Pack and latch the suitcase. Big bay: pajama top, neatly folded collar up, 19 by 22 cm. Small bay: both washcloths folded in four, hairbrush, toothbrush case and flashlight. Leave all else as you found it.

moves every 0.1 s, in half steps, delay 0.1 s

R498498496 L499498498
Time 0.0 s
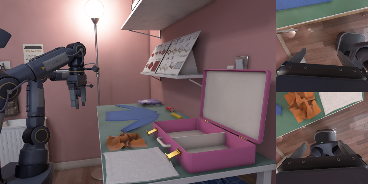C507 R432537470500600500493500400110e384511418 L393568603500600500494500400110e353507536

R498500496
hold
Re497490495 Le500492500
Re496484493 L496500497e500484500
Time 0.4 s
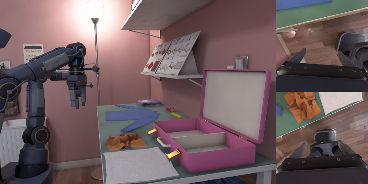C507 R433538470500600500493500400110e384511418 L393568603500600500494500400110e353507536

R497500499e496480493 Le500482500
Re497478490 Le500480500
Re497474490 Le501476502
Re495472489 Le503474501
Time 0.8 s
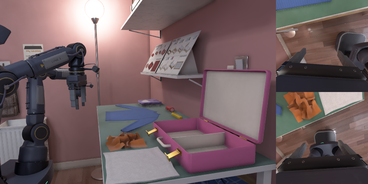C507 R432538470500600500493500400110e383507416 L393568603500600500494500400110e353503536

Re495468489 Le504472503
Re497466488 Le502468504
Re497462488 Le503466505
Re497460488 Le504464505
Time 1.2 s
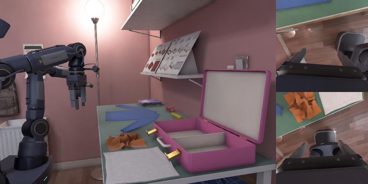C507 R432538470500600500493500400110e382500414 L393568603500600500494500400110e354497537

Re497460490 Le505462506
Re497458490 Le505462506
Re498458492 Le506462508
Re499458494 Le507462510
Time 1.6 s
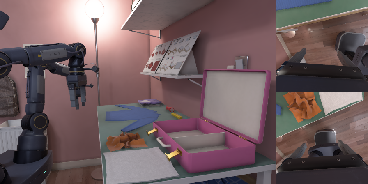C507 R432538470500600500493500400110e382491412 L393568603500600500493500400110e355488538

Re499458494 Le509462509
Re502460495 Le509462509
Re502460495 Le508462512
Re503460496 Le509464513
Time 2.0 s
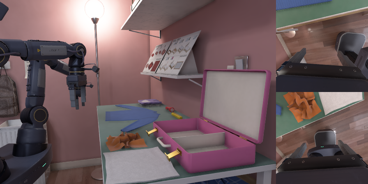C507 R432538470500600500493500400110e382482410 L393568603500600500494500400110e357480540

Re503462496 Le511464513
Re504460498 Le511464513
Re504460500 Le512464514
Re504462500 Le512466514
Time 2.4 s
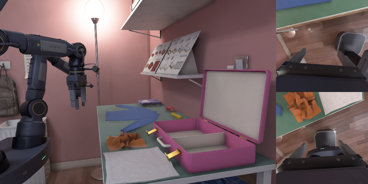C507 R433538470500600500493500400110e383473410 L393568603500600500493500400110e359472543

Re504462500 Le511466517
Re505462502 Le511466517
Re507462501 Le513468518
Re508466503 Le512470516
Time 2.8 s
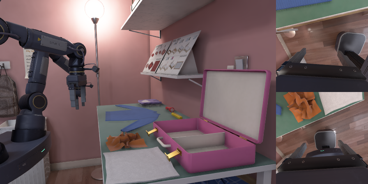C507 R432538470500600500493500400110e384465410 L393568603500600500494500400110e362465547

Re505470502 Le512474514
Re505476502 L497496499e508480512
Re505482502 Le506484508
R496496497e503486501 Le505488506
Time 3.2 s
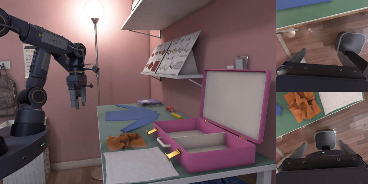C507 R432538470500600500493500400110e386458411 L393568603500600500493500400110e364459551

Re503488501
R499496498
hold
hold
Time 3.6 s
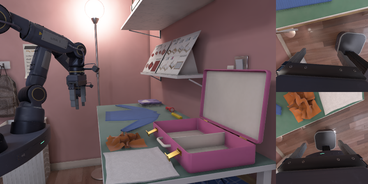C507 R433538470500600500493500400110e386456411 L393568603500600500493500400110e365457552

hold
R497502479501496497460 L508496489499504498460
R495508458503492496460 L518496482498508496460
R494514434502488495460 L530494474497514495460
R494516420503482492500 L538494468496518493500
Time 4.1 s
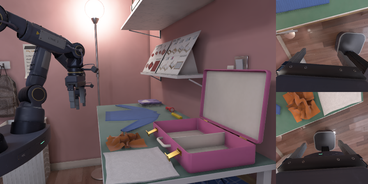C507 R432539466501600501496501400110e384455408 L395568602501600499490499400110e365457551

R494518414503480492470 L541494465496520493500
R493518412504482494500 L541494465496520493466
R493518412504482494500 L541494466496520493500
R493518412503482492500 L541496466496520493500
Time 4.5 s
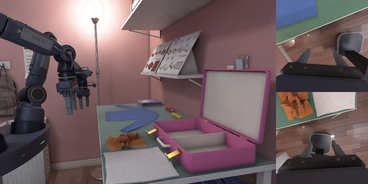C507 R431543448506600504510503401066e375454396 L404567595505600496476497403071e365457551

R493518412501482493500 L541496466496520493500
R493520412501482493500 L542494464496520491500
R494520414503482492500 L541494465496520491500
R494518414503482492500 L540496467496520493500
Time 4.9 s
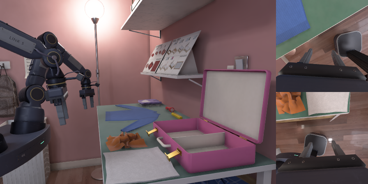C507 R430547429511599507524504403066e365453388 L414567587510599492461496408066e366457551

R494518414503482492500 L540496467496520493500
R494518414501482493500 L541496466495520494500
R493518412501480493500 L541494466495520494500
R494520414503480492500 L541494466496520493500
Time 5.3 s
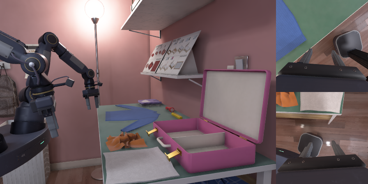C507 R429551413515598511536504407066e356453385 L422566581513598488449496414066e368458552

R494520416503482492500 L541496466496518491500
R494518414501482493500 L541496466496518491500
R494518414501482493500 L541496466496520493500
R494518414503482492500 L540496467496520493500
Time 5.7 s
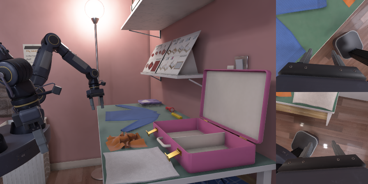C507 R428556391519597515551504414066e353453384 L432565573516597481435496424066e370459553

R494518416503482492500 L540496467496520493500
R493520417501480493500 L541494469496520493500
R493520417501480493500 L540496467496518493500
R493520417503482492500 L540496467496518491500
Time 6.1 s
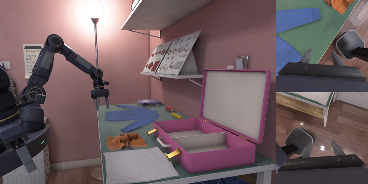C507 R427561373522595520562502422066e357455381 L442565566518596476424498435066e374461555

R493516432502486495500 L532496473496516493500
R496510451500488496500 L522496481498512496500
R496504473 L511498490499506498500
R496500493
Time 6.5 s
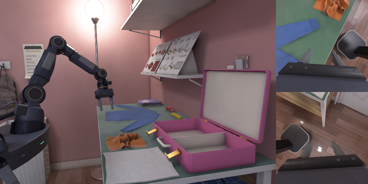C507 R426564358524594524571500429066e363458376 L449564560519594472417500444066e378463557

L498498501
hold
hold
hold
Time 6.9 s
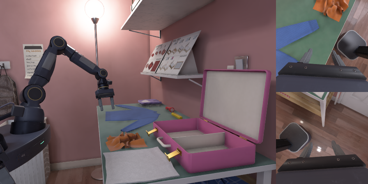C507 R426564357524594524571500430066e363458376 L450564559519594472417500445066e378463557

hold
L496498502
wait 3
B501503502
B503512508
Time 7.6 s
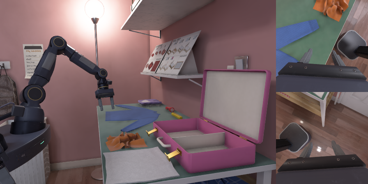C507 R426564357524594524571500430066e363458376 L449564560519594472417500445066e378463557

B505525517
R499496507500500500500 B508537526
B510547533
B511554537
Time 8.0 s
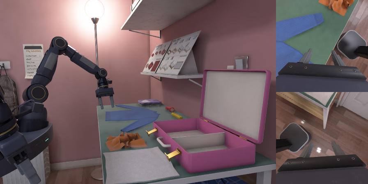C507 R434564371523594526575500433066e370458387 L447564575520594473419500441066e376463569

B512560541
B512561543
B511559541
B511555538
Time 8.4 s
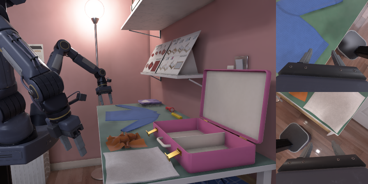C507 R449564404520594528581500442066e385458416 L441564608523594475426500433066e370463597

B510547533
B508538527
B506526519
B503514510
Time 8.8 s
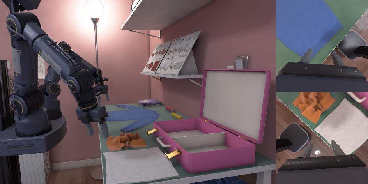C507 R461564442516594530588500452066e395458442 L429564643526594478435500424066e361463621

B502506503
B504509500
B507519499
B511530499
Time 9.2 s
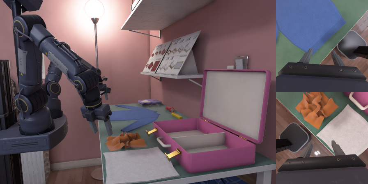C507 R463565448516594531588500453066e397458448 L427563649526594479436501423066e360463626

B515537500
B519545500
B521552500
B522556500
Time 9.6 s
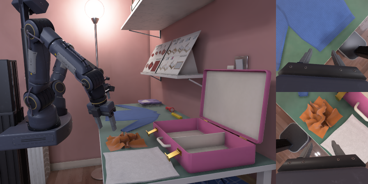C507 R465564462516594531588500453066e400458465 L429564663526594479436500423066e362463643

B524561500
B524561500
B525563500
B523560500
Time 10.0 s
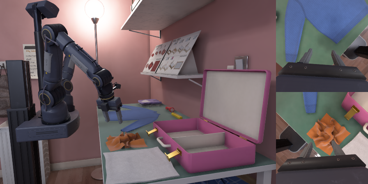C507 R469564493516594531588500453066e404458493 L434564694526594479436500423066e367463671

B522557500
B521554500
B519548500
B516541500
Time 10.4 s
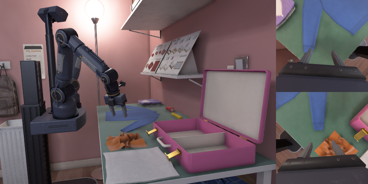C507 R473564520516594530588500453066e408458520 L438564721526594478436500423066e370463697

B512531500
B509523500
B505513500
hold
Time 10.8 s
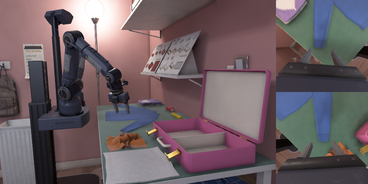C507 R476564536516594530588500453066e410458535 L440564737526594478436500423066e373463713

L498498496
hold
hold
hold
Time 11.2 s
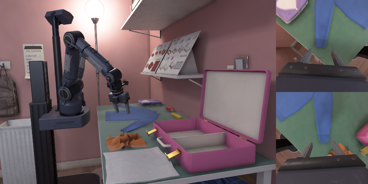C507 R476564536516594531588500453066e410458536 L440564737526594478436500423066e373463714

hold
hold
R500510500500500500464 L501510497500500500464
R500524500500502500500 L505524497500502500500
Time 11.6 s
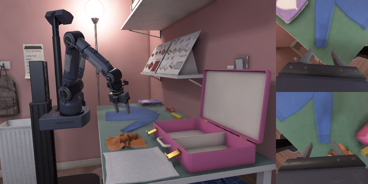C507 R476564537516594530588500453066e410458537 L441564737526594478436500423066e373463714

R503538501 L511538495
R504546500500502500500 L514546493500502500500
R504552500500504500500 L513552491500504500500
R503552501499504498500 L514552493
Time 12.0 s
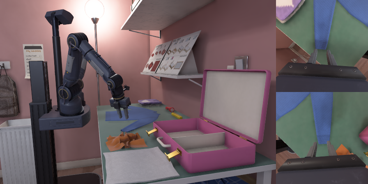C507 R477573537516594530588501452030e416460535 L443573736525594478434500424030e377466718

R503552501 L514552493500502500500
R503550501500502500500 L513550494500502500500
R504540500500504500500 L511540495
R502528499 L507528496501502497500
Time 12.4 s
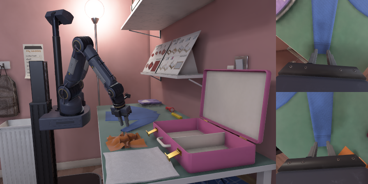C507 R478585537517594530587501450030e423466532 L447585735525594477433499426030e383472724

R499512498 L501512497
L499502498500500500500
R498498501
hold
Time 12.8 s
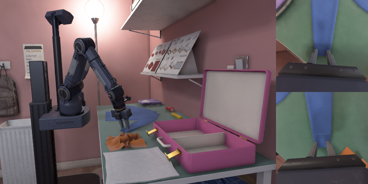C507 R478588537517594530586500449030e426468531 L448588734525594477432500426030e385475725

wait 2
L497500499
R500502500
L499502498
L499504498
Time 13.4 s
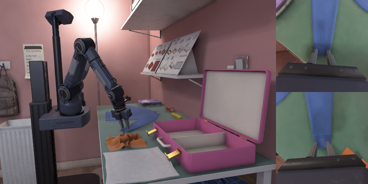C507 R478588537517594530586500449030e426468531 L448588734525594477432500426030e385475726

L499504498
R497500499 L499502498
R498502501 L499502498
L500502500
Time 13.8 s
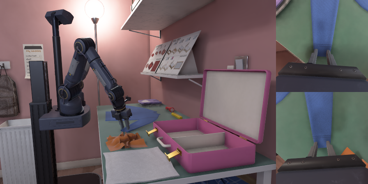C507 R478588537517594529586500449030e426468530 L448589734525594477432500426030e385475726

R498502501 L500502500
R498502501 L499502498
R500502500 L499502498
R500502500 L499502498
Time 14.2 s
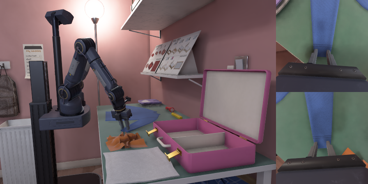C507 R479589538517594530586500449030e426468530 L448590734525594477432500426030e386476726

L499502498
hold
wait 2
L500500500
R498502501
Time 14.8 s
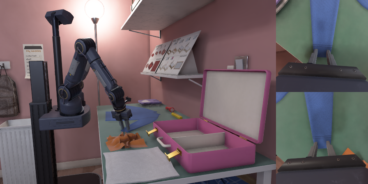C507 R479589538517594530586500449030e427469530 L448590734525594477432500426030e386476726

L499502498
R498504501 L499504498
L499504498
R500502500 L501504497
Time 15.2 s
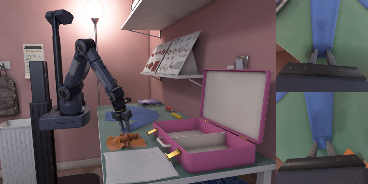C507 R479590538517594530586500449030e427469530 L448591734525594477432500426030e386476727

R500502500
L499504498
hold
R498500501
hold
R501502502
L499502498
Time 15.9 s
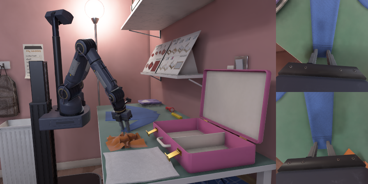C507 R479591538517594530586500449030e428469530 L448591734525594477432500426030e387477727

hold
L499504498
hold
R498502501
hold
L499502498
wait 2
R498502501500500500490 L499502498500500500490
R498502501500500500490 L499504498500500500490
R498502501500500500490 L499502498500500500490
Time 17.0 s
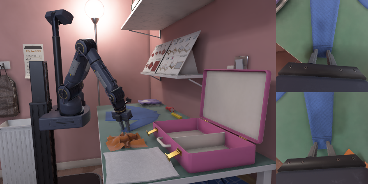C507 R479591538517594529586500449030e428469530 L448591734525594477432500426030e387476727

L499502498500500500490
R498500501500500500490 L497502499500500500490
R497500499500500500490 L497502499500500500493
R499502498502500499490 L497504499500500500495
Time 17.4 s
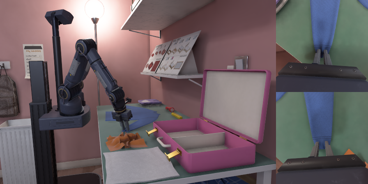C507 R479591538517594529586500449020e428469530 L449591733525594477432500426010e387476726

R500502500502500499490
R498502501500500500495
R498502501499500498495
R497502499500500500495
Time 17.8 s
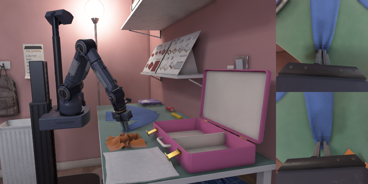C507 R479591538517594530586500449010e428470530 L449591733525594477432500426004e387476727

hold
L498502501
hold
L497504499
hold
hold
L497502499
hold
hold
L497504499
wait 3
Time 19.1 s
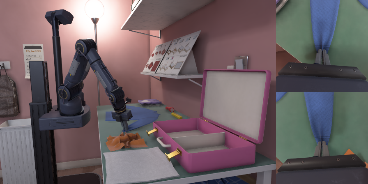C507 R479591538517594530586500449003e428470530 L449591733525594477432500426004e387476727

L497502499
hold
hold
L499504498
hold
L497502499
hold
hold
L497504499
hold
hold
hold
hold
hold
hold
L497502499
hold
hold
L499504498
hold
L497502499
hold
hold
L497504499
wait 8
L499488498502504499500
L498474496506510499500
L498458492512516501500
L497446486514518502500
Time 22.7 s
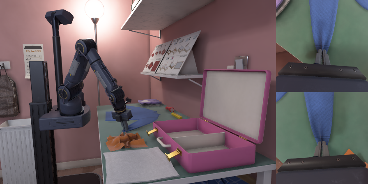C507 R479591538517594530586500449003e428470530 L449588733525594478430502429003e386475725

L499442480516520501500
L499444476515520499500
L501446470513520500500
L500450464514520502500
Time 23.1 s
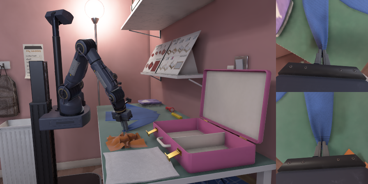C507 R479591538517594530586500449003e428470530 L449576729522597486420509440003e382466717

L500454460514520502500
L500456455513518500500
L502460454512518501500
L501464453512518501500
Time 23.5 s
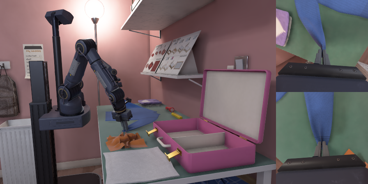C507 R479591538517594530586500449003e428470530 L449566721519598493413514454003e378460709

L500466451512518501500
L501470448512516501500
L502472445512516501500
L500476446512516501500
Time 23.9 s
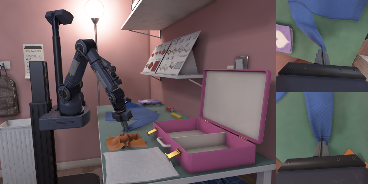C507 R479591538517594530586500449003e428470530 L450559710518598500407517467003e375457704

L501478444512516501500
L501484442512516501500
L501486439511518499500
L501488442511516499500
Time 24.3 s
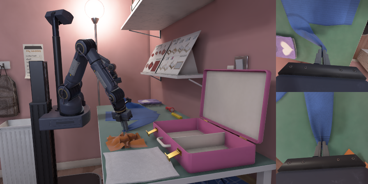C507 R479591538517594530586500449003e428470530 L450554698518598507404519480003e374455701

L501490442512516501500
L502492441512516501500
L502498441510516502500
L501500439512516501500
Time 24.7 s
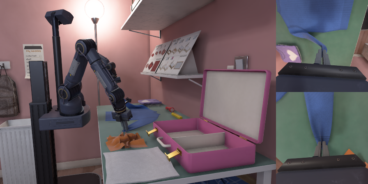C507 R479591538517594530586500449003e428470530 L451552685519597513402520494003e376455699

L500502440511516499500
L501506442511516499500
R498502501 L501508442512516501500
L501510439512516501500
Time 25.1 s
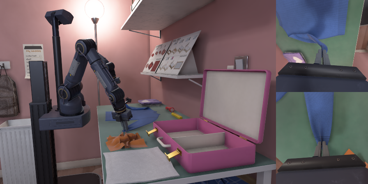C507 R479591538517594530586500449003e428470530 L451553672521596519402520508003e383455696

L502514441512516501500
L502518445512516501500
L502520445511518499500
L500522446511518499500
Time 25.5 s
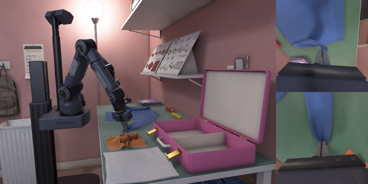C507 R479591538517594530586500449003e428469530 L452556659522594526404517521003e394457690

L500528449512518501500
L500532449513518500500
L500534453513518500500
L500538455513518500500
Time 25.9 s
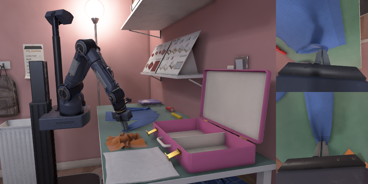C507 R479591538517594530586500449003e428469530 L453561649525592530407515534003e405459681

L500542460513518500500
L500544464513518500500
L498548470513520500500
L498552474513522500500
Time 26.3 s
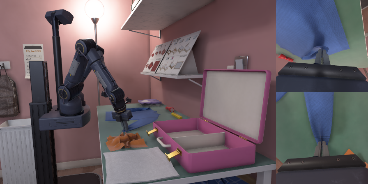C507 R479591538517594530586501449003e428469530 L453572638530588537413509549003e415465668

L499554480513522500500
L500554487514520502500
L498544492512516501500
L496532497508512498500e519526475
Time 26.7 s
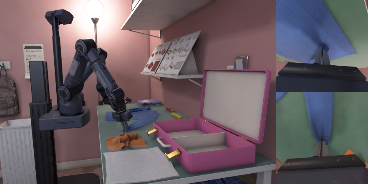C507 R479591538517594530586501449003e428469530 L454584633536584541422502563003e423472656

L497516499
L498504501500502500500
hold
hold
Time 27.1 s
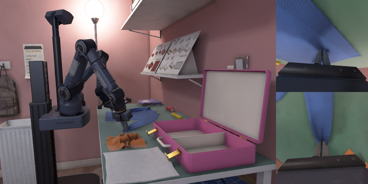C507 R479591538517594530586501449003e428469530 L453588632538582542426500567003e426476652

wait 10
L498500501500500500528
hold
hold
hold
hold
hold
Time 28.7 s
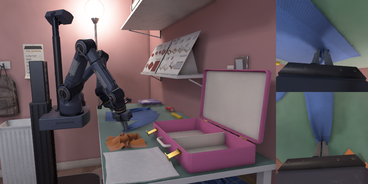C507 R479591538517594530586501449003e428469530 L453588632538582542426500567022e426476652

hold
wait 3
L496496500
L494494496
L492492493
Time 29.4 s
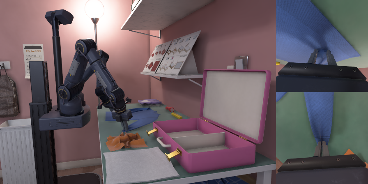C507 R479591538517594530586501449003e428469530 L453588632538582542426500567031e426476652

L492492493
L493494495
L495498498
hold
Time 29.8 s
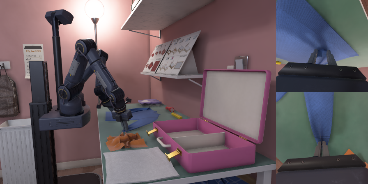C507 R479591538517594530586501449003e428469530 L452587631538582542426500567031e425475652

hold
hold
L494480496
L488460490
L486444489497496499500
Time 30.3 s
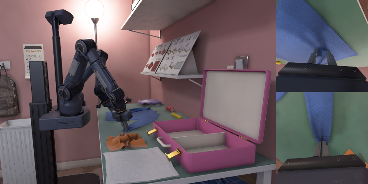C507 R479591538517594530586501449003e428469530 L451585630538582542426500567031e424474652

L488436495493492499500
L502444508487484500500
L515460526480478501500
L524470540478476500500
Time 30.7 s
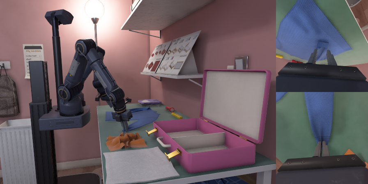C507 R479591538517594530586501449003e428470530 L450573629536584540422504562031e417467659

L531472549477476498500
L535478558477476498500
L540482563477474498500
L542484564478476500500
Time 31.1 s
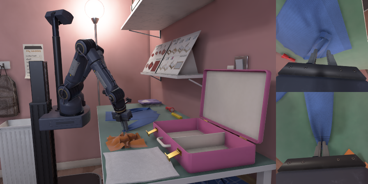C507 R479591538517594530586501449003e428470530 L457567639530590530412514545031e412463675

L545486565478476500500
L547488568477476498500
L549490569477476498500
L551492568477476498500
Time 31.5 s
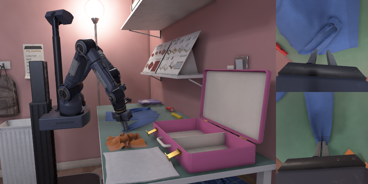C507 R479591538517594530586501449003e428470530 L467564653525595519405520525031e408463688

L554492569479478499500
L554492569479478499500
L556494568481480498500
L556496568481480498500
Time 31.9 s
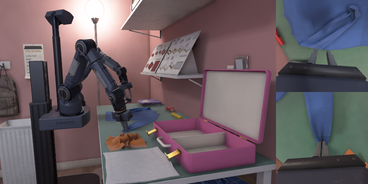C507 R479591538517594530586501449003e428470530 L479563669523597507403523504031e407466698

L555496567482482500500
L558496569484482499500
L557498566484482499500
L544498554486486498500
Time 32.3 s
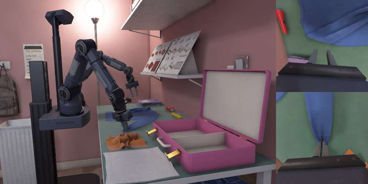C507 R479591538517594530586500449003e428470530 L492562684523597498403523487031e410473706

L532498538490490498500
L517498521
hold
hold
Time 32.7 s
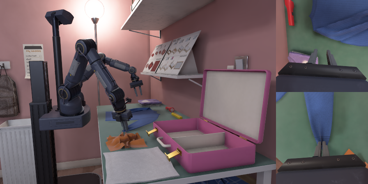C507 R479591538517594530586500449003e428469530 L500562693524597492405522478031e413478710

hold
R498488501497496499500
R498474501494490496500
R496458506491484495500
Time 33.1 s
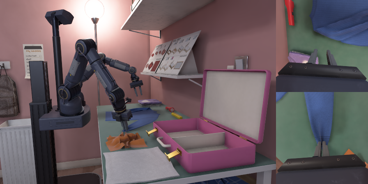C507 R479590538517594529587500450003e427469530 L500562693524597492405522478031e413478710

R494446510487480495500
R494440514487478495500
R491440518487478495500
R491444522487478495500
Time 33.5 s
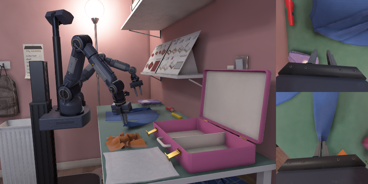C507 R478579540517596524593493463003e420462535 L500562693524597492405522478031e413478710

R489448528488480495500
R488450530488480495500
R484452535489478496500
R484456537489480496500
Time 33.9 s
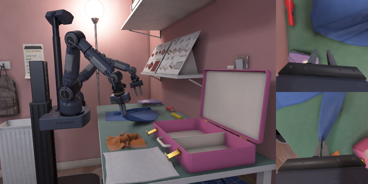C507 R476567546517597517597486479003e409456540 L500562693524597492405522478031e413478710

R484458541488480495500
R482460545488480495500
R481464547488480497500
R482468549489480496500
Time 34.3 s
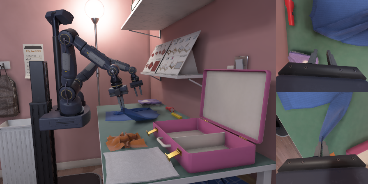C507 R473558555519598511598482496003e400454541 L500562693524597492405522478031e413478710

R481472547489480496500
R480476550489480496500
R479478553488480495500
R477482553488480495500
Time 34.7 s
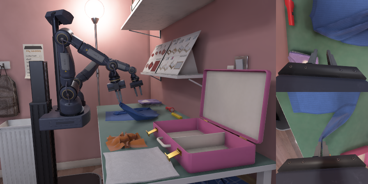C507 R469552566520598505597480512003e394453541 L500562693524597492405522478031e413478710

R478484555489480496500
R478488555489480496500
R478492555489482496500
R478498555489482496500
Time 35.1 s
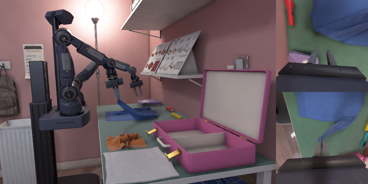C507 R465549578523597499593478529003e394453541 L500562693524597492405522478031e413478710

R478502555489480496500
R478504555489480496500
R478506555489480496500
R478510555491480495500
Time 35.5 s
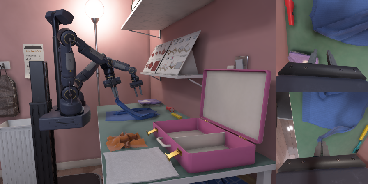C507 R461549590526596495587479544003e399453543 L500562693524597492405522478031e413478710

R477514553490480494500
R478518551488480495500
R480522550489480496500
R480526550489480496500
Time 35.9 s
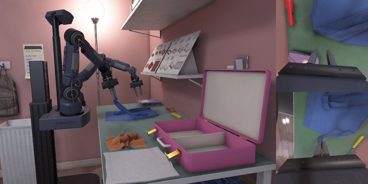C507 R456552602531595491579480558003e408453550 L500562693524597492405522478031e413478710

R479530548489478496500
R482532545489478496500
R483536542488480495500
R484540539488480495500
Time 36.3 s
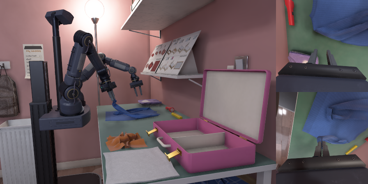C507 R452559613535593488568483572003e418454561 L500562693524597492405522478031e413478710

R484542537488478495500
R485546534488478495500
R487548529488478495500
R488552521488478495500
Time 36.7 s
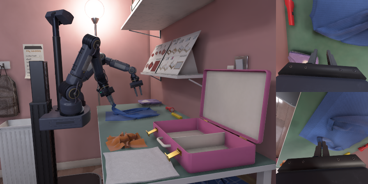C507 R449569621541590485555488583003e426458577 L500562693524597492405522478031e413478710

R491554518488478495500
R493554512488478497500
R494554510489478496500
R495546504491482495500
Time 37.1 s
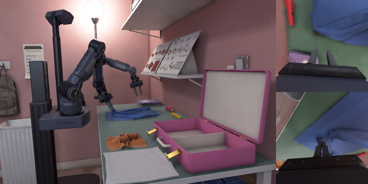C507 R448581625547587484540495591003e431464593 L500562693524597492405522478031e413478710

R496534502494488496500
R499516498496494497500
R499504498
hold
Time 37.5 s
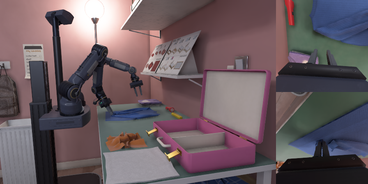C507 R447588626551585484531499595003e432469602 L500562693524597492405522478031e413478710

hold
R497500499500500500525
hold
hold
hold
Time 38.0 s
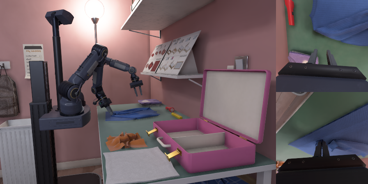C507 R447588626551584484531500595003e432470603 L500562693524597492405522478031e413478710

hold
hold
R499498498
hold
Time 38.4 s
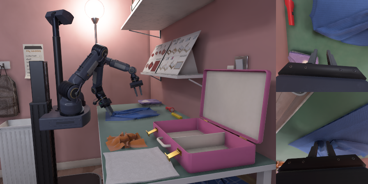C507 R447588626551585484531500595028e432470603 L500562693524597492405522478031e413478710

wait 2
R497498499
R495494498
R493492499
R494492501
R494494501
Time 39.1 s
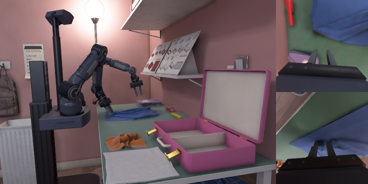C507 R446587627551585484531499595028e432469602 L500562693524597492405522478031e413478710

hold
hold
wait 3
R498500496
hold
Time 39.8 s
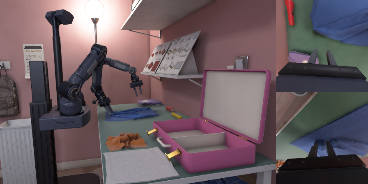C507 R446587627551585484531500595028e431469602 L500562693524597492405522478031e413478710

hold
R499498498
hold
R499496498 L499498498500500500496
R495482498
R489464501
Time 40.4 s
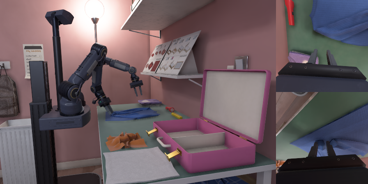C507 R446586627551585484531500595028e431468602 L500562693524597492405522478031e413478710

R483448506501504502500
R482442513501510502500 L498498496496500500500
R486456522503520501500 L500502496492502502500
R489478532503530501500 L501506493488504503500
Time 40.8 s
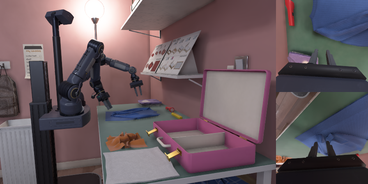C507 R443575629549585482536499593028e427463595 L500562692524597490405521478027e413478710

R492488542502534504500 L505508487487504504500
R492490548502532504500 L506510484487504504500
R492492551504532503500 L505514482487504504500
R491494549504532503500 L506514481486504503500
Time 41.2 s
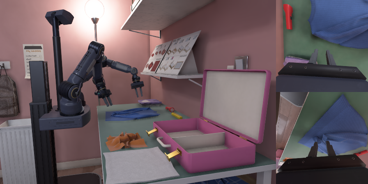C507 R441573638543586473555499583028e427465601 L501564691520596481404516479027e415483713

R491496549504532503500 L507514483486504503500
R491498549503534501500 L506514481487502504500
R492500546503534501500 L505514482487504504500
R492500544504532503500 L504512485487504504500
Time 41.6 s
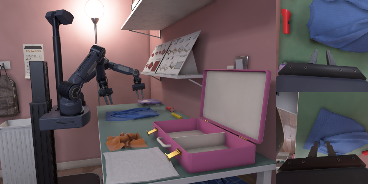C507 R439572650532588464576498564028e427470609 L503568686517594469403511480027e419488715

R492504539504532503500 L505512487487504504500
R492506539504534503500 L506512484486504503500
R494508538504532503500 L505514487487502502500
R492510539504532503500 L504514485487502504500
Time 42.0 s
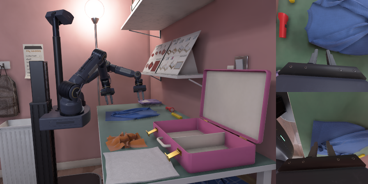C507 R438573660521589460590499543028e428476617 L504571684513590459402506482027e422495717

R492512537504532503500 L504514485487504504500
R493514535504532503500 L503514488488504503500
R493512528503526501500 L502512490490504503500
R495508518503518501500 L502506490492502502500
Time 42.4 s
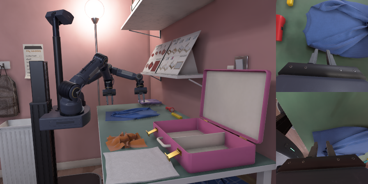C507 R437576668509590458598500520028e428483624 L505575681509586450401501484027e425501718

R497504508
R498500501 L500500496
hold
hold
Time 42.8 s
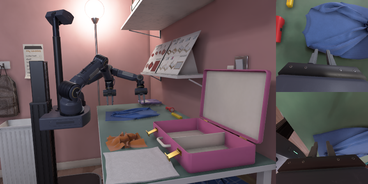C507 R437577670506591458599500515028e429486626 L506576681508585448401500485027e426504718

hold
hold
hold
L498498496
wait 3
R498498496501508497500 L498498496501494502504
R496498497503516496500 L499498498501486502500
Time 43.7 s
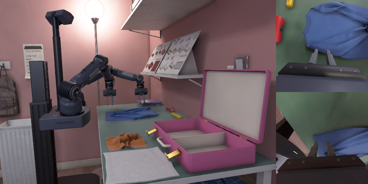C507 R437577670506591458599500514028e429486626 L506576680508585448401500484027e426504718

R494500496506522495500 L499496498500478504500
R493500495507528492500 L499498498501470506500
R495498494507532492500 L498498496504468507500
R494498496507532492500 L498498496504468507500
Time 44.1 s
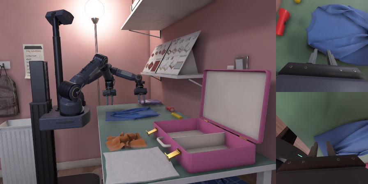C507 R436577670503592461600495496028e428484625 L506576680514586451406496466031e424500718

R494500496507532492500 L501498497501468506500
R494500496507532492500 L499500498501468506500
R494500496508532494500 L499500498502468508500
R495500494508532494500 L500498496502468508500
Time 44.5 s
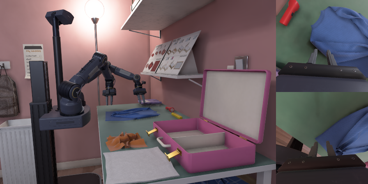C507 R435577669500594466595490471028e428482623 L506576680521587456418492444031e422495716

R496500495507532492500 L500498496504468507500
R496502495507532492500 L499500498504468507500
R493502495507532492500 L498500496501468506500
R495500494505532493500 L500500496501468506500
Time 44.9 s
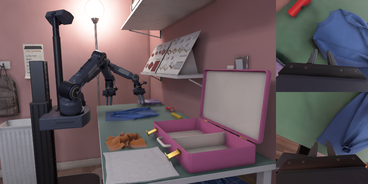C507 R434578669497596472585487448028e427479621 L506576680526589463434489426031e421490713

R496500495505532493500 L500498496504468507500
R496502495507530492500e501490488 L500500496504468507500
R496502495507530492500 L501502497502468508500
R496504495508532494500 L500502496502470508500
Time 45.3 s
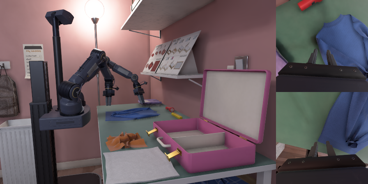C507 R433579668497597477569486429028e425476619 L507577679529591472455487412031e422485707

R496504497508532494500 L500502496503468505500
R496502495507532492500 L500500496504468507500
R496502495507530492500 L500500496502470508500
R496504495507532492500 L500502496502468508500
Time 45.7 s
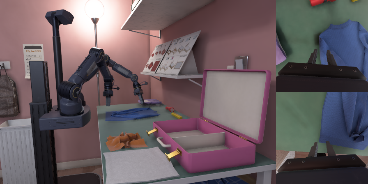C507 R432580668497599483549487414028e424473617 L507577679530593480478486403031e423481701

R497504495507532492500 L500504496504466507500
R496504495507532492500 L500504496503468505500
R496506497507532492500 L500504496503470505500
R496508497507528492500 L501506497502470508500
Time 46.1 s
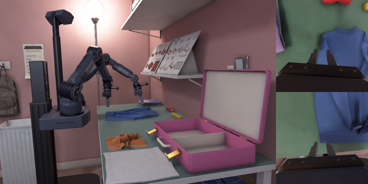C507 R432581667500599489525489404028e420471616 L507579679529595489503487401031e425479693

R497518495505518496500 L502518495502482504500
R497528495 L500532496501494502500
R496534497 L500538496
R496532497 L500536496
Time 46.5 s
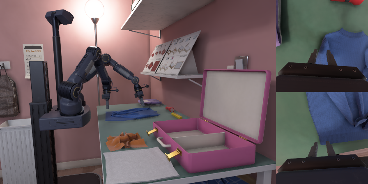C507 R431585667501600491514491401028e418471618 L508583678527596492515488402031e428481688

R498524496 L498530496
R498518496 L498520496
R498510496 L499510498
hold
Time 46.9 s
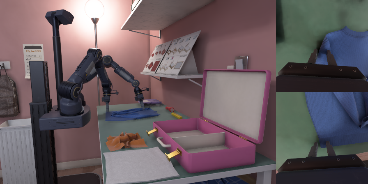C507 R431591666501600491514491401028e419474621 L508590677527596492515488402031e431484688

L499498498
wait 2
R497500499 L499500498
R497502499 L501502497
R499504498 L501502497
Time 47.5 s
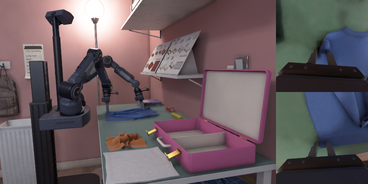C507 R431591666501600491514491401028e419474621 L508590677527596492515488402031e431485688

R499504498 L499502498
L499504498
L499504498
L501506497
hold
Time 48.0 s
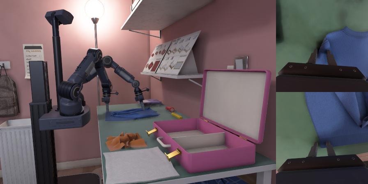C507 R431592666501600492514491401028e419474621 L508591677527596493515488402031e432485688

L499504498
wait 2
R499502498500500500472 L499502498499500498469
R500502496 L500502496
R501502493 L501502493
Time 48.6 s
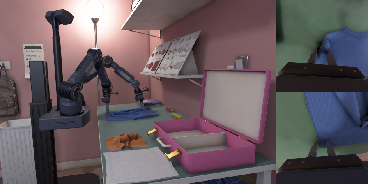C507 R431592666501600492515492401028e419474621 L508591677527596493515488402031e432485688

R501502488 L500502487
R500502487 L500502487
R501502488 L498502487
R501502488 L499502489
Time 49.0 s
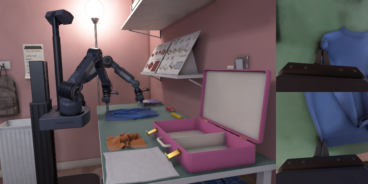C507 R431591665501600492515492401002e419473620 L509591675528596492515488402003e432485687

R500502491
hold
hold
R499494494502500499500 L498496496505502502500
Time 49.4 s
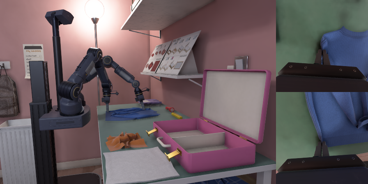C507 R432591664501600492514492401002e419473620 L509590674528596492515488402003e432485686

R498486492507500501500 L497488495510502502500
R498478492512500503500 L500478491514500502500
R497472490514500502500 L502472490517500503500
R498470487519498502500 L503470488521500503500
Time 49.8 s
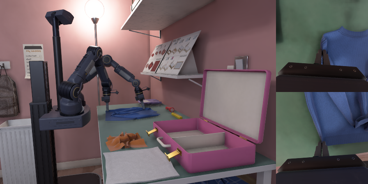C507 R432588663500600498514498401002e420470616 L509587673526596499515495401003e432483682

R499470485520498504500 L502472486521500503500
R501474479520500504500 L502474481521500503500
R500478478520500504500 L504476480521500501500
R499482476520500504500 L503480479519502502500
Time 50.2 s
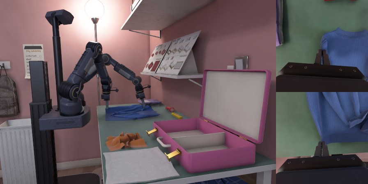C507 R432582659498599512515512402002e422464605 L510582670524596514515511402003e432481670

R503484474520500504500 L502484477519502502500
R503488474521500503500 L505488478521500501500
R500492473521500503500 L504494476521500501500
R502500472521500503500 L504500476521500501500
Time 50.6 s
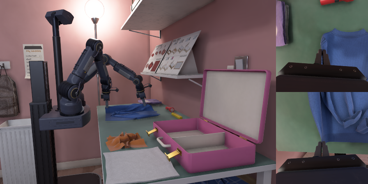C507 R433580654496596528515528405002e426461592 L511579666523593528514525404003e432482660

R503506474522500505500 L502504477521500501500
R501510475522500505500 L503508479521502501500
R502512477520500504500 L501512479521502501500
R500512482517500503500 L499512485516500501500
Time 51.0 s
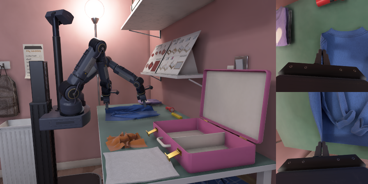C507 R433581648493590543514543411002e433463581 L512580661522588542513540409003e433486649

R499510489512500501500 L499508489511500499500
R497504495 L498504496
hold
hold
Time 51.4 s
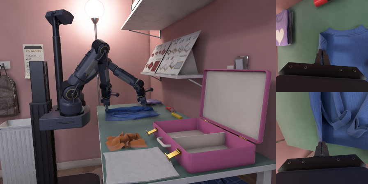C507 R434583646493587549513549414002e439466575 L512582658523585547513546412003e434490643

R498500501
hold
L500498500
hold
R496500502
hold
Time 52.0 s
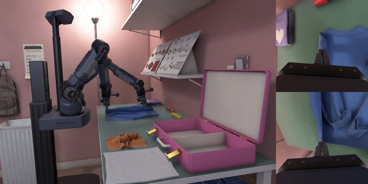C507 R434583646493587548513549414002e439466575 L512582658523585547513545412003e434490643

hold
hold
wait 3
R498500501504500503500 L498500501503500501500
R498502501506498504500 L498500501505500502500
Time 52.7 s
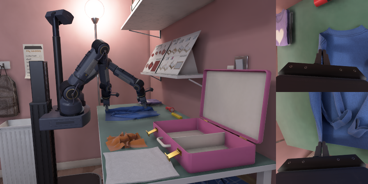C507 R434583646493587548513549414002e439466575 L512582658523585547513545412003e434490643

R500504500509498505500 L499502498507500501500
R498506501512498505500 L499504498508500498500
R497508499512498505500 L500506500511500499500
R497508499512498505500 L500506500511500499500
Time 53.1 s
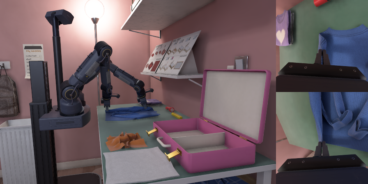C507 R434584646490584553513553416002e445471570 L512583658522584550513549414003e434492640

R498510501512498505500 L498506501511500499500
R497510504512498505500 L498508501511502499500
R497512504511498504500 L498510505511502499500
R498510505511498504500 L497510508511502499500
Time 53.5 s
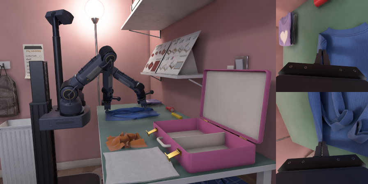C507 R434586646485578560511562422002e453479563 L513585658523579557512556418003e434496637

R496508506510498502500 L497508508511500499500
R496506506507500501500 L496508506507500501500
hold
hold
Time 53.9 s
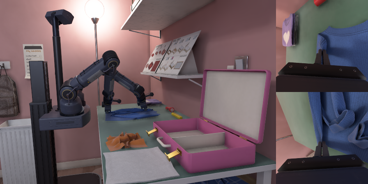C507 R434588647483574565511567426002e457486559 L513587659523575562512561422003e435499634

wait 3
L499498503
hold
L497500504
hold
hold
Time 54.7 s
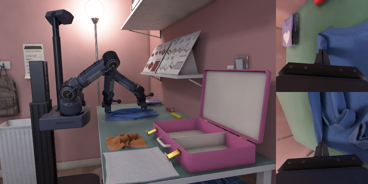C507 R434588647483574565511567427002e457486559 L512587660523575563512562422003e435499634

hold
R497500499 L499498498
R498500496 L500498496501502497500
R498500496 L501498493
R497500495500498500500 L502500490501502497500
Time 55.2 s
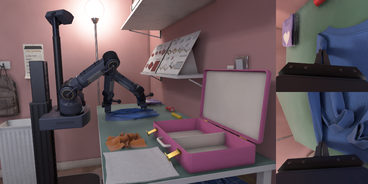C507 R434589647483574565511567427002e457487559 L513587659524574563512562422003e435499634

R497500495 L502500490501502497500
R497498495 L502498490501502497500
R497498495 L502498490501502497500
R497500495 L502500490
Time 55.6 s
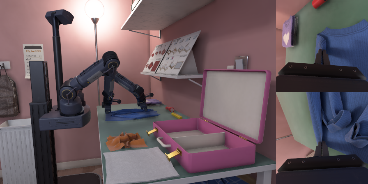C507 R434589645483574565512567427002e457487557 L513587657526574563512562422003e434500632

R498500496 L503498492
R498500496 L501498493499502498500
hold
hold
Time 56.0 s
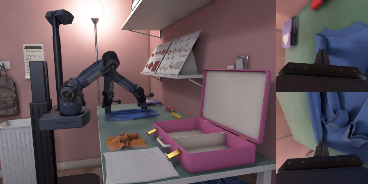C507 R434589644483574565511567427002e457487556 L514588655527573562512562422003e434500631

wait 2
R498498501498500501512 L498498501500500500512
hold
R496500502
R496500502
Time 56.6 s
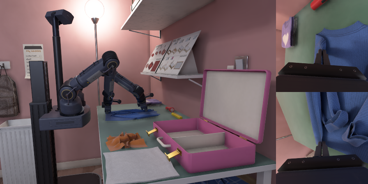C507 R434589644483574565511567426002e457487556 L514587655527574562511562422003e434500631

hold
hold
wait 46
R497500499
R499498498 L497496499
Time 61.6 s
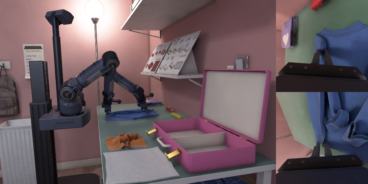C507 R434589644483574565511567427014e457487556 L514588655527573562511562422015e434500631

R498496496 L499494498
L499494498
R499496498 L499494498
R499496498
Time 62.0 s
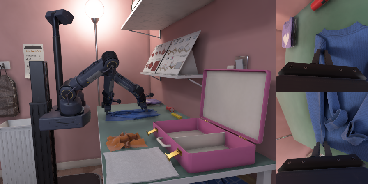C507 R434588644482574565511567426014e457486555 L514587654527573562511562422015e434500631

R499496498 L497496499
R498496501 L497496499
hold
hold
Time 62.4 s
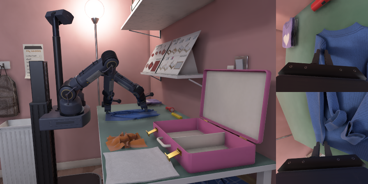C507 R434587643482574565511567426014e456486554 L514586654527573562511562422015e434500631

R501490493 L498490492
R502478481 L500478482
R502468468496500497500 L500466469496498500500
R506464457491500495500 L499462458489498501500
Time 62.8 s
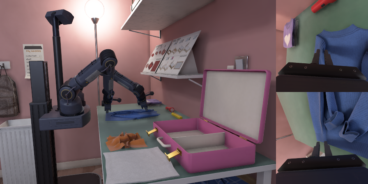C507 R434584640483574565511567426014e454485551 L514583651527574562511561422015e433499630

R508464452482500495500 L490462452482496504500
R508470449476500496500 L480464450478496509500
R507474450473500495500 L475468448475496508500
R508480449475502494500 L470474448477494507500
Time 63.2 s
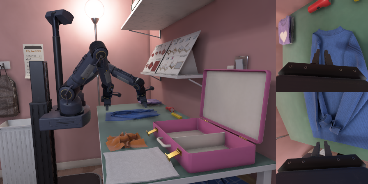C507 R437577629486583553513555417014e442473544 L512575640522583552511550414015e432494632

R509486446474502493500 L468484444477494507500
R509494445472500493500e459472502 L471490441475496508500
R509498446473500495500e468480502 L472496438475496508500
R510500448476500496500e473482504 L472500438478496509500
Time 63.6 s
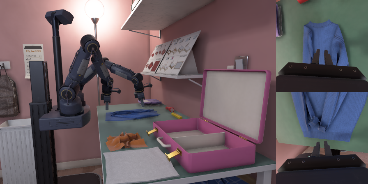C507 R439575617490593536514537408014e430464545 L506572627516592536512534407015e430489635

R508502449478500495500e478484506 L472502438479496508500
R507506450478500495500e486488507 L474504437480496505500
R506510453478500495500e491492509 L473510435480496505500
R505512455479500494500e496496511 L475512441481496507500
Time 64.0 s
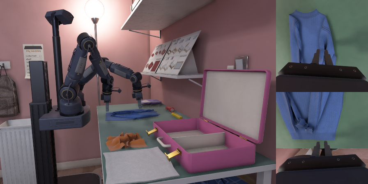C507 R441576605493598520515521403014e425460546 L500573613510597522514521403015e429489634

R503510465482500495500 L480510454485496505500
R502508477488500497500 L484510468488498503500
R501506488 L490506485
hold
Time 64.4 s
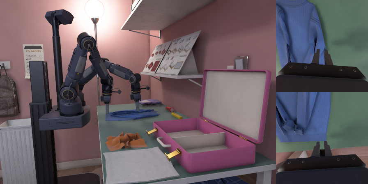C507 R442578598495600509516509402014e424460548 L496576603506599512515511402015e430490634

L498498501
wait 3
R497498504
hold
hold
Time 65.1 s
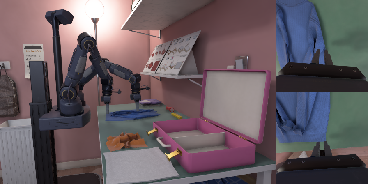C507 R442578599495600509516509402014e424460548 L496576603506599512515511402015e430490634

hold
R498506501498502501514 L498504501498500501517
R498514501 L501512502
R498520501 L504522503
R499526498 L505528502
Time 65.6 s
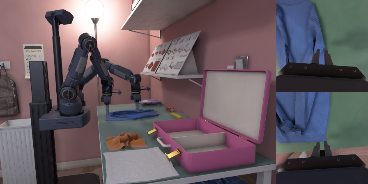C507 R442580599495600508515509401014e426460549 L497577603505599511515511402016e430491634

R497528499 L504532503
R497528499 L504532503
R498528501499500498500 L500532504
R498526501 L499532503
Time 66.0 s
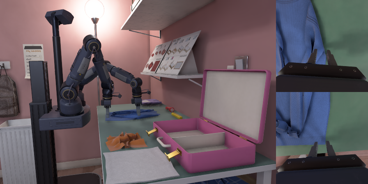C507 R442586598495600508515509401028e432463552 L498584604505599511515511402032e432495633

R498520501 L499524503
R498514501 L498518501
R498506501 L498508501
hold
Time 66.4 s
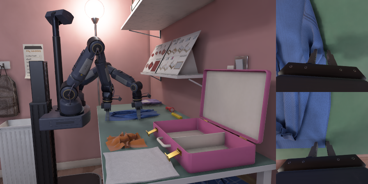C507 R442591598495600508515508401028e436465555 L498590604505599512515511402032e434498632

hold
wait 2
R496500502 L498500501
R496502502 L498502501
L496504502
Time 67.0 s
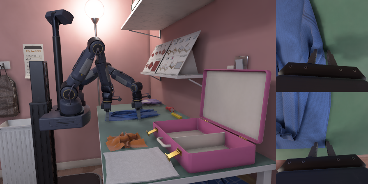C507 R442591598495600508515508401028e436465556 L498591604505599512515511402032e434498632

R498504501 L497504504
hold
R498502501
L499504503
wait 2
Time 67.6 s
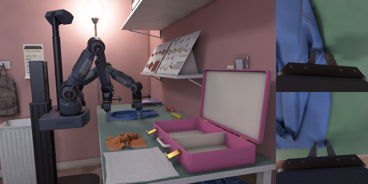C507 R442592598496600508514508401028e436465556 L498591604505599511515510402032e434499632

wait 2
R499502503500500500472 L497504504500500500468
R497502504
R496502506 L497504508
R496500511 L497502512
R496500515 L495502518
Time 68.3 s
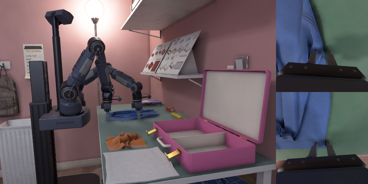C507 R442592598496600507514507401029e436465557 L498591604505599511515510402031e434498633

R497500512 L495502513
R497500508 L495502509
R496502506
hold
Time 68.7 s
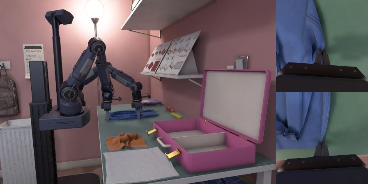C507 R442592600496600508514508401002e437465558 L498591606505599511515510402003e434497634

hold
R497496504498500501500 L498496505497500499500
R497490504494500501500 L498490505493500499500
R497484504490498498500 L496480506488500499500
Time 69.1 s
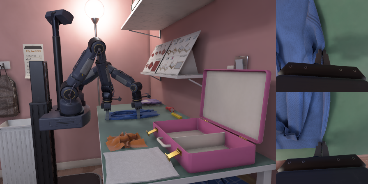C507 R442591601495600507514508401002e437465558 L498591607505599510515509402003e434496635

R496478506488498497500 L497470508487500495500
R495476509486500498500 L498468510485500496500
R495478509486500498500 L497470512483500497500
R496478511485500496500 L498472514481500498500
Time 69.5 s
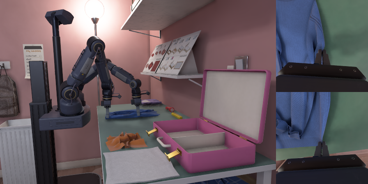C507 R441587602496600498515499401002e435463561 L498586608507600501515500401003e433490641

R495480513483500497500 L497474517480500496500
R494482516481500498500 L496478520482500495500
R495484518483498497500 L495480522483500497500
R494486521484498494500 L494482525484500499500
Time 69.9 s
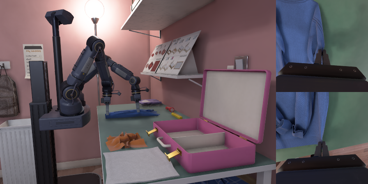C507 R441583605498599486515486402002e433462567 L497580612510599487515486402003e432483651

R494490521484500494500 L494486525484500499500
R494492521483500497500 L495490527483500497500
R494496521483500497500 L495494527483500497500
R493500521482500495500 L495498527483498497500
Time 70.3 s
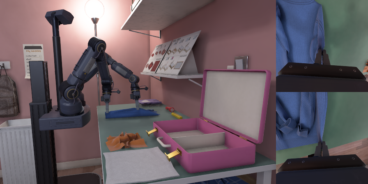C507 R440581609501597474515474405002e434462576 L497578617511596475514474405003e431480662

R493502521484500494500 L495500527483500497500
R493504521485500496500 L495504527483500497500
R494506521485500496500 L495508527485500496500
R494510519485498496500 L496510524485500496500
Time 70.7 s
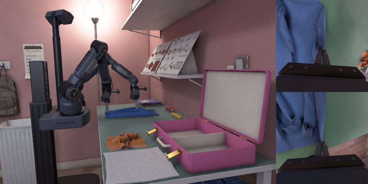C507 R439581614504592462514462409002e435465588 L496578623513592463514462409003e430480674

R493512517482498495500 L495510522483500497500
R496512511480500496500 L495512518479500497500
R498514505480500496500 L497518512479500497500
R497520504479500497500 L497522508479500497500
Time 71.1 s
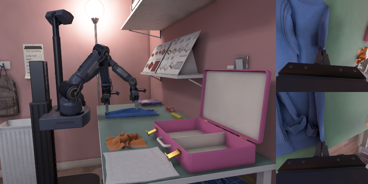C507 R438583617507586450513450415002e436470599 L495581628514586451513450415003e431483686

R496522502480500496500e509540549 L498522505480500496500
R498518501485500496500 L499520503483498497500
R499514498488500499500 L498514501488498497500
hold
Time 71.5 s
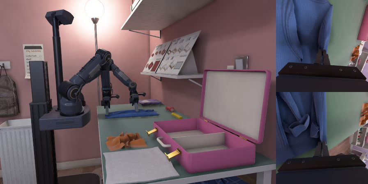C507 R438588618509578439512438423002e437478610 L495586630516578440512438423003e432492697

hold
hold
L499500498
R497500499499500498500
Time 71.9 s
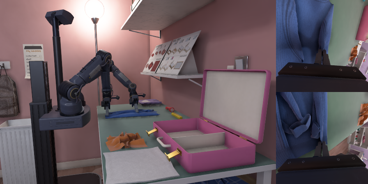C507 R438589618509577437512436424002e437479611 L495586630517577438512436424003e432493698

hold
L499500498
L500500496
hold
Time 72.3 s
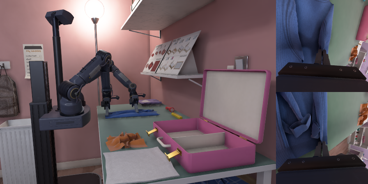C507 R438589618510577436512436424002e437479612 L495587630517577438512436424003e433493698

hold
hold
R498500496 L498500496
R499500494 L499498494
R500498491 L499498489
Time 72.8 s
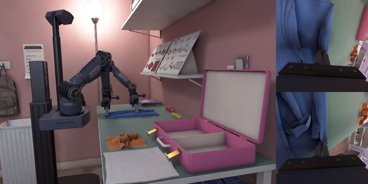C507 R438589618510577436512436424002e437479612 L495587629517577438512436424003e433493698

R500498491 L500498487
R499498489 L502498486
R499500489 L501498488
R501500488 L501498488
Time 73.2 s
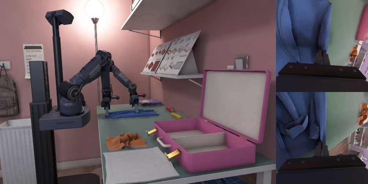C507 R439589616510577436512436424002e437479611 L496587627517577438512436424003e433493696

R502498490 L500498487497500499500
R500498491 L500498487
R499500489 L501498488500500500500
R500500491 L501498488
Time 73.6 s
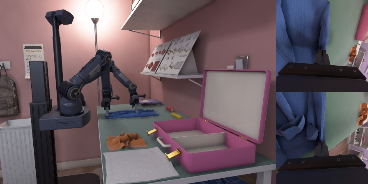C507 R439589614510577436512436424002e437478610 L496587624517576437512435425003e434494696

R499500494 L500498491
hold
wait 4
R498498496
L499498498
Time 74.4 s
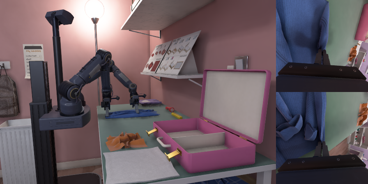C507 R439589613510577436512436424002e437478609 L496586623517576438512436424003e435494694

R498500496
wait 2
R499498498500500500512 L499498498500500500511
hold
R497498499 L498498501
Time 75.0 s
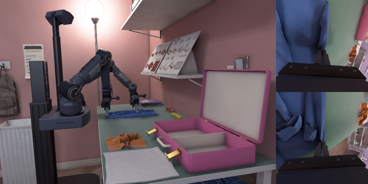C507 R439589613510577436512436424002e437478609 L496586623516576438512436424003e435493694

L498498501
hold
hold
hold
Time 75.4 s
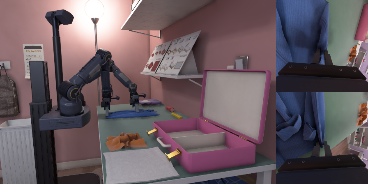C507 R439589613510576436512436424014e437477609 L496586623517576438512436424014e434493694

R498498501
L498496501
R498496501
R499496503 L498494501
R499496503 L498496501
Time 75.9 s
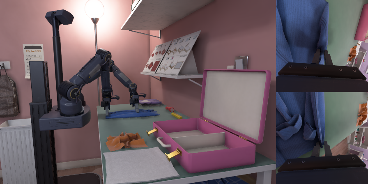C507 R439588613510577436512436424014e437477609 L496586623517576438512436424014e434493694

L498496501
R498498501 L498496501
hold
R497498499
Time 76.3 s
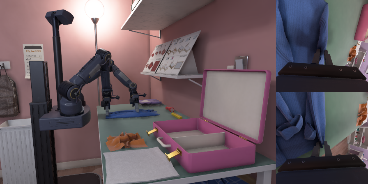C507 R439588614510577436512436424014e437477609 L496585624517576438512436424014e434493694

hold
R499498498
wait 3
R496488511 L495488509
R495476522 L494476521
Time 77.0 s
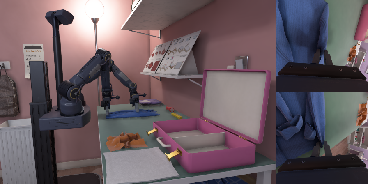C507 R439587614509577436512436424014e437477609 L496585624516576438512436424014e434493694

R494468525503494501500 L492468533501504497500
R497466521505488502500 L492466539504508494500
R502470513508480503500 L495472540505512491500
R507476505511472504500 L498480537506516490500
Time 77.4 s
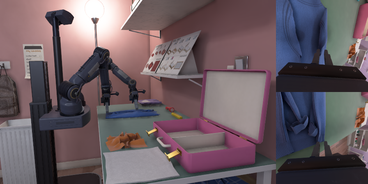C507 R439581619513578439517438423014e434474607 L495578632517577438507437423014e430489699

R509480500512470505500 L500484536508518489500
R511480499513470505500 L501484535509518487500
R513482500512470503500 L505484533507518488500
R516484501512470503500 L508486534507518488500
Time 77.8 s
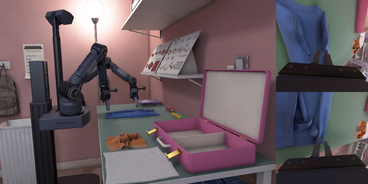C507 R441576620523584451536446424014e432468600 L495575640515579440491441420014e426487702

R519486502511472504500 L507490532508518489500
R519486502511470504500 L508490530508518489500
R519486502513470505500e503486452 L510490529507518488500
R521488501513470505500e504488449 L511490528509518487500
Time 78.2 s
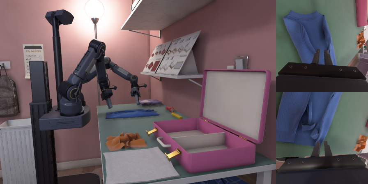C507 R445574621529588462552452429014e430463591 L497573646514581443477446419014e425487705

R523490502512470503500e502490454 L511492526508518489500
R524492504512472503500e500492455 L511494523507518488500
R527494505512472503500 L511496522507518488500
R529494504512470503500 L511496522508516489500
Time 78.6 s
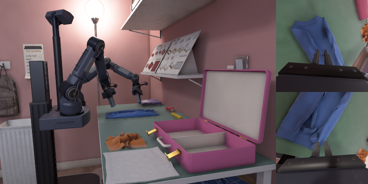C507 R451572621533592480570462440014e431461580 L500571653514583446459455421014e425488706

R529494504511470504500 L510496520508516489500
R529496506512472505500 L511498517507518488500
R533498508513472505500 L511498517508522485500
R537500508512472503500 L511498517510524484500
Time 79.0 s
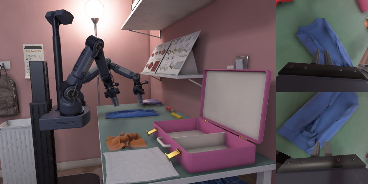C507 R458571623533594496584469454014e431460571 L503571658514585449445464425014e425489707

R545500509512472503500 L510498515512524483500
R552498510512472503500 L510498515512524483500
R557498512512472503500 L509500513512524483500
R562500514511472504500 L509500513510524484500
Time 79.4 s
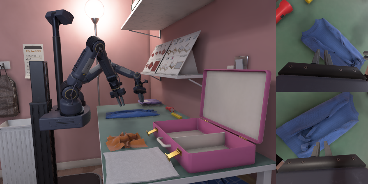C507 R467571625530595510592474469014e434463563 L505571661516587453429476433014e426490707

R568500516511472504500 L510500515510524484500
R569502518511474504500 L509500513510524484500
R571502517512474503500 L508500512510524484500
R571502517512476501500 L509502509511522486500
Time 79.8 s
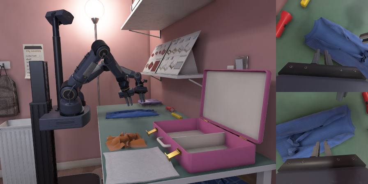C507 R484571629523594525597480489014e442470556 L508571664518588456415492449014e426491708

R570502515510478502500 L509502509509520487500
R570502515508478503500 L508502507509518487500
R569502518510478502500e550572484 L508502507507518488500
R567502518510478502500 L507502505507518488500
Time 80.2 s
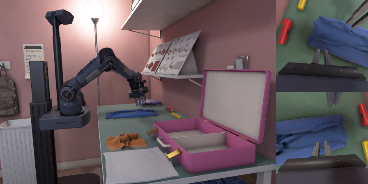C507 R500572632515592535598482504014e453482552 L510572666521589460408504462014e426492709

R571504517509478500500 L507504505507518488500
R566504517507480501500 L506504504507518488500
R551504513505486502500 L506502504506514490500
R536502509504490500500 L504502503505510493500
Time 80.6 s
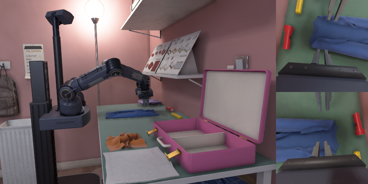C507 R515573636507590542597483518014e462497552 L512573667524589461404515475014e427494709

R518500505504494498500
hold
hold
hold
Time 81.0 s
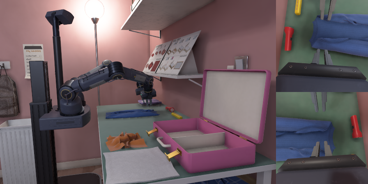C507 R519574637506589544596483522014e465502553 L513574668524589462404517479014e427494709

B501500499
B507500490
B516499477
B521498471
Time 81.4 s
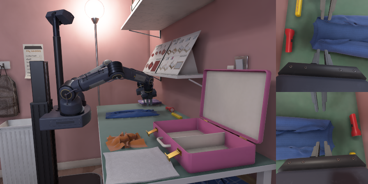C507 R521573634507589544596482519014e465502552 L515573665524589462403517480014e429494709

B518499476
hold
hold
R497500499 L496500500 B497500505
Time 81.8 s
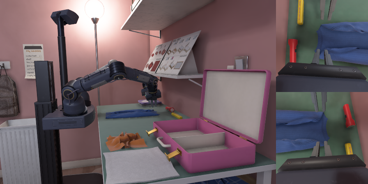C507 R527574626509589544597483515014e467502547 L524573658521589461403517486014e441494705

B491500513
L500500500 B491500513
hold
hold
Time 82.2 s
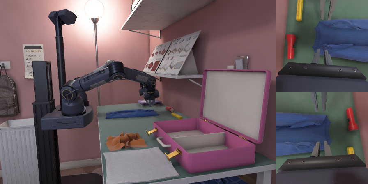C507 R524573630508589544597482517014e466503549 L519573661523589461403517483014e436494707

hold
hold
hold
hold
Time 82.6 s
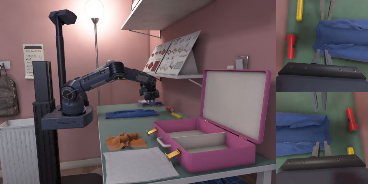C507 R525574630508589544597483517014e467503549 L520574661523589461403517483014e436494707

hold
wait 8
B498500503
B496500506
B494500508
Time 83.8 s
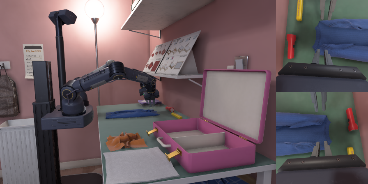C507 R524574631508589544597483517014e466503550 L520574662523589461403517483014e436494707

B495500506
R500500500500500500524 L500500500500500500523 B502500498
R505504497501502502500 L506504499498498501500
R513512496503506501500 L517512498
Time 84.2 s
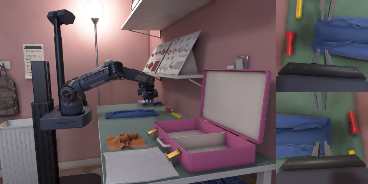C507 R522574632508589544597482519014e466503551 L517573663523589461403517481014e433494708

R513512496504508500500 L515512499497496499500
R517510494504510500500 L517512498495494498500
R522518494505512502500 L524518499493492499500
R519522497506514504500 L524522499493492499500
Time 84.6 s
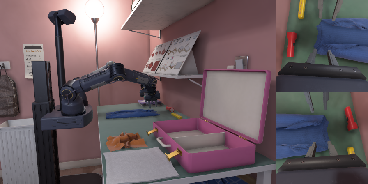C507 R527577631510588546598483512038e467505550 L522576663524588460404516478037e437498707

R515520499506514504500 L518522500494492501500
R511522499504512505500 L513522500495492503500
R509520500501506511500 L509520500495496509500
R507520501498502514500 L506518499498498514500
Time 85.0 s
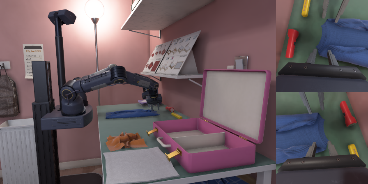C507 R531582631511587549599486502038e469509550 L527582663526587457405514472037e440504706

R504520503497500517500 L504520498497500517500
R501518502497500517500 L501520497497500517500
R501518502497500517500 L500518500497500517500
R498516501496500515500 L499516498499500516500
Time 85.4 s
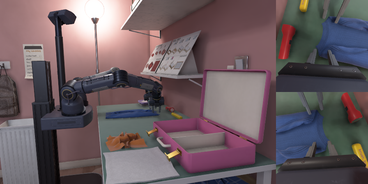C507 R532586631501588547600498501038e471516556 L528586663515588455404502471037e445512701

R498512501497500512500 L497514499499500512500
R496508502500500509500 L497508499497500508500
L497502499
hold
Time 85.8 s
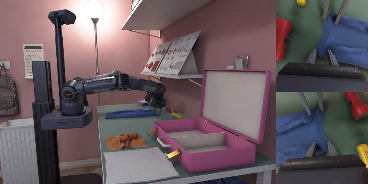C507 R532590631492588546600508501038e473521562 L528590663507588454405492471037e448518697

hold
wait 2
R497500499 L497500499
R498502501 L498502496
R496504502 L498504496
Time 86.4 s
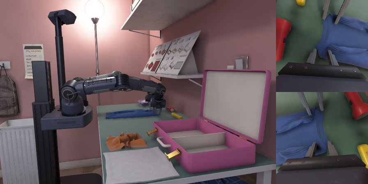C507 R532590631492588546600509501038e473521562 L529590662506588453405492471037e449519697

R496504502 L498504496
R496504502
hold
L496502497
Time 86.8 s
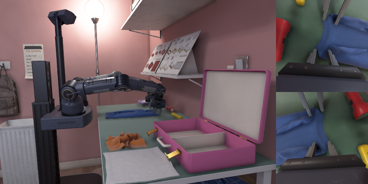C507 R532590632492588546600508501038e473521562 L529590662506588453405492471037e449519696

hold
L497504499
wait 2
R496502502498500501490 L496504497501500502463
R494502501498500501490
R491502500501500502490 L492504497
R485502501 L487502495
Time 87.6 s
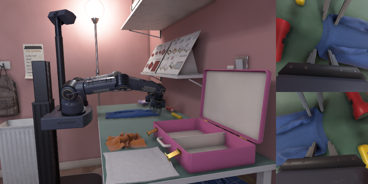C507 R532590632493589545600508501039e473521562 L529590662506588454405491471037e449520696

R480502501501500502490 L481502494500500500500
R480502501500498500490 L484502494
R483502502498498501490 L488504497
R487500502499500503490 L491504500
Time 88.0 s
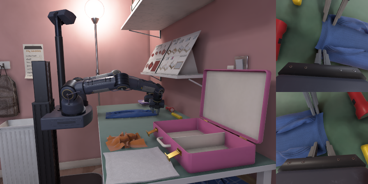C507 R530591632493588546600508501028e472519559 L526590661506588454405491471003e447516698

R491500500499500503490
R497500499500500500491
R498500501500500500491
R498500501500500500491
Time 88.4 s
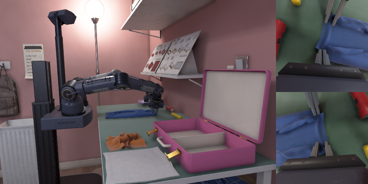C507 R528591632492589546600508501018e472519559 L525590660506588453405492471003e447515699

R498500501500500500495 L495504503
R497500499500500500495
R498502501500500500495
hold
hold
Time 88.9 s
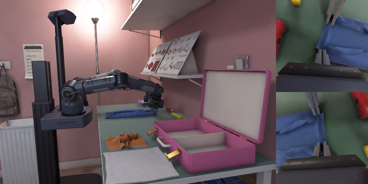C507 R528591632492589546600509501009e472519559 L525590661506588453405492471003e447515699

R499502498
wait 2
R499500498502500495490 L496502502503500496500
R498496496501500488500 L495498503503500492500
R496490493503500483500 L493492504504500485500
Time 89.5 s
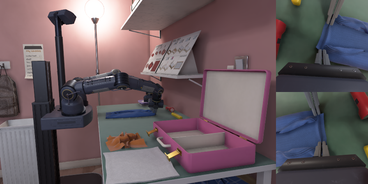C507 R528590632492588546600508501003e472519558 L525590661507588454405493471003e447515699

R496484493503500479500 L490486503504502480500
R495478494502502477500 L487480500506502479500
R490472494502502477500 L485474501506500479500
R482466495504500480500 L479466499504500480500
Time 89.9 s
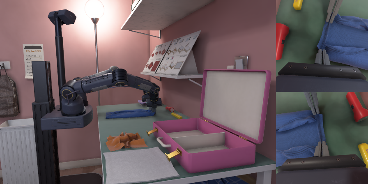C507 R527588631505588547600494501003e470512552 L524588661518588456404506472003e442507705

R475462494503500483500 L475462499503500483500
R471460494504500485500 L471460496502500486500
R471460494502500486500 L471460494502500486500
R471460494501500488500 L471460494501500488500
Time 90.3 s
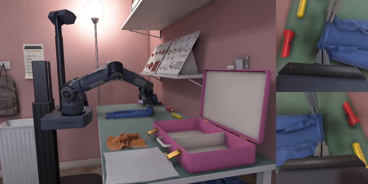C507 R523580630517585550598480500003e464501545 L519580660530586458406519472003e434496709

R469462495502500490500 L470462497500500491500
R469462495501500493500 L470462497501500493500
R469462495501500493500 L467462496503500492500
R466462494501498493500 L466462494503500492500
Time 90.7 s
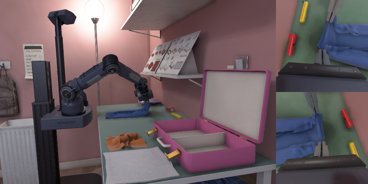C507 R516572629524583550596473500003e458492542 L513572659536584459408526472003e427487711

R465464493501500493500 L466464494501500493500
R464466495501500493500 L464468495501500493500
R462468496501500493500 L462470496501500493500
R461470492501500493500 L462470494502500495500
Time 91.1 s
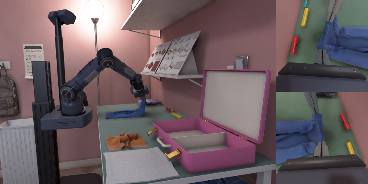C507 R509564628528581551595468500003e452483540 L505564658541582460409532472003e419479712

R461472492502500495500 L461472492502500495500
R459474493502500495500 L458474492501500493500
R459478493499500494500 L460478495
R464482495 L465482497500500496500
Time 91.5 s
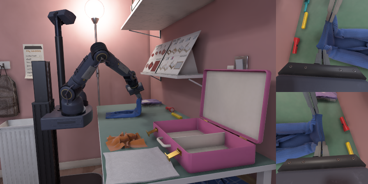C507 R502559627531580552593464499003e443475538 L498559657545580461411536472003e410472711

R476486496501498497500 L474486497
R487494495 L485492496
L495498498
R497498499
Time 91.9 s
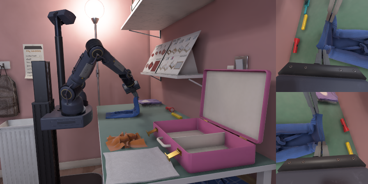C507 R495556626533579552592461500003e438471538 L491556656547579461412538472003e405468711

hold
hold
hold
B498500500
B489500500
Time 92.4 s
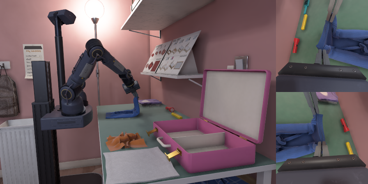C507 R495555626533579552592461500003e438471538 L491556656546579460412538472003e405469711

R497498499 B474501500
B460502500
L491494500501500497500 B454502500
R499498498499502498500 B456502500
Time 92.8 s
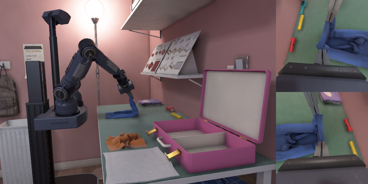C507 R482555624533579552592461500003e428471536 L478556654547579460412538472003e394468709

Re506506499 B466501500
R505502502 B480501500
hold
hold
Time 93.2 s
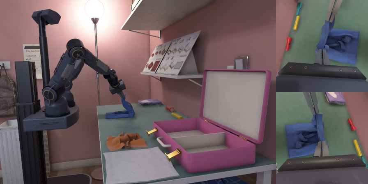C507 R470555622534578552592461499003e414471534 L466555652547579461412539473003e380469707

hold
hold
R495496498
hold
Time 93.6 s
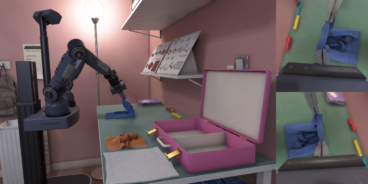C507 R471555622533579552592461499003e414471534 L467556652547579460412538473003e380469707

L500500500
hold
hold
R490500498 L488498499
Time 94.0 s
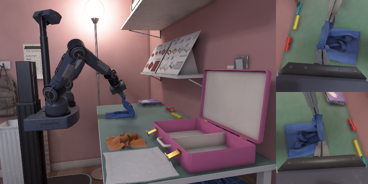C507 R471556622533579552592461500003e414471534 L467556652547579460412538473003e380469707

R482502495501500497500 L479500497500500496500
R473502491501500493500 L467502496501500493500
R465506488500500491500 L459504493501500493500
R463508489500500491500 L456506492500500491500
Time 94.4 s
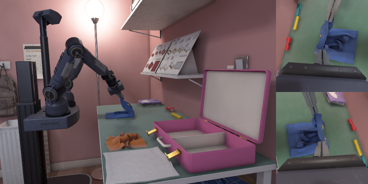C507 R466556621536577552591458499003e411469534 L462557652549578461413541473003e377467707

R466512490501500493500 L459512493502500490500
R469514491501500493500 L464512495503500492500
R470514493501500493500 L469510495502500495500
R469514495 L470512497502500495500
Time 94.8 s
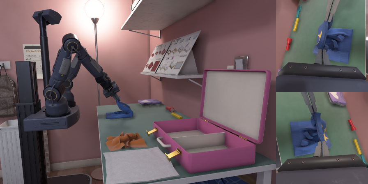C507 R460559619540575553589454499003e404462540 L454559650554575461416546473003e372464705

R472514493500500496500 L471516496501500493500
R476516492499500494500 L474518497501500493500
R474520493501500493500 L472522498502500495500
R472526493501502493500 L471524494502500495500
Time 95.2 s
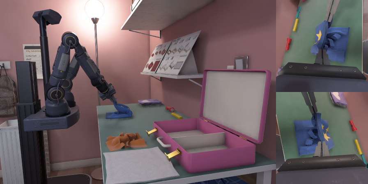C507 R454563618543572554586450499003e398455555 L448563650557572461418551474003e372462702

R472528493500502491500 L471528494501500493500
R472530493500500491500 L470530497503500492500
R471532492501500493500 L470532497503500492500
R472532493499500494500 L471532496502500495500
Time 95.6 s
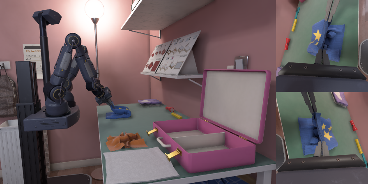C507 R448570617547569555583445499003e398455568 L441569648561570462421555474003e375461697

R472534493499500494500 L471534496500498496500
R473534495502500495500 L474534497502498495500
R475536494502500495500 L474536497502500495500
R477536494500500496500 L476536496502500495500
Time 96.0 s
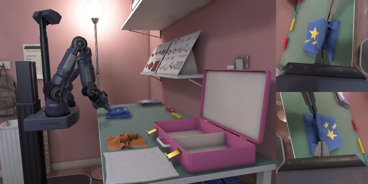C507 R442576617549568555581442498003e404459579 L436576648563568463423558474003e384464695

R479532494500500496500 L479532497502500495500
R484526494500502496500 L486526498500500496500
R490516498 L491516500
R495506498
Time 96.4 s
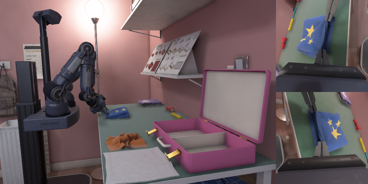C507 R438584616552566555579439498003e412467589 L432584647566565463425561475003e395471695

hold
L497498499
hold
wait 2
R495500498 L496500500
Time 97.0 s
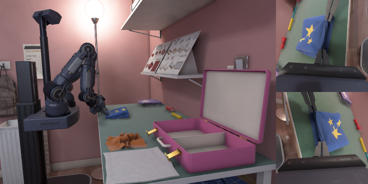C507 R438584616552566555579439498003e413468591 L432584647566565462425561475003e396472695

R492502497 L493502499502498499500
R492504497 L492504497
R492504497 L492504497
hold
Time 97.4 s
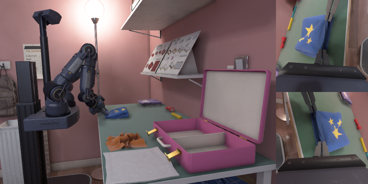C507 R437585616552566555579439498003e414469592 L431585647566566463425561474003e397473694

R496500497
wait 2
R499498498499500498515 L498498501502500499515
hold
R499500498500500500500 L497498499500500500500
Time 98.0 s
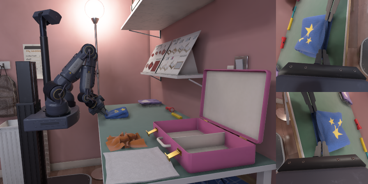C507 R437585615552566555579439498003e414470592 L431585647566566463425561475003e398473694

hold
hold
R497498499
hold
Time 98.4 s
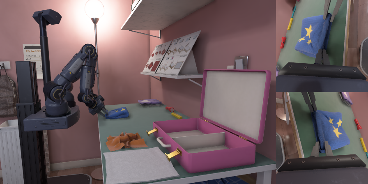C507 R437586615552566555579439498018e414470592 L430585647566566463425561475003e398473694

hold
hold
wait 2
R496498497 L497500499
R494498496501500502500 L493500499499500503500
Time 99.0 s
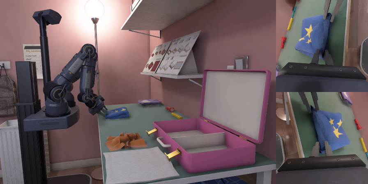C507 R437585615552566555579439498018e414470592 L430585647566566463425561475018e398473694

R488498495500500504500 L487498500499500507500
R484496494499498507500 L484496499500500509500
R482496495498498510500 L481496498498500510500
R481496494497500512500 L480496496497500512500
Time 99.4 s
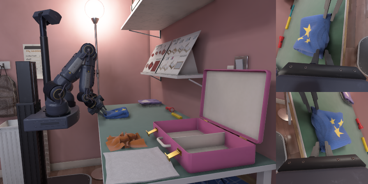C507 R435585615550567555581441499018e413468590 L428585647563568463423558474018e395471694

R480496496498500514500 L480496496499500512500
R480496496498500514500 L480496496499500512500
R481494498497500512500 L482494495497500512500
R481494498497500512500 L483492497497500512500
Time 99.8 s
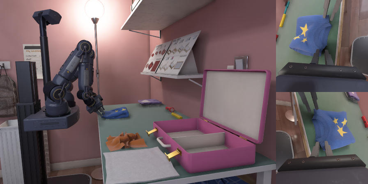C507 R431584614543573554586450499018e410464584 L424584646557573462418550473018e391468695

R483494497499500512500 L483494497499502512500
R489494496499500507500 L488496497500502509500
R492496497500500504500 L495496498500500504500
L497496499
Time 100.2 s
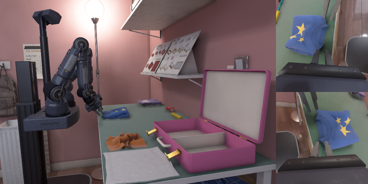C507 R428583613537576553590456500018e406460579 L421584646551577461414543473018e385465695

hold
hold
R499490498500506504527 L498490501497494504527
R501480497500512509500 L500482504495488509500
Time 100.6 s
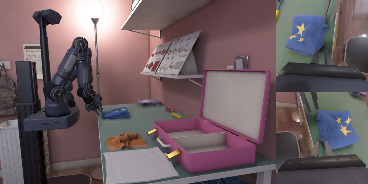C507 R427583613536577553591458500018e406460578 L421583646550577461414542473018e385465695

R502470495500520513500 L502472508495482513500
R502466495500524518500 L504468509494476516500
R502470495501526520500 L504472509494472519500
R505480493501528520500 L504480509494472519500
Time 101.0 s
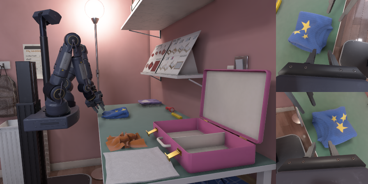C507 R428577612535581547594469485045e397454568 L422577648547581465415531458045e375459695

R507486492501528520500 L507484510494472519500
R507486492501528520500 L504486509494474519500
R507488492501526520500 L504488509494474519500
R507490492501526520500 L506490508494474519500
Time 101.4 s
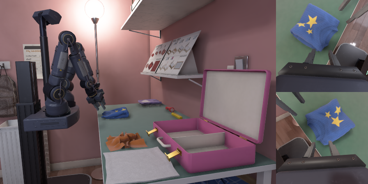C507 R430574611531586541592483465045e392453561 L423574650542586470422517439045e368456691

R507492492501528520500 L507490510494472519500
R510492493501528520500 L507492510494472519500
R509492496501526520500 L506494508493474517500
R509494496501526520500 L508494507493474517500
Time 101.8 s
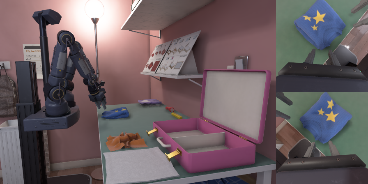C507 R432572609526590535584497446045e391453557 L425572652535590474435503424045e366454686

R507494496501526520500 L508496507494472519500
R507496496501526520500 L506498504494474519500
R508498498501526520500 L505498502494474519500
R507500501501528520500 L508498503494474519500
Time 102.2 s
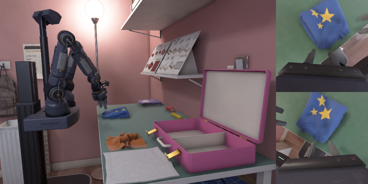C507 R434571609518593532571510430045e392453556 L427572653527593475453490412045e368453683

R506500504501528520500 L508498503494472519500
R506498504501526520500 L507498501494472519500
R507498501501526520500 L507500501493474517500
R507500501501526520500 L506500499493474517500
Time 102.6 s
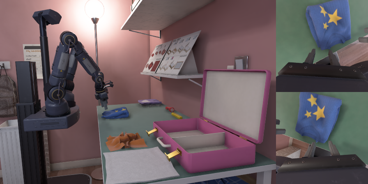C507 R436571609510595529553520418045e395454558 L429571654518595475474480405045e371453679

R507500501501528520500 L507500501494472519500
R507500501501528520500 L506500499494472519500
R505502502501526520500 L506502499494474519500e523506482
R506502504500526518500 L506502499494476519500
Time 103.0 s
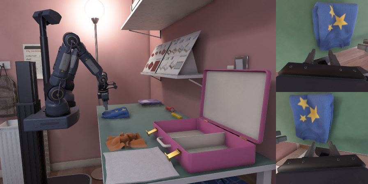C507 R438572610501596529531527409045e398455560 L431572654510596473498473404045e375454677

R507500501501522515500 L506500499495480513500
R503500501501514511500 L504500498495486509500
R500500500 L499500498498492505500
hold
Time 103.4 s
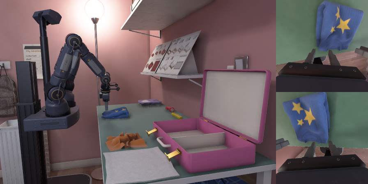C507 R439572610495596529515529406045e401456562 L432572654505596471514470405045e379456674

R498498501500500500500
hold
R497500499500500500487 L497500499500500500487
R492506497497500499500 L495504498502500499500
R488512497495500498500 L489512496504500500500
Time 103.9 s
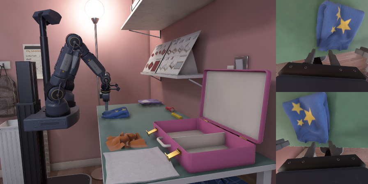C507 R439572610495596529514529405045e401457562 L432572654505596471514471405045e380456674

R483520497493500499500 L483520493507500501500
R478526495490500498500 L480526492510500502500
R479530494489502496500 L480530492512500501500
R485532496490500498500 L483532493512500501500
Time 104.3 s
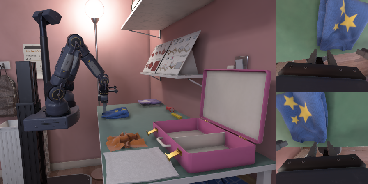C507 R435577609496597523515523404032e402457566 L429577652504597477515477404032e381456670

R490534498491500500500 L490534494507500501500
R493536499 L496534495505500502500
R496536500497500499500 L496536497
R496534502 L496534497
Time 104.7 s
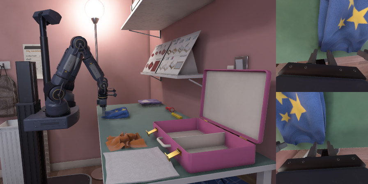C507 R434585609497598518514518403032e405459572 L427585651503598483515483403032e387459665

R497528504 L497528499
R498520501 L497518499
L497510499
hold
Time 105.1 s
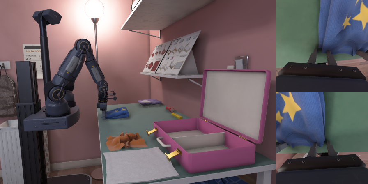C507 R434591609497598517515517403032e410462576 L427591651502598483515483403032e392462665

R498500501
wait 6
R498502501
hold
R498500501 L499502498
hold
hold
R498500501500500500468 L499500498500500500468
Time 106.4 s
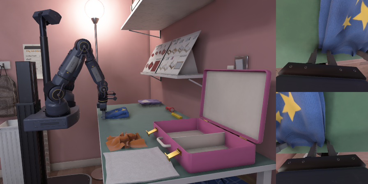C507 R434591609497599517514517403032e410462576 L427591651503599483515483403032e392462665

hold
R498500505 L499500494
R496502511 L501500488
R495502513 L500502487
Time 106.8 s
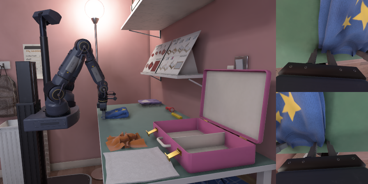C507 R434591610497599517514517402031e410462577 L427591650502599483515483403029e392462664

R496500511 L499500489
R496500506 L499500494
hold
L499502498
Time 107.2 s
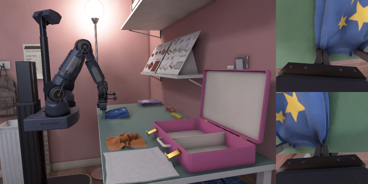C507 R433591612497599517514517403003e410463578 L428591648503598483515483403003e393462663

hold
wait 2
R498496501 L497498499
R498490501 L497492499
R497486499 L497486499
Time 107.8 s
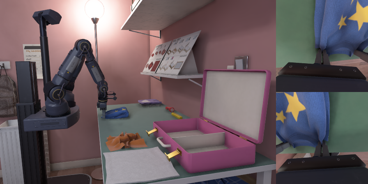C507 R433591612497599517515517403003e410463578 L428591648503599483515483403003e392462663

R497482499 L496482502
R495478498 L494480501
R493478499 L492480502
R490480498502500499500 L491480500
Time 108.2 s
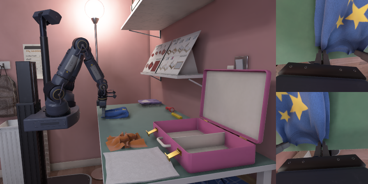C507 R432587612497599517515517403003e407460577 L427587648503598483515483403003e389460663

R490482498 L489482501
R486484498 L487484500
R483488497 L485488501
R481490498 L480492501
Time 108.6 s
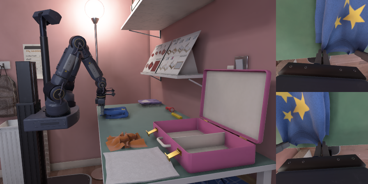C507 R430583612497598518515518403003e403458574 L425583648503598483515483403003e385458664

R481492498 L479494499
R481498498 L481498498
R483506497 L484504499
R488512497 L488510499
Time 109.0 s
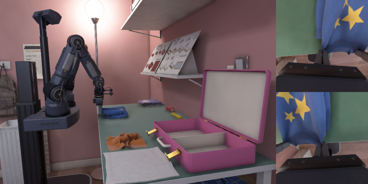C507 R426582611497598518515518403003e400457573 L421583648503599483515483403003e382456664

R493516499 L493516499
R496520500 L496520500
R498518501 L497518499
R497514499 L497514499499500498500
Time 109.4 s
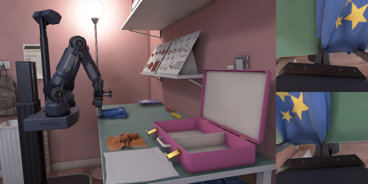C507 R425586611497598518515518403003e403458575 L420586648502599483515483403003e385458664

R499510498 L497510499
hold
L500500500
R497500499
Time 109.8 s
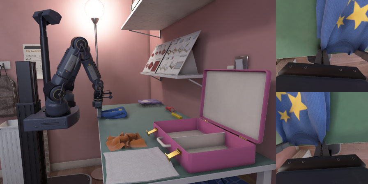C507 R425588611497598518515518403003e405459576 L420588648503598483515482403003e387459665

hold
R497500499500500500523 L498500501500500500523
R499496494 L496498506
R499492489 L496492511
R500486487 L495482513
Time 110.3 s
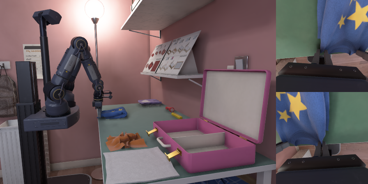C507 R425588610497598518515518403004e405459576 L420588649503598483515482403021e387459665

R500478487 L497476512
R502470490 L498470510
R504468494499500498500 L501470506
R508470498500500496500 L506470504498500496500
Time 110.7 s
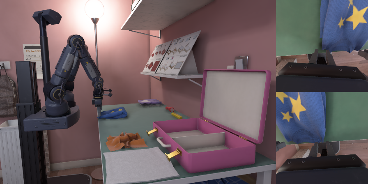C507 R426583608498598518515518403026e401457572 L419583651503598482515482403026e382456667

R513474500504502494500 L513474505498498492500
R521480503506502490500 L521482506498498487500
R529488504507502488500 L529488504497498486500
R532494507505502488500 L533492504497498488500
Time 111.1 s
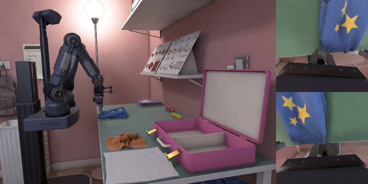C507 R430578608504598521515520403026e397455568 L423578652510598481514480403026e377454669

R532496507505502491500 L533496504497498490500
R530496507505502491500 L530498503497498490500
R530498507505502491500 L530498501497498490500
R525498506504502494500 L523498502499498494500
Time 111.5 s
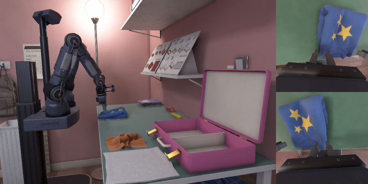C507 R437577610511596524515523404026e398455567 L431577653518596479514476404026e378455672

R517498503503502496500 L516498501500498496500
R507498501 L508498498
R501498502501500497500
hold
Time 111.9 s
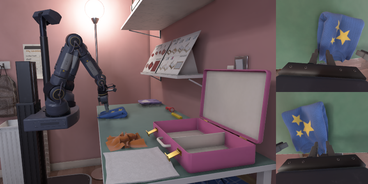C507 R441577611513596526514524404026e400456567 L434577653520596479514476404026e379456672

hold
R499504498500500500514 L497504499500500500514
R499510498 L499508498
R499516498 L499514498
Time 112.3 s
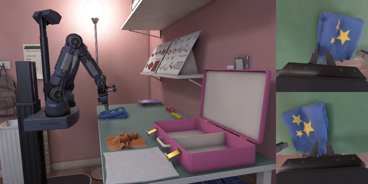C507 R441578611514596526515524404026e400456567 L434578653520596479515476404026e380456672

R497520499 L499518498
R497522499 L497522499499500498500
R497522499 L497522499
R498522501 L499522498
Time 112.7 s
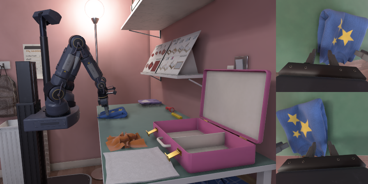C507 R441583610514596526515524404040e404458569 L434582653521595479515475404040e384458673

R497522499 L499522498
R498522501 L497522499
R498520501 L497520499
R498516501 L497516499
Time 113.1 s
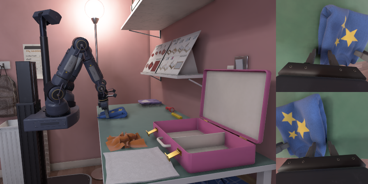C507 R441588611514596526515524404040e408461571 L434588653521595479514475404040e389461675

R497512499 L497510499
L497506499
hold
hold
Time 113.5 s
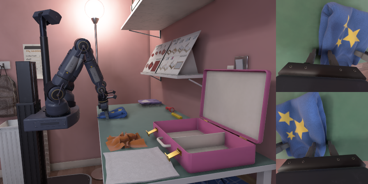C507 R440590611514596526515524404040e411462572 L434590653521595479515475404040e391462675

hold
R500500500 L500500500
hold
R500502500 L500502500
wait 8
R498502501500500500460 L499504498500500500460
R499502503 L501502497
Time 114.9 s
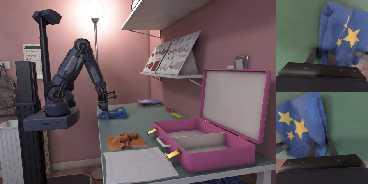C507 R441590611514596526514524404040e411462572 L434590653521596479515476404040e391462675

R498502505 L501502493
R498502510 L501502488
R497502512 L499502489
R495500512 L499502489
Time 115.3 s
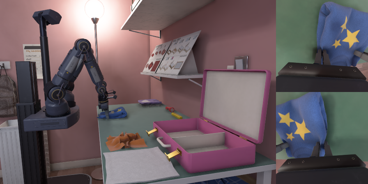C507 R441590612514596526514524404009e411462573 L435590651521595479515475404003e392463674

R494502510 L498504492
R496502506 L499502494
L498502496
hold
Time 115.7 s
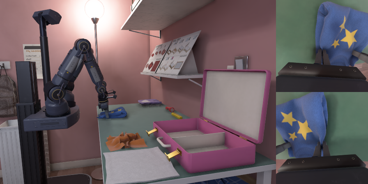C507 R440590614514596525514523404006e411462575 L435590650521595479515476404003e392463673

hold
L497498499500500500539
L497498499501502502500
L497496499500502504500
L497492499501502506500
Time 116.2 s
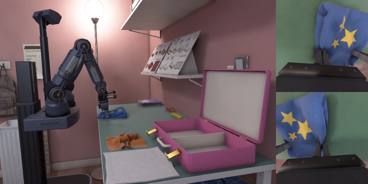C507 R440590614514596525514523404006e410462575 L435589650521596479515476404003e392462672

L498488501501502506500
L498488501500502509500
L499490503501502511500
L497496504501502511500
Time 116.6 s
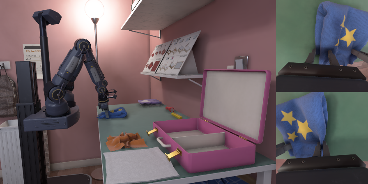C507 R440590614514596525514523404006e410462575 L435588650515597479514477404042e391461670

L495498504501502511500
L495498504501502511500
L499498503500502509500
L498500501
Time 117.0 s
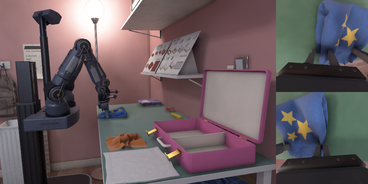C507 R440590614514596525514523404006e410462575 L434587651506598480515479403042e392462668

L498500501501502502500
hold
L498500501500500500500
hold
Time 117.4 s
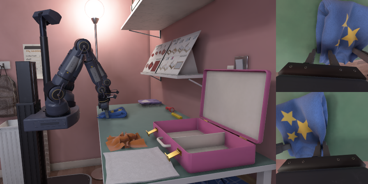C507 R440590614514596525514523404006e410462575 L434587651503598480514479403042e392462667

hold
hold
L498502501
L498506501
L498510501
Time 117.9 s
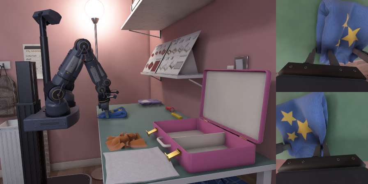C507 R440590614514596525514523404006e410462575 L434587651503598480514479403042e393462668

L498510501498498501500
L498508501
L498506501500500500500
L498504501
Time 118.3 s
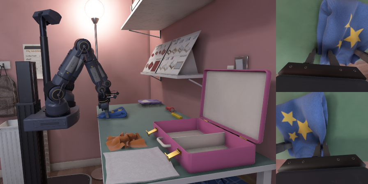C507 R440590614514596525514523404006e410462575 L434590651503598479515479404042e394464668

L500502500
hold
L497500499
hold
hold
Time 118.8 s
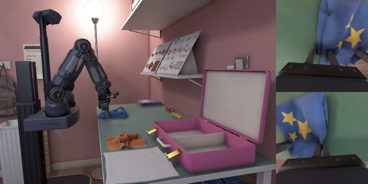C507 R440590614514596525514523404006e410462575 L434590651503598479515479403042e395464668

hold
hold
L498502501
hold
L499504498
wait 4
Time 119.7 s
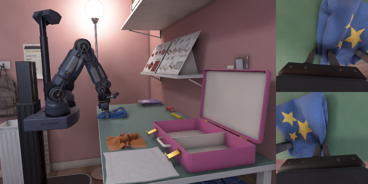C507 R440590614514596525514523404006e411462575 L434590651503598479515479403042e395464668

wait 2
L499502498500500500484
hold
L498504496
L501504493
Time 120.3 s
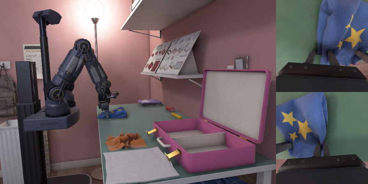C507 R440590614514596525514523404006e410462575 L434590651503598480515480403042e395464668

L501504488
L499504489
L499502494500500500497
L497502495500500500490
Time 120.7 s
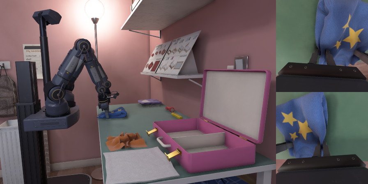C507 R440590614514596525514523404006e410462575 L434591649503598479515479403024e396465667

hold
L498504501500500500509
hold
hold
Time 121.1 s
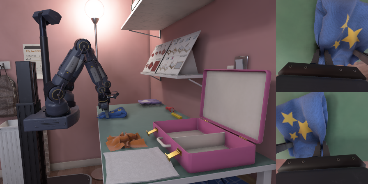C507 R440590614514596525514524404006e411462575 L435591649503598479515479403017e395464667

hold
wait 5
L497502499500500500490
L498502496500500500490
L498502496500500500490
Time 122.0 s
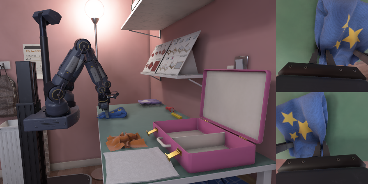C507 R440590614514596525514523404006e410462575 L435591649503598479515478403026e396465667

L497502495
L498502492
L499504494503500501492
L499502494503500501492
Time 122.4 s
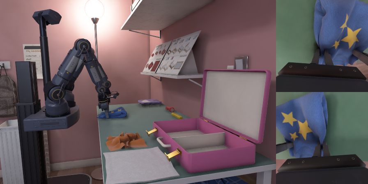C507 R440590614514596525514523404006e410462575 L435591648503598479515478404016e396465667

L499502494500500500492
hold
L497504499500500500495
L497504499500500500495
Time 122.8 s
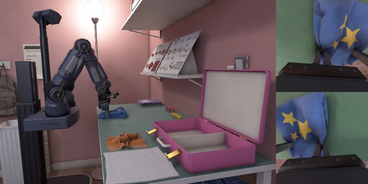C507 R440590614514596525514523404006e411462575 L435590647503598479515479403006e395464666

hold
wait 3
R498490501501500502500 L498492501501500502500
R500476500502500504500 L499478503500500504500
R504460500504498505500 L502462504498502505500
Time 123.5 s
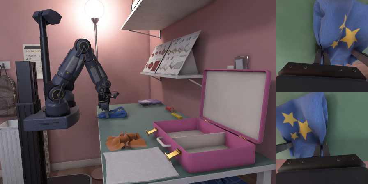C507 R440589614513596526514524404006e410462574 L435589648503598479515478404006e395464666

R507450501504498505500 L506450504498502505500
R512446501503498505500 L512446503498502505500
R517446503503498505500 L517446503497502504500
R521448503503500505500 L521448506497500504500
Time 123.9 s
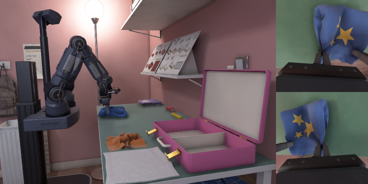C507 R442579614509596528515526405006e405458568 L437580648499597477515478404006e390461667

R524450504503500505500 L523450506497500504500
R525454506502498504500 L526454507495502504500
R528454507502498504500 L528454507
R528454507502498504500 L528454507496500502500
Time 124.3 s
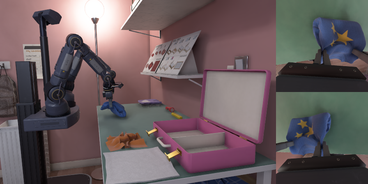C507 R448569615506595530514529405006e401456564 L442569650496597475515476404006e387459668

R530454507 L529454506
R533456508 L530456507
R533458508501498502500 L531458509501498502500
R533460508 L533460508
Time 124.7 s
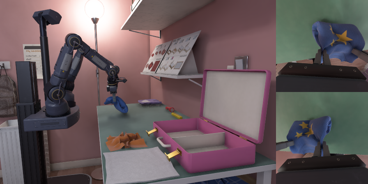C507 R455559616504595530515529406006e400456563 L449559651495596474515475404006e387459669

R536460509 L535460507
R536460509500498500500 L532460507498500501500
R535458507 L532460507
R533456508 L533458508500498500500
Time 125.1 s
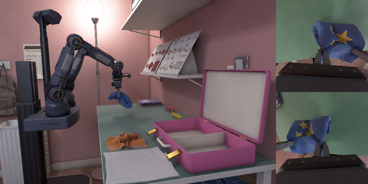C507 R463550618502595530516530406006e402457564 L457550653494596474516475405006e389460669

R533458508502498499500 L530456507
R531456509501498497500 L529456508501498497500
R531456509 L530456507e513508491
R531454509501500497500 L530454507501496497500
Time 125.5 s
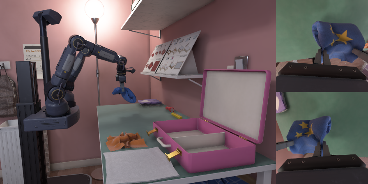C507 R471541620502595531517530406006e405458566 L464541655495596474517475405006e392462669

R530456507503500496500 L527458505500496496500
R522464505 L521466506
R515474504501498497500 L513474505
R508486503 L508486503
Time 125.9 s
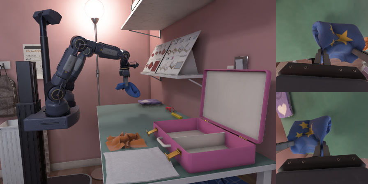C507 R477531621504595531518530406006e407459567 L470532656497597474519475405006e394463668

hold
L497498499
hold
hold
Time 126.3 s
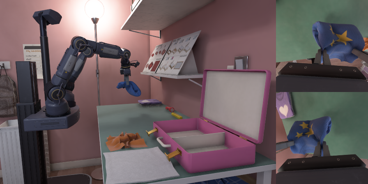C507 R479530622504595531518530406006e407460568 L472530657497597474519475405006e395464668

hold
hold
hold
hold
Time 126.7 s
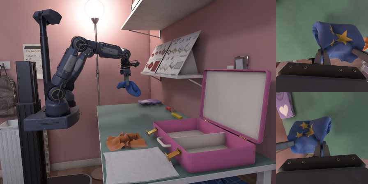C507 R479530622504595531518530406006e407460568 L472530657497597474518475405006e395464668

hold
hold
hold
hold
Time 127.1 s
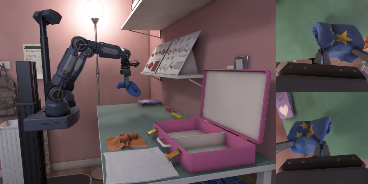C507 R479530622504595531518530406006e407460568 L472530657497597474518475405006e395464668

hold
B500497500
B501490500
B502483500
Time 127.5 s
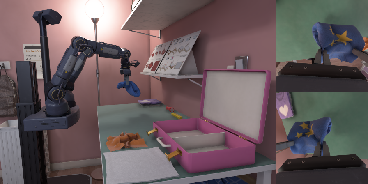C507 R479530622504595531518530406006e407460567 L472530656497596474518475405006e395464667

B503476501
B504470501
B505464501
B505457501
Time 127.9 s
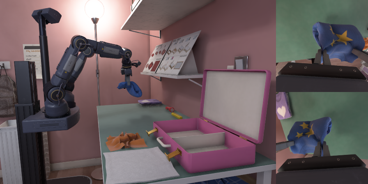C507 R482530613504595531519530406006e411460558 L475530647497596474519475405006e398464658

B506451501
B506448501
B507444501
B507440501
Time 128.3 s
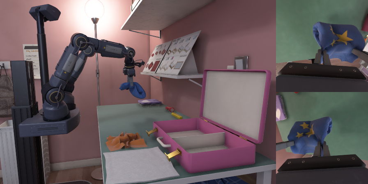C507 R488530593504595531519530406006e417460538 L481530627497596474519475405006e404464638

R497498499500500500500 B508435502
B508431502
B509430501
B509429501
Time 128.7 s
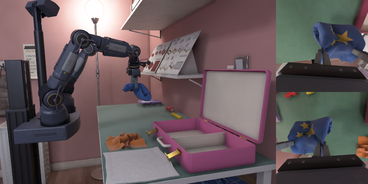C507 R497530567504595531519530407006e426460512 L489530602497597474519475405006e413464612

B509428502
B508430502
B508429501
B508430501
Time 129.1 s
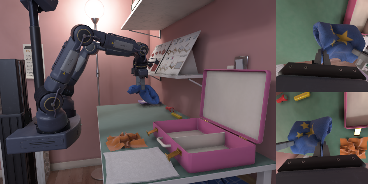C507 R507530538504595531520530407006e436460483 L499530572498597474520475405006e423464582

B508432502
B508437502
B508438501
B507443501
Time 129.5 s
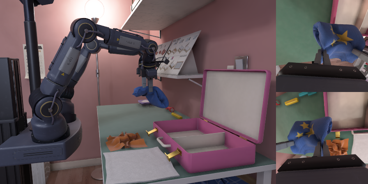C507 R516530510504595531520530407006e446460454 L509530544498597474520475405006e432464554

B506447501
B506453501
B505459501
B504464501
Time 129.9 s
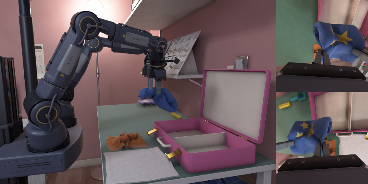C507 R524530487503595531520530407006e454460432 L516530522498597474520475405006e439464532

B504470501
B503477500
B502483500
B501490500
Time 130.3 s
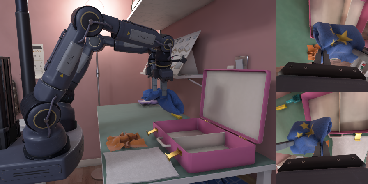C507 R528530475503595531521530407006e458460419 L521530509498597474521475405006e444464519

hold
hold
hold
hold
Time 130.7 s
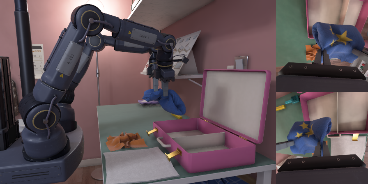C507 R529530473503595531521530407006e459460417 L521530507498597474521475405006e445464517

hold
hold
hold
hold
R507504501500500496500 L507504501501498497500
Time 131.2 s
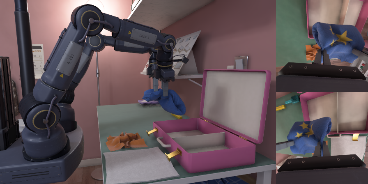C507 R529530473503595531521530407006e459460417 L521530507498597474521475405006e445464517

R517510503500502491500 L517508503503498492500
R529516504499504489500 L529516506504498489500
R537520507499504485500 L537520507505496487500
R541526507498504483500 L542524508506496484500
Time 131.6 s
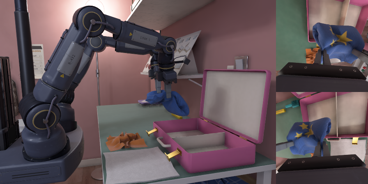C507 R534533473510595531521528406006e460460418 L526533508504597476521476405006e446465516

R539526508498504483500 L539524508506496484500
R539524508498504483500 L537524508506496486500
R539524508497504486500 L537524508505496488500
R539526508498502487500 L537526508504496489500
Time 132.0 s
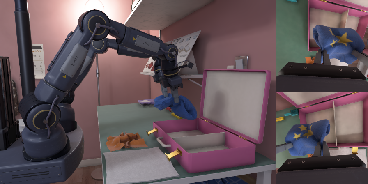C507 R543539475522593528521524405006e463462422 L536539510515597481521478405006e449467515

R539526508499502489500 L539526508504496489500
R537524507499502489500 L539526508504498489500
R535526507499502489500 L535526507505498491500
R532532507498502487500 L530530507506498490500
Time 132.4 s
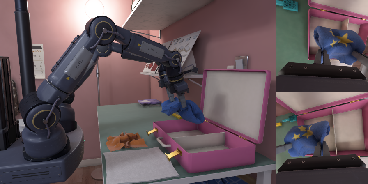C507 R552545477530592527521521405006e468466426 L545545512522596484521479405006e454472514

R527534505498502487500 L527534505506498490500
R518538505 L520538504
R512542503496500497500 L512542503
R510544502 L508544503
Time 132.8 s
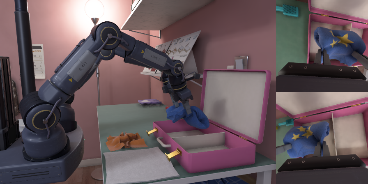C507 R557552478535590526521519404006e471470429 L550552513527596487521481404006e458476513

R507544501497500499500 L505544502502500499500
R503544501 L504544500503500501500
R503542501497500499500 L503544501
R500536500 L501536502
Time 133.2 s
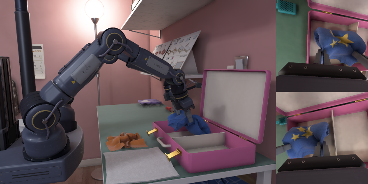C507 R560563479536590524521517404006e475475432 L552563513526596488521482404006e462481513

R499526498498500501500 L498526501
R497510499 L497510499
hold
hold
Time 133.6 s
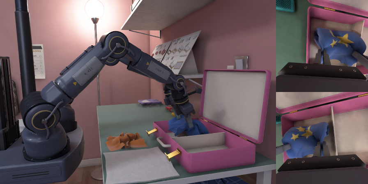C507 R560568478535591523521516404006e477478434 L552569513526596488521482404006e464483513

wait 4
R497500499498500501500 L497500499499500503500
R496502497497498504500 L497502499499500507500
R496506497497498508500 L496506497500502509500
R496510495499498512500 L494508496498502510500
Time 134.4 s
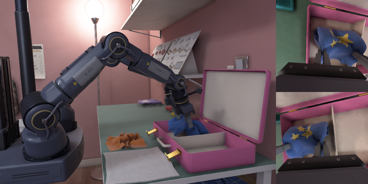C507 R560569478533592522521515403006e478478434 L552569513523597488521483404006e465485513

R494510496497498512500 L494510496496502511500
R494510496496498511500 L495512498497502512500
R495514498496498511500 L495512498499502512500
R495514498497498512500 L492514497499502512500
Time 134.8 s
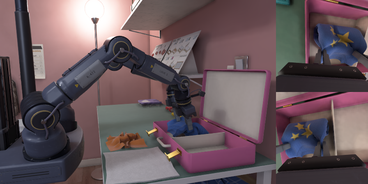C507 R559572478524595520521515403006e481481434 L551572512514598486521483404006e468490514

R492514497499496512500 L492516497497502512500
R491516495498496510500 L493518499496502511500
R492520497496498511500 L490520498496502511500
R490522498497498512500 L488522499497502512500
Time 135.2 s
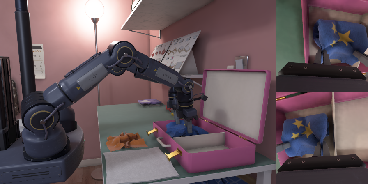C507 R558576477515597519522516404006e484486434 L550576512505599484521483404006e471496515

R492522497496498511500 L491522500497502512500
R491524495496498511500 L490522498498502510500
R489522496 L488522499499502507500
R490522498500500504500 L489522496
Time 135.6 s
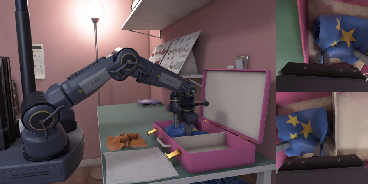C507 R556581477506598517522515404006e487491436 L548581512496598482521483404006e474503515

R490520498 L489522496499500503500
R490522498 L490520498
R492518497 L491518500
R492514497 L493512499
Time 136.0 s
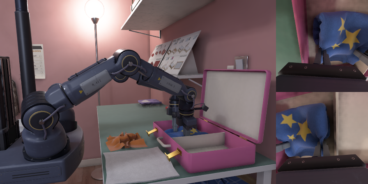C507 R554586476505598517521516404006e488493436 L547586512494598482521483404006e475505516

hold
hold
L497500499
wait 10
R499498498497500499511 L496498500502500499511
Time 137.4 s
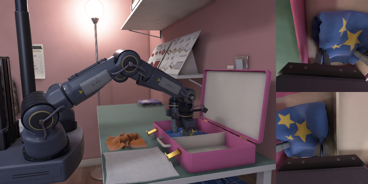C507 R554587476505598517521516404006e488493436 L546587511495598482521483404006e475505516

R498496496496500497500 L496496502504500498500
R497494495494500496500 L497494504505500497500
R500492496494500496500 L495492504508498498500
R500488496494500496500 L495490504508498498500
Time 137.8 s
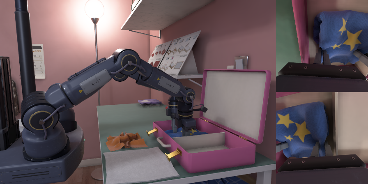C507 R554587475507599515521513403017e487492437 L546587512496599484521485403006e474503515

R499488494496500495500 L495488504508500498500
R497488495496500495500 L495488504507500496500
R497488495497500495500 L495488504507500496500
R498490496497500495500 L495492504
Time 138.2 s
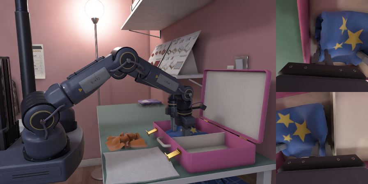C507 R554585474510599511522508403017e485490438 L546585513497599490521490403017e473500513

R498494496 L496492502504500498500
R499496498
hold
hold
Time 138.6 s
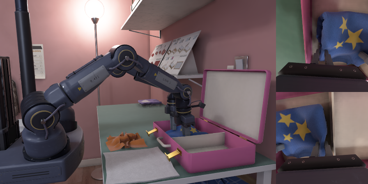C507 R554583474512599510522507403017e484489438 L545583514499600492521493403017e472498512

hold
R497486499501500497500 L497488499501498497500e498494492
R496472500502500495500 L497474499501498493500e487476491
R492458497502502490500 L493456499500500487500e477456494
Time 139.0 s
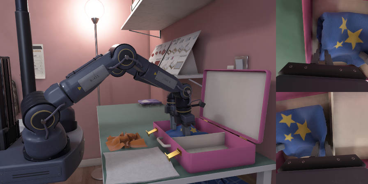C507 R554582474513599510522507403017e484488438 L546582514500600493522493403017e472497511

R489448496502502490500 L489448501501498484500e467442496
R485444496504500494500 L486446498501498484500
R482444495505500497500 L483446497499498485500
R477450494504500500500 L477448498498498487500
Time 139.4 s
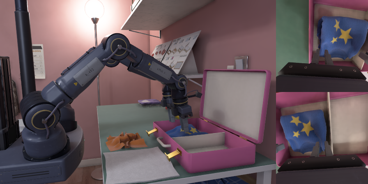C507 R552571473519597512522508403017e478479435 L543571513512599493522491403017e465485510

R473454491505500502500 L470452499497500490500
R468456489505500502500 L465456497498500492500
R465460488504500500500 L462460496498498492500
R470468488504500500500 L467468496499498494500
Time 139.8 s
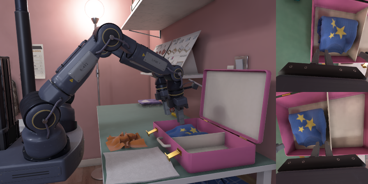C507 R546561471518597516521512403017e473471430 L537561513520598492522487403017e455473511

R478478491 L477478498500500496500
R489490496501500502500 L488490499
L495496498
hold
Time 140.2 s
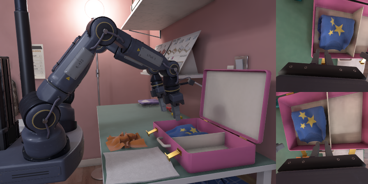C507 R542557470518597518521514403017e469467426 L533557513523597491522486403017e449467512

hold
R504498507499500498540 L487496504502506499513
R512498516500500496540 L476494510502514499500
R519500526498500492540 L465490515504524498500
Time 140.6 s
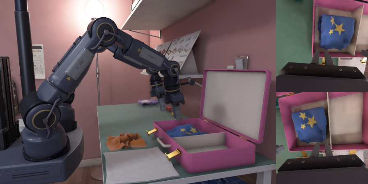C507 R543557471518597517521513403017e469467427 L531557513522597491518487403017e448466512

R525502532497502490540 L456488519506528499500
R527504536497502490540 L453488518506530499500
R527504533497500490540 L454490516504532500500
R527504532497500490540 L453492514504532500500
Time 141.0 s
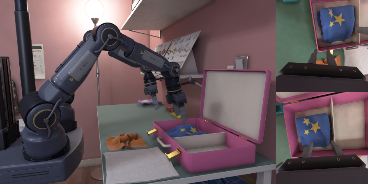C507 R549558478525596515521510403070e471471433 L522555517521597490497491400030e441462517

R526506530499502489532 L454492511506532499500
R526506530499502489500 L456492506506532499500
R527506527497500490500 L459494502506530499500
R526508525497500490500 L462496499506530499500
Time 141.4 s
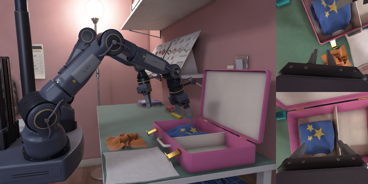C507 R555560485532594514521507403109e473475439 L513553519520597489473495404030e434458522

R522508523498500492500 L462498494506532499500
R525508523498500492500 L463498492507532501500
R527508523499500494500 L464500491507530501500
R527512523499500494500 L465500488506532499500
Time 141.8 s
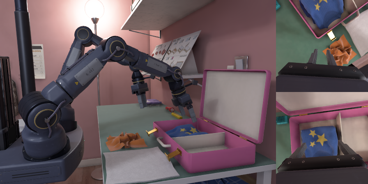C507 R561562490537592512522504402109e475480445 L505553518518598490451500413030e428456525

R526514521499500494500 L467500487504532500500
R524516522499500494500 L465500488504532500500
R523516520499500494500 L465502488506530499500
R522518518499500494500 L466500485506530499500
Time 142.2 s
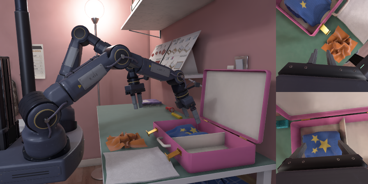C507 R567565495541591511522502402109e478488450 L498554516516598490431503427030e423454528

R518518514499500494500 L467500483506532499500
R512520507499500494500 L466502485506530499500
R509522505499500494500 L463502483506530499500
R505526502500500496500 L463502478506530499500e482496495
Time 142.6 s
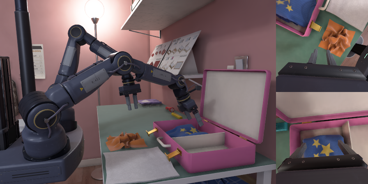C507 R571570498545589510522500402109e480494453 L491554513514599491416507446030e418453529

R503528501 L462506472506532499500
R501534497 L461508466506532499500
R502536499 L464508462504530500500
R499532498 L470506466504524500500
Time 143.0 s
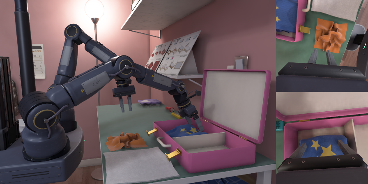C507 R572577498546588510522500402109e481498455 L482556507513599492406510468030e414452529

R497522499 L479504475504516500500
R497510499 L486502485503510501500
hold
hold
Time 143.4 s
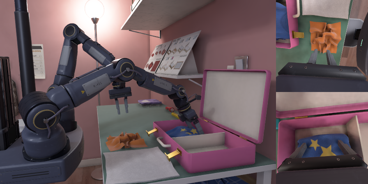C507 R572581498546588510522500402109e482501456 L479557502512599493403510479030e413452528

hold
R497500499
R499504498
R499506498
R499508498
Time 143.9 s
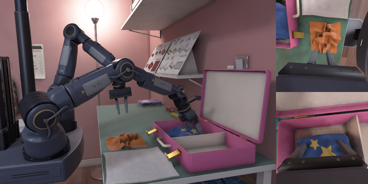C507 R573582498546588510522500402109e482501456 L479557502512599493403510479030e413452528

R497508499
R497508499
R499508498
R499510498
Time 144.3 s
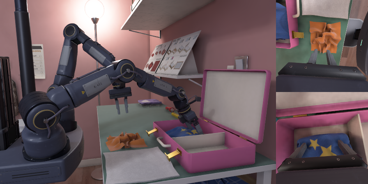C507 R572584499546588510522500402109e483502456 L479557502512599493403510479030e413452528

R499510498
R498510496
R498498496
hold
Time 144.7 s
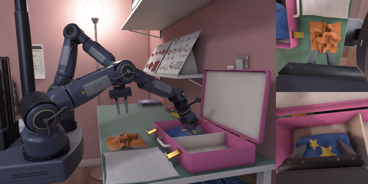C507 R573585499546588510522500402109e483503456 L479557502512599493403510479030e413452528

hold
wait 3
R499500498
R501500497
R505500497
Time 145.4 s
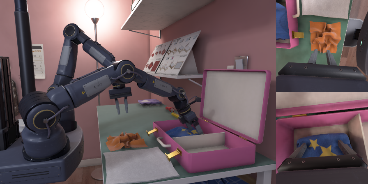C507 R573584499546588510522500402109e483502456 L479557502512599493403510479030e413452528

R509500500
R509502500
R509502500
R509500500
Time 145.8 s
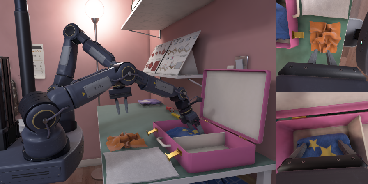C507 R574584499546588510522500402109e484505456 L479557502512599493403510479030e413452528

R510500502
R512502501
R511502499
R508500498
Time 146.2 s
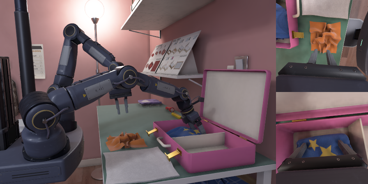C507 R577585499546588510522500402109e485508456 L479557502512599493403510479030e413452528

R504500500
hold
hold
hold
R501492497
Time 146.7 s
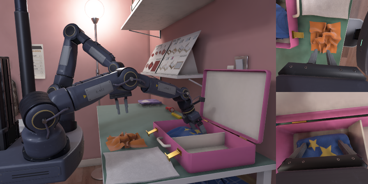C507 R578584500546588510522500402109e486510456 L479557502512599493403510479030e413452528

R501480497
R499468498
R497460499
R492454497499502503500
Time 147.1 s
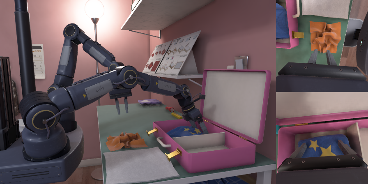C507 R578580499546588510522500402109e485508455 L479557502512599493403510479030e413452528

R485458496499502507500
R477464494499500507500
R467470492499500507500
R460478491498500510500
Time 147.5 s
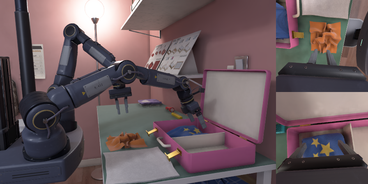C507 R574572499542590509521500402109e484503454 L479557502512599493403510479030e413452528

R457484490497500512500
R454490489497500512500
R454494489496500511500
R462496490497500508500
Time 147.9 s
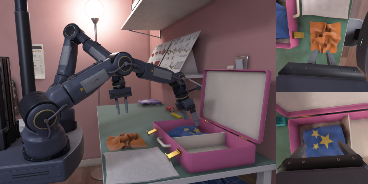C507 R565569497534594508521500402109e481494453 L479557502512599493403510479030e413452528

R473498491499500507500
R485498496
R495498498
hold
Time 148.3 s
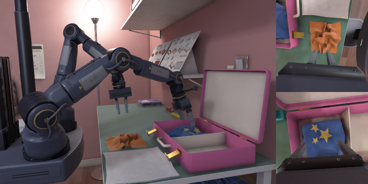C507 R560569496530595507521500402109e479490452 L479557502512599493403510479030e413452528

hold
R496496495498494501460 L505498502
R494492492496484500460 L513500505
R492490488496476500460 L521502507
R487490486496470500460 L529502508502500499500
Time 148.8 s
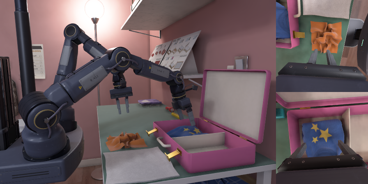C507 R560568495530595507527499404105e479489451 L480557503512599493403510479030e414452528

R487488486494468501460 L533500508
R486488485494466501460 L533500508
R488488484494466501463 L533502508
R488488484494466501500 L535502507501500497500
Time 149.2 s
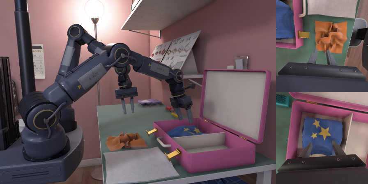C507 R558566492527596510549495413061e479485446 L488557505512599494403510479030e420453527

R487492482494468501500 L535502507
R485492483494468501500 L535504507502500499500
R486492485494466501500 L535504507502500499500
R486494485494466501500 L536504509
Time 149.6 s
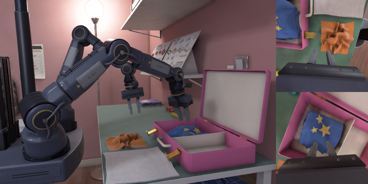C507 R555564489524596512569491428032e479482441 L496558507513599495403511479030e426455525

R487496482494468501500 L536504509
R487496482494468501500 L537502507501500497500
R486498480492466502500 L539502508
R486498480494466501500 L541504507
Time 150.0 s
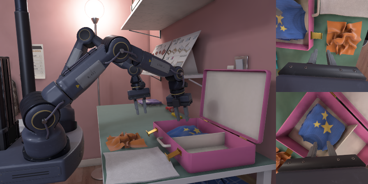C507 R552563485520597513585489449032e479480436 L504560509513599495403512479030e432458525

R483500479494466501500 L547504506
R483500475494468501500 L550504502
R483498475494468501500 L551504500
R483500475494466501500 L551506500
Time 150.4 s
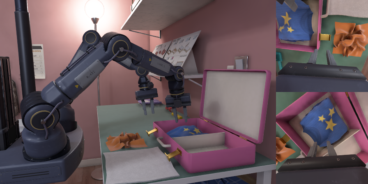C507 R549564481517598512595487473032e479479431 L515561510513599495403512479030e440462524

R484500477494466501500 L550506498
R485500478494468501500 L547506497
R486502480493468499500 L545508496
R486502485493468499500 L537512493
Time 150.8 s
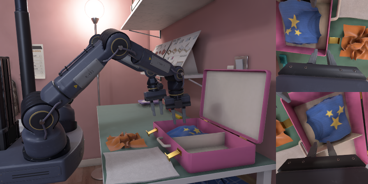C507 R547564476513598512599487495032e479477426 L525562510513599496403512479030e449468522

R486508489494472501500 L528518493
R490518494496478502500 L519526493
R491534500498488501500 L514538493e526524485
R492548502 L507548492
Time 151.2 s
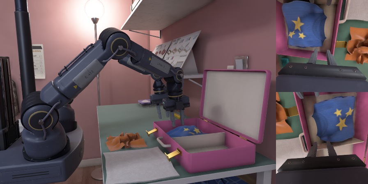C507 R544566473511599510597488520032e480478424 L533566508513599495403512479030e455473520

R496554500 L505550493
R497554499 L504552498
R497554499 L500554500
R498554501 L500554500
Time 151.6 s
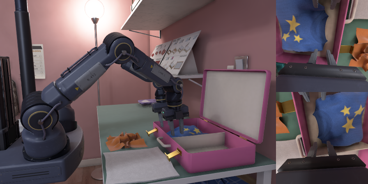C507 R543578474510599510597488521032e483481425 L535578507514599496403512479030e460479518

R500540500 L500540500
R500530500 L498530501
R498514501 L497514499
L497504499
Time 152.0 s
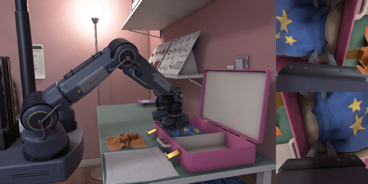C507 R544587474510599510597488521032e486486427 L535587507514599496403512479030e464483518

hold
hold
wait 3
R500496500
hold
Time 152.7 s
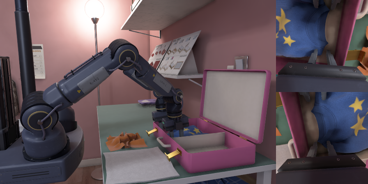C507 R543588474510599510597488521032e486486427 L535588507514599496403512479030e464484518

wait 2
R497500499
R498502501 L497502499
L499504498
L500504500
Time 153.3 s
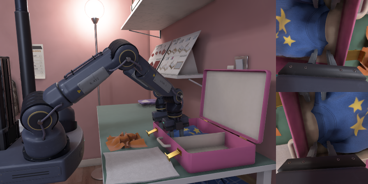C507 R544588474510599510597488521032e486487427 L535588507514599495403513479030e464484518

R497500499 L498502501
L497504499
R497500499
R500502500 L500504500
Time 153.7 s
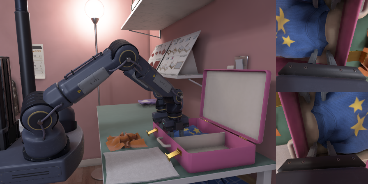C507 R543589474510599510597488521032e486487427 L535590507514599495403512479030e464484518

hold
hold
R497498499
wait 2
R498502501
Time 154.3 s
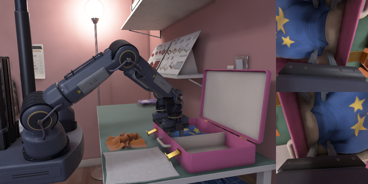C507 R544589474510599510597488521032e486487427 L535590507514599495403512479030e465485518

R498504501
hold
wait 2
R499500498498500501500
R500502500 L497502499
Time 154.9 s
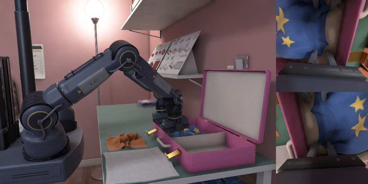C507 R544590474510599510597488521032e487487428 L535590507514599495403512479030e465485518

R498502501
hold
L497504499
R497502499
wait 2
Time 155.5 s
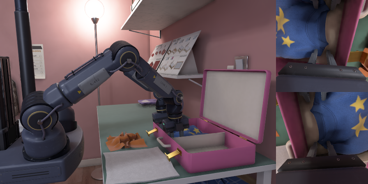C507 R544590474510599509597488521032e487488428 L535590507514599496403512479030e465485518

R498502501500500500490 L499504498500500500470
R500502500500500500490 L500504500
R503502501500500500490 L502502499
R507502501 L505502502
R510502502500500500490 L510502502
R510502502500500500490 L505504502
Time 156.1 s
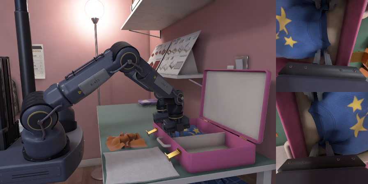C507 R545590474510599509597488521022e487488428 L537590508514599496403513479003e465485518

R508500503500500500490 L505504502
hold
R500502500500500500494 L500502500
R499502498500500500494
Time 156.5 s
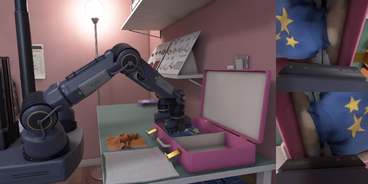C507 R547590475511599509597488521006e488490429 L538590508514599496403513479002e466486518

hold
R497502499
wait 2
R497496499 L498496501
R497490499 L498490501
R496482500 L496484500
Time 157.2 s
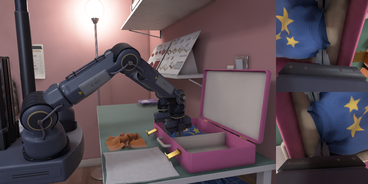C507 R547589475510599509597488521004e488490429 L538589508514599496403512479002e466486518

R493476499 L494476501
R491474500502500499500 L494474501501498502500
R490474498503500501495 L493474499
R489476496502500499500 L491476500502500499500
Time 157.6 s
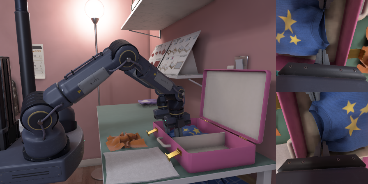C507 R545585475510599509597488521004e486487428 L537585508513599496403512478002e464484518

R487478495 L488478499501500497500
R485478496500500496500 L487480500500500496500
R482480495501500493500 L485480501501500493500
R482484495503500492500 L484484499501500493500
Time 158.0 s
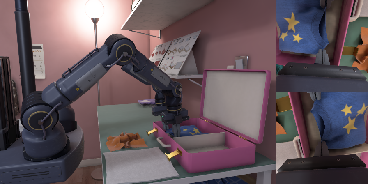C507 R543580474513599510597485521003e483482426 L534580508516599496403514478002e461479518

R482488495501500493500 L483486497502500495500
R487496495502500495500 L488496499502500495500
R489508496502500495500 L491510500502500495500
R494518496 L495518498
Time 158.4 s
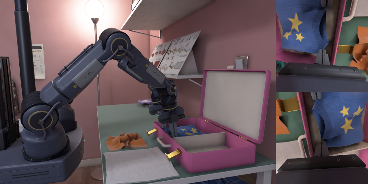C507 R540579473517598512596480521003e480477424 L532579508520598497404519478002e457475518

R497522499 L496522497
R498524501 L498524501
R498522501 L498524501
R497518499 L497518499
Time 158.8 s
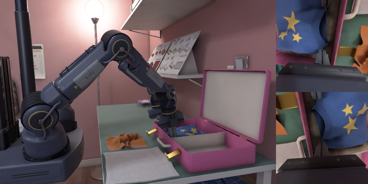C507 R539584473518598512596480521003e481479425 L532584508521598498404520479002e458477518

R497512499 L497512499
R497506499
hold
hold
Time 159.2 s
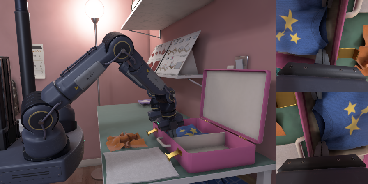C507 R539586473518598512596480521003e482480426 L532586507521598498404520479002e460478517

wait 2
R500496500499500498510 L500498500499500498511
R500492500 L500494500
R500490500 L498490501
R497488499 L499488498502500499500
R497488499499500503500 L499488498
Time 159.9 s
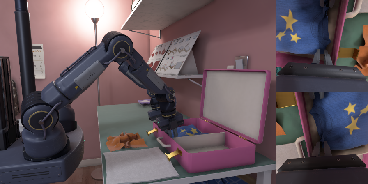C507 R540585473519598511595479521013e481480426 L532585508522598497405521478013e459478518

R497488499 L498488501499500503500
R497488499498500505500 L496488502498500505500
R496486500499500507500 L496488500498500505500
R496488500499500507500 L495488498499500507500
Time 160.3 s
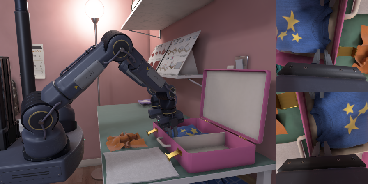C507 R539583473516598510596482521013e481479425 L532583508520598497404519478013e459477518

R493490499499500507500 L493488499499500507500
R495492498498500505500 L496490500498500505500
R495494498499500503500 L496494500497500504500
R496496500
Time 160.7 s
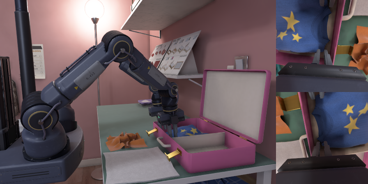C507 R539581472511599510597487521013e481479424 L531581507515599496403514478013e459477519

hold
hold
R498486501498500501500 L498486501
R497472499 L498470501501502502500
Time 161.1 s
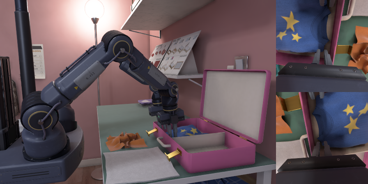C507 R538580472511599509597488521013e481479424 L530581508514599495403513478013e459477519

R497458499 L496456500
R496448497 L496446500
R494444496501500502500 L492442502
R488444495 L486444503
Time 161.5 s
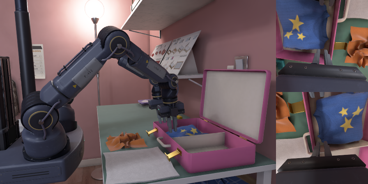C507 R538571472510599509597488521013e479476423 L530570508513599496403512479013e455474520

R481446489 L478448500
R476448487 L473450500
R477460489 L476460501
R482474491 L479472502
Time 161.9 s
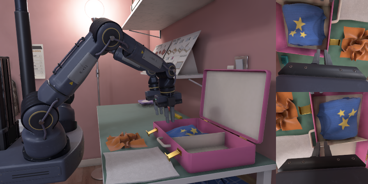C507 R534559470510599509597488521013e474470419 L526559508514599496403512479013e449468521

R491486495 L489486501
R495494498
hold
hold
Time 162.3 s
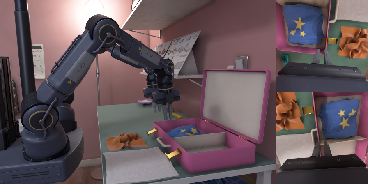C507 R532557469510599509597489521013e471468417 L524557508513599496403512479013e446465522

L497498499 B499499500
B491496500
B479489501
L492496497502500499500 B468484501
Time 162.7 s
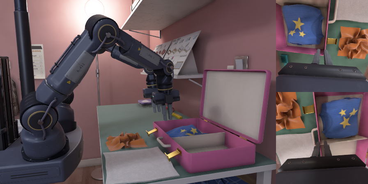C507 R531558468509599509597489521013e470468416 L522558507513599495403512479013e444465521

B466483501
B473486501
B487493501
hold
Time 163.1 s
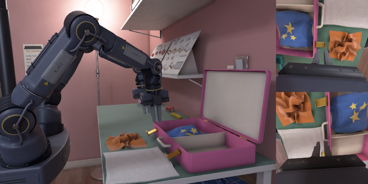C507 R518556458510599509597488522013e459468407 L510556497514599497403513479013e433465511

hold
hold
hold
hold
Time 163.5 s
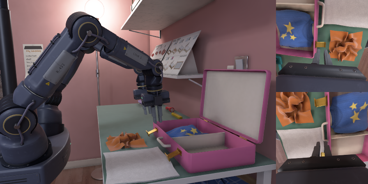C507 R520557459509599509597489522013e458468407 L511557498513599496403512479013e432465511

hold
hold
R485498487500500500517 L484498490500500500517
R471498472 L469498477
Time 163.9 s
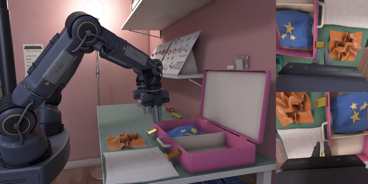C507 R519557459509599509597489522013e458468407 L510557498513599496403512479013e432465511

R457500454 L454498465
R448502443 L444502458501500502500
R444504440498500501500 L441504453
R441506440 L440506449
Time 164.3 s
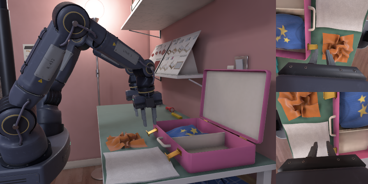C507 R511557450510599509597489522030e452463400 L502557491513599497403512479026e427461509

R443508439 L441508453
R443508439498502501500 L441510453501500502500
R443510439 L442512450
R445514438 L444512449
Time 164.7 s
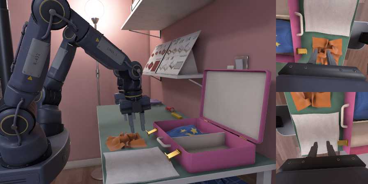C507 R497560435509599508597489521030e442458391 L487560479512599497403511479030e421458506

R448518439 L444518449
R449522441 L445522451
R451530441 L450530453
R452536443 L452536452
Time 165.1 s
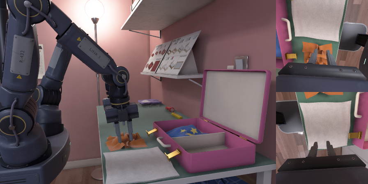C507 R486564422509599508597489521030e433455383 L476564468512599497403511479030e417456501

R455540444 L453540454
R457540448 L456542455
R464534458 L465536464e506506457
R476526469 L474526475e504506467
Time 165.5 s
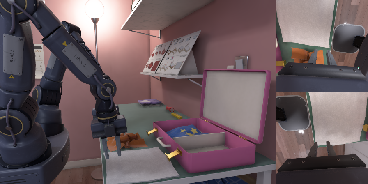C507 R476573410509599508597489521030e428455379 L466573458512599497403511479030e418456493

R487512486 L486512489e502504486
Le503502496
R498498501 L498498501
hold
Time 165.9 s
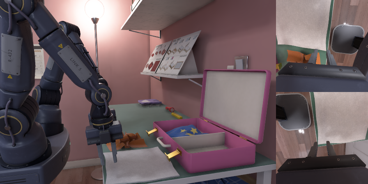C507 R474576407509599508597489521030e428455378 L464576456512599497403511479030e418457488

R498500501 L498500501500500500497
R496506502 L499506498501500502497
R495514503497500499500 L498514496
R493524504496500500500 L497522495503500501500
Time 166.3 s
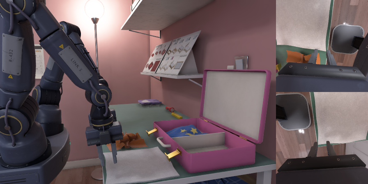C507 R474577407509599507597490521030e429455379 L464577455511599498403510479030e419457488

R491528504496500500500 L496530495
R493532504495500498500 L497532495503498501500
R495534503 L498534496503498501500
R496532502 L497534499
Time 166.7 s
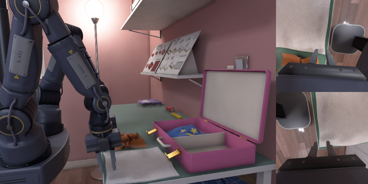C507 R473584408509599504597490522030e436457382 L464584454510599500403510478027e423460483

R497532499 L497532499
R498526501 L497526499
R498518501 L498518501
L498508501
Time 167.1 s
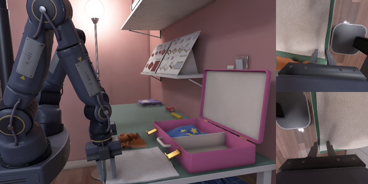C507 R473591408509599504597490522030e443459387 L464590454510599500403510478027e426464478

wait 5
L496500502
hold
hold
R496500502
hold
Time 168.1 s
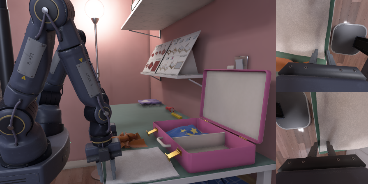C507 R473591407510599504597490522030e445460388 L464591454510599500403510478027e427465478

R498502501 L499502503
hold
L498504501
hold
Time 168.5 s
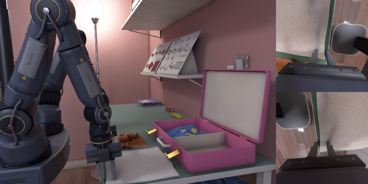C507 R473591407510599504597490522030e445460388 L464591454510599500403510478027e427465478

R498502501
L498502501
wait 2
R498500501500500500470 L498502501500500500490
R501500502 L499502503500500500490
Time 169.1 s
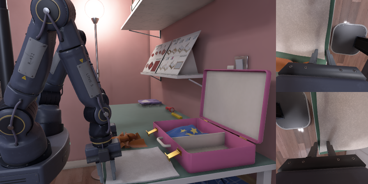C507 R473592407510599504597490522030e445460388 L464591454510599500403510478027e427465477

L501502502500500500490
R505500502 L506502504
R508502503 L508502503500500500491
R508504503 L509502505500500500491
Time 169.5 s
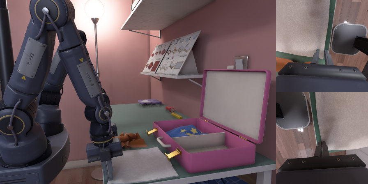C507 R474591408510599504597489522002e445460388 L465591454510599500403510478017e428465478

R511502504 L509502505500500500491
L509502505500500500491
R505500502 L504502503502500499493
R503500501499500498500
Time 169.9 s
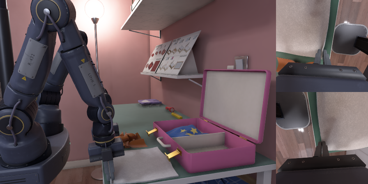C507 R475591408509600504597490522002e446461387 L466591454510599500403510479006e429466479

L498502501500500500495
hold
hold
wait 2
R498494501 L495496503
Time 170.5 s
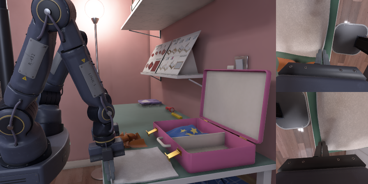C507 R475591408510599503597490522002e446460388 L467591454510599500403510479003e429466478

R497486499 L492488502
R492478497501500497500 L489478501501500497500
R488470497 L487470500
R486468498501500497500 L484468499501500497500
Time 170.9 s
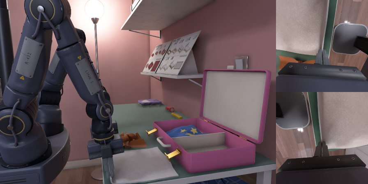C507 R474588408511599504597489522002e443459386 L465588454511599501403511479002e426464479

R485470496501500497500 L484470499
R483472497 L481472498501500497500
R479472497 L479472497
R478474495499500498500 L479474497
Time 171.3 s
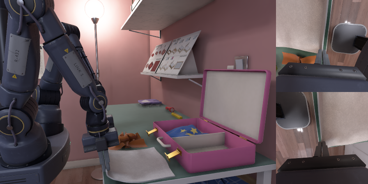C507 R471581407512599505597487522002e433456382 L461582454513599501403513479002e420459481

R478474495 L477474498499500498500
R476474496 L476474496
R474474497502500499500 L474474497
R473476495 L474476497
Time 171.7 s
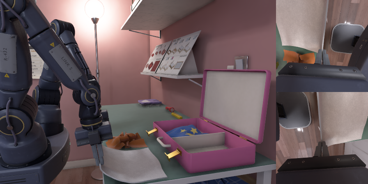C507 R466576406513599505597486522002e423454378 L457576453514599501403514479002e414456483

R475478494 L476478496
R478482495 L478482495
R486488498 L483488497
R491492500
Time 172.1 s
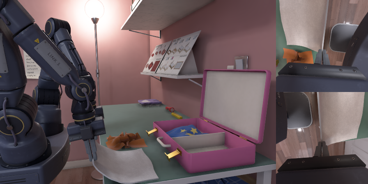C507 R462572405513599505597486521002e413453375 L452572452514599501403514479002e409453485

L496498502
hold
hold
R505494502498500501500 L505492502
R512486503500500504500 L512486503497500504500
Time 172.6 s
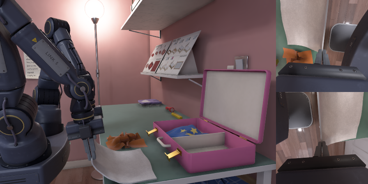C507 R461571405513599505597486521002e411453375 L451571452513599501403513479002e408453486

R521480506499500507500 L520480504495500507500
R528476507501500511500 L524476504495500509500
R531476509501500511500 L529474506495500509500
R532480511501500511500 L531478505494500510500
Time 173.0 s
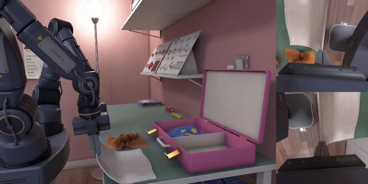C507 R466567406507600505597492521002e414453375 L456567452509600498403508478002e410453490

R534486510502500513500 L535486507492500511500
R536492509500500513500 L535494507495500512500
R537498508497500512500 L536496509495500512500
R536500509497500512500 L536498509495500512500
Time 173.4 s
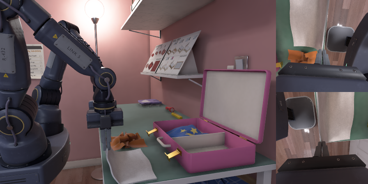C507 R474564407498600506598501521002e422453378 L464564453501600494402500478002e417455495

R537500511497500512500 L536500509497500512500
R537500511497500512500 L536500509497500512500
R536500509497500512500 L536500509497500512500
R536502509497500512500 L536502509497500512500
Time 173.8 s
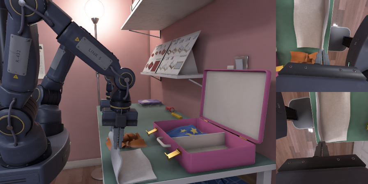C507 R482564409488599504597511521002e434456382 L472564455491599491403490478002e425460496

R535506507497500512500 L536506509497500512500
R533510508497500512500 L534512510497500512500e539532492
R531516509498500510500 L530518507496500511500
R529522508497500508500 L528522507498500510500
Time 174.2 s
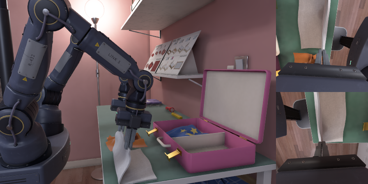C507 R491566411479598502596521521002e446461386 L481566457482598489404480479002e434466496

R526526507498500510500 L526524507498498510500
R525528506498500510500 L526528507498500510500
R523530506496500511500 L526530507496500511500
R523530506496500511500 L523532506495500509500
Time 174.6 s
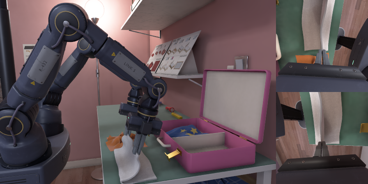C507 R497572413472596501594528521002e456467390 L487572458474596488406472479002e442474495

R521532506498500510500 L521534507497500508500
R516532506497500508500 L518532505497500508500
R513526505498500505500 L511526504499500507500
R508518503500500504500 L506518504500500504500
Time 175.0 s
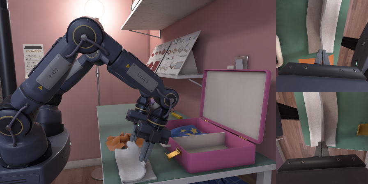C507 R502579414464593499591535520002e465475393 L492579459468594486408465480002e450483495

R501508502499500503500 L501508502499500503500
L500502500
hold
hold
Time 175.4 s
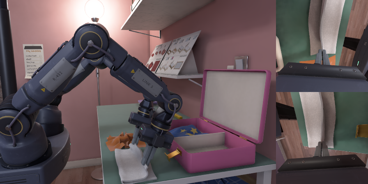C507 R503582414462593498591537520002e468478394 L494582460465593485409463480002e452486494

R501502502 L501502502
R505506502501500502500 L504506503499500503500
R508512503 L506512504
R509516505500502504500 L508514503499500503500
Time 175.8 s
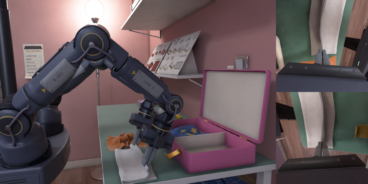C507 R505583414462592498590538520002e469479395 L494583460465592485410462480002e453487494

R507518505 L506518504499500503500
R508518503 L506518504
R504514500 L504516503
R500510500 L503510501
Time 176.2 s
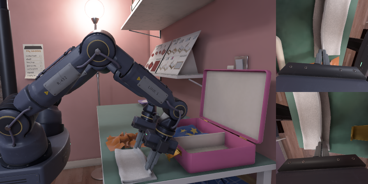C507 R507587415460592499590539519002e472483396 L496587461463592485410461480002e455491494

R498506501
hold
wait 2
R498500501500500500512 L496498502500500500512
hold
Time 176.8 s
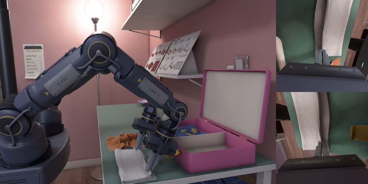C507 R507588415460592499590539519002e473484396 L497588460464592485410461480002e456493494

hold
hold
R496498502
hold
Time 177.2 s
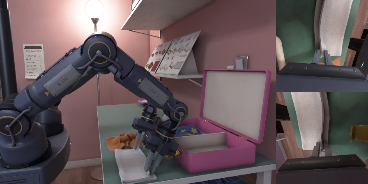C507 R507588415460592499590539519014e473484396 L497588461464592485410461480014e456492494

hold
hold
L498500501
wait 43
R501498502501500497500 L501498502501500497500
R505496502502500490500 L505496502503500492500
R511490504503498483500 L511490504504500485500
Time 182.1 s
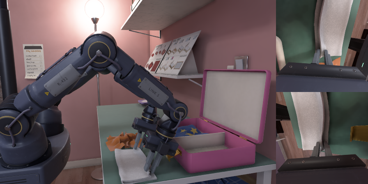C507 R507588415461592499590539520014e473484396 L497588461464592485410462480014e456492494

R516484506505498478500 L516486506505500478500
R516482506506500475500 L517482507506500475500
R513478505506500475500 L513478505506500475500
R509476505505500478500 L508476503505500478500
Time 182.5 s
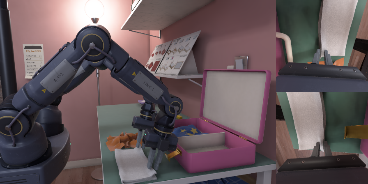C507 R511586416476597502595524521014e468479394 L501586462478597488405476479014e452486493

R504474505505500482500 L504474503505500482500
R501476502503500488500 L502476504502500486500
R500480500502500490500 L501482502502500490500
R498488501 L498488501502500495500
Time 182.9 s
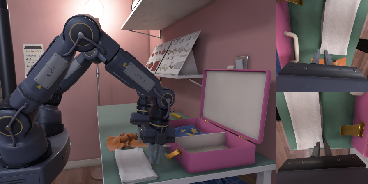C507 R512581416489599505597510522014e462473391 L502581462492599491403490478014e447479493

R498494501501500497500
hold
hold
hold
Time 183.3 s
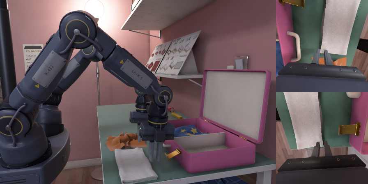C507 R512579416492600505597507522014e460471391 L502579462494600492403493478014e445477493

R494494505499506498524e497494512 L495494504500500500516
R490488512496514497500 L492488511499500498500
R486484518496524497500 L489482519
R484482521496530495500 L487478524501500497500
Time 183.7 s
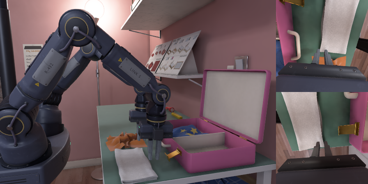C507 R511578418493600505599506514014e459469393 L501578463495600492403493478014e444476493

R483482524496530495500 L485478528501500497500
R481484525496530495500 L484478526500500496500
R482484527496532495500 L483478528500500496500
R482486527494532496500 L480480528501500497500
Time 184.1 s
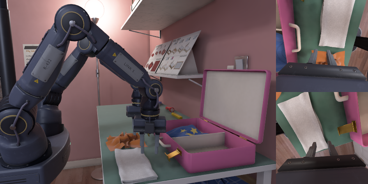C507 R508575423498600503600503491038e455465397 L498573469498600492402496478030e440471497

R482490527494532496500 L480482528501500497500
R480492528495530494500 L479484530501500497500
R481492529495530494500 L479486530501500497500
R479494530496532495500 L477488531501500497500
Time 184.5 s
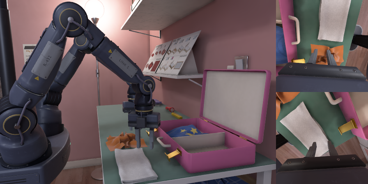C507 R504572429502600499594498467038e451462402 L494570475500600492402498478030e435467502

R481498529496530495500 L476492529501500497500e477484511
R480500532496532495500 L476492532501500497500
R480500532496532495500 L474492533501500497500
R482500531496530495500 L472494534501500497500
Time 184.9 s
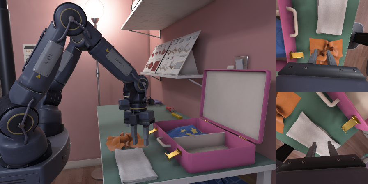C507 R500572436504600494584494445038e448461410 L490568482502600493402500478030e429463505

R481504534496530495500 L470494535
R479506535496532495500 L470494535
R479506535496532495500 L468496536501500497500
R478508537495532494500 L467496536
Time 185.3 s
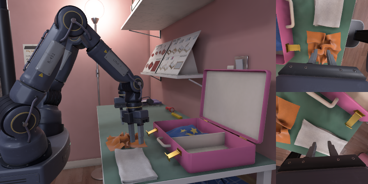C507 R496574443505599490568489427038e445461418 L484567490503600493402502478030e424460510

R480510536495530494500 L465494537
R478512537496530495500 L464496540501500497500
R478514537496532495500 L464496540
R479516539496532495500 L461496539
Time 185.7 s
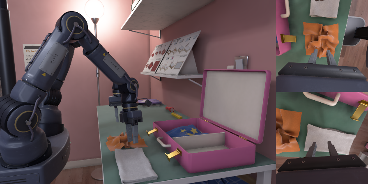C507 R492576452506599484548483414038e442462429 L476566498505600494402504478030e416457515

R480518541496530495500 L459498540
R479518539496528495500 L461498539501500497500
R482516531496524497500 L468498534
R486512522498518496500 L476498523
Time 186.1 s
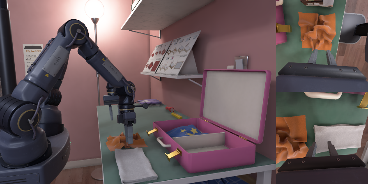C507 R488580461505598479527479406038e439466441 L468566507507600494403505478030e408455521

R492506511499510498500 L487498511
hold
hold
hold
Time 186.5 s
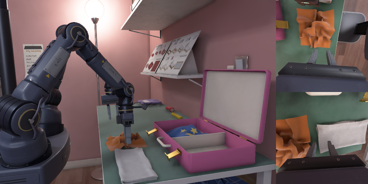C507 R487581463505597478520478405038e438468445 L466566510507600494403505478030e405454522

R499500498
hold
R500500496 L498498496
hold
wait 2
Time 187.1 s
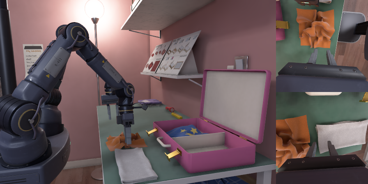C507 R487582463505597478521478405038e439468445 L466566510506600494402505478030e405454522

R499504498
R499510498
R499518498
R500522496
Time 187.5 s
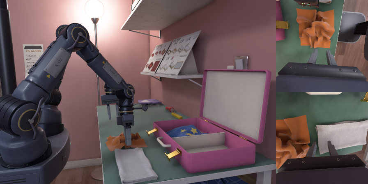C507 R487583462505597478521478405038e439469445 L466566510506600494402505478030e405454522

R500524496
R500522496
R498518496
R498512496
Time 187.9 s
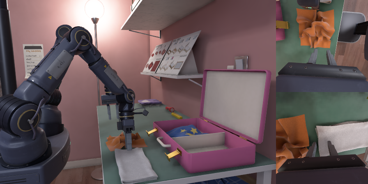C507 R487589462505597478521478405038e441471447 L466566510506600494402505478030e405454522

hold
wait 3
R499500498
hold
R499502498
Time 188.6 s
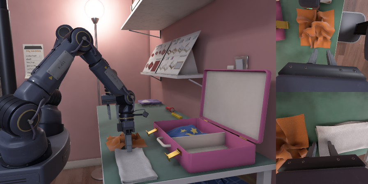C507 R487590462505597478521478405038e442472448 L466566510506600494402505478030e405454522

R499504498
R499504498
R498504496
hold
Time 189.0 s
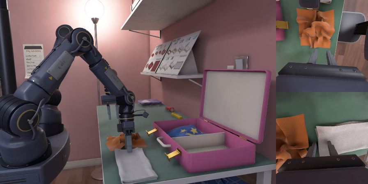C507 R487590462505598478521478405038e442473448 L466566510507600494402505478030e405454522

hold
hold
R499502498
hold
hold
R498502496498500501488
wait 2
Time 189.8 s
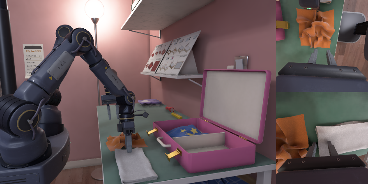C507 R487590462504598478521478405038e442473448 L466566510506600494402505478030e405454522

R500502496499500498500
hold
R501502493
R500502491
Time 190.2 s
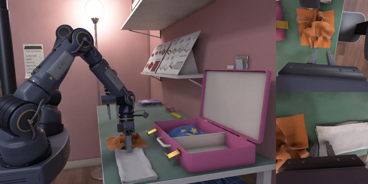C507 R487591461505597478521477405026e442473448 L466566510507600494402505478030e405454522

R501502488500500500497
R502502490500500500490
R501502493500500500490
R498500496500500500508
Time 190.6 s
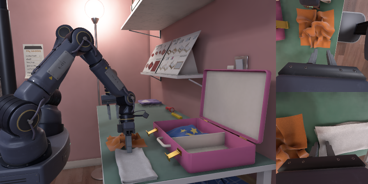C507 R488591460505598478521478405018e443473447 L466566510506600494402505478030e405454522

hold
hold
hold
hold
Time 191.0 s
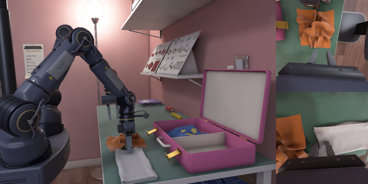C507 R488591460505598478521478405026e443472447 L466566509507600494402505478030e405454522

R496502502500500500490
R498502501500500500490
R497502499500500500490
R500504496500500500490
R500502491500500500492
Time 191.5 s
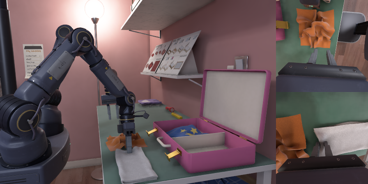C507 R488591460505597478521477405013e443473447 L466566510506600494402505478030e405454522

R501502488500500500494
R501502488500500500495
hold
hold
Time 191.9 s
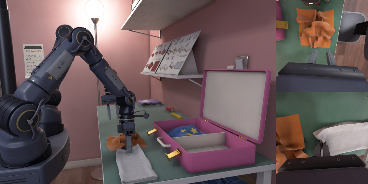C507 R488591458505597478521477405006e443472447 L466566510507600494402505478030e405454522

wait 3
R500502496
R500496496502500499500
R502486495506500499500
R503474492510500502500
R500466491512500503500
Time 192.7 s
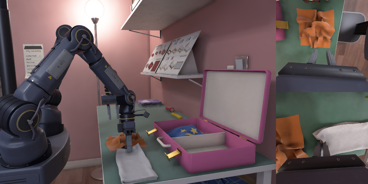C507 R488589458505598481521480404006e443471445 L466566510506600494402505478030e405454522

R501466488512500503500
R502466486512500503500
R502468481512500503500
R502470481512500503500
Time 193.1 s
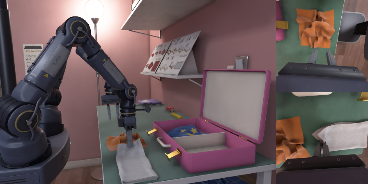C507 R489582455502599490521490403006e443465435 L466566509506600494402505478030e405454522

R503476483510500502500
R500484487507500501500
R501492493
R499496498
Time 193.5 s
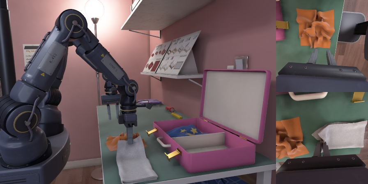C507 R489577452501600497521496402006e443462426 L466566509506600494402505478030e405454522

hold
hold
hold
R500492491505500502500
R501484484510500502500
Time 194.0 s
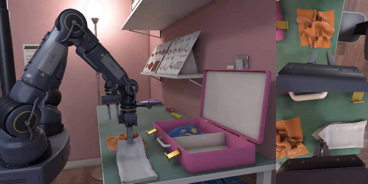C507 R489577452501600497522497402006e443461426 L466566509506600494402505478030e405454522

R503478474517500503500
R504476467521500506500
R507478463522500505500
R508482461522500505500
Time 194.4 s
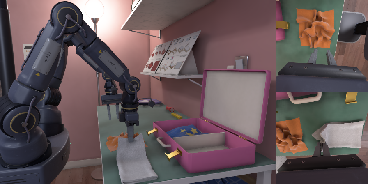C507 R491572446498600510521510403006e443459414 L466566509506600494402505478030e405454522

R507486459525500506500
R507490459523500506500
R508494458523500506500
R508496458522500505500
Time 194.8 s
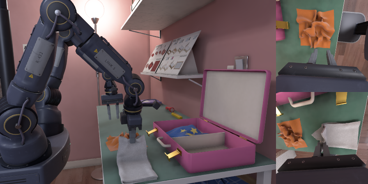C507 R493570437494596527521528406006e445459399 L466566509506600494402505478030e405454522

R508502458522500505500
R507506459522500505500
R507512459522500505500
R508514461521500506500
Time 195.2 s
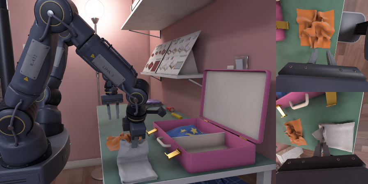C507 R495571428491590543519544412006e447461388 L466566509507600494402505478030e405454522

R506518462521500506500
R507520463520500504500
R506524466517500503500
R506524466517502503500
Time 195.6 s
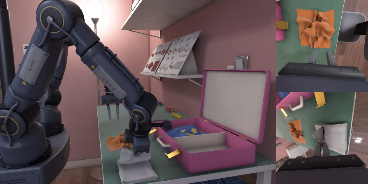C507 R496575419488582556518558420006e452467381 L466566509507600494402505478030e405454522

R503520474512500503500
R503516483508500503500
R501508493
R499502498502500499500
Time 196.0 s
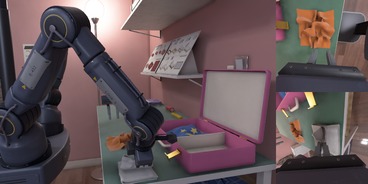C507 R498580414486576563516564425006e457473375 L466566509506600494402505478030e405454522

hold
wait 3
R496496502
hold
hold
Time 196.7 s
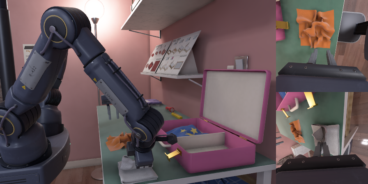C507 R498580414486576563516565426006e457473375 L466566509506600494402505478030e405454522

hold
R499500498505500502500
R498502496511500504500
R499504494518500505500
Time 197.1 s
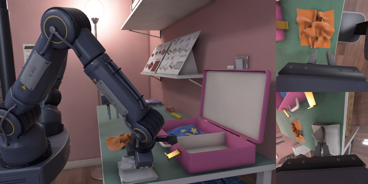C507 R497580414486575565516567427006e457474375 L466566509506600494402505478030e405454522

R501504493522500505500
R500506491525500506500
R499508494525500506500
R499508494525500506500
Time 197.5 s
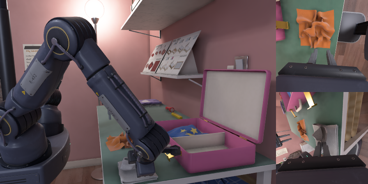C507 R498581413483564575513577438006e461480369 L466566509506600494402505478030e405454522

R499508494525500506500
R500508496525500506500
R500508496525500506500
R498506496520500504500
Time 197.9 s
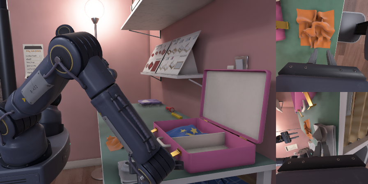C507 R498583411480546587509589455006e465490363 L466566509507600494402505478030e405454522

R497504499514500502500
hold
R498500501
hold
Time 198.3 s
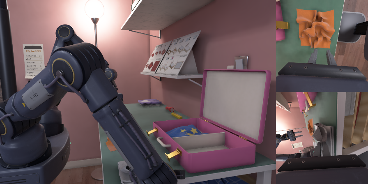C507 R498584411480538590508593463006e467497360 L466566509506600494402505478030e405454522

hold
hold
R498498501500500500511
hold
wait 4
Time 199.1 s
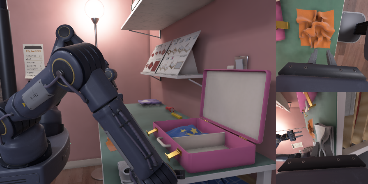C507 R498584411480538590508593463017e467497360 L466566509506600494402505478030e405454522

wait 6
R499498498
R499498494
R501498488
R504496480
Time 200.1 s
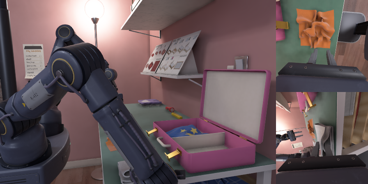C507 R498584410480538590508593463017e467497360 L466566509506600494402505478030e405454522

R504494476
R503492474495502498500
R504490476490502498500
R503488479488500497500e496480511
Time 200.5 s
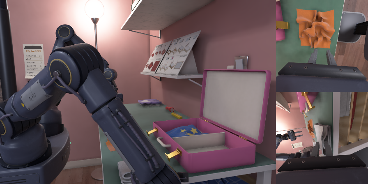C507 R500584405480539590508592462017e466496359 L466566509506600494402505478030e405454522

R504486480489500496500
R502488486492500497500
R500490491
R500494496
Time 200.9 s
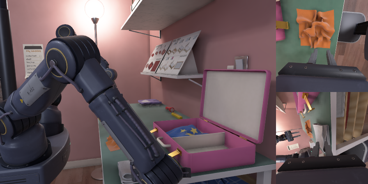C507 R501581401481546587510589455017e465492360 L466566509506600494402505478030e405454522

R499498498498500501500
hold
R496498502
R496496502499498498513
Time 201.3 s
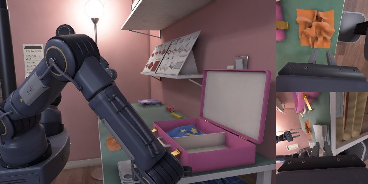C507 R501581400481547586509588454017e464491360 L466566509506600494402505478030e405454522

R498490501497492495500
R499482503495486489500 L496502502
R495472504493482486500 L496502502502500499500
R494466505491476482500 L496502502
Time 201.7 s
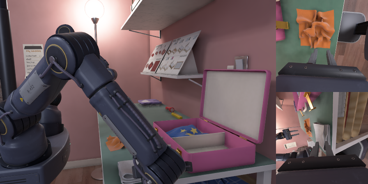C507 R501579400478550584516587453027e464490362 L466566509506600494402505478030e405454522

R493468508492474479500 L496502500503500501500
R494472510492474479500 L496504502
R495478512490474480500 L496504500
R494484514490474480500 L494504501502500499500
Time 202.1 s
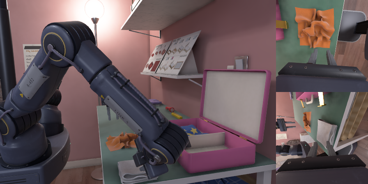C507 R500572401472558576537580452030e461483365 L465567509506600496402505479030e406454522

R489486519490474480500 L496504500
R487488524490474480500 L496504500
R484488530490474480500 L494506501501500497500
R482488536490476480500 L494506501
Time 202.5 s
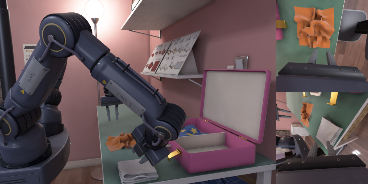C507 R498570405467568565557569456030e459477370 L465568509506600497402505479030e406454521

R480488541489476478500 L493504499
R479490544489474478500 L493506499
R476492547490474480500 L495506498502500499500
R476492552491474482500 L495508498
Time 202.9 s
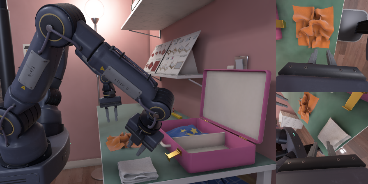C507 R494568414467578553575556464030e454471375 L464569509507600497403507479030e406454521

R475492554490474480500 L493508499501500497500
R474494553490476480500 L492508502
R473494553490474480500 L494508501
R474496555490474480500 L493508499
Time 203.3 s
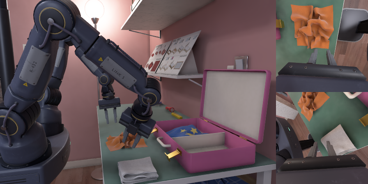C507 R489566425470586541588542476030e450466380 L463571509509600498403508479030e407454521

R474498553490474480500 L493508499502500499500
R474498551490474480500 L493510499
R474502551490476480500 L493510499502500499500
R474506551490476480500 L493510499502500499500
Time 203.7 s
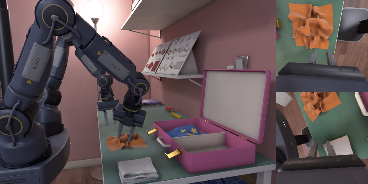C507 R484566437476593529596527492030e448462386 L462574509509600499403508479030e408454520

R472512552490474480500 L494510496
R472518552492474479500 L492512497502500499500
R471524554492474479500 L492514497
R470526553490476480500 L493514499502500499500
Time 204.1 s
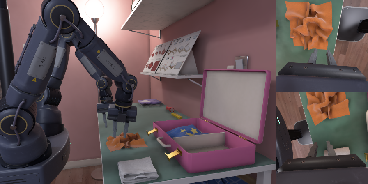C507 R479568447485597519599514508030e447460394 L460576508509600500403509479030e410455519

R469530555490476480500 L493514499502500499500
R469534555490474480500e496500578 L492514497502500499500
R467536556490474480500 L492516497502500499500
R471534554493476481500 L492514497502500499500
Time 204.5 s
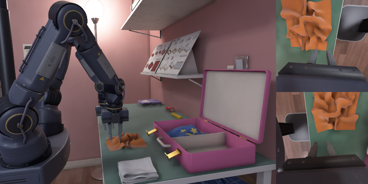C507 R472576461499600509596499529030e447460409 L459580508510600501403510479030e412455517

R476528543495482485500 L494512496
R481520529495488489500 L495508498
R491508513497494495500
hold
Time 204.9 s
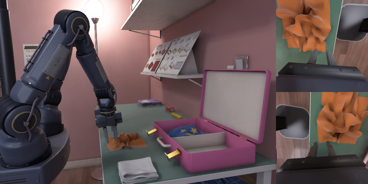C507 R467582471509600504590490542030e445462424 L458583508510599502403510479030e415456516

hold
hold
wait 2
R498500496
hold
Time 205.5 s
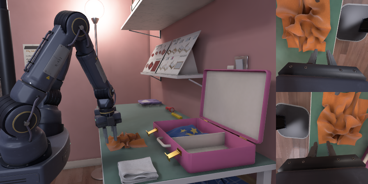C507 R467583471509599504590490543030e444462424 L458583508510599502403510479030e415456516

hold
R497504499 L499506498
R497510499 L498512496
R498518496500502500500 L498518496
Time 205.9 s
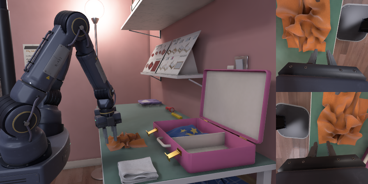C507 R467583471509599504590490543030e445462425 L458583508510599502403510479030e415456515

R498522496 L499520498501500502500
R496524497499502503500 L497524499
R496524497 L498524496
R498520496 L498520496
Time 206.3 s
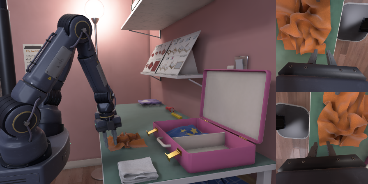C507 R467587471509600504590490542030e446464428 L458587508509600502403509479030e420458514

R498512496 L499512498
R496506497 L499506498501498502500
hold
L497498499500500500500
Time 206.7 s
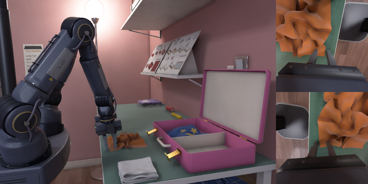C507 R467591470508600504590491542030e447466430 L458591507509600502403509479030e424460512

L497498499
hold
hold
R500500500 L500502500
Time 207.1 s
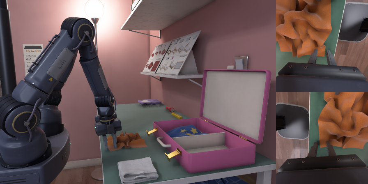C507 R466591470508600504590491542030e447466430 L458591507508600502403509478030e424460512

R500502500
L499502498
R499502498
hold
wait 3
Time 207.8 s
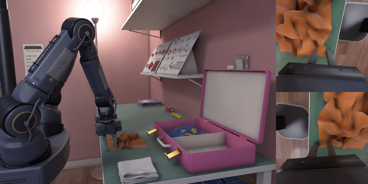C507 R466591470508600504590491542030e448466430 L458592507508600502403509478030e425460512

R500502500500502500470 L500502500499500498470
hold
R503502501 L504502500502500499500
R508502503 L510502502
R513502505 L514502502
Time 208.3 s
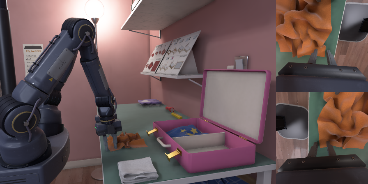C507 R466592470507600503591492541028e448466430 L458592507508600502403508478028e425461512

R514500506 L515500504
R506500504 L507500501
hold
hold
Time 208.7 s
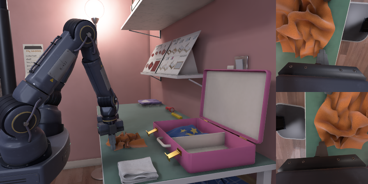C507 R469592471508600503591492541000e449467430 L461592508508600503403509478000e426461513

hold
hold
R497496499498500501510 L498496501499500503510
R497490499497500504509 L497490499498500505509
R497482499499498507500 L497482499497500508500
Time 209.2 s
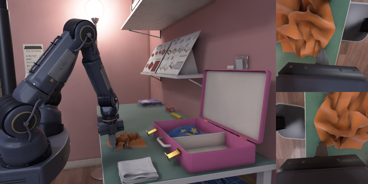C507 R469591472507600503591493541000e449467430 L461591508507600502403507478000e425461513

R499476498497498508500 L499476498497500508500
R502476499496500506500 L502476499498500505500
R505478502 L504478500499500503500
R505484502 L507484501
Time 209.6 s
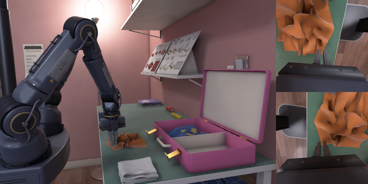C507 R469587472502600501591498542008e451467426 L461587508502600501402502478008e422460517

R505488502 L507490501
L504494500
R500498500
hold
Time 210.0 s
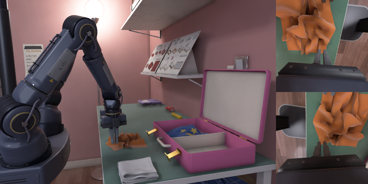C507 R471585472502600501591498542008e451466425 L463585508502600500402502478008e421460518

hold
R497502499500494500518 L493502499500498500518
R496504502501488502500 L491504500500496500500
R496510502501488502500 L493510499500496500500
R497518499500492500500 L495516498500496500500
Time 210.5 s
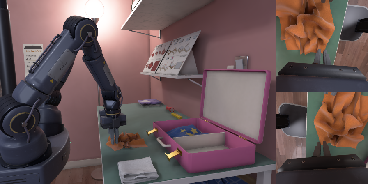C507 R470585472501600501589498546012e452467425 L462585508502600500403502477008e421460518

R497522499500496500500 L497520499
R497522499 L497522499
R499516498 L499518498
R499512498 L497512499
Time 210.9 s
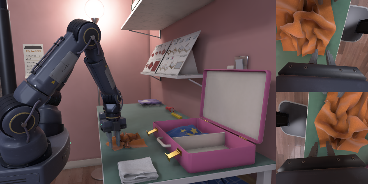C507 R470590473501600501587499549026e454469427 L461590508502600500403502475026e425462517

hold
hold
hold
R497500499 L499500498
R498502501 L499502498
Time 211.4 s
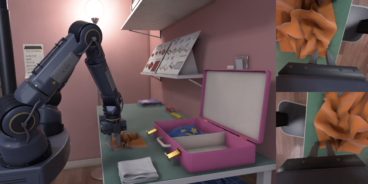C507 R470591472501600501587499549026e454470428 L461591508502600500403502475026e426462517

R498504501 L499504498
R499504498 L497504499
hold
hold
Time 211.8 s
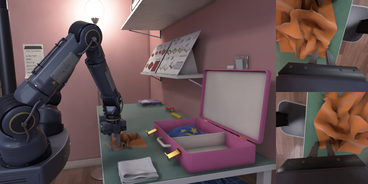C507 R470592473501600501587498549026e454470428 L461592508502600500403502475026e427463516

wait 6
R500504500500500500474 L500504500500500500490
L500504500500500500490
R503502501 L503504501500500500490
R506502504 L507502501
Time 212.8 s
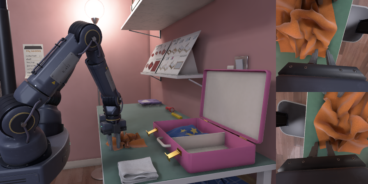C507 R470592473501600501587498549026e454470428 L461592508501600500403501475026e427463517

R509502505 L510502502
R506504504 L510504502500500500492
R505504502 L508504503499500498492
L505502502501500497492
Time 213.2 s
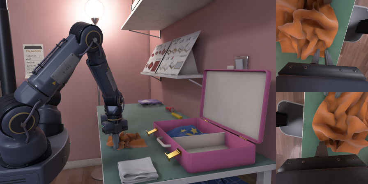C507 R472592474501600501587498549000e455471428 L463592509500600500403500475016e428463517

hold
R502504499500500500500
L502502499500500500495
hold
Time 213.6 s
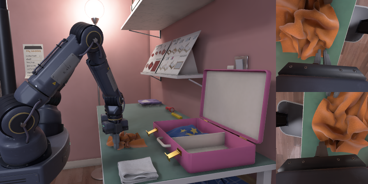C507 R472592474501600501587499549000e455471428 L463592509501600500403501475000e428463517

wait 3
R500500500 L500498500
R500494500 L500494500
R500486500 L499486498
R499480498 L499480498499502498500
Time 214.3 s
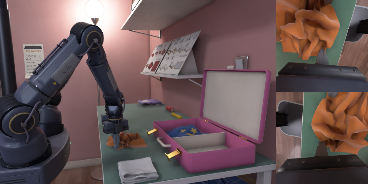C507 R472591474501600501587499549000e455471428 L464591509501600500403501475000e427463517

R499478498 L499478498
R497480499 L497480499
R499484498 L497484499
R499488498 L499488498
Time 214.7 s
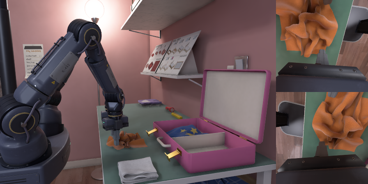C507 R472587474501600501587499549000e454469426 L464587509501600500403501476000e424461518

L499492498
hold
hold
hold
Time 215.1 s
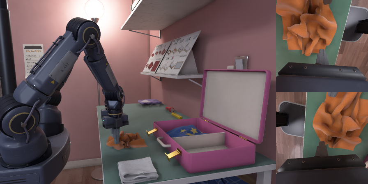C507 R472586474501600501587499549000e453468425 L464585509501600500403501476000e422460519

L499500498502500499540
L499500498502500499540
L497500499500500500540
L498500501500500500540
L500498500500500500530
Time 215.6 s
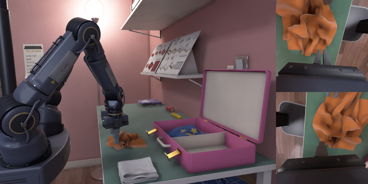C507 R472586474501600501587499549000e453468425 L464586509502600500403502476013e422460518

L499498498
hold
hold
L500500500
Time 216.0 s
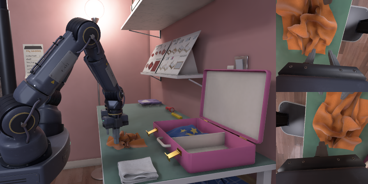C507 R472586474501600501587499549000e453468425 L464586509502600500403502476043e422460518

L502502504499498498500
L504506507501496497500
L501512506502496499500
L502516504
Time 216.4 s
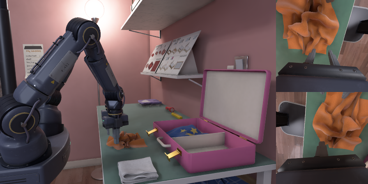C507 R472586474501600501587499549000e453468425 L464587510503600501403503474043e423461518

L501518502
L497516499
L497512499
L497508499
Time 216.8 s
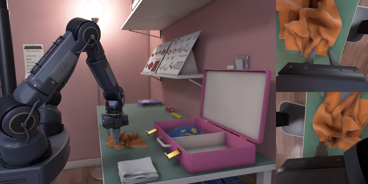C507 R472586474501600501587499549000e453468425 L465591510502600501404503474043e426463518

hold
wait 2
L499500498
L499502498
L499506498
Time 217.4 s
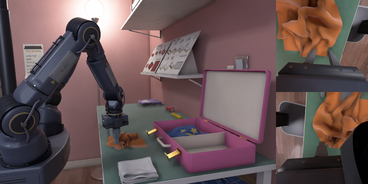C507 R472586474501600501587499549000e453468425 L464592510502600501404503474043e428463518

L500508500
hold
hold
hold
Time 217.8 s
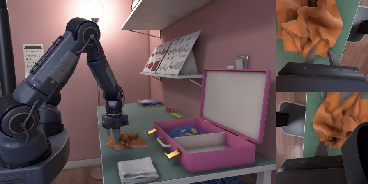C507 R472586474501600501587499549000e454468425 L464592510502600501404502473044e428464518

hold
L499506498
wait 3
L499506498500500500478
hold
L497506499
hold
hold
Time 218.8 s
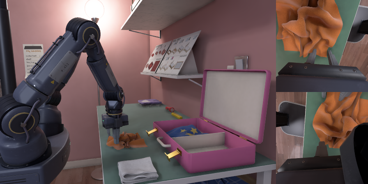C507 R472586474501600501587499549000e454468425 L464592510503600501404503473031e428464518

hold
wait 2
L492508497
L490508498
L489508496
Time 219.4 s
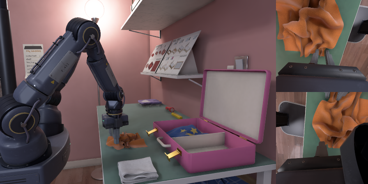C507 R472586474501600501587499549000e453468425 L465592510503600501404503473022e428464517

hold
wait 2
L489506496499500503490
L489506496499500503490
L490506498499500503490
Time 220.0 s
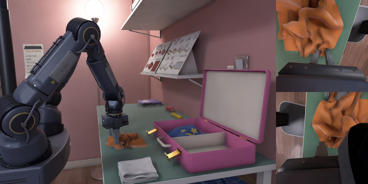C507 R472586474501600501587499549000e453468425 L465592510504600501404504474022e428463517

hold
L493506499499498503494
L493506499499498503494
L493504499501500502494
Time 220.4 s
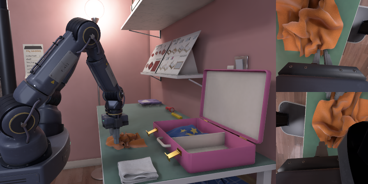C507 R472586474501600501587499549000e453468425 L464592510503600501404504473012e428463517

hold
L495506498
hold
hold
hold
L495504498
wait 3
L496506500
hold
hold
L495504498
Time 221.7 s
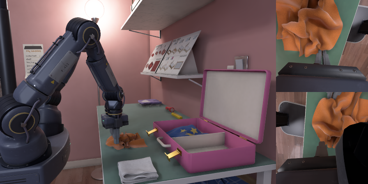C507 R472586474501600501587499549000e453468425 L464592510503600501404503473003e428463517

hold
hold
hold
L496506500
hold
hold
L495504498
hold
hold
hold
L496506500
hold
hold
L495504498
hold
hold
hold
L496506500
hold
hold
L495504498
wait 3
L496506500
hold
hold
L495504498
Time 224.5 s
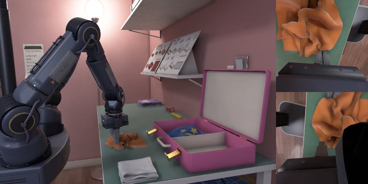C507 R472586474501600501587499549000e453468425 L464592510503600501404503473003e428463517

hold
hold
hold
L496506500
hold
hold
L495504498
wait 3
R500508500499496498500
R503518501498494501500
R504524500498494501500
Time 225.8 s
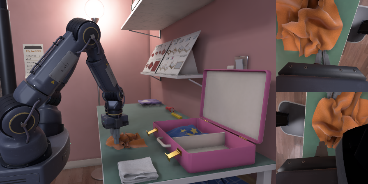C507 R472587474501600501587498550000e454468426 L464592510503600501404503473003e427463517

R504522500500494500500
R500512500500496500500
hold
hold
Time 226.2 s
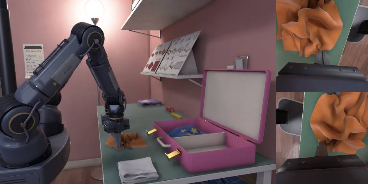C507 R474591474501600500585499553000e456471428 L464592510503600501404503473003e427463517

hold
R499500498
R499502498
hold
R500502500
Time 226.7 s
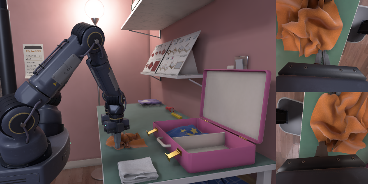C507 R473591474501600500584500554000e456472428 L464592510503600501404503473003e427463517

R498502501
R497502499
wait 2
R496500497
R490502494
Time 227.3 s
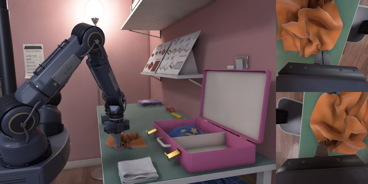C507 R473592474501600500584499554000e456472428 L464592510503600501404503473003e427463517

R484502490
R483502488
R485502487
R483502488
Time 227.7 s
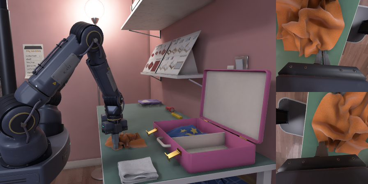C507 R471592473501600500584499553000e455471428 L464592510503600501404503473003e427463517

R484502490
R484502490
R487502491
R492502493
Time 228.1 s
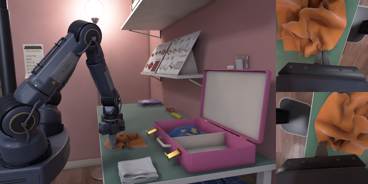C507 R468592471501600500585499553000e454469427 L464592510503600501404503473003e427463517

hold
hold
R499496498
R496492497
R497488499501498502500
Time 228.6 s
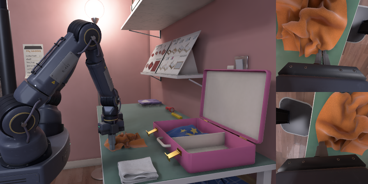C507 R468591470501600500585500553000e454469427 L464592510503600501404503473003e427463517

R500484500
R505480502
R506482504
R504488503
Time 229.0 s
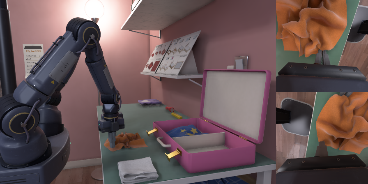C507 R468588471500600500584500554000e453468425 L464592510503600501404503473003e427463517

R504492503
hold
hold
hold
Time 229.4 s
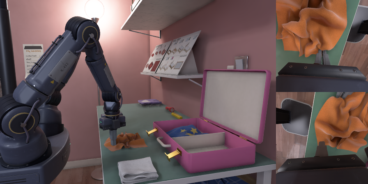C507 R469586471500600500584500554000e453468424 L464592510503600501404503473003e427463517

R499500498500500500540
R499500498500500500540
R497498499500500500540
R498498501500500500540
R498498501500500500539
R499500498
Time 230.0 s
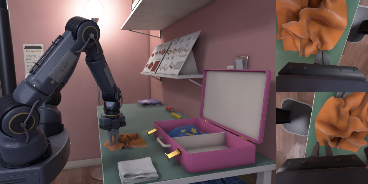C507 R469586471500600500584500554018e453468424 L464592510503600501404503473003e427463517

hold
hold
R499502498
R499506498501502497500
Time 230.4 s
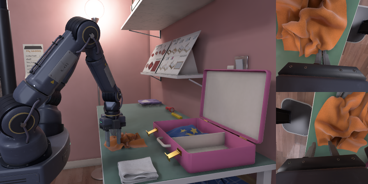C507 R469587471500600500584500554042e453468424 L464592510503600501404503473003e427463517

R499510498
R497516499
R499518498
R499514498
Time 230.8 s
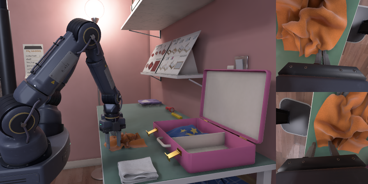C507 R469590471501600500584499553042e454468425 L464592510503600501404503473003e427463517

R499508498
hold
hold
hold
R498502501
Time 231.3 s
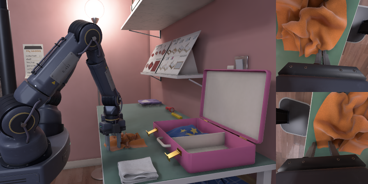C507 R469591471501600500584499553042e455469427 L464592510503600501404503473003e427463517

R498504501
R499506498
R499506498 L496504500498500501495
hold
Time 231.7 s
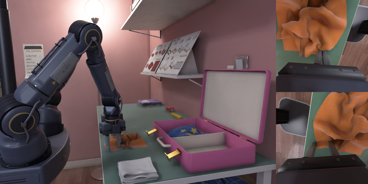C507 R469592471501600501584499554042e455470427 L464592510503600501404503473003e428463517

R499506498500500500500
L496504500501500502500
hold
hold
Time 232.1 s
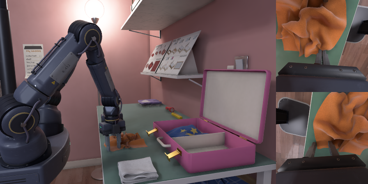C507 R469592471502600501584498554042e454470427 L464592510503600501404503473002e428463517

hold
hold
hold
R499506498500500500478
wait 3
R496506497
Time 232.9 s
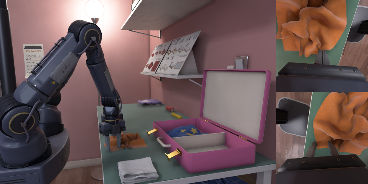C507 R469592471502600501584498554038e454470427 L464592510503600501404503473002e428463517

hold
R493506495497500504497
hold
hold
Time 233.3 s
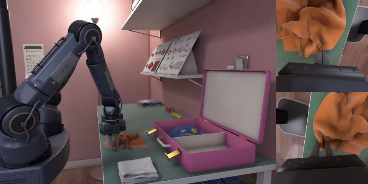C507 R470592472502600501584497553018e454470427 L464592510503600501404503473002e427463517

R493508495
hold
R490506494
hold
R494508496499500503503
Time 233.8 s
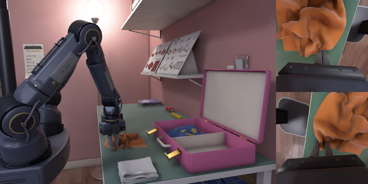C507 R469592471502600501584498553018e454470427 L464592510503600501404503473002e427463517

hold
hold
hold
R496508497500500500497
hold
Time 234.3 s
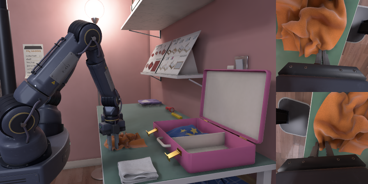C507 R469592471501600501585498553021e454470427 L464592510503600501404503473002e427463517

hold
R496508497499500503490
R494508496499500503491
R493508495499500503494
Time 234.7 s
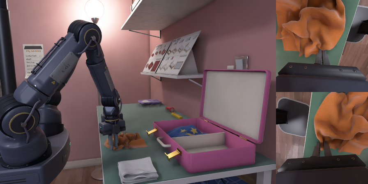C507 R469592471502600501585497553012e454469427 L464592510503600501404503473002e427463517

R493508495498500501495
hold
hold
hold
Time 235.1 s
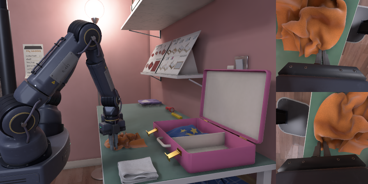C507 R469592471503600502585497553008e454469427 L464592510503600501404503473002e427463517

hold
R493500495497502504500 L496498500
R492492493499504503500 L496488500
R496478495501508502500 L497476499
R497468495500510500500 L498468496
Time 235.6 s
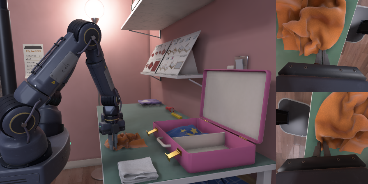C507 R469591471501600501586498551008e454469427 L464590510503600501404503473002e426463518

R501464493502512499500 L499464498499502498500
R502464490504516498500 L500464500498504496500
R505466488504516498500 L499468503498504496500
R510470488504514498500 L499470503498504496500
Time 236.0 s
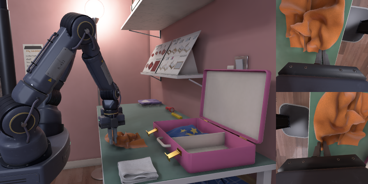C507 R469583469502600503591497542008e450465422 L464583510504600500403504475002e419459520

R514472487504514498500 L501470502498504496500
R514472484502514499500 L501472502499504498500
R513478485502510499500 L501478502499504498500
R510484488502508499500 L501484502
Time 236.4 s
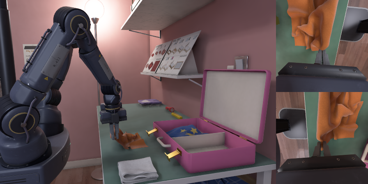C507 R472577466504600504594495533008e447461416 L464577511506600499403506478002e413457522

hold
L500498500499500498500
hold
L497498499
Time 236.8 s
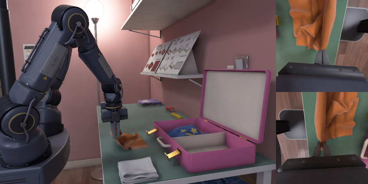C507 R473576465504600505595495530008e447461414 L464575511507600498403507478002e411456523

hold
hold
hold
R504484498502502499500 L502486499
R508466498503504496500 L505468502501500497500
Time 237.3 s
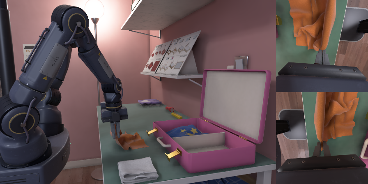C507 R473576465504600505595495530008e447461414 L464575511507600498403507478002e411456523

R514448497502506495500 L510450502500500496500
R520438499504506494500 L515438504499500494500
R522432500504506494500 L518432505501502493500
R524430499504508494500 L521430506501500493500
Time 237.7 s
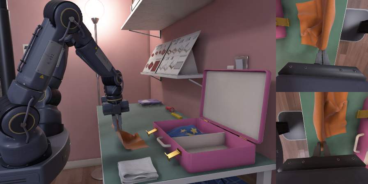C507 R477566465508599507596491526008e442458409 L467565512510599498403509478002e404454524

R525430501504506494500 L522432505501500493500
R527434500501504493500 L524434504499500494500
R528434502501504493500 L525432506502500495500
R529432504501502493500 L528432507502500495500
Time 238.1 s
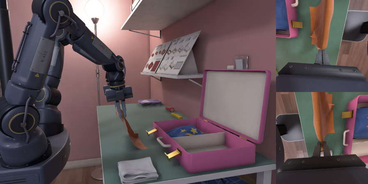C507 R482551466513599508596486522008e437455403 L472551513515599498403514479002e396453525

R530434503502500495500 L529434506501500493500
R530438501502500495500 L529438506501500493500
R523450502502500495500 L524450504502500495500
R517462503500500496500 L517462503
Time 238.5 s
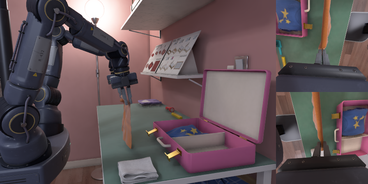C507 R489537466517598510596481521008e435454401 L478536515520598499404519479002e394453526

R509482500 L510480502501500497500
R502494499
hold
hold
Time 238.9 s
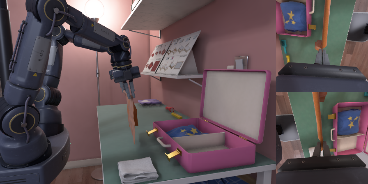C507 R492532467519598510596480521008e435454401 L481531515521598499404521479002e394452525

hold
hold
hold
hold
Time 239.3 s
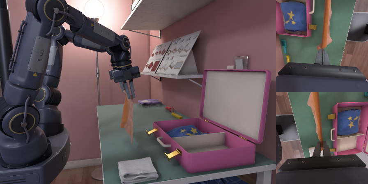C507 R492531467519598510596480521008e435454401 L481531515521598500405521479002e394452525

hold
hold
hold
hold
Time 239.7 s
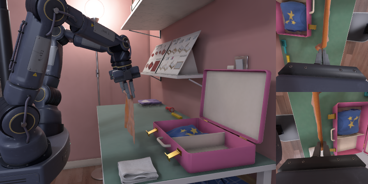C507 R492532467519598510596480521008e435454401 L481532515521598500405521479002e394452525

hold
hold
hold
hold
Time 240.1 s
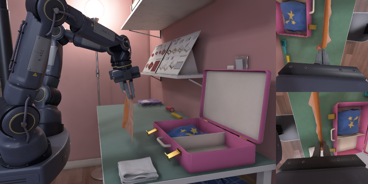C507 R492532467519598510596480521008e435454401 L481532515521598500405521479002e394452525

hold
hold
hold
hold
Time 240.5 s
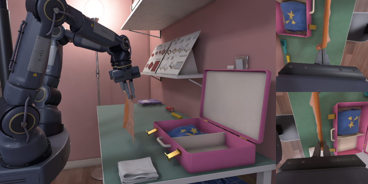C507 R492532467519598510596480521008e435454401 L481532515521598500405521479002e394452525

hold
hold
hold
hold
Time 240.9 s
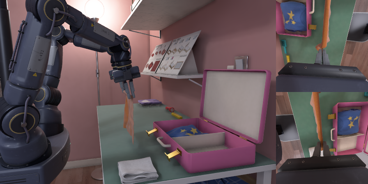C507 R492532467519598510596480521008e435454401 L481532515521598500405521479002e394452525

hold
hold
hold
hold
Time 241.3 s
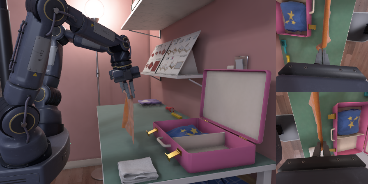C507 R492532467519598510596480521008e435454401 L481532515521598500405521479002e394452525

hold
hold
hold
hold
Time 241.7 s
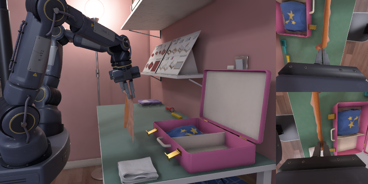C507 R492532467519598510596480521008e435454401 L481532515521598500405521479002e394452525

hold
hold
hold
hold
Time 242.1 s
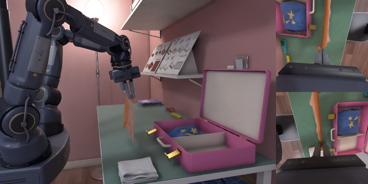C507 R492532467519598510596480521008e435454401 L481532515521598500405521479002e394452525

hold
hold
hold
R499500498 L498500501
R501500497 L499500503
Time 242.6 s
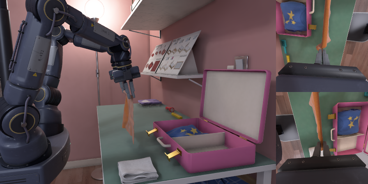C507 R492532467519598510596480521008e435454401 L481532515521598500405521479002e394452525

R505500496 L503500505
R507498496 L504500507
R507498496 L504500507
R506498495 L504500509
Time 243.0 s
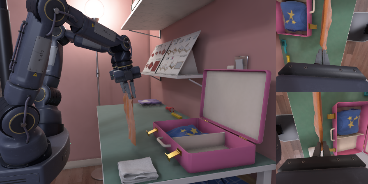C507 R493532466519598510596479521008e436454401 L482532516521598499404521479002e394453525

R505500493501500497500 L502500508
R505500493 L502500508
hold
hold
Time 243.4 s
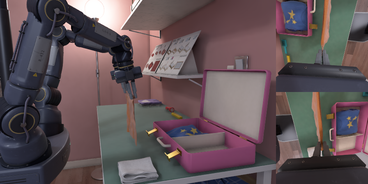C507 R494532466520597511595478521008e436454401 L483532517522598499405521479002e395453526

hold
R499498494498500501500
hold
hold
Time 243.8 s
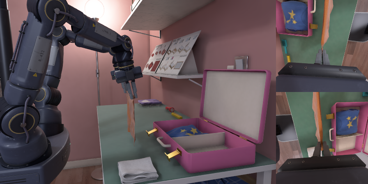C507 R494532466519598510595479521008e436454401 L483532518522598499405521479002e395453526

hold
hold
hold
hold
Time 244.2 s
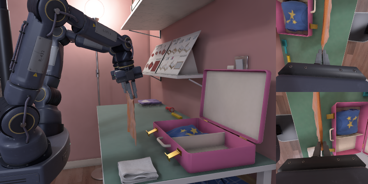C507 R494532466519598510595479521008e436454401 L483532518522598499405521479002e395453526

hold
hold
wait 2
R508500498 L504500505
R519502502 L516502506
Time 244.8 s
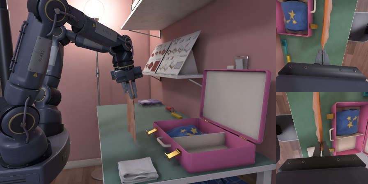C507 R494532466519598510595479521008e436454401 L483532518522598499405521479002e395453526

R529506504 L526508507503500501500
R532512507497502499500 L533512508
R532520507 L532518507
R527528505 L526526507
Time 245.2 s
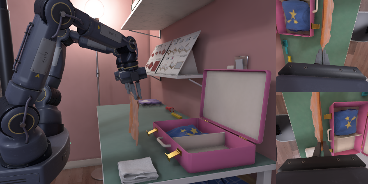C507 R500533468519598510596479521008e440456404 L489534519521598499404521479002e401454525

R512534501 L511532504502500499500
R496534495 L495534498
R481534494500500500500 L479534494
R473532491 L472532493501500502500
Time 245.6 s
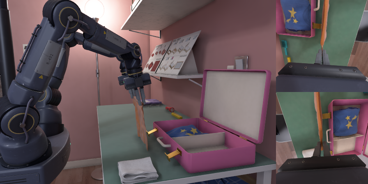C507 R503539469519598509596479521008e443458407 L492540519521598500404521479002e406455524

R467530492499500503500 L468530493499500503500
R464526491 L465526493500500504500
R464524491499500503500 L463524493500500504500
R463524489500500504500 L463524492500500504500
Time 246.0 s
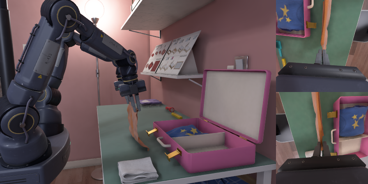C507 R497547467518598509596480521008e442457406 L486547518519598500404519479002e404455525

R464524491498500505500 L463524493500500504500
R466526490498500505500 L465524493500500504500
R466526490498500505500 L465526493498500505500
R463526489499500507500 L464526491498500505500
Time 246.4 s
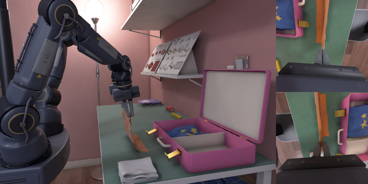C507 R489553466515599508596484521008e441457405 L478553516516599499403516479002e402454525

R464526491499500507500 L463526493501500506500
R466526490498500505500 L463524493501500506500e501498493
R463528489498500505500 L463526493499500507500
R464526491499500507500 L465526493499500507500
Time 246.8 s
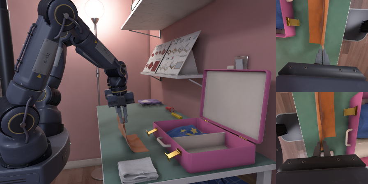C507 R482559464510599507597488521008e441457405 L470559515512599498403511479002e402454525

R464526491497500508500 L465526493499500507500
R466526490497500508500 L465526493499500507500
R471520492498500505500 L471520494498500505500
R479514493500500504500 L479514497498500505500
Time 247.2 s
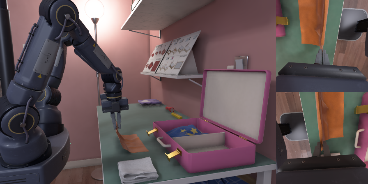C507 R475565462505600506597494522008e441457406 L463565513507600497402506479002e402454525

R488508495499500503500 L488506499
L495502498
hold
hold
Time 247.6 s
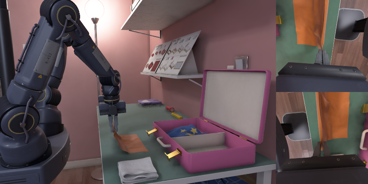C507 R472567462503600506598496521008e442457406 L461567512504600496402503479002e403454525

R505502497499500503500 L504504498501500502500
R513508498499500507500 L512508497498500505500
R521516498499500512500 L519514497498498510500
R527518500498500514500 L524518499497498512500
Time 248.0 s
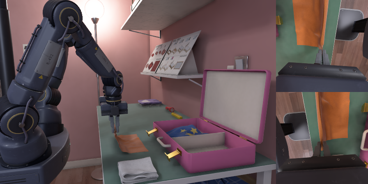C507 R474569462499600505598500522008e444458407 L462569512502600495402501479002e405455525

R528518502495500513500 L528518502497500512500
R527516505496500511500e531524523 L529516504497500512500
R528516507498500510500 L528514507496500511500
R529516506498500510500 L528514507498500510500
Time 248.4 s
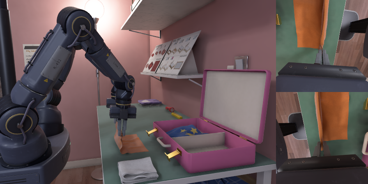C507 R480573463490599503597510521008e452463410 L469573513492599493403490478002e417459524

R529516506498500510500 L528516507498500510500
R527518505498500510500 L528518507498500510500
R527518505498500510500 L528520507498500510500
R527520505497500508500 L527520505498500510500
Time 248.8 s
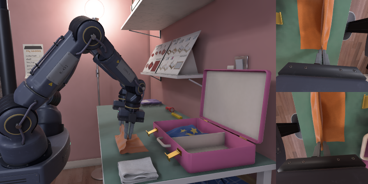C507 R487577464482598501596518521008e459470414 L475577514484598491404483478002e426464524

R527522505497500508500 L527522505499500507500
R524524504498500510500 L525524506499500507500
R522524505498500510500 L522524505498500510500
R520526504499500507500 L518524505498500510500
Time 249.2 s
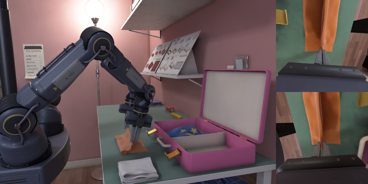C507 R493582465474597500594525521008e466477417 L481582516477597490405476479002e435471524

R514522502498500505500 L512522503498500505500
R507516501 L507516501499500503500
R502508499 L503508501
R501502497500500500500
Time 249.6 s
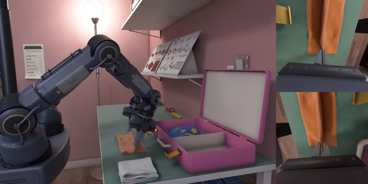C507 R496587466471596499593529521008e470484420 L484586516473596489407471479002e441477525

R499498498
hold
hold
R500500500 L499500498
R502504499501500497500 L502502499502502499500
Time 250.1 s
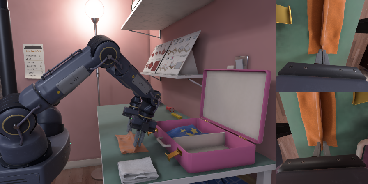C507 R496587466470596499593529521008e471484420 L484587516473596489406472479002e442478525

R503508501500500496500 L504506500504502498500
R504510500499500494500 L504510500503502496500
R505510502499500494500 L504510500503500496500
R503506501500500496500 L502508499503500496500
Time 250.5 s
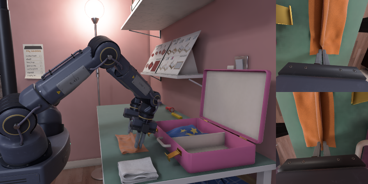C507 R497589466474596498594526521008e471484420 L486589516475596491406474480002e442478524

R500504500 L500504500
hold
hold
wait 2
R498498501499500498528 L499498498500500500534
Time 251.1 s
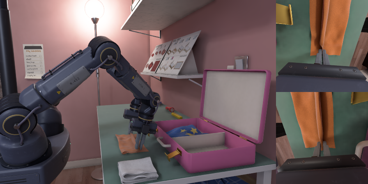C507 R497590466475597498595525521008e471485421 L486590516476597492405475479002e443479524

hold
R499498498
hold
hold
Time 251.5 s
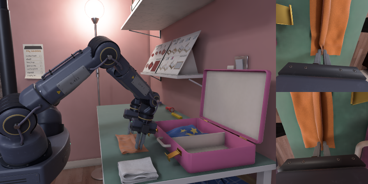C507 R498590467476597498595524521015e470484421 L486590516476597492405475479014e443479524

hold
hold
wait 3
L497498499499500498500
R497498499501500497500 L500498500500500496500
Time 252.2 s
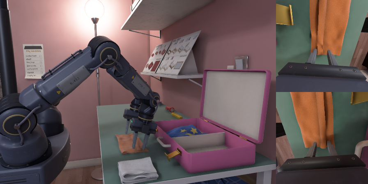C507 R498590466476597498595524521036e470484421 L486590516476597492405475479036e443479524

R500498500501500493500 L500498500504500494500
R500498500502500490500 L500498500505500491500
R502498499501498488500 L502498499503500488500
R502496499500498487500 L502496499503500488500
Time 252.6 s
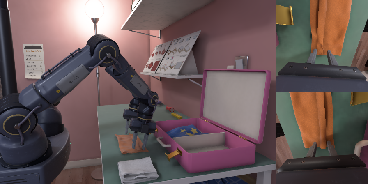C507 R498589467480598499596520521036e469483421 L486589517480598493404479479036e441477523

R502498499501500488500 L502496499503500488500
R500498500502500490500 L500498500504500489500
R500498500501500493500
L499498498501500497500
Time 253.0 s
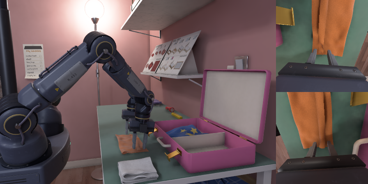C507 R498589467488599499597512522036e467480421 L487589517489599495403489479036e439474523

hold
hold
R497494499500500496500 L499494498503500496500
R495488498499500494500 L500488496505500496500
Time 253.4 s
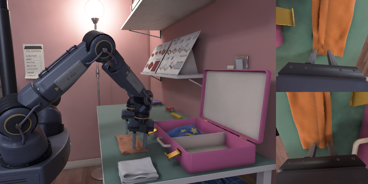C507 R498589467490599499597510522036e466479422 L487589517491599496403490479036e439474523

R492484497499500494500 L499486494505500496500
R492486497499500494500 L500486496504500494500
R495492498500500496500
hold
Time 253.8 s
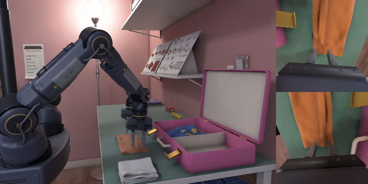C507 R497587467494600499597506522036e463476422 L487587516494600499403494478036e437471521

R500498500
hold
R497498499500500500464 L497498499500500500464
R493498499501500497500 L492498497502500499500e500496491
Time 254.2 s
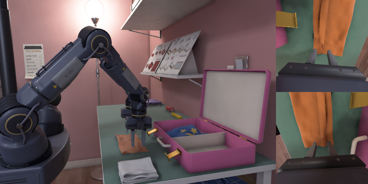C507 R497586467495600499598505522036e463476422 L488587516495600499403495478036e436471521

R490498498 L489498496503500496500e495492489
R484500494502500495500 L485498496501502493500e490490494
R479500494503500492500 L480500496501502493500e486488498
R480500496502500490500 L479500494503500492500
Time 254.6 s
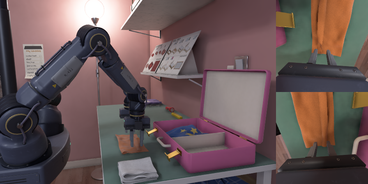C507 R495587466497600500598503521025e462474421 L486587515497600500402497479023e435469519

R482504495503500492500 L482504495503500492500
R485512496502500495500 L488512497501500493500
R490518498 L490516498
R495516498 L493516499
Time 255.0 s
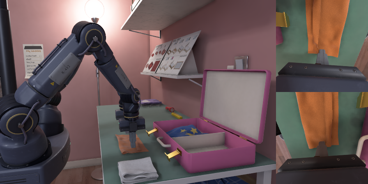C507 R492588466503600501598496522000e458471422 L482588515503600501402504479000e432467519

R498512496 L497512499
R499506498
hold
hold
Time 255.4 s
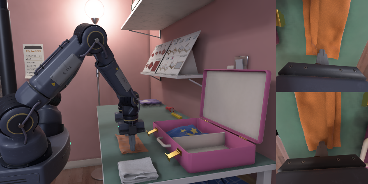C507 R491591465503600501598496521000e459473423 L481591515503600501402504479000e434468519

hold
L499500498
R499500498 L499502498
R499502498 L499502498
R497504499 L497502499
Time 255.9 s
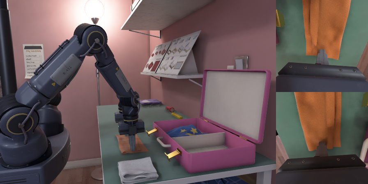C507 R491591466503600501598496521000e459473423 L481591514503600501402504479000e434468518

R497504499 L497502499
L498502501
R497502499 L500504500
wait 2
R502502499500500500520 L500502500500500500520
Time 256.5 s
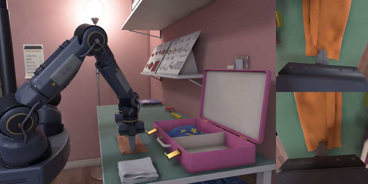C507 R491592466504600501598496521000e460473424 L482592514503600501402503479000e435469518

R507502501 L507502501
R512502503 L512502503
R510502502 L512502503
R502502499
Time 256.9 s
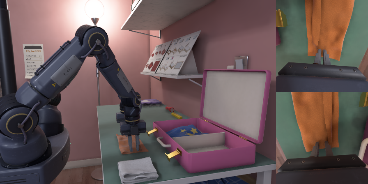C507 R494591466504600501598496522020e461474424 L484592515504600501402504479013e435470519

L497502499
hold
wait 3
R502502499500500500520 L499502498500500500520
R510502502 L505502502
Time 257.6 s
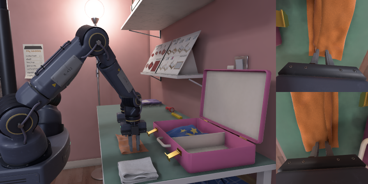C507 R494591466503600501598497522020e461474424 L484591515503600501402504479020e436470519

R514502502 L510502502
R512500501 L510502502
R507500501 L504502500
hold
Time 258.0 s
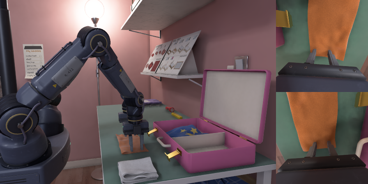C507 R496591467503600501598497522040e462475424 L486591516503600501402503479040e436471519

hold
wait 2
R497484499 L497486499500500500503
R497468499499502498500 L497470499500498500500
R498452496501510497500 L497462499500490500500
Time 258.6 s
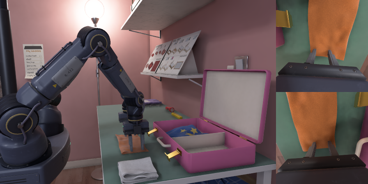C507 R496590467503600501598497522040e462475423 L486590516503600501402503479040e436470519

R498448492499518498500 L498464501500482500500
R499452485499526498500 L498470501500474500500
R498462479498532496500 L497478499498468501500
R498466470498534496500 L497484499498466501500
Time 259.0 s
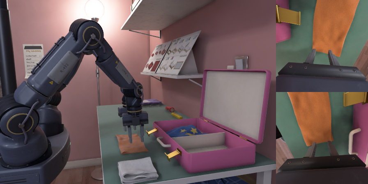C507 R496580465505600500599496509040e456469420 L486583516503600501406503467043e432467518

R500470464496534497500 L496488500498466501500
R502472459498534496500 L496488500498466501500
R500474455498534496500 L496490500498466501500
R500480453497534499500 L496492500500468500500
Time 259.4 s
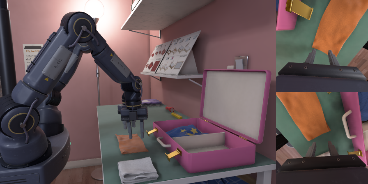C507 R497573458507600497598493483040e450464417 L486580516502600500418502443043e430465516

R501482453497534499500 L494494501498466501500
R501486453498532496500 L495494498498466501500
R501488453498534496500 L495496498498466501500
R500492455498534496500 L495498498499466503500
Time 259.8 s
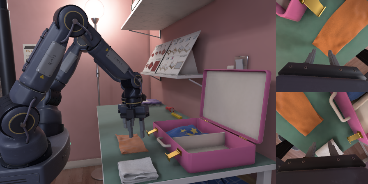C507 R497570447507600494591491459040e446460413 L485579516501600499435500424043e429464515

R500494460496532497500 L496500500499466503500
R500494460496532497500 L496500500498468501500
R499496458498534496500 L495500498498468501500
R499496458498534496500 L495502498500466500500
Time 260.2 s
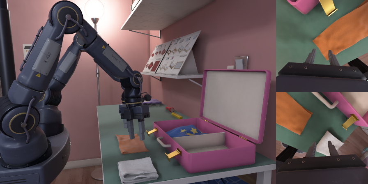C507 R497568438507599490577488437040e444459411 L484579516500600498457499410043e430464513

R501496457498534496500 L496504497500466500500
R501498457498532496500 L496506500498468501500e508502485
R500498455497532499500 L496506500498468501500
R500496455497534499500 L496506500498466501500
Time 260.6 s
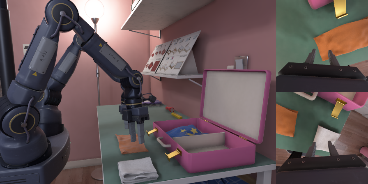C507 R498568429507599487558485420040e442457409 L484580516500600498481498402043e430464510

R500496455498534496500 L497508499498466501500
R500498453498534496500 L496510497498466501500
R500498455498532496500 L496510497498466501500
R500498464496526497500 L496510500500474500500
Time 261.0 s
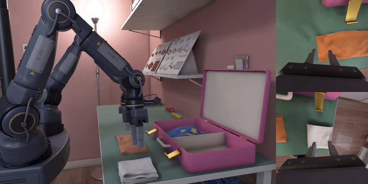C507 R498567420505599485538484409040e441457407 L483582516500600497503497400043e432465507

R498500474497520499500 L496508500500482500500
R497500486499510498500 L497502499500490500500
hold
R497498499500500500500
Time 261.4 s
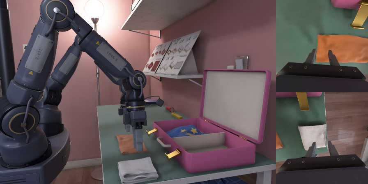C507 R498568413504598482521482404040e441457407 L483584515500600496522496402043e433465506

R500498500
hold
hold
hold
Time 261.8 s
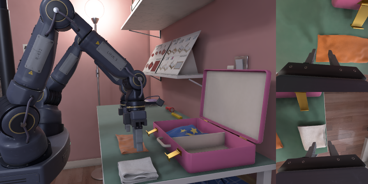C507 R499568413504598482521482404040e441457407 L483584516500600496522496402043e433465506

L498500501
hold
hold
L498498501
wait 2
L500506500
L500514500
L500522500499500498500
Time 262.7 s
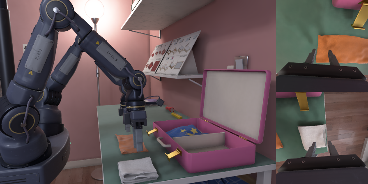C507 R499568413504598482521482404040e441457407 L483584516500600496522496402043e433466506

L500526500
L501522502
L501516502
L500508500
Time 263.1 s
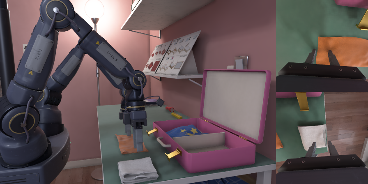C507 R499568413504598482521482404040e441457407 L483590516501600496522496402043e437468507

hold
hold
hold
L499502498
L499504498
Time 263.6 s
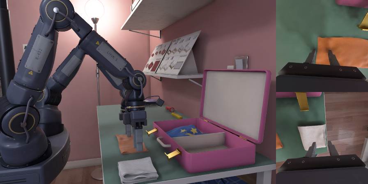C507 R499568413504598482521482404040e441457407 L484591516501600496522496402043e438469507

L498506501
L498506501
L497508499
hold
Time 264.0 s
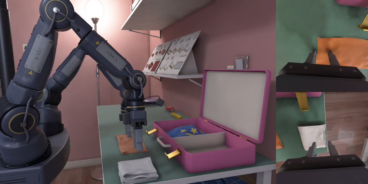C507 R498567413504598482521482404040e441457407 L484592516501600496522496402043e438470507

hold
hold
L497506499
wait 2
L497506499497500499477
L497506499496500500500
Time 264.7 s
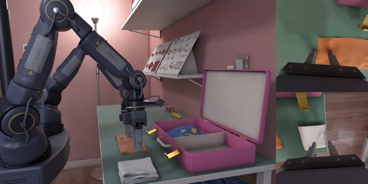C507 R499568413504598482521482404040e441457407 L484592516501600497522497402043e438470506

L497506499495500498500
L497506499493500499500
hold
L501506488493502499500
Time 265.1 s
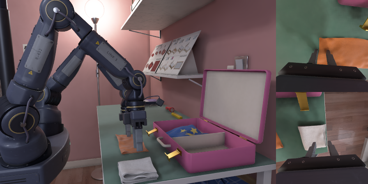C507 R498567413504598482521482404040e441457407 L483592518501600495522495403022e438470509

hold
L500504487
hold
hold
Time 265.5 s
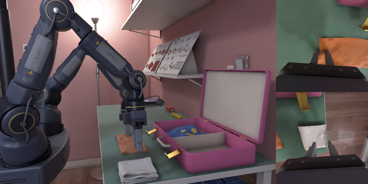C507 R499568413504598482521482404040e441457407 L483592517501600493521493403020e438470510

R497498499
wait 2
L499500494500500500520
L500502491497500499500
L498500492
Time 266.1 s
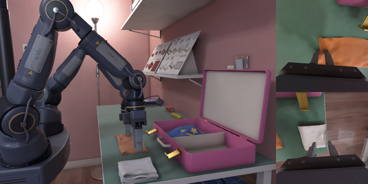C507 R498567413504598482521482404040e441457407 L484592516501600494521494403020e438470509

L498498492
L497500499500500500500
L497498499503500501500
L497498499504500500500
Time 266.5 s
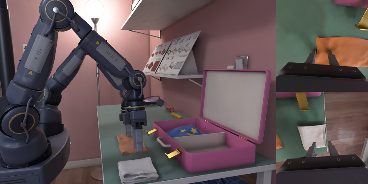C507 R498568413504598482521482404040e441457407 L484591515502600493521493403040e438469509

L499500498504500500500
L499500498504500500500
L499500498503500501500
hold
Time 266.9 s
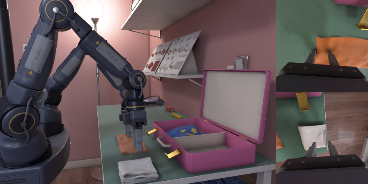C507 R498567413504598482521482404040e441457407 L484592515501600496521496402040e438469506

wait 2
L497502499
L497504499
L497506499
L497508499
L497508499500500500500
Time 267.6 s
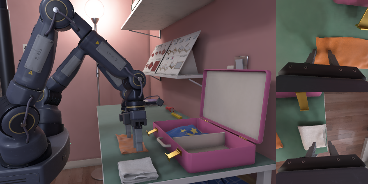C507 R498567413504598482521482404040e441456407 L484592514501600497521497402040e438470506

L497506499
hold
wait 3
L497506499498500501490
L499506498498500501490
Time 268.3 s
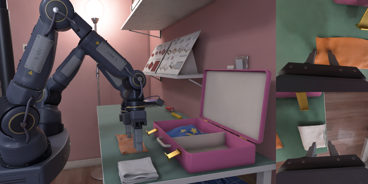C507 R498567413504598482521482404040e441457407 L484592514501600497521497402040e438470505

L499506498500500500490
L498506496499500498490
L498506501500500500490
hold
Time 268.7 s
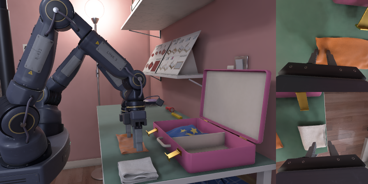C507 R498567413504598482521482404040e441457407 L484592514501600497521497402030e438470505

L496506502500500500497
hold
hold
L496506502
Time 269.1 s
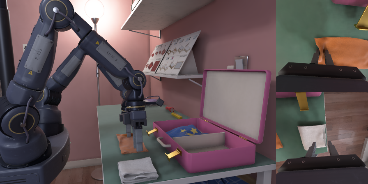C507 R498568413504598482521482404040e441457407 L484592514501600496521496402018e438470506

L497506499
hold
L497506499503500501503
hold
L497506499500500500500
hold
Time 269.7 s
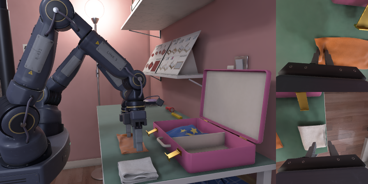C507 R498567413504598482521482404040e441457407 L484592514501600497521497402018e439470505

L496506497500500500497
hold
hold
L496506497500500500496
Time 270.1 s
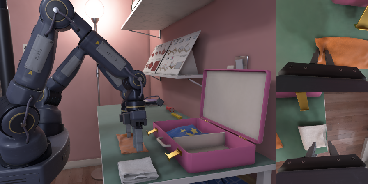C507 R498567413504598482521482404040e441457407 L484592514501600497521497402021e438470505

hold
L496506502501500502503
hold
L496506502500500500500
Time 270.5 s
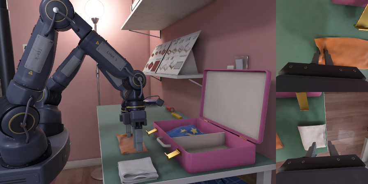C507 R498567413504598482521482404040e441457407 L484592513501600497521497402017e439470505

hold
hold
L497506499
L497506499501500502490
L496506497500500500490
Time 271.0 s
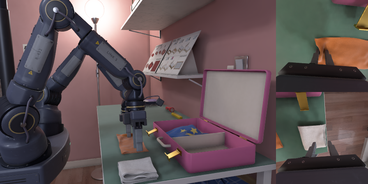C507 R498567413504598482521482404040e441457407 L484592514501600497521496402020e438470505

L498506496500500500490
hold
L496506500503500501494
L496506502502500499495
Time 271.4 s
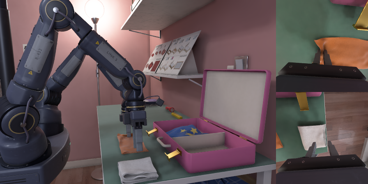C507 R498567413504598482521482404040e441457407 L484592513501600496521496402010e439470505

L496506502500500500500
hold
hold
L497500499501500502500
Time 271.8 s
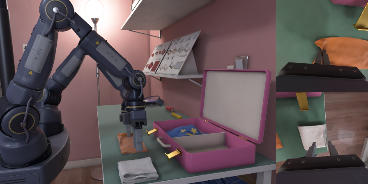C507 R498567413504598482521482404040e441457407 L484592513501600497522497402003e438470505

L496490497504500503500
L497478495505500502500
L499466494507500501500
L500466491507500501500
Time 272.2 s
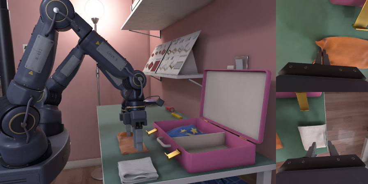C507 R499567413504598482521482404040e441457407 L484590512500600499522499402003e437469503

L502468486507500501500
L502470481505500502500
L502470481505500502500
L501478484505500502500
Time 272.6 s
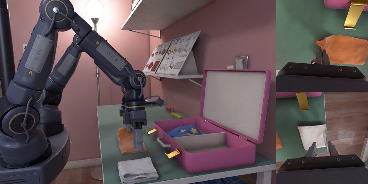C507 R498567413504598482521482404040e441457407 L485583509499600504522504402003e434466497

L502486486504500500500
L501492493
hold
hold
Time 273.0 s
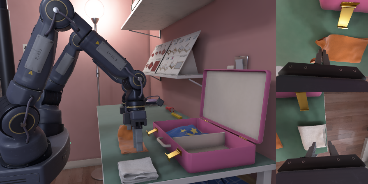C507 R498567413504598482521482404040e441457407 L485579507498600507522507403003e432465494

hold
R500500491502500499500 L499494494505500502500
R502500481503500501500 L500486487511500504500
R506498471505500502500 L502480477517500503500
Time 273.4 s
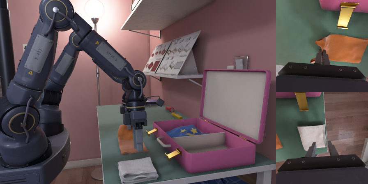C507 R499568412504598483521483404040e441457406 L486578506497600509522510403003e432465493

R507498465507500501500 L504478471522500505500
R506500462507500501500 L506480466525502506500
R506500462507500501500 L506486466524500504500
R507498465507500501500 L505490464522500505500
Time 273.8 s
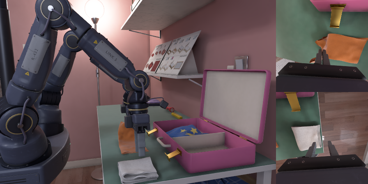C507 R500568404503599488521488403040e441457401 L487574499494596526520526406003e430466480

R507498468505500502500 L507492463522500505500
R505498469505500502500 L507496463522500505500
R504498471504500500500 L506498462522500505500
R504498471504500500500 L506502462522500505500
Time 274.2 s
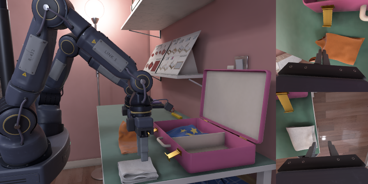C507 R502568397501600493521493403040e442457395 L489573491491591542520543412003e430472467

R505498473 L505508464521500506500
R506498475503500501500 L504512467521500506500
R505498478503500501500 L504514467520500504500
R503500479504500500500 L506516466518500505500
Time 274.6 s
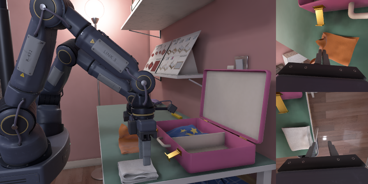C507 R504568390501600496521496402040e443458392 L490575483487582556518557420003e432482456

R502498481504500500500 L507518468516500506500
R501498484 L506522471515500504500
R500498487503500501500 L503524474514500502500
R500498491 L501520479512500501500
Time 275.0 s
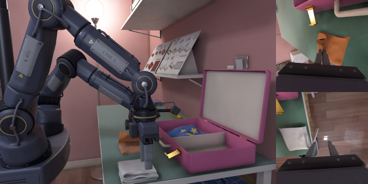C507 R504568386500600498521498402040e443459389 L492579476485574566516567428003e435493448

R499498494503500501500 L502516486507502501500
L500508496
L498502501500500500500
hold
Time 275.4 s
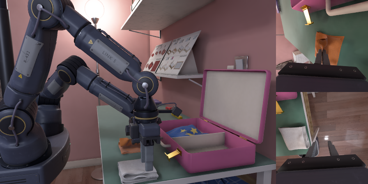C507 R505568385500600500521500402040e444459388 L492582473485571569515571431003e436499445

hold
hold
hold
R497498504
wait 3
L498502501503500501500
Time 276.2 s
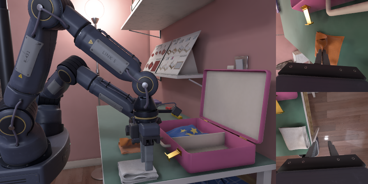C507 R505568385500600500521500402040e444459388 L492582473485571569515571431003e436499445

L499504498505500502500
L500506496507500501500
L498508496509500500500
L500510496510500502500
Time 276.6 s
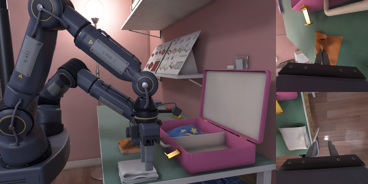C507 R505568385500600500521500402040e444459388 L493584472484568572514574434003e436502444

L500508496510500502500
L500508496510500502500
L500508496510500502500
L498508496510500502500
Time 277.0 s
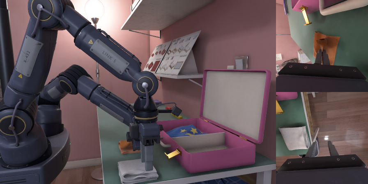C507 R505568385500600500521500402040e444459388 L493586471483562577513579440003e437508442

L499506498
hold
hold
hold
L496498502500500500513
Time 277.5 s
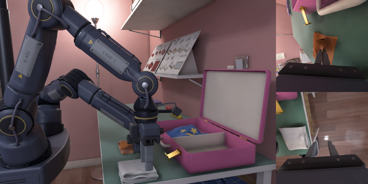C507 R505568385500600500521500402040e444459388 L493587470483559579513581443003e438512441

hold
L498500501
hold
hold
hold
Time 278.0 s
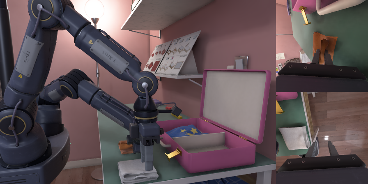C507 R505568385500600500521500402040e444459388 L493587470483559579512581443016e438512441

hold
L498498496
L499498489496500497500
L501500484492498497500
L501500479490498498500e501500502
L502498477488500497500e496496497
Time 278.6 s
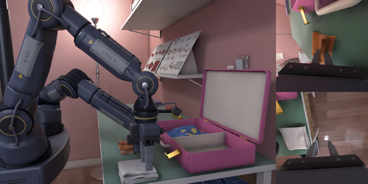C507 R505568385500600500521500402040e444459388 L494587468483561577514579440016e438512441

L504496476486500498500e496490502
L505492478485500496500e502482508
L503490479485500496500
L502486481485500496500
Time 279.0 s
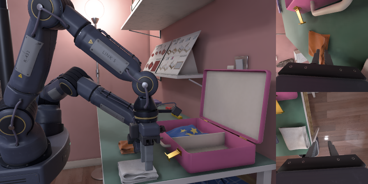C507 R505568385500600500521500402040e444459388 L495587462484569571515572433016e438509442

L500482487482500495500
L500478491485500496500
L499478494488500497500
L498482496490500498500
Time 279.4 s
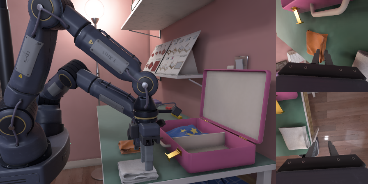C507 R505568385500600500521500402040e444459388 L495583459486577562517564425016e437502444

L499486498492500497500
L498492501
hold
L498498501
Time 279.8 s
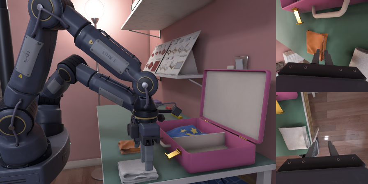C507 R505568385500600500521500402040e444459388 L496580458487581557518559421016e436498445

hold
R497498504500500500503 L497498504500500500526
R495498513499500498500 L495494509496500500500
R492498529496500497500 L494490516490500498500
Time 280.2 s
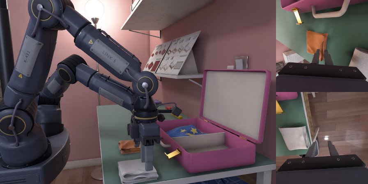C507 R505568385500600500521500402040e444459388 L496580458487581558518559421016e436498445

R486498545493500499500 L492484529482500495500
R484498559490500498500 L489482537478500495500
R485500565492500497500 L490484538475500494500
R484502563492500497500 L489488537477500494500
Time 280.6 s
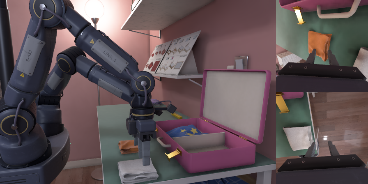C507 R503568394501600495521495402043e442458393 L494577464489587548519549415042e434488451

R482502562490498498500 L488492539477500494500
R482502564490498498500 L489496541475500494500
R484506563490500498500 L489498541475500494500
R484510563489500496500 L488502539475500494500
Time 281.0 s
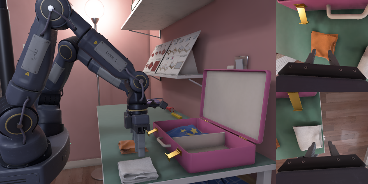C507 R500569408503599488522488403043e442457401 L492576472493595531521532407042e432476462

R485512561489500496500 L489506537477500494500
R485516561490500498500 L490508538477500494500
R484518559490500498500 L488510539478500495500
R484520559489500496500 L488512539478500495500
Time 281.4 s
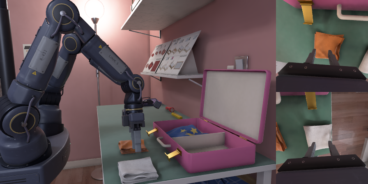C507 R497572421505598480521480404043e443458413 L491577480497599513521513403042e432469476

R488518548490500498500 L491512531480500496500
R490512534493500499500 L494510523485500496500
R493506517
R496502506 L497500504
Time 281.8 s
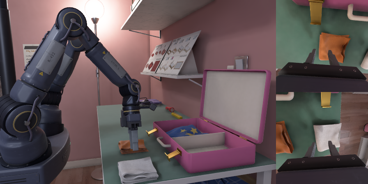C507 R494576432506596473521472406043e443461425 L489580487500600498521498402042e433466489

hold
hold
hold
hold
R499498498 L497498499
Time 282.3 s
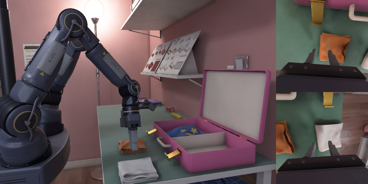C507 R494576433506596473521472406043e443461426 L489581488500600498522498402042e433466489

hold
R499498498
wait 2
R497508499 L499506498
R497516499 L498514496
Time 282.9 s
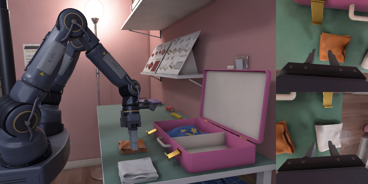C507 R494576432506596473521472406043e443461425 L489581488501600498522498402042e433466489

R498526496 L500520496
R498534496 L500524496
R498536496 L499528494
R498534496 L499528494e517518489
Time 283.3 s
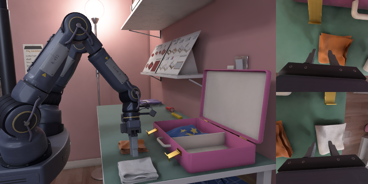C507 R494583432506596473521472406043e446464428 L489586487500600498522498402042e436468488

R498530496 L499522494e515516490
R499520498 L500514496e511512495
R497508499 L499506498e506506499
L497502499e504504500
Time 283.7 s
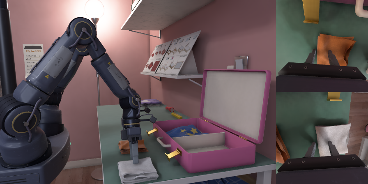C507 R495588431506596473521472406043e450467431 L489590486500600498522498402042e438471487

Le503502501
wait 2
R499502498 L498500501
R499504498 L498504501
R499506498 L497506499
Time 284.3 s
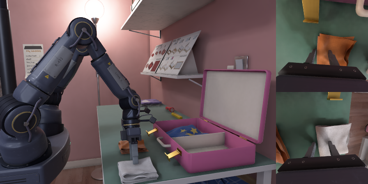C507 R494589431506596473521472406043e450467431 L489591486501600498522498402042e439471487

R499504498 L497506499
R499504498 L500506500
R499504498 L497506499
L497506499
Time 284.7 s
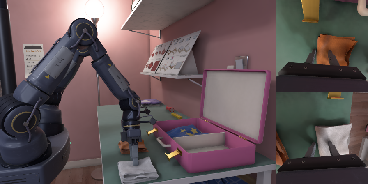C507 R494590431506596473521472406043e450468431 L489592486501600498522497402041e439472487

R499504498
hold
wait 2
R498506496500502500483 L497506499500500500484
R498504496 L499506498
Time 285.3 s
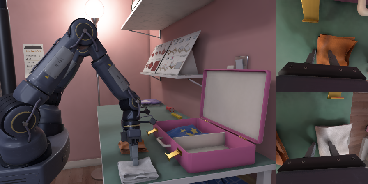C507 R494590431506596473521473406043e451468431 L489592486501600497521497402041e439472487

R499504494 L498504496
R499502494 L499504494
R500502496 L499504494
R501504493 L498506496
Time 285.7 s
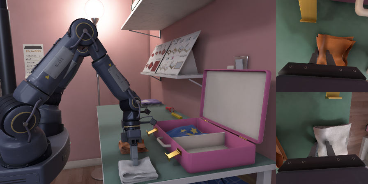C507 R495590430506596473520473406026e451468431 L490592485501600497521496402026e439472487

L500506496
R499502494
hold
R500500500 L499500498
hold
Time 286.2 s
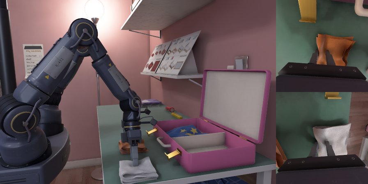C507 R495590430506596473520473406026e451468430 L490592484501600497522497402025e440472486

hold
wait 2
R499500498500500500490 L499500498500500500490
R499502498500500500490 L499502498500500500490
R499504498502500499490 L499502498500500500490
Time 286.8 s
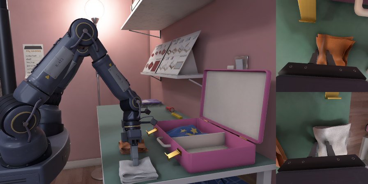C507 R495590430505596473520472406026e451468430 L490592484501600497522497402025e439472486

R498504501502500499491 L499504498500500500491
R498504501500500500491 L499504498500500500492
R499506503500498500494 L497504499500500500492
R499504503502498499494 L497504499500500500492
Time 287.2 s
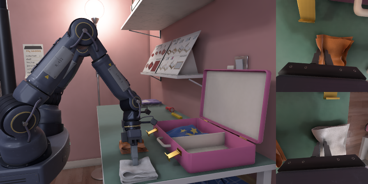C507 R495590429506596473520472406011e451468430 L490592484501600497522497402016e440472486

R497504504503500501495
R497506504503500501495 L497506499
R497506504502500499495
R497504504 L497504499
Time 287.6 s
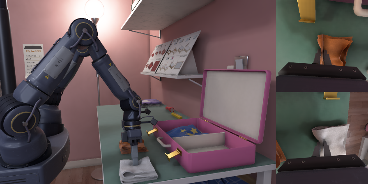C507 R495590429506596473520472406010e451468430 L490592484501600497522497402009e440472486

hold
hold
R497504504
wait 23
R497506504
hold
R497504504 L497506499
hold
L497504499
hold
hold
hold
hold
hold
hold
hold
hold
hold
R498506501 L498506496
L499504494
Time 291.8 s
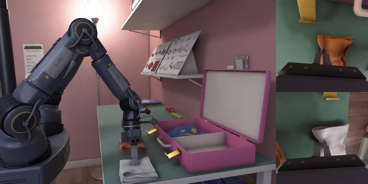C507 R495590429506596472520472406010e451468431 L490591484501600497522497402009e439472486

L499504494
R497504499 L499504494
L499504494
hold
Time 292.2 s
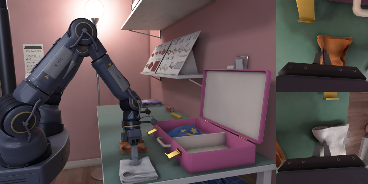C507 R495590429506596473520472406009e451468430 L490591484501600497522497402008e440472486

hold
R498504501
R498498501 L498496496497500499500
R497488499 L497486495495500498500
R496476497500498500500 L497472495493500499500
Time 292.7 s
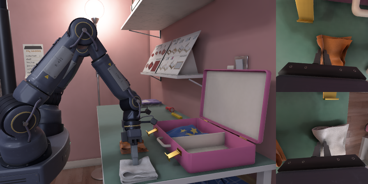C507 R495589429506596473520472406009e451468430 L490591483501600497522496402007e439472486

R498466496498498501500 L498460496490500498495
R498460496 L500454496489500496500
R500458496498500501500 L498454496490500498500
R499456494497500499500 L498456496490500498500
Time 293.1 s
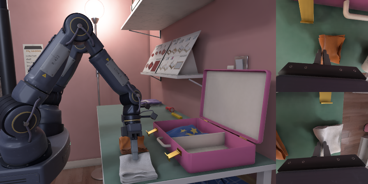C507 R495583428506596472521472406008e447464426 L490584482503599490522490403006e435468491

R501458493496500500500 L500458496488500497500
R503458492496500500500 L500456496488500497500
R502458490495500498500 L500456496490500498500
R501456488 L500456496490500498500
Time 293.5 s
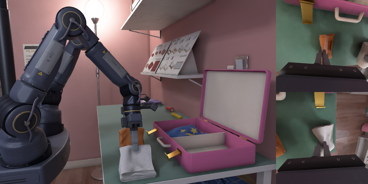C507 R496573427506595470521470407008e443460423 L490574481504598482521481404003e430463497

R501460488496500500500 L499460494489500496500
R502468490 L499468494490500498500
R503476492497500499500 L498476496493502499500
R502486495
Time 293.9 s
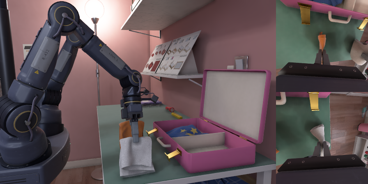C507 R496565424506595468521467408008e439457419 L491566480506596474521474406003e426460502

hold
hold
hold
L498498501
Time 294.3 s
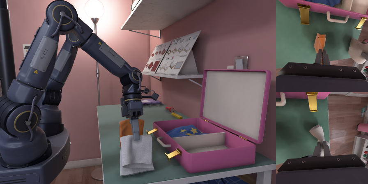C507 R497563424507594468520467408008e438457418 L491564480506596473520472406003e425460503

hold
hold
hold
hold
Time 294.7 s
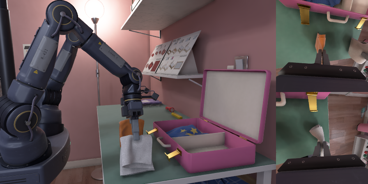C507 R497563424507594468520467408008e438457418 L491564480506596473520472406003e425460503

hold
hold
hold
R498494501 L499494498
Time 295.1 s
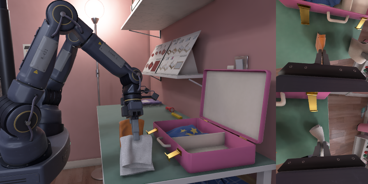C507 R497563424507594468520467408008e438457418 L491564480506596473520472406003e425460503

R498482501e500486504 L499484498e503484496
R497466499e503468505 L498468501e503468496
R497456499e501458502 L498454501e500458500
R497448499e498458496 L497446499e496456500
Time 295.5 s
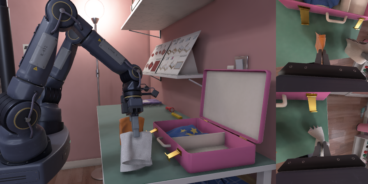C507 R497559424507594468520467408008e438453419 L491560480506596473520472406003e425456502

R498448501e499458498 L497450499e497458499
R498454501e501458502 L497456499e500458500
R497460499e503462505 L497460499e503460501
R499460498e503462505 L499460498e503462501
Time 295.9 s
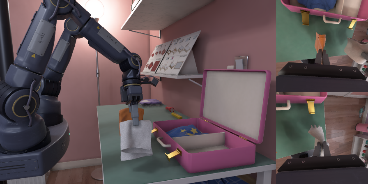C507 R497549424507594468520467408008e437444418 L491550480506596473520472406003e424447502

R498464501e504462505 L497464499e504462500
R498478501e509472509 L498478501e508470498
Re506488508
hold
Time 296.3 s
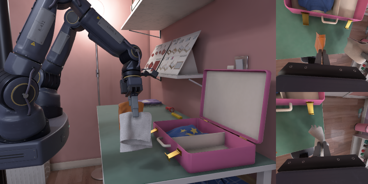C507 R497542424507594468520467408008e438436419 L491543480506596473520472406003e425439502

hold
hold
R497498499
L497498499
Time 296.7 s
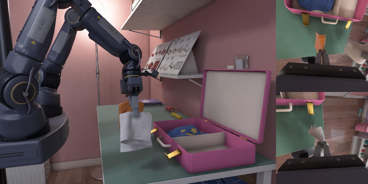C507 R497542424507594468520467408008e438435419 L491543480506596473520472406003e425438502

hold
hold
hold
hold
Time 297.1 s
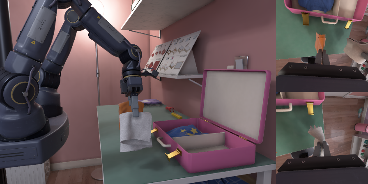C507 R497542424507594468520467408008e438435419 L491543480506596473520472406003e425438502

hold
hold
hold
hold
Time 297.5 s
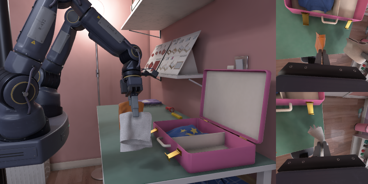C507 R497542424507594468520467408008e438435419 L491543480506596473520472406003e425438502

hold
hold
hold
hold
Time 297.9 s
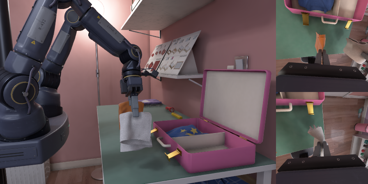C507 R497542424507594468520467408008e438435419 L491543480506596473520472406003e425438502

hold
hold
hold
hold
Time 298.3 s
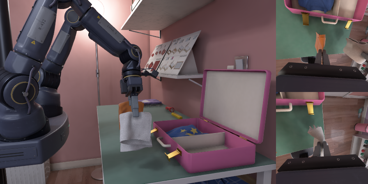C507 R497542424507594468520467408008e438435419 L491543480506596473520472406003e425438502

hold
hold
hold
hold
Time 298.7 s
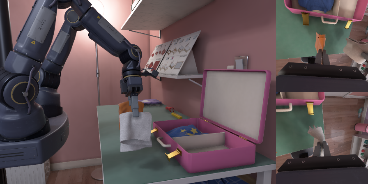C507 R497542424507594468520467408008e438435419 L491543480506596473520472406003e425438502

hold
hold
hold
hold
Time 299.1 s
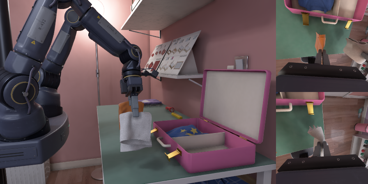C507 R497542424507594468520467408008e438435419 L491543480506596473520472406003e425438502

B506501500
B519504500
B533507500
R506502504498500501500 B544508499
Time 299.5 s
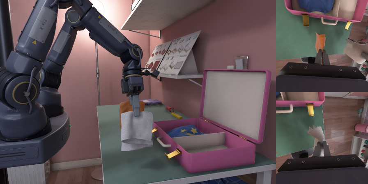C507 R499542425507594468520467408008e442436420 L493542481506596473520473406003e429438504

B553510499
B553510499
B549509499
B542508500
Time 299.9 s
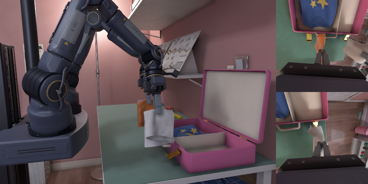C507 R521542434506594467520467408008e462436429 L515543490505596473520472406003e449439512

B531506500
B516503500
hold
hold
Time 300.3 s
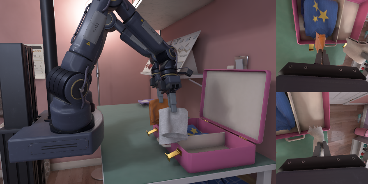C507 R533542439506594467520467408008e474435434 L527543496505596473520472406003e461438518

hold
hold
hold
hold
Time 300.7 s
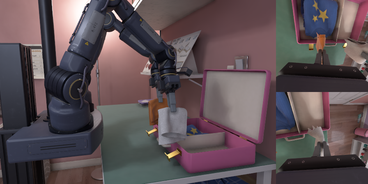C507 R533542439507594467520467408008e474436434 L526543495506596473520472406003e461438517

hold
hold
hold
hold
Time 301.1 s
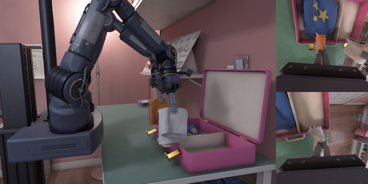C507 R533542439507594467520467408008e474435434 L527543495506596473520472406003e461438517

hold
hold
hold
hold
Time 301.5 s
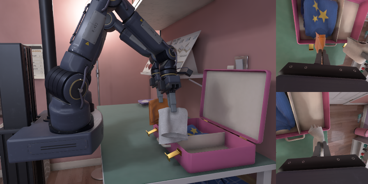C507 R533542439507594467520467408008e474436434 L527543495506596473520472406003e461438517

hold
hold
hold
hold
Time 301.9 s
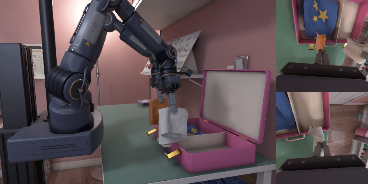C507 R533542439507594467520467408008e474436434 L527543495506596473520472406003e461438517

hold
hold
hold
hold
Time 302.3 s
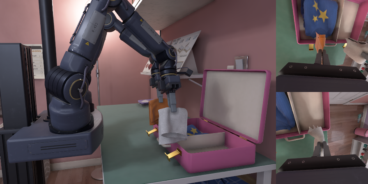C507 R533542439507594467520467408008e474436434 L527543495506596473520472406003e461438517

hold
hold
hold
hold
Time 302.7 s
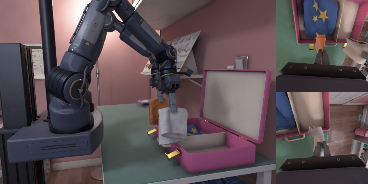C507 R533542439507594467520467408008e474436434 L527543495506596473520472406003e461438517

hold
hold
hold
hold
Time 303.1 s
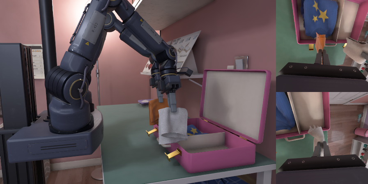C507 R533542439507594467520467408008e474436434 L527543495506596473520472406003e461438517

hold
R511496499
R527492500
R540490500
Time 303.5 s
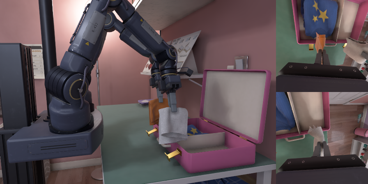C507 R534542439507594467520467408008e475436434 L527543495506596473520472406003e461438517

R554486500
R559486498499500498500
R559488498
R559492498
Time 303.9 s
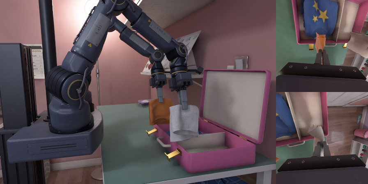C507 R545539439506594467520467408008e480439436 L527543495506596473520472406003e461438517

R558494496
R558496496
R560496495
R558498496
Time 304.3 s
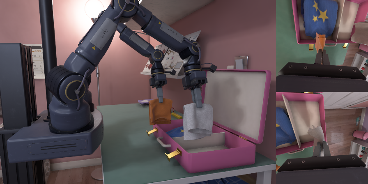C507 R558538438507594467520467408008e488445437 L527543495506596473520472406003e461438517

R560500495
R560500495
R559500493
R556502492
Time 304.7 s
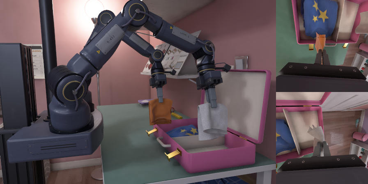C507 R570538437507594467520466408008e497453438 L527543495506596473520472406003e461438517

R556506492
R549516487499498498500
R540528482
R524540486
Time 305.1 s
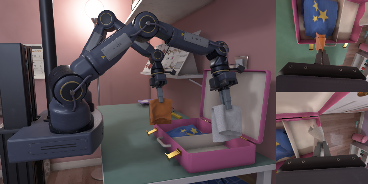C507 R584540435507594467520466408008e506463438 L527543495506596473520472406003e461438517

R513552489
R504558494
R499556498
R498546501
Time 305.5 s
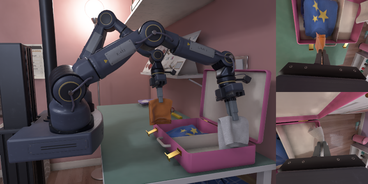C507 R589552433507594467521466408008e511471438 L527543495506596473520472406003e461438517

R498532501
R497516499
hold
hold
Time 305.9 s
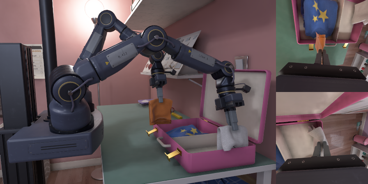C507 R589559433507594467521466408008e513474439 L527543495506596473520472406003e461438517

hold
hold
hold
hold
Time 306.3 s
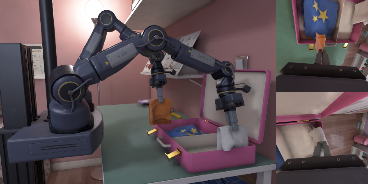C507 R589559433507594467521466408008e513474439 L527543495506596473520472406003e461438517

hold
hold
hold
R496504506
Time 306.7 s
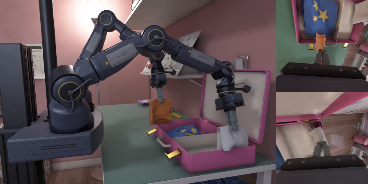C507 R589559433507594467521466408008e512474439 L527543495506596473520472406003e461438517

R495512512
R494516521497502499500
R493520526
R490520529
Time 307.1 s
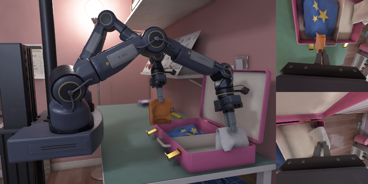C507 R588562435507594466520466408008e513476440 L527543495506596473520472406003e461438517

R490520529
R492520529497500499500
R493522528
R491524527495500498500
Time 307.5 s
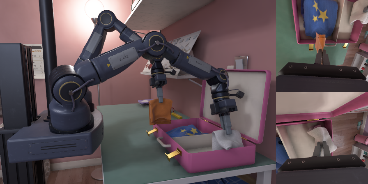C507 R587567442507594465520465408008e513479444 L527543495506596473520472406003e461438517

R492524524
R493526526497498499500
R493526526
R492528524
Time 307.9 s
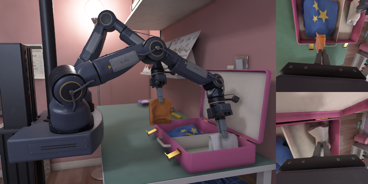C507 R585572447508593463520462409008e513483449 L527543495506596473520472406003e461438517

R491528522
R493528521
R494528521
R494522516
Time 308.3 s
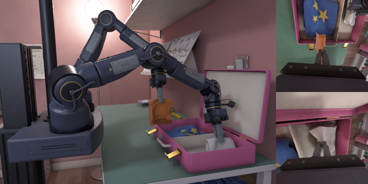C507 R584579453508593463520462410008e513488452 L527543495506596473520472406003e461438517

R494516510
R495508504
R498502501
hold
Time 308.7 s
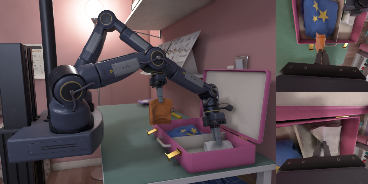C507 R584583455508593463520462410008e513491454 L527543495506596473520472406003e461438517

hold
R496502500
R496508502
R496510502
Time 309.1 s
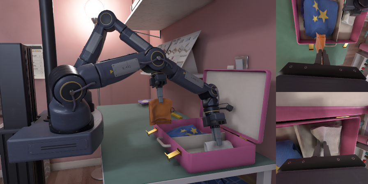C507 R584583455508593463520462409008e513492454 L527543495506596473520472406003e461438517

R496508502
R498504501
hold
R497500499
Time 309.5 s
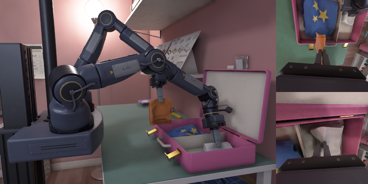C507 R583585456508593463520462410008e514493454 L527543495506596473520472406003e461438517

hold
R497498499500500500518
hold
hold
hold
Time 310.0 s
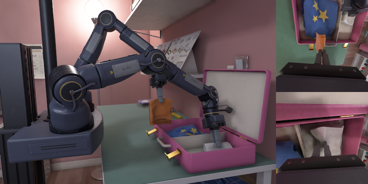C507 R583586456508593463520463409019e514493454 L527543495506596473520472406003e461438517

hold
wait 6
R495494504
R495488512
R494476516503500501500
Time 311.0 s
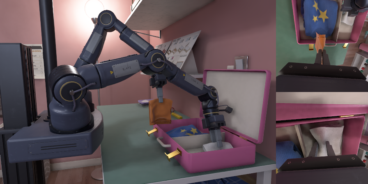C507 R583585456508593463520462410026e513493454 L527543495506596473520472406003e461438517

R494468519505500502500
R494462516510500502500
R495464512510500502500
R495462504510500502500
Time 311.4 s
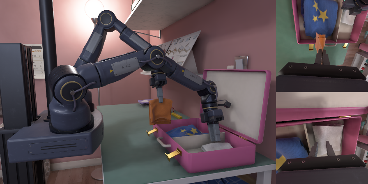C507 R582579460507594467520466408026e512489454 L527543495506596473520472406003e461438517

R495462498508500503500
R496460491508500503500
R493462490508502503500
R492466488509502500500
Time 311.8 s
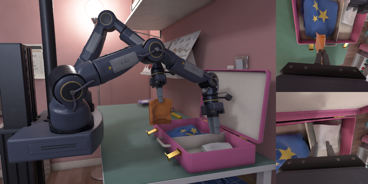C507 R582571460505596473521473406026e512482450 L527543495506596473520472406003e461438517

R490468485507500501500
R493474486505500502500
R495482489505500502500
R496490493
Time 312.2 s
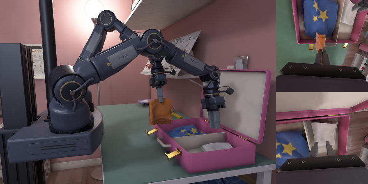C507 R581565458505597478521478405026e510475446 L527543495506596473520472406003e461438517

R496494497500500500500
R497498499
hold
R498498496 L499498498
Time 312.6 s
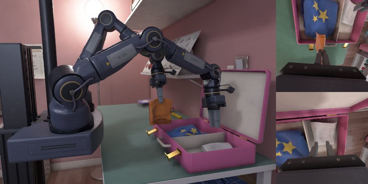C507 R580563457504598480521479404026e510473445 L527543495506596473520472406003e461438517

R494494487502500499500 L505498487
R489488474504500500500 L511494472
R483482457505500502500 L519492457497500499500
R480480445508500503500 L525490446
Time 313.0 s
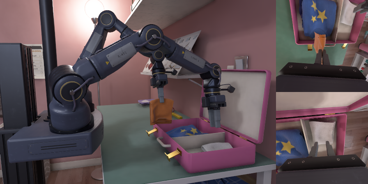C507 R580562454504598481521481404026e509471443 L528542492506596473520472406003e462439516

R478478442510500502500 L526490443497500499500
R475478441507500501500 L525490441
R472482443507500501500 L526492445497498499500
R472482443508500503500 L525494446
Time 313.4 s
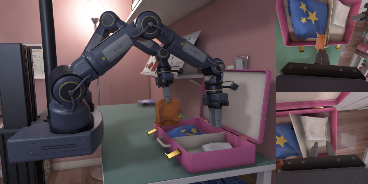C507 R575558441503599487521487403026e506462432 L534540480506596471520471406003e466441510

R471484441508500503500 L525496446497500499500
R469486442 L525496446
R467488441503500501500 L523496447
R467490441503500501500 L522498449
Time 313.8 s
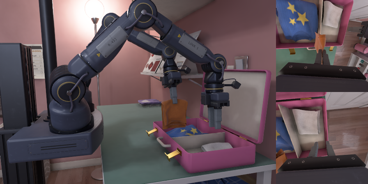C507 R569555428502600492521492403026e502454422 L540540468506595470521470407003e470446503

R467490442504500500500 L523498451
R466490443 L523498451
R464490444504500503500e479482470 L523498451
R462490445504500503500 L519498453
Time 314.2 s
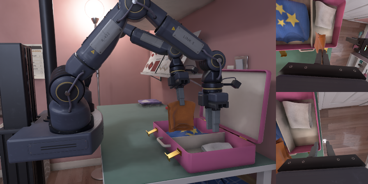C507 R562553415502600495521495402026e497449413 L546539456506595470520470407003e474451496

R460490446503500501500 L519498453
R458492447503500501500 L518498451
R457492448504500500500 L518498451
R453492449504500500500 L517498449
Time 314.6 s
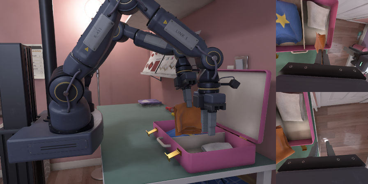C507 R554552403501600498522498402026e491445406 L550539445506595470520470407003e477457490

R450492453 L515504448
R448492457 L515512448
R447492459 L512522452
R448492461 L511534454
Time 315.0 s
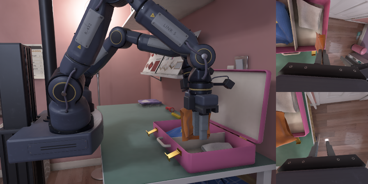C507 R543550393501600500522500402026e483441399 L554541434506595470520470407003e481466483

R456494470 L507548468
R468498480 L503558483
R480498487 L500564496
R488498495 L499562498e507532488
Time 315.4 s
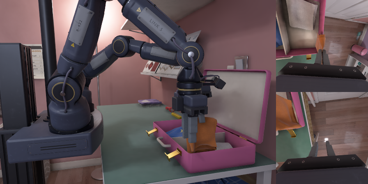C507 R534550386501600500522500402026e476438395 L556551426506595470520470407003e484476478

R492498497 L498552501
L496536502499500498500
L496518502
hold
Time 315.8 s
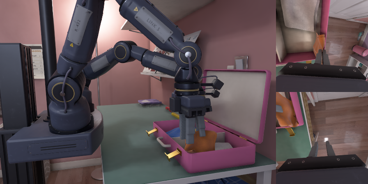C507 R533550384501600500522500402026e475438395 L557562426506595470520470407003e486481476

hold
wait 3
R497496504
L497496504
R497498504
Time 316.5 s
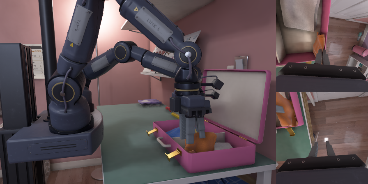C507 R533550385500600500522500402026e475438395 L556563426507595470520469407003e486481476

hold
hold
hold
L496504506
L497510512
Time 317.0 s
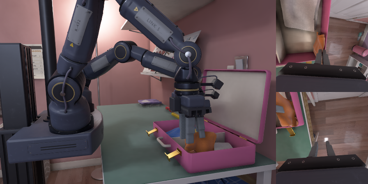C507 R533550385500600500522500402026e475438395 L556563426507595470520469407003e486480476

L495516522
L494518529
L493518530
L491518531
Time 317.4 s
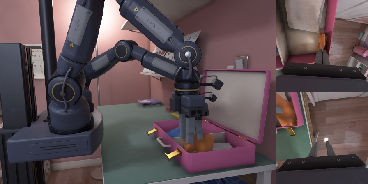C507 R533550385500600500522500402026e475438395 L556567431507595470520469407003e486479478

R498498501 L491518531498500501500
L492520529496500500500
L491524527
L491524527497500499500
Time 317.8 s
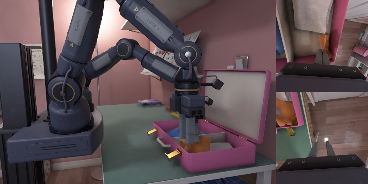C507 R533550385500600500522500402026e475438395 L554572437507595468521467408003e488477482

L493522526497500499500
L493522526497500499500
L492524524
L492526524
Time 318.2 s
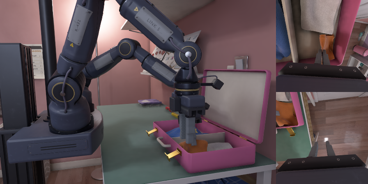C507 R533550385500600500522500402026e475438395 L553578443507594467520466408003e489477486

L491528522
L493528521
L495522518
L496514511
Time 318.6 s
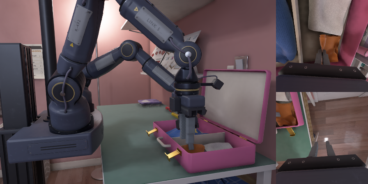C507 R533550385500600500522500402026e475438395 L552584447507594467520466408003e491479489

L495508504
hold
L496498502
hold
hold
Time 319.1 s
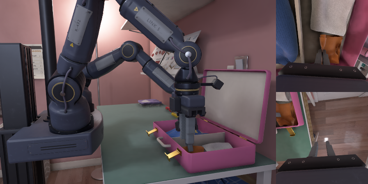C507 R533550385500600500522500402026e475438395 L552586448507594467520466408003e492480490

L497500504
L498506505
L497510508
L497512508
L496508506
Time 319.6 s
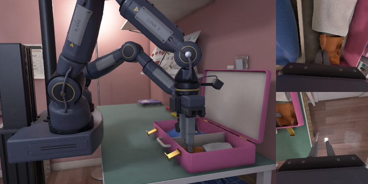C507 R533550385500600500522500402026e475438395 L552587449507594467520466408003e492480490

hold
hold
L496502502500500500519
hold
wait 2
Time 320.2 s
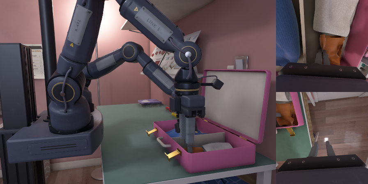C507 R533550385500600500522500402026e475438395 L552588449507594466520465408003e493481491

L498500501
hold
hold
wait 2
L496498506502500499500
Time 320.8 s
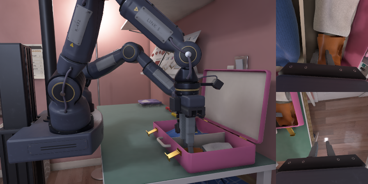C507 R533550385500600500522500402026e475438395 L551588449507594466520466408022e493481491

L494496516506500499500
L492490524512500501500
L490484529517500503500
L493474526517500503500
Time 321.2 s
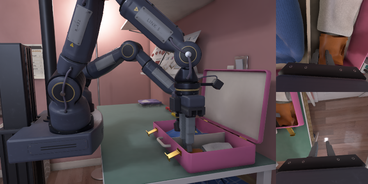C507 R533550385500600500522500402026e475438395 L551587453507596472520472406021e492479489

L495466518512500503500
L497460508508500503500
L500460500505500502500
L504460494504500500500
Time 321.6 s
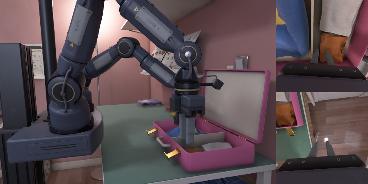C507 R533550385500600500522500402026e475438395 L550580456505598481521480404022e488475486

L505462493
L505462496503500501500
L504460500
L508460503
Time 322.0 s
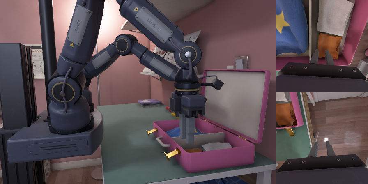C507 R533550385500600500522500402026e475438395 L551572454504598483521483404022e486472485

L511462504
L512464505
L516464506
L516470506
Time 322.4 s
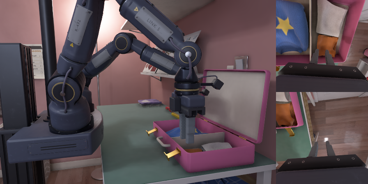C507 R533550385500600500522500402026e475438395 L554564455504598483521483404022e485470486

L511478504
L504486505
hold
L498498501
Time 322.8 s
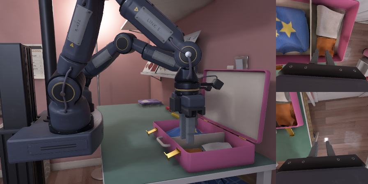C507 R533550385500600500522500402026e475438395 L557560456504598483521483404022e486470487

hold
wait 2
R495498512502494499516 L490496512501506497522e491488500
R492500524503486496500 L481492525501514493500e486472507
R489500537505478491500 L475488539499520489500e479456521
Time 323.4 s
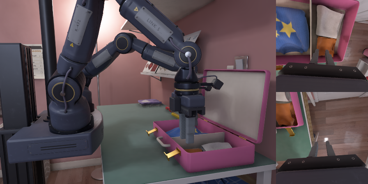C507 R533550386501600500523500403026e475438395 L556560456504599483520483403022e485469486

R487500546508472489500 L466488550499526485500e476446534
R487500551508470489500 L464490553501528484500
R487504551508472489500 L466492552502528486500
R488504553508472489500 L466492554501528484500
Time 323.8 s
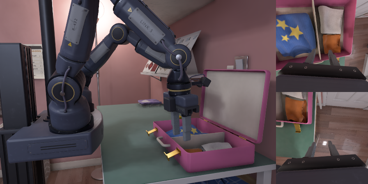C507 R531550395507600506542502409042e471436394 L550558466511598482500482402044e480458493

R488502553507470488500 L466492552501528484500
R486502554507470488500 L464492553500528487500
R486502554508472489500 L464492553500528487500
R487504555510470488500 L465494555501528484500
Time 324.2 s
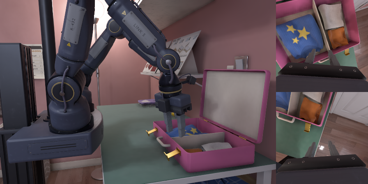C507 R529551406514598514561503421042e468435393 L543557477518596479476484404044e475449505

R489504554510470488500 L464496553501528484500
R489504554508472489500 L464496553502528486500
R486504558508470489500 L465496555500528487500
R487504560508470489500 L465498555499528485500
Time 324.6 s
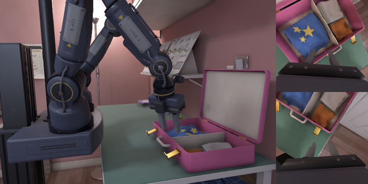C507 R527553418517596524577502437042e468436392 L536556489525594475455489412044e469444520

R487504560507470488500 L465498555501528484500
R489504559507470488500 L465500555501528484500
R487504560508470489500 L465500555499528485500
R490506561510472488500 L466502552500528487500
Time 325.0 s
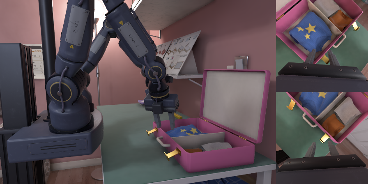C507 R524554431519592533590497456042e471437391 L528556501530590469436495424044e463443537

R491506563510472488500 L465502555502528486500
R490506561508470489500 L465504555501528484500
R489506563508470489500 L463504556501528484500
R491506564508472489500 L465506555499528485500
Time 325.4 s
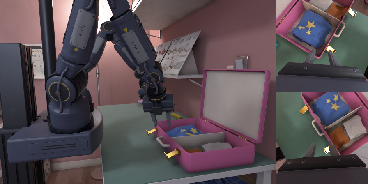C507 R523555443518589542596492474042e477441389 L522556511532588464422503437044e455446555

R491506564510470488500 L465508555499530485500
R492508566509470487500 L466508557501530484500
R492508566507470488500 L465508555501528484500
R491508569508470489500 L465510555499528485500
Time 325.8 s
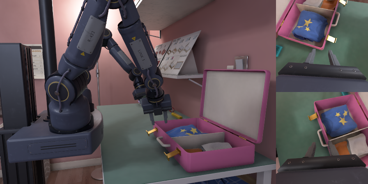C507 R521557459515584552599484498042e485446388 L514558525534583456410514458044e444451570

R492506566508472489500 L466510554500528487500e455528540
R494506552506478490500 L472508543501522488500
R493504537505482493500 L477506531500516491500
R496500520 L487502515500508496500
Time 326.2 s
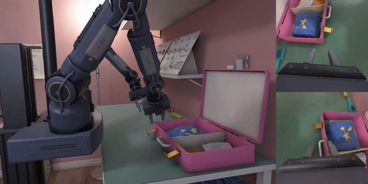C507 R520559473510581558596476517042e494452391 L507560536533580450406524476044e434457579

hold
L499498498
hold
hold
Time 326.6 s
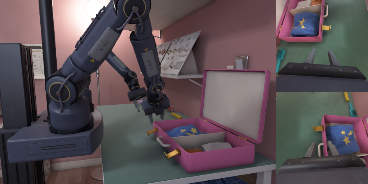C507 R520559475508580560594474521042e496454392 L506561539533579448406526479044e432459581

hold
R498500496 L499500498
R497500495
R498500496 L498500496
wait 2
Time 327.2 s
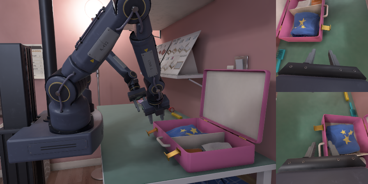C507 R520560475508580560594474521042e496454391 L506561538533579448406526479044e433459581

hold
B501502500
B502508500
B503516500
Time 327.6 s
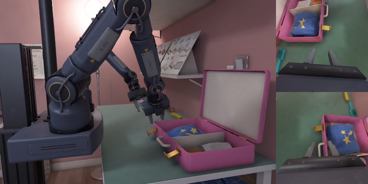C507 R520560475508580560594474521042e496454392 L506561539533579449406526479044e433459581

B505524500
B507532501
B509540501
B511547500
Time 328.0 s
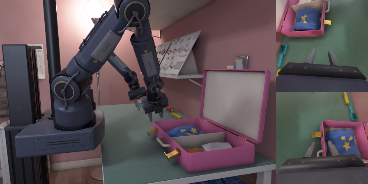C507 R520560487508579560594474521042e496454402 L506561551533579449406526479044e433459591

B512552500
B512557501
B513561501
L497498499 B515565501
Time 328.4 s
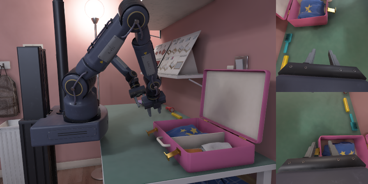C507 R520560512508580560594474521042e496454425 L506561575533579449406526479044e433459614

B515566501
B515568501
B515568501
B514566501
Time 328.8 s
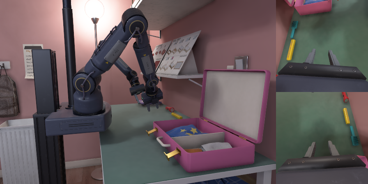C507 R520560539508580560594474521042e496454455 L506561602533579449406526479044e432459644

B514563500
B514562500
B513556501
B511552501
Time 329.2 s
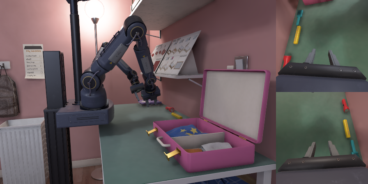C507 R520560568508580560594474521042e496454484 L505561631533579449406526479044e432459673

B510545501
B509539500
B507532500
B505524500
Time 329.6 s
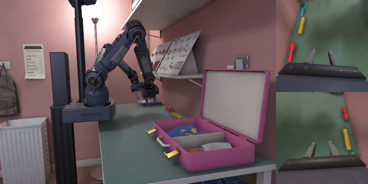C507 R520560591508580560594474522042e496454505 L505561654533579449406526478044e432459694

B503515501
B502507500
hold
hold
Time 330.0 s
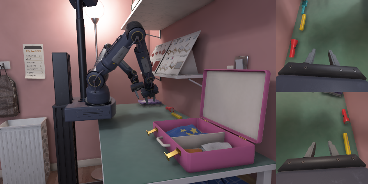C507 R519560597508580560594474522042e496454513 L505561660533579449406526478044e432459702

hold
hold
Le498506505
Le488520517
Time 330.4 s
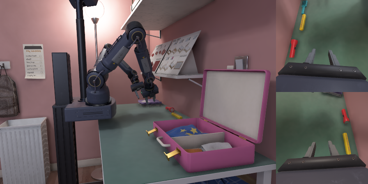C507 R519560597508580560594474522042e496454513 L505561660533579449406526478044e432459702

Le478532528
Le476538532
Le475542530
L498498496e475546530
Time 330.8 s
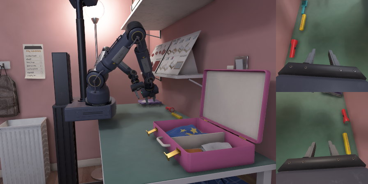C507 R520560597508580560594474522042e497454513 L505561660533579449406526478044e428464707

Le475550530
Le476556529
Le475564530
Le476568529
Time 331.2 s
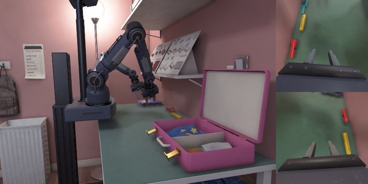C507 R520560597508580560594474522042e496454513 L505561660533579449406526478044e422475713

Le476574528
Le477584525
Le479594521
Le487602515
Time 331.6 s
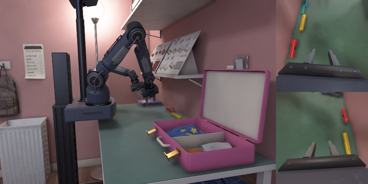C507 R520560597508580560594474522042e497454513 L505561660533579449406526478044e416492719

Le489608510
Le498608501
Le499618494
Le510614484
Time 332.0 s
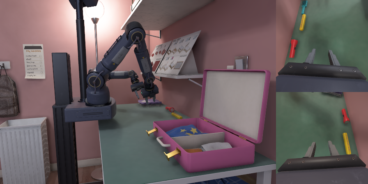C507 R519560597508580560594474522042e496454513 L505561660533579449406526478044e414515721

L499500498e516600479
L499500498e509558487
hold
hold
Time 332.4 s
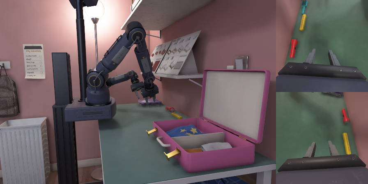C507 R520560597508580560594474522042e496454513 L505561660533579449406526478044e415535718

hold
hold
Re504510489
Re506514481
Re506516481
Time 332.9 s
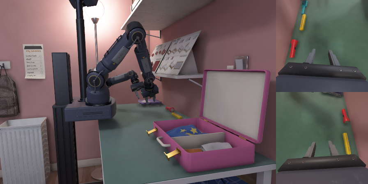C507 R519560597508580560594474522042e497455512 L505561660533579449406526478044e416535718

Re506516481
Re506518481
Re506518479
Re506522477
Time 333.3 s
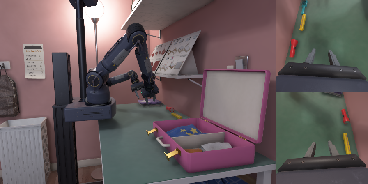C507 R520560597508580560594474522042e498458508 L505561660533579449406525478044e416535718

Re507526474
Re508530471
Re511536468
Re511546463
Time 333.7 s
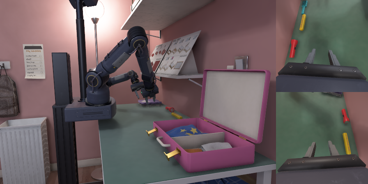C507 R519560597508580560594474522042e499464502 L505561660533579449406525478044e416535718

Re512556461
Re513566458
Re513576458
R497500499e511590459
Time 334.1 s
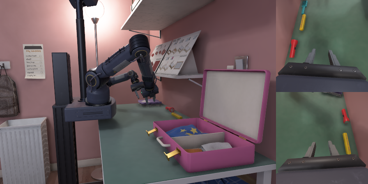C507 R520560597508580560594474522042e502475494 L505561660533579449406526478044e416535718

Re509600460
Re508606471
Re506612479
Re502622486 Le502502499
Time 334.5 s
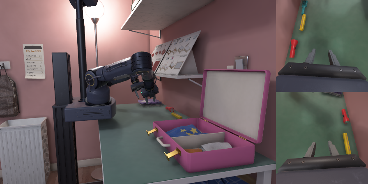C507 R519560596508580560594474522042e504496486 L505561660533579449406526478044e416535718

Re498624496
Re495626509
Re494600516
R499498498
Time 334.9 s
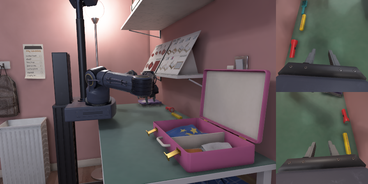C507 R519560596508580560594474522042e503523484 L505561660533579449406526478044e416535718

hold
hold
R504510505501500497500e501514506 L504508500501500497500
R511520508 L512520503
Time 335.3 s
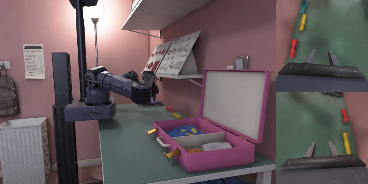C507 R520560596508580560594474521042e503529486 L505561660533579449406526478044e416535718

R519532511502500495500 L522530505502500495500
R526540512503500492500 L528536507503502492500
R531542514502500490500 L533538508502502490500
R536540514502500490500e500530513 L537536508502500490500
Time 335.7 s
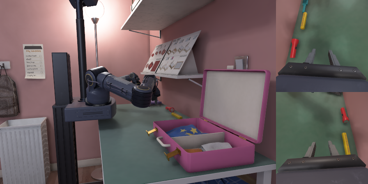C507 R524566599511579561593471521042e503534487 L510567661536578449407529479044e417539717

R538538515504500489500e498532514 L542534508502500490500
R538534515505502491500e499524512 L542530508502500490500
R540530514503502492500e503520516 L545528509503500492500
R541528511e507516519 L547524510502500495500
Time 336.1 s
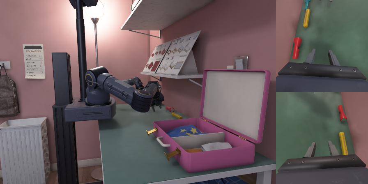C507 R532575602516576563591464520042e503540490 L519575663541576450409536480044e421545715

R542524513501500497500e509512522 L548520512
R542520513501500497500e511508522 L550518511501498497500
R543520510500500496500e511508522 L552516510502498495500
R543516510e511508522 L549512509
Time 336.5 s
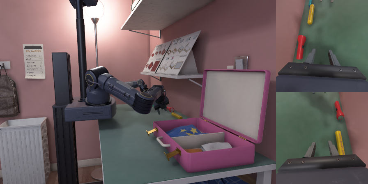C507 R542581605519575563590461520042e505543495 L530580666543575451410539480044e429547713

R535510507 L539506508
R523506506501500497500 L528504507
R510502502 L512502503
L503498501
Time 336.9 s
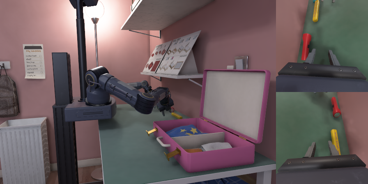C507 R550584607520575563589459520042e507543499 L539583668544575451411540480044e436547711

R499498498
hold
L499498498
R504498500 L507498501
R512498503501500502500 L519498502e519504493
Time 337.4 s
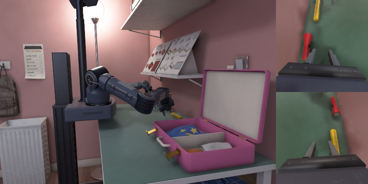C507 R550584607520575563589459520042e507543499 L540583668545575451411540480044e437547711

R522498505 L529498506e531502490
R527500505499502503500 L537500508e538496490
R531498505 L542498508e541492489
R531498505499500503500 L541498507500500500500e543492488
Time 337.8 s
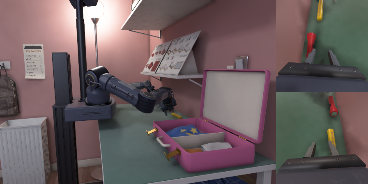C507 R555584608519575563590460520042e508543501 L546583669545575451411540480044e443547709

R529500506 L539498508e542492486
R529502506500500504500 L540500509499500503500e544490485
R527504505498502514500 L535504507498500510500e551484482
R522506505495502522500 L527506505497500517500e557480479
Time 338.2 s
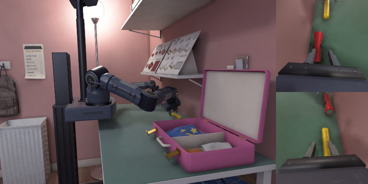C507 R562584610517576563591463520042e511542506 L555583671543575450410539480044e452545706

R514506502495500522500 L520506504497500517500
R509506500495500518500 L512506501498500514500
R503502501497500508500 L502504499499500507500
L499500498
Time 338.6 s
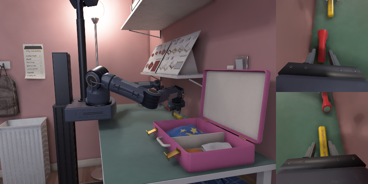C507 R566586610505580560595478521042e515540513 L561585672534579449406527480044e462541702

R497498499500500500500
hold
R499500498500500500497 L497500499500500500495
R499502498499500503500 L498502501499500503500
R499504498498500505500 L500506500500500504500
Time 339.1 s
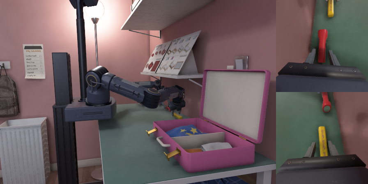C507 R566586611504580560596479521042e515540514 L561585672533579448406527480044e462541702

R502508499499500507500 L502510499499500507500
R502510499500500509500 L501512502498498510500
R502508499497500508500 L501510502499498507500
R500506500498500505500 L500508500500500504500
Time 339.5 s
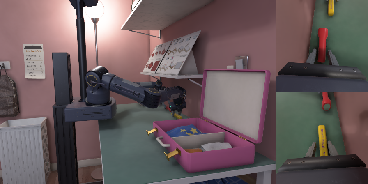C507 R567588610500581559597485521039e516540516 L561588673529580448405521479039e465540700

R499502498499500503500
R499500498
hold
hold
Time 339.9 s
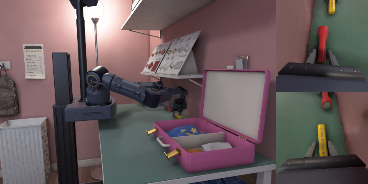C507 R567589610497581558597488521039e516540518 L561589673528581448404519479039e467540699

R497498499500500500494 L498498501500500500494
hold
hold
hold
L498498496500500500494
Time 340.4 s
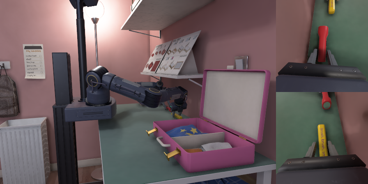C507 R567589611497581558597488521038e516540518 L561589673527581447404519479033e467540699

R499498498500500500494
L499498498500500500494
R497498499500500500494
L497498499
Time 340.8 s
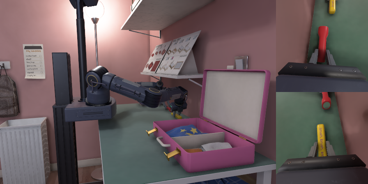C507 R567589610497581558597488521028e516540518 L561589673527581447404519479026e467540699

L497498499
hold
hold
R492490497501500497500 L490488498501500497500
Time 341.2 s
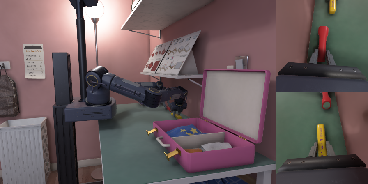C507 R567589610497581558597488521027e516540518 L561589673527581447404519479026e467540699

R484482494502498495500 L479480494500500496504
R469482491e489504474 L460480491e461510521
R457488490501500497500e487508469 L445486487e451516524
R453492490e486506467 L440492487e448514525
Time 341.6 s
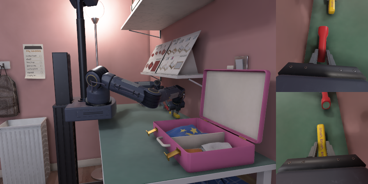C507 R564587610499581558597486522027e515539514 L557586672529580448405521479026e461541703

R454494487e487506469 L439494485500500500500e446512522
R452496488 L439494485e447512519
R452496488502500499500 L439494485
R452492488 L439492485
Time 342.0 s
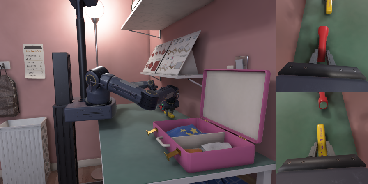C507 R552586607500581559596485521027e512541506 L542585669530580448405521478026e449543709

R449488487500500500500 L438488486499502503500
R448484485498500501500e490494476 L438484486501502506500e460500513
R450480484e489494477 L439482485499500507500
R449474483498498501500e490488476 L441476484499500507500
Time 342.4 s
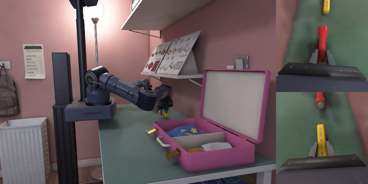C507 R542583604500581559597484521027e509540500 L529582666527581448404519479026e438543712

R450470480e490486476 L442472486499500507500
R453468481498500501500e491486478 L449468487501500506500
R456464479497500504500e493482481 L452464488501500506500
R461458479 L455460486501500506500
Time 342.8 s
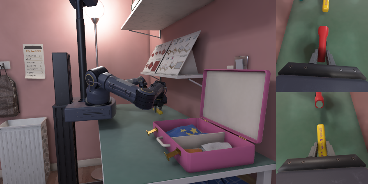C507 R531576600500582557597485521027e506537494 L517576663523583449403514479026e430541715

R464452477498500501500 L460456486499500507500
R469450477498500501500 L467454487501500506500
R473450477e494474483 L471454487501500506500
R480458481e494482487 L479460488501500506500
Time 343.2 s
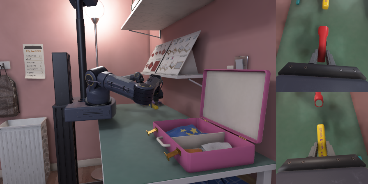C507 R524566596499583556597487522027e505530489 L509567661520584450403510478026e426535718

R487470486498500501500e498484492 L488472493
R493484495 L494484496
R495494498
L497498499
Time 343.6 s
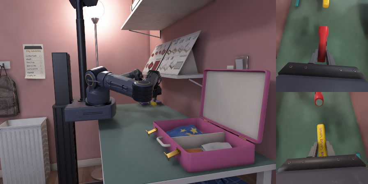C507 R522561594498583555597488522027e504527486 L507562659518585450403507478026e426531719

hold
hold
B500495500
B500487500
B499477500
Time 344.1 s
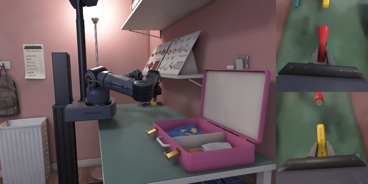C507 R522561593498583555597488522027e504527486 L507562659518584449403507478026e427531718

B499468499
B499459499
B499452499
B499446500
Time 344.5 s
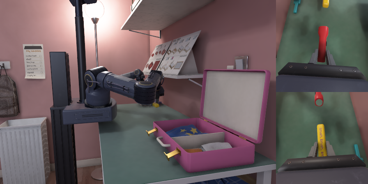C507 R525561577499583555597487521027e506527472 L510562643518584450403507478026e430531705

B499440500
B498436499
B498432498
B498433499
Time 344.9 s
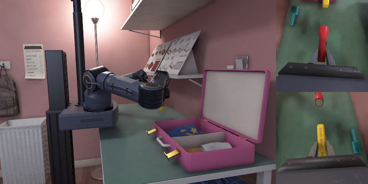C507 R530561550499583555597488521027e512527447 L516562616518585450403507479026e435531679

B498431499
B499433499
B499436499
B498441499
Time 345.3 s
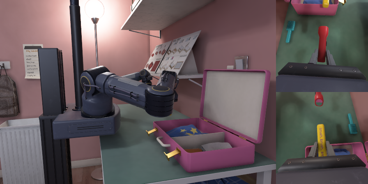C507 R536561520499583556597487521027e517527417 L522562587517585450403508479026e441531650

B498445499
B499453500
B499459500
B499467499
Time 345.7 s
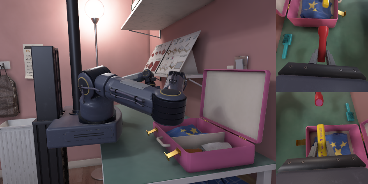C507 R540561498499583556597487521027e521527393 L526562564517585450403508479026e446531627

B500476499
B500487500
hold
R497498504
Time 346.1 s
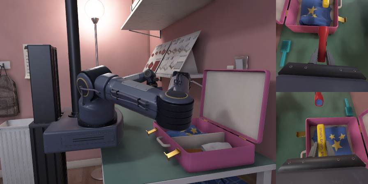C507 R542561489499583556597488521027e523527383 L528562555517585450402507479026e448531616

hold
hold
hold
hold
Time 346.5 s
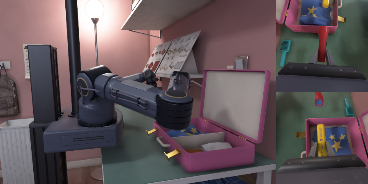C507 R542561490499583555597488521027e523527383 L528562556517585449402507479026e448531616

hold
R505498488
R513498476
R522498463
R528498453e477502476
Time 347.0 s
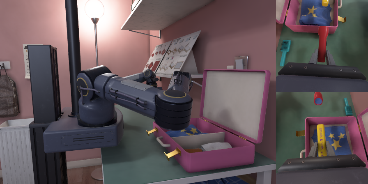C507 R543561487499583555597487521027e522527381 L528562556517585449402507479026e448531616

R533500448501500502500e476508478
R534500450e480504483
R534498450e481502485
R534500450498500501500e484500486
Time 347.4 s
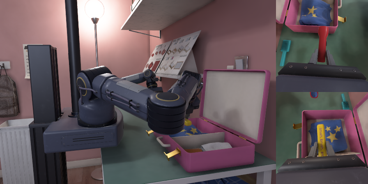C507 R551561477498583556597488521027e517527376 L528562556517585449402507479026e448531616

R533500453e488498488
R534498452e488500490
R536498451
R535500454
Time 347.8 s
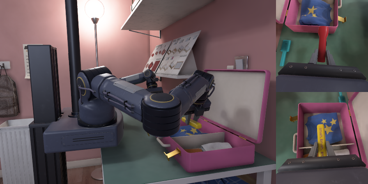C507 R558561466498583555597489521027e513527373 L528562556517585449402507479026e448531616

R536502456500498500500
R538504455
R538508455e501506502
R535514458e502510504
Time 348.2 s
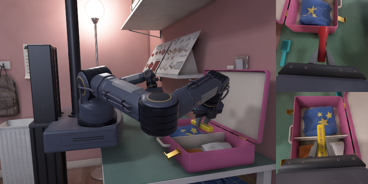C507 R567562456497583555597489522027e512527371 L528562556517585449402507479026e448531616

R532524464e499512503
R523534473e500514504
R512536483e497518504
R503528492e496516502
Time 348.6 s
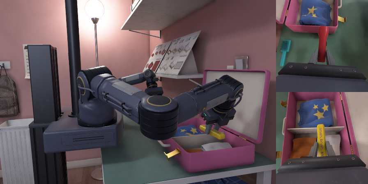C507 R574567449497583555597489522027e512529372 L528562556517585449402508479026e448531616

R499514498
R498504501
hold
hold
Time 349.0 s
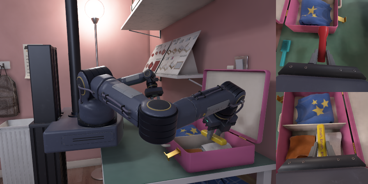C507 R574571448497583555597489522027e511532372 L528562556517585449402507479026e448531616

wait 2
R497504499
R500510500
R500516500
R500520500500502500500
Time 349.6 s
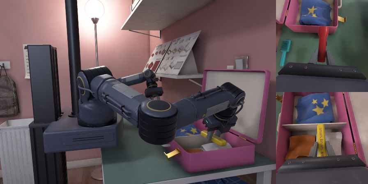C507 R574572448497583555597489522027e511532372 L528562556517585449402507479026e448531616

R502522499
R502522499
R500518500
R500512500
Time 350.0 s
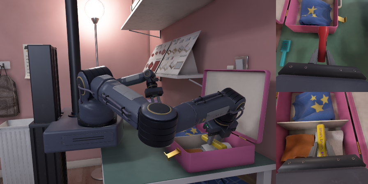C507 R575577448497583555597490521027e511534373 L528562556517585449402507479026e448531616

hold
hold
hold
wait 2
R498502501
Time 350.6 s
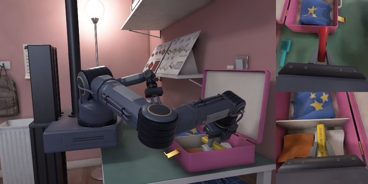C507 R575579448497583555597489521027e511535373 L528562556517585449402507479026e448531616

R498506501
R497510499e500512504
R497510499
R497508499
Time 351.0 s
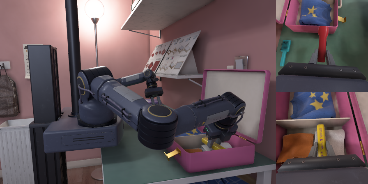C507 R575580448497583555597489521027e511536374 L528562556517585449402507479026e448531616

R499508498
R500508500
R498508501
R497508499500498500500
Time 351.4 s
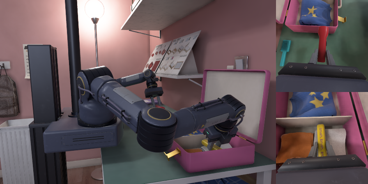C507 R575583448497583555597489521027e511537374 L528562556517585449402507479026e448531616

R497508499
hold
R497498499
hold
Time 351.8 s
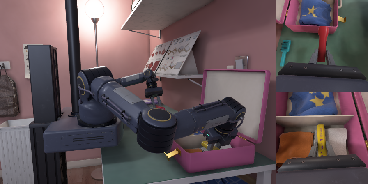C507 R575584448497583555597489522027e511538374 L528562556517585449402507479026e448531616

hold
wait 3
R500500500500500500512
hold
hold
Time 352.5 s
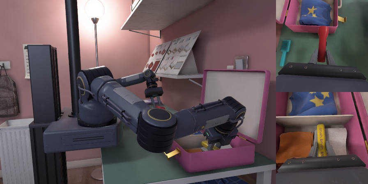C507 R575584448497583555597490522028e511538374 L528562556517585449402507479026e448531616

hold
hold
hold
hold
R496490497
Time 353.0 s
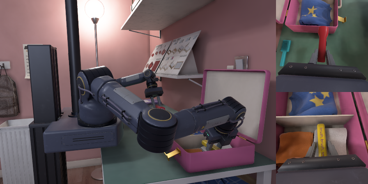C507 R575584448497583555597490522039e511538374 L528562556517585449402507479026e448531616

R497482495
R499472489498502501500
R499464485
R497458486
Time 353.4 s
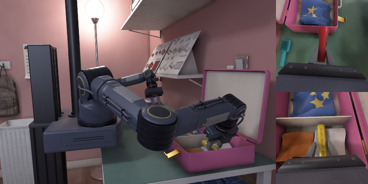C507 R575581447497584555597490521039e511535373 L528562556517585449402507479026e448531616

R499456485
R500458487e500484496
R500460487e500484496
R499464489e500486496
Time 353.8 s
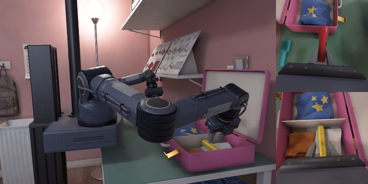C507 R575572444497584555597490521039e510530371 L528562556517585449402507479026e448531616

R498472492
R497486495
R499494498
hold
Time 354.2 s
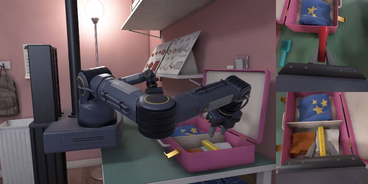C507 R576566442497584555597490521039e510528370 L528562556517585449402507479026e448531616

hold
R497496495499500498500 L501498484
R497492488498500496500 L506496466
R497488481498500496500 L511494446
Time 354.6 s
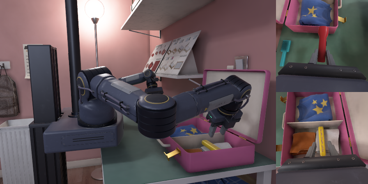C507 R576566442497584555597490521039e510527370 L528562555517585449402507479026e449531616

R498484477498500496500 L516492432e553498490
R496484473498500496500 L517494425498500501500e558500487
R494486474496500495500 L517494425e563500483
R495486476496500495500 L515494426e562498481
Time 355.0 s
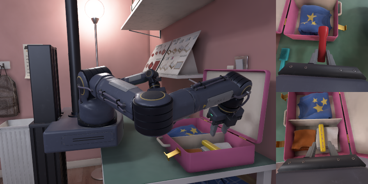C507 R575563437499585553597488521039e508525368 L532561541517585449402507479026e459530614

R497484475497500495500 L515494426500500500500e565496477
R496486473497500495500 L515496426499500503500e566494475
R494488474 L516496428e566496470
R493490472496500497500 L518496427e564500467
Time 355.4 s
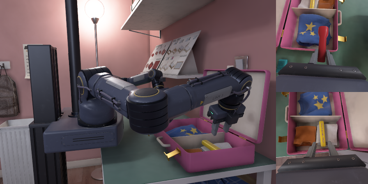C507 R575560431503586551596484521039e505523365 L535561525516585449402506479026e473529609

R493490472497500495500 L518496427e564498462
R493490472497500495500 L516496428e561494461
R493492472496502495500 L515498426e559496458
R491492473496502495500 L517498429500498500500e558494454
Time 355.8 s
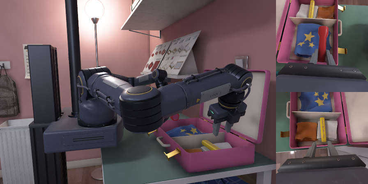C507 R574558426505587549596482522039e501521363 L539560510515585449402505479026e487528601

R490492471496500495500 L517498429e556496450
R490492471497500495500 L518498427e554498447
R490492471497502495500 L518500427e550496447
R490492471496502495500 L517498429e546496444
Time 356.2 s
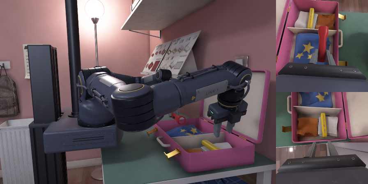C507 R572557418509588547595479521039e496520360 L544560492516585450403505478026e500527590

R490494469496500495500 L517498429e544494440
R490494471496500495500 L517500429e540498440
R490494469496502495500 L517500429e535500440
R489494472496502493500 L514500429e534498437
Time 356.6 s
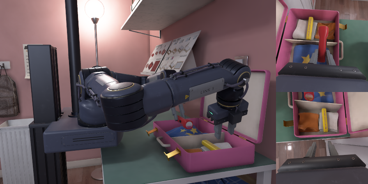C507 R570556411512589544595477521039e491518358 L548561476516585450403505478026e510525576

R488494470496500493500 L514502429
R490494471496500493500 L514512433
R492494475496502493500 L513522436
R493496481496502493500 L509524451e513512454
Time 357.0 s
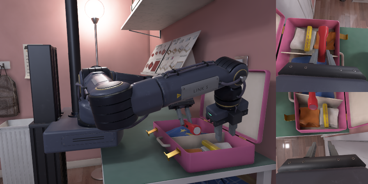C507 R568555405517590541594472521039e486518356 L552562460515585450402505478026e517524562

R493496486 L506518466e507516465
R495498494499500498500 L501508484
R497498499
hold
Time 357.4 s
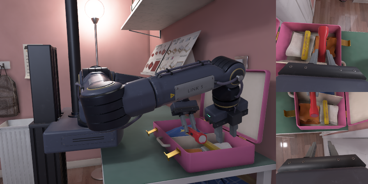C507 R568555401520590540593470521039e482518355 L554567452516585450403505478026e519526555

hold
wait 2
R495498504 L497498504
hold
hold
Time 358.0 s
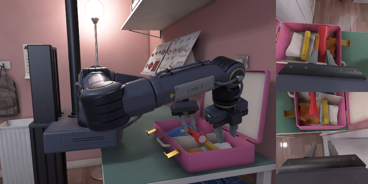C507 R568555401520590540593469521039e482518355 L553567452516585450403505478026e519526555

hold
L498506501
L498518501
L498530501
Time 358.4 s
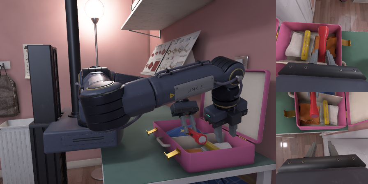C507 R567555401520590540593469521039e482518355 L554567452516585449403505478026e519527555

L497538499
L497542499
L497542499
L498532501e498506501
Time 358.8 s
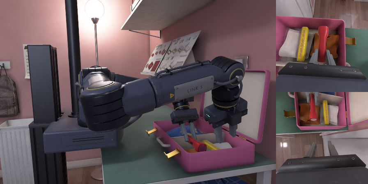C507 R567555401520590540593469521039e482518355 L553576451516585450402505478026e518530555

L498524501e500498500
Re501508502 L498510501e501494502
L496502502498502501500
L496498502
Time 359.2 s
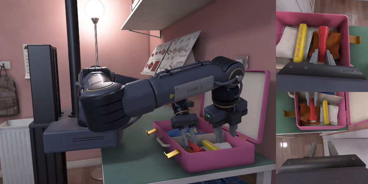C507 R567555401520590540593469521039e482518355 L554582451516585449402505479026e518531555

R499496503
hold
hold
L498500501
L498504501
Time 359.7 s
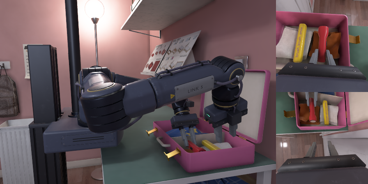C507 R568555402520590540593469521039e483518355 L553582451515585449402505479026e518531555

L499508503
L499510503499498498500
L498510501
L498508501
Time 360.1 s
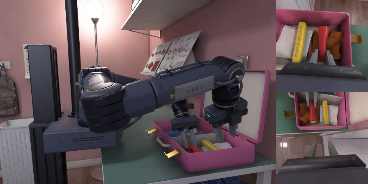C507 R568555402520590540593469521039e482518355 L554584451516584449403505478026e518532555

L499508503
L499508503
L498508501
L498510501
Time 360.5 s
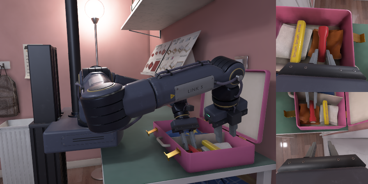C507 R568555402520590540593469521039e482518355 L554586451516584449403505478026e517533555

L498508501502500499500e503494496
Le505488496
L498496501500500500500e499504498
Le497510499
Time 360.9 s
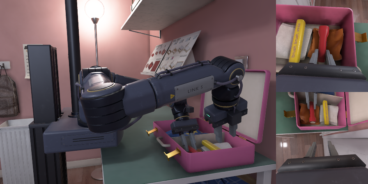C507 R568555402520590540593469521039e483518355 L554587451516584449403506478025e518532555

hold
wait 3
L496500502500500500511
hold
hold
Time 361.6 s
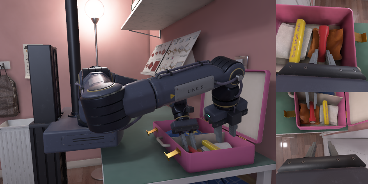C507 R568555402520590540593469521039e482518355 L554587451516584449403505478025e517533555

L498498501
hold
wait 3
L498496501
L496486502502500499500
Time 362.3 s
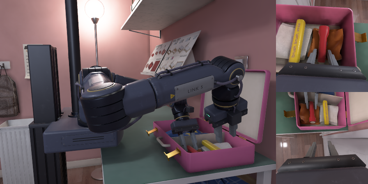C507 R568555402520590540593469521039e482518355 L554587451516584449403505478036e517533555

L496476502
L497462504
L495454504
L494450505
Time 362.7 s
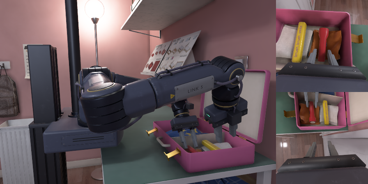C507 R568555402520590540593469521039e482518355 L554582451516585450403506478036e518530555

L494450505e504478503
L495450507e503478505
L495454507e503476505
L496462506e502480504
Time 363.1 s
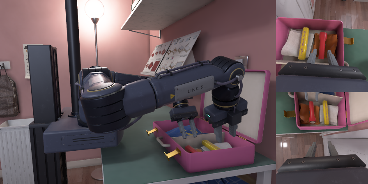C507 R568555402520590540593469521039e482518355 L553573452516585450403506478036e519524556

L495472504e501488502
hold
hold
hold
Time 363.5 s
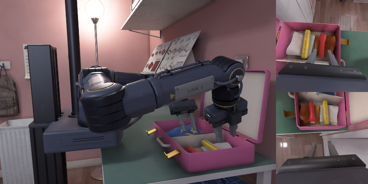C507 R568555402520590540593469521039e483518355 L552566453516585450403506478036e519521557

L498498501
L498496505500500500523
L494494521
L488490539499502498500
L484484559500502496500e480500554
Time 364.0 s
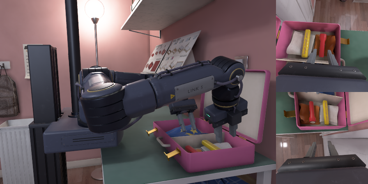C507 R568555402520590540593469521039e483518355 L552566454516585450403506478036e518520559

L481482574500500496500e472498570
L480482581500500496500e465498575
L480484581500500496500e462494572
L480486583499500494500e456496570
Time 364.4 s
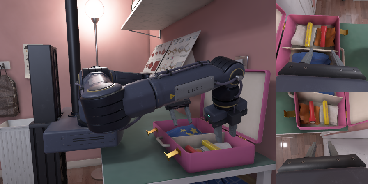C507 R567555402520590540593469521039e482518355 L549562470519584449403509479059e513520573

L480492581500500496500e453500568
L480494581500500496500e447500568
L480496581499502494500e439506567
L480498581501502493500e437506562
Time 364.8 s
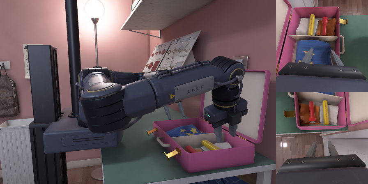C507 R568555402520590540593469521039e483519355 L545560488522583449403513479059e502519589

L480500583501500493500e431504560
L483502584501500493500e426506558
L483504584499500494500e423512551
L483504584499500494500e420512546
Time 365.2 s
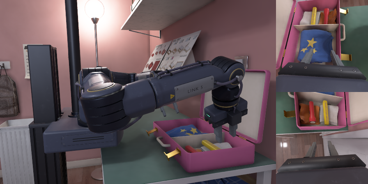C507 R568555402520589540593469521039e482518355 L541560503526582449404518479059e487521603

L484506581501500493500e420510541
L486508580501502493500e423510533
L489508583500502491500e418514529
L492510584500500491500e418514524
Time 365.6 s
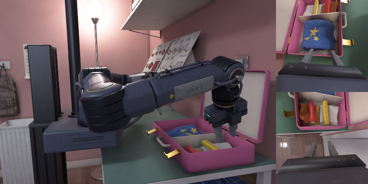C507 R567555402520590540593469521039e483519355 L538562524530580449405523480059e469523612

L493516581500500491500e426518516
L503524579502500490500e437526508
L512532574502500490500e450532502
L521540570504500489500
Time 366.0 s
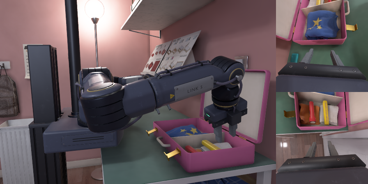C507 R567555402520590540593469521039e483518355 L537565539535578449406529480059e452527616

L531546563504498489500
L546542549502498490500
L559540538503500492500e525532488
L570532530503500492500e546528484
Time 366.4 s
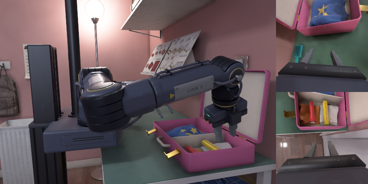C507 R567554402521590540593469521039e483518355 L545575555542576450409537480059e448534615

L571524523e552520483
L559516516501498497500e547512486
L540508509501498497500
L520502504501500497500
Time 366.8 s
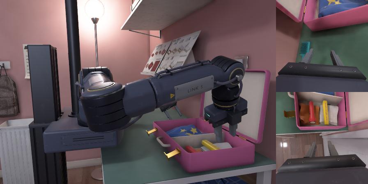C507 R568555402520590539593469521039e483518355 L559581560545575451411541481059e458539612

L505500502
hold
hold
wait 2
L497498499
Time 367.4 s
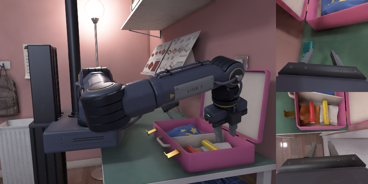C507 R567555402520590540593469521039e483518355 L562582561545575451411542481059e460539611

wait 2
L498500501500500500494
L504500507
L510502515
L516504523498500501494
L521504530499498503494
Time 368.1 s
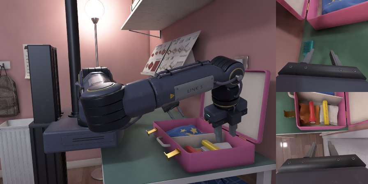C507 R567555402521590540593469521039e483518355 L563582562545575451411542481053e461539611

L527506532499498503494
L529506528501500502494
L531506523499500503494e533504486
L534504519499500503494e539504483
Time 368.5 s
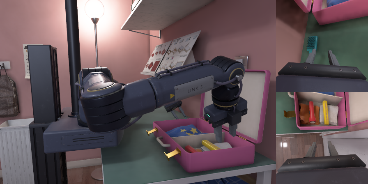C507 R568555402521590539593469521039e483518355 L569584568544575451410540480041e466539609

L537504516499500507500e544496481
L537504511498498510500
L534506510496498515500
L529510508497500521500
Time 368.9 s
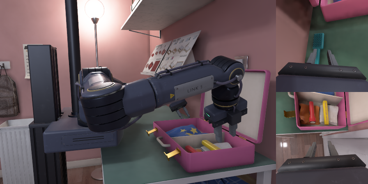C507 R568555402521590539593469521039e482518355 L577585572540577450408535480035e475538605

L521508506497500521500
L512506503496500515500
L504502503497500508500
hold
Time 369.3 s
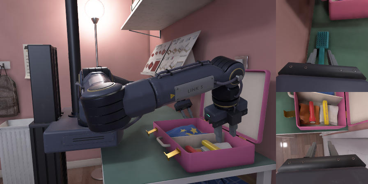C507 R568555402520590540593469521039e482518355 L583587573529580448404521479035e487534599

hold
L498500501502500499495
L498502501501500502500
L500504500
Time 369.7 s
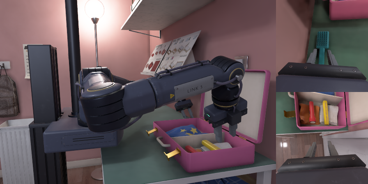C507 R567555402521590540593469521039e482518355 L583587573528580448404519479035e488534598

L500504500499500503500
L500506500
L500506500499500503500
L500506500
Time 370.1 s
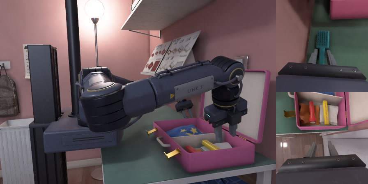C507 R568555402520590540593469521039e482518355 L583588573526581447404517479030e490534597

L500504500499500503500
L498504501
L498502501501500502500
hold
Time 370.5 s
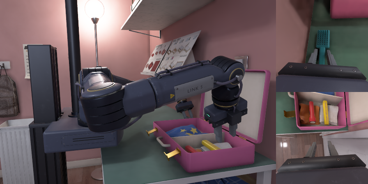C507 R568555402520590540593469521039e482518355 L583590573525581447404515479030e491534596

hold
hold
L498498501500500500493
hold
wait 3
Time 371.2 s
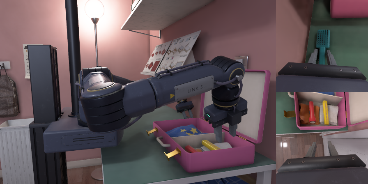C507 R568555402520590540593469521039e482518355 L583590573524581447403515479030e492534595

L498500501500500500493
hold
hold
hold
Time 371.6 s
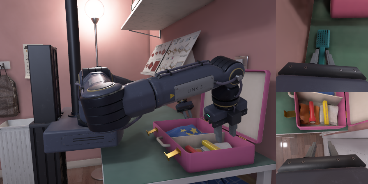C507 R567555402521590540593469521039e482518355 L584590573524581447403515479022e492534595

L497500499499500498493
L497500499499500498504
L497500499500500500500
hold
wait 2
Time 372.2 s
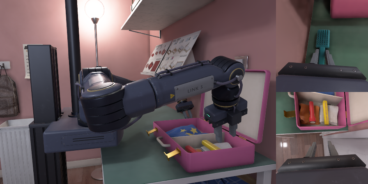C507 R568555402520590540593469521039e482518355 L583590573524581447403515479022e492534596

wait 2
L488490497500500496500
L472480493501500493500
L451480491501500493500e442510540
L436486487502502495500e431512541
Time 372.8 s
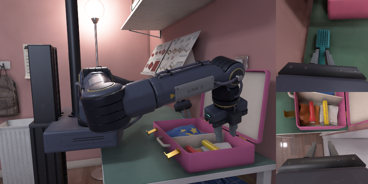C507 R568555402520590540593469521039e482518355 L580587572527581448404518479021e487534599

L428490484500502496500e425512539
L424490481500500496500e424510535
L422488482500500496500e425506530
L425486483e430500525
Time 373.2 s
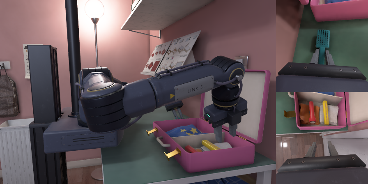C507 R567554402520590540593469521039e482518355 L564585569530580449405522479021e471537608

L425480483e437494522
L429476483e440492518
L431468482
L436464482
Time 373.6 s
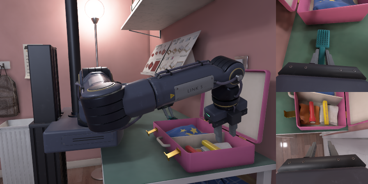C507 R567555402520590540593469521039e483518355 L548581565531580449405523479021e456535613

L440456478
L451450473499500503500e471474510
L459446462500500504500e490470507
L471448454e503470505
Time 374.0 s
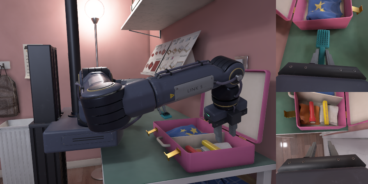C507 R567554402520590540593469521039e483518355 L537571560530581449405522479021e446530616

L482454444499502503500e519474502
L491464436500500504500e536474500
L502480430e549482496
L509490427e556494491
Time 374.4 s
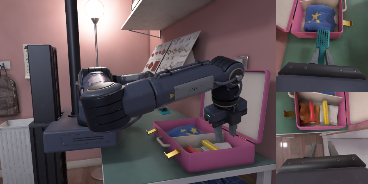C507 R567555402520590539593469521039e483518355 L533563547527582449404519479021e449523617

L512494425500502500500
L512496425501500502500
L515496426e570492479
L513496427498500501500e566496476
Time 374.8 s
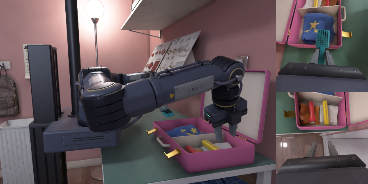C507 R568555402520590539593469521039e483518355 L537562530526582450404518479021e463521614

L513496427e566496472
L514494429500500500500e570496466
L513496427501500502500e569496464
L513498427e568498458
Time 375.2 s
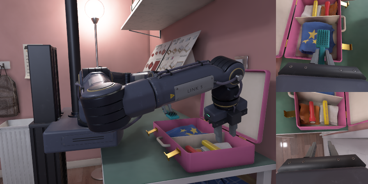C507 R567555402520590539593469521039e483518355 L540561514526583450404517479021e478520608

L513498427e565498455
L514498429500500500500e563496451
L514498429e561494448
L517498429e558496445
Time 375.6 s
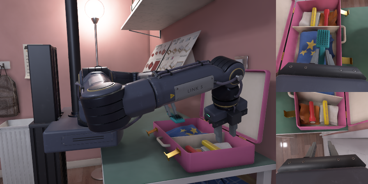C507 R568555402520590540593469521039e482518355 L544561497525583450404516479021e493519598

L521498430e554500442
L526498430e553500436
L529500432e546502440
L531500436e542500440
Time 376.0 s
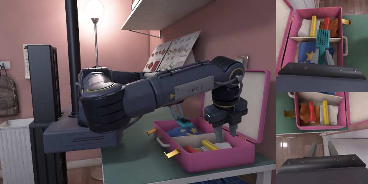C507 R568555402520590540593469521039e483518355 L549561482525583450404516479021e505518585

L535500436e540496436
L538500437e536504433
L540500440
L543502443
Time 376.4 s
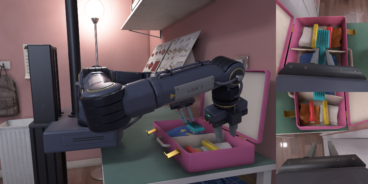C507 R568555402521590540593469521039e482518355 L557562467524583450403516479021e514518571

L550502447
L552502452e521506434
L557504461e518512436
L564508471
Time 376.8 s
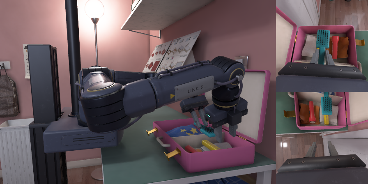C507 R568555402520590540593469521039e482518355 L569563455524583450403516479021e519518557

L569512482
L567516492
L549520500
L531522505
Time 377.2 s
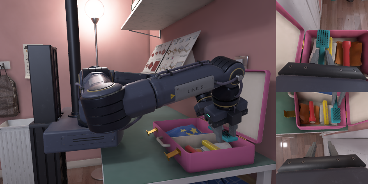C507 R568555402520590539593469521039e482518355 L584567451524583450403516479021e522520544

L514514506
L502502504500500500500
hold
hold
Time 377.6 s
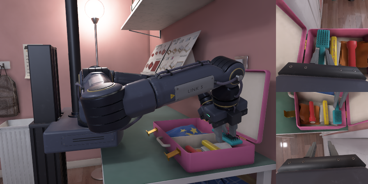C507 R568555402520590540593469521039e482518355 L587570452525583450404516479021e522521542

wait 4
L497498504
hold
hold
hold
L498500501
L498504501
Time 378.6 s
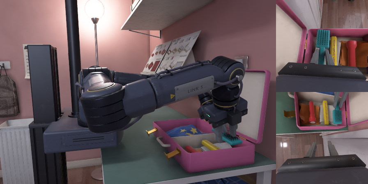C507 R568555402520590540593469521039e482518355 L587569452525583450404516479021e522521542

L496508502
L496508502
L498508501e496516497
L498508501e496516497
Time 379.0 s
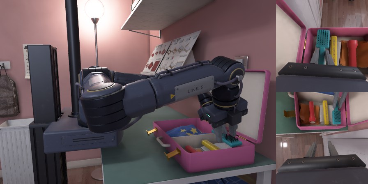C507 R568555402520590540593469521039e482518355 L586571452525583450403516479021e522522542

L496510502e500508496
L498508501
L499508503
L498508501
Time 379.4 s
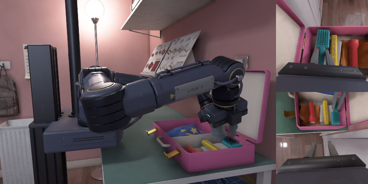C507 R568555402520590540593469521039e482518355 L587574452525583450404516479021e521524541

L496508502
L496508502
L496508502498500501500
L498508501
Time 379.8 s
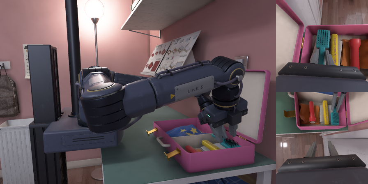C507 R568555402520590540593469521039e482518355 L586576452525583450404516479021e521525541

L498508501
L496508502
L496508502500500500504
L498508501
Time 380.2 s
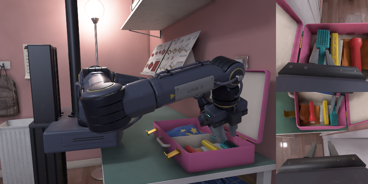C507 R568555402520590540593469521039e482518355 L587578452524583449403515479021e521527541

L498508501
L498508501
L499508503
L496508502
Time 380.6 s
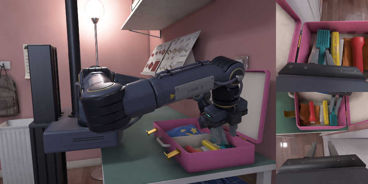C507 R568555402520590540593469521039e482518355 L586580452524583450403515479021e521528541

L496508502
L498508501
L498508501
L496508502
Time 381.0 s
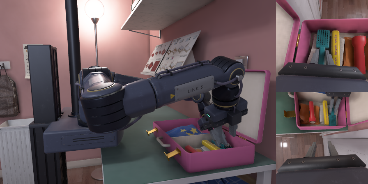C507 R568555402520590540593469521039e482518355 L587583452524583449403515479021e521529540

L496508502
L498496501
hold
hold
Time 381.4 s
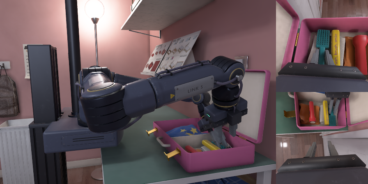C507 R568555402520590540593469521039e482518355 L587584452524583449403515479021e520529541

hold
hold
hold
L496500502500500500510
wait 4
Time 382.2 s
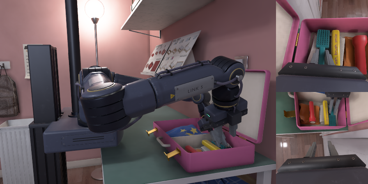C507 R568555402520590540593469521039e482518355 L587584452524583449403515479021e520529540

hold
hold
hold
L498496501
L496486502
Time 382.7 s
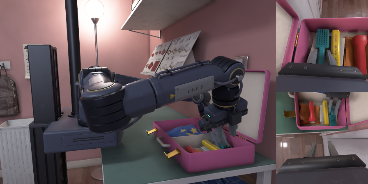C507 R568555402520590540593469521039e482518355 L586584452524583449403515479031e520529540

L495474504499498498500
L496460506
L496448506
L494444505
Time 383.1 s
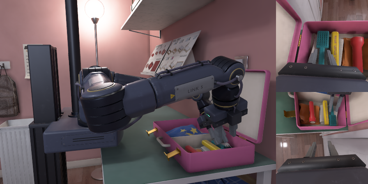C507 R568555402520590540593469521039e482518355 L586579452525583449404516478031e521526542

L494444505e502476508
L494454505e502486504
L495466504
L496482502
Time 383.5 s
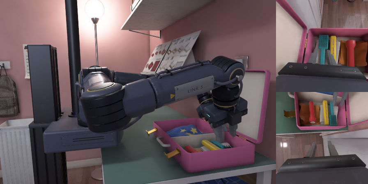C507 R568555402520590540593469521039e482518355 L586567453525583449404516478031e521521544

L498492501
hold
hold
hold
B492500500
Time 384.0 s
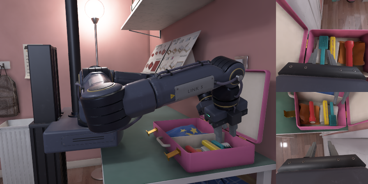C507 R568555402520590540593469521039e482518355 L585565453525583449404516478031e522520544

B478499500
B463499500
B453499500
B448499501
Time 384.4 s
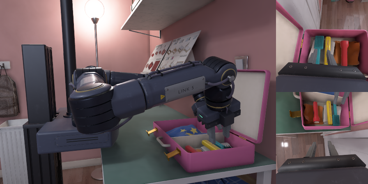C507 R559555399520590540593470521039e473518353 L577566451525583449404515478031e513519543

B449499501
B456499500
B469499500
B486499500
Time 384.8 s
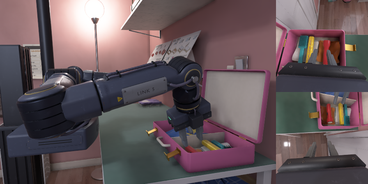C507 R538554395521589540593469521039e453518348 L555565446525583449404516478031e492520537

hold
hold
hold
hold
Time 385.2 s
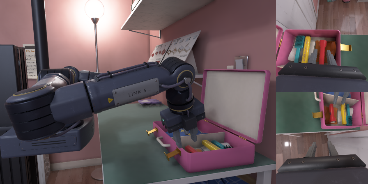C507 R535555394520590540593470521039e450518347 L553566446525583449404516478031e489520536

hold
hold
hold
R504486509502506499523 L493494512
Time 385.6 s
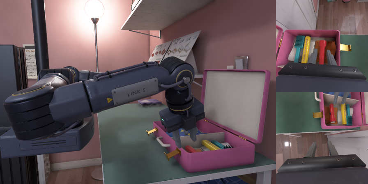C507 R535555394520590540593469521039e450518347 L553565446525583449404516478031e489520536

R511470519506514499500 L488490526
R520454532509520500500 L485484543
R528446540512526501500 L483482551
R533444544513530498500e529484508 L481482556e489498550
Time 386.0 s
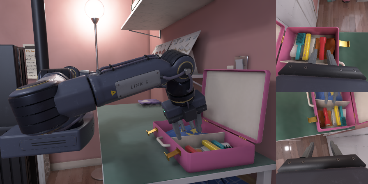C507 R539548398525587541595469509061e452516347 L551563452525582449404516478031e488519542

R532444547514530497500e528486511 L479482557e484502554
R532444547514528497500e529478508 L482482558e483496553
R533444549513528500500e531474514 L482482558e481496552
R533446549513530500500e534474515 L482484558e480496550
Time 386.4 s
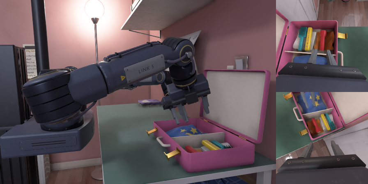C507 R546536408535583543594468484062e457511349 L547560464525582449404516478031e484518554

R534446550513530498500e535474516 L480486559e476500552
R532448551513528498500 L479488557e476500547
R533450553515528499500 L479490557e475500545
R534452552515530499500 L482492558e475500544
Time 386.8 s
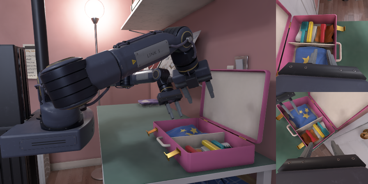C507 R553526418544579543588471464062e465505353 L543557475525582449404516478031e480517566

R534452555513530498500 L482492560e474502542
R534454555513528498500 L480494559e468506544
R535454558513528498500 L479498562
R536454560513528498500 L480498563
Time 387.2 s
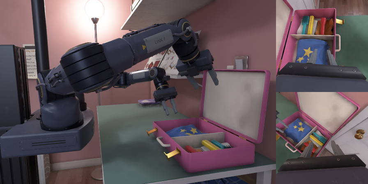C507 R562515431555574539576476440062e473497358 L539556490525582449404516478031e473517576

R537454562513526498500 L482498562
R536456565513526498500 L480498563e465506537
R535458563511526499500 L481500561e462512536
R535460563511526499500 L481500561e463506534
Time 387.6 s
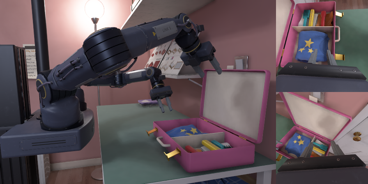C507 R571506445562570534562482424062e482488368 L535556504525583449404516478031e465518585

R537460567511526499500 L481498561e462506532
R534464566511524499500 L481498561e463506529
R535462567513524498500 L481500561e462508527
R534466566511524499500e541488580 L482498560
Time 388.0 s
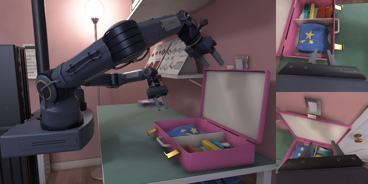C507 R580497459568568527546489412062e492481383 L532556517525583449404516478031e456519593

R534466566511524499500 L482498558
R535468567511522499500 L482500558
R532470565510522497500 L483498555
R526476554508518498500 L486498545
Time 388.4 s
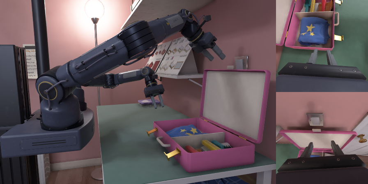C507 R587491472572566521532496405062e500478401 L529556529525582449404516478031e448520599

R518484536506512499500 L491500531
R508492516504506498500 L494500514
hold
hold
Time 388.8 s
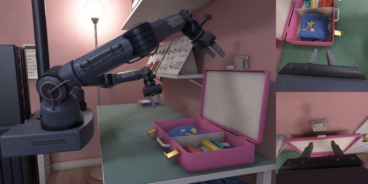C507 R592488481575564517522500402062e502476413 L527556536525582449404516478031e443520601

R498498496500500500500
R497498499
hold
hold
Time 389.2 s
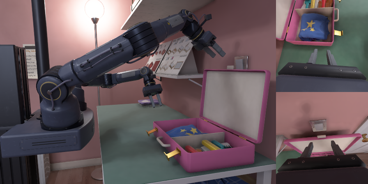C507 R592488481575564517522500402062e502476413 L526556536525583449404516478031e443520601

R498498496 L498498496
hold
R498498496 L498500496
hold
hold
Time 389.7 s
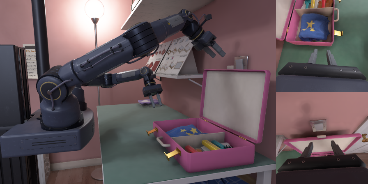C507 R592488481575564517522500402062e502476413 L527556536525583449404515478031e443520601

hold
R504506500
R514514502
R525522506e513522522 L499498498
R532526507e516526528
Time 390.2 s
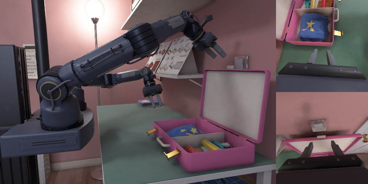C507 R594489481575564517522500402062e503477414 L526556536525583449404516478031e443520601

R535528507e515524531
R535528507e514524533
R536530509
R533528508
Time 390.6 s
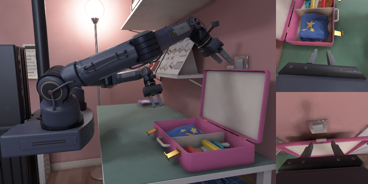C507 R602496483574565517522500402062e506482420 L527556536525583449404516478031e443519601

R525522506
R517516503
R507506501
hold
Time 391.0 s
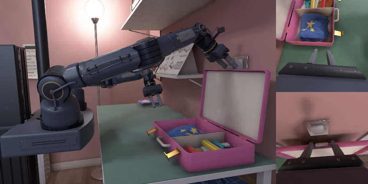C507 R608501485574565517522500402062e507486426 L527556536525583449404515478031e443520601

R498498496
R498498496500502500500
hold
hold
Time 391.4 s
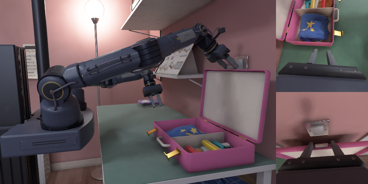C507 R609501485575564516521500402062e507486426 L527556536525583449404516478031e443520601

R496500497500500500496
hold
hold
R497498499500500500496
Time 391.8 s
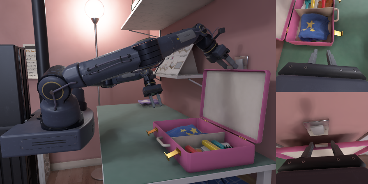C507 R609501485575565516521500402058e507486426 L527556536525583449404515478031e443520601

R497498499500500500496
R497498499500500500496
R498498496499500498496
R496498497499500498496
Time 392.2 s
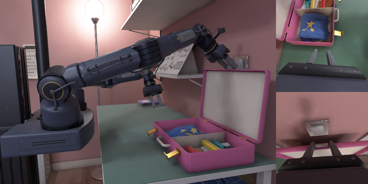C507 R609501485575565516521500402050e507486427 L527556536525583449404515478031e443520601

R496498497502500499496
R497498499502500499496
R499498498500500500500
R498498496500500500496
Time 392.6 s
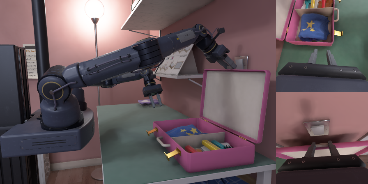C507 R608501485575564516521500402044e507486426 L527556536525583449404515478031e443520601

hold
R498498496500500500496
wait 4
R486496494
R471494490
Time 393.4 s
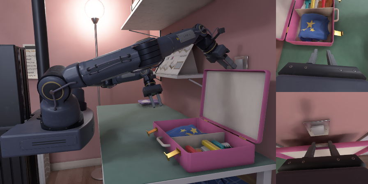C507 R608501485575564516521500402044e507486426 L527556536525583449404515478031e443520601

R453494485499500503500
R441494484e491492451
R436496482e491492449
R436498482e488490452
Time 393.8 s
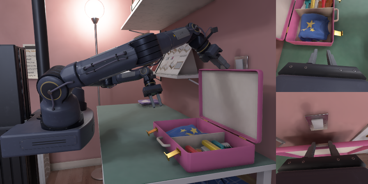C507 R600501483575564516521500402044e506484417 L527556536525583449404515478031e443519601

R438500483499500503500
R438504483
R436506482499500503500
R436508482e486492462
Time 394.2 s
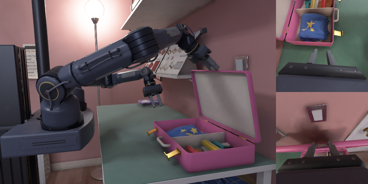C507 R585502480574565516521500402043e502481406 L527556536525583449404515478031e443520601

R438510483499500503500e487498464
R438514483499500503505
R439516485499500503500
R439518485
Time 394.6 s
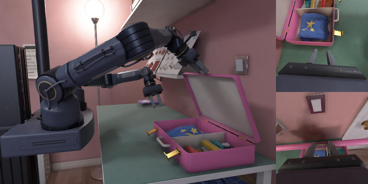C507 R574505477574566516521500402044e499479397 L527556536525583449404515478031e443520601

R442522486
R442526486499500503500e490506476
R443528488
R446532489
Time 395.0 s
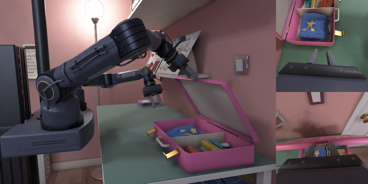C507 R561512474573566516521500402044e495479391 L527556536525583449404515478031e443520601

R447534488499498503500
R450536489
R461528492499500503500
R472522493
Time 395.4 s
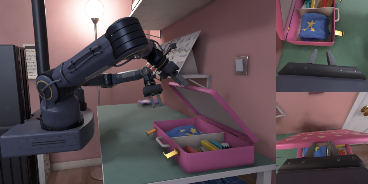C507 R550519472573567516521500402044e493479386 L527556536525583449404515478031e443520601

R483510497499500503500
hold
hold
hold
R488506499e504510498
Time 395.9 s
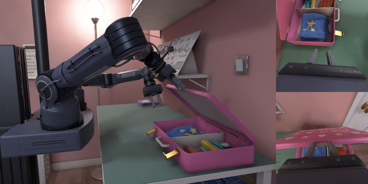C507 R548522471572568516521500402044e492479385 L527556536525583449404515478031e443520601

R479516497
R471528494499500503500
R463536493
R463542493
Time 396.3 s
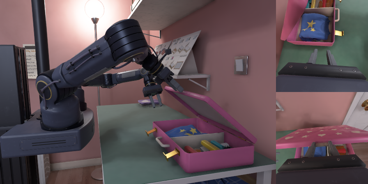C507 R545525471572568516521500402044e492481384 L527556535525583449404515478031e443520601

R463544493499500503500
R463546493e508526494
R466546494
R469548495499500503500
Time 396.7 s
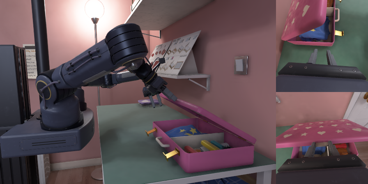C507 R537535469571569516521500402044e493485382 L527556536525583449404515478031e443520601

R471550494
R473550495
R476552496499500503500
R478552495
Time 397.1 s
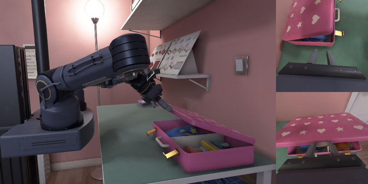C507 R532546468571569516521500402044e495490382 L527556536525583449404516478031e443520601

R480554496499500503500e512542503
R483556497e512546503
R486552498500500504500e507542501 Le501510497
R488542499
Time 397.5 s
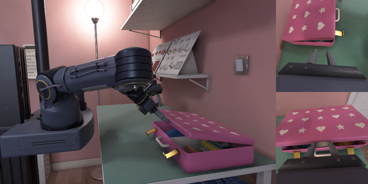C507 R528558467570569515521500402044e497499383 L527556535525583449404516478031e443519601

R491532500
R494516501
hold
hold
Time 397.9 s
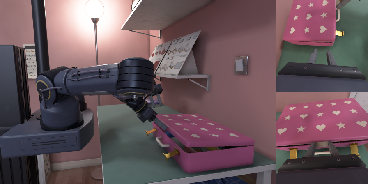C507 R527565467570570515521500402044e498505383 L527556535525583449404515478031e443521601

hold
R496500502
R496502502
R498504501
R498504501
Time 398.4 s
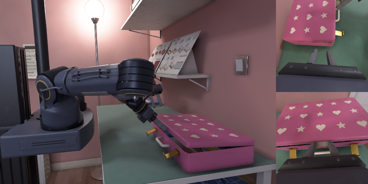C507 R527566467570570515521500402044e498505383 L527556535525583449404516478031e443521601

R498506501
R498506501
R498506501499500503500
R498506501
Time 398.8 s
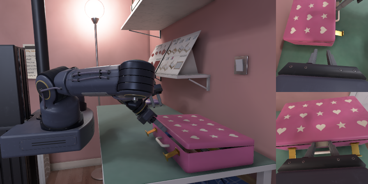C507 R527567467569570515521500402044e498506383 L527556536525583449404516478031e443521601

R498504501
R498504501
R498506501
R498506501
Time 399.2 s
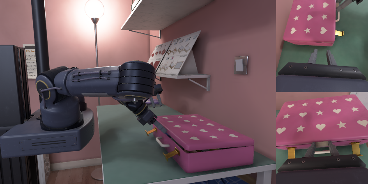C507 R527569467569571515521500402044e498507384 L527556535525583449404515478031e443521601

R498504501
R498504501
R498506501
R498506501
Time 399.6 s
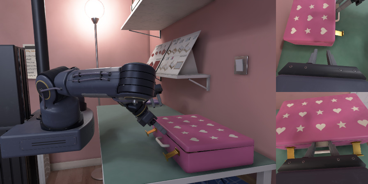C507 R527570467569571515521500402044e499508384 L527556535525583449404515478031e443521601

R498506501
R498504501
R498504501
R498498501
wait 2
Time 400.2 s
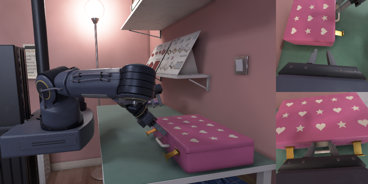C507 R527571467569571515521500402044e499508384 L527556536525583449404515478031e443521601

hold
hold
hold
R498500501500500500510
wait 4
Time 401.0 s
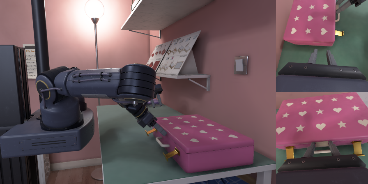C507 R526571467569571515521500402053e499509384 L527556536525583449404516478031e443521601

hold
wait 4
R495494498 L501498493
R489486496 L510498480503500501500
R484478494 L519498462504500505500
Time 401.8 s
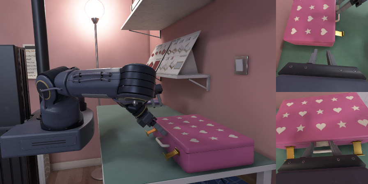C507 R526571467569571515521500402054e499508384 L527556535525583449404515478031e444521601

R478472491 L528498444505500506500
R473474491499500503500 L533500435508500507500e567488456
R475482490 L534500432508498507500
R481492485499500503500 L534500432507498505500
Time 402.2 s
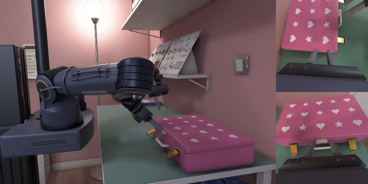C507 R521565465568572515521500402054e498504383 L534556522520586454403511479031e455517594

R485500474499500507500 L534498432507500505500
R491504460498498510500 L532500433505500506500e558492441
R495504449498498510500 L531502431505500506500e557498434
R497506444498500510500 L530504430508500507500
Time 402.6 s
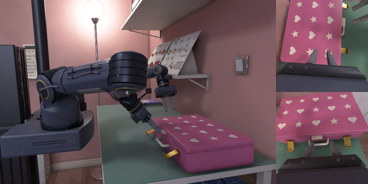C507 R519566458564576514522500402054e493501377 L542557508516589458403507479031e469514582

R498508441498500510500 L531506431508498507500
R498512436497500508500 L531510431507500505500
R498514436498500505500 L531510436504500505500e542498422
R498518436 L530516434504498505500e537504417
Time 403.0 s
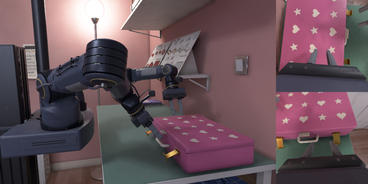C507 R519568445559580513522500402054e481495365 L549559492511592463402503479031e480511565

R498524436 L529526437504498505500e532510415
R498528441 L526528445504500505500e525508419
R500522453 L518522460e518506438
R498516470 L510516475502500499500e508508463
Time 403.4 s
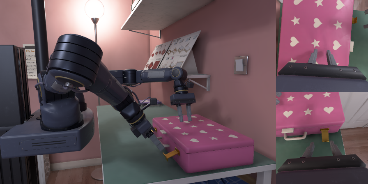C507 R519574431558580513522500402054e468494356 L555564479507594466402500479031e487512547

L502506490
hold
L499498503500500500500
R498498501 L499498503
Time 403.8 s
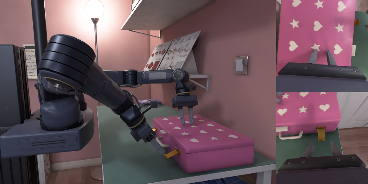C507 R519575429558580513522500402054e464494354 L556566477508594466402500479031e488513542

hold
L496502502
L496510502
L496518502
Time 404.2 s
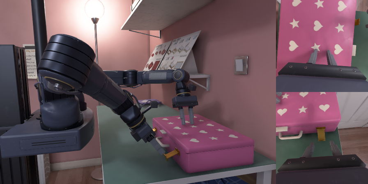C507 R519575429558580513522500402054e464494354 L556566477507594467402500479031e488513542

L498516501
L498518501
hold
hold
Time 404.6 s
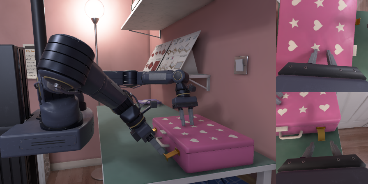C507 R519575429558580513522500402054e464494354 L556567477508594466402500479031e488514542

L496516502
hold
L496514502
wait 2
R501504502
R506510504
R512516505
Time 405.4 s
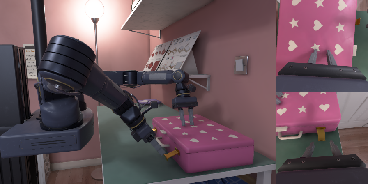C507 R519576429558580513522500402054e464495354 L556567477508594466402500479031e488514542

R517520507
R517524507
R517524507
R514518506
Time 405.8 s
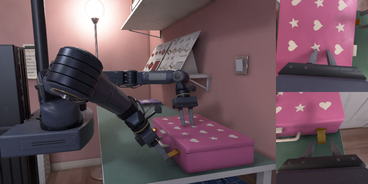C507 R523581430558580513522500402054e467500355 L556567477508594466402500479031e488514542

R509510505
R504506503
hold
hold
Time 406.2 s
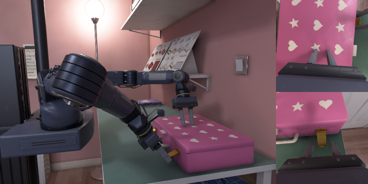C507 R525584431558580513522500402054e470504355 L556567477508594466402500479031e488514542

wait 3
R499496503
hold
R499498503
hold
hold
R498500501500502500497
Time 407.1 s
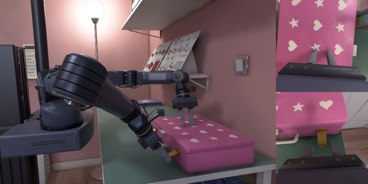C507 R525583431558580513522500402054e470504356 L556567477508594466402500479031e488514542

hold
hold
hold
R498498501499500498497
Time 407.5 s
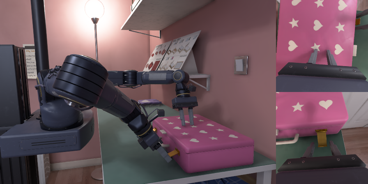C507 R525583431558580513521500402051e470504356 L556567477508594466402500479031e488514542

hold
R498498501500500500497
hold
R498498501500500500497
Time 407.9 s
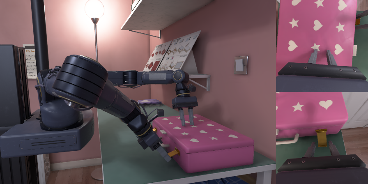C507 R525583431559580513521500402045e470504355 L556567477508594466402500479031e488514542

hold
R498498501500500500497
hold
R499498503500500500497
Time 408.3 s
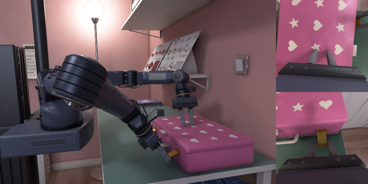C507 R525583431559580513521500402039e470504355 L556567477508594466402500479031e488514542

hold
R498500501500500500497
R498500501
R498498501500500500497
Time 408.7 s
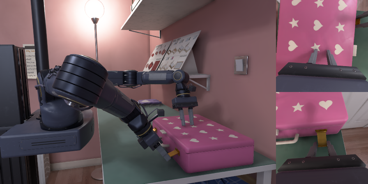C507 R525583431559580513521500402033e470504355 L556567477508594466402500479031e488514542

R499498503
R498498505500500500497
hold
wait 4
R495494504501498497500
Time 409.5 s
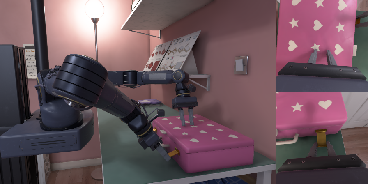C507 R525583431558580512521500402030e470504356 L556567477508594466402500479031e488514542

R494490505502498495500
R494482505502498495500
R494476505502498495500
R495474507503498492500
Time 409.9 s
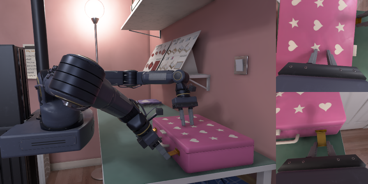C507 R525581430561578513522500402030e469504355 L556567477508594466402500479031e488514542

R496474506503498492500
R499474507503498492500
R502474508501500493500
R504474509503498492500
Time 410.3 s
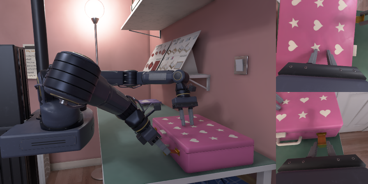C507 R525577431564575514522500402030e466502354 L556567477508594466402500479031e488514542

R507474510503498492500
R509476509503498492500
R512478510503498492500
R514480511503498492500
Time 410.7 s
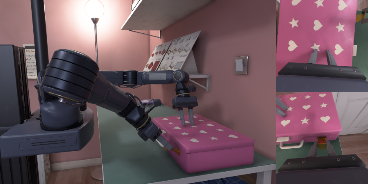C507 R528572431568571515522500402030e466501353 L556567477508594466402500479031e488514542

R514482511503498492500
R513484509501498493500
R509488509502498495500
R506492508
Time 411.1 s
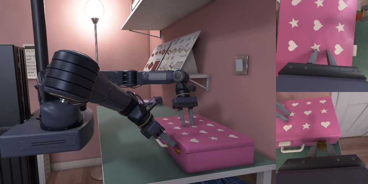C507 R531570432571569515521500402030e466502354 L556567477508594466402500479031e488514542

hold
hold
hold
R501494506501498497496
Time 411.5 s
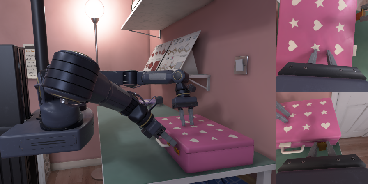C507 R531569432571568516522500402030e466502354 L556567477508594466402500479031e488514542

R504490507500498496509
R506488508
R506488508500498496500
R508488507502498495500
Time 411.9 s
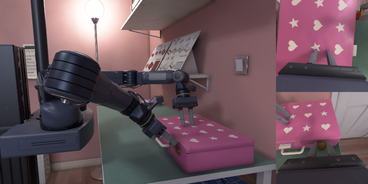C507 R533569432572567516522500402030e467502354 L556567477508594466402500479031e488514542

R506488508
R506490508501498497500
R506490508500498496500
hold
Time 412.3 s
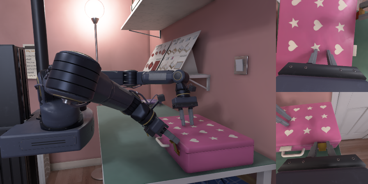C507 R535567433574566516522500402030e467502354 L556567477508594466402500479031e488514542

hold
hold
R498496505500498500507
hold
hold
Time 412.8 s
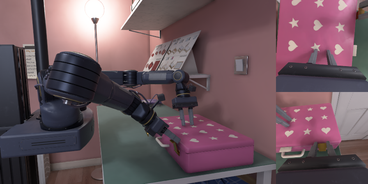C507 R535567433574565516522500402030e467502354 L556567477508594466402500479031e488514542

R498496505
R501496506
R503496505503500501500
R504496507
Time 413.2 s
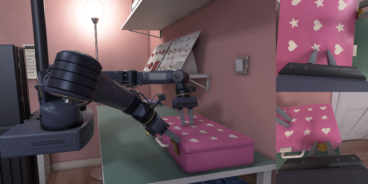C507 R535567433574565516522499402030e467502354 L556567477508594466402500479031e488514542

R505496506
R505496506
R504496507
R503496505
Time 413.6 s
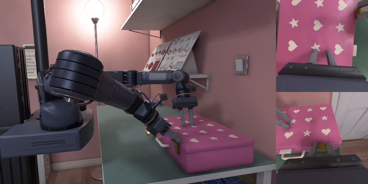C507 R537567433574566516521500402030e468501355 L556567477508594466402500479031e488514542

R505496506
R508496507
hold
hold
R508496507501498497504
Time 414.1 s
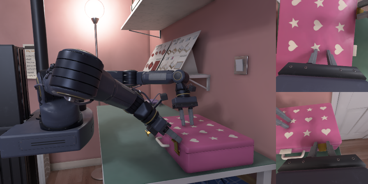C507 R537567433573566516521500402030e469501355 L556567477508594466402500479031e488514542

L498516501
hold
R508496507
R511496508
hold
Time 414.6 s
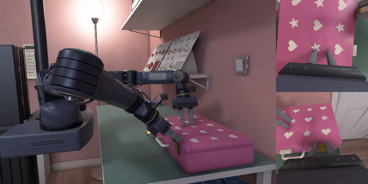C507 R537567433573566516521500402030e469501355 L556567477508594466402500479031e488514542

R511496508
R511496508
L496514500
hold
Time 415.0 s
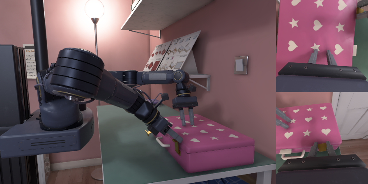C507 R538567433573567517522500402030e469500355 L557567477508594466402500478031e488514542

hold
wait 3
R504496507
R498496505
hold
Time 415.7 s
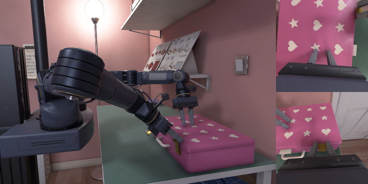C507 R538567433573566517522500402030e469500355 L557567477508594466402500478030e488514542

hold
R498498501500500500500
hold
hold
hold
R498498501500500500510
R498498501500500500507
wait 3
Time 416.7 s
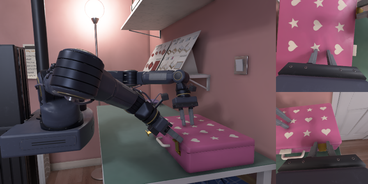C507 R538567433573566517522500402030e468501355 L557567477508594466402500478030e488514542

hold
hold
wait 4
R495498503
R490496503
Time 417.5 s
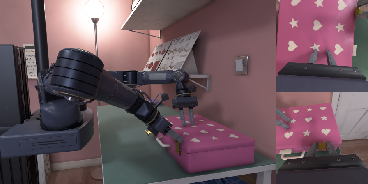C507 R538567433573566517522500402037e468501355 L557567477508594466402500478030e488514542

R487496502
R489498501
R491500500
R496500500
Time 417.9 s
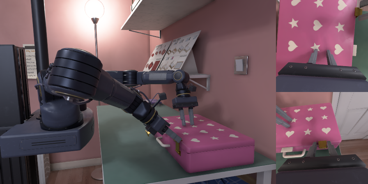C507 R536566433573566517522500402037e468501355 L557567477508594466402500478030e488514542

hold
hold
R482492500501500497517
R463488498
R445486507498500501500
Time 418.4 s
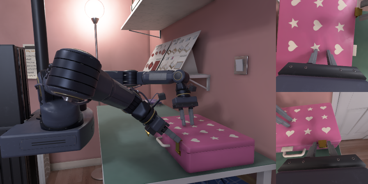C507 R534566433574566517522500402037e466501354 L557567477508594466402500478030e488514542

R436488520
R442494546498500505500
R456502564499500507500
R465506575499500507500
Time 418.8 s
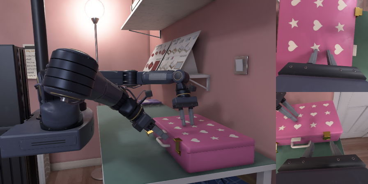C507 R523564436573566516522500402054e468501355 L557567477508594466402500478030e488514542

R469506578498500505500
R471506581498500505500
R473506578498500505500
R475506577498500505500
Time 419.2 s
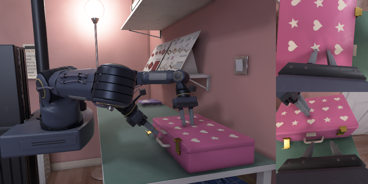C507 R515565454569570516522500402054e488509370 L557567477508594466402500478030e488514542

R476508579497500508500
R479512579497500508500
R479514579499500507500
R479518579499500507500
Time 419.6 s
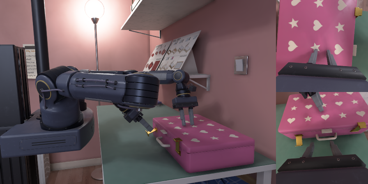C507 R511567471566574514522500402054e503515392 L557567477508594466402500478030e488514542

R478522578499500507500e529504600
R479522575498500505500e522496596
R482522573498500505500e514510587
R485520561499500507500e507518564 L495516498
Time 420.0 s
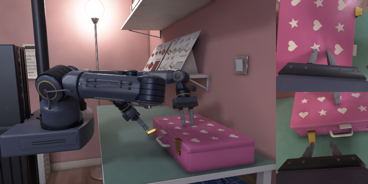C507 R507572488562577513521500402054e510517414 L557567477508594466402500478030e488514542

R489512541e501518539
R493506521e501510520 L495514498
hold
hold
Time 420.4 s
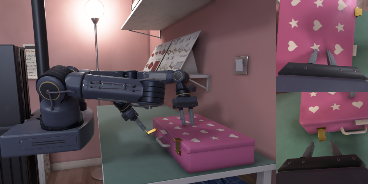C507 R504575498560579513521500402054e511520425 L557567477508594466402500478030e488514542

hold
hold
hold
R499500498
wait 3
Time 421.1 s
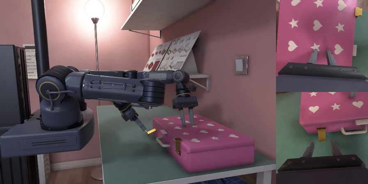C507 R504575498560579513521500402054e511520425 L557567477508594466402500478030e488514542

R503504501
R507510501
R513516500498500501500
R516520501
R517522503501500502500
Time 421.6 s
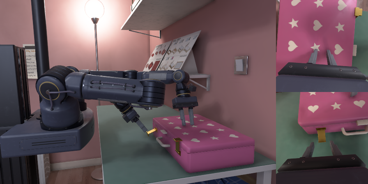C507 R506578498559579513521500402054e510521424 L557567477508594466402500478030e488514542

R516522501
R513518500
R509512500
hold
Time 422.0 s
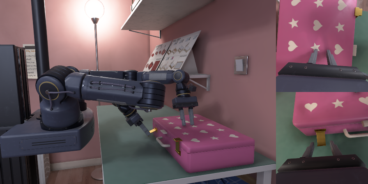C507 R510582498559580513521500402054e510523422 L557567477508594466402500478030e488514542

hold
hold
R498498501500500500497
R498498501500500500496
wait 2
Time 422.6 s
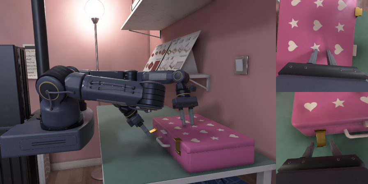C507 R511583499559580513521500402054e510523422 L557567477508594466402500478030e488514542

R500500500500500500497
hold
R497500499500500500497
hold
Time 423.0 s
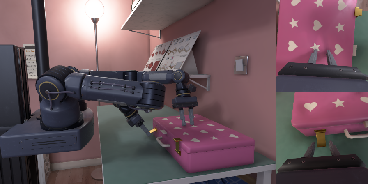C507 R511583499559580513521500402044e510523422 L557567477508594466402500478030e488514542

R497498499500500500497
hold
R500498500500500500497
R500500500
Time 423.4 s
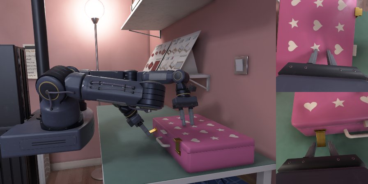C507 R511583498558580513521500402038e510523422 L557567477508594466402500478030e488514542

R500500500500500500497
hold
R497498499500500500497
hold
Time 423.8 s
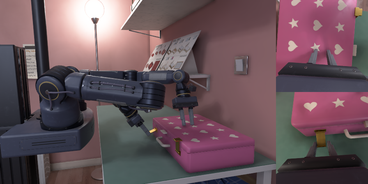C507 R511583499558580513522500402032e510523422 L557567477508594466402500478030e488514542

R499500498500500500497
hold
R501500497499500498497
hold
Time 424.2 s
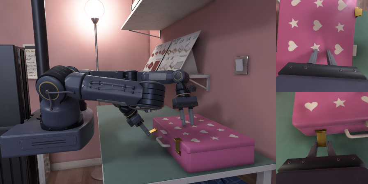C507 R511583499558580513522500402030e510523422 L557567477508594466402500478030e488514542

hold
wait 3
R498496496
R497492495501502497500
R496484493500502496500
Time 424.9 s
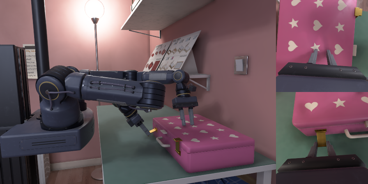C507 R510583499559580513522500402030e510523422 L557567477508594466402500478030e488514542

R496478493501502493496
R499478494500502491508
R501478493501502493500e500496500
R502476495501502493500e501496497
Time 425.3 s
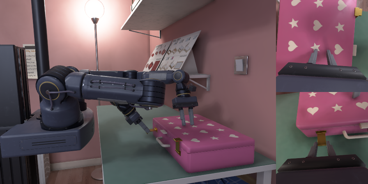C507 R510579499562577514522500402030e510521423 L557567477508594466402500478031e488514542

R505476496501502493500
R507478496501502493500
R510480497501502493500
R512480497501500493500
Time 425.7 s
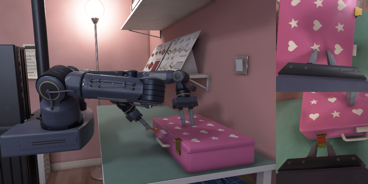C507 R511575499566574514521500402030e511519423 L557567477508594466402500478031e488514542

R514480497501502493500e503472501
R517482498500502491500e503466505 L495516498
R517482498502502490500e502468504
R518486500501502493500e501480502
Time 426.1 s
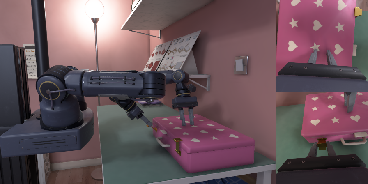C507 R514571499569571515522500402030e511514424 L556567477508594466402500478031e488514542

R520486499501502493500e500486500
R520486499 L495514498
R520486499502502495500
R520486499502502495500
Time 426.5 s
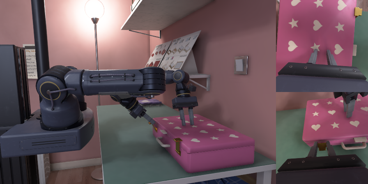C507 R518569500571568516522500402030e511510424 L556567477508594466402500478031e488514542

R520488499501502493500
R517490498
R512492497
hold
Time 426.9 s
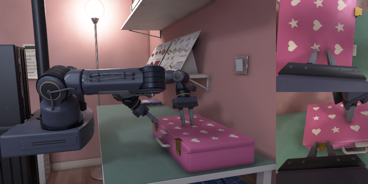C507 R521567501573566517522500402030e511509423 L556567477508594466402500478031e488514542

hold
hold
R503496496
R505496497
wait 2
R499500498500500500500
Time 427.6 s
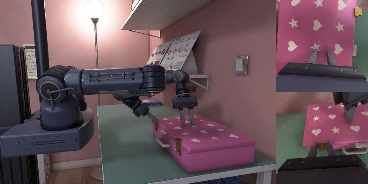C507 R522567501573566517522500402030e511509423 L556567477508594466402500478031e488514542

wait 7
R499498498500500500514 L496516500
hold
hold
hold
hold
hold
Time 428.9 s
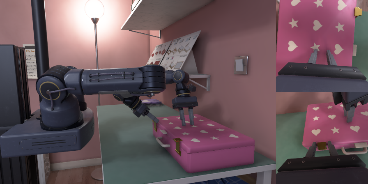C507 R522567501573566517522500402044e511509423 L556567477508594466402500478031e488514542

hold
L496514500
R498500501
hold
R498498501
R495490498499502498500
R488482495
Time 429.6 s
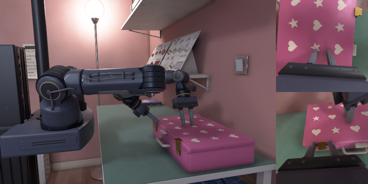C507 R522567501573566516522500402044e511509423 L556567477508594466402500478031e488514542

R479480494
R477482494
R485488496
hold
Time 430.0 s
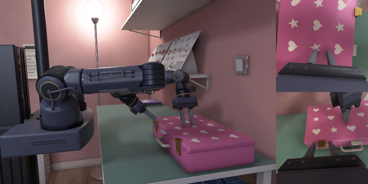C507 R518563500574566516521500402044e511506424 L556567477508594466402500478031e488514542

hold
R497498499500500500540 L494512501501500502540
R489488492500500500540 L492496502503500501540
R482474482500500500540 L487476504503500501540
R475458463500500500540 L479448512500500500540
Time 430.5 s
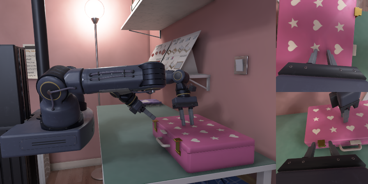C507 R517562499574566516521500402051e511506424 L556567477507594467402500478031e488513542

R473452449499500503535e493472450 L469436524500500500540
R480458441499500507500 L459444540500500500540
R491468440498500510500 L450460553501500502530e476488570
R496478442496500511500 L447472564
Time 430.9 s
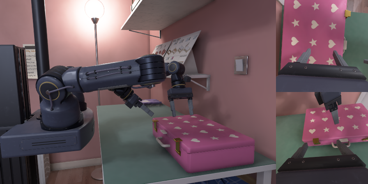C507 R512553489572568516522500402100e509499414 L550556482508594467402500478084e486507552

R499484447498500510500 L448480566
R501486448497502508500e476486427 L446484567
R500488446497502508500e471492432 L446486567
R500490446498500510500e464492426 L446488567
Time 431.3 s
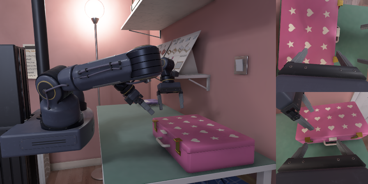C507 R512549477566573515521500402100e504495398 L539551496507594467402500478100e478505569

R502490441496500511500e456486419 L447488568
R501490437496500511500e449488423 L446490567
R501490437498500510500e443492423 L448492566
R504492436498500510500e437494426 L448492566
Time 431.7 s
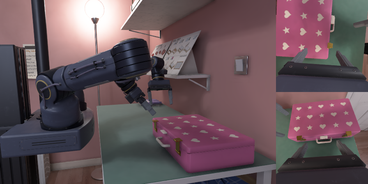C507 R513547466561578513522500402100e494492381 L529549509507594467402500478100e467504584

R503492434497500512500e434496428 L446492567e439504552
R502494432497502512500e433500435 L447492568e435504550
R503496434496502511500e433500446 L448496566e436502547
R505496446497500508500e446504457 L457498554e447500533
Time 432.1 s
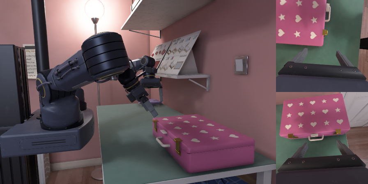C507 R513545450553584512521500402100e480491365 L516547526507594467402500478100e453504595

R504498462499500507500 L471498536e465500519
R501500479 L483500520
hold
L498498501
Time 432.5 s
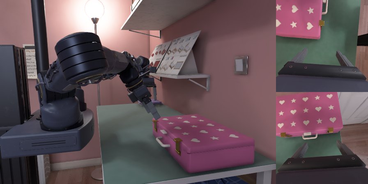C507 R514545441549587511521500402100e470492358 L510547535507594467402500478100e444504601

hold
hold
R497498499
hold
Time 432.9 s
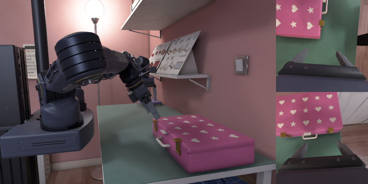C507 R514545441549587511521500402100e470492358 L510547535507594467402499478100e444504601

hold
hold
hold
hold
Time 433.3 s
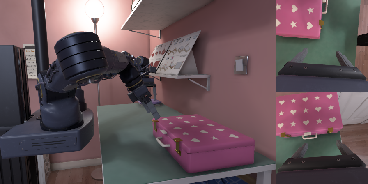C507 R514545441549587511521500402100e470492358 L510547535507594467402499478100e444504601

done
